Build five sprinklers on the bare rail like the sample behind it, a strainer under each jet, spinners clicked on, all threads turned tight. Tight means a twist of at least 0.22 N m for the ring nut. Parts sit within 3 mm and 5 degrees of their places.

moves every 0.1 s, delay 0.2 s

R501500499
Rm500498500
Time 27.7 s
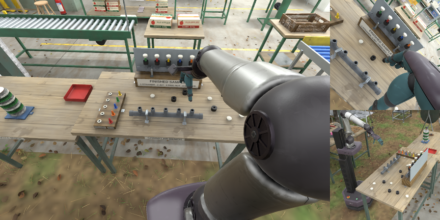C550 R526615376500600500480500598096t515488623i521606624m504606625r487607622l472604602e534530267

Ri498500500m500481499r500489501l500498501
Ri496500500m500456485r500458494l502476507
Ri495500500m502445462r502437467l506446496
Rm502460457r503450448l507440468
Ri498500500m502483470l505463455
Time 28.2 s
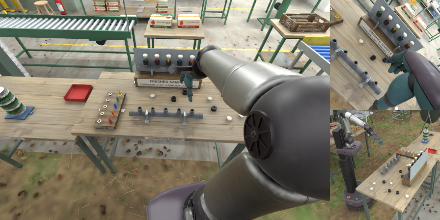C550 R526615376500600500480500598080t515488623i517606624m504560608r488561613l474576609e534530267

Rr501497480l501490465
Rm500499494l500500486
Rm500500495r500501495l500501494
B502503497
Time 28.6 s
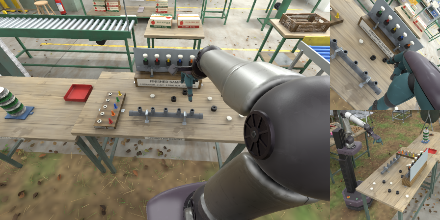C550 R526615376500600500480500598071t515488623i515605624m506543578r490539570l478539563e534530267

Rr500500498 B508512489
Rr500500499 B516524479
B524536469
B530544462
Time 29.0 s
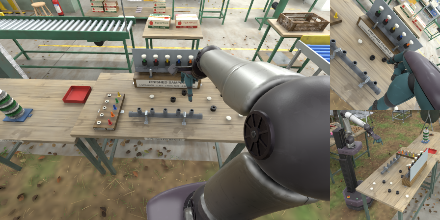C550 R525615376500600500480500598072t515488623i515605624m506543574r490540567l479539560e532530268

B534549458
B535550456
B534547457
B530542462
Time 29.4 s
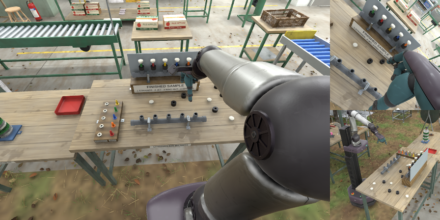C550 R526615376500600500480500598072t515488623i515606624m506543574r490540566l479539560e534530267

B524535469
B517525477
B509514487
hold
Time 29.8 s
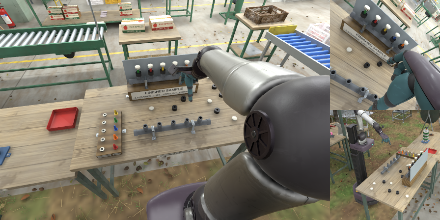C550 R526615375500600500480500598072t515488623i515606624m506543574r490540566l479539560e537530266

hold
R501499499
hold
hold
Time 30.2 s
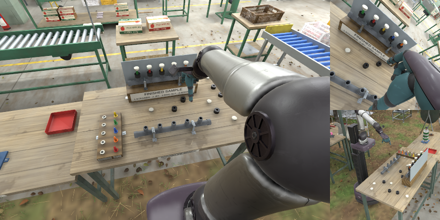C550 R526615376500600500480500598072t515488623i515606624m506543574r490540566l479539560e534530267

hold
hold
hold
R485502495500499500500t500511501i500489501
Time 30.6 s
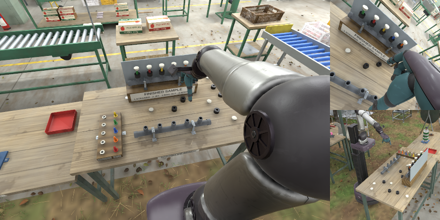C550 R526615376500600500480500598072t515488623i515606624m506543574r490540566l479539560e534530267

R468505490
R447508483500497500500t500513500i500487499
R435509480500496500500t500510496i500487488
R428511478500495500500t500511490i500485483
R426511477500494500500t501512484i501489486
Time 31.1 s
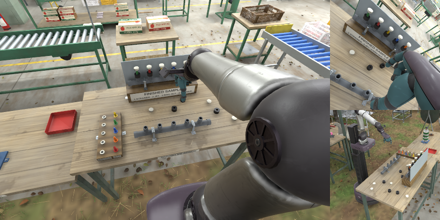C550 R514617372500600500478500598050t515501624i515590624m506543574r490540566l479539560e534530266

R425512477500494501500t501510486i501492493
R425512477500494501500t501509492i501497498
R425511477500494501500t500503497i501497500
R425511477500493501500t500502499i500499500
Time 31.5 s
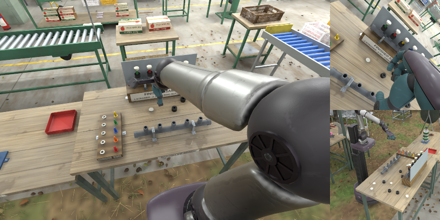C550 R488621365501600500471500596028t516516608i516575608m506543574r490540566l479539560e534530269

R426511477500493501500t500506498i501494498m500500499r500500499l500500499
R426511477500493501500t500503500i500499500m500501500r499500500l501500500
R426511477500494501500t500505499i501494498m500500499r500500499l500500499
R426511477500494500500t500499501i499502501m500500501r500500501l500500501
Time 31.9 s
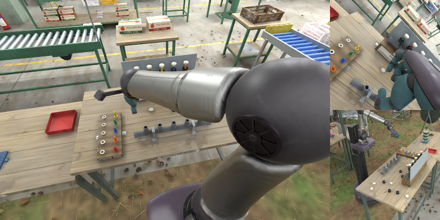C550 R466624359500600500465500594022t516520606i517572607m506543574r490540566l478539560e530531276

R426511477500495500500
R428511478500495501500
R438509480500496501500
R451507484
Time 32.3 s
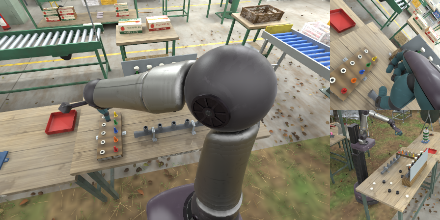C550 R437629350501600500457501590020t516522606i517572607m506544574r490540566l478539560e516535288

R471504490
R487502495
hold
R501499499
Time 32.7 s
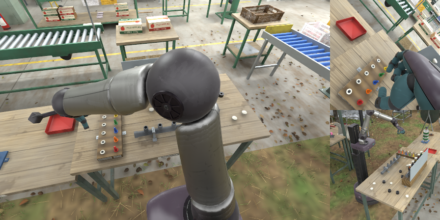C550 R421631346500600499455501589021t516522606i517572607m506544575r490540567l478539560e508538291

hold
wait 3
R503498498
hold
hold
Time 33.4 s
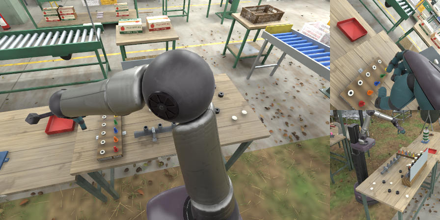C550 R420631345500600499455500589021t516522606i517572607m506544575r490540567l478539560e508538291

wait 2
R502500499
R502504499e500505501
R502509499e500511501
R501516499e500518501
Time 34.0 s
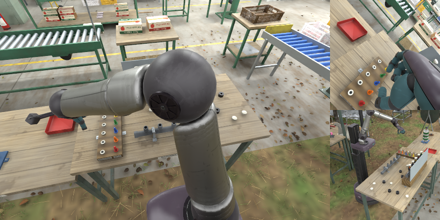C550 R421631345500600500455500589021t516522606i517572607m506544575r490540567l478539560e508538291

R501523500e499523501
R501529500e498526501
R501531499e497527501
R502529499e498527501
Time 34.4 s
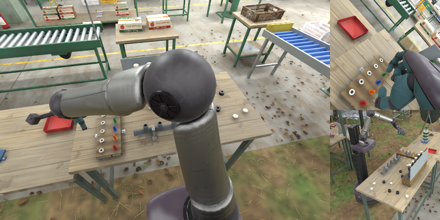C550 R421632345500600500455500589021t516522606i517572607m506544575r490540567l478539560e508538292

R502526499e499526500
R502524499e500526500
R501524499e500526500
R501525499e500526500
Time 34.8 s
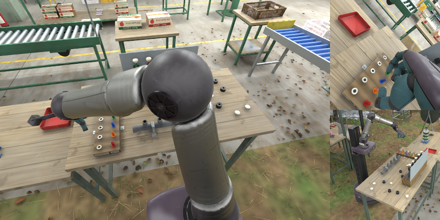C550 R421633345500600499455500589021t516522606i517572607m506544575r490540567l478539560e508538292

R501524499e500526500
R501525499e500526500
R501525499e500526500
R501525499e500526500
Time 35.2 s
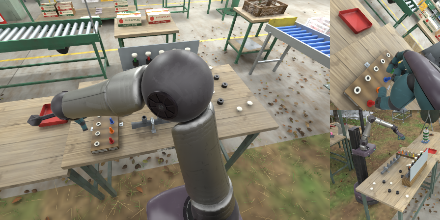C550 R421633345500600499455500589021t516522606i517572607m506544575r490540567l478539560e508538292

R501525499e500526500
R502524499e500526500
R502524499e500526500
R502525499e500526500
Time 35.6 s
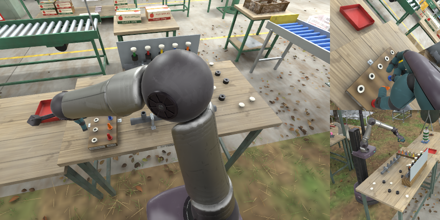C550 R421633345500600499455500589021t516522606i517572607m506544575r490540567l478539560e508538292

R501524499e500526500
R501524500e500526500
R501520500e501526500
R501516500e502522499
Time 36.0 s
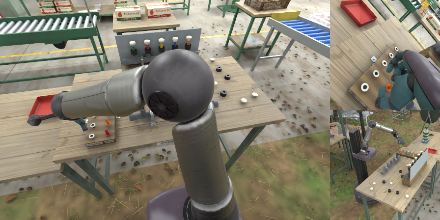C550 R421633345500600499455500589021t516522606i517572607m506544575r490540567l478539560e508538292

Re502514499
R501503499
hold
hold
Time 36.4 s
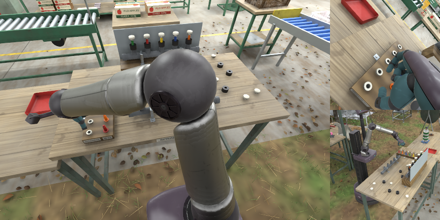C550 R421631345500600499455500589021t516522606i517572607m506544575r490540567l478539560e509538291

R501511498501499500500
R501523496
R500533494
R500535495
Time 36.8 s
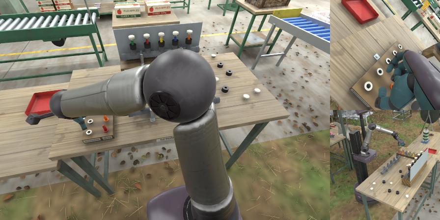C550 R421634345500600500454500589021t516522606i517572607m506544575r490540567l478539560e507538292

R501531496
R501526498
R501520499
R502516499
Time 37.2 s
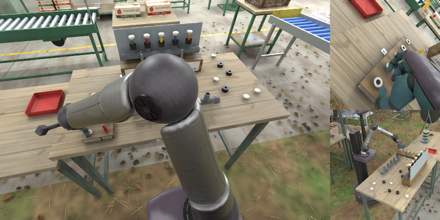C550 R420645344500600500454500589021t516522606i517572607m506544575r490540567l478539560e502541293

hold
R501504499
hold
hold
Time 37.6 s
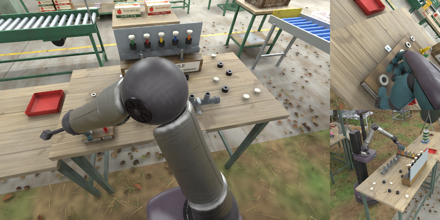C550 R421649343500600500454500589021t516522606i517572607m506544575r490540567l478539560e500542293

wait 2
R501501499
R501503499
R501504499
R501505500
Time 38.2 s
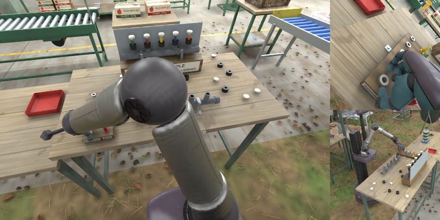C550 R420650344500600500454500589021t516522606i517572607m506544575r490540567l478539560e499542293

R501505499
R501505499
R501505499
R501499499
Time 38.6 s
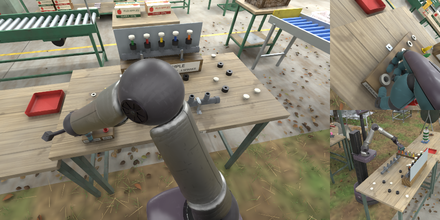C550 R421651344500600500454500589021t516522606i517572607m506544575r490540567l478539560e498543293

hold
Ri500501501
hold
hold
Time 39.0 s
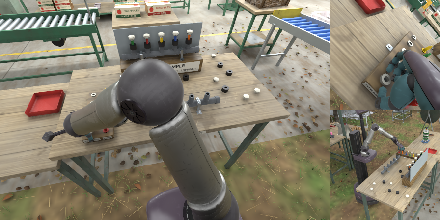C550 R421651344500600500454500589021t516522606i517572607m506544575r490540567l478539560e498543293

Ri500501501
R501499499t501505500i501496501
hold
Ri500495500
R502501499t500502500i500495500
Ri500495500
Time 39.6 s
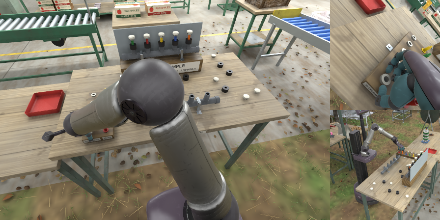C550 R421651344500600500454500589015t517526607i518568608m506544575r490540567l478539560e498542293

Rt500502500i501495500
Rt500503500i500495500
R501501499t500503500i500500501
R501498499t500499500i500499500
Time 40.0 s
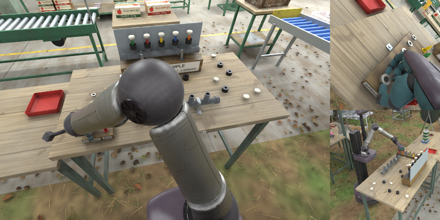C550 R421651344500600500454500589010t517528607i518564608m506544575r490540567l478539560e498542293

R501492499t501502498i501496498m500500498r500500498l501500498
R501483499t500506497i501493497m500500497r500500497l501500497
R501473499t500508497i501492496m500500497r500500497
R506464501m500500497r500500497l501500497
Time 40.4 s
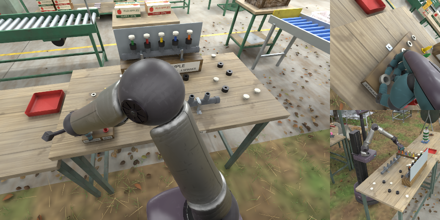C550 R421649344500600500454500589009t518529606i518563608m506544573r490540565l479539558e500542293

R515456504t501508497i502491496m500500497r500500497
R529453509m500500497r500500497l500500498
R546458515i502490496m500500497r500500497l500500498
R560468520
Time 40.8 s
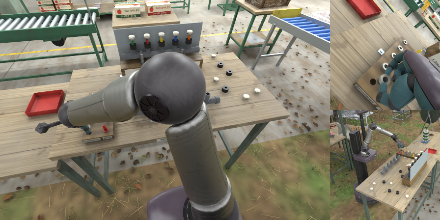C550 R425636345500600500454500589008t518530606i518563608m506544569r490540561l479539555e509537290

R568478522m500500497r500501497l500501498
R571485523
R572490523t499507497m500500497l500501498
R573493524
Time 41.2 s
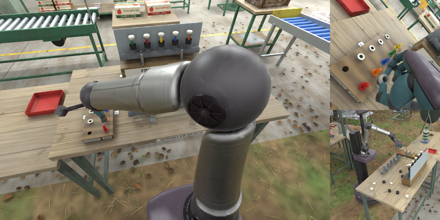C550 R446627352500600500454500589008t518530606i518563609m506544565r490540558l479540553e524532283

R573495524m500501498r500501499l500501499
R573495525
R573495524
R573495524r499501499l500501499
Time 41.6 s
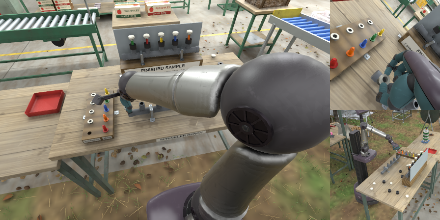C550 R470625361500600500454500589009t518530606i518563609m506544563r490541557l478541552e532531275

R573494524
R573494524
R573495524
R572495524
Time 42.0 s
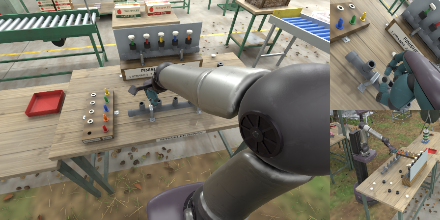C550 R495623369500600500454500589009t518530607i518563609m506545563r490542556l478542551e534530272

R572495524
R573494525
R573495524
R573495524
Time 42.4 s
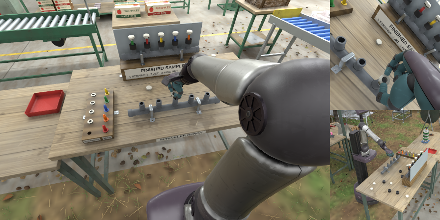C550 R519622377500600500454500589009t517530607i518563609m506545563r490542556l478542551e536531276

R572496524500499500500
R568496522
R558496519
R543497513
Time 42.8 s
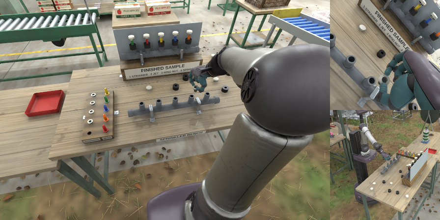C550 R544620386500600500454500589009t517530607i518563609m506545563r490542556l478542551e540532285

R525498507
hold
hold
hold
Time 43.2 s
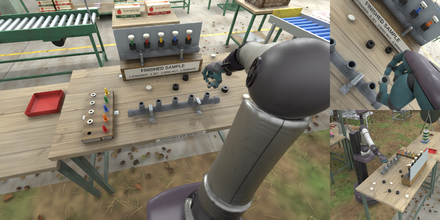C550 R555620389500600500453500588009t517530607i518563609m506545563r490542556l478542551e544534290

hold
hold
R499499499
R498499499
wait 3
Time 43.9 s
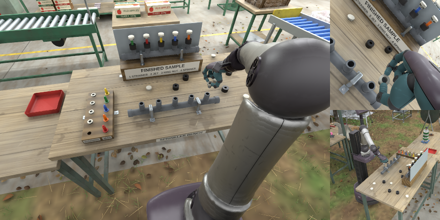C550 R554620389500600500453500589009t517530607i518563609m506545563r490542556l478542551e544534290

R502498498496500508500
R504497497492500515500
R505497498492500515500
hold
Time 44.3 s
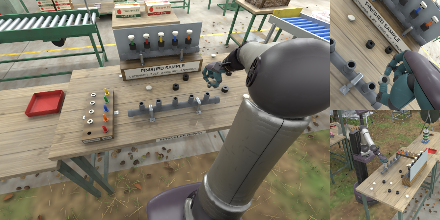C550 R554619389496600498453500588009t517530607i518563609m506545563r490542556l478542551e545535292

hold
hold
hold
hold
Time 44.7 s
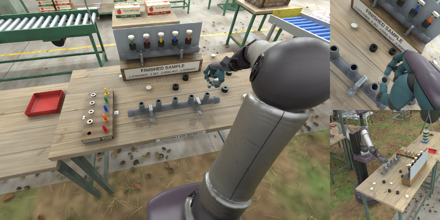C550 R555619389485599492453500588009t517530607i518563609m506545563r490542556l478542551e547536294

R502512498498500505500
R503523497496501509500
R503525497495501508500
R501518498497500505500
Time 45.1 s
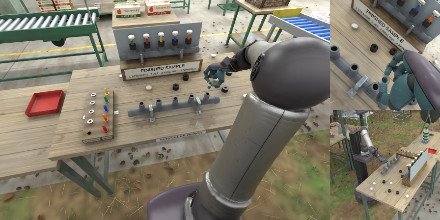C550 R555622388481598490454500589009t517530607i518563609m506545563r490542556l478542551e549537297

R500512498
R500512498
R500513499
R500514500
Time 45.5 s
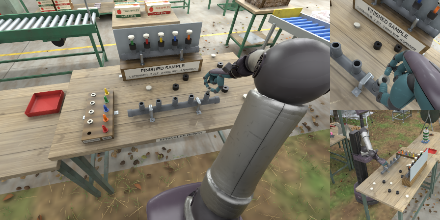C550 R555627388476596488454500589009t517530607i518563609m506545563r490542556l478542551e551538299

R499515501
R499515500
R499510500
Rt501507497i501490494r500501500
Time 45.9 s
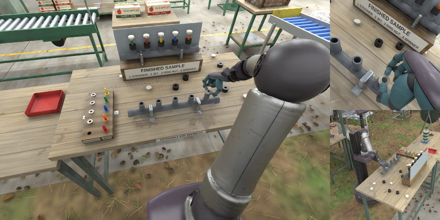C550 R555633388476596488454500589009t517530607i518563609m506545563r490542556l478542551e553540302

hold
hold
Rt500503499i501495497
R500500499t499500500i501500500r500499500
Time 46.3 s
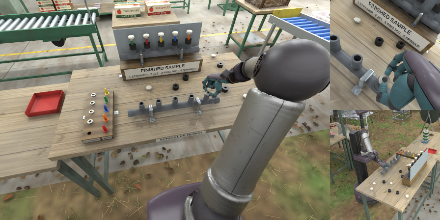C550 R555634388476596488454500589009t518530606i518563609m506545563r490543556l478542551e553540303

Rt499498500i500502500
R500498499t499495500i500504500
R500493499t499490501i498510499m500499503r500499502l500499501
R498487498t499493501m500500506r500497503l501497503
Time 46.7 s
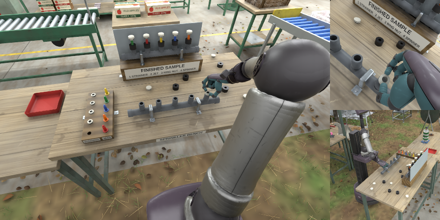C550 R555634388476596488454500589012t517528606i518565608m506545563r490542556l478542551e553540303

R489478496501500499500t499497500i499505500m500500506r500499506l501498506
R477473494t500500499m500500506l501498505
R457476490501500498500i500499500m500499505r500500503l500500502
R441483486501500498500m500499504r500500502l500500502
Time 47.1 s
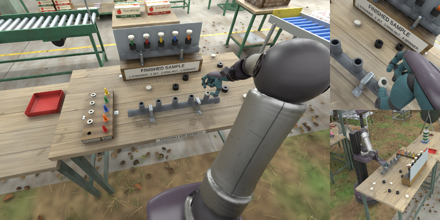C550 R552628388477597488454500589022t516521607i516573608m506544570r490540562l479539556e550538299

R430493483501500497500r500500502
R427499482502500497500r500500502
R426503482502500497500r500500502l500500502
R426505482502500497500r500500502
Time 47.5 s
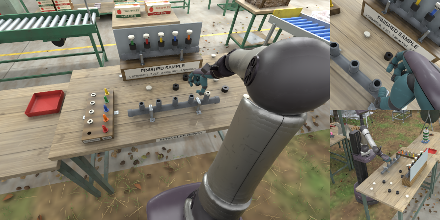C550 R530625383480597489454500589021t517521606i517572608m506543574r490540564l478539558e542534290

R426506482502500496500l501500501
R426506482502500496500
R426505482503500496500
R426505482503500496500
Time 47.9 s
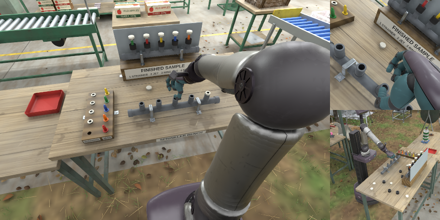C550 R505627378485598491454501589021t517521606i517572608m506543574r490540566l479539559e536532284

R426505482503500496500
R426505482503500496500
R426505482502500496500
R426505482502500496500
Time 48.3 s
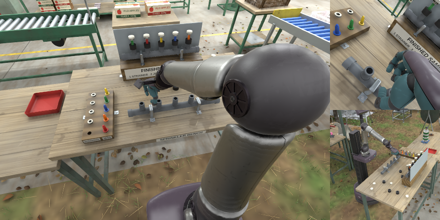C550 R480629372490599494454500589021t517521606i517572608m506543574r490540566l479539559e531532283

R426505482502500497500
R426505482503500497500
R426506482503501497500
R426507482503501497500
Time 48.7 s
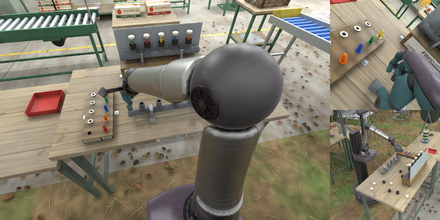C550 R455631367495600497453501588021t517521606i517572608m506543574r490540566l479539559e520533286

R426510482502500497500
R430514482502500497500
R441523485
R455531488
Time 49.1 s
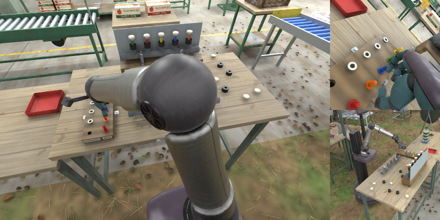C550 R430634361499600499454500589021t517521606i517572608m506543574r490540566l479539559e503539287

R474535493501500500500
R488533496
R498527498
R501521499
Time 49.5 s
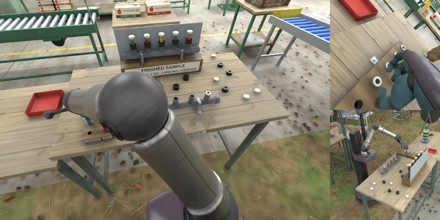C550 R418646358500600500454500589021t517521606i517572608m506543574r490540566l479539559e490545288

R502512499
hold
R501500500500500500500
hold
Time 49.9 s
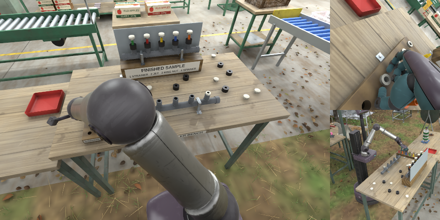C550 R418651358500600500454500589021t517521606i517572608m506543574r490540566l479539559e487547288

hold
R501500499
Ri500501500
Rt501505500i501495500
hold
R502500500t500504500
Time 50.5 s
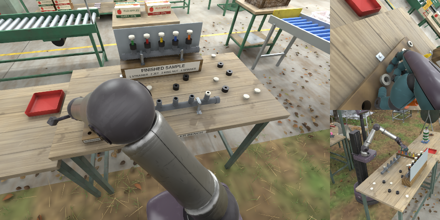C550 R417651358500600500454500589021t517522606i517572607m506543574r490540566l479539559e487547288

R502501500t500502500i500495500
hold
R501501499t500502500i500496500
R501501499t500503500i500496501
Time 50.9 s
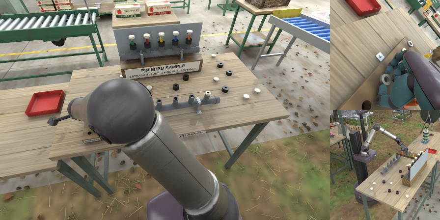C550 R418651359500600500454500589012t517527606i518565607m506543574r490540566l479539559e487547288

Rt500503500i500496501
R501500499t500500499i500499500
R502495499t501503498i501497498m500501499r500500498l500500499
R502487498t501507497i501494497m500500497r500500497l500500497
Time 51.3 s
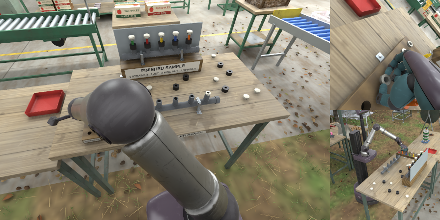C550 R417651359500600500454500589010t517528607i518563608m506543574r490540566l479539559e487547288

R501475499i501493497m500500497r500500497
R503466499t500508497i501491496m500500497r500500497l501500497
R513457502i502490496m500500497r500500497
R526451505500499500500m500500497r500500497l501501498
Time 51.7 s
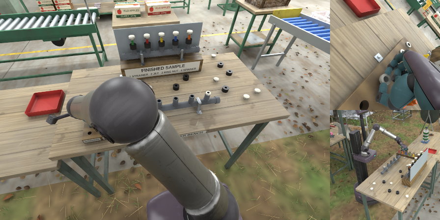C550 R418647358500600500454500589008t518530606i518563608m506543571r490540563l479539557e491545288

R545455510500498500500t500507497m500500497r500500497l500500498
R561463513500497500500
R572475515500496500500m500500497r500501497l500500498
R576483516500496500500
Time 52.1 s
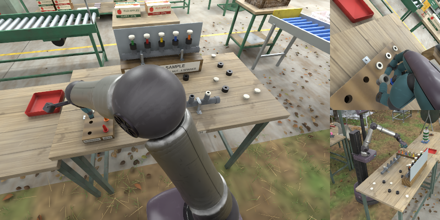C550 R427632361500600500453500588008t518530606i518563608m506543567r490540560l479540554e505538286

R577489516500496500500
R578492516500496500500m500501498r500501499l500501499
R578493516500495500500
R578493517500495500500
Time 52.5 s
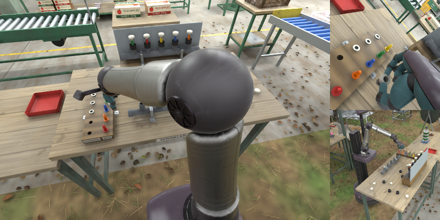C550 R453626366500600500449500586008t518530606i518563608m506543564r490541557l479540552e521533283

R578493517500495499500m500501499r499501499l500501499
R579493517500495499500
R579494517500495500500
R578493517500496500500
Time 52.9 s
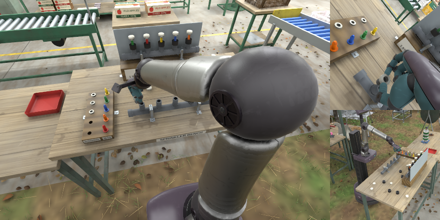C550 R479624372500600500444500583009t518530606i518563608m506545563r490542556l478541551e531531280

R578494517500496500500
R578494517500496500500
R578494517500496500500
R576494516500497500500
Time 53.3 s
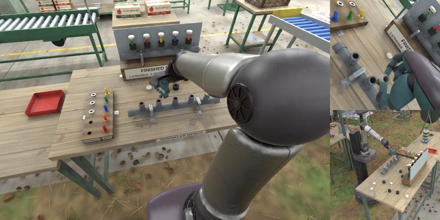C550 R505622378500600500440500580009t518530606i518563608m506545562r490542556l478542551e534531280

R566494514500497499500
R553496511
R533497506
hold
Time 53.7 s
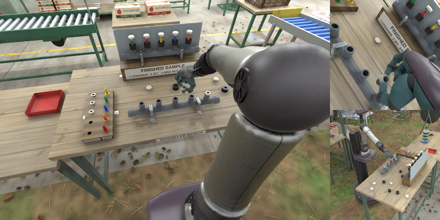C550 R529620383500600500437500578009t518530606i518563608m506545562r490542556l478542551e538532286

hold
hold
R501500499501500500500
hold
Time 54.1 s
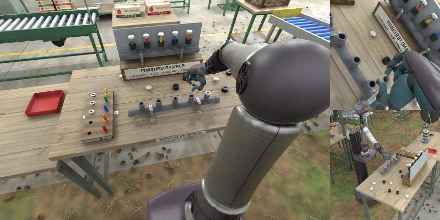C550 R536620385500600500437501578009t518530606i518563608m506545562r490542556l478542551e539533287

hold
Rt499507497i501490494r500501500
R499505499
R499516500
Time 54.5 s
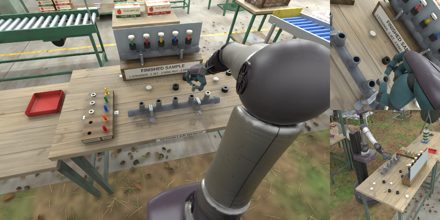C550 R536620385500600500437500578009t518530606i518563608m506545562r490542556l478542551e539533287

R499523500
R500520500
R500514500
R500511499
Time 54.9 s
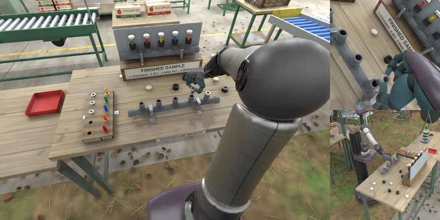C550 R535626385500600500437500578009t518530606i518563608m506545562r490543556l478542551e539533289

R500513499
R501514499
R501515499
R501515499
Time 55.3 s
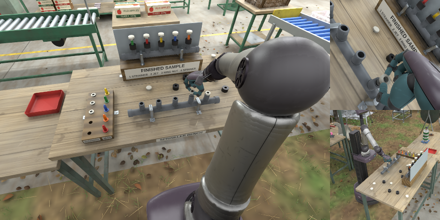C550 R535631385500600500437500577009t518530606i518563608m506545562r490543556l478542551e540534292

R501513499
hold
hold
hold
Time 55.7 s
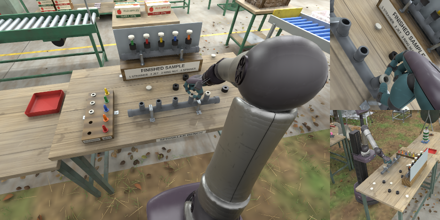C550 R535635385500600500437500578009t517530607i518563608m506545562r490543556l478542551e541535294

Rt500505498i502492496
R500499499t500502500i501497499
Rt500499500i500501500
R500498499t500496500i499503500
R501493499t500495500i499505500
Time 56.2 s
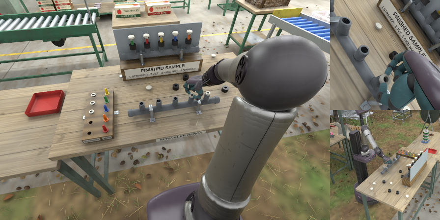C550 R535635385500600500437500578010t518530607i518563608m506545562r490543556l478542551e541535294

R499486498t499491500i499509500m500499505r500499502l500498504
R489477497500498501500t499495500m500498507r500498506l500499503
R474472496500496501500i499504499m500499508r500499504l501498506
R453477495500493500500m500500506l501500503
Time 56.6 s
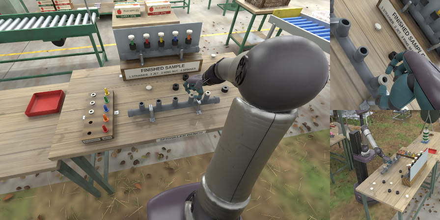C550 R535632385500600500437500577021t517522607i517571608m506544565r490542557l478540553e540534292

R436485493500491500500m500500505r500500502l500500503
R425495491500490500500l500500502
R422500491500488500500r500500502
R421504491500487500500r500500502
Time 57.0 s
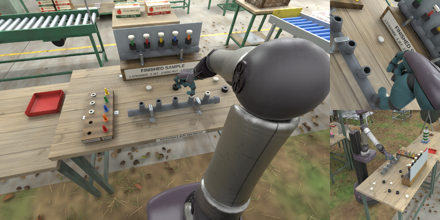C550 R519626384500600500431500572022t517521607i517573607m506543573r490541562l478540557e537533288

R420506491500486500500r500500502l501500501
R420506490500486500500r500500502
R420506490500485501500
R421506490500485501500r500499501
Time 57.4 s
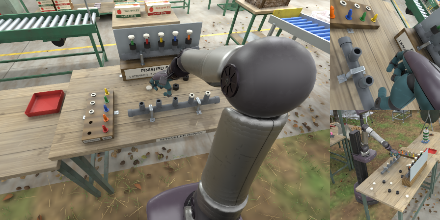C550 R492627381500600500420500561022t517521607i517573607m506543574r490541564l479540559e533534292

R421506491500485501500r500499501
R421506491500485501500e472513526
R421506491501485500500
R421507490501485500500
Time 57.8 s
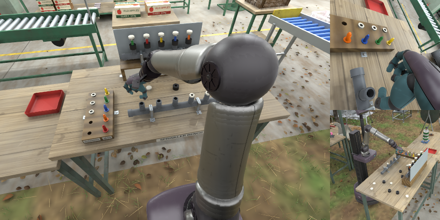C550 R464629378500600499411500546022t517521607i517573607m506543574r490540566l479540559e526537301

R422507490501486500500l500499501
R423510491500488501500
R425515491500489501500
R435524493500491501500
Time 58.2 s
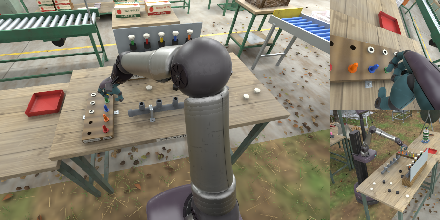C550 R437632375501600500404501529022t517521607i517573607m506543574r490540566l479539560e513544310

R450532494500493501500
R471535496
R487534497
R497527498
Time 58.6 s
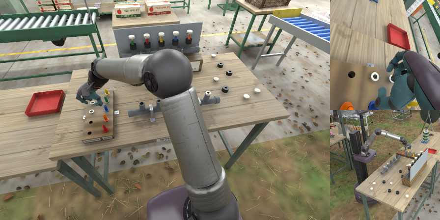C550 R416641373501600499402501519022t517521607i517573607m506543574r490540566l479539560e502554317

R501521499
R502512500
hold
hold
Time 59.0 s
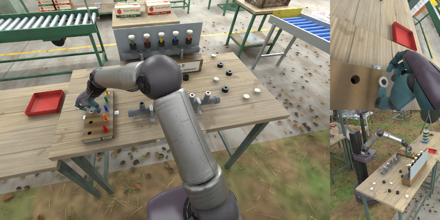C550 R414650373500600500402500519022t517521607i517573607m506543574r490540566l479539560e501557320

R501499499
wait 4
R502498500
hold
hold
hold
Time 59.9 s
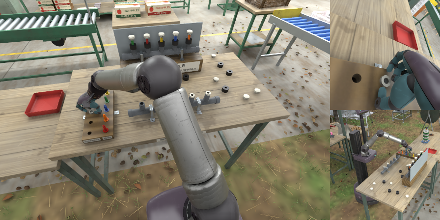C550 R414651373500600500402500519022t517521607i517573607m506543574r490540566l479539560e501557320

R502500500t501505500i501495501
R502501501501499500500
R502502501i501495500
R502502500i500495500
R502502499500500500500t500501500i500495500
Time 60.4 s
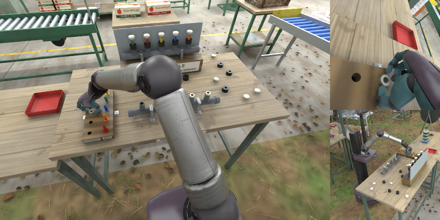C550 R414651373500600500402500518016t517525607i517568608m506543574r490540566l479539560e501557321

R502501499t500502499i500495500
Rt500503499i501495500
R501500499t500504500i500495500
R502494499t500501500i500499500
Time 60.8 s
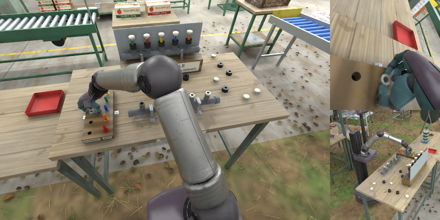C550 R414651374500600500402500518011t517527606i518563607m506543574r490540566l479539560e501558321

R502486499t500503498i500497498m500500498r500501498l500501498
R501476499t501507497i502493496m500500497r500500497l501500497
R503467499t501507497m500500497r500500497l501500497
R512458500t501508497i502490496m500500497r500500497l501501497
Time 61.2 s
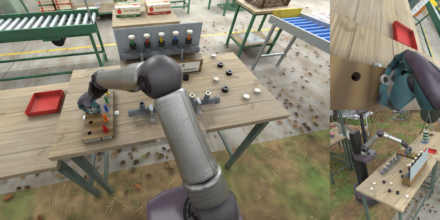C550 R414649373500600500402500518009t517529606i518562608m506543573r490540565l479539559e502556320

R525452501t500508497m500500497r500500497l501500497e517478482
R543455503m500500497r500500497l500500498
R558463504m500500497r500500497l500500498
R569474505500501500500
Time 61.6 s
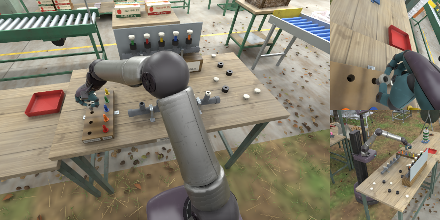C550 R419635374500600500402500518008t518530607i519562608m506543569r490540561l479539555e507549314

R574481505m500500497r500501497l500501498
R575487505
R576490505
R576493505m500501498r500501499l500501499
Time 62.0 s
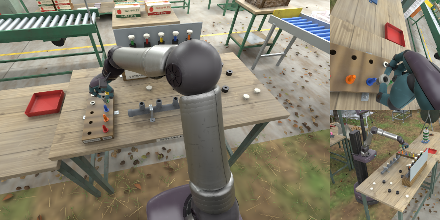C550 R442626376500600501402499519008t518530607i519562608m506544565r490541558l479540553e521541308

R576493505499501500500
R576493505
R576493505m500501499r499501499l500501499
R576493505
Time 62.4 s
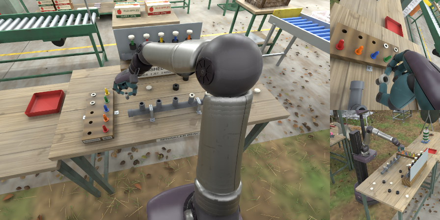C550 R467624378499600500402499520009t518530607i519562608m506544563r490542557l478541551e532537302

R576494505
R576493506500501499500e513498492
R573493505
R564494504
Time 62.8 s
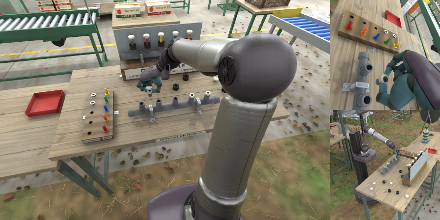C550 R493622380499600500402499520009t518530607i519562608m506545562r490542556l478542551e538536298

R551495503
R531497502
R515499500
hold
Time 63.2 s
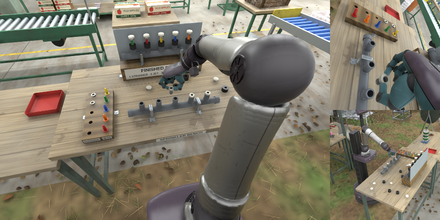C550 R514620381500600500402500521009t518530607i519562608m506545562r490542556l478542551e541536297

hold
hold
hold
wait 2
R499500500
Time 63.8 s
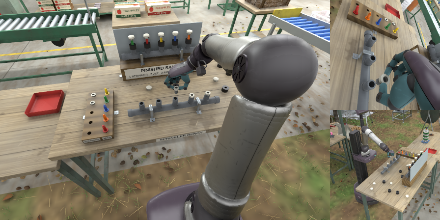C550 R516620381500600500402500521009t518530607i519562608m506545562r490542556l478542551e542536297

hold
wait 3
R501510499
R501521499500500501500
R501523499
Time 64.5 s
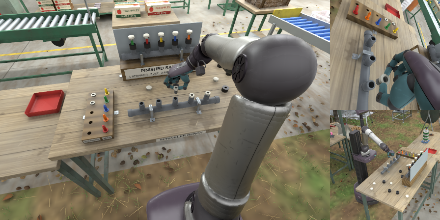C550 R515620381500600500402500521009t518530607i519562608m506545562r490542556l478542551e542536298

R501517500
R500512499
R500512499
R500513499
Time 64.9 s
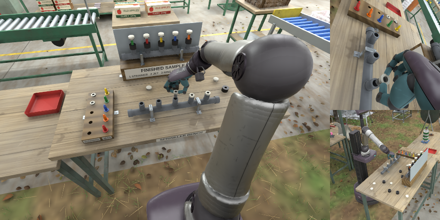C550 R515627381499600500402499521009t518530607i519562608m506545562r490542556l478542551e543537300

R501514498
R501515498
R501515499
R501510499
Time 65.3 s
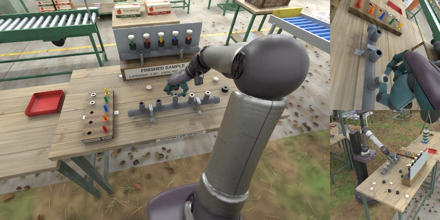C550 R515632381500600500402500521009t518530607i519562608m506545562r490542556l478542551e543538302

hold
hold
R500500499t501506497i501492496r500501500
Rt500502499i500497499r500501500
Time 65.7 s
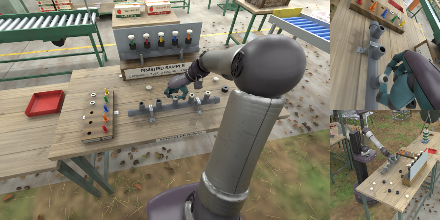C550 R515635381499600500402499521009t518530607i519562608m506545562r490542556l478542551e543539303

Rt500499500i500501500r500499500
R500498499t499496500i500503500r500499500
R501494499t499494501i500505500
R499487499t499490499i499510499m500499505r500499504l500498504
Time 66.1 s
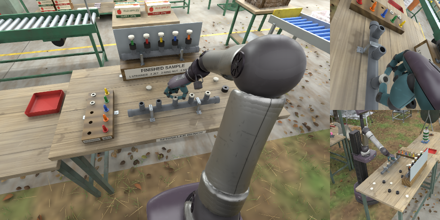C550 R515635381500600500402500521010t518529607i518564608m506545562r490542556l478542551e543539303

R489478500t499495499i498508499m500498507l500499503
R476473501i499504499m500498507r500499507l501498506
R455477502m500500506l501500503
R439485502m500500505r500500504l500500503
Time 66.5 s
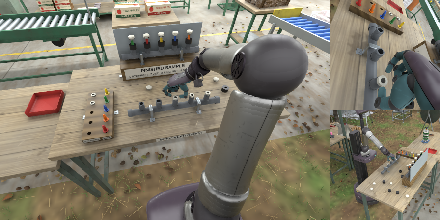C550 R513630381499600500402499521023t517520606i517573607m506544568r490541560l478541554e542538301

R427495503r500500502l500500502
R423501503r500500502
R423505503
R423506503r500500501l501500501
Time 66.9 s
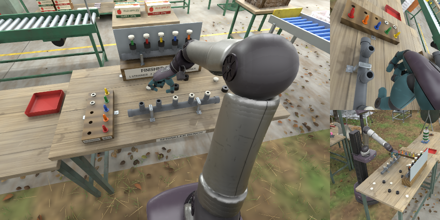C550 R493626383500600500402500521022t516521606i517573607m506543574r490540565l478540558e536538303

R423506503
R423507504l500499501
R423507504l500499501
R423507503e459519520
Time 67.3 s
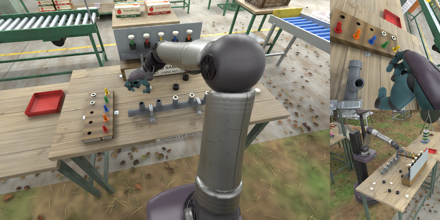C550 R470628384500600499402500521022t516521606i517573607m506543574r490540566l479540559e530541308

R424507503
R424508503
R425511503
R427516503
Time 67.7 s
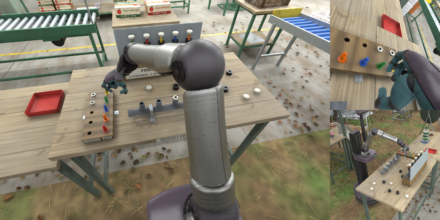C550 R440631386500600500402500521022t516521606i517573607m506543574r490540566l479539560e513549317

R438525503
R452533502
R472535501
R488533500
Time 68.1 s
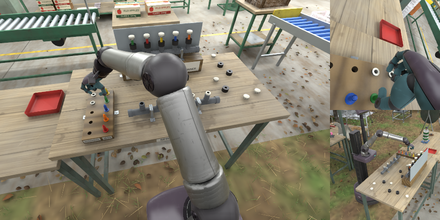C550 R416637387500600499402500521022t516521606i517573607m506543574r490540566l479539560e499561323

R497527499
R501520499
R501512499
hold
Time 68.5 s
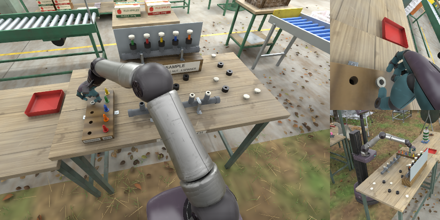C550 R411648388500600500402500521022t516521606i517573607m506543574r490540566l479539560e496566326

hold
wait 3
R502498500
hold
hold
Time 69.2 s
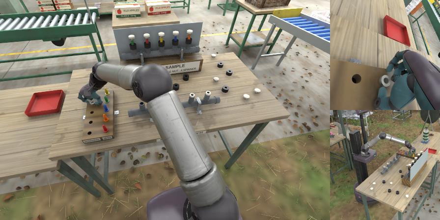C550 R411651388500600500402500521022t516521606i517573607m506543574r490540566l479539560e496566326

R502499499
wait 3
R501500500t501505500i500496500
R501501500
R501502500i500496500
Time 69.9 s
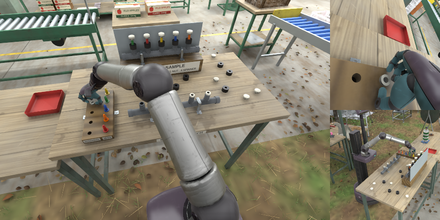C550 R411651388499600500402500521022t516521606i517573607m506543574r490540566l479539560e496566326

R501502500t500502500i500496500
Ri500496500
Rt500502500i500496500
Rt500503501i500496501
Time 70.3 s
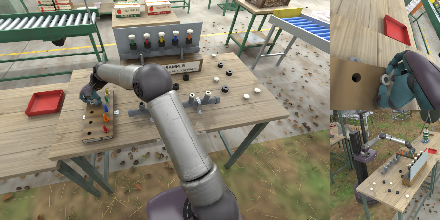C550 R411651388499600500402499521014t517526606i517567607m506543574r490540566l479539560e496566327

Rt500503501i500496501
Rt500504500i500496500
R501500499t500500499i500499499
R501494499t501503498i501496498m500500498r500500498l500500498
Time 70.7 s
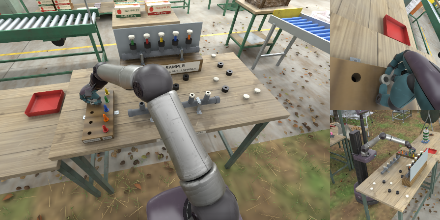C550 R411651388499600500402499521010t517528607i518563608m506543574r490540566l479539560e496567327

R501486499t501506497i501493497m500500497r500500497l501500497
R501475499t501508497i501493497m500500497
R503467499t500508497i501491496m500500497r500500497l501501497
R512462498i502491496m500500497r500500497
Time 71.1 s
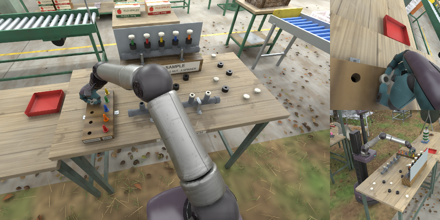C550 R411649388500600500402500521009t518529606i518563607m506543572r490540564l479539558e497565326

R525460496m500500497l501500498
R543464494m500500497r500500497l500500498
R558469492e535465481
R567477491m500500497r500501497l500500498
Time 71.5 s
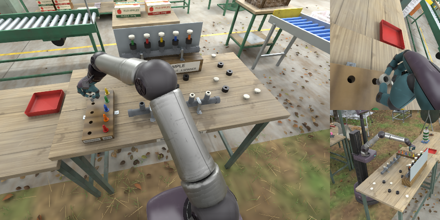C550 R416637387499600500402499521008t518530606i518563608m506543568r490540561l479540555e503557321

R571482491500499499500
R572486490m500501497r500501498l500501498
R573487490
R573488490
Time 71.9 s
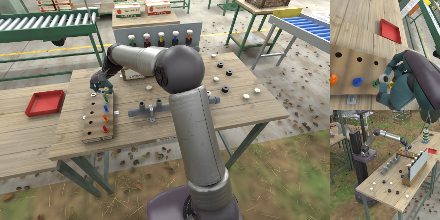C550 R438629385500600501402499520008t518530606i518563608m506543565r490541558l479540552e516546314

R573488490499499500500m500501499r499501499l500501499
R573488491
R573488490
R573488490
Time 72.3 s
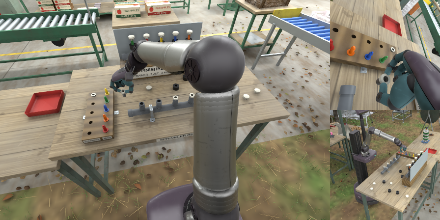C550 R462625382500600500402500520009t518530606i518563608m506545563r490542556l478541551e529539306

R570489490
R560490492
R548492493
R530495496
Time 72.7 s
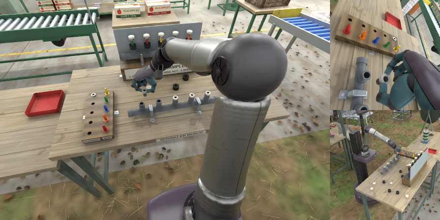C550 R486621378499600500402499520009t518530606i518563608m506545562r490542556l478541551e536536297

hold
hold
hold
hold
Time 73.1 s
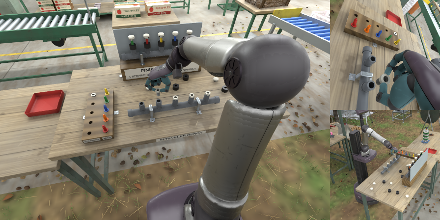C550 R496620377500600500402500519009t518530606i518563608m506545562r490542556l478541551e537535295

hold
hold
R500500499
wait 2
R500512499
R500522499501499500500
R500524499
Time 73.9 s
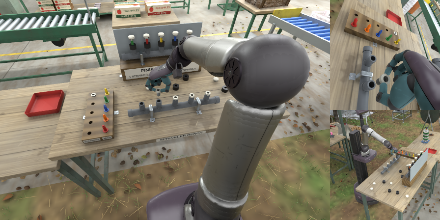C550 R496620377500600500402500519009t518530606i518563608m506545562r490542556l478541551e537535296

R500517499
R501513499500500500500
R501512499
R501513499
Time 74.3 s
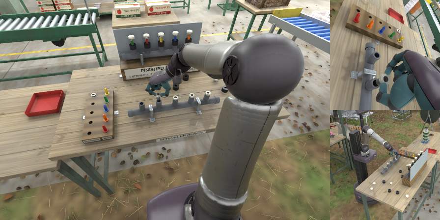C550 R496627377500600500402500519009t518530606i518563608m506545562r490542556l478541551e538536298

R501514499
R501515499
R501515499
R501510499
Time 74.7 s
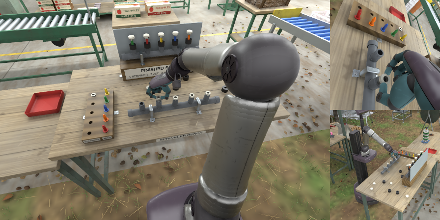C550 R496632377500600500402500519009t518530606i518563608m506545562r490542556l478541551e538537301

hold
hold
Rt501506498i501493497r500501500
R501500499t500502499i500497499
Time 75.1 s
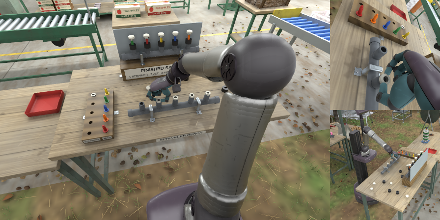C550 R496635377500600500402500519009t518530606i519563608m506545562r490542556l478541551e538538302

Rt500499500i500501500r500499500
R500499499t500496500i500503500r500499500
R500494499t500494500i500505500
R499487500t499491500i499509500m500499505r500500503l500499503
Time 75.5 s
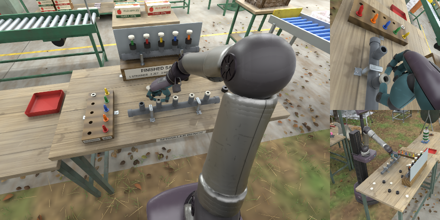C550 R496635377500600500402500519011t518529606i518564608m506545562r490542556l478541551e538538302

R490478502500501500500t499495500m500498507r500499504
R477473506500502500500i499504500m500499508r500499507l501498506
R457478511500503500500m500500506l501499503
R441486516500504500500m500500505r500500504
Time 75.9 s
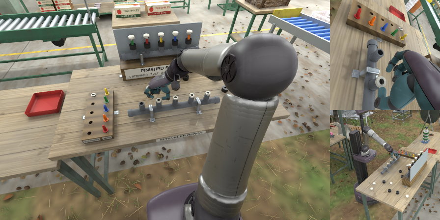C550 R493630378500600500402500520022t517521606i517573608m506543569r490540561l478540554e537537300

R430496519500504500500r500500502l500500502e474511523
R426502520501505500500r500500502e469514526
R426506520501506500500r500500502e465517527
R426507520501506501500l501500502e463520527
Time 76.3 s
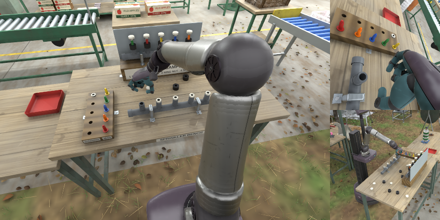C550 R471627385501600500403501524022t517521606i517573608m506543574r490540565l478539558e530540307

R426508520501507501500
R426508520501507501500
R426509520500507501500
R427509520501506500500
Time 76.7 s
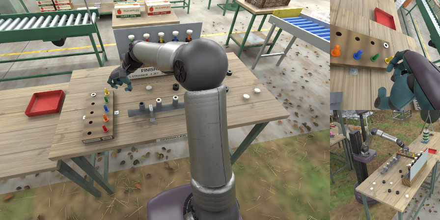C550 R446630392500600500405500531022t517521606i517573608m506543574r490540566l479539559e516547316

R427513520501505500500
R430517519501505500500
R440526517501504501500
R454534513501504501500
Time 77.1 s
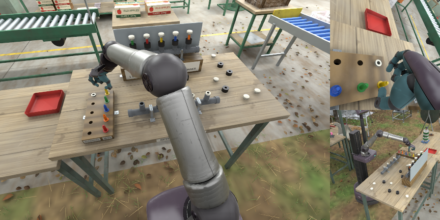C550 R421634399501600500407501537022t517521606i517573608m506543574r490540566l479539559e499561323

R474536508
R489534503
R498527501
R501521499
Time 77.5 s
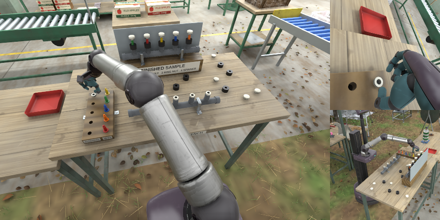C550 R408645402500600500409500541022t517521606i517573608m506543574r490540566l479539559e490573327

R501512499
hold
hold
hold
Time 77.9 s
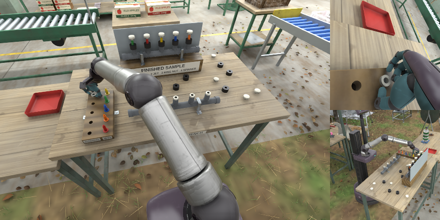C550 R408651402500600500409500541022t517521606i517573608m506543574r490540566l479539559e489575328

hold
hold
R502499500
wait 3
R502499500t500505500i500495500
hold
R502500500i500495500
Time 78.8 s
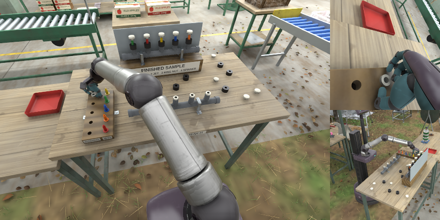C550 R408651403500600500409500541020t517522606i517572608m506543574r490540566l479539559e490575329

R502501500t500502500i500495500
Ri500495500
Rt500502500i500495501
Rt500503500i500496501
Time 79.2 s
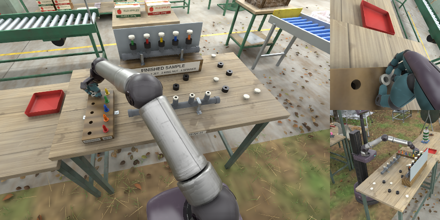C550 R408651403500600501409500541012t517527606i518565607m506543574r490540566l479539559e490575329

R501500499t501504500i501495500
R502494499t500502499i500498499r500500499
R502487499t500504497i501495497m500500497r500500497l500500498
R501476499t500507496i501493495
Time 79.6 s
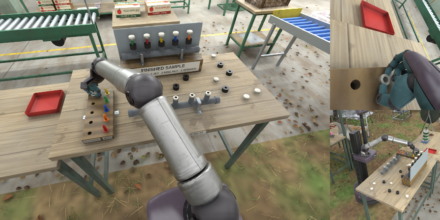C550 R408651403500600500409500541010t517528607i518562608m506543574r490540566l479539559e490575329

R503467498m500500497r500500497l501500497
R511461494t500507497i502490496m500500497r500500497
R524459490500499500500m500500497r500500497l501501498
R541462483m500500497r500500497l500500498e527457480
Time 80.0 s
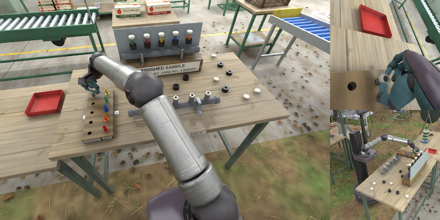C550 R409642402500600501409500541008t518530606i518563608m507543570r490540562l479539556e491571327

R554468477499499500500
R563475472499499500500m500500497r500501497l500500498
R567480471
R569484470500498499500t500507497m500500497r500501498l500501498
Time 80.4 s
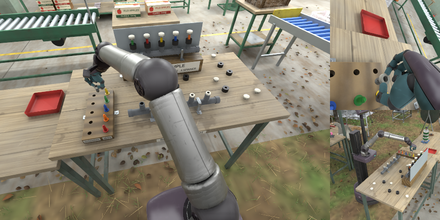C550 R425630396500600500408499540008t518530606i518563608m507543567r490540559l479540554e503555319

R569485470
R569486470500498500500i502490495m500501498r500501498l500501498
R568486470499498500500
R568487471
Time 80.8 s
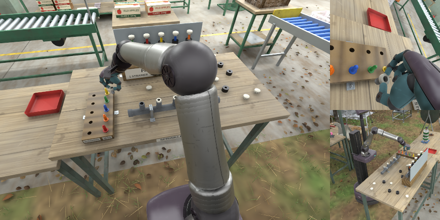C550 R448625386500600501408500538008t518530606i518563608m507544564r490541557l478541552e518542308

R566487472m500501499r499501499l500501500
R558488475
R546490480500499500500
R528494487
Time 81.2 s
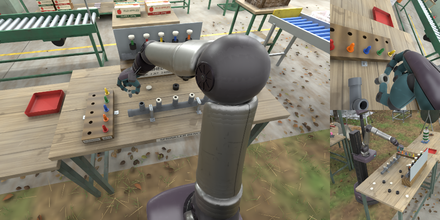C550 R470621377500600500407500537009t518530606i519563608m507545562r490542556l478542551e529535295

hold
hold
hold
hold
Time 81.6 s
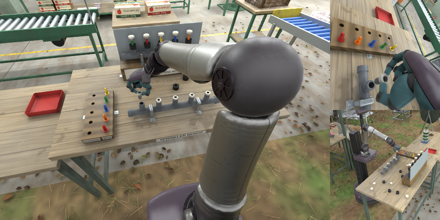C550 R477620373500600500407500536009t518530606i519563608m507545562r490543556l478542551e531533290

R501511500505500497500
R501522501510500495500
R501524500510500496500
R501517499506500498500
R501512499
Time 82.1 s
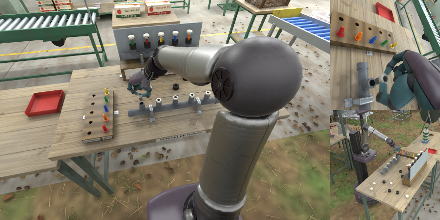C550 R477625374504600508407501536009t518530606i519563608m507545562r490543556l478542551e531533290

R501512499
R501513499
R502514499
R502515499
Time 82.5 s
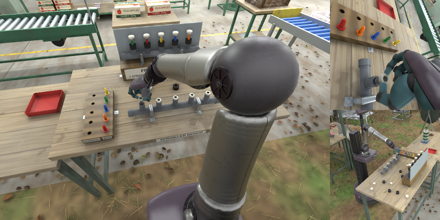C550 R477630374504599510407500536009t518530606i519563608m507545562r490543556l478542551e531534292

R502515499
R502510499
hold
hold
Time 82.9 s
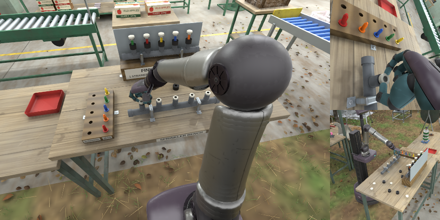C550 R477635374504599510407500536009t518530607i519563608m507545562r490543556l478542551e531535294

hold
Rt500503499i500495498
R502500499t499500500i500499500
Rt500498500i500502500
R501499499t499496500i500504500
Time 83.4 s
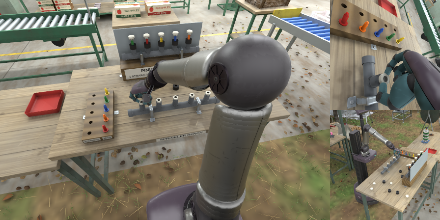C550 R477635374504599510407500536009t518530607i518563608m507545562r490543556l478542551e531535295

R501494499t499494501i499506500m500499503r500499502l500499501
R499487499t499496500i498506500m500499506r500498506l501498505
R493477497500498500500t500499499i499503500l500499503
R482472494499496501500m500500506r500500502l501498503
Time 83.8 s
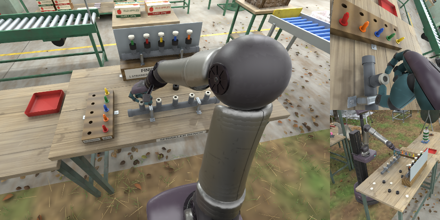C550 R477633374504599510407500537018t517524607i518569608m507544565r490541558l478541553e531534294

R465475490498493501500i500499500m500500506r500500504l501498503
R450482486496490501500m500499505r500500505
R439491483495488501500
R436499482495487501500l500500501e478509522
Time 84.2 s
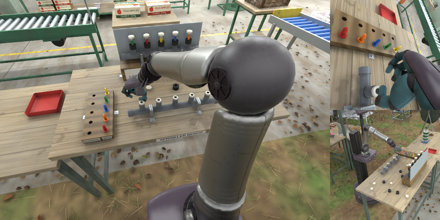C550 R467625372503600508405500530017t517525606i517569608m507544573r490540564l479538557e529534293

R435506481496487501500r500500501l500500501
R437513482496487501500l500501501
R448522485496489501500
R462531489497492501500l501501501
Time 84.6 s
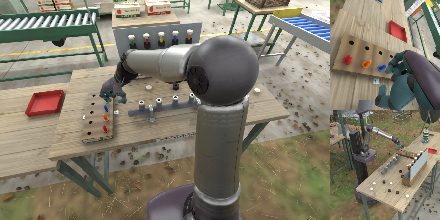C550 R447626366502600503401501517016t517525606i517569608m507543574r490541566l478538558e524537298

R479540493
R491545496500498501500
R498541497500499501500
R501531499
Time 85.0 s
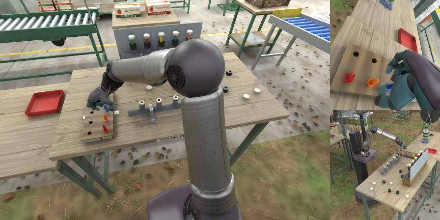C550 R434639363501600500400501508016t517525606i517569608m507543574r490541566l479539559e516544310

R502517499
hold
hold
hold
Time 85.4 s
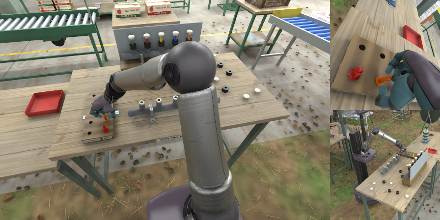C550 R434648362500600500400500507016t517525606i517569608m507543574r490541566l479539559e515546314

R501500500t500505500i500495500
R501501500
Ri501495500
Rt500502500i501495500
Ri501495500
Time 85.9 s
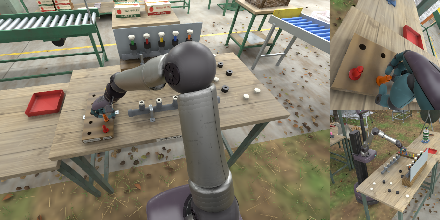C550 R434648363500600500400500507010t517529606i517565608m507543574r490541566l479539559e515546314

Rt500502500i500495500
Rt500503500i500495500
Rt500504500i500495500
Rt500504500i500497500
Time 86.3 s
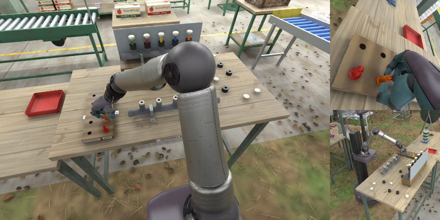C550 R434648363500600500400500507005t517531606i518559608m507543574r490541566l479539559e515547314

R501498499t500501499i500498498
R501492499t501504497i501495496m500500498r500500497l500500498
R502483500t501507496i502492495m500500497
R507467501500502500500m500500497r500500497l501500497
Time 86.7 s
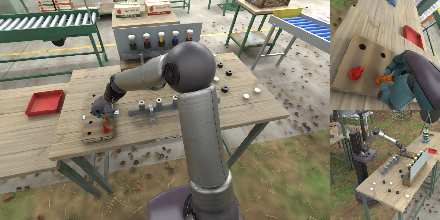C550 R434648362500600500400500507002t517533606i518557608m507543574r490541566l479539559e515546314

R515455503500503500500t501507497i502491496m500500497r500500497
R532450506500504500500m500500497r500500497l501500498
R548454509500505500500m500500497r500500497l500500498
R561464513500506500500m500500497r500500497l500500498e526482471
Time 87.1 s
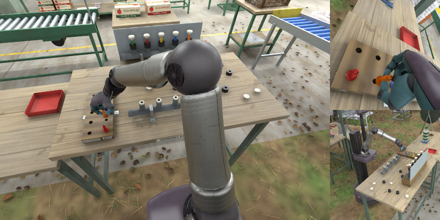C550 R437637363500600500400500509001t518534606i520557608m507543570r490540562l479539556e519541307

R568473514500507500500e524486473
R572483515500508500500i500491495m500500497r500501497l500501498e522489477
R574489515499509500500e520492480
R575492516499509500500
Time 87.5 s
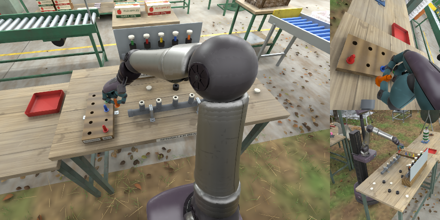C550 R457625368500600500401500517001t518534606i520557608m507543566r490540559l479540554e528536297

R575494516500509500500m500501498r500501498l500501499
R575494516500509500500
R575495515500509500500
R574495515500509500500m500501499r500502499l500501499
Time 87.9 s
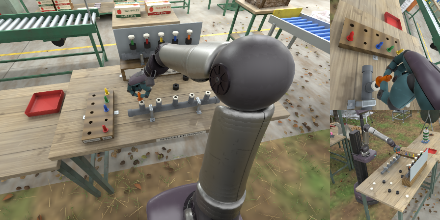C550 R482622373500600500404500527001t518534606i518557608m507544563r490542557l478541552e533534292

R575495516500509499500
R575494516500509499500
R575494516500509499500
R574495515500509500500
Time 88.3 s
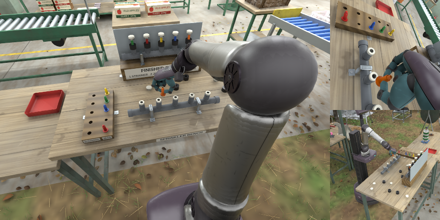C550 R507621379500600500407500537002t518534606i518557608m507545562r490543556l478542551e537534292

R574495515500508500500
R574495515500507500500
R572495515500506500500
R562496513500505500500
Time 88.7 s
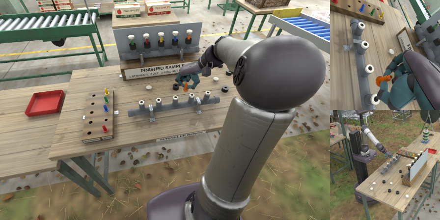C550 R533619384500600500412500547002t518534606i518557608m507545562r490543556l478542551e543535296

R550496510
R530497505
hold
hold
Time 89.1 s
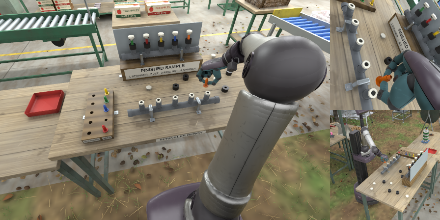C550 R553618389499600500414500551002t518534606i518557608m507545562r490543556l478542551e548538301

hold
hold
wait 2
R499500499
hold
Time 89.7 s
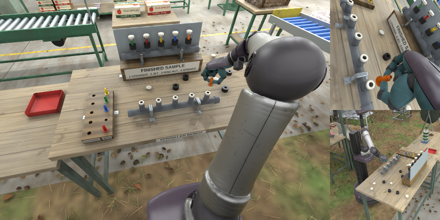C550 R555618389500600500414500551002t518534606i518557608m507545562r490543556l478542551e548538301

R499500499
hold
Rt500507497i502490494
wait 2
R500506499500501500500
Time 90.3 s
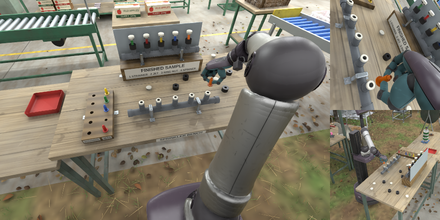C550 R555618389500600500414500551002t518534606i518557608m507545562r490543556l478542551e548538301

R500514499
R500519500
R500520500
R500516499
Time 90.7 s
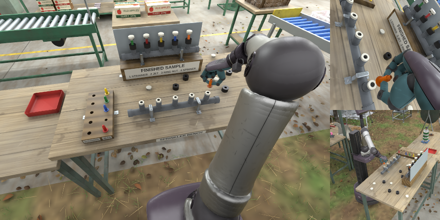C550 R555621389500600500415500552002t518534606i518557608m507545562r490543556l478542551e549539302

R500513499
R500511499
R500511499
R500510499
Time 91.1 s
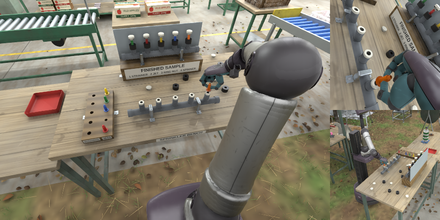C550 R555627389500600500415500552002t518534606i518557608m507545562r490543556l478542551e550540304

R500508499
hold
hold
hold
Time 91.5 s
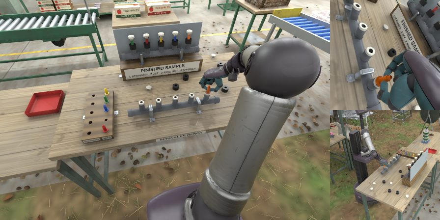C550 R555630389500600500415500552002t518534606i518557608m507545562r490543556l478542551e550541305

Rt500505498i501493496
R500499499t500502499i500497498
Rt500499500i500501500
R500497499t500496500i500503500
R500485499t500494502i499505500
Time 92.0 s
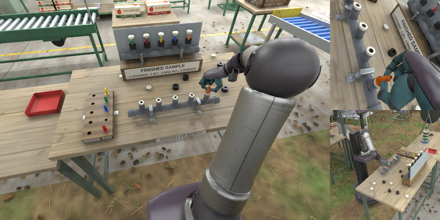C550 R555630389500600500415500552003t517534606i518558608m507545562r490543556l478542551e550540305

R498471499t500491501i499510499m500499505r500498504l500498503
R489463498500499500500t500496500i499507500m500498507l500499503
R477465496500497500500t500500499i500504500m500499508r500498507l501498505
R458474494500496500500m500500506r500499504l501499502
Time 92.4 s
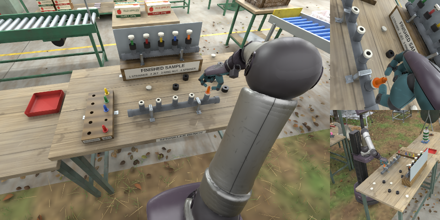C550 R554622389500600500415500552015t517525607i517566608m507544567r490542559l478541553e549539302

R442484493500495500500m500500505r500500504l500500502
R431494492500493500500r500500502l500500502
R427501491500492500500r500500502
R427505491500492500500r500500502l500500502
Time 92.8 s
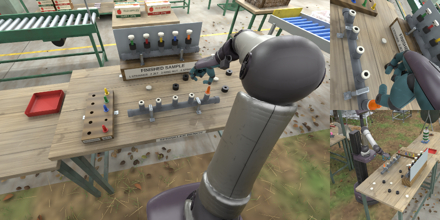C550 R537616388500600500412500547013t517527607i518567608m507543574r490541564l478540556e543536297

R427506491500491500500l500500502
R427506491500491500500r500499501
R427506491500490500500l501499501
R427507491500490500500e483502508
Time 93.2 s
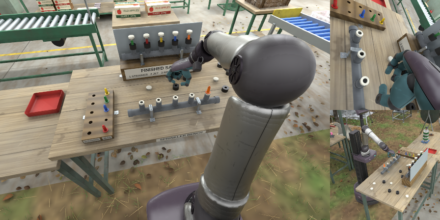C550 R511618385500600500407500537013t517527607i518567608m507543574r490541566l478540559e538535296

R427507492501490501500
R427507492501490501500
R428507492500491501500
R428506491500491500500
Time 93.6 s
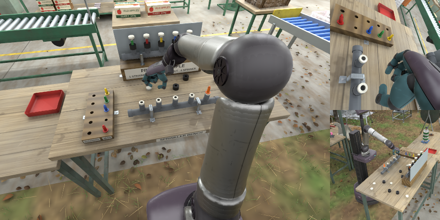C550 R486621383500600500403500526013t517527607i518567608m507543574r490540566l479539559e533536300

R428506491500491500500
R427507491501491501500
R428508491500492501500
R428512491500492501500
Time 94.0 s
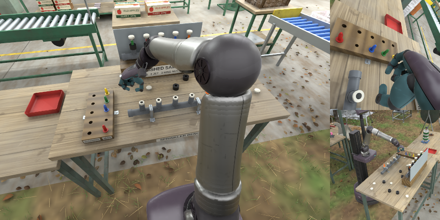C550 R461623380501600500401501515013t517527607i518567608m507543574r490540566l479539559e526540306

R431516492500493500500
R442525493501494500500
R456532494501496501500
R475541496e481518517
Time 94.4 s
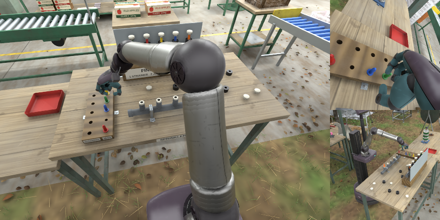C550 R438629378501600499400501507013t517527607i518567608m507543574r490540566l479539559e516546314

R489545498500499501500
R498541499
R501531499
R502517499
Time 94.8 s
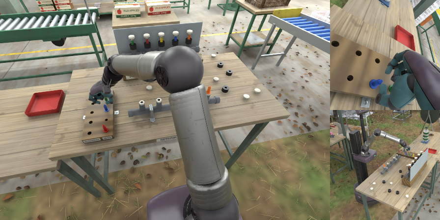C550 R431643377500600499400500505013t517527607i518567608m507543574r490540566l479539559e510552320

hold
hold
hold
hold
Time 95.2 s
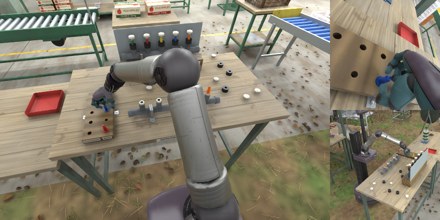C550 R431648377500600500400500505013t517527607i518567608m507543574r490540566l479539559e510554321

hold
R502499500
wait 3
Rt500505500i500494500
R502500499
Ri500494500
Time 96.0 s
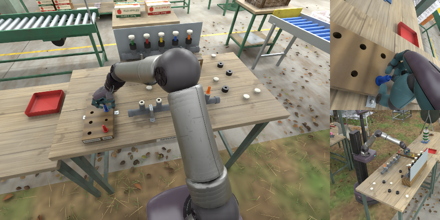C550 R431648377500600500400500505011t517528607i518566608m507543574r490540566l479539559e510554322

Ri501494500
R501499499t500501500i501494500
Rt500502500i501494500
Rt500499499i500498499
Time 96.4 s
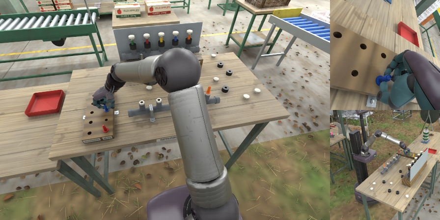C550 R431648377500600500400500505003t517532607i518558609m507543574r490540566l479539559e510554322

R501498499t501503498i501496497m500500499r500501499l500500499
R501492499t501507496i501493495m500500497r500500497l500500497
R503483500t501508496l501500497
R512468501501501500500t501509496i502491495m500500497r500500497
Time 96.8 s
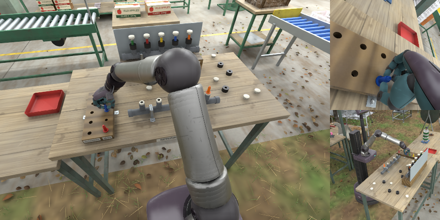C550 R431647377500600500400500505002t518533606i519557608m507543573r490540565l479539558e511553321

R524457501500502500500t500508497m500500497r500500497l501501498
R543455502500504500500m500500497l500500498
R559461504500505500500i501490495m500500497r500500497l500500498
R570470505500507500500m500500497l500500498
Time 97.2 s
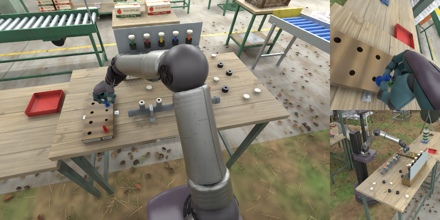C550 R438635378500600500400500507001t517534606i520557608m507543569r491540561l479540555e516548316

R575478505500507500500m500500497r499500497l500501498
R577484505500508500500
R578487505500508500500m500501498r500501498l500501499
R578489505499508500500e521488478
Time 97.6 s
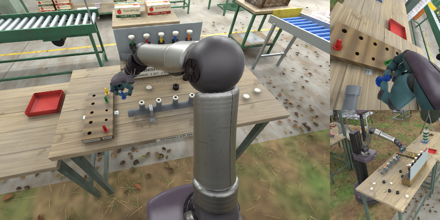C550 R462627380500600501401500515001t517534606i518557609m507543565r490540558l479540553e527540307

R578490505499508500500
R578490506499508500500m500501498r499501499l500501499
R579490506500508499500
R579490506500508499500
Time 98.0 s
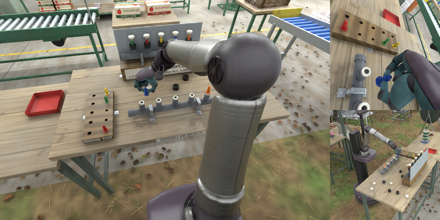C550 R488623382499600500403499525002t517534606i518557609m507545563r490541557l479541552e534537300

R579490505500507499500t502508496r500502499
R577490505500507500500
R575490505500506500500
R566491504500505500500
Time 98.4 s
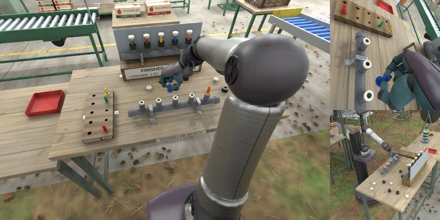C550 R515620384500600500406500533002t518534606i518556609m507545562r490543556l478542551e540536297

R553493503
R533496502
hold
hold
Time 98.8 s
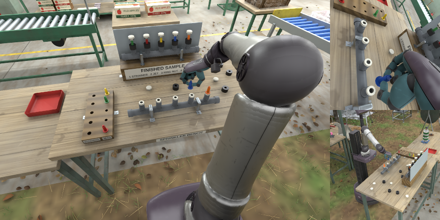C550 R534618385500600500407500537002t518534606i518556609m507545562r490543556l478542551e544536297

hold
hold
R500499499
hold
R499499499
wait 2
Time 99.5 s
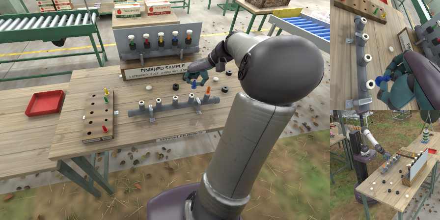C550 R535618385500600500407500537002t518534606i518556609m507545562r490543556l478542551e544536298

hold
hold
R500507499
R499515500
R499521500t500507497i502490494
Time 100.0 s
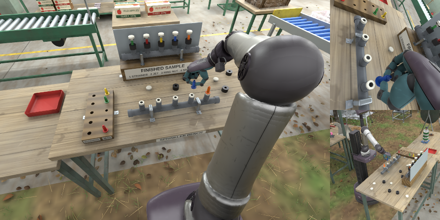C550 R535618385500600500407500537002t518534606i518556609m507545562r490543556l478542551e544536298

R499521500
R499517499
R500513499500501500500
R500511499
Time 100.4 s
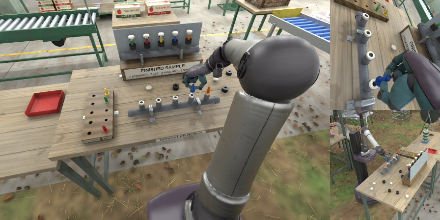C550 R535625386500600500407500537002t517534606i518556609m507545562r490543556l478542551e545538300

R501511499
R501510499
R501508499
R500505499
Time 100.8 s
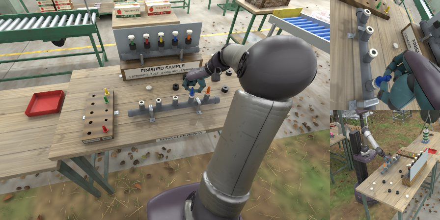C550 R535629386500600500407500538002t517534606i518556609m507545562r490543556l478542551e545538302

hold
hold
hold
R500500499t500505498i501493496
Rt500501499i500498499
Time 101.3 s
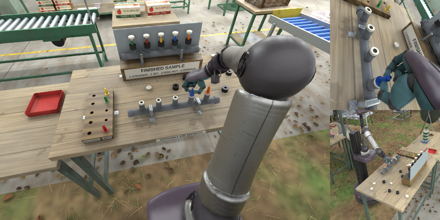C550 R535630386500600500408500538002t517534606i518556608m507545562r490543556l478542551e545538302

Rt500498500i500501500
R500497499t500496501i500503500
R500485499t500493500i499509499m500500501r500499501l500500501
R499471499t500491501i499511499m500499505r500498504l500500503
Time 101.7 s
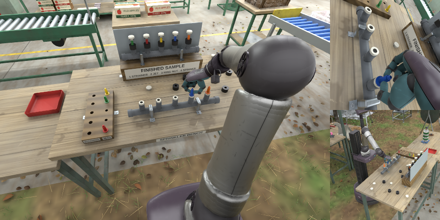C550 R535630386500600500407500538005t517532606i518558609m507545562r490543556l478542551e546538302

R490464501t500497500i499507500m500498507l500499503
R478465503t500501500i500502500m500498507r500499506l501498505
R458475507i500499500m499500506r500499505l500499503
R442485510m499500505r500499504l500500503
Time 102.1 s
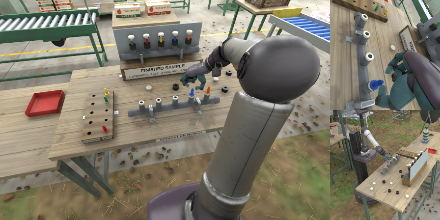C550 R532620386500600500408500538014t517526607i517568608m507543569r490541560l478540555e543537299

R432495511r500500502l500500502
R429501512r500500502
R428505512
R427507512l501500501
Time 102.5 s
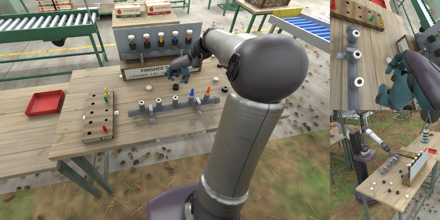C550 R511617390500600500407500538012t517527607i517567608m506543574r490540565l478540558e539537300

R428507512e476509519
R428507512
R428507512l500499501
R428508512
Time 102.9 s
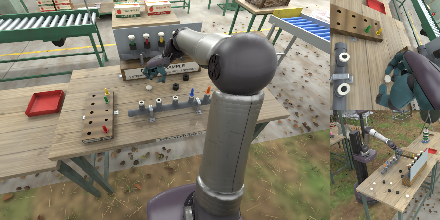C550 R489619394500600499407500538012t517528607i517567608m506543574r490540566l479540559e534539305

R428508512
R428507512
R429508512
R429509513
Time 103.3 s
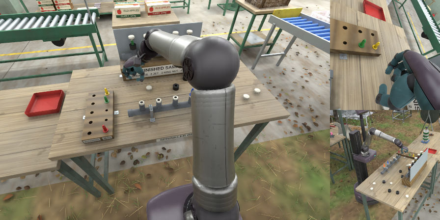C550 R461622400500600499407501538012t517528607i517567608m506543574r490540566l478539560e521546315

R430512513
R432517512
R443525509
R457533506
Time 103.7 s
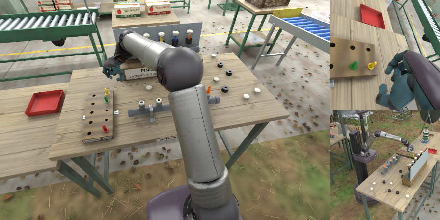C550 R437626404500600499407501538012t517528607i517567608m506543574r490540566l478539560e508556323

R476542504
R490546502
R498541500
R501531499
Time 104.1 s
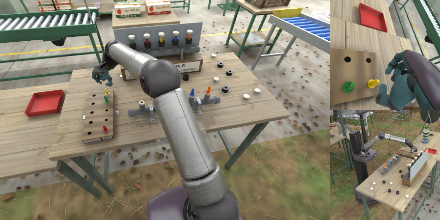C550 R426640406500600500407500538012t517528607i517567608m506543574r490540566l478539560e501566328

R501517499
hold
hold
hold
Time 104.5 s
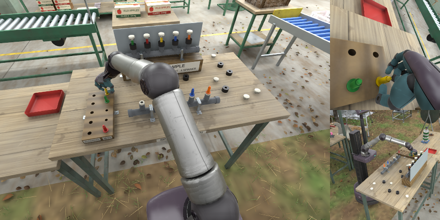C550 R425648406500600500407500538012t517528607i517567608m506543574r490540566l478539560e500568330

hold
hold
R502498499
hold
hold
R502499500
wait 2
Rt500505500i500495500
hold
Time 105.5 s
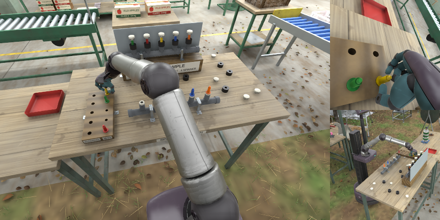C550 R426648407500600500407500538012t517528607i517567608m506543574r490540566l478539560e500568330

Ri501495500
Ri501495500
Rt500501500i501495500
Rt500502500i500495500
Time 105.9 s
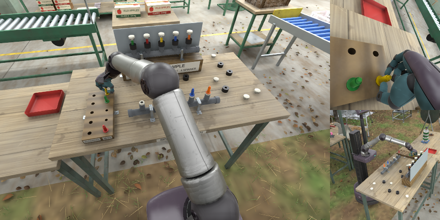C550 R426648407500600500407500538005t517532607i518561608m506543574r490540566l478539560e500568330

Rt500503500i500495500
R501498500t500500499i500498499
R501492500t501503497i501495496m500501498r500500498l501501498
R504484499t501507496i502493495m501500497r500500497
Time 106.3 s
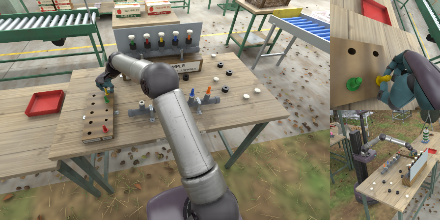C550 R426648407500600500407500538002t517533607i518558609m506543574r490540566l478539560e500568330

R514471496t501508496m500500497r500500497l501500497e506484490
R528462492500499500500t501508497i502492497m500500497r500500497l500500497
R546461487i501492496m500500497r500500497
R561467482m500500497r500500497l500500498
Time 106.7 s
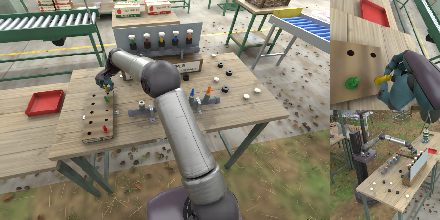C550 R429640406500600500407500538001t518534606i520557608m506543570r490540562l479539556e503563327

R571475479i500492495m500500497r500500497l501501498
R575480478
R576483478m500500497r500501498l500501498
R576484478
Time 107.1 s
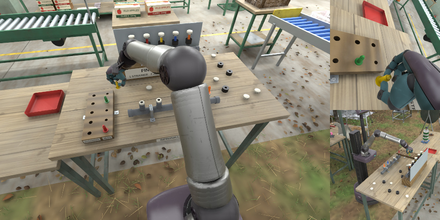C550 R451630400500600500407500537001t518534606i518557608m506543566r490540559l479540554e517549319

R576484478500499500500
R577484478m500501498r499501498l500501498
R577484478499499500500
R577485479
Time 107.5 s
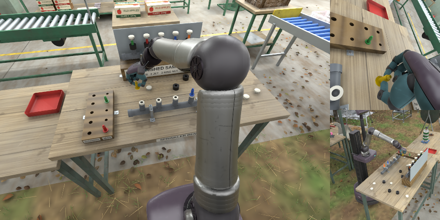C550 R477625392500600501407499537001t518534606i518557608m506544564r490541557l478541552e530540308

R576485479m500501500r500502499
R574485479
R564487481500499499500
R552489485
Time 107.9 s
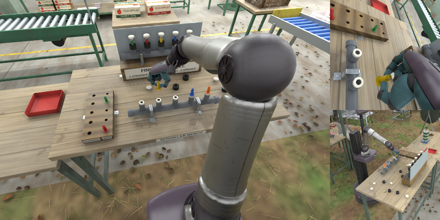C550 R502620385500600500407500536002t518534606i518557608m506545563r490543556l478542551e538536297

R532493491
R516497495499500500500
R505499498
hold
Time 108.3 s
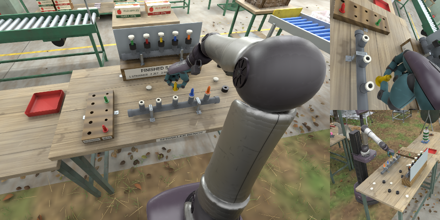C550 R516617382500600500407500536002t518534606i518557608m506545563r490543556l478542551e540534293

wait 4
R500500499
hold
hold
R499507499
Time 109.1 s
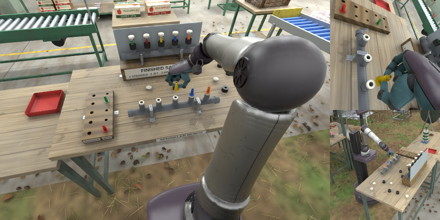C550 R516618382500600500407500536002t518534606i518557608m506545563r490543556l478542551e540534293

R499514499e497501506
R498520500
R499521500
R499517499
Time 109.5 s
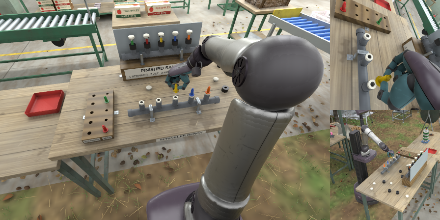C550 R515622382500600500407500536002t518534606i518557608m506545563r490543556l478542551e540535295

R501513499
R501510499
R501511499
R500510499
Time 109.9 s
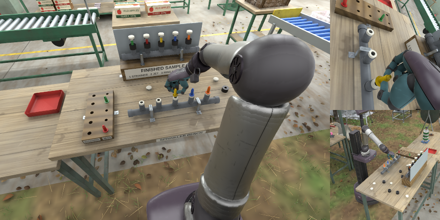C550 R515627382500600500407500536002t518534606i518557608m506545563r490543556l478542551e540536297

R500508499
hold
R501502499
hold
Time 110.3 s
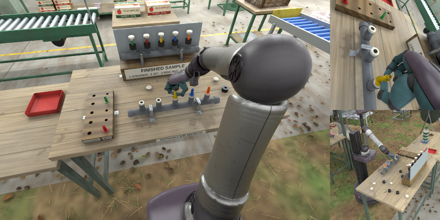C550 R515630382500600500407500536002t518534606i518557608m506545563r490543556l478542551e540536298

hold
hold
R500500499t500505498i501494497
R500499499t500501500i500499500
Rt500498500i500501500
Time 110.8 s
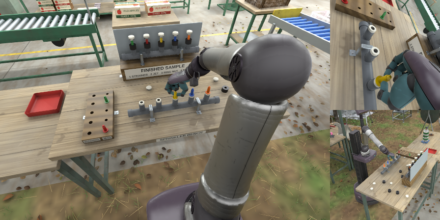C550 R515630382500600500407500536002t518534606i519557607m506545563r490543556l478542551e540536298

R500497499t500496500i499504500
R500485499t500494500i499508499m500500501r500499501l500500501
R499471498t500492501i499509499m500499505r500498504l500498504
R491464495501499500500t500497500i499505500m500500506r500497505l500499503
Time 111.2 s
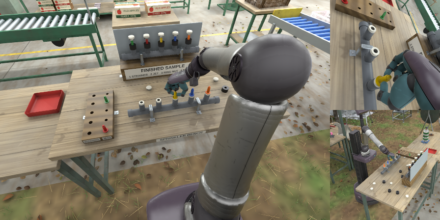C550 R515630382500600500407500536006t517531606i518560608m506545563r490543556l478542551e540536298

R480466490500498500500m500500506r500499506l501498505
R462476482500496500500m500500505l500500503
R448487476500495500500m500499505r500500502l500500503
R438497471500494500500r500500502l500500502
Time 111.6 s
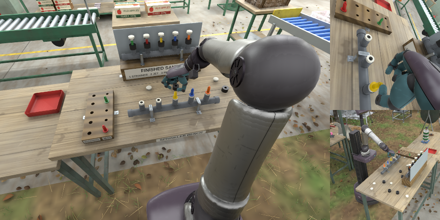C550 R511619380500600500406500534014t517527606i517567608m506545570r490540562l478540556e538534291

R434504470500493500500r500500502
R434508469500492500500r500500502
R434509469500492500500r500500502l501500501
R434510469500492500500
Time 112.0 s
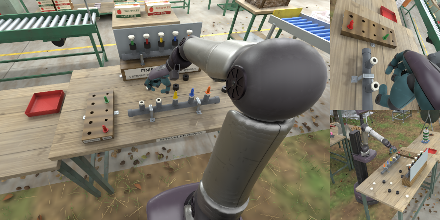C550 R490618371500600500404500528013t517527606i517567608m506544574r490540564l478540558e535533287

R434510470500492501500
R434511470500492501500l500499501
R434511470500492501500
R435514470500492501500
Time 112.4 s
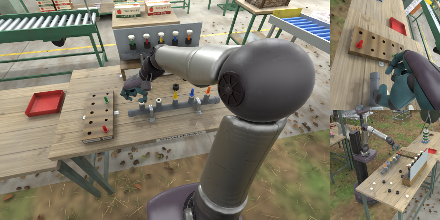C550 R467622361500600500402501518013t517527606i517567608m506544574r490540566l479540559e531533289

R438519471500493500500
R448527475501495500500
R460534480501496501500
R477542488
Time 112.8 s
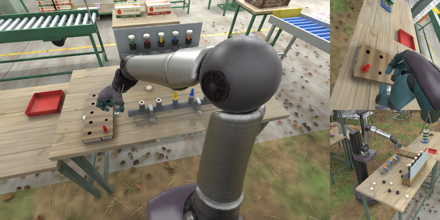C550 R445627352501600500400501509013t517527606i517567608m506544574r490540566l479539560e525536296

R490546494
R499541498
R501531499500500500500
R502517499
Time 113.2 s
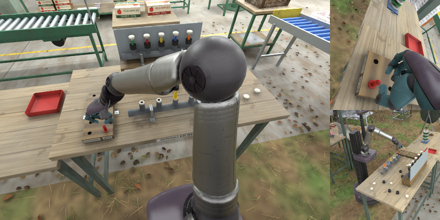C550 R437642348500600500400500506013t517527606i517567608m506544574r490540566l479539560e520540305

hold
hold
hold
hold
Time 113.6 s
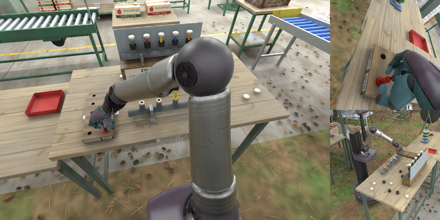C550 R437648348500600500400500506013t517527606i517567608m506544574r490540566l479539560e520541307

hold
R501500500t500505500i501495500
R502500501
Ri500495500
Rt500502500i500495500
Ri500495500
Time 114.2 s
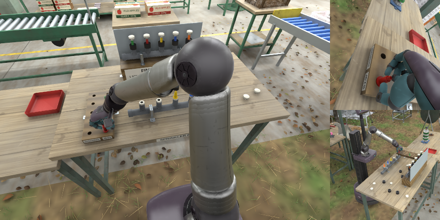C550 R437648348500600500400500506006t517531606i518562608m506544574r490540566l479539560e520542308

Rt500502500i501495500
Rt500503500i501495500
Rt500500499i500499499
Rt501503498i501496497m500500498r500500498l500501498
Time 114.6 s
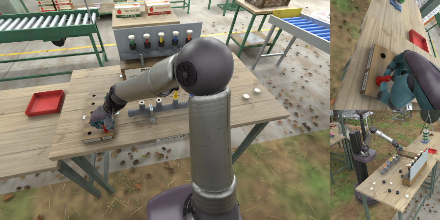C550 R437648348500600500400500506003t517533607i519557609m506544574r490540566l479539560e520542308

R501498499t501507496i501493495m500500497r500500497l501500497
R501492499t501508497m500500497r500500497l501501497
R503483500t501508497i502492496m500500497r500500497l501501497
R512470505m500500497r500500497
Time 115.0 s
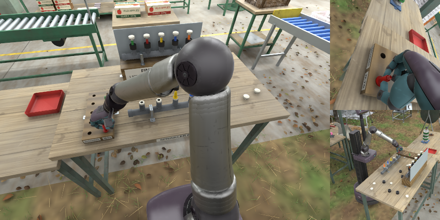C550 R437648348500600500400500506001t518534606i518557607m506544571r490540563l479539557e520541307

R525461512i501491496m500500497r500500497l500500498
R542459521m500500497r500500497l500500498
R556463527500499500500e523489479
R565469531m500500497r500501497l500501498
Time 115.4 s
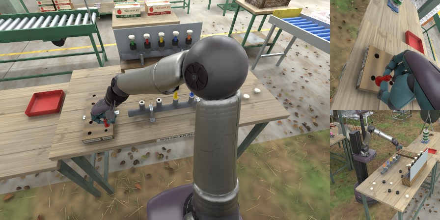C550 R444636352500600500400500506001t518534606i518557608m506544567r490540560l479540554e525538301

R568474533
R569477534500499500500
R570478534m500501498r500501499l500501498
R570479533499499500500
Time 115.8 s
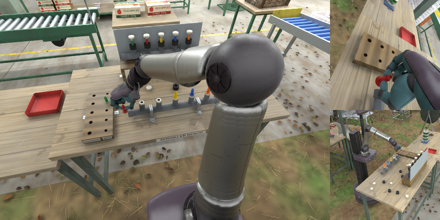C550 R466627363500600501400500505001t518534606i518557608m506544565r490541557l478541552e532535296

R568479532499499500500
R559482528r499501499
R548485523
R530491513
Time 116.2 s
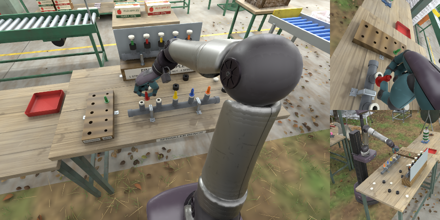C550 R488620374500600500400500504002t518534606i518557608m506545563r490542556l478542551e537536297

hold
hold
R501499500
hold
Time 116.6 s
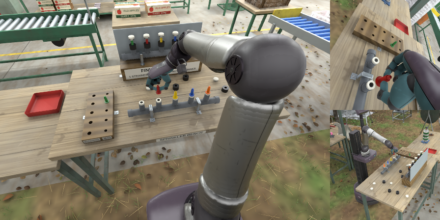C550 R496618377500600500400500504002t518534606i518557608m506545563r490542556l478542551e539536299

hold
R499507499
R499514500
R499520500
R499520500
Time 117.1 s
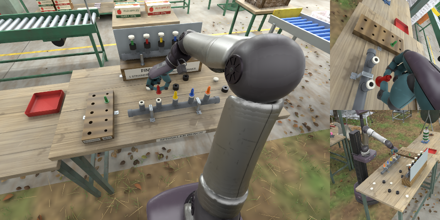C550 R496620378500600500400500504002t518534606i518557608m506545563r490542556l478542550e539537300

R500517499501499500500
R500512499
R500510499
R500511499
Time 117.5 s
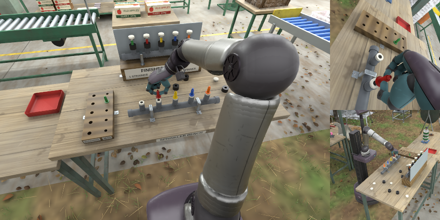C550 R495626378500600500400500504002t518534606i518557608m506545563r490542556l478542550e539538302

R501510499
R501508499
R501504499
hold
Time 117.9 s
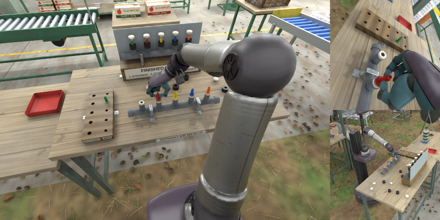C550 R495629378500600500400500503002t518534606i518557608m506545563r490542556l478542550e540538303

hold
Rt500504498i501495497
Rt499500500i500499500
Rt500498500i500502500
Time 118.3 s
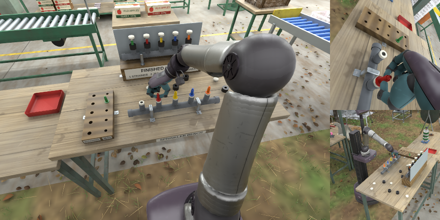C550 R495630378500600500400500503002t518534606i518557608m506545563r490542556l478542550e540538304

R501497499t500495502i499504500
R501485499t500491500i499510499m500499503r500499502l500499501
R499471500m500500506r501497503l501498505
R491464501500501500500t500498499m500500506r500498506l500499504
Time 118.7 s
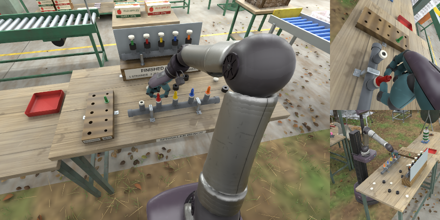C550 R495629378500600500400500503010t518529607i518562608m506545564r490542556l478542551e540538303

R480467503500502500500i500501500m500500506l501498504
R462477507500504500500t500502500m500499505r500500503l500499504
R448488510500505500500m500499504r500500502l501499504
R437499512500505500500r500500502l500500502
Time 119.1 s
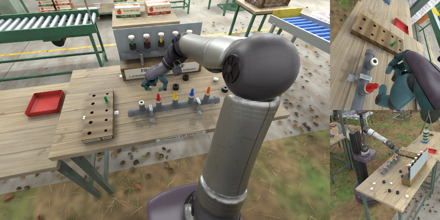C550 R489618379500600500400500506014t518526606i517567608m506544572r490540562l478539556e537537301

R433505513500506500500r500500502l500500502
R432509513500507501500r500500502
R433511513501507501500r500500502
R433512513501507501500
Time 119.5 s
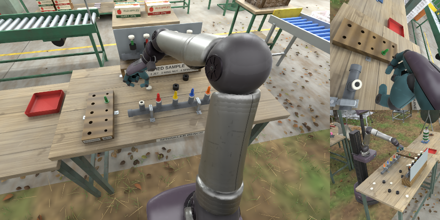C550 R467619384501600500401501512013t517527606i517567608m506543574r490540565l478539559e531540308

R433514512501507500500
R434517512500507500500e458522521
R437522512501506500500
R448529510501505501500
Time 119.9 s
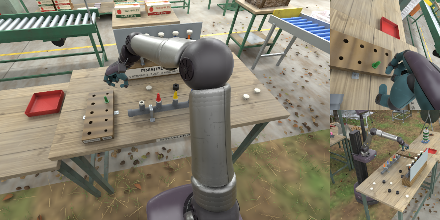C550 R447623388500600500402501519013t517527606i517567608m506543574r490540566l478539560e523545314

R461536508501504501500
R478543505
R490546502
R498541500
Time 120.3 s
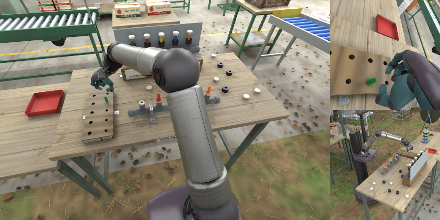C550 R429635392500600500403500525013t517527606i517567608m506543574r490540566l478539560e508555322

R501530499
R502517499
hold
hold
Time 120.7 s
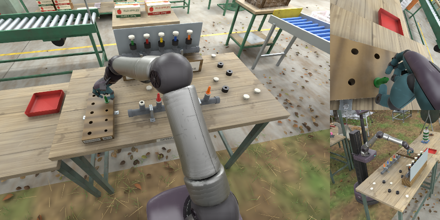C550 R428647392500600500403500526013t517527606i517567608m506543574r490540566l478539560e507559326

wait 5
R502498500
hold
hold
R501499499
hold
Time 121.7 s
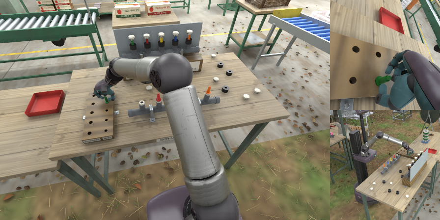C550 R428648392500600500403500526013t517527606i517567608m506543574r490540566l478539560e508559326

hold
R501500499t500505500i500495500
R501501499
Ri501495500
Ri501495500
Rt500501500i501495500
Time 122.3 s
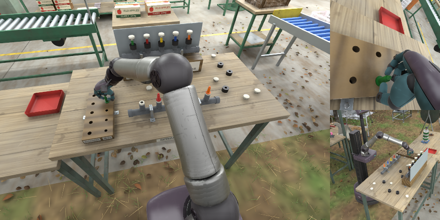C550 R428648392500600500403500526006t517532606i518562608m506543574r490540566l478539560e507559326

R501499499t500502500i500495500
Rt500503500i500495500
Rt500500499i500499499
Rt501503497i501496497m500500498r500501498l501500498
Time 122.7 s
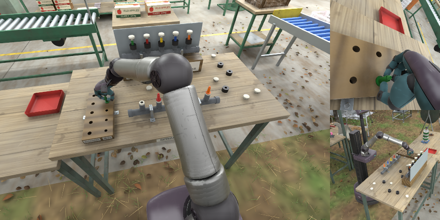C550 R428648392500600500403500526002t517533607i518558608m506543574r490540566l478539560e507559326

R501498499t501507496i501493495m500500497r500500497
R501492499m500500497r500500497l501501497
R503483498t500508497i501492496m500500497r500500497
R513469495500501500500m500500497r500500497l501500498
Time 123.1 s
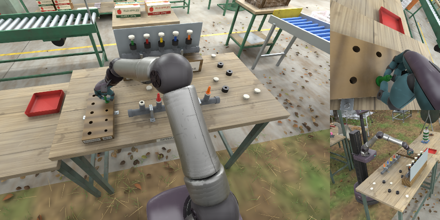C550 R428648392500600500403500526001t518534606i518557607m507543571r490540563l479539558e508559326

R526458490i502491496m500500497r500500497l500500498
R544455484m500500497r500500497l500500498
R557458478
R567465475m500500497r500501497l500501498
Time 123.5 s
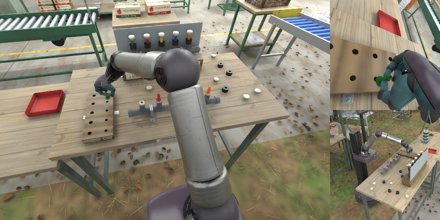C550 R435636389500600500404500527001t517534606i519557608m507543567r490540560l479540555e513551320

R570469473
R572472472
R570474473m500501498r500501499l500501498e528476453
R561477476
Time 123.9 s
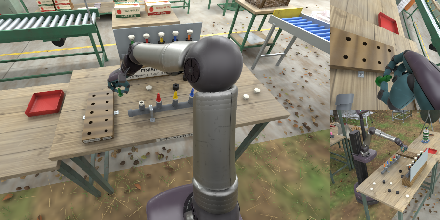C550 R458625381500600501404499527001t517534606i519557608m507543564r490541557l478541553e527540306

R549482480
R531489488t501508496r499501499
R516495494
R505498498
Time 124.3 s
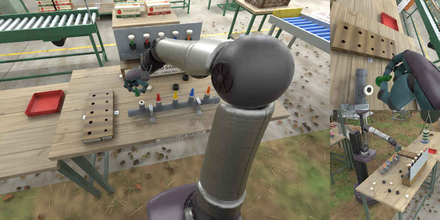C550 R476618374500600501404499527002t517534606i519557608m507544563r490542556l478542551e533534293

hold
hold
R501506499
R501514500500501500500
R500519500
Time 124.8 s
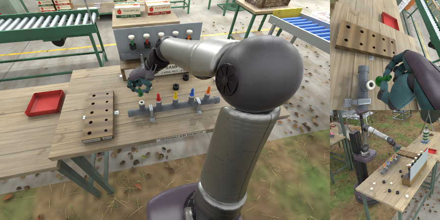C550 R477618374500600500404500526002t518534606i519557608m507544563r490542556l478542551e533534293

R500520500
R500516499500500500500
R501512499
R501511499
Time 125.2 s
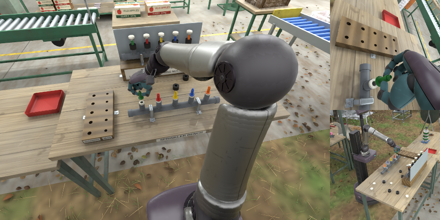C550 R477624374500600500404500527002t518534606i519557608m507544563r490542556l478542551e533535296

R501511500
R501510500
R501508500
hold
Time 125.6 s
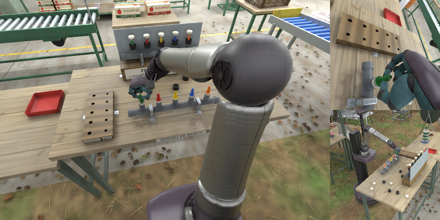C550 R476628374500600500404500527002t518534606i519557608m507544563r490542556l478542551e533536298

hold
hold
hold
R501500499
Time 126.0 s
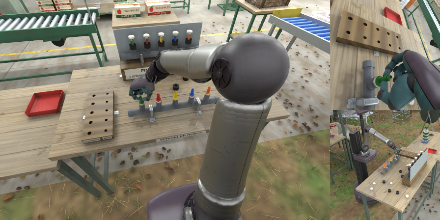C550 R476630374500600500404500527002t518534606i519557608m507544563r490542556l478542551e533536298

hold
R501501498
hold
hold
Rt502507497i501491495m500501500r500501500
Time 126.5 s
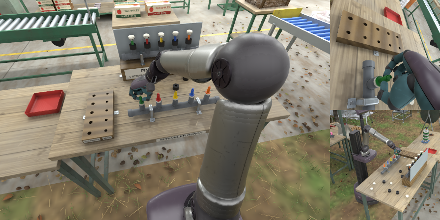C550 R476630374500600500404500527002t518534606i519557608m507544563r490542556l478542551e533536298

hold
hold
hold
hold
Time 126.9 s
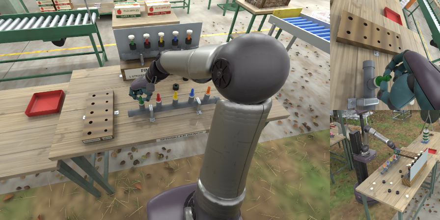C550 R476630374500600500404500527002t519534606i519557608m507545563r490543556l478542551e533536298

R501500499t500506498i501493496
Rt500502499i500497498
Rt500499500i500501500
R501497499t500497500i500503500
R501485499t500495500i500505500
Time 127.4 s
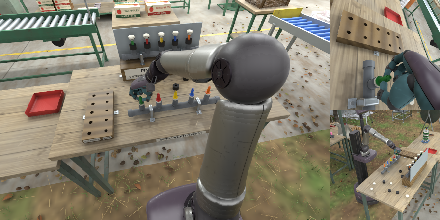C550 R477630374500600500404500527002t519534606i519557608m507545563r490543556l478542551e533536298

R502471500t499494502i499507500m500499505r500500503l500499501
R511463504500503500500t499498500i499505500m500499506r500500504l501498505
R523463509500505500500m500500506r500496505l500499504
R541473516500509500500m500500506r500498505l500499503
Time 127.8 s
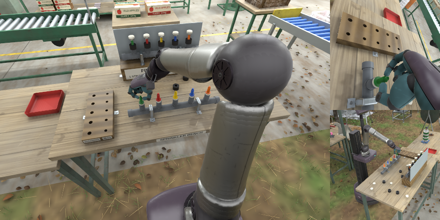C550 R477624374500600500404500527011t518528607i518564608m507545566r490543558l478541552e533535295

R556483522500513500500t500501500m500499505r500500503l501498503
R566493525500516500500r500501503l501499503
R569499527500518500500r500500502
R570503527500519500500m500500501l500500502
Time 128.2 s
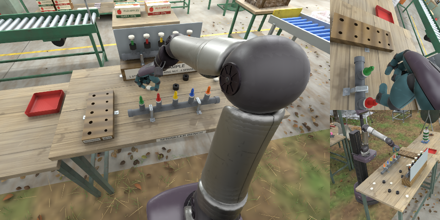C550 R491616380500600500408500538010t518529606i518565608m507544573r490541563l479539557e536534292

R570505527500521500500r500499501
R570505527500522500500r500499501l500500501
R570505527500523500500
R570505527501523500500
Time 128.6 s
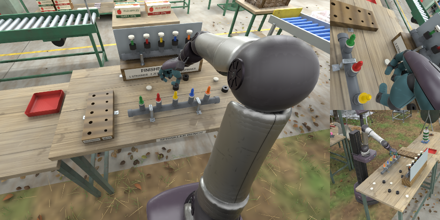C550 R514617389500600499419500558010t518529607i518565608m507543574r490540565l478538559e539535294

R570506527500524499500
R570505527501524499500
R570505527500523499500
R569505527500522500500
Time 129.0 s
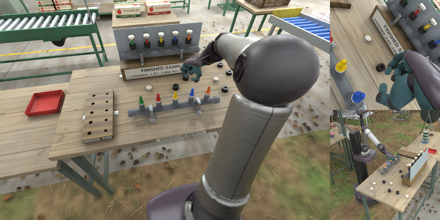C550 R538619399500600499438500578010t518529607i518565608m507543574r490540566l478539559e543537299

R569505527500522500500
R569507527501521500500
R569508526501519499500
R567513526501517499500
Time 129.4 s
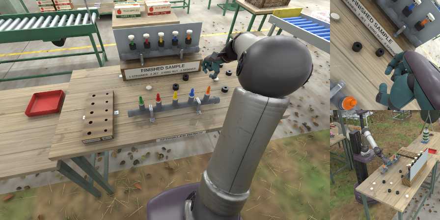C550 R562621408499600499461500592010t518529607i518565608m507544574r490540566l478539559e548541307

R563519524500515499500
R548526519500512500500e516524528
R532529512500508500500
R515521505
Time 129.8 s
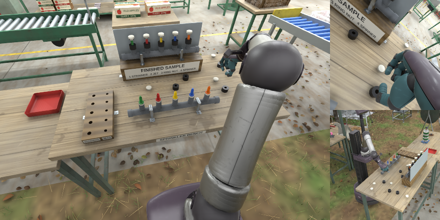C550 R584626417500600499480501598010t518529607i518565608m507544574r490540566l478539559e555549317

R506510501501502499500
R501502499
hold
hold
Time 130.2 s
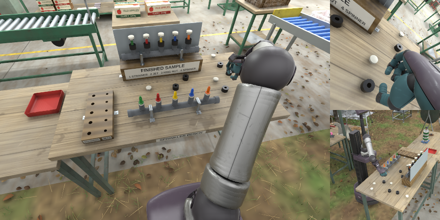C550 R590633419500600499485500599010t518529607i518565608m507544574r490540566l478539559e557552320

hold
hold
R499498499
R498498499
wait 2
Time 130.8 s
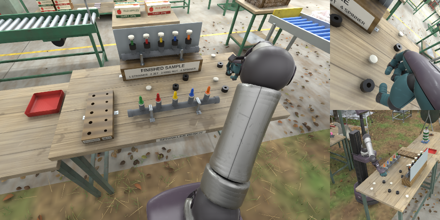C550 R590633419500600500486500599010t518529607i518565608m507544574r490540566l478539559e556552320

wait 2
Rt500497504i499504506m499500504
Rt500487513i500516515m499504522
Rt500473517i501531516m498527543
Rt499465512i505532509m499552544
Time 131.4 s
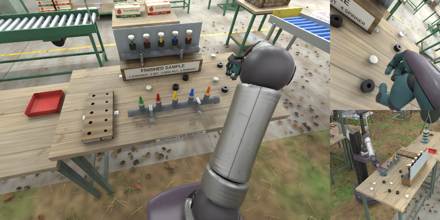C550 R590633419500600500486500599013t518527609i517568612m506543577r490540566l478539559e556552320

Rt498472503i505519502m499555526
Rt498486498i505509498m502534506
Rt498495499m502516500
hold
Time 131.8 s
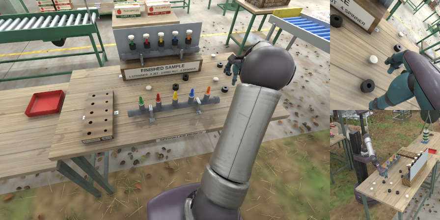C550 R590633419500600500486500599094t516491624i522603625m504597626r490540566l478539559e556552320

hold
hold
R499508499t500515502i500493500m500491500
R499516499t500517502i500491500m500488500
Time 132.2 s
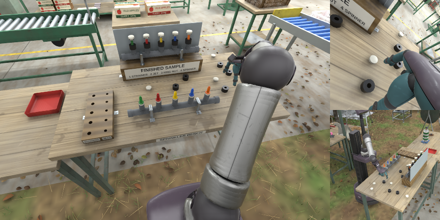C550 R590633419500600500486500599096t515488623i523602626m506606626r490540566l478539559e556552320

R499524499t500515501i500491500
R500525500t500510499i500492499m500489499
R500526500t500511500i500490500m500489500
R500525500t500507500i500490500m500488500
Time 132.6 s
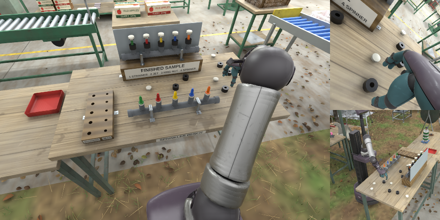C550 R589639419500600500485500599070t515507625i523591626m506593626r490540566l478539559e558554321

R500522499i500501500m500499500
R500519499t500508499i500499499m500499499r500500499l501501499
R500516499t500500499m500498500r500501500l501500500
R499514499t500505500i500494500m500494500r500501499l500500499
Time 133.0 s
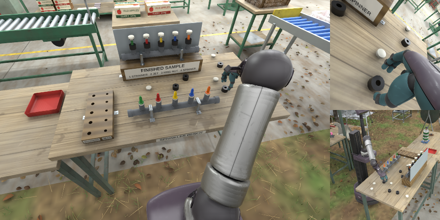C550 R590648420500600500486500599055t515515624i523585626m506585625r490540566l478539559e560556323

R499510499t500498500r500500501l500500501
Rt500505500m500499499r500499500l500501500
Rt500497500m500499500r500500501l500500501
hold
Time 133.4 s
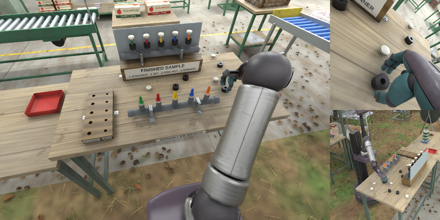C550 R590652420500600500486500599047t515517624i523579625m506579625r490540566l479539559e561558324

hold
Rt500504500i500495500m500495500
R500499498
Ri500495500m500495500
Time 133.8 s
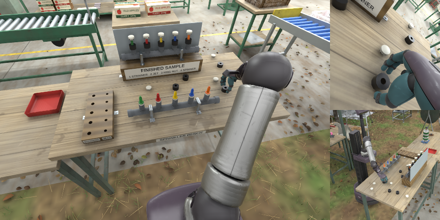C550 R590652420500600500486500599047t515516624i523578626m506578625r490540566l478539560e561558324

Rt500504500i500495500m500495500
Ri500495500m500495500
Rt500503500i500495500m500495500
Rt500499500i500494500m500495500
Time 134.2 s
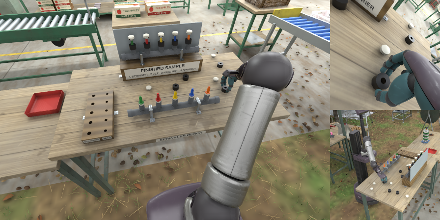C550 R590652419500600500486500599035t515521624i523571626m506571625r490540566l478539560e561557324

R500498499t500502500i500499500m500499500
R500494499t501509499i500497499m500498499r500500498l501500498
R499488498500498500500t501516497i500496498m500496498r500500497
R493473494500489500500t501517496i499493498m500494497r500500497l501501497
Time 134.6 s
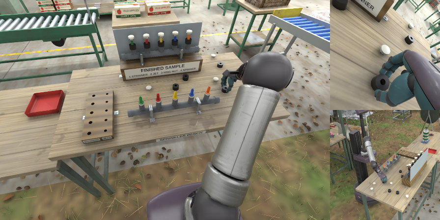C550 R590651419500600500486500599033t515521624i524568626m506569625r490540566l478539559e561557324

R486459487500478500500t501516496i499491498m500492497r500500497
R476450478500464500500r500500497l501500497
R469448470500454500500r500500497l500500498e507488481
R464452466500447501500r500500497l500500498e507492486
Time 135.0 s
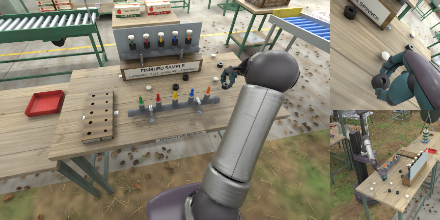C550 R586640416500600500465500594030t515523624i524568625m506569625r490540562l479540556e562554319

R462456465500444501500r500500497l500500498e505497493
R461459464500442501500
R461461463500442501500r500501498l500501498
R459459461499443501500
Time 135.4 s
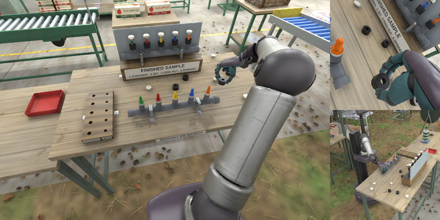C550 R573625405501600501416500554030t515523624i524568625m506569625r490540559l479540553e563551315

R459459461499447500500
R462462464499457500500r499501499l500501499
R469469470499468500500
R480480481499481501500
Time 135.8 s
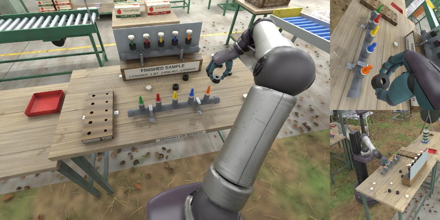C550 R560611393501600501400501495030t515523624i524568625m506569625r490541557l478541552e561549314

R490490490t502516497r500501499
hold
hold
hold
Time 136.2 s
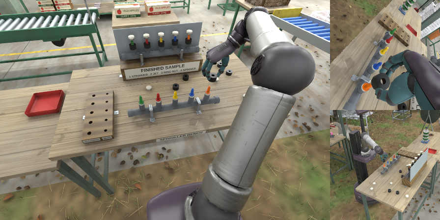C550 R555606388500600500402500479030t515523624i524568625m506569625r490542556l478542551e559548313

R499511499
R499523499
R499532499
R499533499
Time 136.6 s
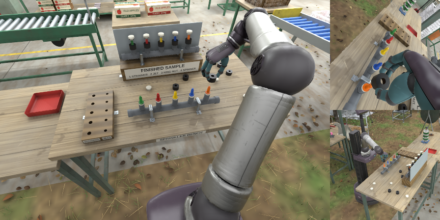C550 R554609388500600500402500479030t515523624i524568625m506569625r490542556l478542551e559548313

R500525499
R500517499
R500512499
R500511499
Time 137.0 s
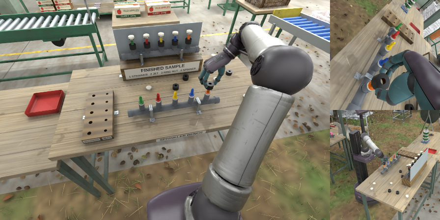C550 R554619388500600500402500479030t515523624i524568625m506569625r490542556l478542551e560549315

R500508499
R500504499
hold
hold
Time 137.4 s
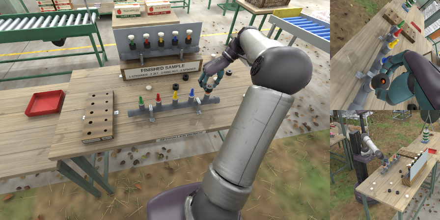C550 R554622388500600500402500479030t515523624i524568625m506569625r490542556l478542551e560550315

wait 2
R500499500t503516496i498491498m500493498r500501500
R500500500
R500502500
R500504499
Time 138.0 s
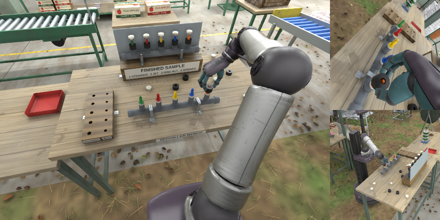C550 R554622388500600500402500479030t516523624i524568625m506569625r490543556l478542551e560550315

R500506499
R500506499
R500506499
R500506499
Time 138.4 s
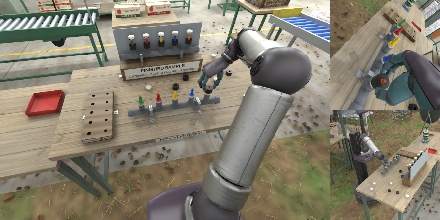C550 R554624389500600500402500479030t517523624i523569626m506569625r490543556l478542551e561550316

R500507498
R500507498
R500507499t500516496
R500507499
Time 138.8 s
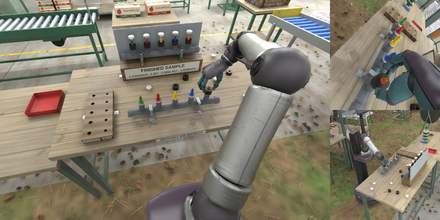C550 R554627388500600500402500479030t517523624i523569626m506569625r490543556l478542551e561551316

R500505499
hold
R500499499
hold
hold
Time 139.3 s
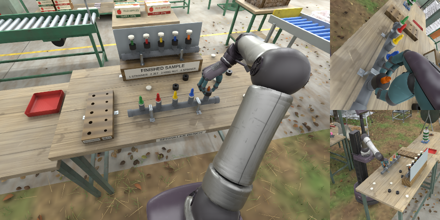C550 R554628388500600500402500479030t516523624i523568626m506569625r490543556l478542551e561551316

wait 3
R499500499500523499500
R499500499500545499500
R499500499501562499500
R499500499501566500500
R499500500501568500500
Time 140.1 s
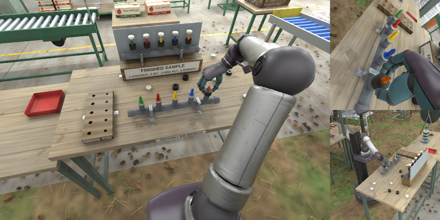C550 R554628388501600500400501509030t515523624i524568626m506569625r490543556l478542551e558545308

R500500500501567500500
R500500499501565500500
R500500499501562500500
R500499499501546500500
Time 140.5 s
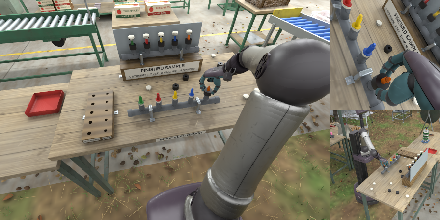C550 R554628389501600499437501577030t514523624i523568625m506568625r490543556l478542551e547536294

R500499499502526500500
R500499500501510500500t504517496i499492498m500493499
hold
hold
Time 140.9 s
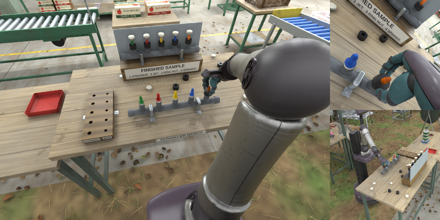C550 R555628389500600500481500598030t513523624i523568625m506569625r490543556l478542551e541533288

hold
R499500499t502511498i499495499m500496499
R498501500t500503500i500499500m500499500
R489501505t500498500i500502500m500502500
R481502510t500497500i500504500m500504500
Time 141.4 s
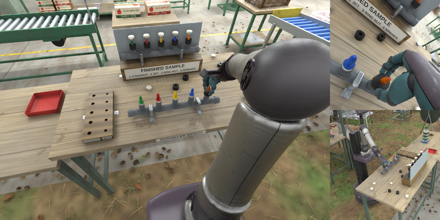C550 R554628389500600500483500598031t514522624i524568626m506569626r490543556l478542551e541533289

R479502518t501496500i500508500m500507500r500500501l500500501
R485501523t502500500i500506500r500498503
R497500525t502503500r500499503l501498505
R507500522t500507499r500498506l500499503
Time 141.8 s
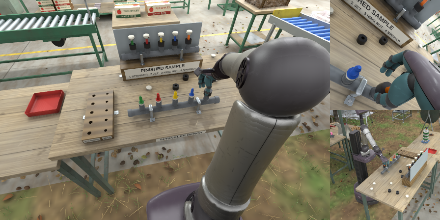C550 R549629394500600500482500598049t515511625i524575626m507575626r490542557l478542552e540534292

R517499516t498508499r500500504l501497504
R523499509t495507499r500500504l501498503
R526500500t490505500r500500502l501499503
R525500491t488499500r500500502
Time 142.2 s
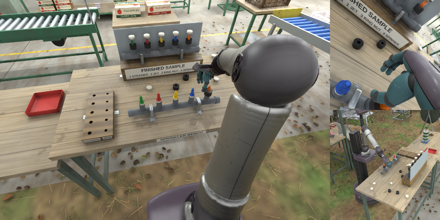C550 R551629400500600500483500599040t524521624i524575626m506576626r490541563l479538557e542536297

R518502482t488492501
R508502476t491486501r500499501l500501501
R496502476t496483502r500499501
R486501481t502484502
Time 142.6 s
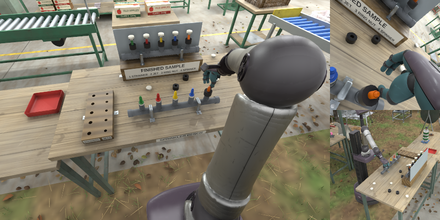C550 R557629396500600500483500599034t508527622i524575626m506576626r490541565l479539559e543535294

R480501490t506489502
R478501499t509495501
R481501508t509500501
R486500515t509505500
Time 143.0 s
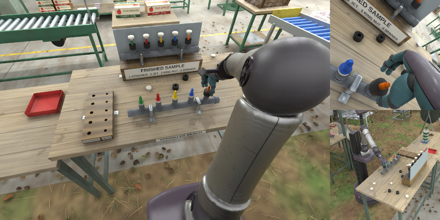C550 R552629392500600500482500598054t509507624i524575626m506576626r490540566l479539559e541534291

R496500519t505508500
R505500520t503511500
R514500516t499512500
R521500510t495512499
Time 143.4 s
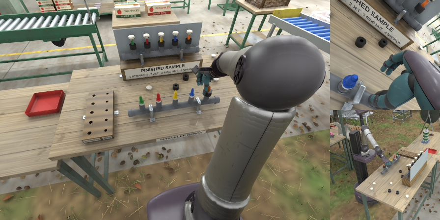C550 R549629398500600500482500598052t522509625i524575626m506576626r490540566l479539559e541535296

R525500500t492509499
R525500491t489503500
R519501481t487495501
R511502474t488488502
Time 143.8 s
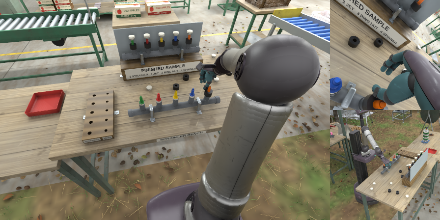C550 R555629399500600500483500599030t522531622i524575626m506576626r490540566l479539559e543536297

R499503472t492482502
R489502474t499480502m500499499
R487500481t504485501
R492498488t506491501
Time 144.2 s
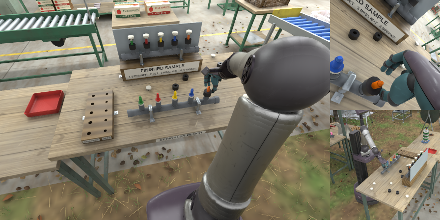C550 R556630392500600500483500598043t506518623i524575626m506576626r490540566l479539559e542534292

Rt505502501
R501499496t504506501
Rt503507500
hold
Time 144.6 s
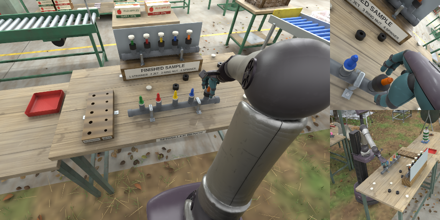C550 R554629389500600500482500598046t513514625i524575626m506575625r490540566l479539559e542533289

Rt501502500
hold
Rt500501500
hold
R501500500
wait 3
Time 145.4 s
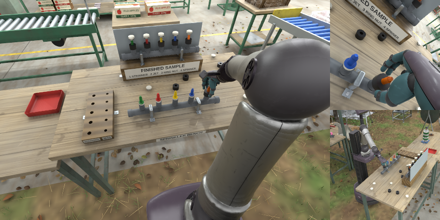C550 R554629389500600500482500598042t515518625i524575626m506575625r490540566l479539559e542533289

hold
R499500500
R491500504
R482500510
R480500517
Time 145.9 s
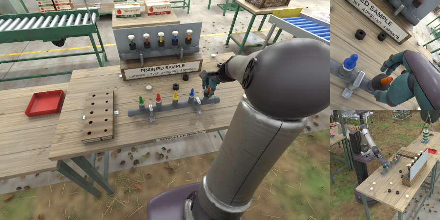C550 R554630389500600500482500598042t515518625i524575626m506575625r490540566l479539559e542533289

R485500522
R497500524t501507500
R507500523t499509499
R517500517t497509499
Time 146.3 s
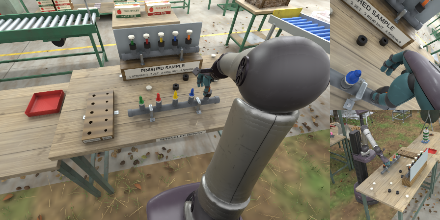C550 R548630396500600500482500598047t518513625i524575626m506575625r490540566l479539559e541535294

R523500509t493506499
R525500499t492502499
R523500489t491497500
R516501481t492492501
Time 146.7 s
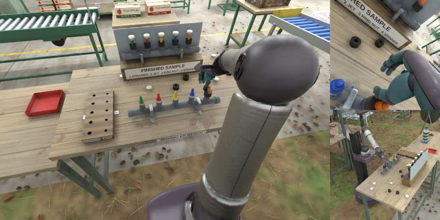C550 R554630400500600500483500598032t518528623i524575626m506575625r490540566l479539559e543536298

R507501476t495488502
R496502476t499486502
R487502480t503487502
R479501488t507490501
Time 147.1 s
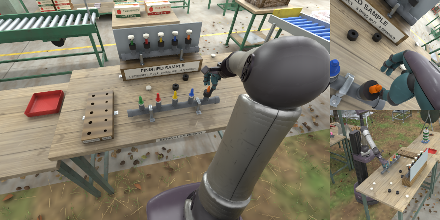C550 R557630394501600500482500598038t506522623i524575626m506575625r490540566l479539559e544535294

R476500497t510495501
R477500508t510501501
R483500517t509506500
R495500523t505508500
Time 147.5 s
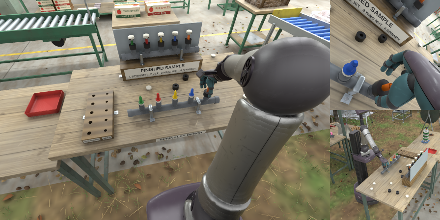C550 R550630393500600500482500598052t514508625i524575626m506575625r490540566l479539559e541534292

R506500523t502509499
R517499518t499508499
R523499510t495506499
R527499498t493503500
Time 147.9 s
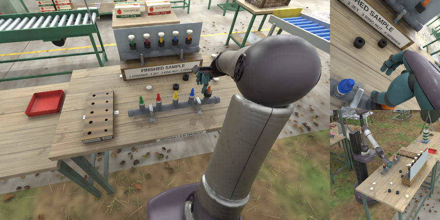C550 R550631400500600500482500598042t523518624i524575626m506575625r490540566l479539559e542536298

R525500487t492498501
R518501477t492494501
R508501472t494491501
R495501472t498489502
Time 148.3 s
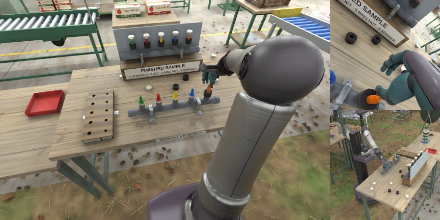C550 R558630398500600500483500599033t514527623i524575626m506575625r490540566l479539559e545536297

R485500475t501490501
R486499482t504493501
R492499488t505497500
Rt504501500
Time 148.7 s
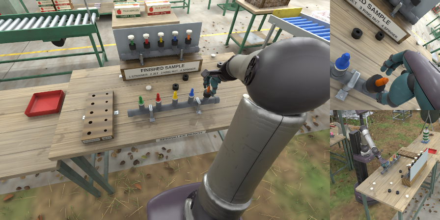C550 R555630390500600500482500598045t511515625i524575626m506575625r490540566l479539559e543534291

Rt502504500
hold
hold
hold
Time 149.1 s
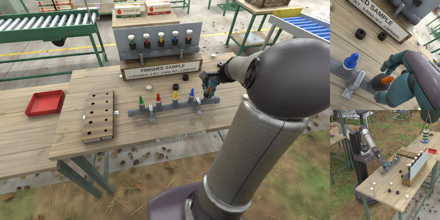C550 R555631389500600500482500598043t515517625i524575626m506575625r490540566l479539559e543534289

Rt500506500i500494500m500496501
R500500499
Rt500505500i500494500m500495500
R500500499t500500499i500494500m500494500
Ri500494500m500494500
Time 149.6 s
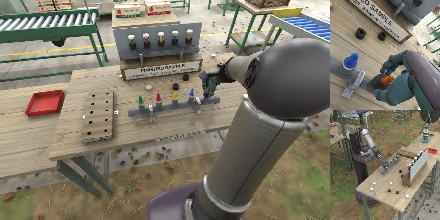C550 R555631389500600500482500598035t515521625i524570626m506571626r490540566l479539559e543534289

Rt500503499i500499499m500499499
Rt501521495i499492497m499493496r500500499l500500499
R501500498500502500500t504538487i498484494m499485493r500500497l500500497
R501499499500510500500t505547479i497477492m499479490
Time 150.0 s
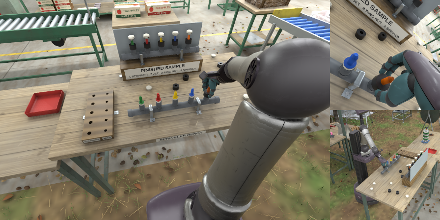C550 R555631389500600500482500598032t515521624i524567625m506568625r490540566l479539559e543534289

R501499499500519500500r500500497l501501497
R501499499500525500500m499478490r500500497
R501500499500528500500l501501498
R501500499500528499500t508545480r500500497l500500498
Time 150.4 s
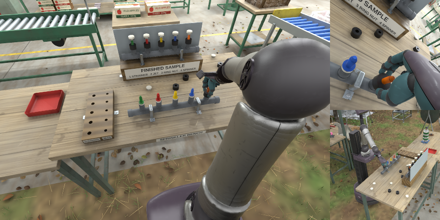C550 R555631389500600500500500600028t513524624i525566625m506568625r490540562l479540555e539533288

R501499500500529500500
R502499500501529500500t511544480r500501497l500500498
R502499500501530500500
R502499499500530500500t514544479i495479491l500501498e465505508
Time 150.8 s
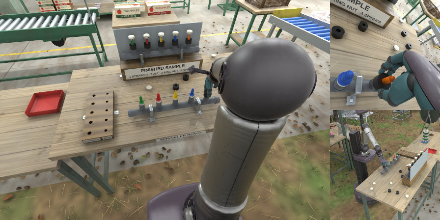C550 R554631389500600500532500595027t509524623i526565625m505568625r490540559l479540553e531533289

R502499499500529499500r499501499
R503499499500521499500
Rt518544479i494479491m500477489r500501499l500501499
R501499499500497501500
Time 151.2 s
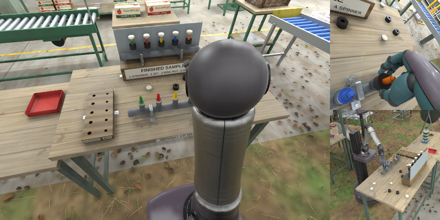C550 R554631389501600500559500581026t506525623i526564624m505568625r490542557l478541551e520535291

R501499499500494501500t521544479r500501499
hold
Rt521545478i495478491
hold
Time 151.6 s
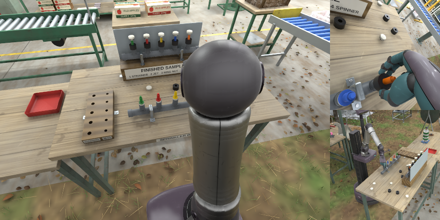C550 R554631389500600500556500583027t507525623i526564625m506568625r490542556l478542551e521534291

R501499499t515531489i496485495m500484494
Rt503508499i498497499m500496499
Rt499499500i499502500m500501500
R501499499t499497500i500503500m500503500
Rt501493500i500506500m500506500r500500501l500500501
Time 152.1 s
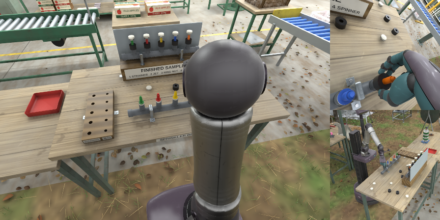C550 R554631389500600500556500583030t507523624i526566625m506570625r490543556l478542551e521534291

Rt505488500i500513500m500513500r500500503l500498504
R500497499t506492500i498512500m500508500r500499504l500499503
R500490499t505497501i498506500m500502500r500498507l500499504
R501480499t503501501r500500504
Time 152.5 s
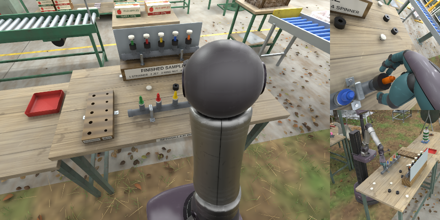C550 R554631389500600500557500582052t511513624i526578625m506581625r490542559l478541554e521534291

R501469499r500501503l501498504
R500464503t501502500r500500502
R496464513t501501500r500500502l501499503
R492472527499499500500r500499501
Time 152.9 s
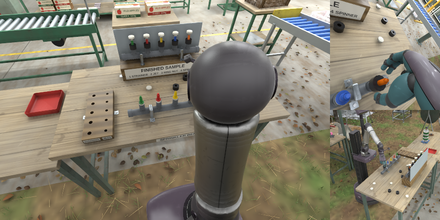C550 R554622389500600500557500582050t514514625i524579625m506579625r490542564l478539558e523533286

R486486545499498500500r500499501
R481500560500497500500
R478512569500497500500r500499501
R477518572501497500500
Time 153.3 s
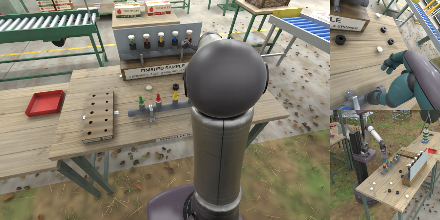C550 R550616402500600499555500583049t515514624i524579625m506579625r490540565l479539559e520536296

R477523572501497500500
R478526571501497501500
R479531568501497501500
R481535561501497501500
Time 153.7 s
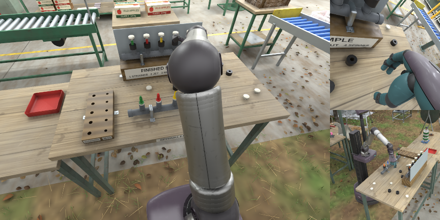C550 R542623427500600499552501585049t515514624i524579625m506579625r490540566l479539559e516549317

R486538546
R491535529
R496523513
hold
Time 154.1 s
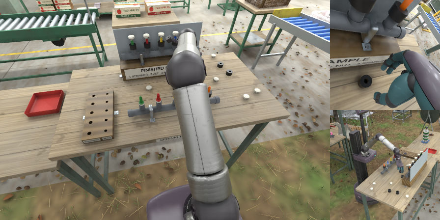C550 R537635444500600499550501587049t515514624i524579625m506579625r490540566l479539559e516564333

R500502500
hold
hold
R500515499500499500500
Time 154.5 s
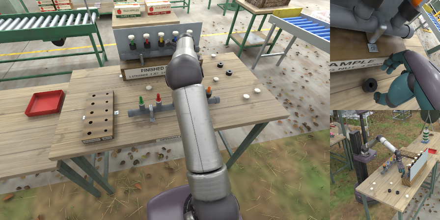C550 R536638446500600500550500587049t515514624i524579625m506579625r490540566l479539559e516565334

R498530499
R498539499
R499534500
R501523499
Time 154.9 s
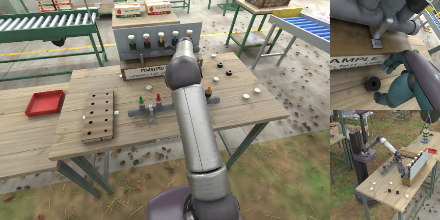C550 R536646446500600500549501587049t515514624i524579625m506579625r490540566l479539559e515568336

hold
hold
hold
hold
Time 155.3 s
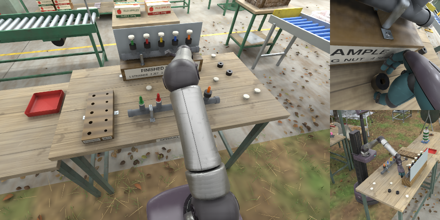C550 R536652446500600500549500587049t515514624i524579625m506579625r490540566l479539559e514570337

R500499499t500505500i499495500m500495500
R500500499
Rt500505500i500495500m501495500
Rt500504500i500496500m501495500
R500499499t500504500i500496500m500495500
Rt500504500i500496500m500495500
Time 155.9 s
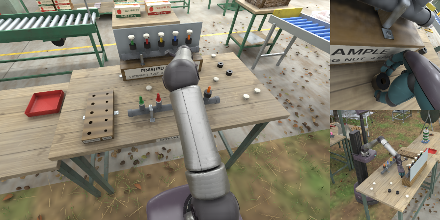C550 R536652446500600500549500587039t515520625i524574625m506573625r490540566l479539559e514570337

Rt500505500i500496500m500495500
Rt500500499i500496501m500500499
Rt500505499i500499500m500498499
R501499499t501512498i499497499m500495498r500501498l500500498
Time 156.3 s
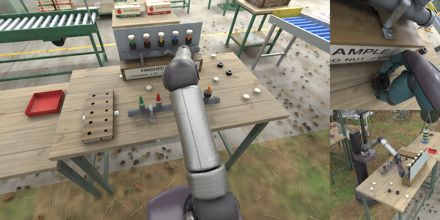C550 R536652446500600500549500587033t515521625i524570625m507569626r490540566l479539559e514570337

R501495499t501516497i499496498m500493498r500500497l501500497
R501488497500498500500t501512498m500494499r500500497
R500474490500488500500r500500497l501501497
R501463481500475500500m499494498r500500497
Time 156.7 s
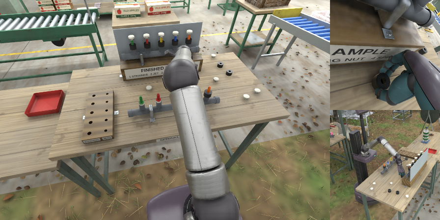C550 R536651446500600500549500587031t515523624i524570625m507569625r490540564l479539557e514569337

R502458470500462500500r500500497l500500498
R501460462500453500500t500512497i499495499m500493497r500500497l500500498
R500464459500448500500t500514497i499494499l500500498
R499467458501446501500t501516496i499493499m500492498r500501497l500501498
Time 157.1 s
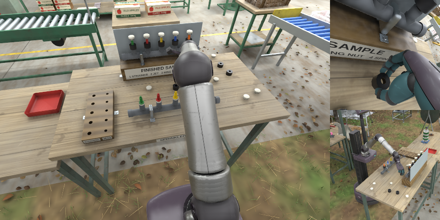C550 R536640439500600499521501598031t515523624i523570625m506569625r491540560l479540554e529555327

R499471459501445501500
R499473460501445501500l500501499
R499475460500445501500t500515496m500492497r499501499l500501499
R499476461500445501500
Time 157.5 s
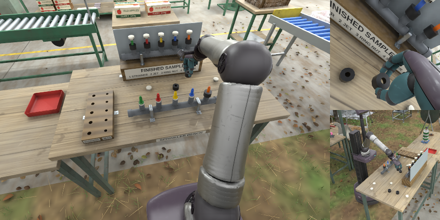C550 R535630425501600499459501591031t515524624i523570625m506569626r491541557l479541552e552549317

R500477460500445502500
R500477459499446502500r500502499
R501477458499446501500
R501476456499446501500
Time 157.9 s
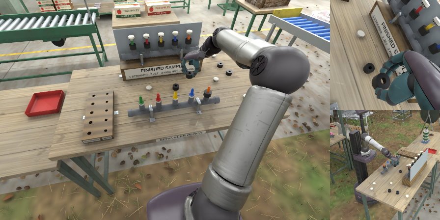C550 R535622412501600501413500549031t515524624i523570625m506569625r490542556l478541551e563551316

R501474452499446500500
R501473450498447500500
R500474452498455500500
R500478459498466500500
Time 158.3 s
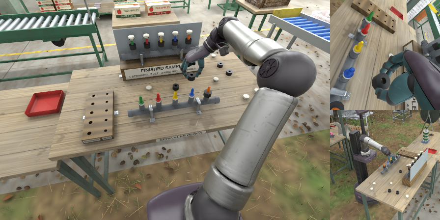C550 R535614397500600502401501488031t515524624i523569625m506569625r490543556l478541551e565553316

R500485473498480500500
R501493486
hold
hold
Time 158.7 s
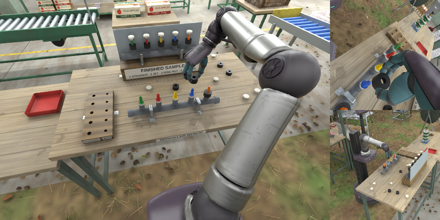C550 R534607385500600501412501452031t515524624i523570625m506569625r490543556l478541551e565551314

hold
R501511498
R501523498
R502532498
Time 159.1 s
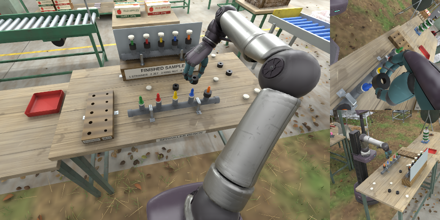C550 R535607385500600500413500451031t515524624i523569625m506569625r490543556l478541551e565551314

R501532498
R501524498
R500517499
R500512499
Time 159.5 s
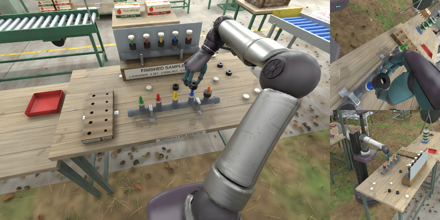C550 R535617384500600499413500451031t515524624i523569625m506569625r490543556l478541551e567553315

R500511499
R500508499
hold
hold
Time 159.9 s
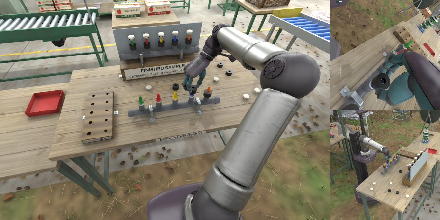C550 R535622384500600499413500451031t515524624i523570625m506569625r490543556l478541551e567553316

hold
hold
R500499499501499500500
R499500500
R499501500
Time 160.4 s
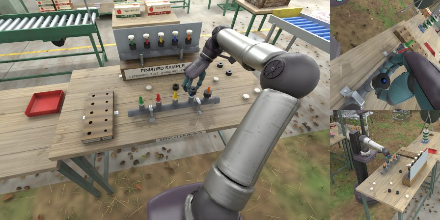C550 R535622384500600500413500451031t515524624i523569625m506569625r490543556l478541551e567553316

R499504500
R500505499t499514497i500493498
R500506499
R500506499
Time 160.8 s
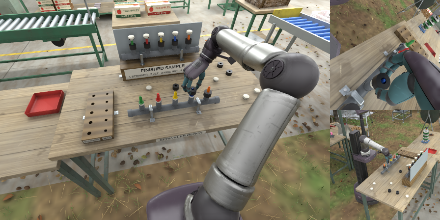C550 R535623385500600500413500450031t515524624i523569625m506569625r490543556l478541551e567554316

R500507499
R500507499t501515497m500493498
R500507499
R501506499
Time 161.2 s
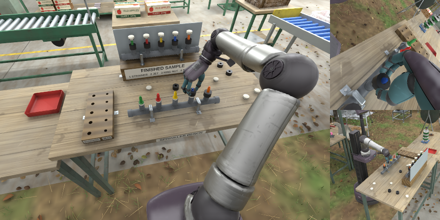C550 R535626385500600500413500450030t514523624i524569625m506569625r490543556l478541551e568554317

R500506499
R500506498
R500505498
Rt501510498i499496499m500495499
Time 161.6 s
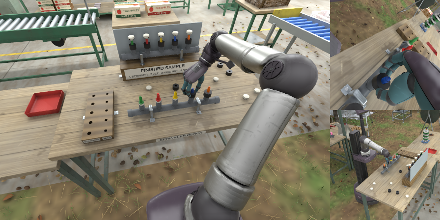C550 R535628385500600500413500450030t514523624i524569625m506569625r490543556l478541551e568555317

R500499500t502513497i498495499m500494498
hold
hold
Rt501512497i499494498
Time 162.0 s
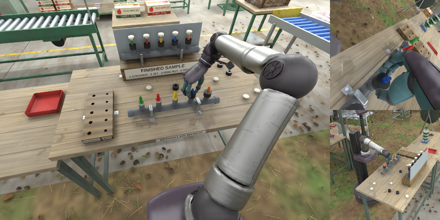C550 R535628385500600500413500450031t515524624i524570625m507569625r490543556l478541551e568555317

hold
hold
R499500499500522501500t501514497i499493499m499493498
R499500499500545501500i499492499
R500499499500562501500t501515497
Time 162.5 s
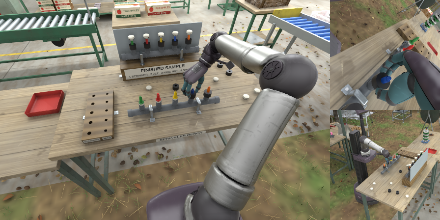C550 R535629385500600500411500455031t515523624i524570625m506569625r490543556l478541551e568554316

R500499499500567500500t500512498i499494499m500494499
R500500499500568500500t501510498i499496499m501496499
R500500499500568500500t501512497i499495498m500495498
R500500499500568500500t502515497i499494498m500494498
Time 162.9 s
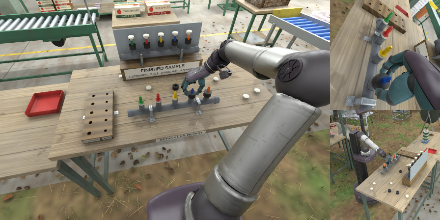C550 R535628385500600500404500528031t515523624i524569625m506568625r490543556l478541551e564542300

R500500499501564500500t502516496
R500499499501545500500
R500499499501524501500
Rt503515497m500493498
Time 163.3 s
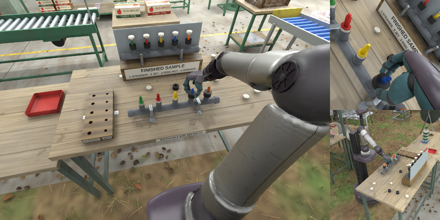C550 R535629385500600499447500585030t514523624i524569625m506569625r490543556l478541551e550534287

hold
hold
hold
hold
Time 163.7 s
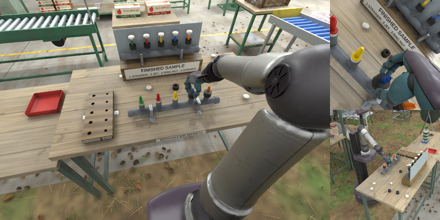C550 R535629385499600500453500588030t514523624i524569625m506569625r490543556l478541551e548533285

hold
R499500499
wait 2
Rt502508499i499497500m500496499
R499500500t501500500i500500501m500499500
Rt500498500i500502500m500502500
R499500499t500496500i500504500m500505500
Ri500505500
Ri500502500
Ri500501500m500503500r500498502l500499502
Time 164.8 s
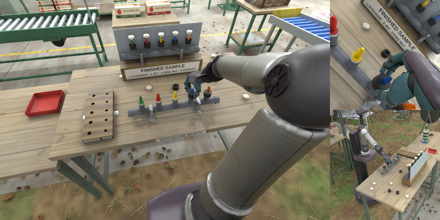C550 R535629385499600500453500588038t514519624i524572625m506572625r490543556l478541551e548533286

Ri500501500r500499504l500499503
R495499501t501500500r500497504l501497504
R484499503r500499505l501499505
R477500507i500501500r500500504
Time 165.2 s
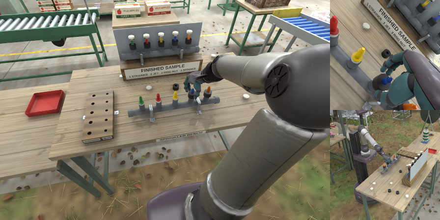C550 R534629385499600500453500588041t514518624i524574625m506576626r490541559l478540554e548533286

R477500513r500500504l500500503
R484500518
R494500522t500506500l500500501
R504500522t498507499r500500501
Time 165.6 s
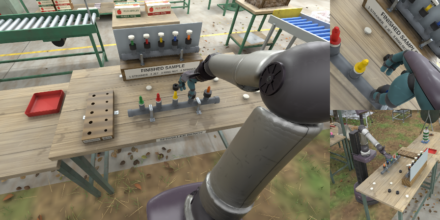C550 R527629389499600499453500588047t517513625i524575625m506576626r490540564l479539558e547534289

R513500519t496506499
R520500513501500499500t493505499
R524500504t491501500
R523501494t492496500
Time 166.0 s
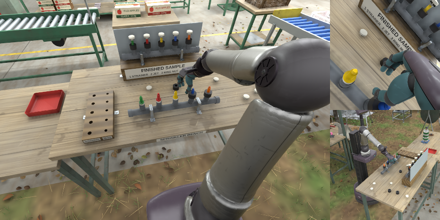C550 R529629395499600500453500589035t520525623i524575625m506576626r490540565l479539559e549536294

R520501485t493491501
R511502480t496488502
R502502477t500484502
R492502478t504485502
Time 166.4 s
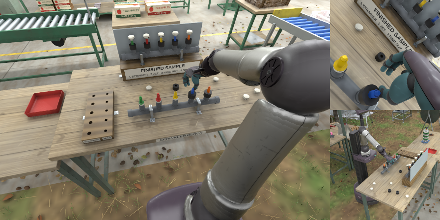C550 R535629393500600500453499588033t508527623i524575625m506576626r490540565l479539559e550535291

R484501483t509489501
R479500491t512495501
R478500501t512502501
R482500509t509507501
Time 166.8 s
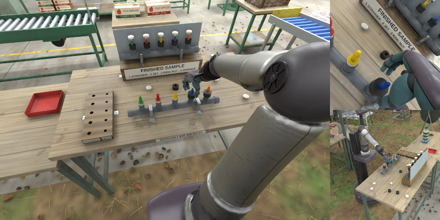C550 R531629387500600500453500588053t510507624i524575625m506576626r490540565l479539559e548534288

R489500516t505510500
R498500519t501510500
R507500519t498509499
R515500514t495506499
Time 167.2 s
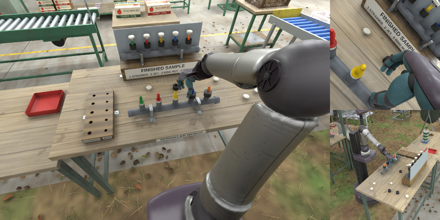C550 R527630392500600500453500588046t522515625i524575625m506576626r490540565l479539559e548535292

R521500508t492503500
R523500499t491499500
R522501490t490495501
R515502482t492490501
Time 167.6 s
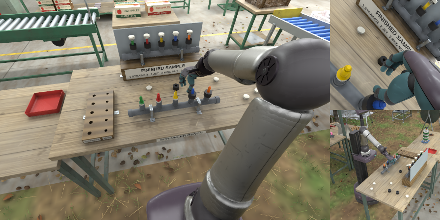C550 R532629395500600500454500589032t519528623i524575625m506576626r490540565l479539559e550536294

R507502476t496486502
R497502476t501484502
R487501479t505485502
R480501487t509491501
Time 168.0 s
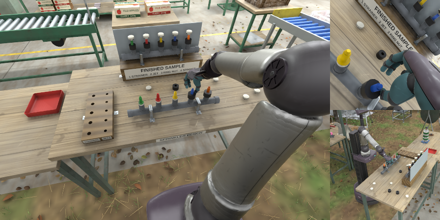C550 R535630390500600501453500588041t505519624i524575625m506576626r490540565l479539559e550535290

R477501496t511498501
R479501505t511504500
R484500513t508509500
R492500518t504512500
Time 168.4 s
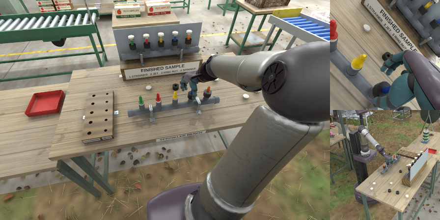C550 R529630388500600500453500588054t515506625i524575625m506576626r490540565l479539559e548534289

R501500520t500511500
R510500518t497508500
R519500513t494506499
R524500505t491503499
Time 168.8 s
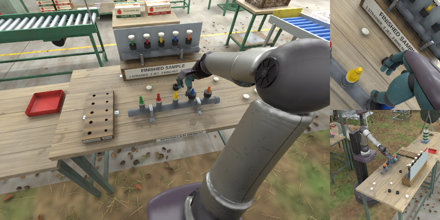C550 R527630394500600500453500588042t523519625i524575625m506576626r490540565l479539559e549536294

R526501494t491498500
R522501484t492493501
R514501476t495490501
R502501473t499487502
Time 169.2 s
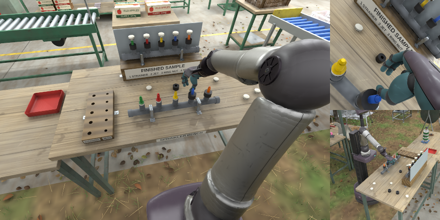C550 R535630395500600500454500589032t513529623i524575625m506576626r490540565l479539559e551536294

R490501474t502488502
R481500480t505491501
R475500489t508496501
R474500501t509501501
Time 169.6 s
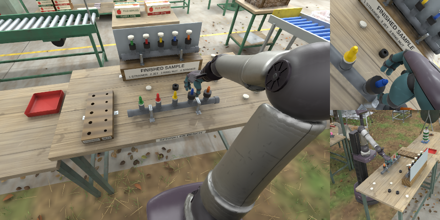C550 R534631387500600500453500588048t508513624i524575625m506576626r490540565l479539559e549534288

R478500511t506505500
R487500519t503507500
R497500523t501507499
R508499522t499506500
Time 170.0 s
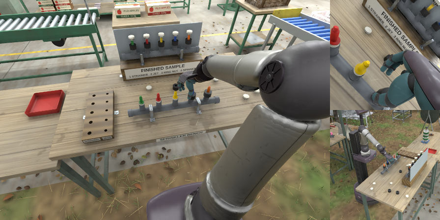C550 R526631390500600500453500588047t518514625i524575625m506576626r490540565l479539559e548535291

R517499518
R524500508t495502500
R527500498t494499500
R525500487t493495500
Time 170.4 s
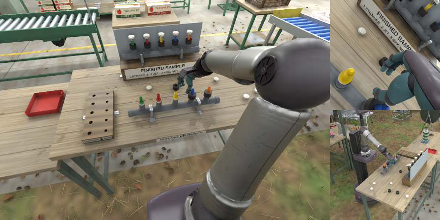C550 R530630396500600500453500588037t520524624i524575625m506576626r490540565l479539559e550537296

R519501478t495491500
R508501473t498489501
R496501471t501489501
R491500475t504491501
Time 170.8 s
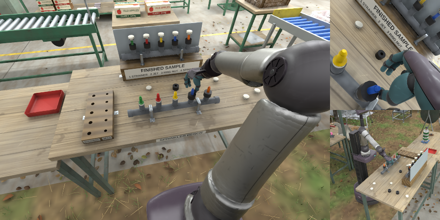C550 R536630391500600500453500589038t510522623i524575625m506576626r490540565l479539559e551536291

R493500482t506495501
R497499490t506499500
Rt502503500
R501499497t501505500
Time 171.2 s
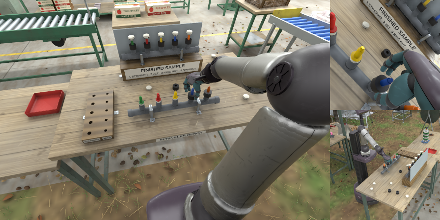C550 R534631385500600500453500588047t515513624i524575625m506576626r490540565l479539559e549534287

Rt500504500r500500501l500500501
hold
hold
hold
hold
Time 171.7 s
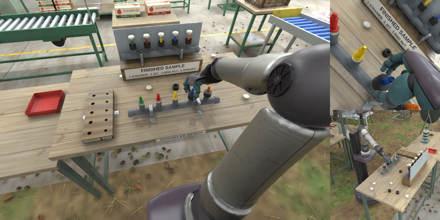C550 R535630385500600500453500588043t515518624i524575625m506576626r490540566l478539560e549534286

R501499499
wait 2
R501500499t500505500i500495500m500495500
hold
Ri500495500m500495500
Rt499499500i500495500m500495500
Ri500495500m500495500
Ri500495500m500499500
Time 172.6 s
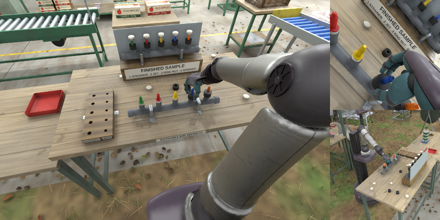C550 R535631385500600500453500588035t516521624i524570625m506571626r490540566l478539560e549534286

Rt501518496i499493498m500492497r500500499l501500499
R501500499500502500500t503535489i498485495m500484493r500500497l501500497
R501500499500509500500t504538486i497483494m500482492
R500499499500518500500t503532489i497485495m499484493r500500497l501500497
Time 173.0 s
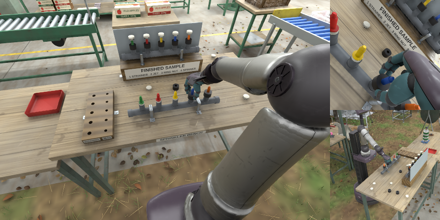C550 R535631385500600500453500588030t515522624i524566625m506568625r490540566l479539559e549534286

R500500499500525500500t503533489i497484495m499483494r500500497l501500497
R501500499500528500500r500500497
R501500499500529500500m499483493r500500497l500500498
R501500499500529500500t504535487i498483494m499482492r500500497l500500498
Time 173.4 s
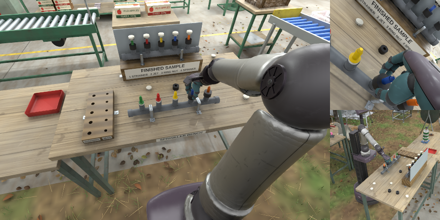C550 R535631385500600500473500596029t515523624i524566625m506568625r490540561l479539555e543532284

R501500499500529500500t505539484i497480493m499480491l500500498
R501499499500529500500t505541482i497479492m500479490r499501498l500501498
R501499499500529500500t506545479i497477491m499477489
R501499499500528500500t507544480m499476489r500501499
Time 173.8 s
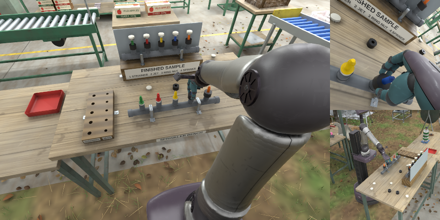C550 R535631385500600500506500600029t514523624i524566625m506568625r491540558l479539553e536532283

R501499499500521500500r500501499l500501499
hold
hold
Rt513544480r500501499l500501500
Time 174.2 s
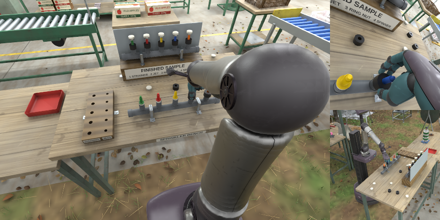C550 R535631385499600500534500594027t510524624i526564625m506568625r490541557l479541551e532532283

hold
hold
R501499499499509500500t514544479r500501499
R501499499499517500500
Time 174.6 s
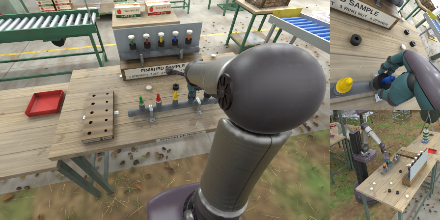C550 R535631385500600501535500594027t510524624i527564625m506568625r490542556l478542551e531532283

R501499499499523500500
R501499499500525500500
R501498499500526500500
R501498498500525500500t515544479m499475488
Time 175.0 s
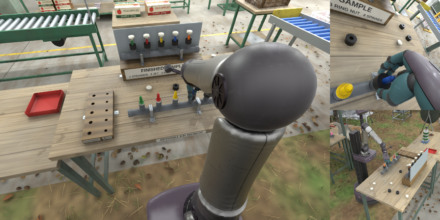C550 R535631385499600500551500586027t511524624i527564625m506568625r490543556l478542551e529532285

R502499498499518500500
Rt518544479i493478491
hold
R501499499500499500500t520544478
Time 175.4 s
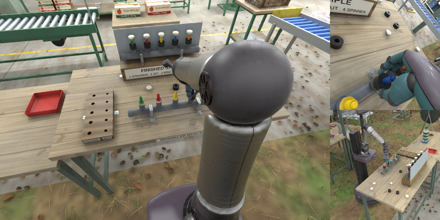C550 R535631385500600500570500571026t508525623i527563625m505569625r490543556l478542551e526533287

hold
hold
Rt521545478
hold
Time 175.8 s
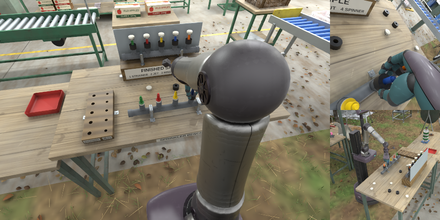C550 R535631385500600501569499572027t509525623i525565625m504569625r490543556l478542551e526533287

Rt513527492i497487496m501485495
Rt500503500i500499500m500498500
R502498498t499498500i500502500m500502500
Rt499497500i500504500m499503500
R501499498t501492499i499509499m500508499r500499502l500499501
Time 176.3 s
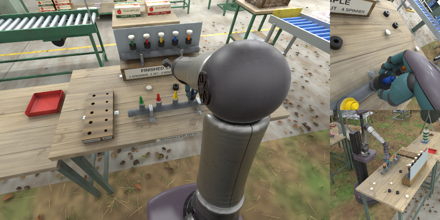C550 R535631385500600501570500572031t509522624i525566625m504570626r490543556l478542551e526533288

R501499499500500501500t504489500i499513500m501511499r500498504l501498503
R500496500t505493500i499511500m502506499l501498506
R500489500t504498501i499504500r500499506
R500478499t502502500m501499500l500500503
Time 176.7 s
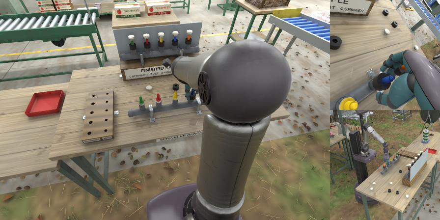C550 R535630385499600500570500571052t512513624i524580625m505580625r490541559l479540554e526533287

R501468499t502502500r500499504l500500502
R500464502500497500500t501501500r500500502l500500502
R497466510500491500500r500500502
R492476521500481500500
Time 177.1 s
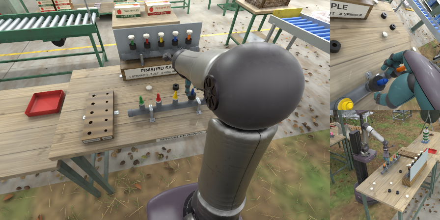C550 R535621385499600501569500572050t515514624i524579625m506579625r490540564l478540558e528532283

R486490536500470500500l500499501
R483503546500460500500
R482513550500454500500
R483519550501451500500
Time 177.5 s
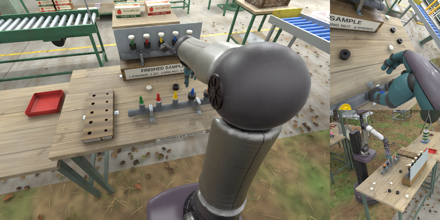C550 R531616394499600500550501586050t515514624i524579625m506579625r490540565l478539559e529532285

R483522548501450500500
R483527547501450501500
R483532546501451501500
R486536540502456502500r500500501
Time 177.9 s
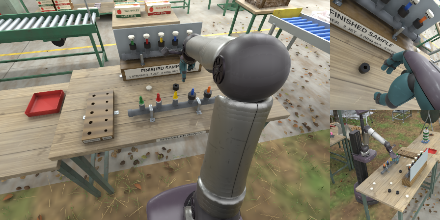C550 R524624412501600498488502599050t515514624i524579625m506579625r490540565l478539560e538539304

R491536529502467502500
R495529516502479502500
R497518506
hold
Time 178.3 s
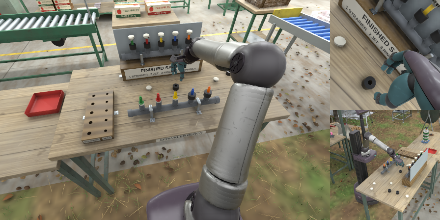C550 R520634423500600499450501587050t515514624i524579625m506579625r490540566l478539560e550549318

hold
hold
hold
hold
R499516499500499500500
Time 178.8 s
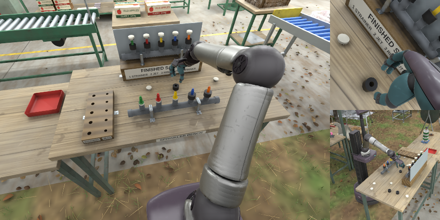C550 R520638424500600500445500584050t515514624i524579625m506579625r490540566l478539560e553553322

R498531499
R498540499
R499535499
R500522498
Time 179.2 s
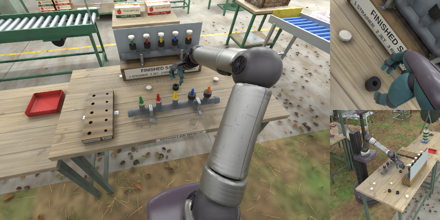C550 R519646424500600500445500583050t515514624i524579625m506579625r490540566l478539560e554556325

R500510498
hold
R500500499
hold
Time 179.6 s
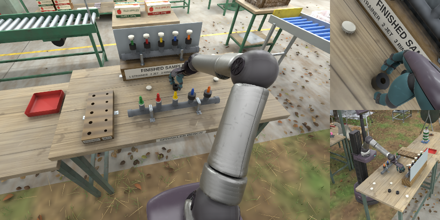C550 R519652424500600500445500583050t515514624i524579625m506579625r490540566l478539560e555558327

hold
Rt500505500i500495500m500495500
R500500500
Rt500505500i500495500m500495500
Rt500504500i500496500m500495500
Rt500503500i500496500m500495500
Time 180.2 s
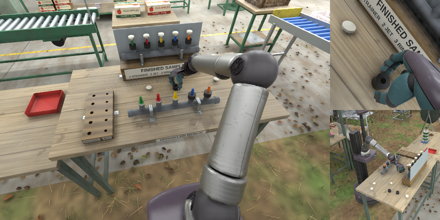C550 R519652424500600500445500583041t515518624i524575625m506575625r490540566l478539560e555558327

Rt500503500i500496500m500495500
Rt500504500i500496500m500495500
Rt500499500i500496500m500501500
Ri500496500
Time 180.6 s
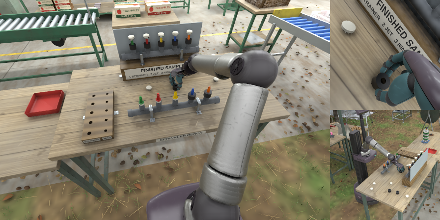C550 R519652424500600500445500583034t515521624i524570625m506570625r490540566l478539560e555558327

R500498499t501506499i500499500m500497499r500500499
R500494499t501513498i499498500m500493499r500500497l501500497
R499488498500499500500t501510499i499499500m500495499
R495474492500492500500i499497499r500500497
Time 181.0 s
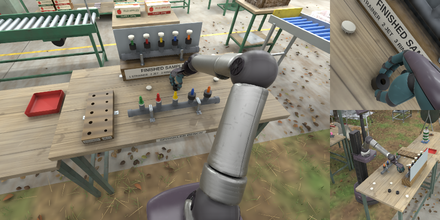C550 R519652424500600500445500583033t515521624i524569625m506569625r490540566l478539560e555558327

R488462484500484500500t500509498i500496498m500495498r500500497l501501497
R478455472500473500500t500511498i500495499m500494498
R469454461500464500500r499500497l501501498e516493485
R463457453500456500500t501512497i499495499m500493498r499500497l500500498
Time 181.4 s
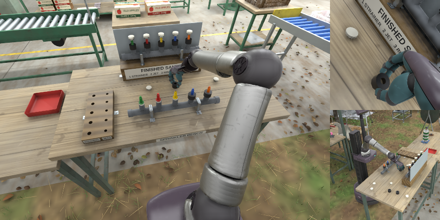C550 R517643421500600500436500577032t515522624i524569625m506569625r491540562l479539556e557555323

R460460450500451500500t501514497i499494499l500500498
R459462448499447500500t501515496i499494498m500492497r500501497l500500498
R458464447499446500500l500501498
R458465447499446500500
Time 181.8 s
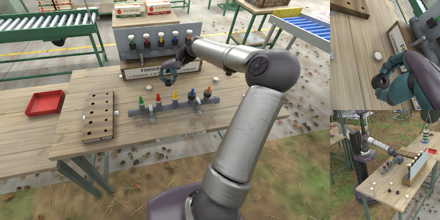C550 R504628406500600501406500535031t515523624i524569625m506569625r490540559l479540553e561554320

R458466447499448501500t501515497r500501499l500501499
R458466447499452501500
R459467449499457500500
R464471455499467500500r500501499l500501500
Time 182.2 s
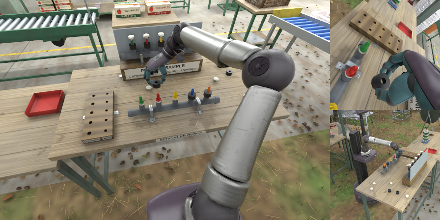C550 R489617389500600501403500474031t515523624i524569625m507569625r490541557l478541551e557555323

R471477463499476500500
R483486477499487500500
Rt501510498i500496499m499494498r499501500
R499497496
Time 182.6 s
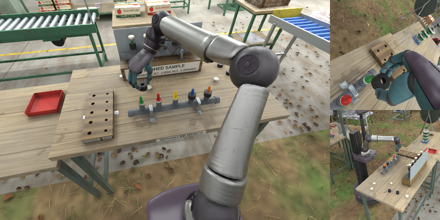C550 R478607374500600500420500440031t515523624i524569625m507569625r490542556l478542551e551554324

hold
Rt500510498
hold
R500506499
R500517498
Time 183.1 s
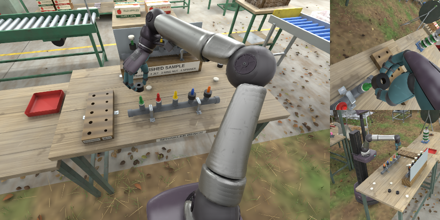C550 R477606373500600500422500438031t515523624i524569625m506569625r489543556l478542551e551554324

R500527498
R500532498
R501529498
R501521498
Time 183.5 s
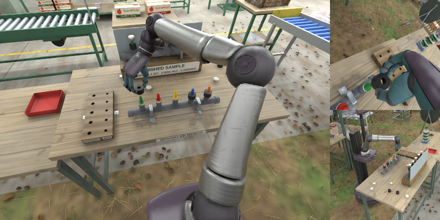C550 R476612372500600499422500438031t515522624i524569625m506569625r489543556l478542551e552555325

R501514499
R501512499
R501510500
R501506499
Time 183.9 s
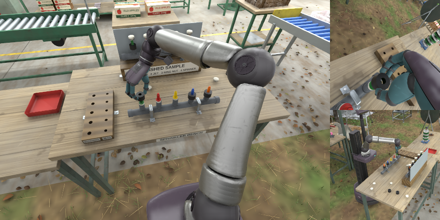C550 R476620372500600499422500438031t515522624i524569625m506569625r489543556l478542551e553556327

R500502499501499501500
hold
hold
R501499499500500500500
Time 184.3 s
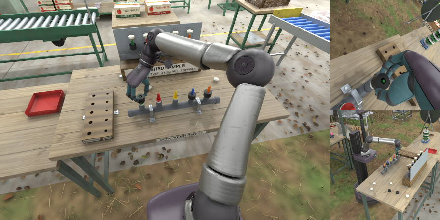C550 R476622372500600500422500438031t515522624i524569625m506569625r489543556l478542551e553557327

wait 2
R500500500
R500502500
R500504500
R501505499
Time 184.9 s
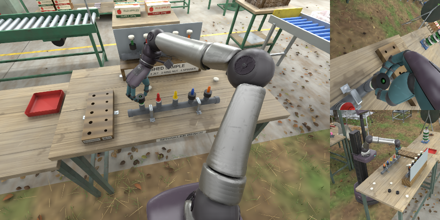C550 R476622372500600500422500437031t515522624i524569625m506569625r489543556l478542551e553557327

R501506499
R501506499
R501507499
R501507499
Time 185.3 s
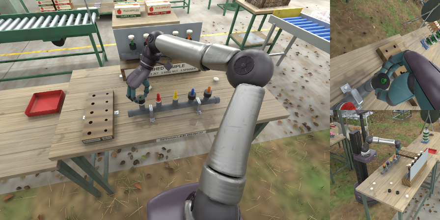C550 R476625372500600500422500437031t515522624i524569625m506569625r489543556l478542551e553558328

R501507499
R500506499
R500506499
R500506499
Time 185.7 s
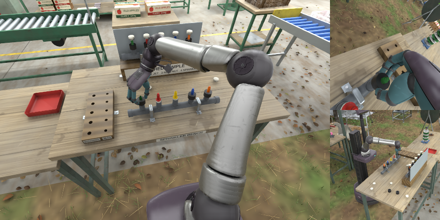C550 R476627372500600500422500437031t515522624i524569625m506569625r489543556l478542551e553558328

hold
R501502498t499511498
R501499499t499513497
hold
Rm501494498
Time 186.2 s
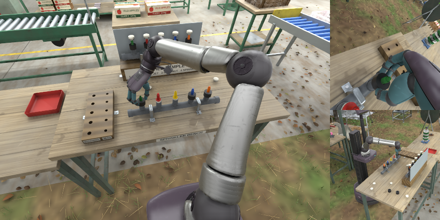C550 R476628372500600500422500437031t515522624i524568625m506569625r489543556l478542551e553559329

Ri499496499
hold
hold
R500500499500522500500
R500500499500544499500
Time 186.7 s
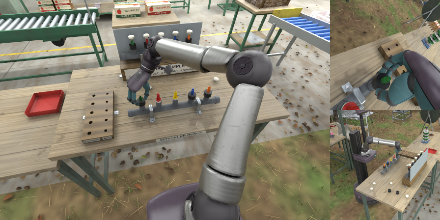C550 R476628372500600500422500437031t515523624i524569625m507569625r489543556l478542551e553559329

R500499499500561499500t501513497m499493498
R500500499500566500500
R500500499501568500500t503515497i499495499m499492498
R501500499501567500500t503516497
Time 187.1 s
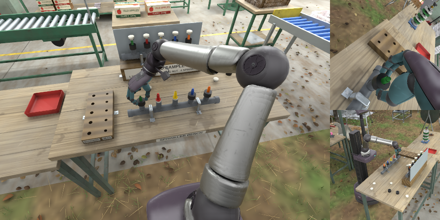C550 R476628372501600500402501482031t513522624i524568624m506569625r489543556l478542551e555547314

R501500500501561500500
R501500500501553500500
R501500499501546500500
R501499499501531500500
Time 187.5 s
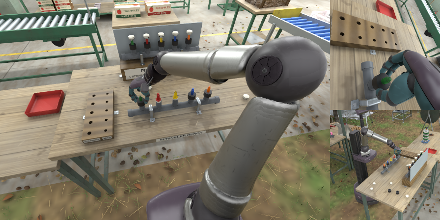C550 R476628373501600499416501554031t514523624i524568625m506569625r489543556l478542551e543535294

hold
hold
hold
hold
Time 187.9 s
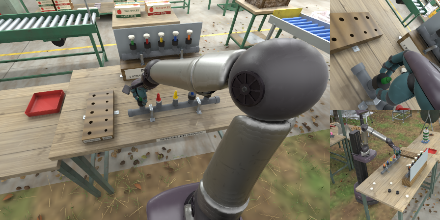C550 R476628373500600500439501579031t514523624i524568625m506569625r489543556l478542551e536533288

hold
Rt502508499i499497500m500495499
R499500499t499500500i500499500m500499500
R490500499t500498500i500502500m500502500
R480501500t500496500i500504500m500504500
R475500506m500505500
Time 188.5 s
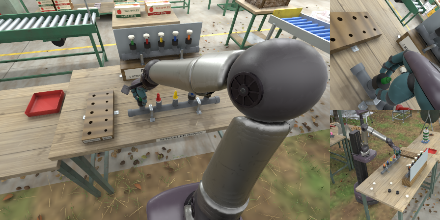C550 R476628373501600500439501579033t513521624i524569625m506569625r489543556l478542551e535533288

R477499513m500503500
R485499519
R495499523501501501500t499508499
R506500523t496509499
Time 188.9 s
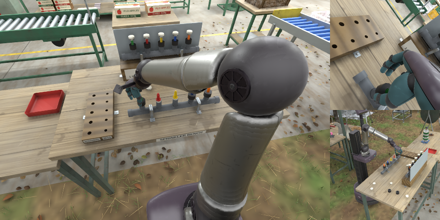C550 R468629375501600499439501579047t516511625i524572625m506574625r489543556l478542551e532534294

R515500520t493509499
R522500513t489505499
R525500504t488498500
R523501493t490492500
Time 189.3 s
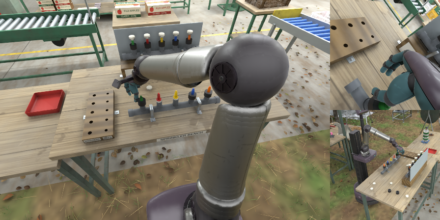C550 R469629382500600500440500580032t520526623i524572625m506574625r489543556l478542551e533536297

R518501485t494489501
R510501479t498487501
R501501477t502488502
R492501480t505490501
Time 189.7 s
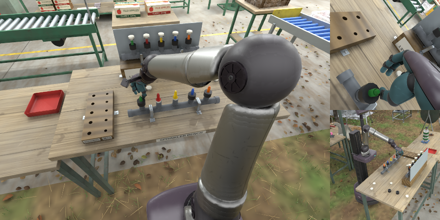C550 R475629381500600500440500580032t507526622i523572625m506574625r489543556l478542551e535535295

R484500485t508494501
R481500494t509499501
R480500502t509504501
R484500511t507508501
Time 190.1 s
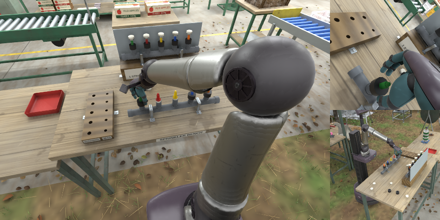C550 R473629375500600500440500580049t508509624i523572625m506574625r489543556l478542551e534534291

R489500517500500500500t504511500
R499499521t501513500
R508499521t496514499
R517499516t493511499
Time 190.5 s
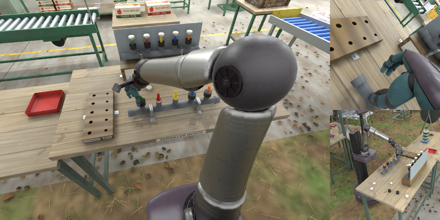C550 R468630378500600499440501580048t521510625i523572625m506574625r489543556l478542551e532535296

R523500509t490505499
R524501498t488498500
R522502489t490492501
R515502482t493488502
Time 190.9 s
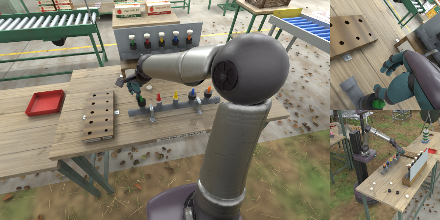C550 R472629383500600500440500580028t518530622i523572625m506574625r489543556l478542551e534535297

R506502478t497485502
R496501478t502485502
R488501481t506488501
R482500488t509493501
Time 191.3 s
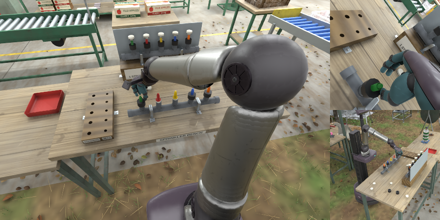C550 R476630378501600500440500580037t505521623i523572625m506574625r489543556l478542551e535534292

R479500497t510499501
R481500507t509504501
R485500514t507509501
R494500520t504512500
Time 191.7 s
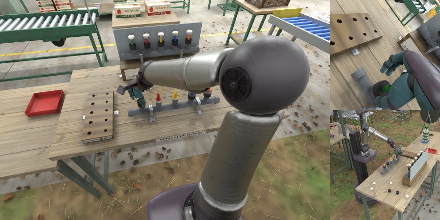C550 R470630375501600500440501580052t512506624i523572625m506574625r489543556l478542551e533534293

R502499522t499514500
R513499520t495513499
R522499516t492509499
R527500505t490503499
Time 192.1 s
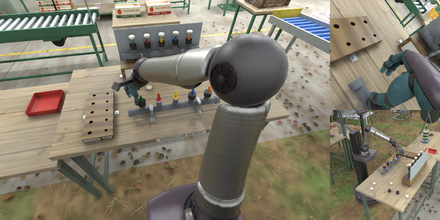C550 R468630381500600499440501580041t524517624i523572625m506574625r489543556l478542551e532536298

R527501494t489496500
R521501483t491491501
R512501476t495488501
R501501474t499487502
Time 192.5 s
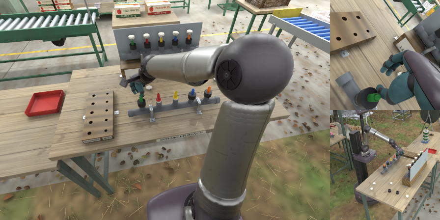C550 R475630382500600500440500580029t512529622i523572625m506574625r489543556l478542551e536535296

R490500476t503490501
R482499484t505494501
R477499493t506498501
R477499504t505502501
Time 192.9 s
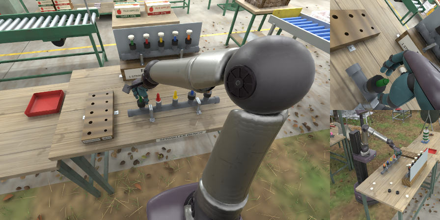C550 R475631375500600500440500580044t508514624i523572625m506574625r489543556l478542551e535533291

R481499513t504505500
R490499521t502507500
R499500524t499508499
R510499523t497509499
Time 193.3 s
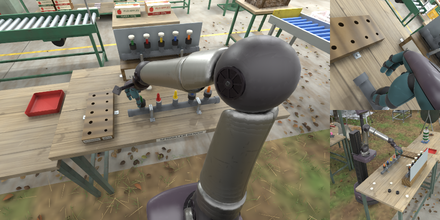C550 R467630376500600500440501580048t517511625i523572625m506574625r489543556l478542551e532535295

R520499519t493507499
R527500509t491502499
R529500499t491497500
R525501487t493493501
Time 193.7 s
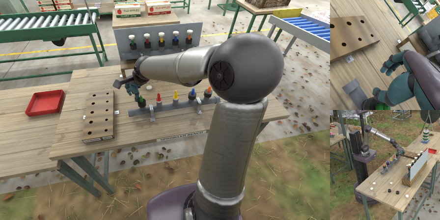C550 R470630383500600500440500580034t518525623i523572625m506574625r489543556l478542551e534536299

R518500479t497492501
R507500474t500492501
R498499473t502493501
R497499479t504496501
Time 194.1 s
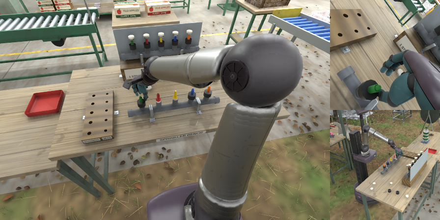C550 R477630379500600500440500580038t509520623i523572625m506574625r489543556l478542551e536534293

R499499487
R502499494t503502500i500501500m500501500r500499502l500499502
Rt503503500i500502500r500497504
R502499499t502503500m500501500r500498507l501498505
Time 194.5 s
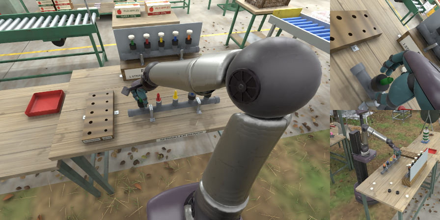C550 R476630373500600500440500580043t512515624i523572625m506574625r489543556l478542551e536533289

Ri500502500l501499504
Rr500500504l500500503
Rl500500502
Rt501505500i500496500m500495500r500500503l501499503
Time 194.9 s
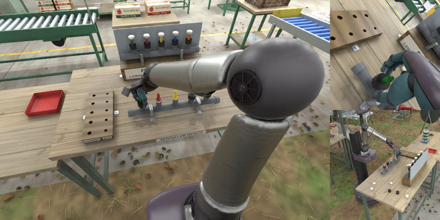C550 R476630373500600500440500580042t514518624i524575625m506575625r490541563l478540556e536533289

R501500499
Rt500505500i500496500m500495500
Rt500499500i500496500m500495500
Rt500499500i500496500m500498500
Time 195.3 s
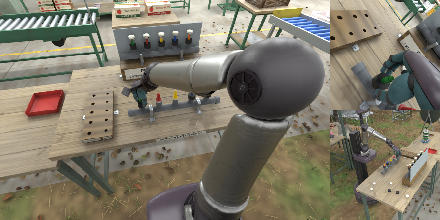C550 R476631373500600500440500580034t515521625i524571625m506570625r490540566l479539559e536533289

Ri500499501m500500499
Rt502518496i499494499m500492497r500500498l500500499
Rt504535488i498485495m500484493r500500497l500500497
R501500499500505500500t505546479i497478491m499477490
R500499499500514500500t505544480r500500497l501501497
R500499499500522500500t506544480i498478492m499477490r500500497
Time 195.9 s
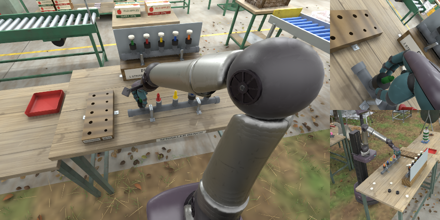C550 R476631373500600500441501580029t514524624i523568625m506568625r490540564l479539557e536533289

R501499499500527500500l501501498
R501499500500529500500r500500497l500500498
R501499500501529500500
R502499500501530500500t511544479r500501497l500500498
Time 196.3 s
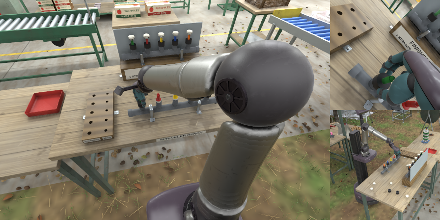C550 R476631373500600499465501594029t511524624i525567625m506569625r490540561l479540554e529532285

R502499500501530500500
R503499500501527500500
R503499500501521500500t514544479i496481493m498475488r500501498l500501498
R504499500500515500500
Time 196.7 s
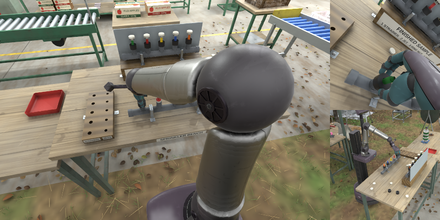C550 R476631373500600500497500600028t508525623i525566624m507570625r490541558l479540553e524532284

R503498500500512500500t516544479
R503498500500511500500i495480492m503477489r500501499l500501500
R503498500500511500500
R502498500500510500500
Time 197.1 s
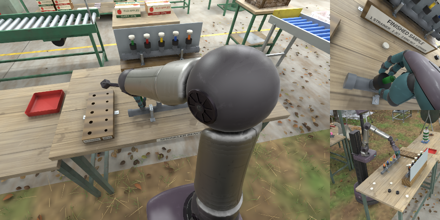C550 R476631373501600500512500599026t508525623i526566625m503568625r490542556l478541551e522533285

Rt517544478i495479492
hold
hold
Rt519544478
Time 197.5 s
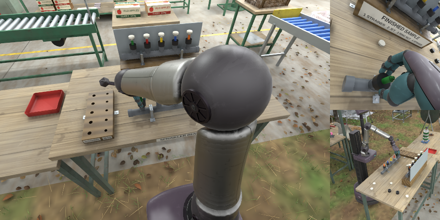C550 R476631373501600500519500598027t508525623i525567625m507568625r490543556l478542551e520533285

hold
R501499499500500500500t520545478
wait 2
Rt521545477i495478492
hold
Rt518542482i496480493m498479491
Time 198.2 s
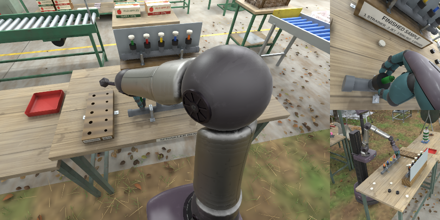C550 R476631373501600500518500598027t509525624i525567625m507568625r490543556l478542551e521533285

Rt509520495i498490498m499490497
Rt499500500i501500500m501501500
R501498499t499498500i500502500m501503500
Rt500496500i500504500m501504500
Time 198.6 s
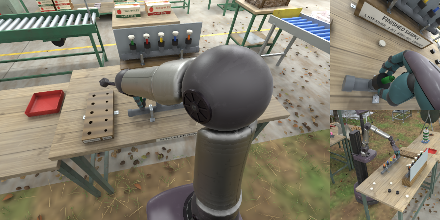C550 R476631373501600500518500598029t510524624i525568625m505568625r490543556l478542551e521533285

Rt503490500i499510500m501509500r500498502l500499501
Rt505491500i499511500m501509500r500498506l501498505
R501494500t505496500i499504500m500504500r500500505l500499503
R501487500t503501500m500499500r500500503l501499505
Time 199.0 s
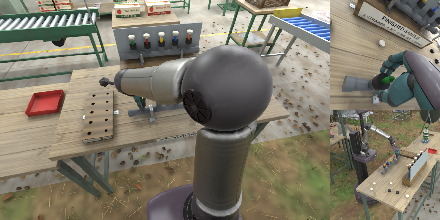C550 R476630373501600500519500598044t510517624i525576625m507576625r490541557l478541552e521533285

R501475499r500500502l501499504
R502465499t501502500r500500502
R509457501r500500502l500500502
R520454503500499500500r500500502
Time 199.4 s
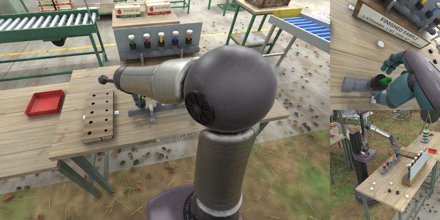C550 R476625373501600500519500598046t514516624i524577625m507577625r490541562l479539558e523532283

R537460507r500500502l500500501
R554470511500498500500
R566484513500498500500r500499501
R571494514500497501500r500499501
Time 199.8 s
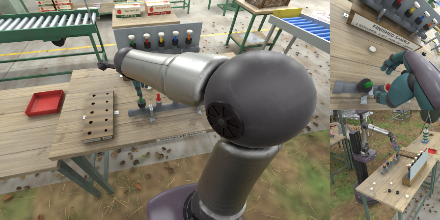C550 R484611375501600500518500598045t515516624i524577625m507577625r490541565l479539559e529531276

R573501515
R574505515500497500500
R574507515500497500500
R573508515500497500500
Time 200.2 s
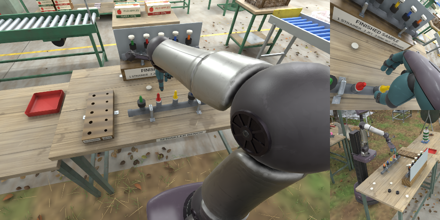C550 R507609380500600500515500599045t515516624i524577625m507577625r490540566l479539559e532530272

R573508515500497500500
R573508515501497500500
R574508515501496500500
R574508515
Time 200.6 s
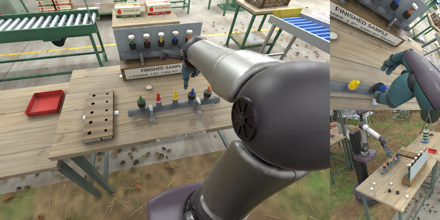C550 R532612385500600499512501599045t515516624i524577625m507577625r490540566l479539559e533531275

R573508515500496499500
R573508515500496499500
R573508515501496500500
R573508515501497500500
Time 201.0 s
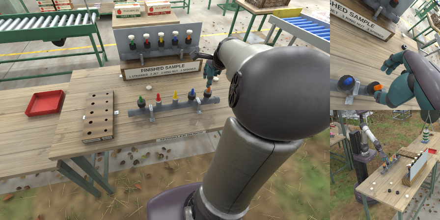C550 R557615390500600500508500600045t515516624i524577625m507577625r490540566l479539559e536532285

R572508515501497500500
R572509515500497500500
R571512515500497500500
R571516514500497500500
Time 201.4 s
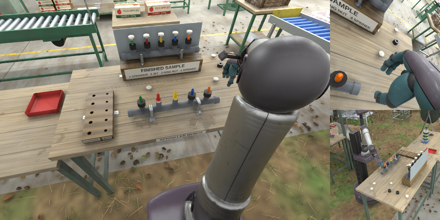C550 R582618396500600500504500600045t515516624i524577625m507577625r490540566l479539559e545536297

R567524513501497500500
R562531512
R547536509
R531537505
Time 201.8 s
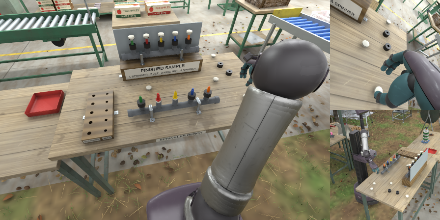C550 R605624401499600499500501600045t515516624i524577625m507577625r490540566l479539559e559545309

R515528502501499499500
R505516500
hold
R499501499500500500500
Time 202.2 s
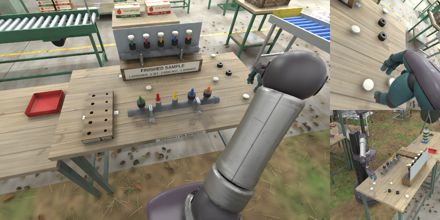C550 R616636403500600500499500600045t515516624i524577625m507577625r490540566l479539559e567551313

hold
hold
R497508500t500502500i500499500m499499500
R495517500t501510499i499495499m499495499r500500499l500500499
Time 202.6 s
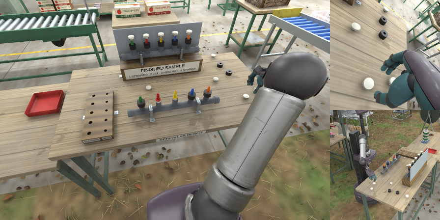C550 R616637403500600500499500600045t515516624i524577625m507577625r490540566l479539559e567551313

R493527500t500505500i500497500m500497500r499500500l501500500
R494529500t500498500i500500501m500501500r500500501
R496529500t500495501i500502501r500500501l500500501
R498527499i500501500
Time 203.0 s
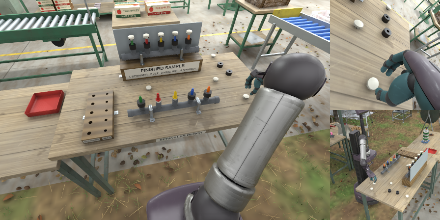C550 R614644403500600500499500600037t515522624i524574625m506574625r490540566l479539559e568553315

R499518499
R499509499
hold
hold
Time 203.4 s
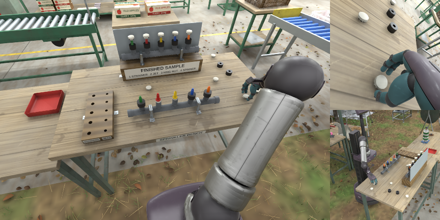C550 R614652403500600500499500600043t515518624i523575625m506576625r490540566l479539560e570556316

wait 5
Rt500506500i500495500m500496500
R500500499
Rt500505500i500495500m500496500
Rt500505500i500495500m500496500
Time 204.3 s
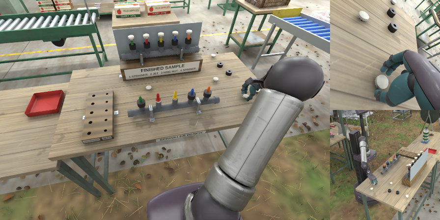C550 R614652404500600500499500600035t515522624i523572625m506573625r490540566l479539560e571556316

Ri500495500m500496500
Rt500504500i500495500m500496500
Rt500499500i500499500m500496500
R500498498m500496501
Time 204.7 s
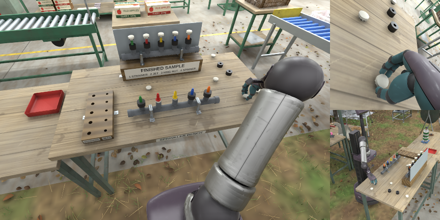C550 R614652404500600500499500600027t515526625i524567626m506568625r490540566l479539560e571556316

R500494498t500508498i500495499m500498499r500500499
R498488498t502524493i499488497m500493497r500500497l500500498
R492475497500499500500t502525493i498488497m500492496l501500497
R482464495500497500500t503526491i498487495m500489495r500500497
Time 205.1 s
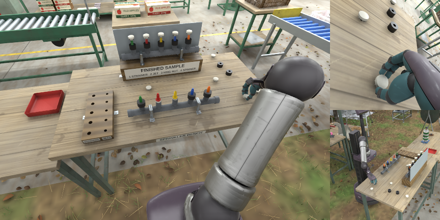C550 R614651403500600500499500600024t515527624i524566626m506567625r490540565l478539559e570555316

R468457491500496500500t503527490i498485495m500487495r500500497l501501497
R456456488500494500500t503528490r500500497
R446458486499493500500t503528489i497485495r500500497l500500498
R442461485499492500500t503530488i497484495m499486494r500500497l500500498
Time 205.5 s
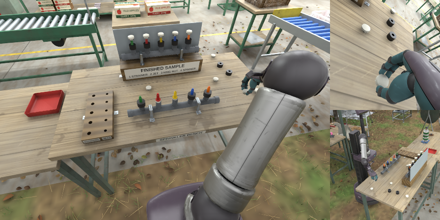C550 R605638401500600500495500600023t515528624i525565625m507567625r490540561l479540556e563547310

R440464484500491500500t504534486i497482494m499484493l500500498
R439466483500491500500t505536484i497480493m499482492r500501497l500501498
R439467483500491500500l500501498
R439467483500492500500l500501498
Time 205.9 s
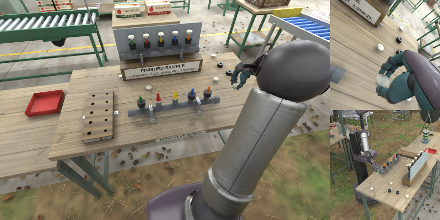C550 R585625396500600500485500599022t515529624i525565625m507567625r490540558l479540553e552539300

R440467484500492500500
R442468484500493501500r499502499l500501499
R451473486499494501500
R461479489
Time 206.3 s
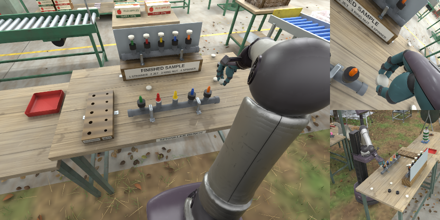C550 R565614391500600500476500597022t516529624i525565625m507567625r490541556l478542551e543533288

R477487493500498500500
R489493496500499500500
hold
hold
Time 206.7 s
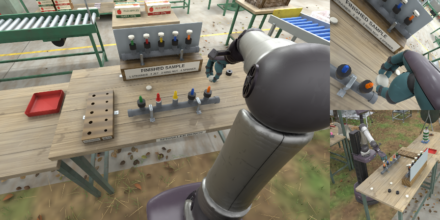C550 R555609389500600500473500596022t516529624i525565625m507567625r490542556l478542551e539532283

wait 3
R501500499
hold
R501500499t505536484i495480492
hold
hold
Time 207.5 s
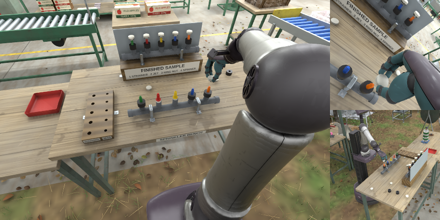C550 R554609389500600500472500596022t516529624i525565625m507567625r490542556l478542551e539532283

R501509498
R501517498
R501519498
R501515498
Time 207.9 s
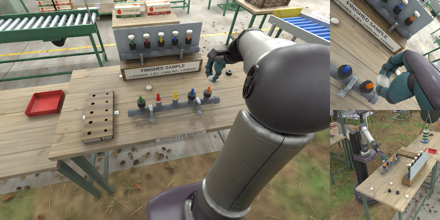C550 R555610389500600500472500596022t516528624i523566625m506566625r490542556l478542551e540532284

R501512498
R500511499
R500508499
hold
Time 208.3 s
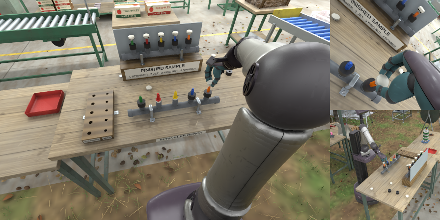C550 R555616388500600500472500596022t516528624i523566625m506566625r490542556l478542551e540532285

hold
hold
R500503500
R499502501
R499502500
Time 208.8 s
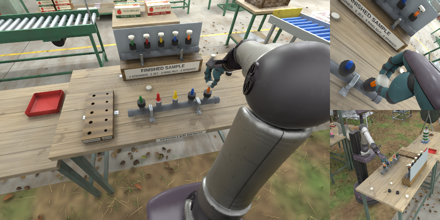C550 R555617388500600500472500596022t516528624i523565625m506566625r490542556l478542551e540532285

R499501499
R500499497
Rt502537484m499484493
R501499497
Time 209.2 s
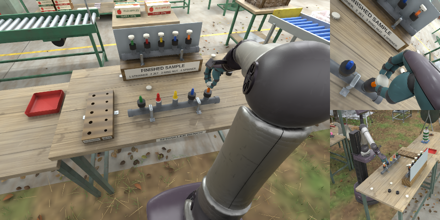C550 R554617388500600500472500596022t517528624i523565625m506566625r490542556l478542551e540532285

R503499498
hold
R504499500
hold
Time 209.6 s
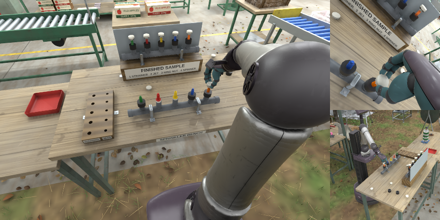C550 R555617388500600500472500596022t516529624i523566625m505566625r490542556l478542551e540532285

R503499502
R501499502t502536483m500483492
R500499502
R500500500
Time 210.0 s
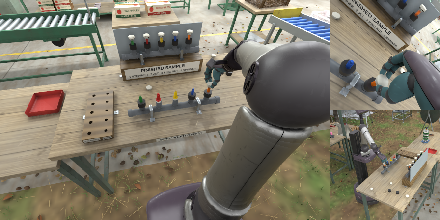C550 R555617388500600499472500596022t516528624i523566625m505566625r490542556l478542551e541532286

R501501499
R501501498
Rt501536484
hold
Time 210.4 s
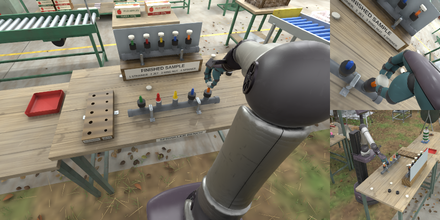C550 R555617389500600499472500596022t516528624i523566625m505566625r490542556l478542551e541532286

hold
R501505499t502537483
R501510499
R501514499
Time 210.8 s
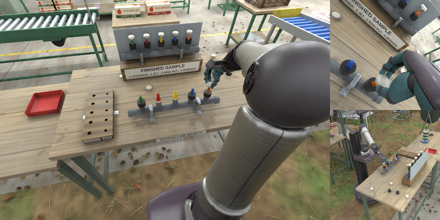C550 R555618388500600500472500596022t515528624i523565625m505566625r490542556l478542551e541532285

R502517499
R502517499t504538482i498480493
hold
hold
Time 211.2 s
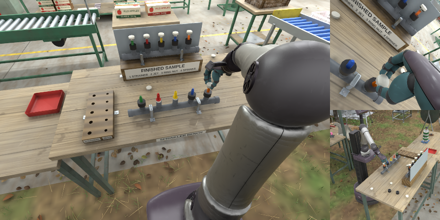C550 R555619389500600501472499596022t515528624i523565625m505565624r490542556l478542551e541533287

hold
R502510499
R502505499
R501500499
R501497499
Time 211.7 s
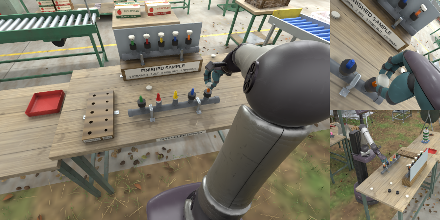C550 R555619389500600501472499596022t516528624i524565625m505565624r490542556l478542551e541533286

R501496499
hold
hold
hold
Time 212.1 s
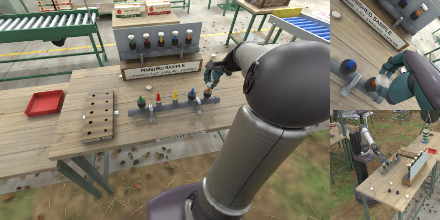C550 R555618388500600500472500596022t516528624i524565625m505566624r490542556l478542551e541532285

Rt501520494i499490497m500491497
R502496499t500499500i500499500m500499500
Rt500498500i500502500m500502500
R501497499t500497500i499504500m500504500
Rt499492500i499507500m500508500r500499502l500499501
R500499499t499493500i500507499r501497503l501498505
R500494499t499496500i500504500m501503500r500498506l500499503
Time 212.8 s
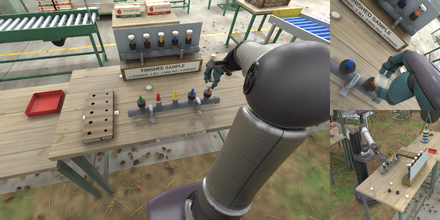C550 R555617388500600500472500596029t516525624i524569625m505569625r490542556l478542551e540532285

R500486499i500501500r500499504l501498505
R500474499r500500503l501499504
R500466499i500499500r500500502l501499504
R500464499r500500502l500500502
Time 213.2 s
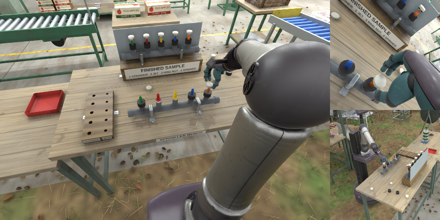C550 R555615388500600500472500596040t515519624i524574625m506574625r490540562l478540556e540532284

R500469499r500500502
R500480499r500500502l500500501
Rr500500502
hold
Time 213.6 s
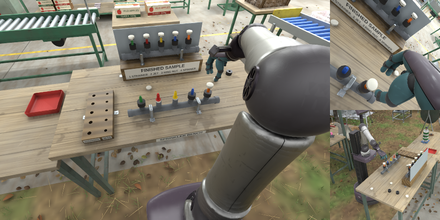C550 R555603388500600500472500596039t515519624i524574625m506574625r490540564l478539559e539532281

hold
hold
B501498500
R500499499 B503491500
B507482500
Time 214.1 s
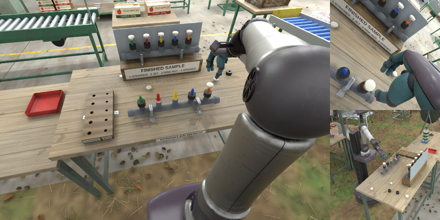C550 R555602388500600500472500596039t515519624i524574625m506574625r490540566l478539560e539532281

B511472499
B514463499
B517455499
B520448500
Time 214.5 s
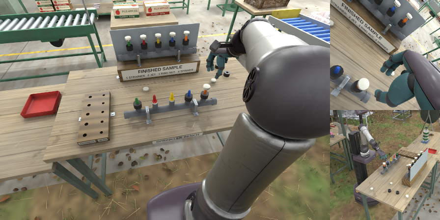C550 R555602388500600500472500596039t515519624i524574625m506574625r490540566l478539560e541531283

B522443500
B523439499
B524437499
B524436499
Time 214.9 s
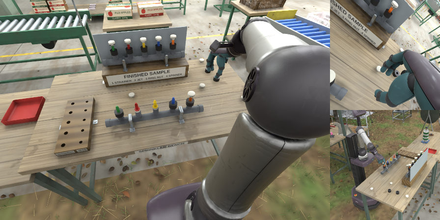C550 R555602388500600500472500596039t515519624i524574625m506574625r490540566l478539560e542531283

B524437499
B524439499
B523442500
B520447500
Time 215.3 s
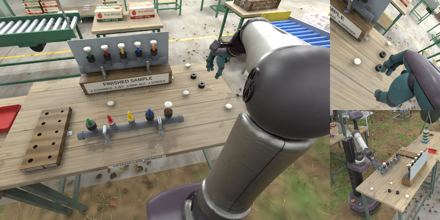C550 R555602388500600500472500596039t515519624i524574625m506574625r490540566l478539560e541532283

B517453499
B515460499
B512468500
B509478500
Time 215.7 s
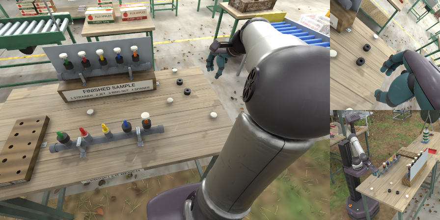C550 R555602388500600500472500596039t515519624i524574625m506574625r490540566l478539560e540532282

B505488500
hold
hold
hold
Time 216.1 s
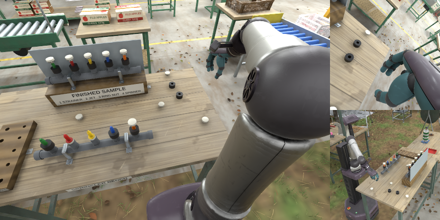C550 R554602388500600499472500596039t515519624i524574625m506574625r490540566l478539560e538532281

hold
hold
R490507505500498500500t500495500i500505500m500505500
R478516512501495500500
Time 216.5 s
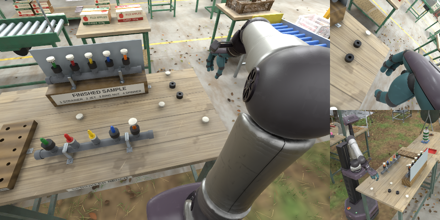C550 R555602388500600500472500596039t515519624i524574625m506574625r490540566l478539560e539531281

R464527520500490500500
R455533525500486500500
R450538528500482500500
R449541528501481500500
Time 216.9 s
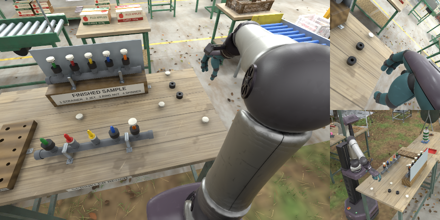C550 R547608393500600500465500594049t515515624i524578625m506579625r490540566l478539560e540533288

R453545526501481501500
R458546524501483501500
R469544517500487500500
R480538511501491500500
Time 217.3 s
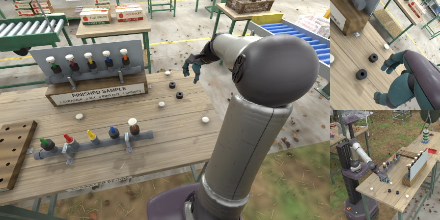C550 R530623403500600500446500584049t515515624i524579625m506579625r490540566l478539560e542538302

R490525504
hold
R500503499
hold
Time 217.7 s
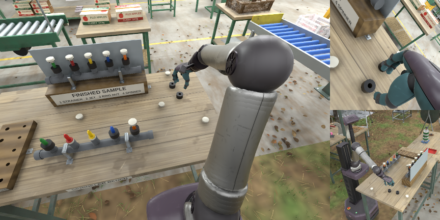C550 R523635407500600500437500578049t515515624i524579625m506579625r490540566l478539560e544542309

hold
R501509500
R501519500
R502528500
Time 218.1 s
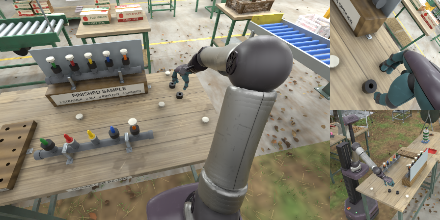C550 R523636407500600501437500578049t515515624i524579625m506579625r490540566l478539560e544542310

R502531500
R502532499
R501530498
R500521499
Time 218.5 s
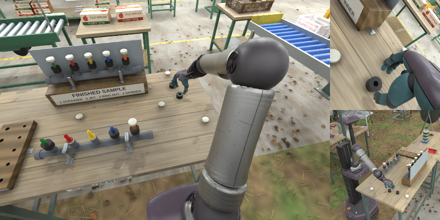C550 R524646407500600500437500578049t515514624i524579625m506579625r490540566l478539560e546545314

hold
R500502499500500500500
hold
hold
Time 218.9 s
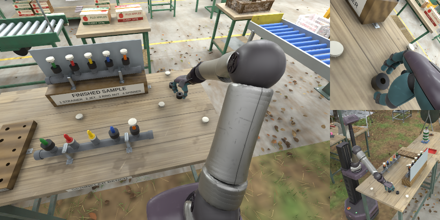C550 R524651407500600500438500578049t515514624i524579625m506579625r490540566l478539560e548547317

hold
hold
hold
R499499499
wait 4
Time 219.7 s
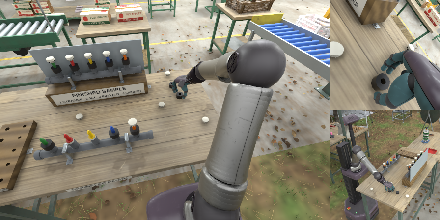C550 R523651407500600500437500578049t515514624i524579625m506579625r490540566l478539560e548547317

R501500499t500506500i500495500m500495500
R501501499
Ri500495500m500495500
Rt500504500i500495500m500495500
Ri500495500m500495500
Rt500503500i500495500m500496500
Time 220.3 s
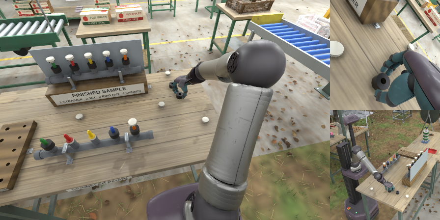C550 R524652407500600500437500578038t515520624i524573625m506573625r490540566l478539560e548547317

Rt500499500i500495500m500495500
R501499500t500504500i500499500m500499500
R501495500t501511498i499497499m500497499r500501498l501500498
R499488498500499500500t501518496i499495498m500496498r500500497
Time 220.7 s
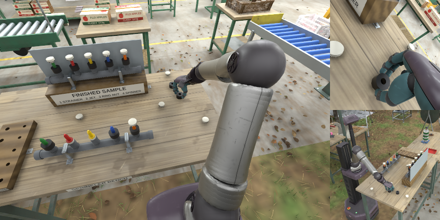C550 R524652407500600500437500578034t515520624i524568626m506569625r490540566l478539560e548547317

R493476492500496500500i499493498m500494497r500500497l501500497
R484465484500492500500i499491498m499491497r500500497
R471462473500487500500r500500497l501500497
R460464464500482500500r500500497
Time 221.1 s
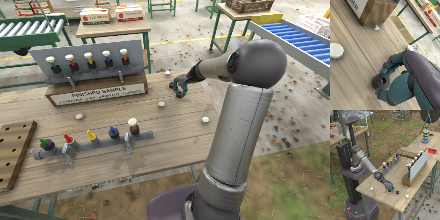C550 R522647406500600500435500576031t515523624i524569625m507570625r490540563l479539557e546544313

R452469457499478500500t501515497m500492498r500500497l500500498
R449474454499475500500r500501497l500500498
R448477453499473501500
R448479452500471501500t502516496l500501498
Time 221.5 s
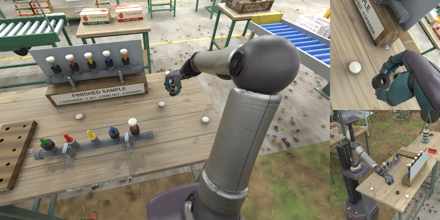C550 R509635394500600500421500561031t515523624i523569625m506569625r490540559l479539554e543539303

R448479453500470501500r499501498
R447479452500469500500
R447479453500469500500
R447479452500468500500r500502499l500501499
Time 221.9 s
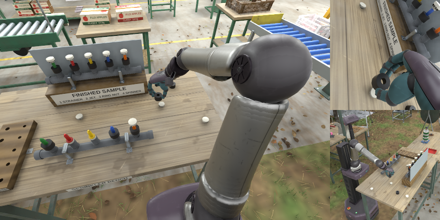C550 R491628378500600500405500531031t515523624i523569625m506569625r490541557l479540552e540536297

R448479453499468500500
R448479452499468501500
R448479452499469501500
R448479452500471501500
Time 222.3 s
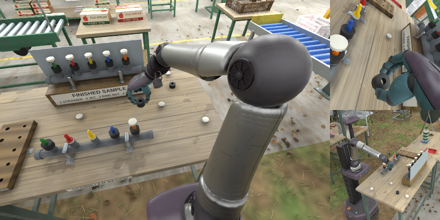C550 R472621362500600500400500494031t515523624i523569625m506569625r490543556l478541551e537535296

R448479452500473500500
R449480452500474500500
R449480453500476500500
R451480455500479501500t500516496e479505509
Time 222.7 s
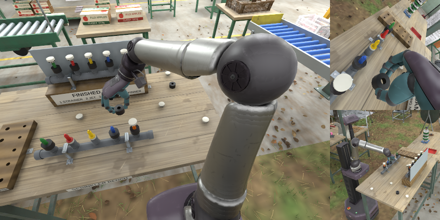C550 R454614346500600500408500460031t515523624i523569625m506569625r490543556l478541551e533536298

R457482460500484501500
R466486468499489501500
R480491480499494500500
hold
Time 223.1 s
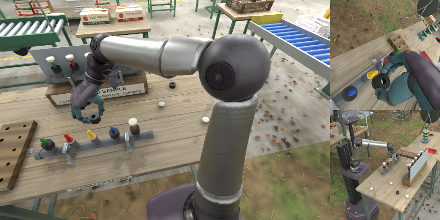C550 R438608332500600500420500440031t515523624i523569625m506569625r490543556l478541551e527537301

hold
hold
hold
hold
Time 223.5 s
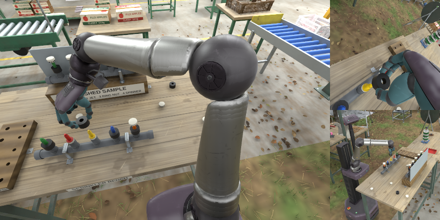C550 R434606328500600499422500437031t514523624i523569625m506569625r490543556l478541551e525538302

hold
hold
R502499499
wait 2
R502511499
R502523499
R502532500
R502531500
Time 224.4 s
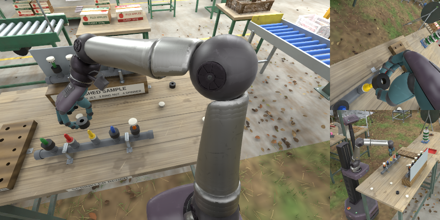C550 R434610328500600499422500437031t514523624i523569625m506569625r490543556l478541551e525538303

R502524499
R502516499t502516497m500492497
R501512499501500501500
R501511499
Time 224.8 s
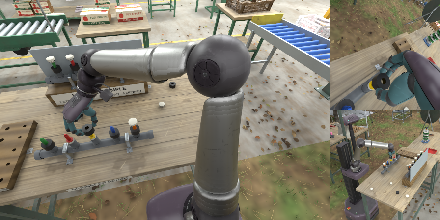C550 R434619328500600499422500437031t515523624i523569625m506569625r490543556l478541551e525540305

R501508499
hold
hold
hold
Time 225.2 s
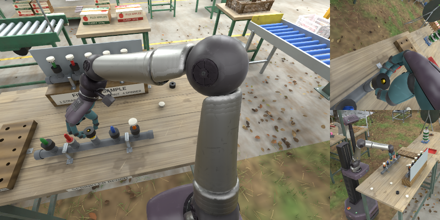C550 R434622328500600500422500437031t515523624i523568625m506569625r490543556l478541551e525540306

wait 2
R500500500
R500502500
R500504500
R501505499
R501506499
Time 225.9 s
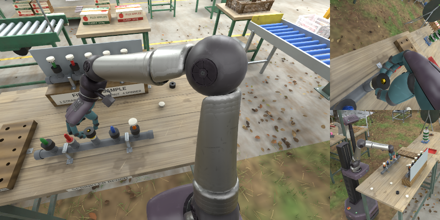C550 R434623329500600500422500437031t515523624i523568625m506569625r490543556l478541551e524540307

R502506499
R502507499
R502507499
R501506499
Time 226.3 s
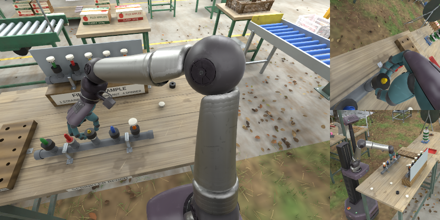C550 R434625329499600500422500437031t515523624i523568625m506569625r490543556l478541551e524541308

R501506499
R501506499
R501506499
R501504499
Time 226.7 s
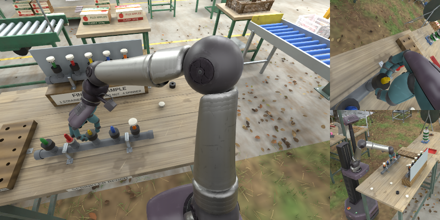C550 R434628329500600500422500437031t515522624i523568625m506568625r490543556l478541551e524541308

R501499499
hold
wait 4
R500499499500522499500
R500500499500544499500
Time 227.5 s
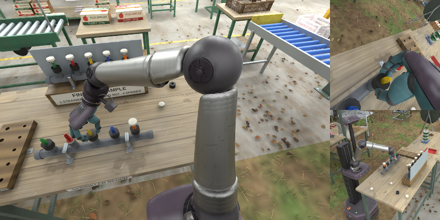C550 R434628329500600500423500437031t515522624i523568625m506568625r490543556l478541551e524541309

R500500499501561499500
R500500500501565500500
R501500500501557501500
R501500500501548501500
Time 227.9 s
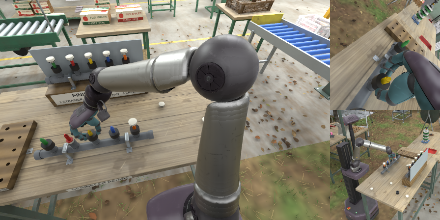C550 R434628329502600500402502481031t515522625i523568625m506568625r490543556l478541551e526535293

R501500500501540501500
R501500500501537500500
R501500500501535500500
R501500500500534500500
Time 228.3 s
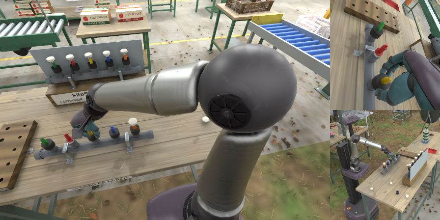C550 R434628329501600500407501537031t514522625i523567625m506568625r490543556l478541551e525532280

R501500500500534500500
R502500500501531500500
R501499500501521500500
R501499500501511500500
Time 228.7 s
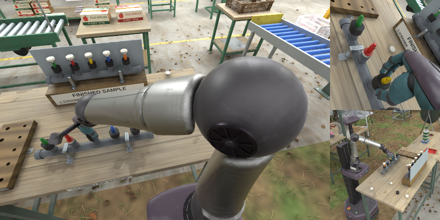C550 R434628329501600499429501570031t514522624i523568625m506568625r490543556l478541551e522531275

hold
R501500500
hold
Rt503516497i499494499m500494499
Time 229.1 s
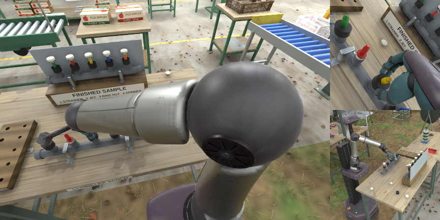C550 R434628329501600500439501579031t514522624i523568625m506568625r490543556l478541551e521531274

Rt501507499i500497500m500497500
Rt500499500i500501500m500501500
R494501500t500497500i500502500m500502500
R483501500t500496500i500504500m500504500
R476501504t501497500i500506500m500505500r500499502l500499502
R476500510500500501500r500498506l501498505
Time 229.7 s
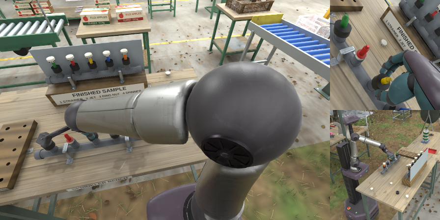C550 R433628329501600500439501579036t514519625i524569625m506570625r490543556l478541551e519532275

R484500517t502504499r500499505l500499504
R493500522t501507499m500501500r500499503
R503500523t499508499r500500502l500500502
R512499522t496508499r500500502
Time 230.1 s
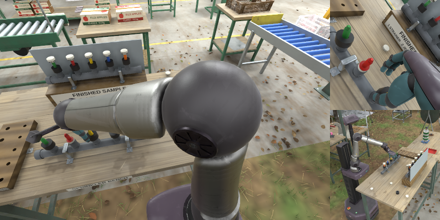C550 R425629332500600500439501579048t518512625i524575625m506575625r490541561l478540555e513534279

R520500516t492507499r500500502
R525500509t488502500r500500502l501500502
R525501497t488496501r500500502
R521502488t491490502r500500502l500500502
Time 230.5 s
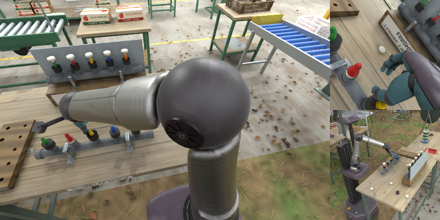C550 R428628339500600500439500580032t521528622i524575625m506575625r490541563l478540557e515533280

R513502481t495487502l500500501
R504501477t500486502r500499501
R495501478t504488501
R487500482t508492501
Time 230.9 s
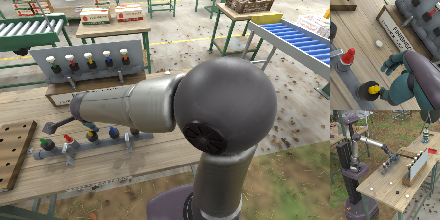C550 R433629335500600500439500579037t506523623i524575625m506575625r490541565l478539559e519532276

R482500490t510497501
R480499499t510502501
R483499509t509507500
R488500516t506510500
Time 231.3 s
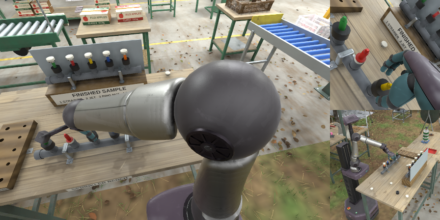C550 R429629331501600500439500579052t511507624i524575625m506575625r490540566l478539559e516533277

R497500521t502512500
R506500521t498511499
R514499518t494510499
R521500512
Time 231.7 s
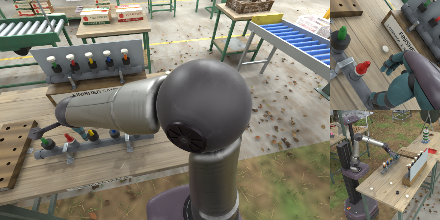C550 R425629335500600500439501579045t524515625i524575625m506575625r490540566l478539559e513534280

R524501503t489499500
R524502493t489493501
R518502484t491489502
R510502478t495485502
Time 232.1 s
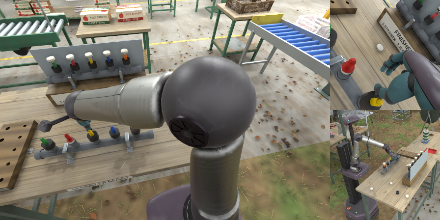C550 R430629339500600500439500580029t517531622i524575625m506575625r490540566l478539559e517533279

R500501477t500483502
R491501479t505485502
R484500486t509491502
R480500494t511498501
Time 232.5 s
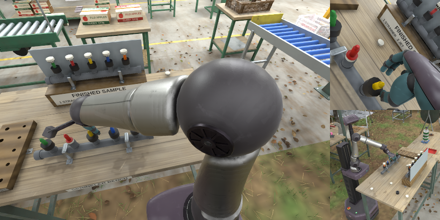C550 R433630333500600500439500579044t504516623i524575625m506575625r490540566l478539559e518532276

R481500504t510503501
R484500512t508508500
R492500519t504510500
R500499522t500511500
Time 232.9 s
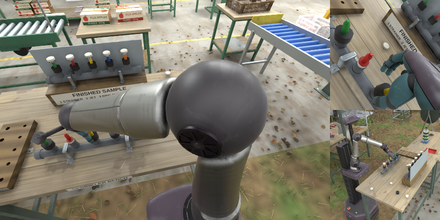C550 R427630331500600500439501579053t517507625i524575625m506575625r490540566l478539559e514533279

R510499521t497510499
R519500518t493509499
R526501509t491504500
R528501498t489498500
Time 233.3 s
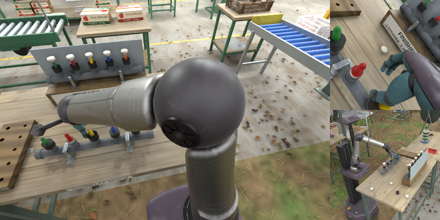C550 R426630338500600500439500579039t525521624i524575625m506575625r490540566l478539559e514534281

R523501486t490493501
R516501477t494489501
R505500474t498488502
R494500474t502488501
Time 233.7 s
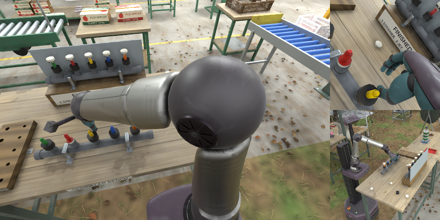C550 R434630337500600500439500579033t511527623i524575625m506575625r490540566l478539559e518532278

R484500480t505492501
R478500488t508496501
R477500500t508501501
R479499511t506504500
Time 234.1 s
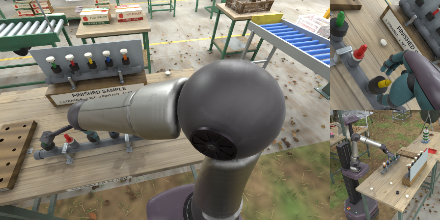C550 R431630330500600500439500579049t510511624i524575625m506575625r490540566l478539559e517532277

R487499519t503506500
R496499524t500507499
R507499523t498507499
R517500520t495506499
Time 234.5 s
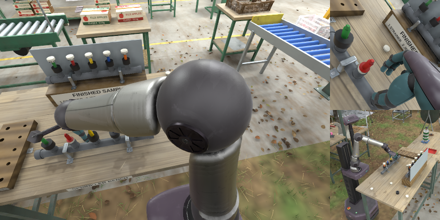C550 R424630334501600500439501579047t520513625i524575625m506575625r490540566l478539559e512534280

R525500512t492504500
R529500502t491499500
R527501491t490494501
R521500480t495491501
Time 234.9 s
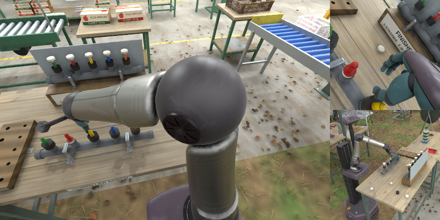C550 R429630340500600500439500580034t518526623i524575625m506575625r490540566l478539559e515533280

R511500474t498491501
R501500472t501491501
R496499477t504495501
R498499484t505498501
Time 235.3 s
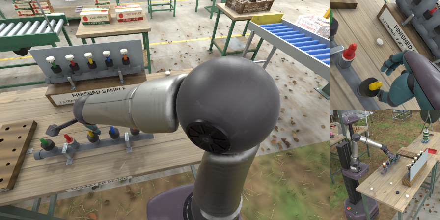C550 R435630334500600500439500579042t509518624i524575625m506575625r490540566l478539559e519532276

R502499492500493500500t504500500
R503499496500485500500t502503500
R502499499500484500500t501504500
R501499500500489500500
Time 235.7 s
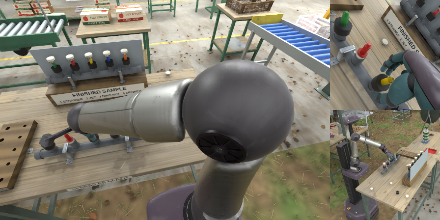C550 R434630329500600500436500577045t514515625i524575625m506575625r490540566l478539559e521532276

R501499500
hold
hold
hold
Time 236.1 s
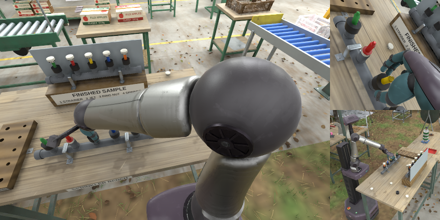C550 R434630329501600500427500568042t515518625i524575625m506575625r490540566l478539559e522532277

Rt500506500i500495500m500495500
R501500500
Rt500506500i500495500m500495500
R501500500t500500499i500495500m500495500
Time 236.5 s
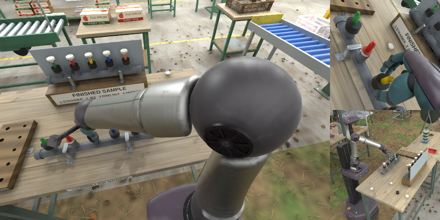C550 R434630329501600500427501568035t515521625i524571625m506571625r490540566l478539559e522532277

Ri500495500m500499500
Rt500506499i500499500m500499500
Rt502526493i499491497m500491496r500500498l501500499
Rt504541485i498483494m499483493r500500497l501500497
Rt506547478i497477492m499478490r500500497
Rr500500497l500500498
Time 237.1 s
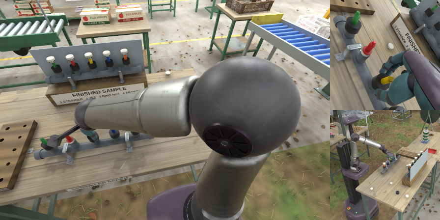C550 R434630329501600500427501568030t515523624i524568625m507569625r490540565l479539558e522532277

Rm499478490r500500497l500500498
Ri496477491r500500497l500500498
Rr500500497l501501498
hold
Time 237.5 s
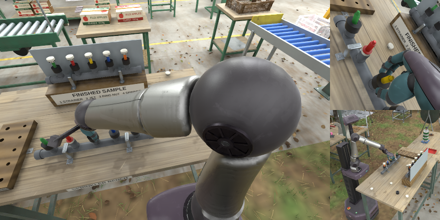C550 R434630329501600500427501568028t515525624i525567625m506568625r490540561l479540555e522532277

R500499500500503500500r500501498l500501498
R501499500500511500500
R501499500500520500500
R501499500500526500500r499501498l500501498
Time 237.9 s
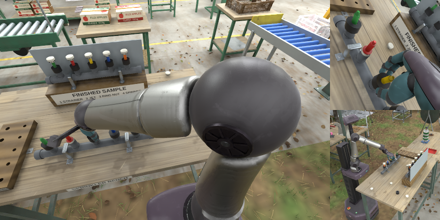C550 R434630329501600500430501571028t514525624i525567625m505568625r490541558l479541553e522532276

R501499501501529500500
R501499501501529500500
R501499501501529500500t510545478r500502499
R502499501500529500500
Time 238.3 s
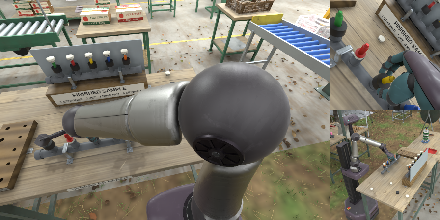C550 R434631329501600500455500589027t510525624i525566625m505568625r490541556l478542551e518532275

R502499501500530500500t514545478
R502499501500530500500
R503498501500527500500t517545478
R503498501500519500500
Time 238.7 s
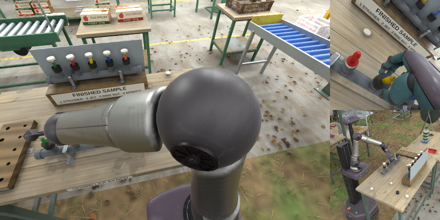C550 R434631329500600500486500599027t507525623i526565625m506569625r490543556l478542551e512533275

Rt519545478m499476489
R502499500500498500500
Rt522546477
hold
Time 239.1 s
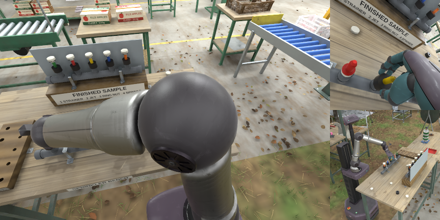C550 R434631329500600501500499600026t505526623i526564624m504569625r490543556l478542551e509534275

R502499500
Rt522546476i494479491
Rt517534487i495484494m501483493
R502498500499501500500t505510499i499495499m501495499
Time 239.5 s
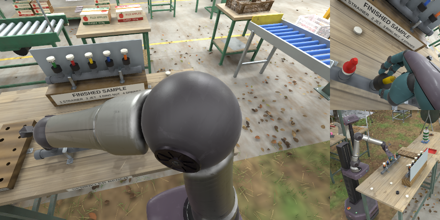C550 R433631329500600501495499600026t507525623i525565624m503569625r490543556l478542551e510534275

Rt500499500i502500500m500501500
Rt500497500i501503500m500503500
R502499500499501500500t500495499i500505500m499505500
Rt504488500i499514500m501513500r500499502l500499501
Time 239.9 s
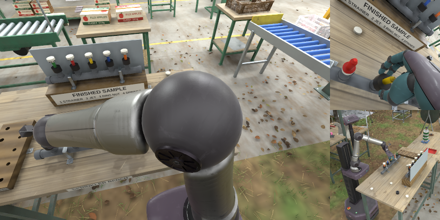C550 R434630329500600500496500600032t507522624i527567625m504571625r490543556l478542551e510534275

R501498499t507490500i498513500m502508500r500498506l501498505
R501491499t506496501i498507500m502503500r500499504l500498504
R501481499i499500500m502498500r500499506l500499506
R501470499t502502500i499498500r500499505
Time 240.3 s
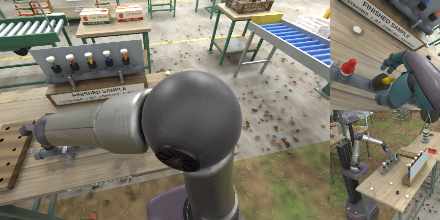C550 R434630329500600500496500600053t513512624i525580625m505580625r490541560l478540554e510534275

R503463502t501502500r500499505l501500504
R509462510500499500500t501501500r500500502
R519466521500497500500r500500501
R531477537500495500500
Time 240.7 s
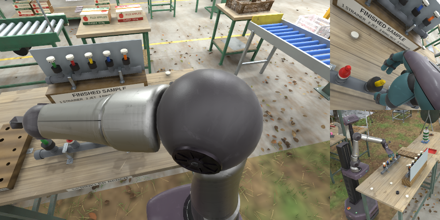C550 R434619330500600500496500600049t514514624i524579625m506579625r490540566l479539559e515533274

R542489549500494500500
R549500557500492500500
R551506560500491500500
R551509560500490500500
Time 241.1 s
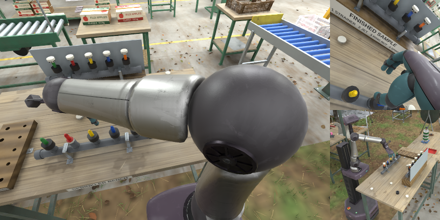C550 R446613345500600499489501599049t515514624i524579625m506579625r490540566l479539559e523531273

R551510560500490500500
R551510560501489501500
R551510560501489501500
R552510560501488500500
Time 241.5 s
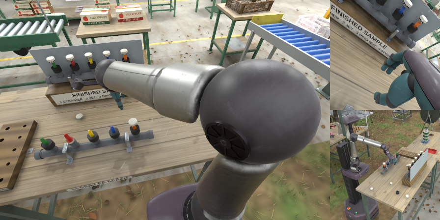C550 R463617365500600499477501597049t515514624i524579625m506579625r490540566l479539559e524531276

R552510560501488500500
R552510560501488500500
R552510560501488500500
R552510560501489500500
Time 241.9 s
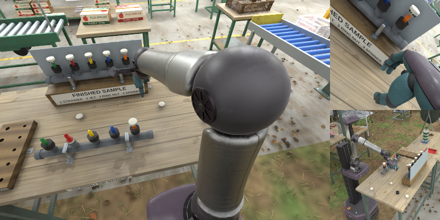C550 R480621386500600499464501593049t515514624i524579625m506579625r490540566l479539559e524533287

R552510560501489500500
R551511559501489501500
R550513558501490501500
R549518557500491501500
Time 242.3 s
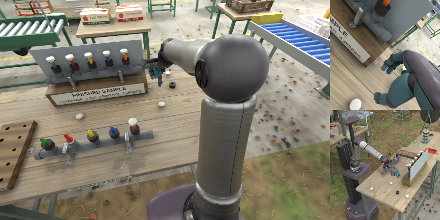C550 R497624406500600499452501588049t515514624i524579625m506579625r490540566l479539559e530539304

R546524553500493500500
R535530540501494500500
R523531525501496500500
R511522511
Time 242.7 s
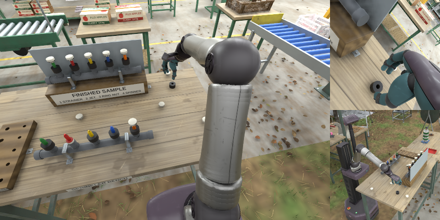C550 R513632424500600499444501583049t515514624i524579625m506579625r490540566l479539559e538549321

hold
R501503500
hold
hold
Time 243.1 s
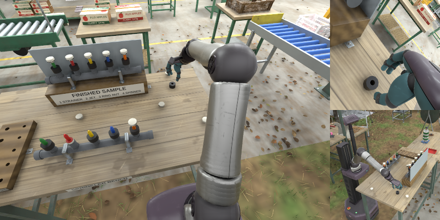C550 R516638428500600499443500582049t515514624i524579625m506579625r490540566l479539559e540553325

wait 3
R500499499
hold
hold
R498513500
R496527502
R496537502
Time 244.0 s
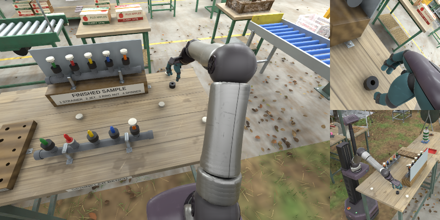C550 R515638428500600500443500582049t515514624i524579625m506579625r490540566l479539559e540553326

R498534501
R500522499
hold
hold
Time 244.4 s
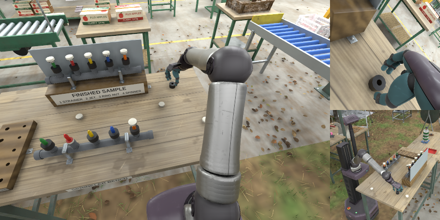C550 R514650428500600499443501582049t515514624i524579625m506579625r490540566l479539559e541558330

hold
R500500499t500505500i500495500m500495500
R500501499501499500500
Rt500505500m500495500
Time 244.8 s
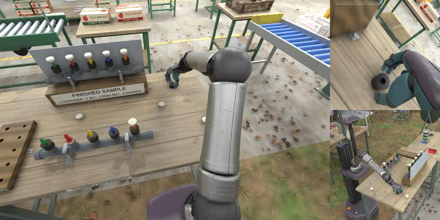C550 R514651428500600499443500582047t515515624i524577625m506578625r490540566l479539559e542558330

Rt500504500i500496500m500495500
Rt500504500i500496500m500495500
Rt500504500i500496500m500495500
Rt500501500i500496500m500499500
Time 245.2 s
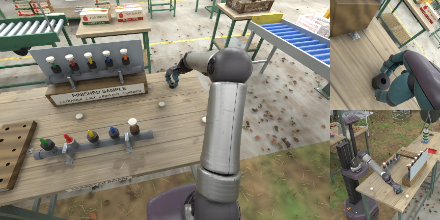C550 R514652428500600500442500582035t515521624i524571625m506571625r490540566l479539559e542558330

Rt500499500i500496500
Rt500504499i499500500m500498499
Rt501512498i500498499m500495498r500500498l500500498
R500495499t501514497m500494498r500500497
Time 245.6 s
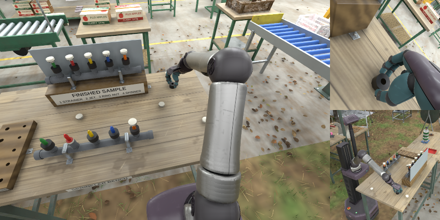C550 R514651428500600500442500582034t515520624i524569625m506570625r490540566l479539559e542558330

R499488498t501511498i500496499r500500497l501500497
R492475491500496500500t501511498i499495499m500493498r500500497
R483465481500492500500r500500497l501501498
R469462467500487500500r500500497l500500498
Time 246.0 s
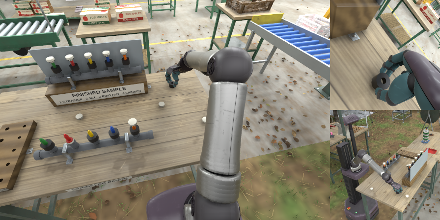C550 R513648427500600500442500581031t515523624i524570625m506569625r490540562l479540556e542556329

R459465456500484500500t500512498i499495499r500500497l500500498
R451472448500480500500l500500498
R449476445499478500500t500513497i499494499r500501497l500501498e492479473
R448479444499475500500t500514497m499492498l500501498e492483476
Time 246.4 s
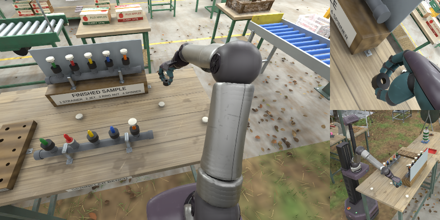C550 R501636415500600501428500570031t515523624i523570625m507569625r490540559l479540554e540548319

R447480444499474500500t501515497i500493499l500501498
R447481443500472501500r499501499
R447481443500471501500l500501499
R448481443500471500500r499501499
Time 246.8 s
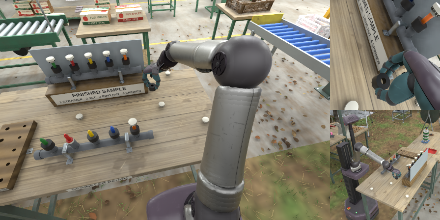C550 R483630396500600500411500545031t515523624i524569625m506569625r490541557l478541551e538542311

R448482444499470500500
R448481444499470500500
R447481444499470500500
R447481444500470501500
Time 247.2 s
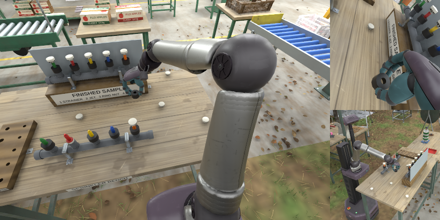C550 R464624377500600500401500511031t515523624i524569625m506569625r490542556l478542551e535540307

R448481444500471501500
R448481444500472501500
R448481444500473500500
R448481444500475500500
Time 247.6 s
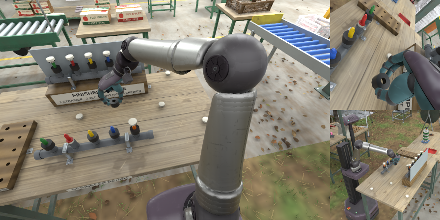C550 R446617358500600500403500477031t515523624i524569625m506569625r490542556l478542551e530540307

R448481444500476500500
R448481444499479500500
R450481445499481500500
R457484452500485501500
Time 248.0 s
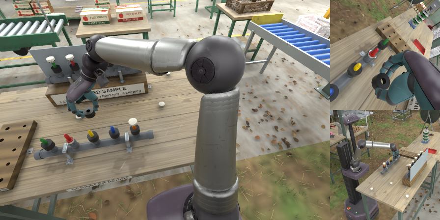C550 R428611339500600500413501450031t515523624i524569625m506569625r490542556l478542551e522542309

R466487462500489501500
R480492476
R491495488
hold
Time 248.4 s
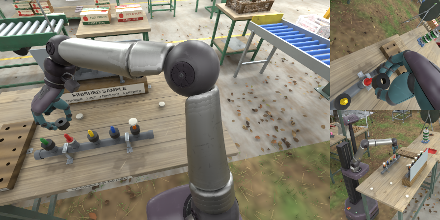C550 R415607326500600500422500438031t515523624i524569625m506569625r490542556l478542551e514544310

hold
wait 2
Rt500515496r500501500
hold
R502499500
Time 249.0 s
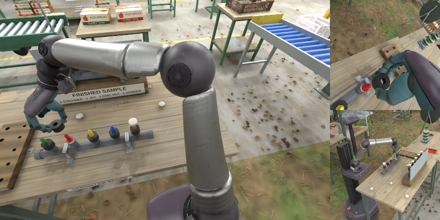C550 R414606325500600500422500437031t515523624i524569625m506569625r490542556l478542551e514544310

hold
hold
R503511499500499500500
R503522498
R504531498
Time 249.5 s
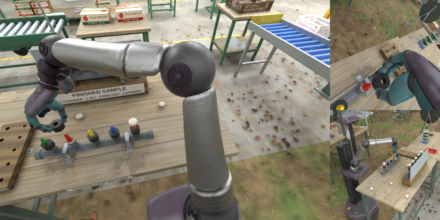C550 R414606325500600500422500437031t515523624i524569625m506569625r490543556l478542551e514544310

R503532498
R503525498
R502517499
R501512499
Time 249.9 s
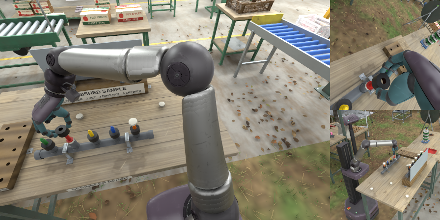C550 R415616325500600500423500437031t515523624i524569625m506569625r490543556l478542551e513546312

R501511499
R501508499
Ri498492498m501492497
hold
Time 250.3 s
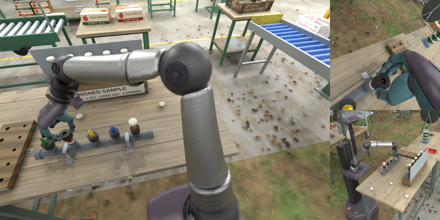C550 R415621325500600500423500437031t515523624i524569625m506569625r490543556l478542551e513547314

hold
hold
R501499500
hold
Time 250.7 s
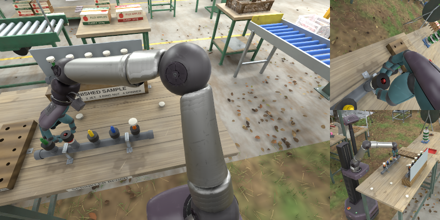C550 R415622325500600500423500437031t515523624i523569625m507569625r490543556l478542551e513547314

R500501500
R501503499
R501505499
R501506499
R501506500
R501506499
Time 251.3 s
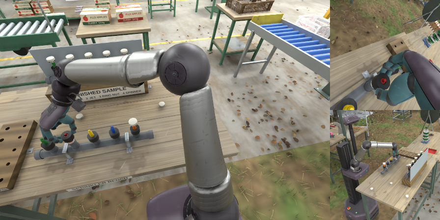C550 R415624325500600500423500437031t515523624i523569625m507569625r490543556l478542551e513547314

R501506499
R502507499
R502507499
R501506499
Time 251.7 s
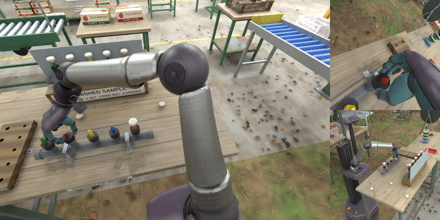C550 R414626325500600500423500437031t515523624i523569625m507569625r490543556l478542551e512548315

R501505499
R501504499
R501502500
R501499500
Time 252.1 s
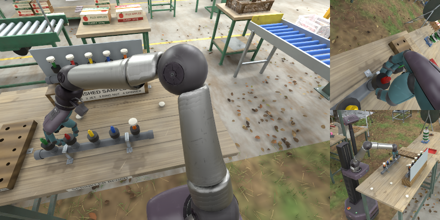C550 R414628325500600500423500437031t514523624i523569625m507569625r490543556l478542551e512548316

hold
Rt502515497i499493499m499493498
hold
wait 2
R501500500501522500500
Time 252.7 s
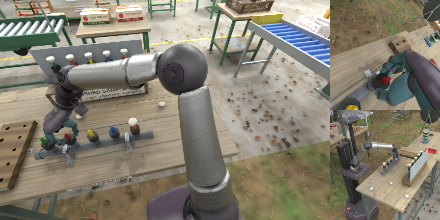C550 R415628325500600500423500437031t515523624i523569625m506569625r490543556l478542551e512548316

R500500500501544500500
R501500499501560500500
R501501500500563500500
R502500500500557501500
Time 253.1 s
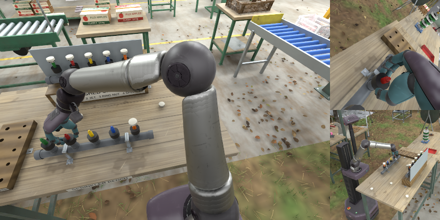C550 R414628325501600500404501471031t515523624i523569625m506568625r490543556l478542551e515542306

R502500500501550501500
R502500500501545501500
R501500500501543500500
R501500500500543500500
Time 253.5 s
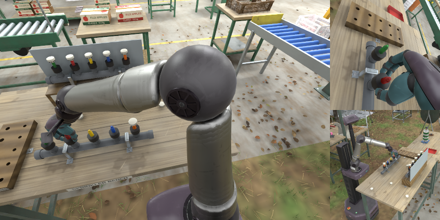C550 R414628325500600500406500533031t515523624i523569625m506568625r490543556l478542551e513535286

R501500500501544500500
R501500500501537500500
R501499500502523500500
hold
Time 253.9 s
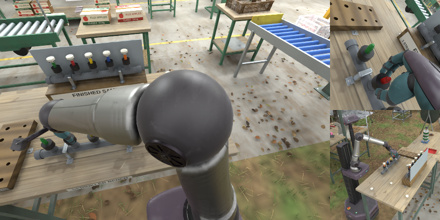C550 R414628325499600499432500574031t515523624i523569625m506568625r490543556l478542551e507535273

hold
hold
hold
R501500500t501512498i500495499m500495499
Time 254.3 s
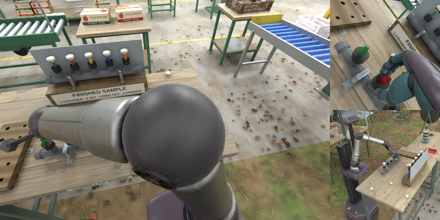C550 R415628325500600500439499579031t515523624i523569625m506568625r490543556l478542551e505535271

R499500500t500504500i500498500m500498500
R490501500t500499500i500501500m500501500
R480501501t500497500i500503500m500503500
R475501506t501497500i500506500m500506500
R477501513
R486501519500500500500t501504499
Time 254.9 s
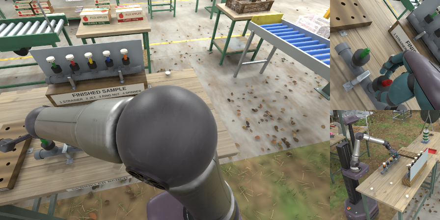C550 R410628325500600500439500579041t513514625i523571626m506570625r490543556l478542551e501537272

R495500523t499507499
R506500523t497508499
R514500521t493508499
R521501514t489505499
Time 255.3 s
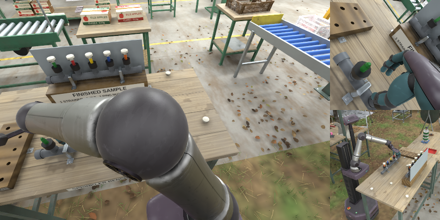C550 R406628331500600500439500579045t522514624i523574626m506574625r490543556l478542551e497539275

R525501506t486499500
R523502494t488492501
R518502485t493489501
R509501479t497488501
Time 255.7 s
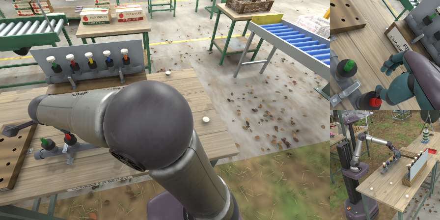C550 R411628335500600500440500580032t513527623i523574626m506574625r490543556l478542551e501537275

R501500478t501491501
R492500480t504493501
R485500485t507497501
R481500493t508500501
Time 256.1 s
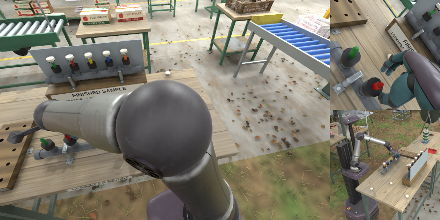C550 R414629329500600500439500579045t506514624i523574626m506574625r490543556l478542551e503536273

R480500502t509504501
R483500511t508509500
R489500518t506512500
R499500522t502514500
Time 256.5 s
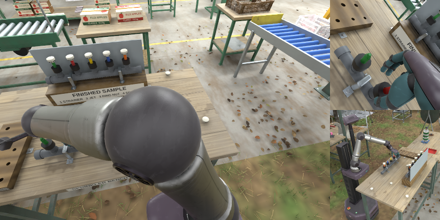C550 R408629327500600500439500579054t514506624i523574626m506574625r490543556l478542551e498538274

R508499522t497514499
R517500517t493510499
R523500510
R524501500t489498500
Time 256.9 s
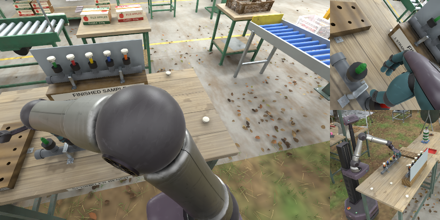C550 R407629333500600500439500580038t525522624i523575626m506574625r490543556l478542551e498539276

R521501490t490492501
R514502482t492488501
R506502477t497486502
R496502478t501486502
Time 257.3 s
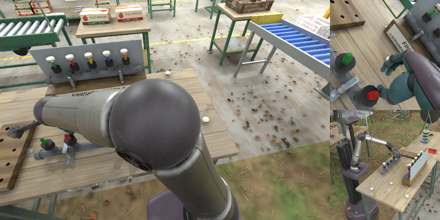C550 R413629334500600500439500580031t511528622i523574626m506574625r490543556l478542551e502537274

R488500481t505489502
R482500489t508494501
R479500496t510500501
R481500507t510504500
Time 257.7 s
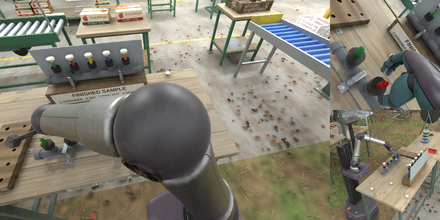C550 R412630327500600500439500579049t506510624i523574626m506574625r490543556l478542551e501537273

R486500515t508509500
R494500521t504512500
R502499523t499513499
R512499520t495512499
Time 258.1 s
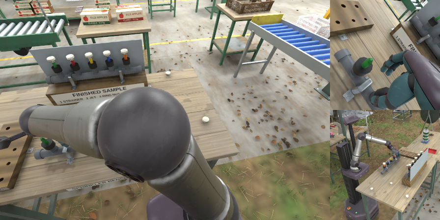C550 R406630329500600500439500579052t521507624i523575626m506574625r490543556l478542551e497539275

R521500516t492509499
R527500506t490502500
R527501495t489496501
R521502484t491491501
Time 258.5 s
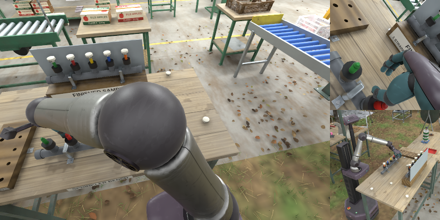C550 R409630335500600500439500580032t521527623i523575626m506574625r490543556l478542551e499538277

R512502477t494488502
R500501474t498488501
R490500476t502492501
R482499484t504495501
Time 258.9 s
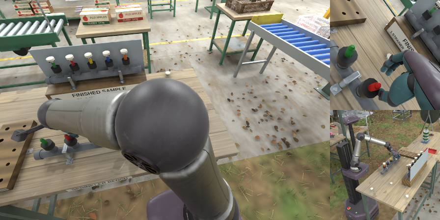C550 R415630331500600500439500579040t508520624i523574626m506574625r490543556l478542551e503536273

R477499492t506499501
R478499504t506502500
R481499513t505506500
R490499522t503507500
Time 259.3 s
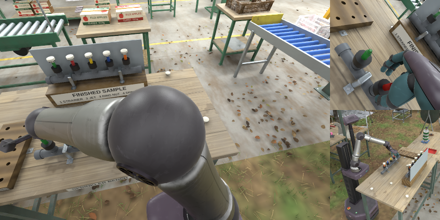C550 R409630326500600500439500579050t512509625i523574626m506574625r490543556l478542551e499538273

R499499526t500508500
R510499524t497509499
R519499520t493507499
R526500510t491502499
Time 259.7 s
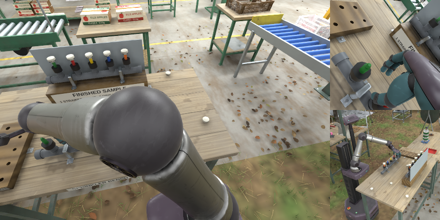C550 R405630332500600500439500579044t522515625i523575626m506574625r490543556l478542551e496540277

R529501499t491497500
R525501488t493493501
R519501479t495490501
R507499474t499491501
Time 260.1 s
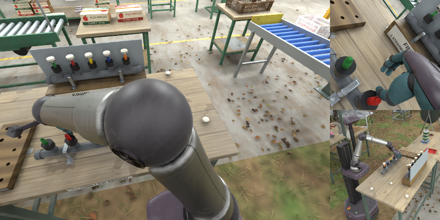C550 R412630335500600500439500580034t513525623i523575626m506574625r490543556l478542551e501537276

R499500473t502493501
R497499479
R500499487500498500500t504498500
R503499495500485500500t503502500i500501500m500501500r500499502l500499501
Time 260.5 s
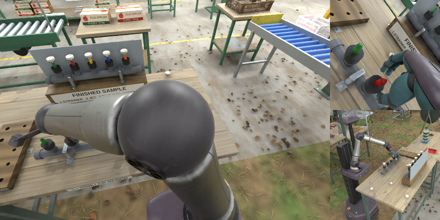C550 R414630327500600500439500579045t510514624i523575626m506574625r490543556l478542551e504536272

R503500498500471500500t503504500r500500504l501498503
R502500500500462500500r500499503l501498506
R501498500500459500500t501503500r500499506l500500504
R501498500500466501500l500499502
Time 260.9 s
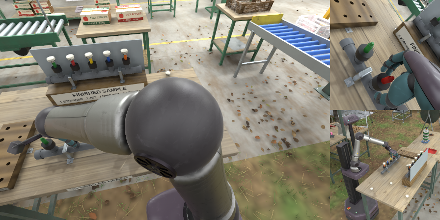C550 R415631325500600500424500565044t514516624i523575626m506575625r490542559l478540553e508535278

R500497500500479501500r500499505l500500502
Rr500500502
Rr500500502
Rl501500501
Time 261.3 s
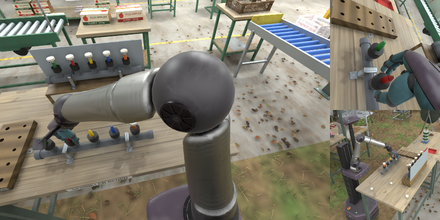C550 R414630325500600501406500535042t515518624i523575626m506575625r490540565l478540557e512535287

hold
Rt500505500i500495500m500495500l501499502
R502500500
Rt500505500i500494500m500495500
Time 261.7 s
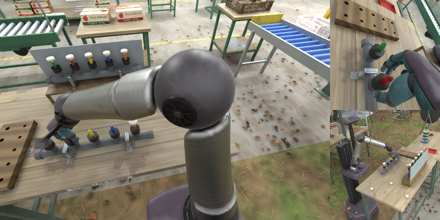C550 R414630325500600501406500534040t515519624i523574626m506574625r490541566l479539559e512535287

Rt500499500i500494500m500495500
Ri500499500m500495500
Rt500502500i500498500m500499500
Rt501520495i499490497m500492496r500500498l500500498
Rt503533490i498483495m499486494r500500497l500500497
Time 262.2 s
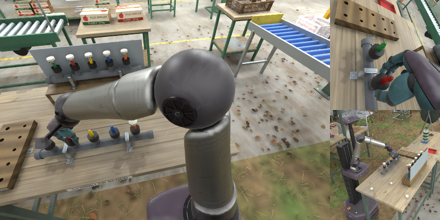C550 R414630325500600501406500534033t515521625i524569626m506568626r490541566l479539560e512535287

R501500499500502500500t503533488i498482494m499484493l501500497
R501500499500509500500t503533488i498482494m499484493r500500497l501501497
R501500500500518500500r500500497
R501499500500525500500t504535487i497481494m500483493l500500498
R501499500500528500500t506539484i497479493m500481492r500500497l500500498
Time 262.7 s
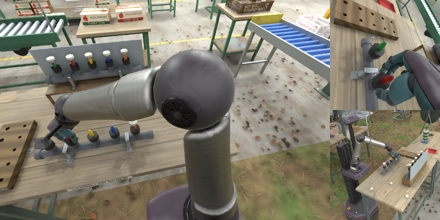C550 R414631325500600500408500539029t514524624i524568625m506567625r490540562l479540556e511535284

R501499500500529500500t508543481i496477492m500479491l500500498
R501499500501530501500t510545479i496477491m499477490r500501497l500501498
R501499500501530501500l500501498
R502499500501530500500t513545479r500501498
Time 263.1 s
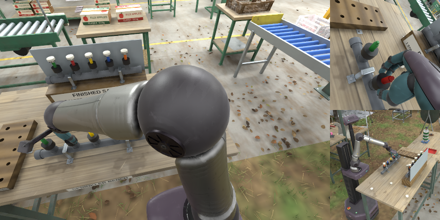C550 R414631325500600500425501566028t510524624i525567625m507568625r490540559l479540553e506535275

R502499501500530500500
R502499501500528500500t516544479i495477491m498476488r500501499l500501499
R502499501500520500500e485506486
Rt519544478r499501499
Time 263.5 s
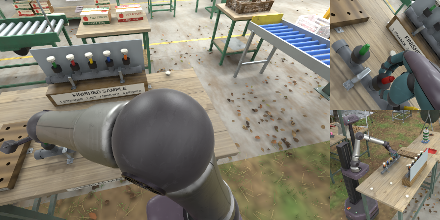C550 R415631325500600500451500587027t507525623i526566625m508568625r490541557l478541552e501537269

hold
R501499499500502500500t521545478m493475488r500501499
hold
Rt523545477m492474487
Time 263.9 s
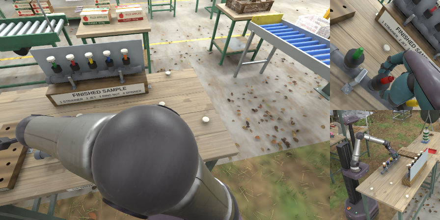C550 R415631325500600500463500593026t506525623i527565625m513568625r490543556l478542551e499538266

hold
Rt513525493i496489497m495485495
R500498499t499500500i500499500m500499500
Rt499498500i500502500m500502500
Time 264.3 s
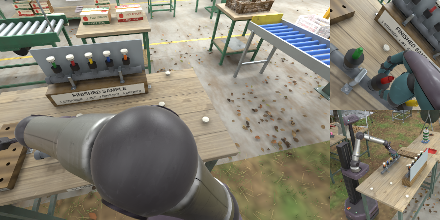C550 R415631325500600500463500593027t507525623i527565625m513568625r490543556l478542551e499538266

Rt500497500i501504500m501504500
Rt504491500i500510500m500509500r500499502l500499501
Rt508491500i498511500m497510499r500497503l501497503
R502495500t507495501i497507500m495505500r500498506l501498505
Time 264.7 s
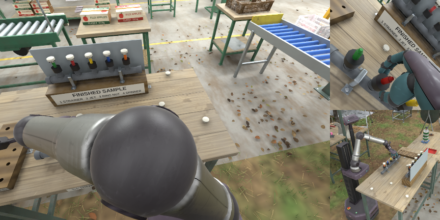C550 R414630325500600500463500593037t506520624i527570625m513573626r490543556l478541551e499538266

R502487500t505500501i497502500m495500500r500499504
R501477500t502502500l500500502
R501467499t502502500m498499500r500500502l500500502
R506461503
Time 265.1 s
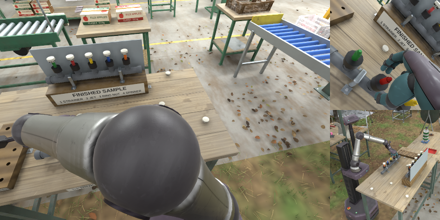C550 R415627325500600500464500593047t514515624i524577625m507578625r490541562l479539556e500537266

R517459509r500500502
R533464519500499500500r500500502l500500502
R549473528500498500500r500500502
R560484535r500500502
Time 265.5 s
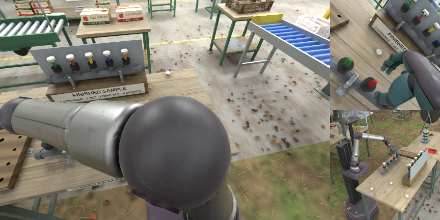C550 R419614328500600500463500593046t515516624i524577625m506577625r490540564l478539558e509534267

R566492539500498500500l501500501
R567496539500497500500
R568498539500497500500
R568499540500497500500
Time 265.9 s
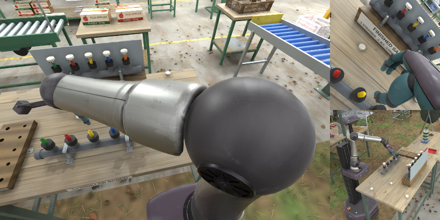C550 R440610340500600500461500592046t515516624i524577625m506577625r490540566l479539559e524531269

R568500540500497500500
R568500540500497500500
R568500539500497500500
R569500538501497500500
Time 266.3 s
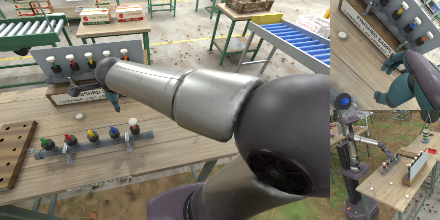C550 R463610354500600500457500590046t515516624i524577625m506577625r490540566l479539559e533530268

R570501536501497500500
R572503533501496500500
R574506528500496499500
R575509522500496499500
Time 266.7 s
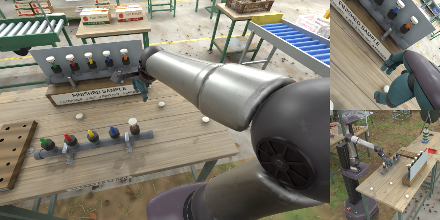C550 R486611367499600500454500589046t515516624i524577625m506577625r490540566l479539559e535530267

R575512515500496500500
R575516507501496500500
R575520499
R574523492501497500500
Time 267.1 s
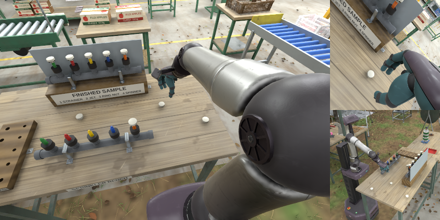C550 R512615373500600500451500587046t515516624i524577625m506577625r490540566l479539559e532530269

R573526486500497500500e487502516
R570530483500497499500e482503526
R566535482500497499500
R555539485
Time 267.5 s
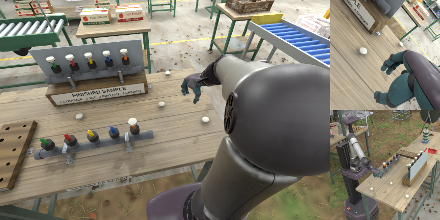C550 R536623369499600500448500585046t515516624i524577625m506577625r490540566l479539559e528531274

R539540489
R523533494
hold
R504508498
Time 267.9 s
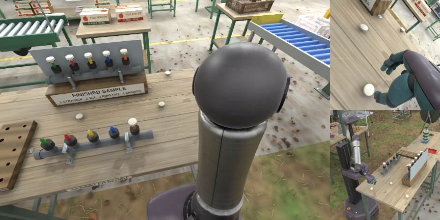C550 R551635365500600500447500585046t515516624i524577625m506577625r490540566l479539559e524533286

hold
hold
hold
hold
hold
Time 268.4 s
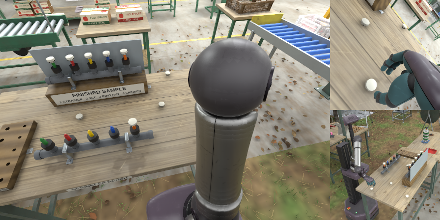C550 R552639365500600500446500584046t515516624i524577625m506577625r490540566l479539559e524534291

R500499500
R499499500
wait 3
R501516498501499500500t500501500
R501532498t500508499i500497500m500496499r500500499l500500499
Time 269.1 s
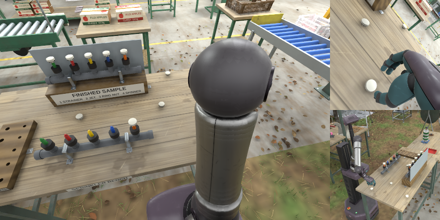C550 R552638365500600500446500584046t515516624i524577625m506577625r490540566l479539559e524534291

R501540498t500501500i500500501m500499500r499500500l500500501
R500534499t501510499i499495500m500495499r500500499l500500499e496513532
R500521499t500497501i500501500m500501501r500500501l500500501
Ri500501499m500501500
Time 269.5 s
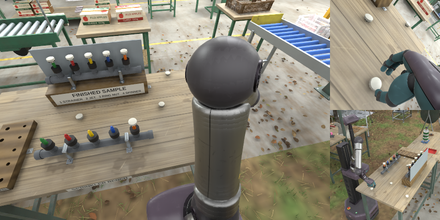C550 R552648365500600501446500584041t515520624i524576626m506575625r490540566l479539559e523538300

R500502499500500500500i500502500
Rt500498500
hold
hold
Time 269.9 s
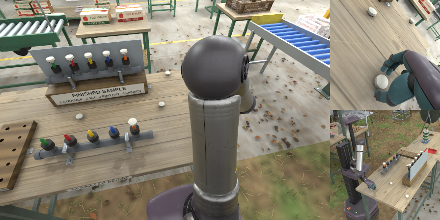C550 R552652364500600500446500584043t515518625i523576625m506576625r490540566l479539560e522539303

R501500499t500506500i500495500m500496500
hold
Rt500506500i500495500m500496500
Rt500505500i500495500m500496500
Rt500505500i500495500m500496500
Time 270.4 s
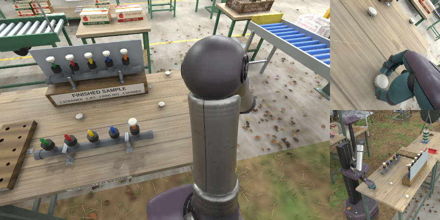C550 R552652364500600500446500584033t515524625i523571625m506572625r490540566l479539560e522539303

Rt500505500i500495500m500496500
Rt500500499i500499500m500496501
Rm500498500
R500495499t501516496i499492498m500495498r500500498l500500499
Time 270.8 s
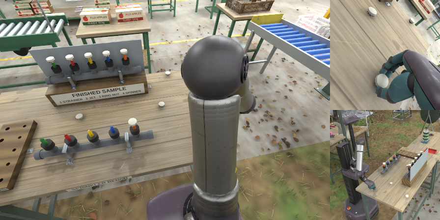C550 R552652364500600500446500584027t515526625i524568626m506568625r490540566l479539560e522539303

R499488499t503530490i498485496m499489495r500500497l501500497
R491473501500501500500t503530490i498485495m499489495r500500497
R481460504m500488495r500500497l501501497
R465451508500502500500t503527490r500500497l501500497
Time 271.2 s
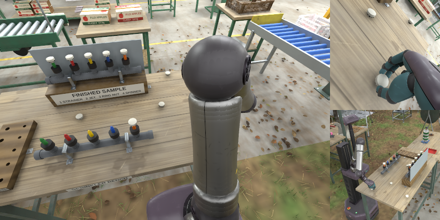C550 R551649364500600500446500584023t515529624i524567626m506567625r490540564l479539558e522537299

R452449511500503500500m500488495r500500497l500500498
R443452513500504500500r500500497l500500498
R438454514500504501500
R435458512500505501500r500501497l500501498
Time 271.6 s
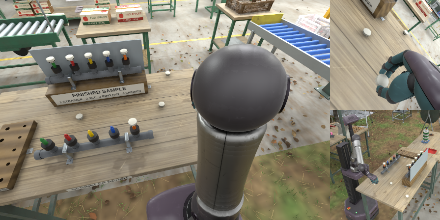C550 R537632368501600500448500586023t515529624i524566625m506567625r490540560l479539555e525532279

R432460509500505501500
R430464501500506501500
R429468492501506500500r499501498l500501498
R429473481501506500500t503529489i498484495m499487494
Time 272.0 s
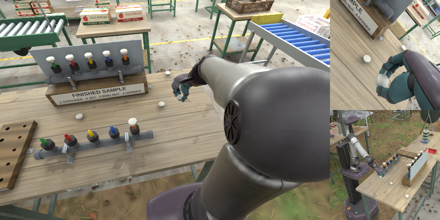C550 R514619372500600500453500588023t515529624i524567625m506567625r490541558l479540553e532530269

R431477473501506501500t504532487i498482494m499485494r500501499l500501499
R433483464500506501500t505536484i498481493m500483492r500502499
R436489458500505501500t505537483i497480493
R439494452500505500500
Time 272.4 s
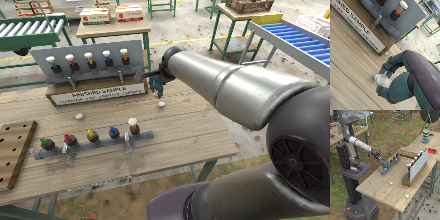C550 R490610364500600500459500591022t515529624i524566625m506567625r490542556l478541551e540530264

R442497448500505500500
R444498446500505500500
R446499447500504501500
R452500453500503501500
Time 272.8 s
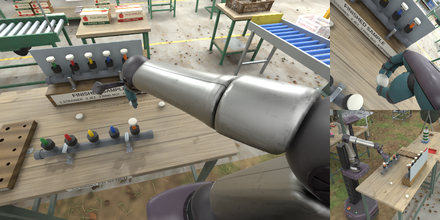C550 R469609347500600500464500593022t515529624i524566625m507567625r490543556l478542551e542531264

R462500463
R477500477
hold
hold
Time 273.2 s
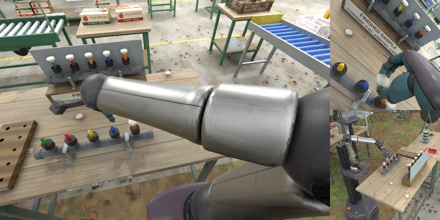C550 R454609334500600501466499594022t515529624i524566625m507567625r490543556l478542551e540530265

R501499499
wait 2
R502499500500501500500
R502501500
R501508499
R501516499
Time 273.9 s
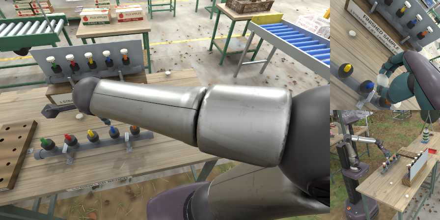C550 R454609333500600500467499594022t515529624i524566625m507567625r490543556l478542551e539530266

R501518499
R502515499
R502512499
R502511500
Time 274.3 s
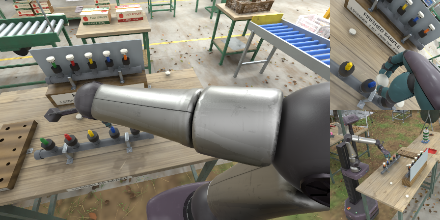C550 R454614333500600500467500594022t515529624i524566625m507567625r490543556l478542551e537530266

R501508500
hold
hold
hold
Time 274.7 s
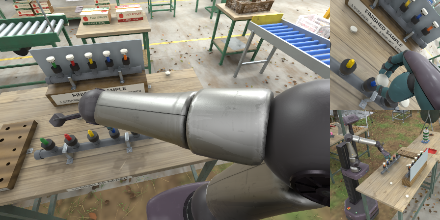C550 R454617333500600500467500594022t515529624i524566625m507567625r490543556l478542551e536530267

Rt506537484m498482492
hold
hold
R502500500
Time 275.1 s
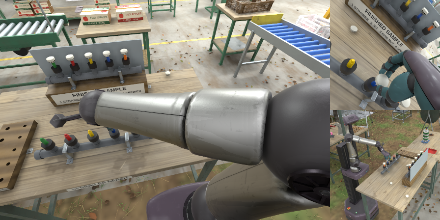C550 R454617333500600500467499594022t515529624i524566625m505566625r490543556l478542551e536530267

hold
hold
R502499500
hold
hold
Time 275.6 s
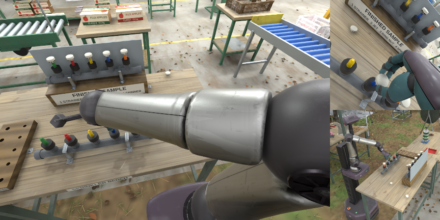C550 R454618333500600500467499594022t516529624i524567625m505566625r490543556l478542551e536530267

R502504500t504537483i497478492
R502510500
R501514500
R502516499
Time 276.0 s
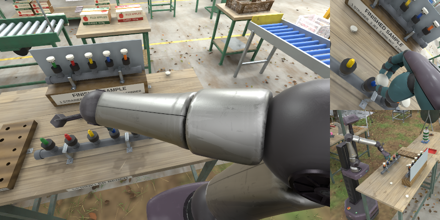C550 R454618333499600500467499594022t516529624i524567625m505566624r490543556l478542551e536530267

R502517499499500499500t504539482i498479493
hold
R502515500
hold
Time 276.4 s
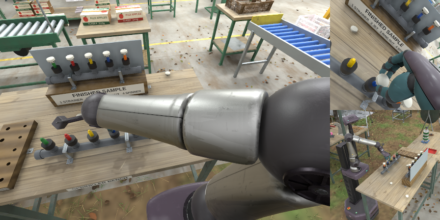C550 R453619333499600501467498594022t516529624i524566625m505566624r490543556l478542551e535530267

hold
R502509500
R502504500
R502500500
R502496500
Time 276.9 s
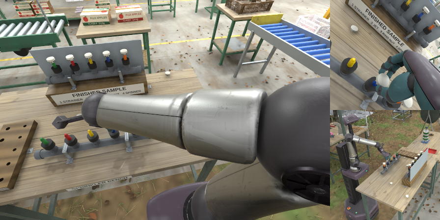C550 R453619333499600501467499594022t516529624i525566625m505566623r490543556l478542551e535530267

R502496500
hold
hold
hold
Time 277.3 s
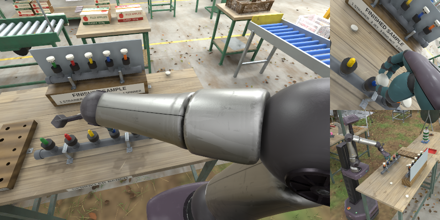C550 R454618333500600500467500594022t517529624i526566626m505566624r490543556l478542551e536530267

R502496500t501521493i497489497m501491497
Rt499500500i500499500m500499500
Rt500498500i500502500m500502500
Rt500496500i500504500m499504500
Rt499489499i500509499m500511500r500499502l500499501
R500498499i499509499r500496504l501497503
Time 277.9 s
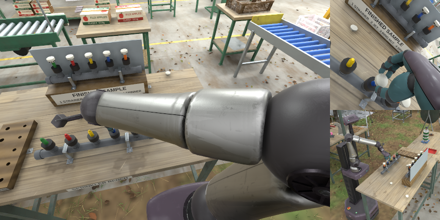C550 R454618333500600500467500594028t517526625i526569626m505568625r490543556l478542551e536530267

R500493499t499494500i499505500m501504501r500499505l501498505
R499486500t499499500i499501500m501499500r500499503l500499503
R493479505i499499500r500501504l500500502
R483478512r500500504l500500502
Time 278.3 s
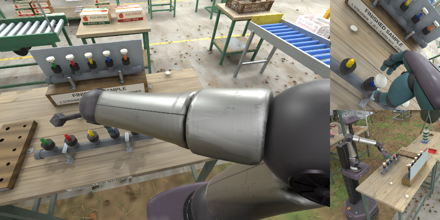C550 R454616333500600500467500594045t516517624i525577625m506576625r490541560l478539555e537530266

R468487523
R454500532r500500502l501500502e446504517
R445512538r500500502
R442519539r500499501l500500502
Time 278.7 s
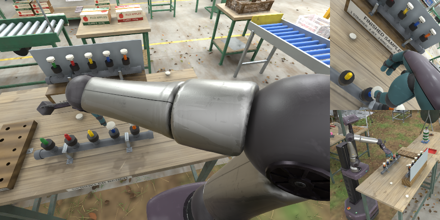C550 R447611338500600500467500594044t515517624i524576625m506575625r490541564l478539557e533530268

R442523540r500499501
R443525541l500500501
R442526540
R443528539
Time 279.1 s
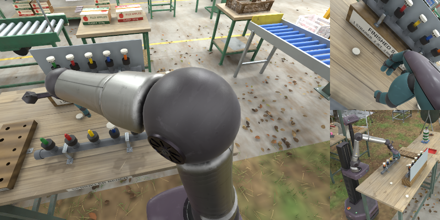C550 R425618353501600500467501594044t515517624i524576625m506575625r490540566l478539559e504536279

R445533537
R451537534
R463539526
R476536517
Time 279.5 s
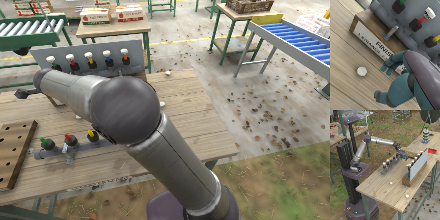C550 R406629366501600500467501594044t515517624i524576625m506575625r490540566l478539559e485549290

R489524508
hold
R500503500
hold
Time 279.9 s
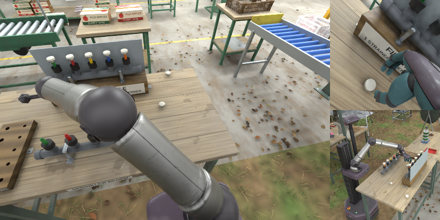C550 R399638370500600500467500594044t515517624i524576625m506575625r490540566l478539559e478557294

hold
hold
R501514498
R500529497
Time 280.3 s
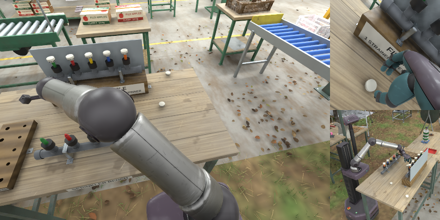C550 R399639370500600500467500594044t515517624i524576625m506575625r490540566l478539559e478557295

R500537497
R500532499
R501520499
hold
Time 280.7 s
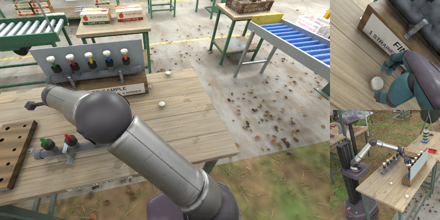C550 R399649370500600500467500594044t515517624i524576625m506575625r490540566l478539559e475560295

hold
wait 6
Rt500505500i500495500m500496500
R501499500
Ri500495500m501496500
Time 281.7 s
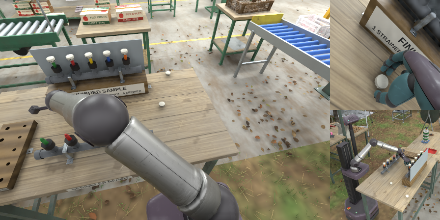C550 R399652370500600500467500594044t515517624i524576625m506575625r490540566l478539559e474561295

Rt500504500i500495500m501496500
Ri500496500m500496500
Rt500503500i500495500m500496500
Rt500503500i500495500m500496500
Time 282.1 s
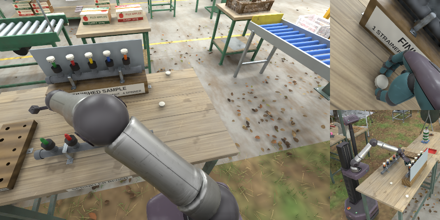C550 R399652370500600500467500594031t515523624i524569625m507570625r490540566l478539559e474561295

Rt500504500i500495500m500496500
Rt499500500i500499500m500501500
Rt501514496i499494498m499495498r500500499l500500499
R502495499t503529490i498487495m499488495r500500497l501500497
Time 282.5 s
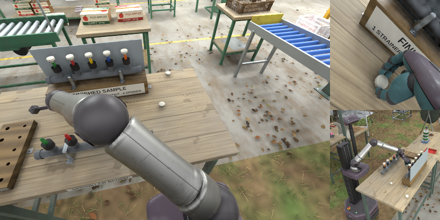C550 R399652370500600500467500594026t515524625i524565626m506566625r490540566l478539559e474561295

R501488498t505538484i497481493m499482492
R501474491t505536485r500500497l501501497
R500462482i497480493m500482492r500500497l501501497
R499453468r500500497
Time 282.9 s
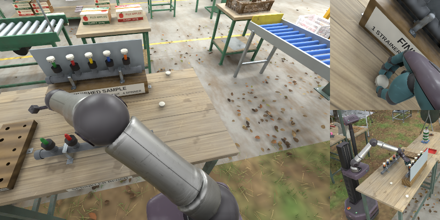C550 R399650370500600500467500594022t515528624i524564625m506566625r490540563l479539557e475560294

R498451457r500500497l500500498
R497452447
R497456442500499500500t505536484r500501497l500500498
R497458440
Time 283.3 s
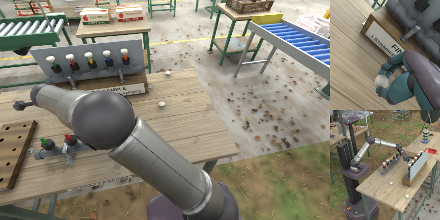C550 R398635359500600500467500594022t515527624i525563625m507565625r490540560l479540554e481552286

R498459439
R498460439r499501499l500501499
R498462441
R498467449
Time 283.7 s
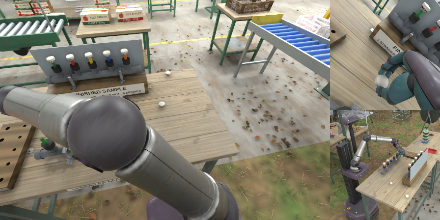C550 R396620339499600500466499594022t515527624i525564625m507565625r491541557l479540552e487545275

R498473460r500501499l500501499
R499483475
hold
hold
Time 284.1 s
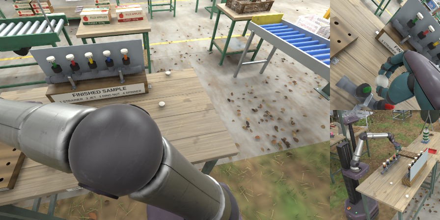C550 R395610322499600500466499594022t515527624i525564625m507565625r490542556l478541551e491542270

R501499499500499500500
hold
hold
R501509500
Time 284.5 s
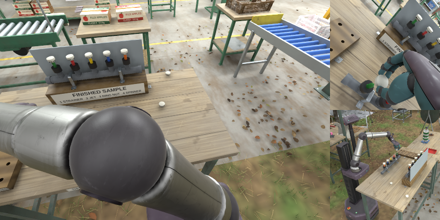C550 R395609320500600500466500594022t515527624i525564625m507565625r490542556l478542551e492542269

R501517500t506536484r500501500
R501519500
R502515500
R502511500
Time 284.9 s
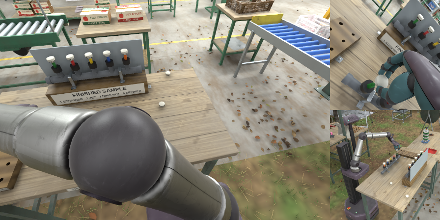C550 R395612321500600500465500594022t515527624i525564625m507565625r490543556l478542551e491542269

R502511500
R501508500
hold
hold
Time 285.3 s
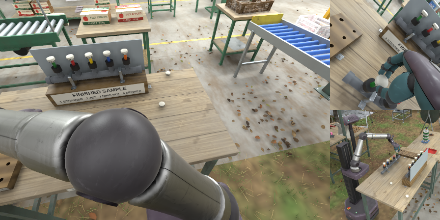C550 R395617321500600500465500594022t516527624i525564625m507565625r490543556l478542551e490543269

hold
R501505499t506537484i495480492m498482492
R501510499
R501514499
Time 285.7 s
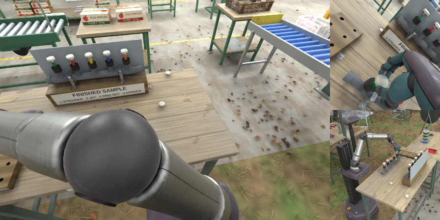C550 R395618321500600500465500594022t516527624i525564625m507565625r490543556l478542551e490543269

R502517500
R502518500
Rt503538483
hold
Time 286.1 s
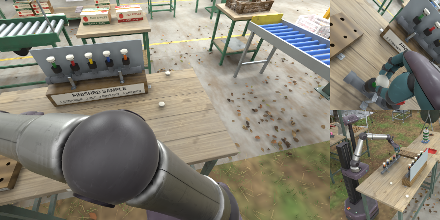C550 R394619321498600501465499594022t517527624i523564625m505564624r490543556l478542551e488543270

hold
R502511500
R502505500
R502500500
R502496500
R502496500
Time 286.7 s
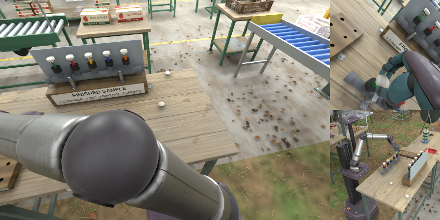C550 R394618321499600500465499594022t516527624i523564625m505564624r490543556l478542551e489543270

hold
hold
R502496500500500500500t502530489i499485495m500487495
Rt501510498i500495499m500495499
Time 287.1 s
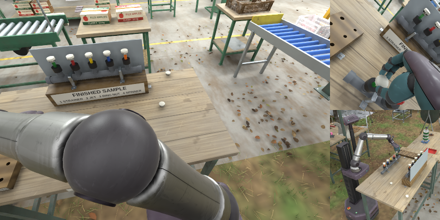C550 R395618321500600500465500594022t516527624i523564625m505564625r490543556l478542551e490543269

Rt500499500i499501500m500501500
Rt500497500i499503500m500503500
Rt500496499i499505499m500505499
R501497499t499491500i500511500m501511500r500498503l500499503
R501493499t499493500i500509500m501508500r500497504
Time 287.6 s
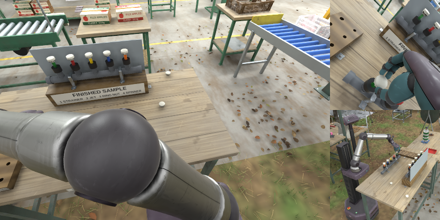C550 R395617321500600500465500594029t516523624i523567625m505567625r490543556l478542551e490543269

R503486500t499496500i501505500r500498506l501498506
R511478505500499500500t499500500l500499503
R521475513500497500500
R538481524500495500500r500500502l500500502
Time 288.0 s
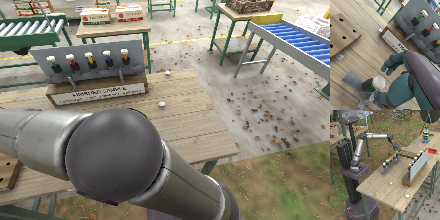C550 R396613321500600500465500594044t515517624i524576625m506575625r490540562l478540556e492542270

R551490534500493500500r500500502
R561501540500492500500r500500502
R564508542500491500500r500500502l501500502
R565512542500490500500
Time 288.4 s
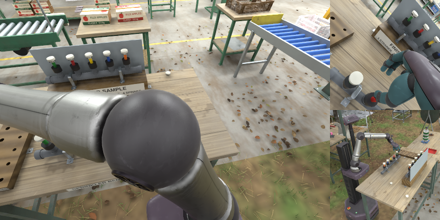C550 R411609331500600500458500591043t515517624i524576625m506575625r490540564l478540558e504536272

R565514542500489500500
R565514542500489500500
R565514541500489500500
R564514541500488500500
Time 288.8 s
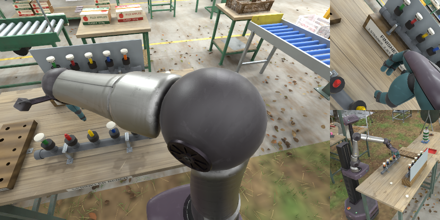C550 R433614346500600500447500585043t515517624i524576625m506575625r490540566l479539559e517532274

R565514542500488500500
R565514543501487500500
R565514543501487500500
R565514542501488500500
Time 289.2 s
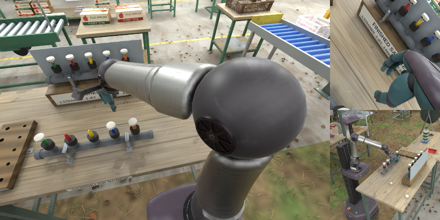C550 R454619360500600499436501577043t515517624i524576625m506575625r490540566l479539559e524531277

R565514542500488500500
R565515542500489500500
R564516542501489500500
R562521540501490500500
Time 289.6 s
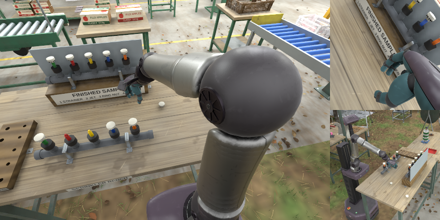C550 R473623373500600499427501569043t515517624i524576625m506575625r490540566l479539559e526532282

R558526537501492500500e505513542
R545532529500494500500
R530533519500495500500
R516524508
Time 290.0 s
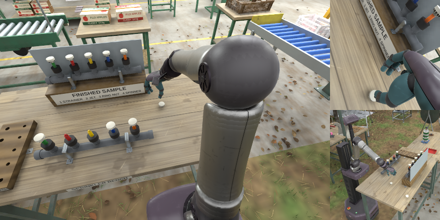C550 R495633387500600500420500560043t515517624i524576625m506575625r490540566l479539559e528536298

hold
R502503500501500500500
hold
hold
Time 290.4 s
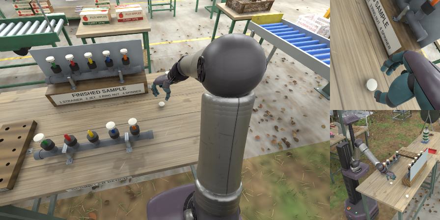C550 R499639390500600500418500558043t515517624i524576625m506575625r490540566l479539559e529538303

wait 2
R500515498
R500529498
R500537498
R501532499
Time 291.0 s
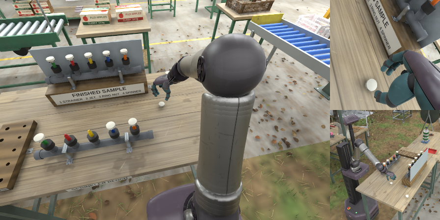C550 R499641390500600500418500558043t515517624i524576625m506575625r490540566l479539559e529539306

R501520499
hold
hold
hold
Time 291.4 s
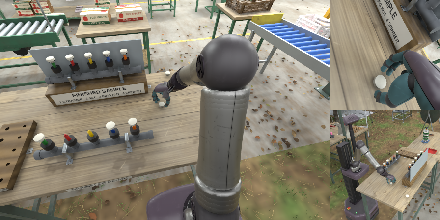C550 R499651389500600500418500558043t515517624i524576625m506575625r490540566l479539559e530542310

hold
R501501500t500505500i500495500m501496500
hold
R501501500m500496500
Rt500504500i500496500m500496500
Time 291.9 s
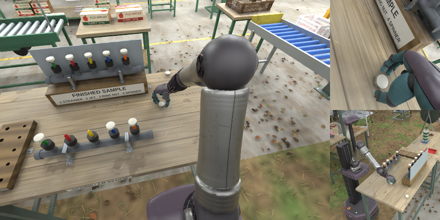C550 R499652390500600500418500558036t515521624i524572625m507572625r490540566l479539559e530542311

Ri500496500m500496500
Rt500504500i500496500m500496500
Rt500504500i500496500m500496500
Rt500501500i500496500m500496500
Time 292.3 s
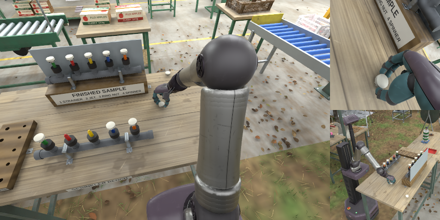C550 R499652390500600500418500558028t515525624i524567625m506567625r490540566l479539559e530542311

Ri499500500m500501500
R501499499t501516496i499494498m500495498r500500499l500500499
R501495499t503531489i498487496m499488495r500500497l500500497
R500488498t504538483i498481493m499483492
R495473494500502500500t504536484m499483492r500500497l501500497
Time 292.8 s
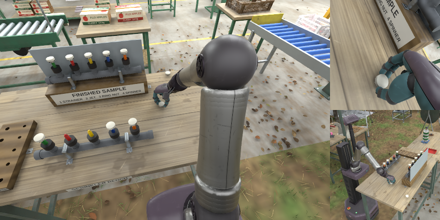C550 R499652390500600500418500558024t515528624i524566625m506566625r490540565l479539558e530542311

R489460488500503500500i497479493m499481492r500500497
R478453478500506500500t505535485l501501498
R468452468500507500500m500482492r500500497l500500498
R459457460500509500500
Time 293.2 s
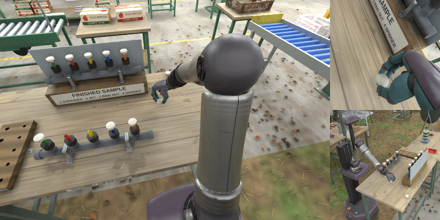C550 R496641386500600500420500560022t514529624i524566625m505565625r490540561l479540555e529537301

R454462455500510500500t505536484r500501497l500500498
R452467453500511500500
R451471452500512500500
R450473452500512501500r499501498l500501499
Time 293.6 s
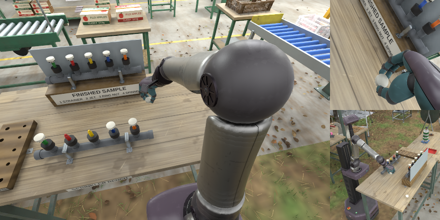C550 R481627372501600500428500569022t515528624i524566625m506565625r490541558l479540553e527532283

R450473451500513501500
R450474451499513501500
R450473451500512500500r500502499l500501499
R450474452500512500500
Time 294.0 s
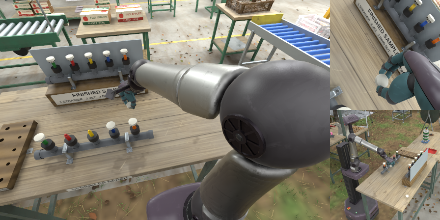C550 R463618356500600500438500578022t515528624i524566625m506565625r490542556l478541552e530530271

R450474452500511500500
R451476453500510501500
R454480455500509501500
R463491463500507501500
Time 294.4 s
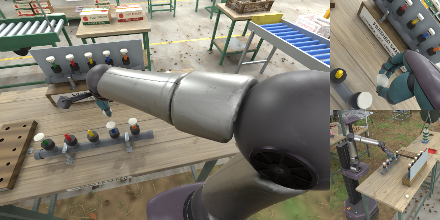C550 R446610340500600500448500586022t515528624i524566625m506565625r490543556l478542551e531530269

R473502473500505500500
R486505485
R494504493
hold
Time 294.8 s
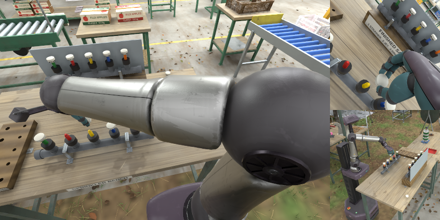C550 R435609329500600500454500589022t515528624i524566625m506565625r490543556l478542551e527531271

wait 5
R501500500
hold
hold
R502508499
R502516498
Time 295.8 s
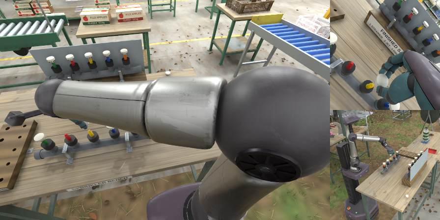C550 R434609329500600500454500589022t515528624i524566625m506565625r490543556l478542551e527531271

R502518498
R502515499
R502512500
R502511500
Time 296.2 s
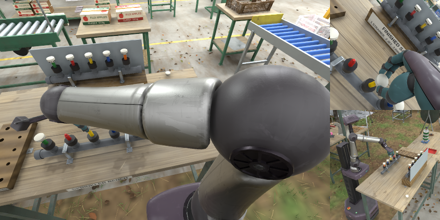C550 R434614329500600500454500589022t515528624i524566625m506565625r490543556l478542551e526531272

R501508500
hold
Rt506536484i497479492
hold
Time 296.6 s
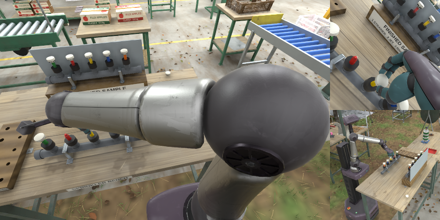C550 R434617329500600500454500589022t515528624i524566625m506565625r490543556l478542551e524531273

hold
R501504499
R501509499
R501514499
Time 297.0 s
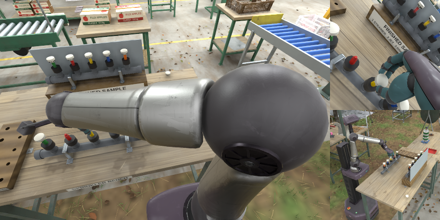C550 R434618329500600500454500589022t516528624i525565625m507565624r490543556l478542551e524531273

R501516499
R502517499t506537483m499483493
Rt505538482i496482493
hold
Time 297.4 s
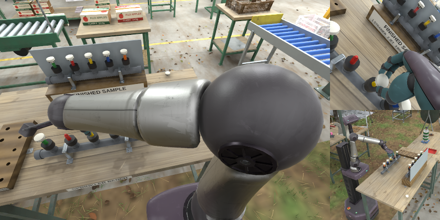C550 R434619329499600501454499589022t515527624i525565625m507565624r490543556l478542551e523531273

hold
R501510500
R501505500
R501500500
R501496499
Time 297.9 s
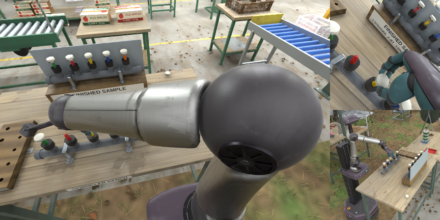C550 R434619329499600501454499589022t515528623i525565625m506565624r490543556l478542551e523531273

R501496499
hold
hold
Rt503529489i497486495m499487494
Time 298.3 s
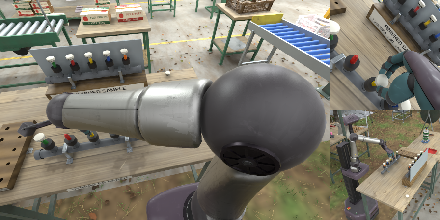C550 R434618329500600500454500589022t515528623i525565625m506565625r490543556l478542551e524531273

R501496500t501510498i499495499m500495499
Rt500499500i500501500m500501500
Rt500497500i501503500m500503500
Rt500496500i500505500m500505500
R502498499t501491500i500510500m500510500r500498504l500498504
R502493499t501493500i499507500m500507500l500499503
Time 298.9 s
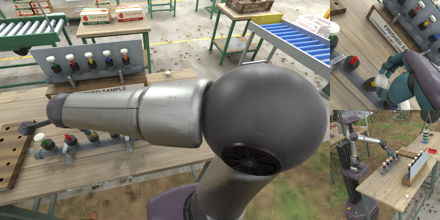C550 R434618329500600500454500589028t514525624i525568625m506568625r490543556l478542551e524531273

R502486501m500504500r500498507l501498506
R506478509500501501500r500500504l501500503
R513474520500502501500r500500504l500500503
R523480537500503500500l500500502
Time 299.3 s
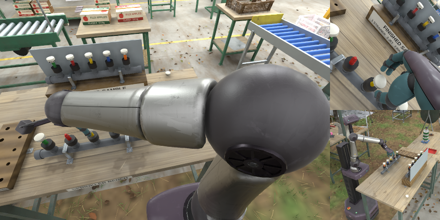C550 R435615329500600500454500589043t515517624i524576625m506575625r490541562l478540556e526531272

R531488551500503500500r500500502
R536499560500504500500r500500502
R538506564500505500500l501500501
R538510564500506500500r500499501
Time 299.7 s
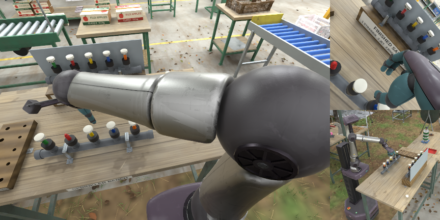C550 R442609342500600500457500590043t515517624i524576625m506575625r490541565l478540558e527531272

R539511565500506500500
R539511564500506500500l500499501
R539511565501506500500
R539512564501507500500
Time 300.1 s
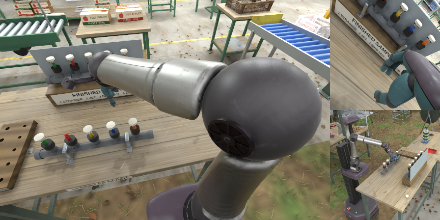C550 R455612364500600499463501593043t515517624i524576625m506575625r490540566l479540559e523532278

R538512564501507500500
R539512564500507500500
R539511564500507500500
R539511564501507501500e491516542
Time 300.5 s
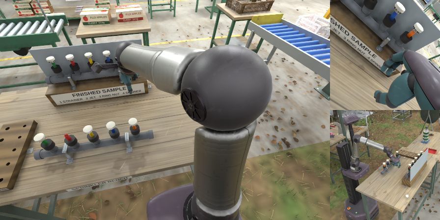C550 R467616386500600500471500596043t515517624i524576625m506575625r490540566l479539560e519535290

R539511564501507501500
R539511564501507500500
R539512564501507500500
R538512564501506500500
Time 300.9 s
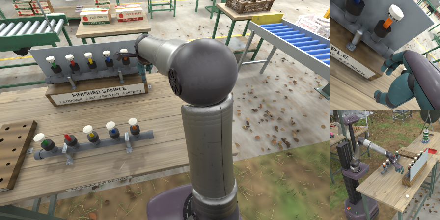C550 R480620408500600499479501598043t515517624i524576625m506575625r490540566l479539560e517541305

R538512563501506500500
R538512563501505500500
R538514563500505500500
R537519561500505500500
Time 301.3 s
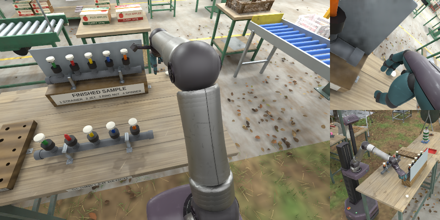C550 R493625430500600500486500599043t515517624i524576625m506575625r490540566l479539560e518552322

R535525557501505500500
R526530543
R518531528501502500500
R509522513
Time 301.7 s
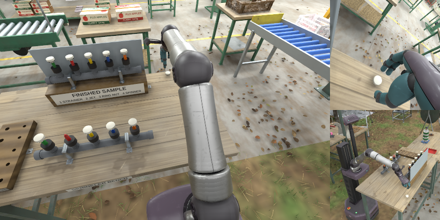C550 R505632451500600499491501600043t515517624i524576625m506575625r490540566l479539560e522569338

hold
hold
hold
hold
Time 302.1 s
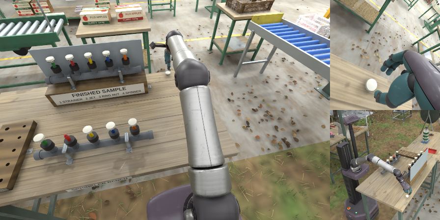C550 R508639456500600500493500600043t515517624i524576625m506575625r490540566l479539560e523574341

hold
hold
R500499498
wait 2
R500499499
hold
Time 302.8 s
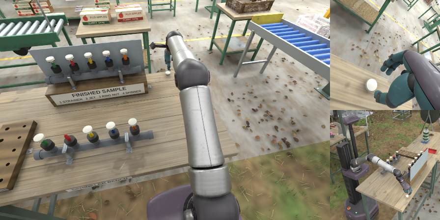C550 R508639456500600500493500600043t515517624i524576625m506575625r490540566l479539560e523574341

hold
R500514499
R500529499
R500537499500501501500
R500533499
R500519499
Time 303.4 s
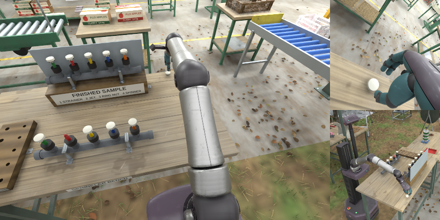C550 R508645456500600500493500600043t515517624i524576625m506575625r490540566l479539560e522576343

R501509498
hold
hold
hold
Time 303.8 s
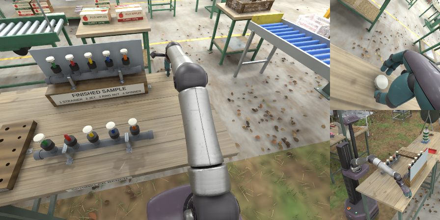C550 R508652456499600500493500600043t515517624i524576625m506575625r490540566l479539560e522577343

R501500499t500505500i500496500m500495500
hold
R501501499i500496500m500495500
Rt500503500i500496500m500495500
Rt500503500m500496500
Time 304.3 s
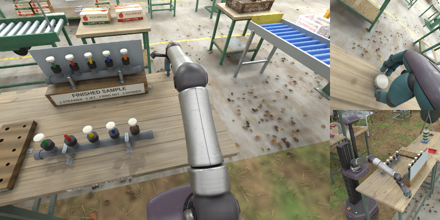C550 R508652456499600500493500600036t515521624i524572625m506571625r490540566l479539560e522577343

Ri500496500m500495500
Rt500503500i500496500m500495500
Rm500495500
Rt500498501i500496501m500501500
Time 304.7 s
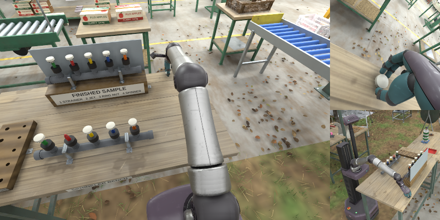C550 R508652456499600500493500600028t515523624i524568625m506566625r490540566l479539560e522577343

R501498499i500496500
R501494499i500495500
R500487499t500511498i499497499m500495499l500500499
R499471498t502524493i498493497m500489496r500500497l501500498
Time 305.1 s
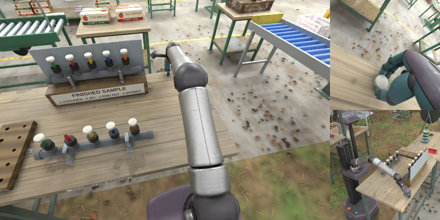C550 R508652456499600500493500600029t515521625i524564626m506566625r490540566l479539560e522577343

R497455495t502526493i498491497m499488496l501500497
R493441487t503526492i498487496m499488495r500500497
R487435479500499499500t503526491i498486495m499487494r500500497l501500497
R479438468r500500497
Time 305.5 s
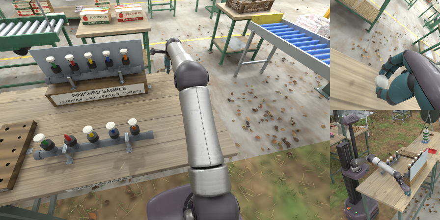C550 R508642455499600500493500600024t515526624i524564625m506564625r490540563l479539557e522572340

R472445459t502526491r500500497l501501498
R466457450500500500500r500500497l500500498
R462466444
R460476440r500501498l500500498
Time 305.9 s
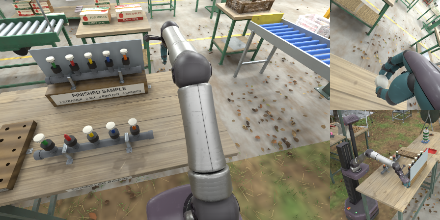C550 R500622444500600500493500600023t515526624i524564625m505563625r490540560l480539554e518557328

R459483439t502528490i498485495m500487494r500501498
R458488438t502527491i498486495m500487495l500501499
R457490438t502526491r499501499l500501499
R457491437t503528490i498485495l500501499
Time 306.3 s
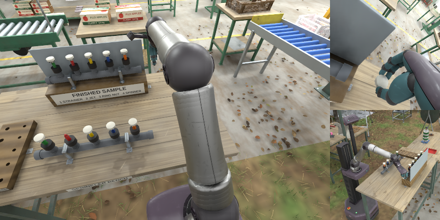C550 R486614425500600501493499600023t515526624i524564625m506563625r491541558l479539552e513545311

R457490437t502527491i498486495r499501499l500501499
R458490437t502526491r500501499
R458490437r500502499l500501499
R458490438
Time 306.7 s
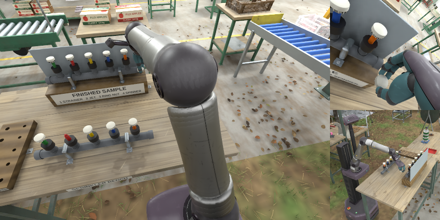C550 R471611404500600500493500600023t515526624i524564625m506564625r490541557l478541551e511538295

R458490438
R458490438
R458491438
R457491437
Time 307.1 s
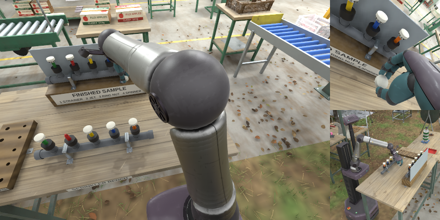C550 R456608383500600500493500600023t515526624i524564625m506564625r490543556l478542550e511535284

R457490437
R458490437
R458490438t503530489i497484494m500485493
R458491438t503529490i498485495m500486494
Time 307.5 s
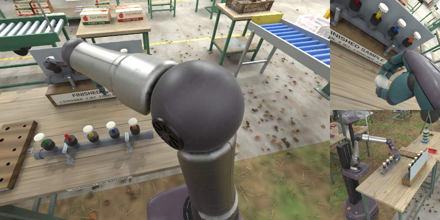C550 R441605362500600500493500600023t515526624i524564625m506564625r490543556l478542550e512534277

R457494437t503528490
R458500438t502526491i498486495m499487494
R460506441
R469515454t503528490i497486495m499486494
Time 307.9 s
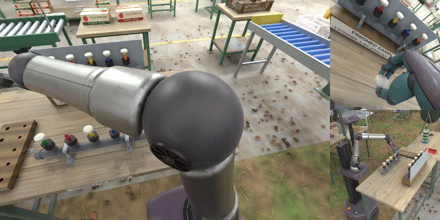C550 R426602341500600500493500600023t515526624i525563625m507564625r490543556l478542550e508535273

R479522468t503527491m499487495
R490519483t503528490m499486494
Rt503526491m500487494
hold
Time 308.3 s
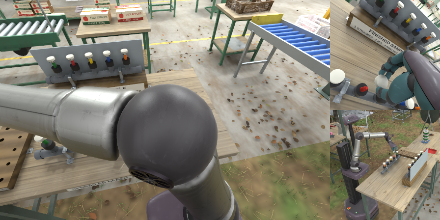C550 R415607326500600500493500600023t515526624i524564625m506563625r490543556l478542550e502536271

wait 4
R502499500
hold
hold
R502508501
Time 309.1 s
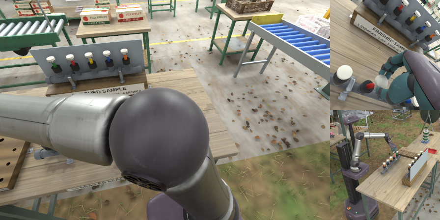C550 R415609325500600500493500600023t516525624i524564625m507563625r490543556l478542550e502537271

R503515501
R503518501
R502514500
R502512500
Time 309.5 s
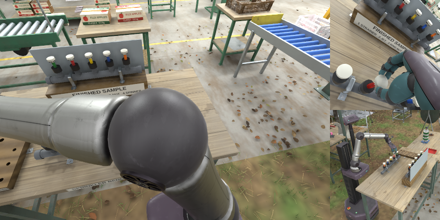C550 R415613325500600500493500600023t516525624i524564625m507563625r490543556l478542550e501537271

R501511500
R502508500
R501504499
hold
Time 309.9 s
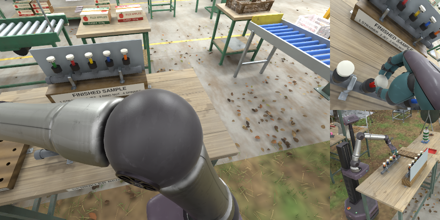C550 R415617325500600500493500600023t516525624i524563625m507563625r490543556l478542550e500537271

hold
R501499500
hold
R501502500
R501507500t503528491
R501511500
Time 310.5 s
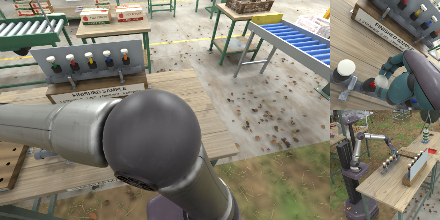C550 R415617325500600500493500600023t516525624i524563625m507563625r490543556l478542550e500537271

R502514500
R502516500t503532488i497485495m499486494
R502516500500499499500t503536486i497483494m498484494
Rt504539483i497482493m498483492
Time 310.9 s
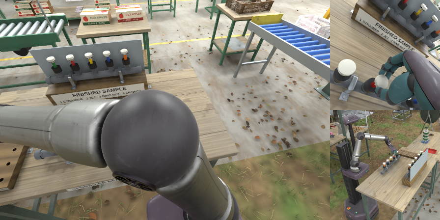C550 R415619326499600500493500600023t516525624i524563625m507563624r490543556l478542550e499538272

hold
hold
R503509500m501484493
R503504500
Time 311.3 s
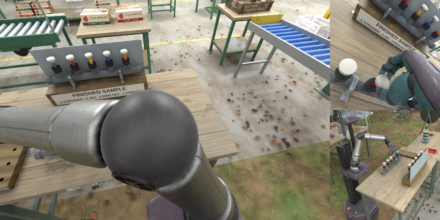C550 R414619326499600501492499600022t515525624i524563625m504562623r490543556l478542550e499538272

R502500500
R502496500
R502496500
R502496500
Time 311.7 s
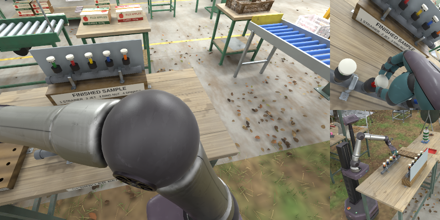C550 R415619325500600500492500600022t516525624i524563625m506563624r490543556l478542550e500537272

Rt503535486i497483494m499484493
Rt504538484i497481493m499482492
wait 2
Rt501521494i497491497m499491496
R501496500t499500500i499500500m499500500
Rt500498500i500502500m500502500
Rt500497500i500504500m500504500
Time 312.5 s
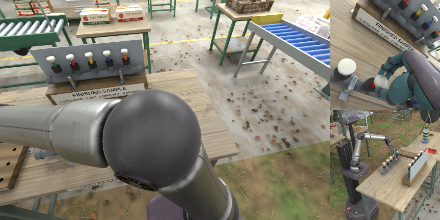C550 R415618325500600500492500600023t516525624i525563625m506563625r490543556l478542550e500537271

Rt500493499i500511500m500511500r500499502l500499501
R501499499t499481499i500521500m500522500r500497503l500499503
R501493499t499485500i499518500r500499505l501498506
R501485498t499492500r500499504
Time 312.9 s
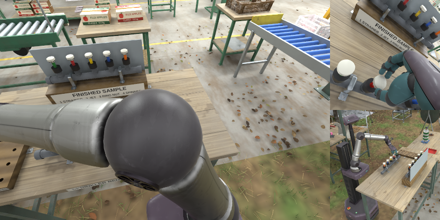C550 R415617325500600500492500600038t516518624i525572625m506571625r490542557l478541551e500537271

R503471493l500500502
R504461486r500500502l500500502
R507452475r500500502
R508449465r500500502
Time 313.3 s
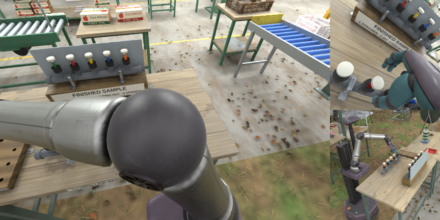C550 R416611324500600500492500600065t515507624i524586625m506586625r490541562l478540556e503536271

R510449459r500500502l501500502
R510453457r500500502
R510460462r500500502
R508469469l500500501
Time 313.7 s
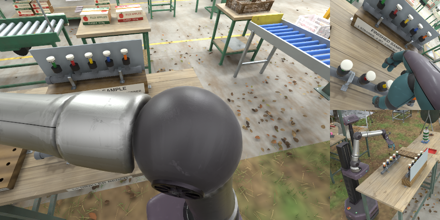C550 R418594313500600500492500600065t515507624i524587625m506587625r490541564l479539558e511533268

R505481481r500499501
hold
hold
hold
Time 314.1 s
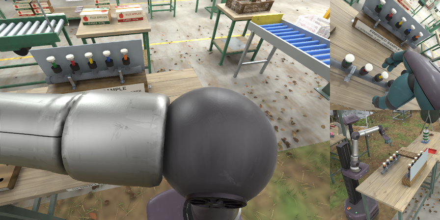C550 R420585303500600500492500600065t515507624i524587625m506587625r490540566l479539560e514533267

hold
hold
hold
hold
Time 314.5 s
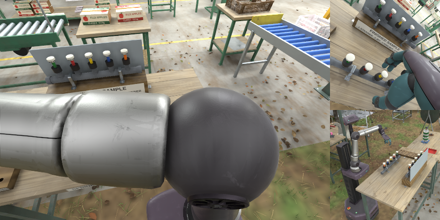C550 R420585303500600500492500600065t515507624i524587625m506587625r490540566l479539560e514533267

hold
hold
hold
hold
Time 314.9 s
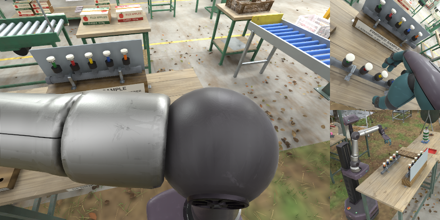C550 R420585303500600500492500600065t515507624i524587625m506587625r490540566l479539560e514533267

done
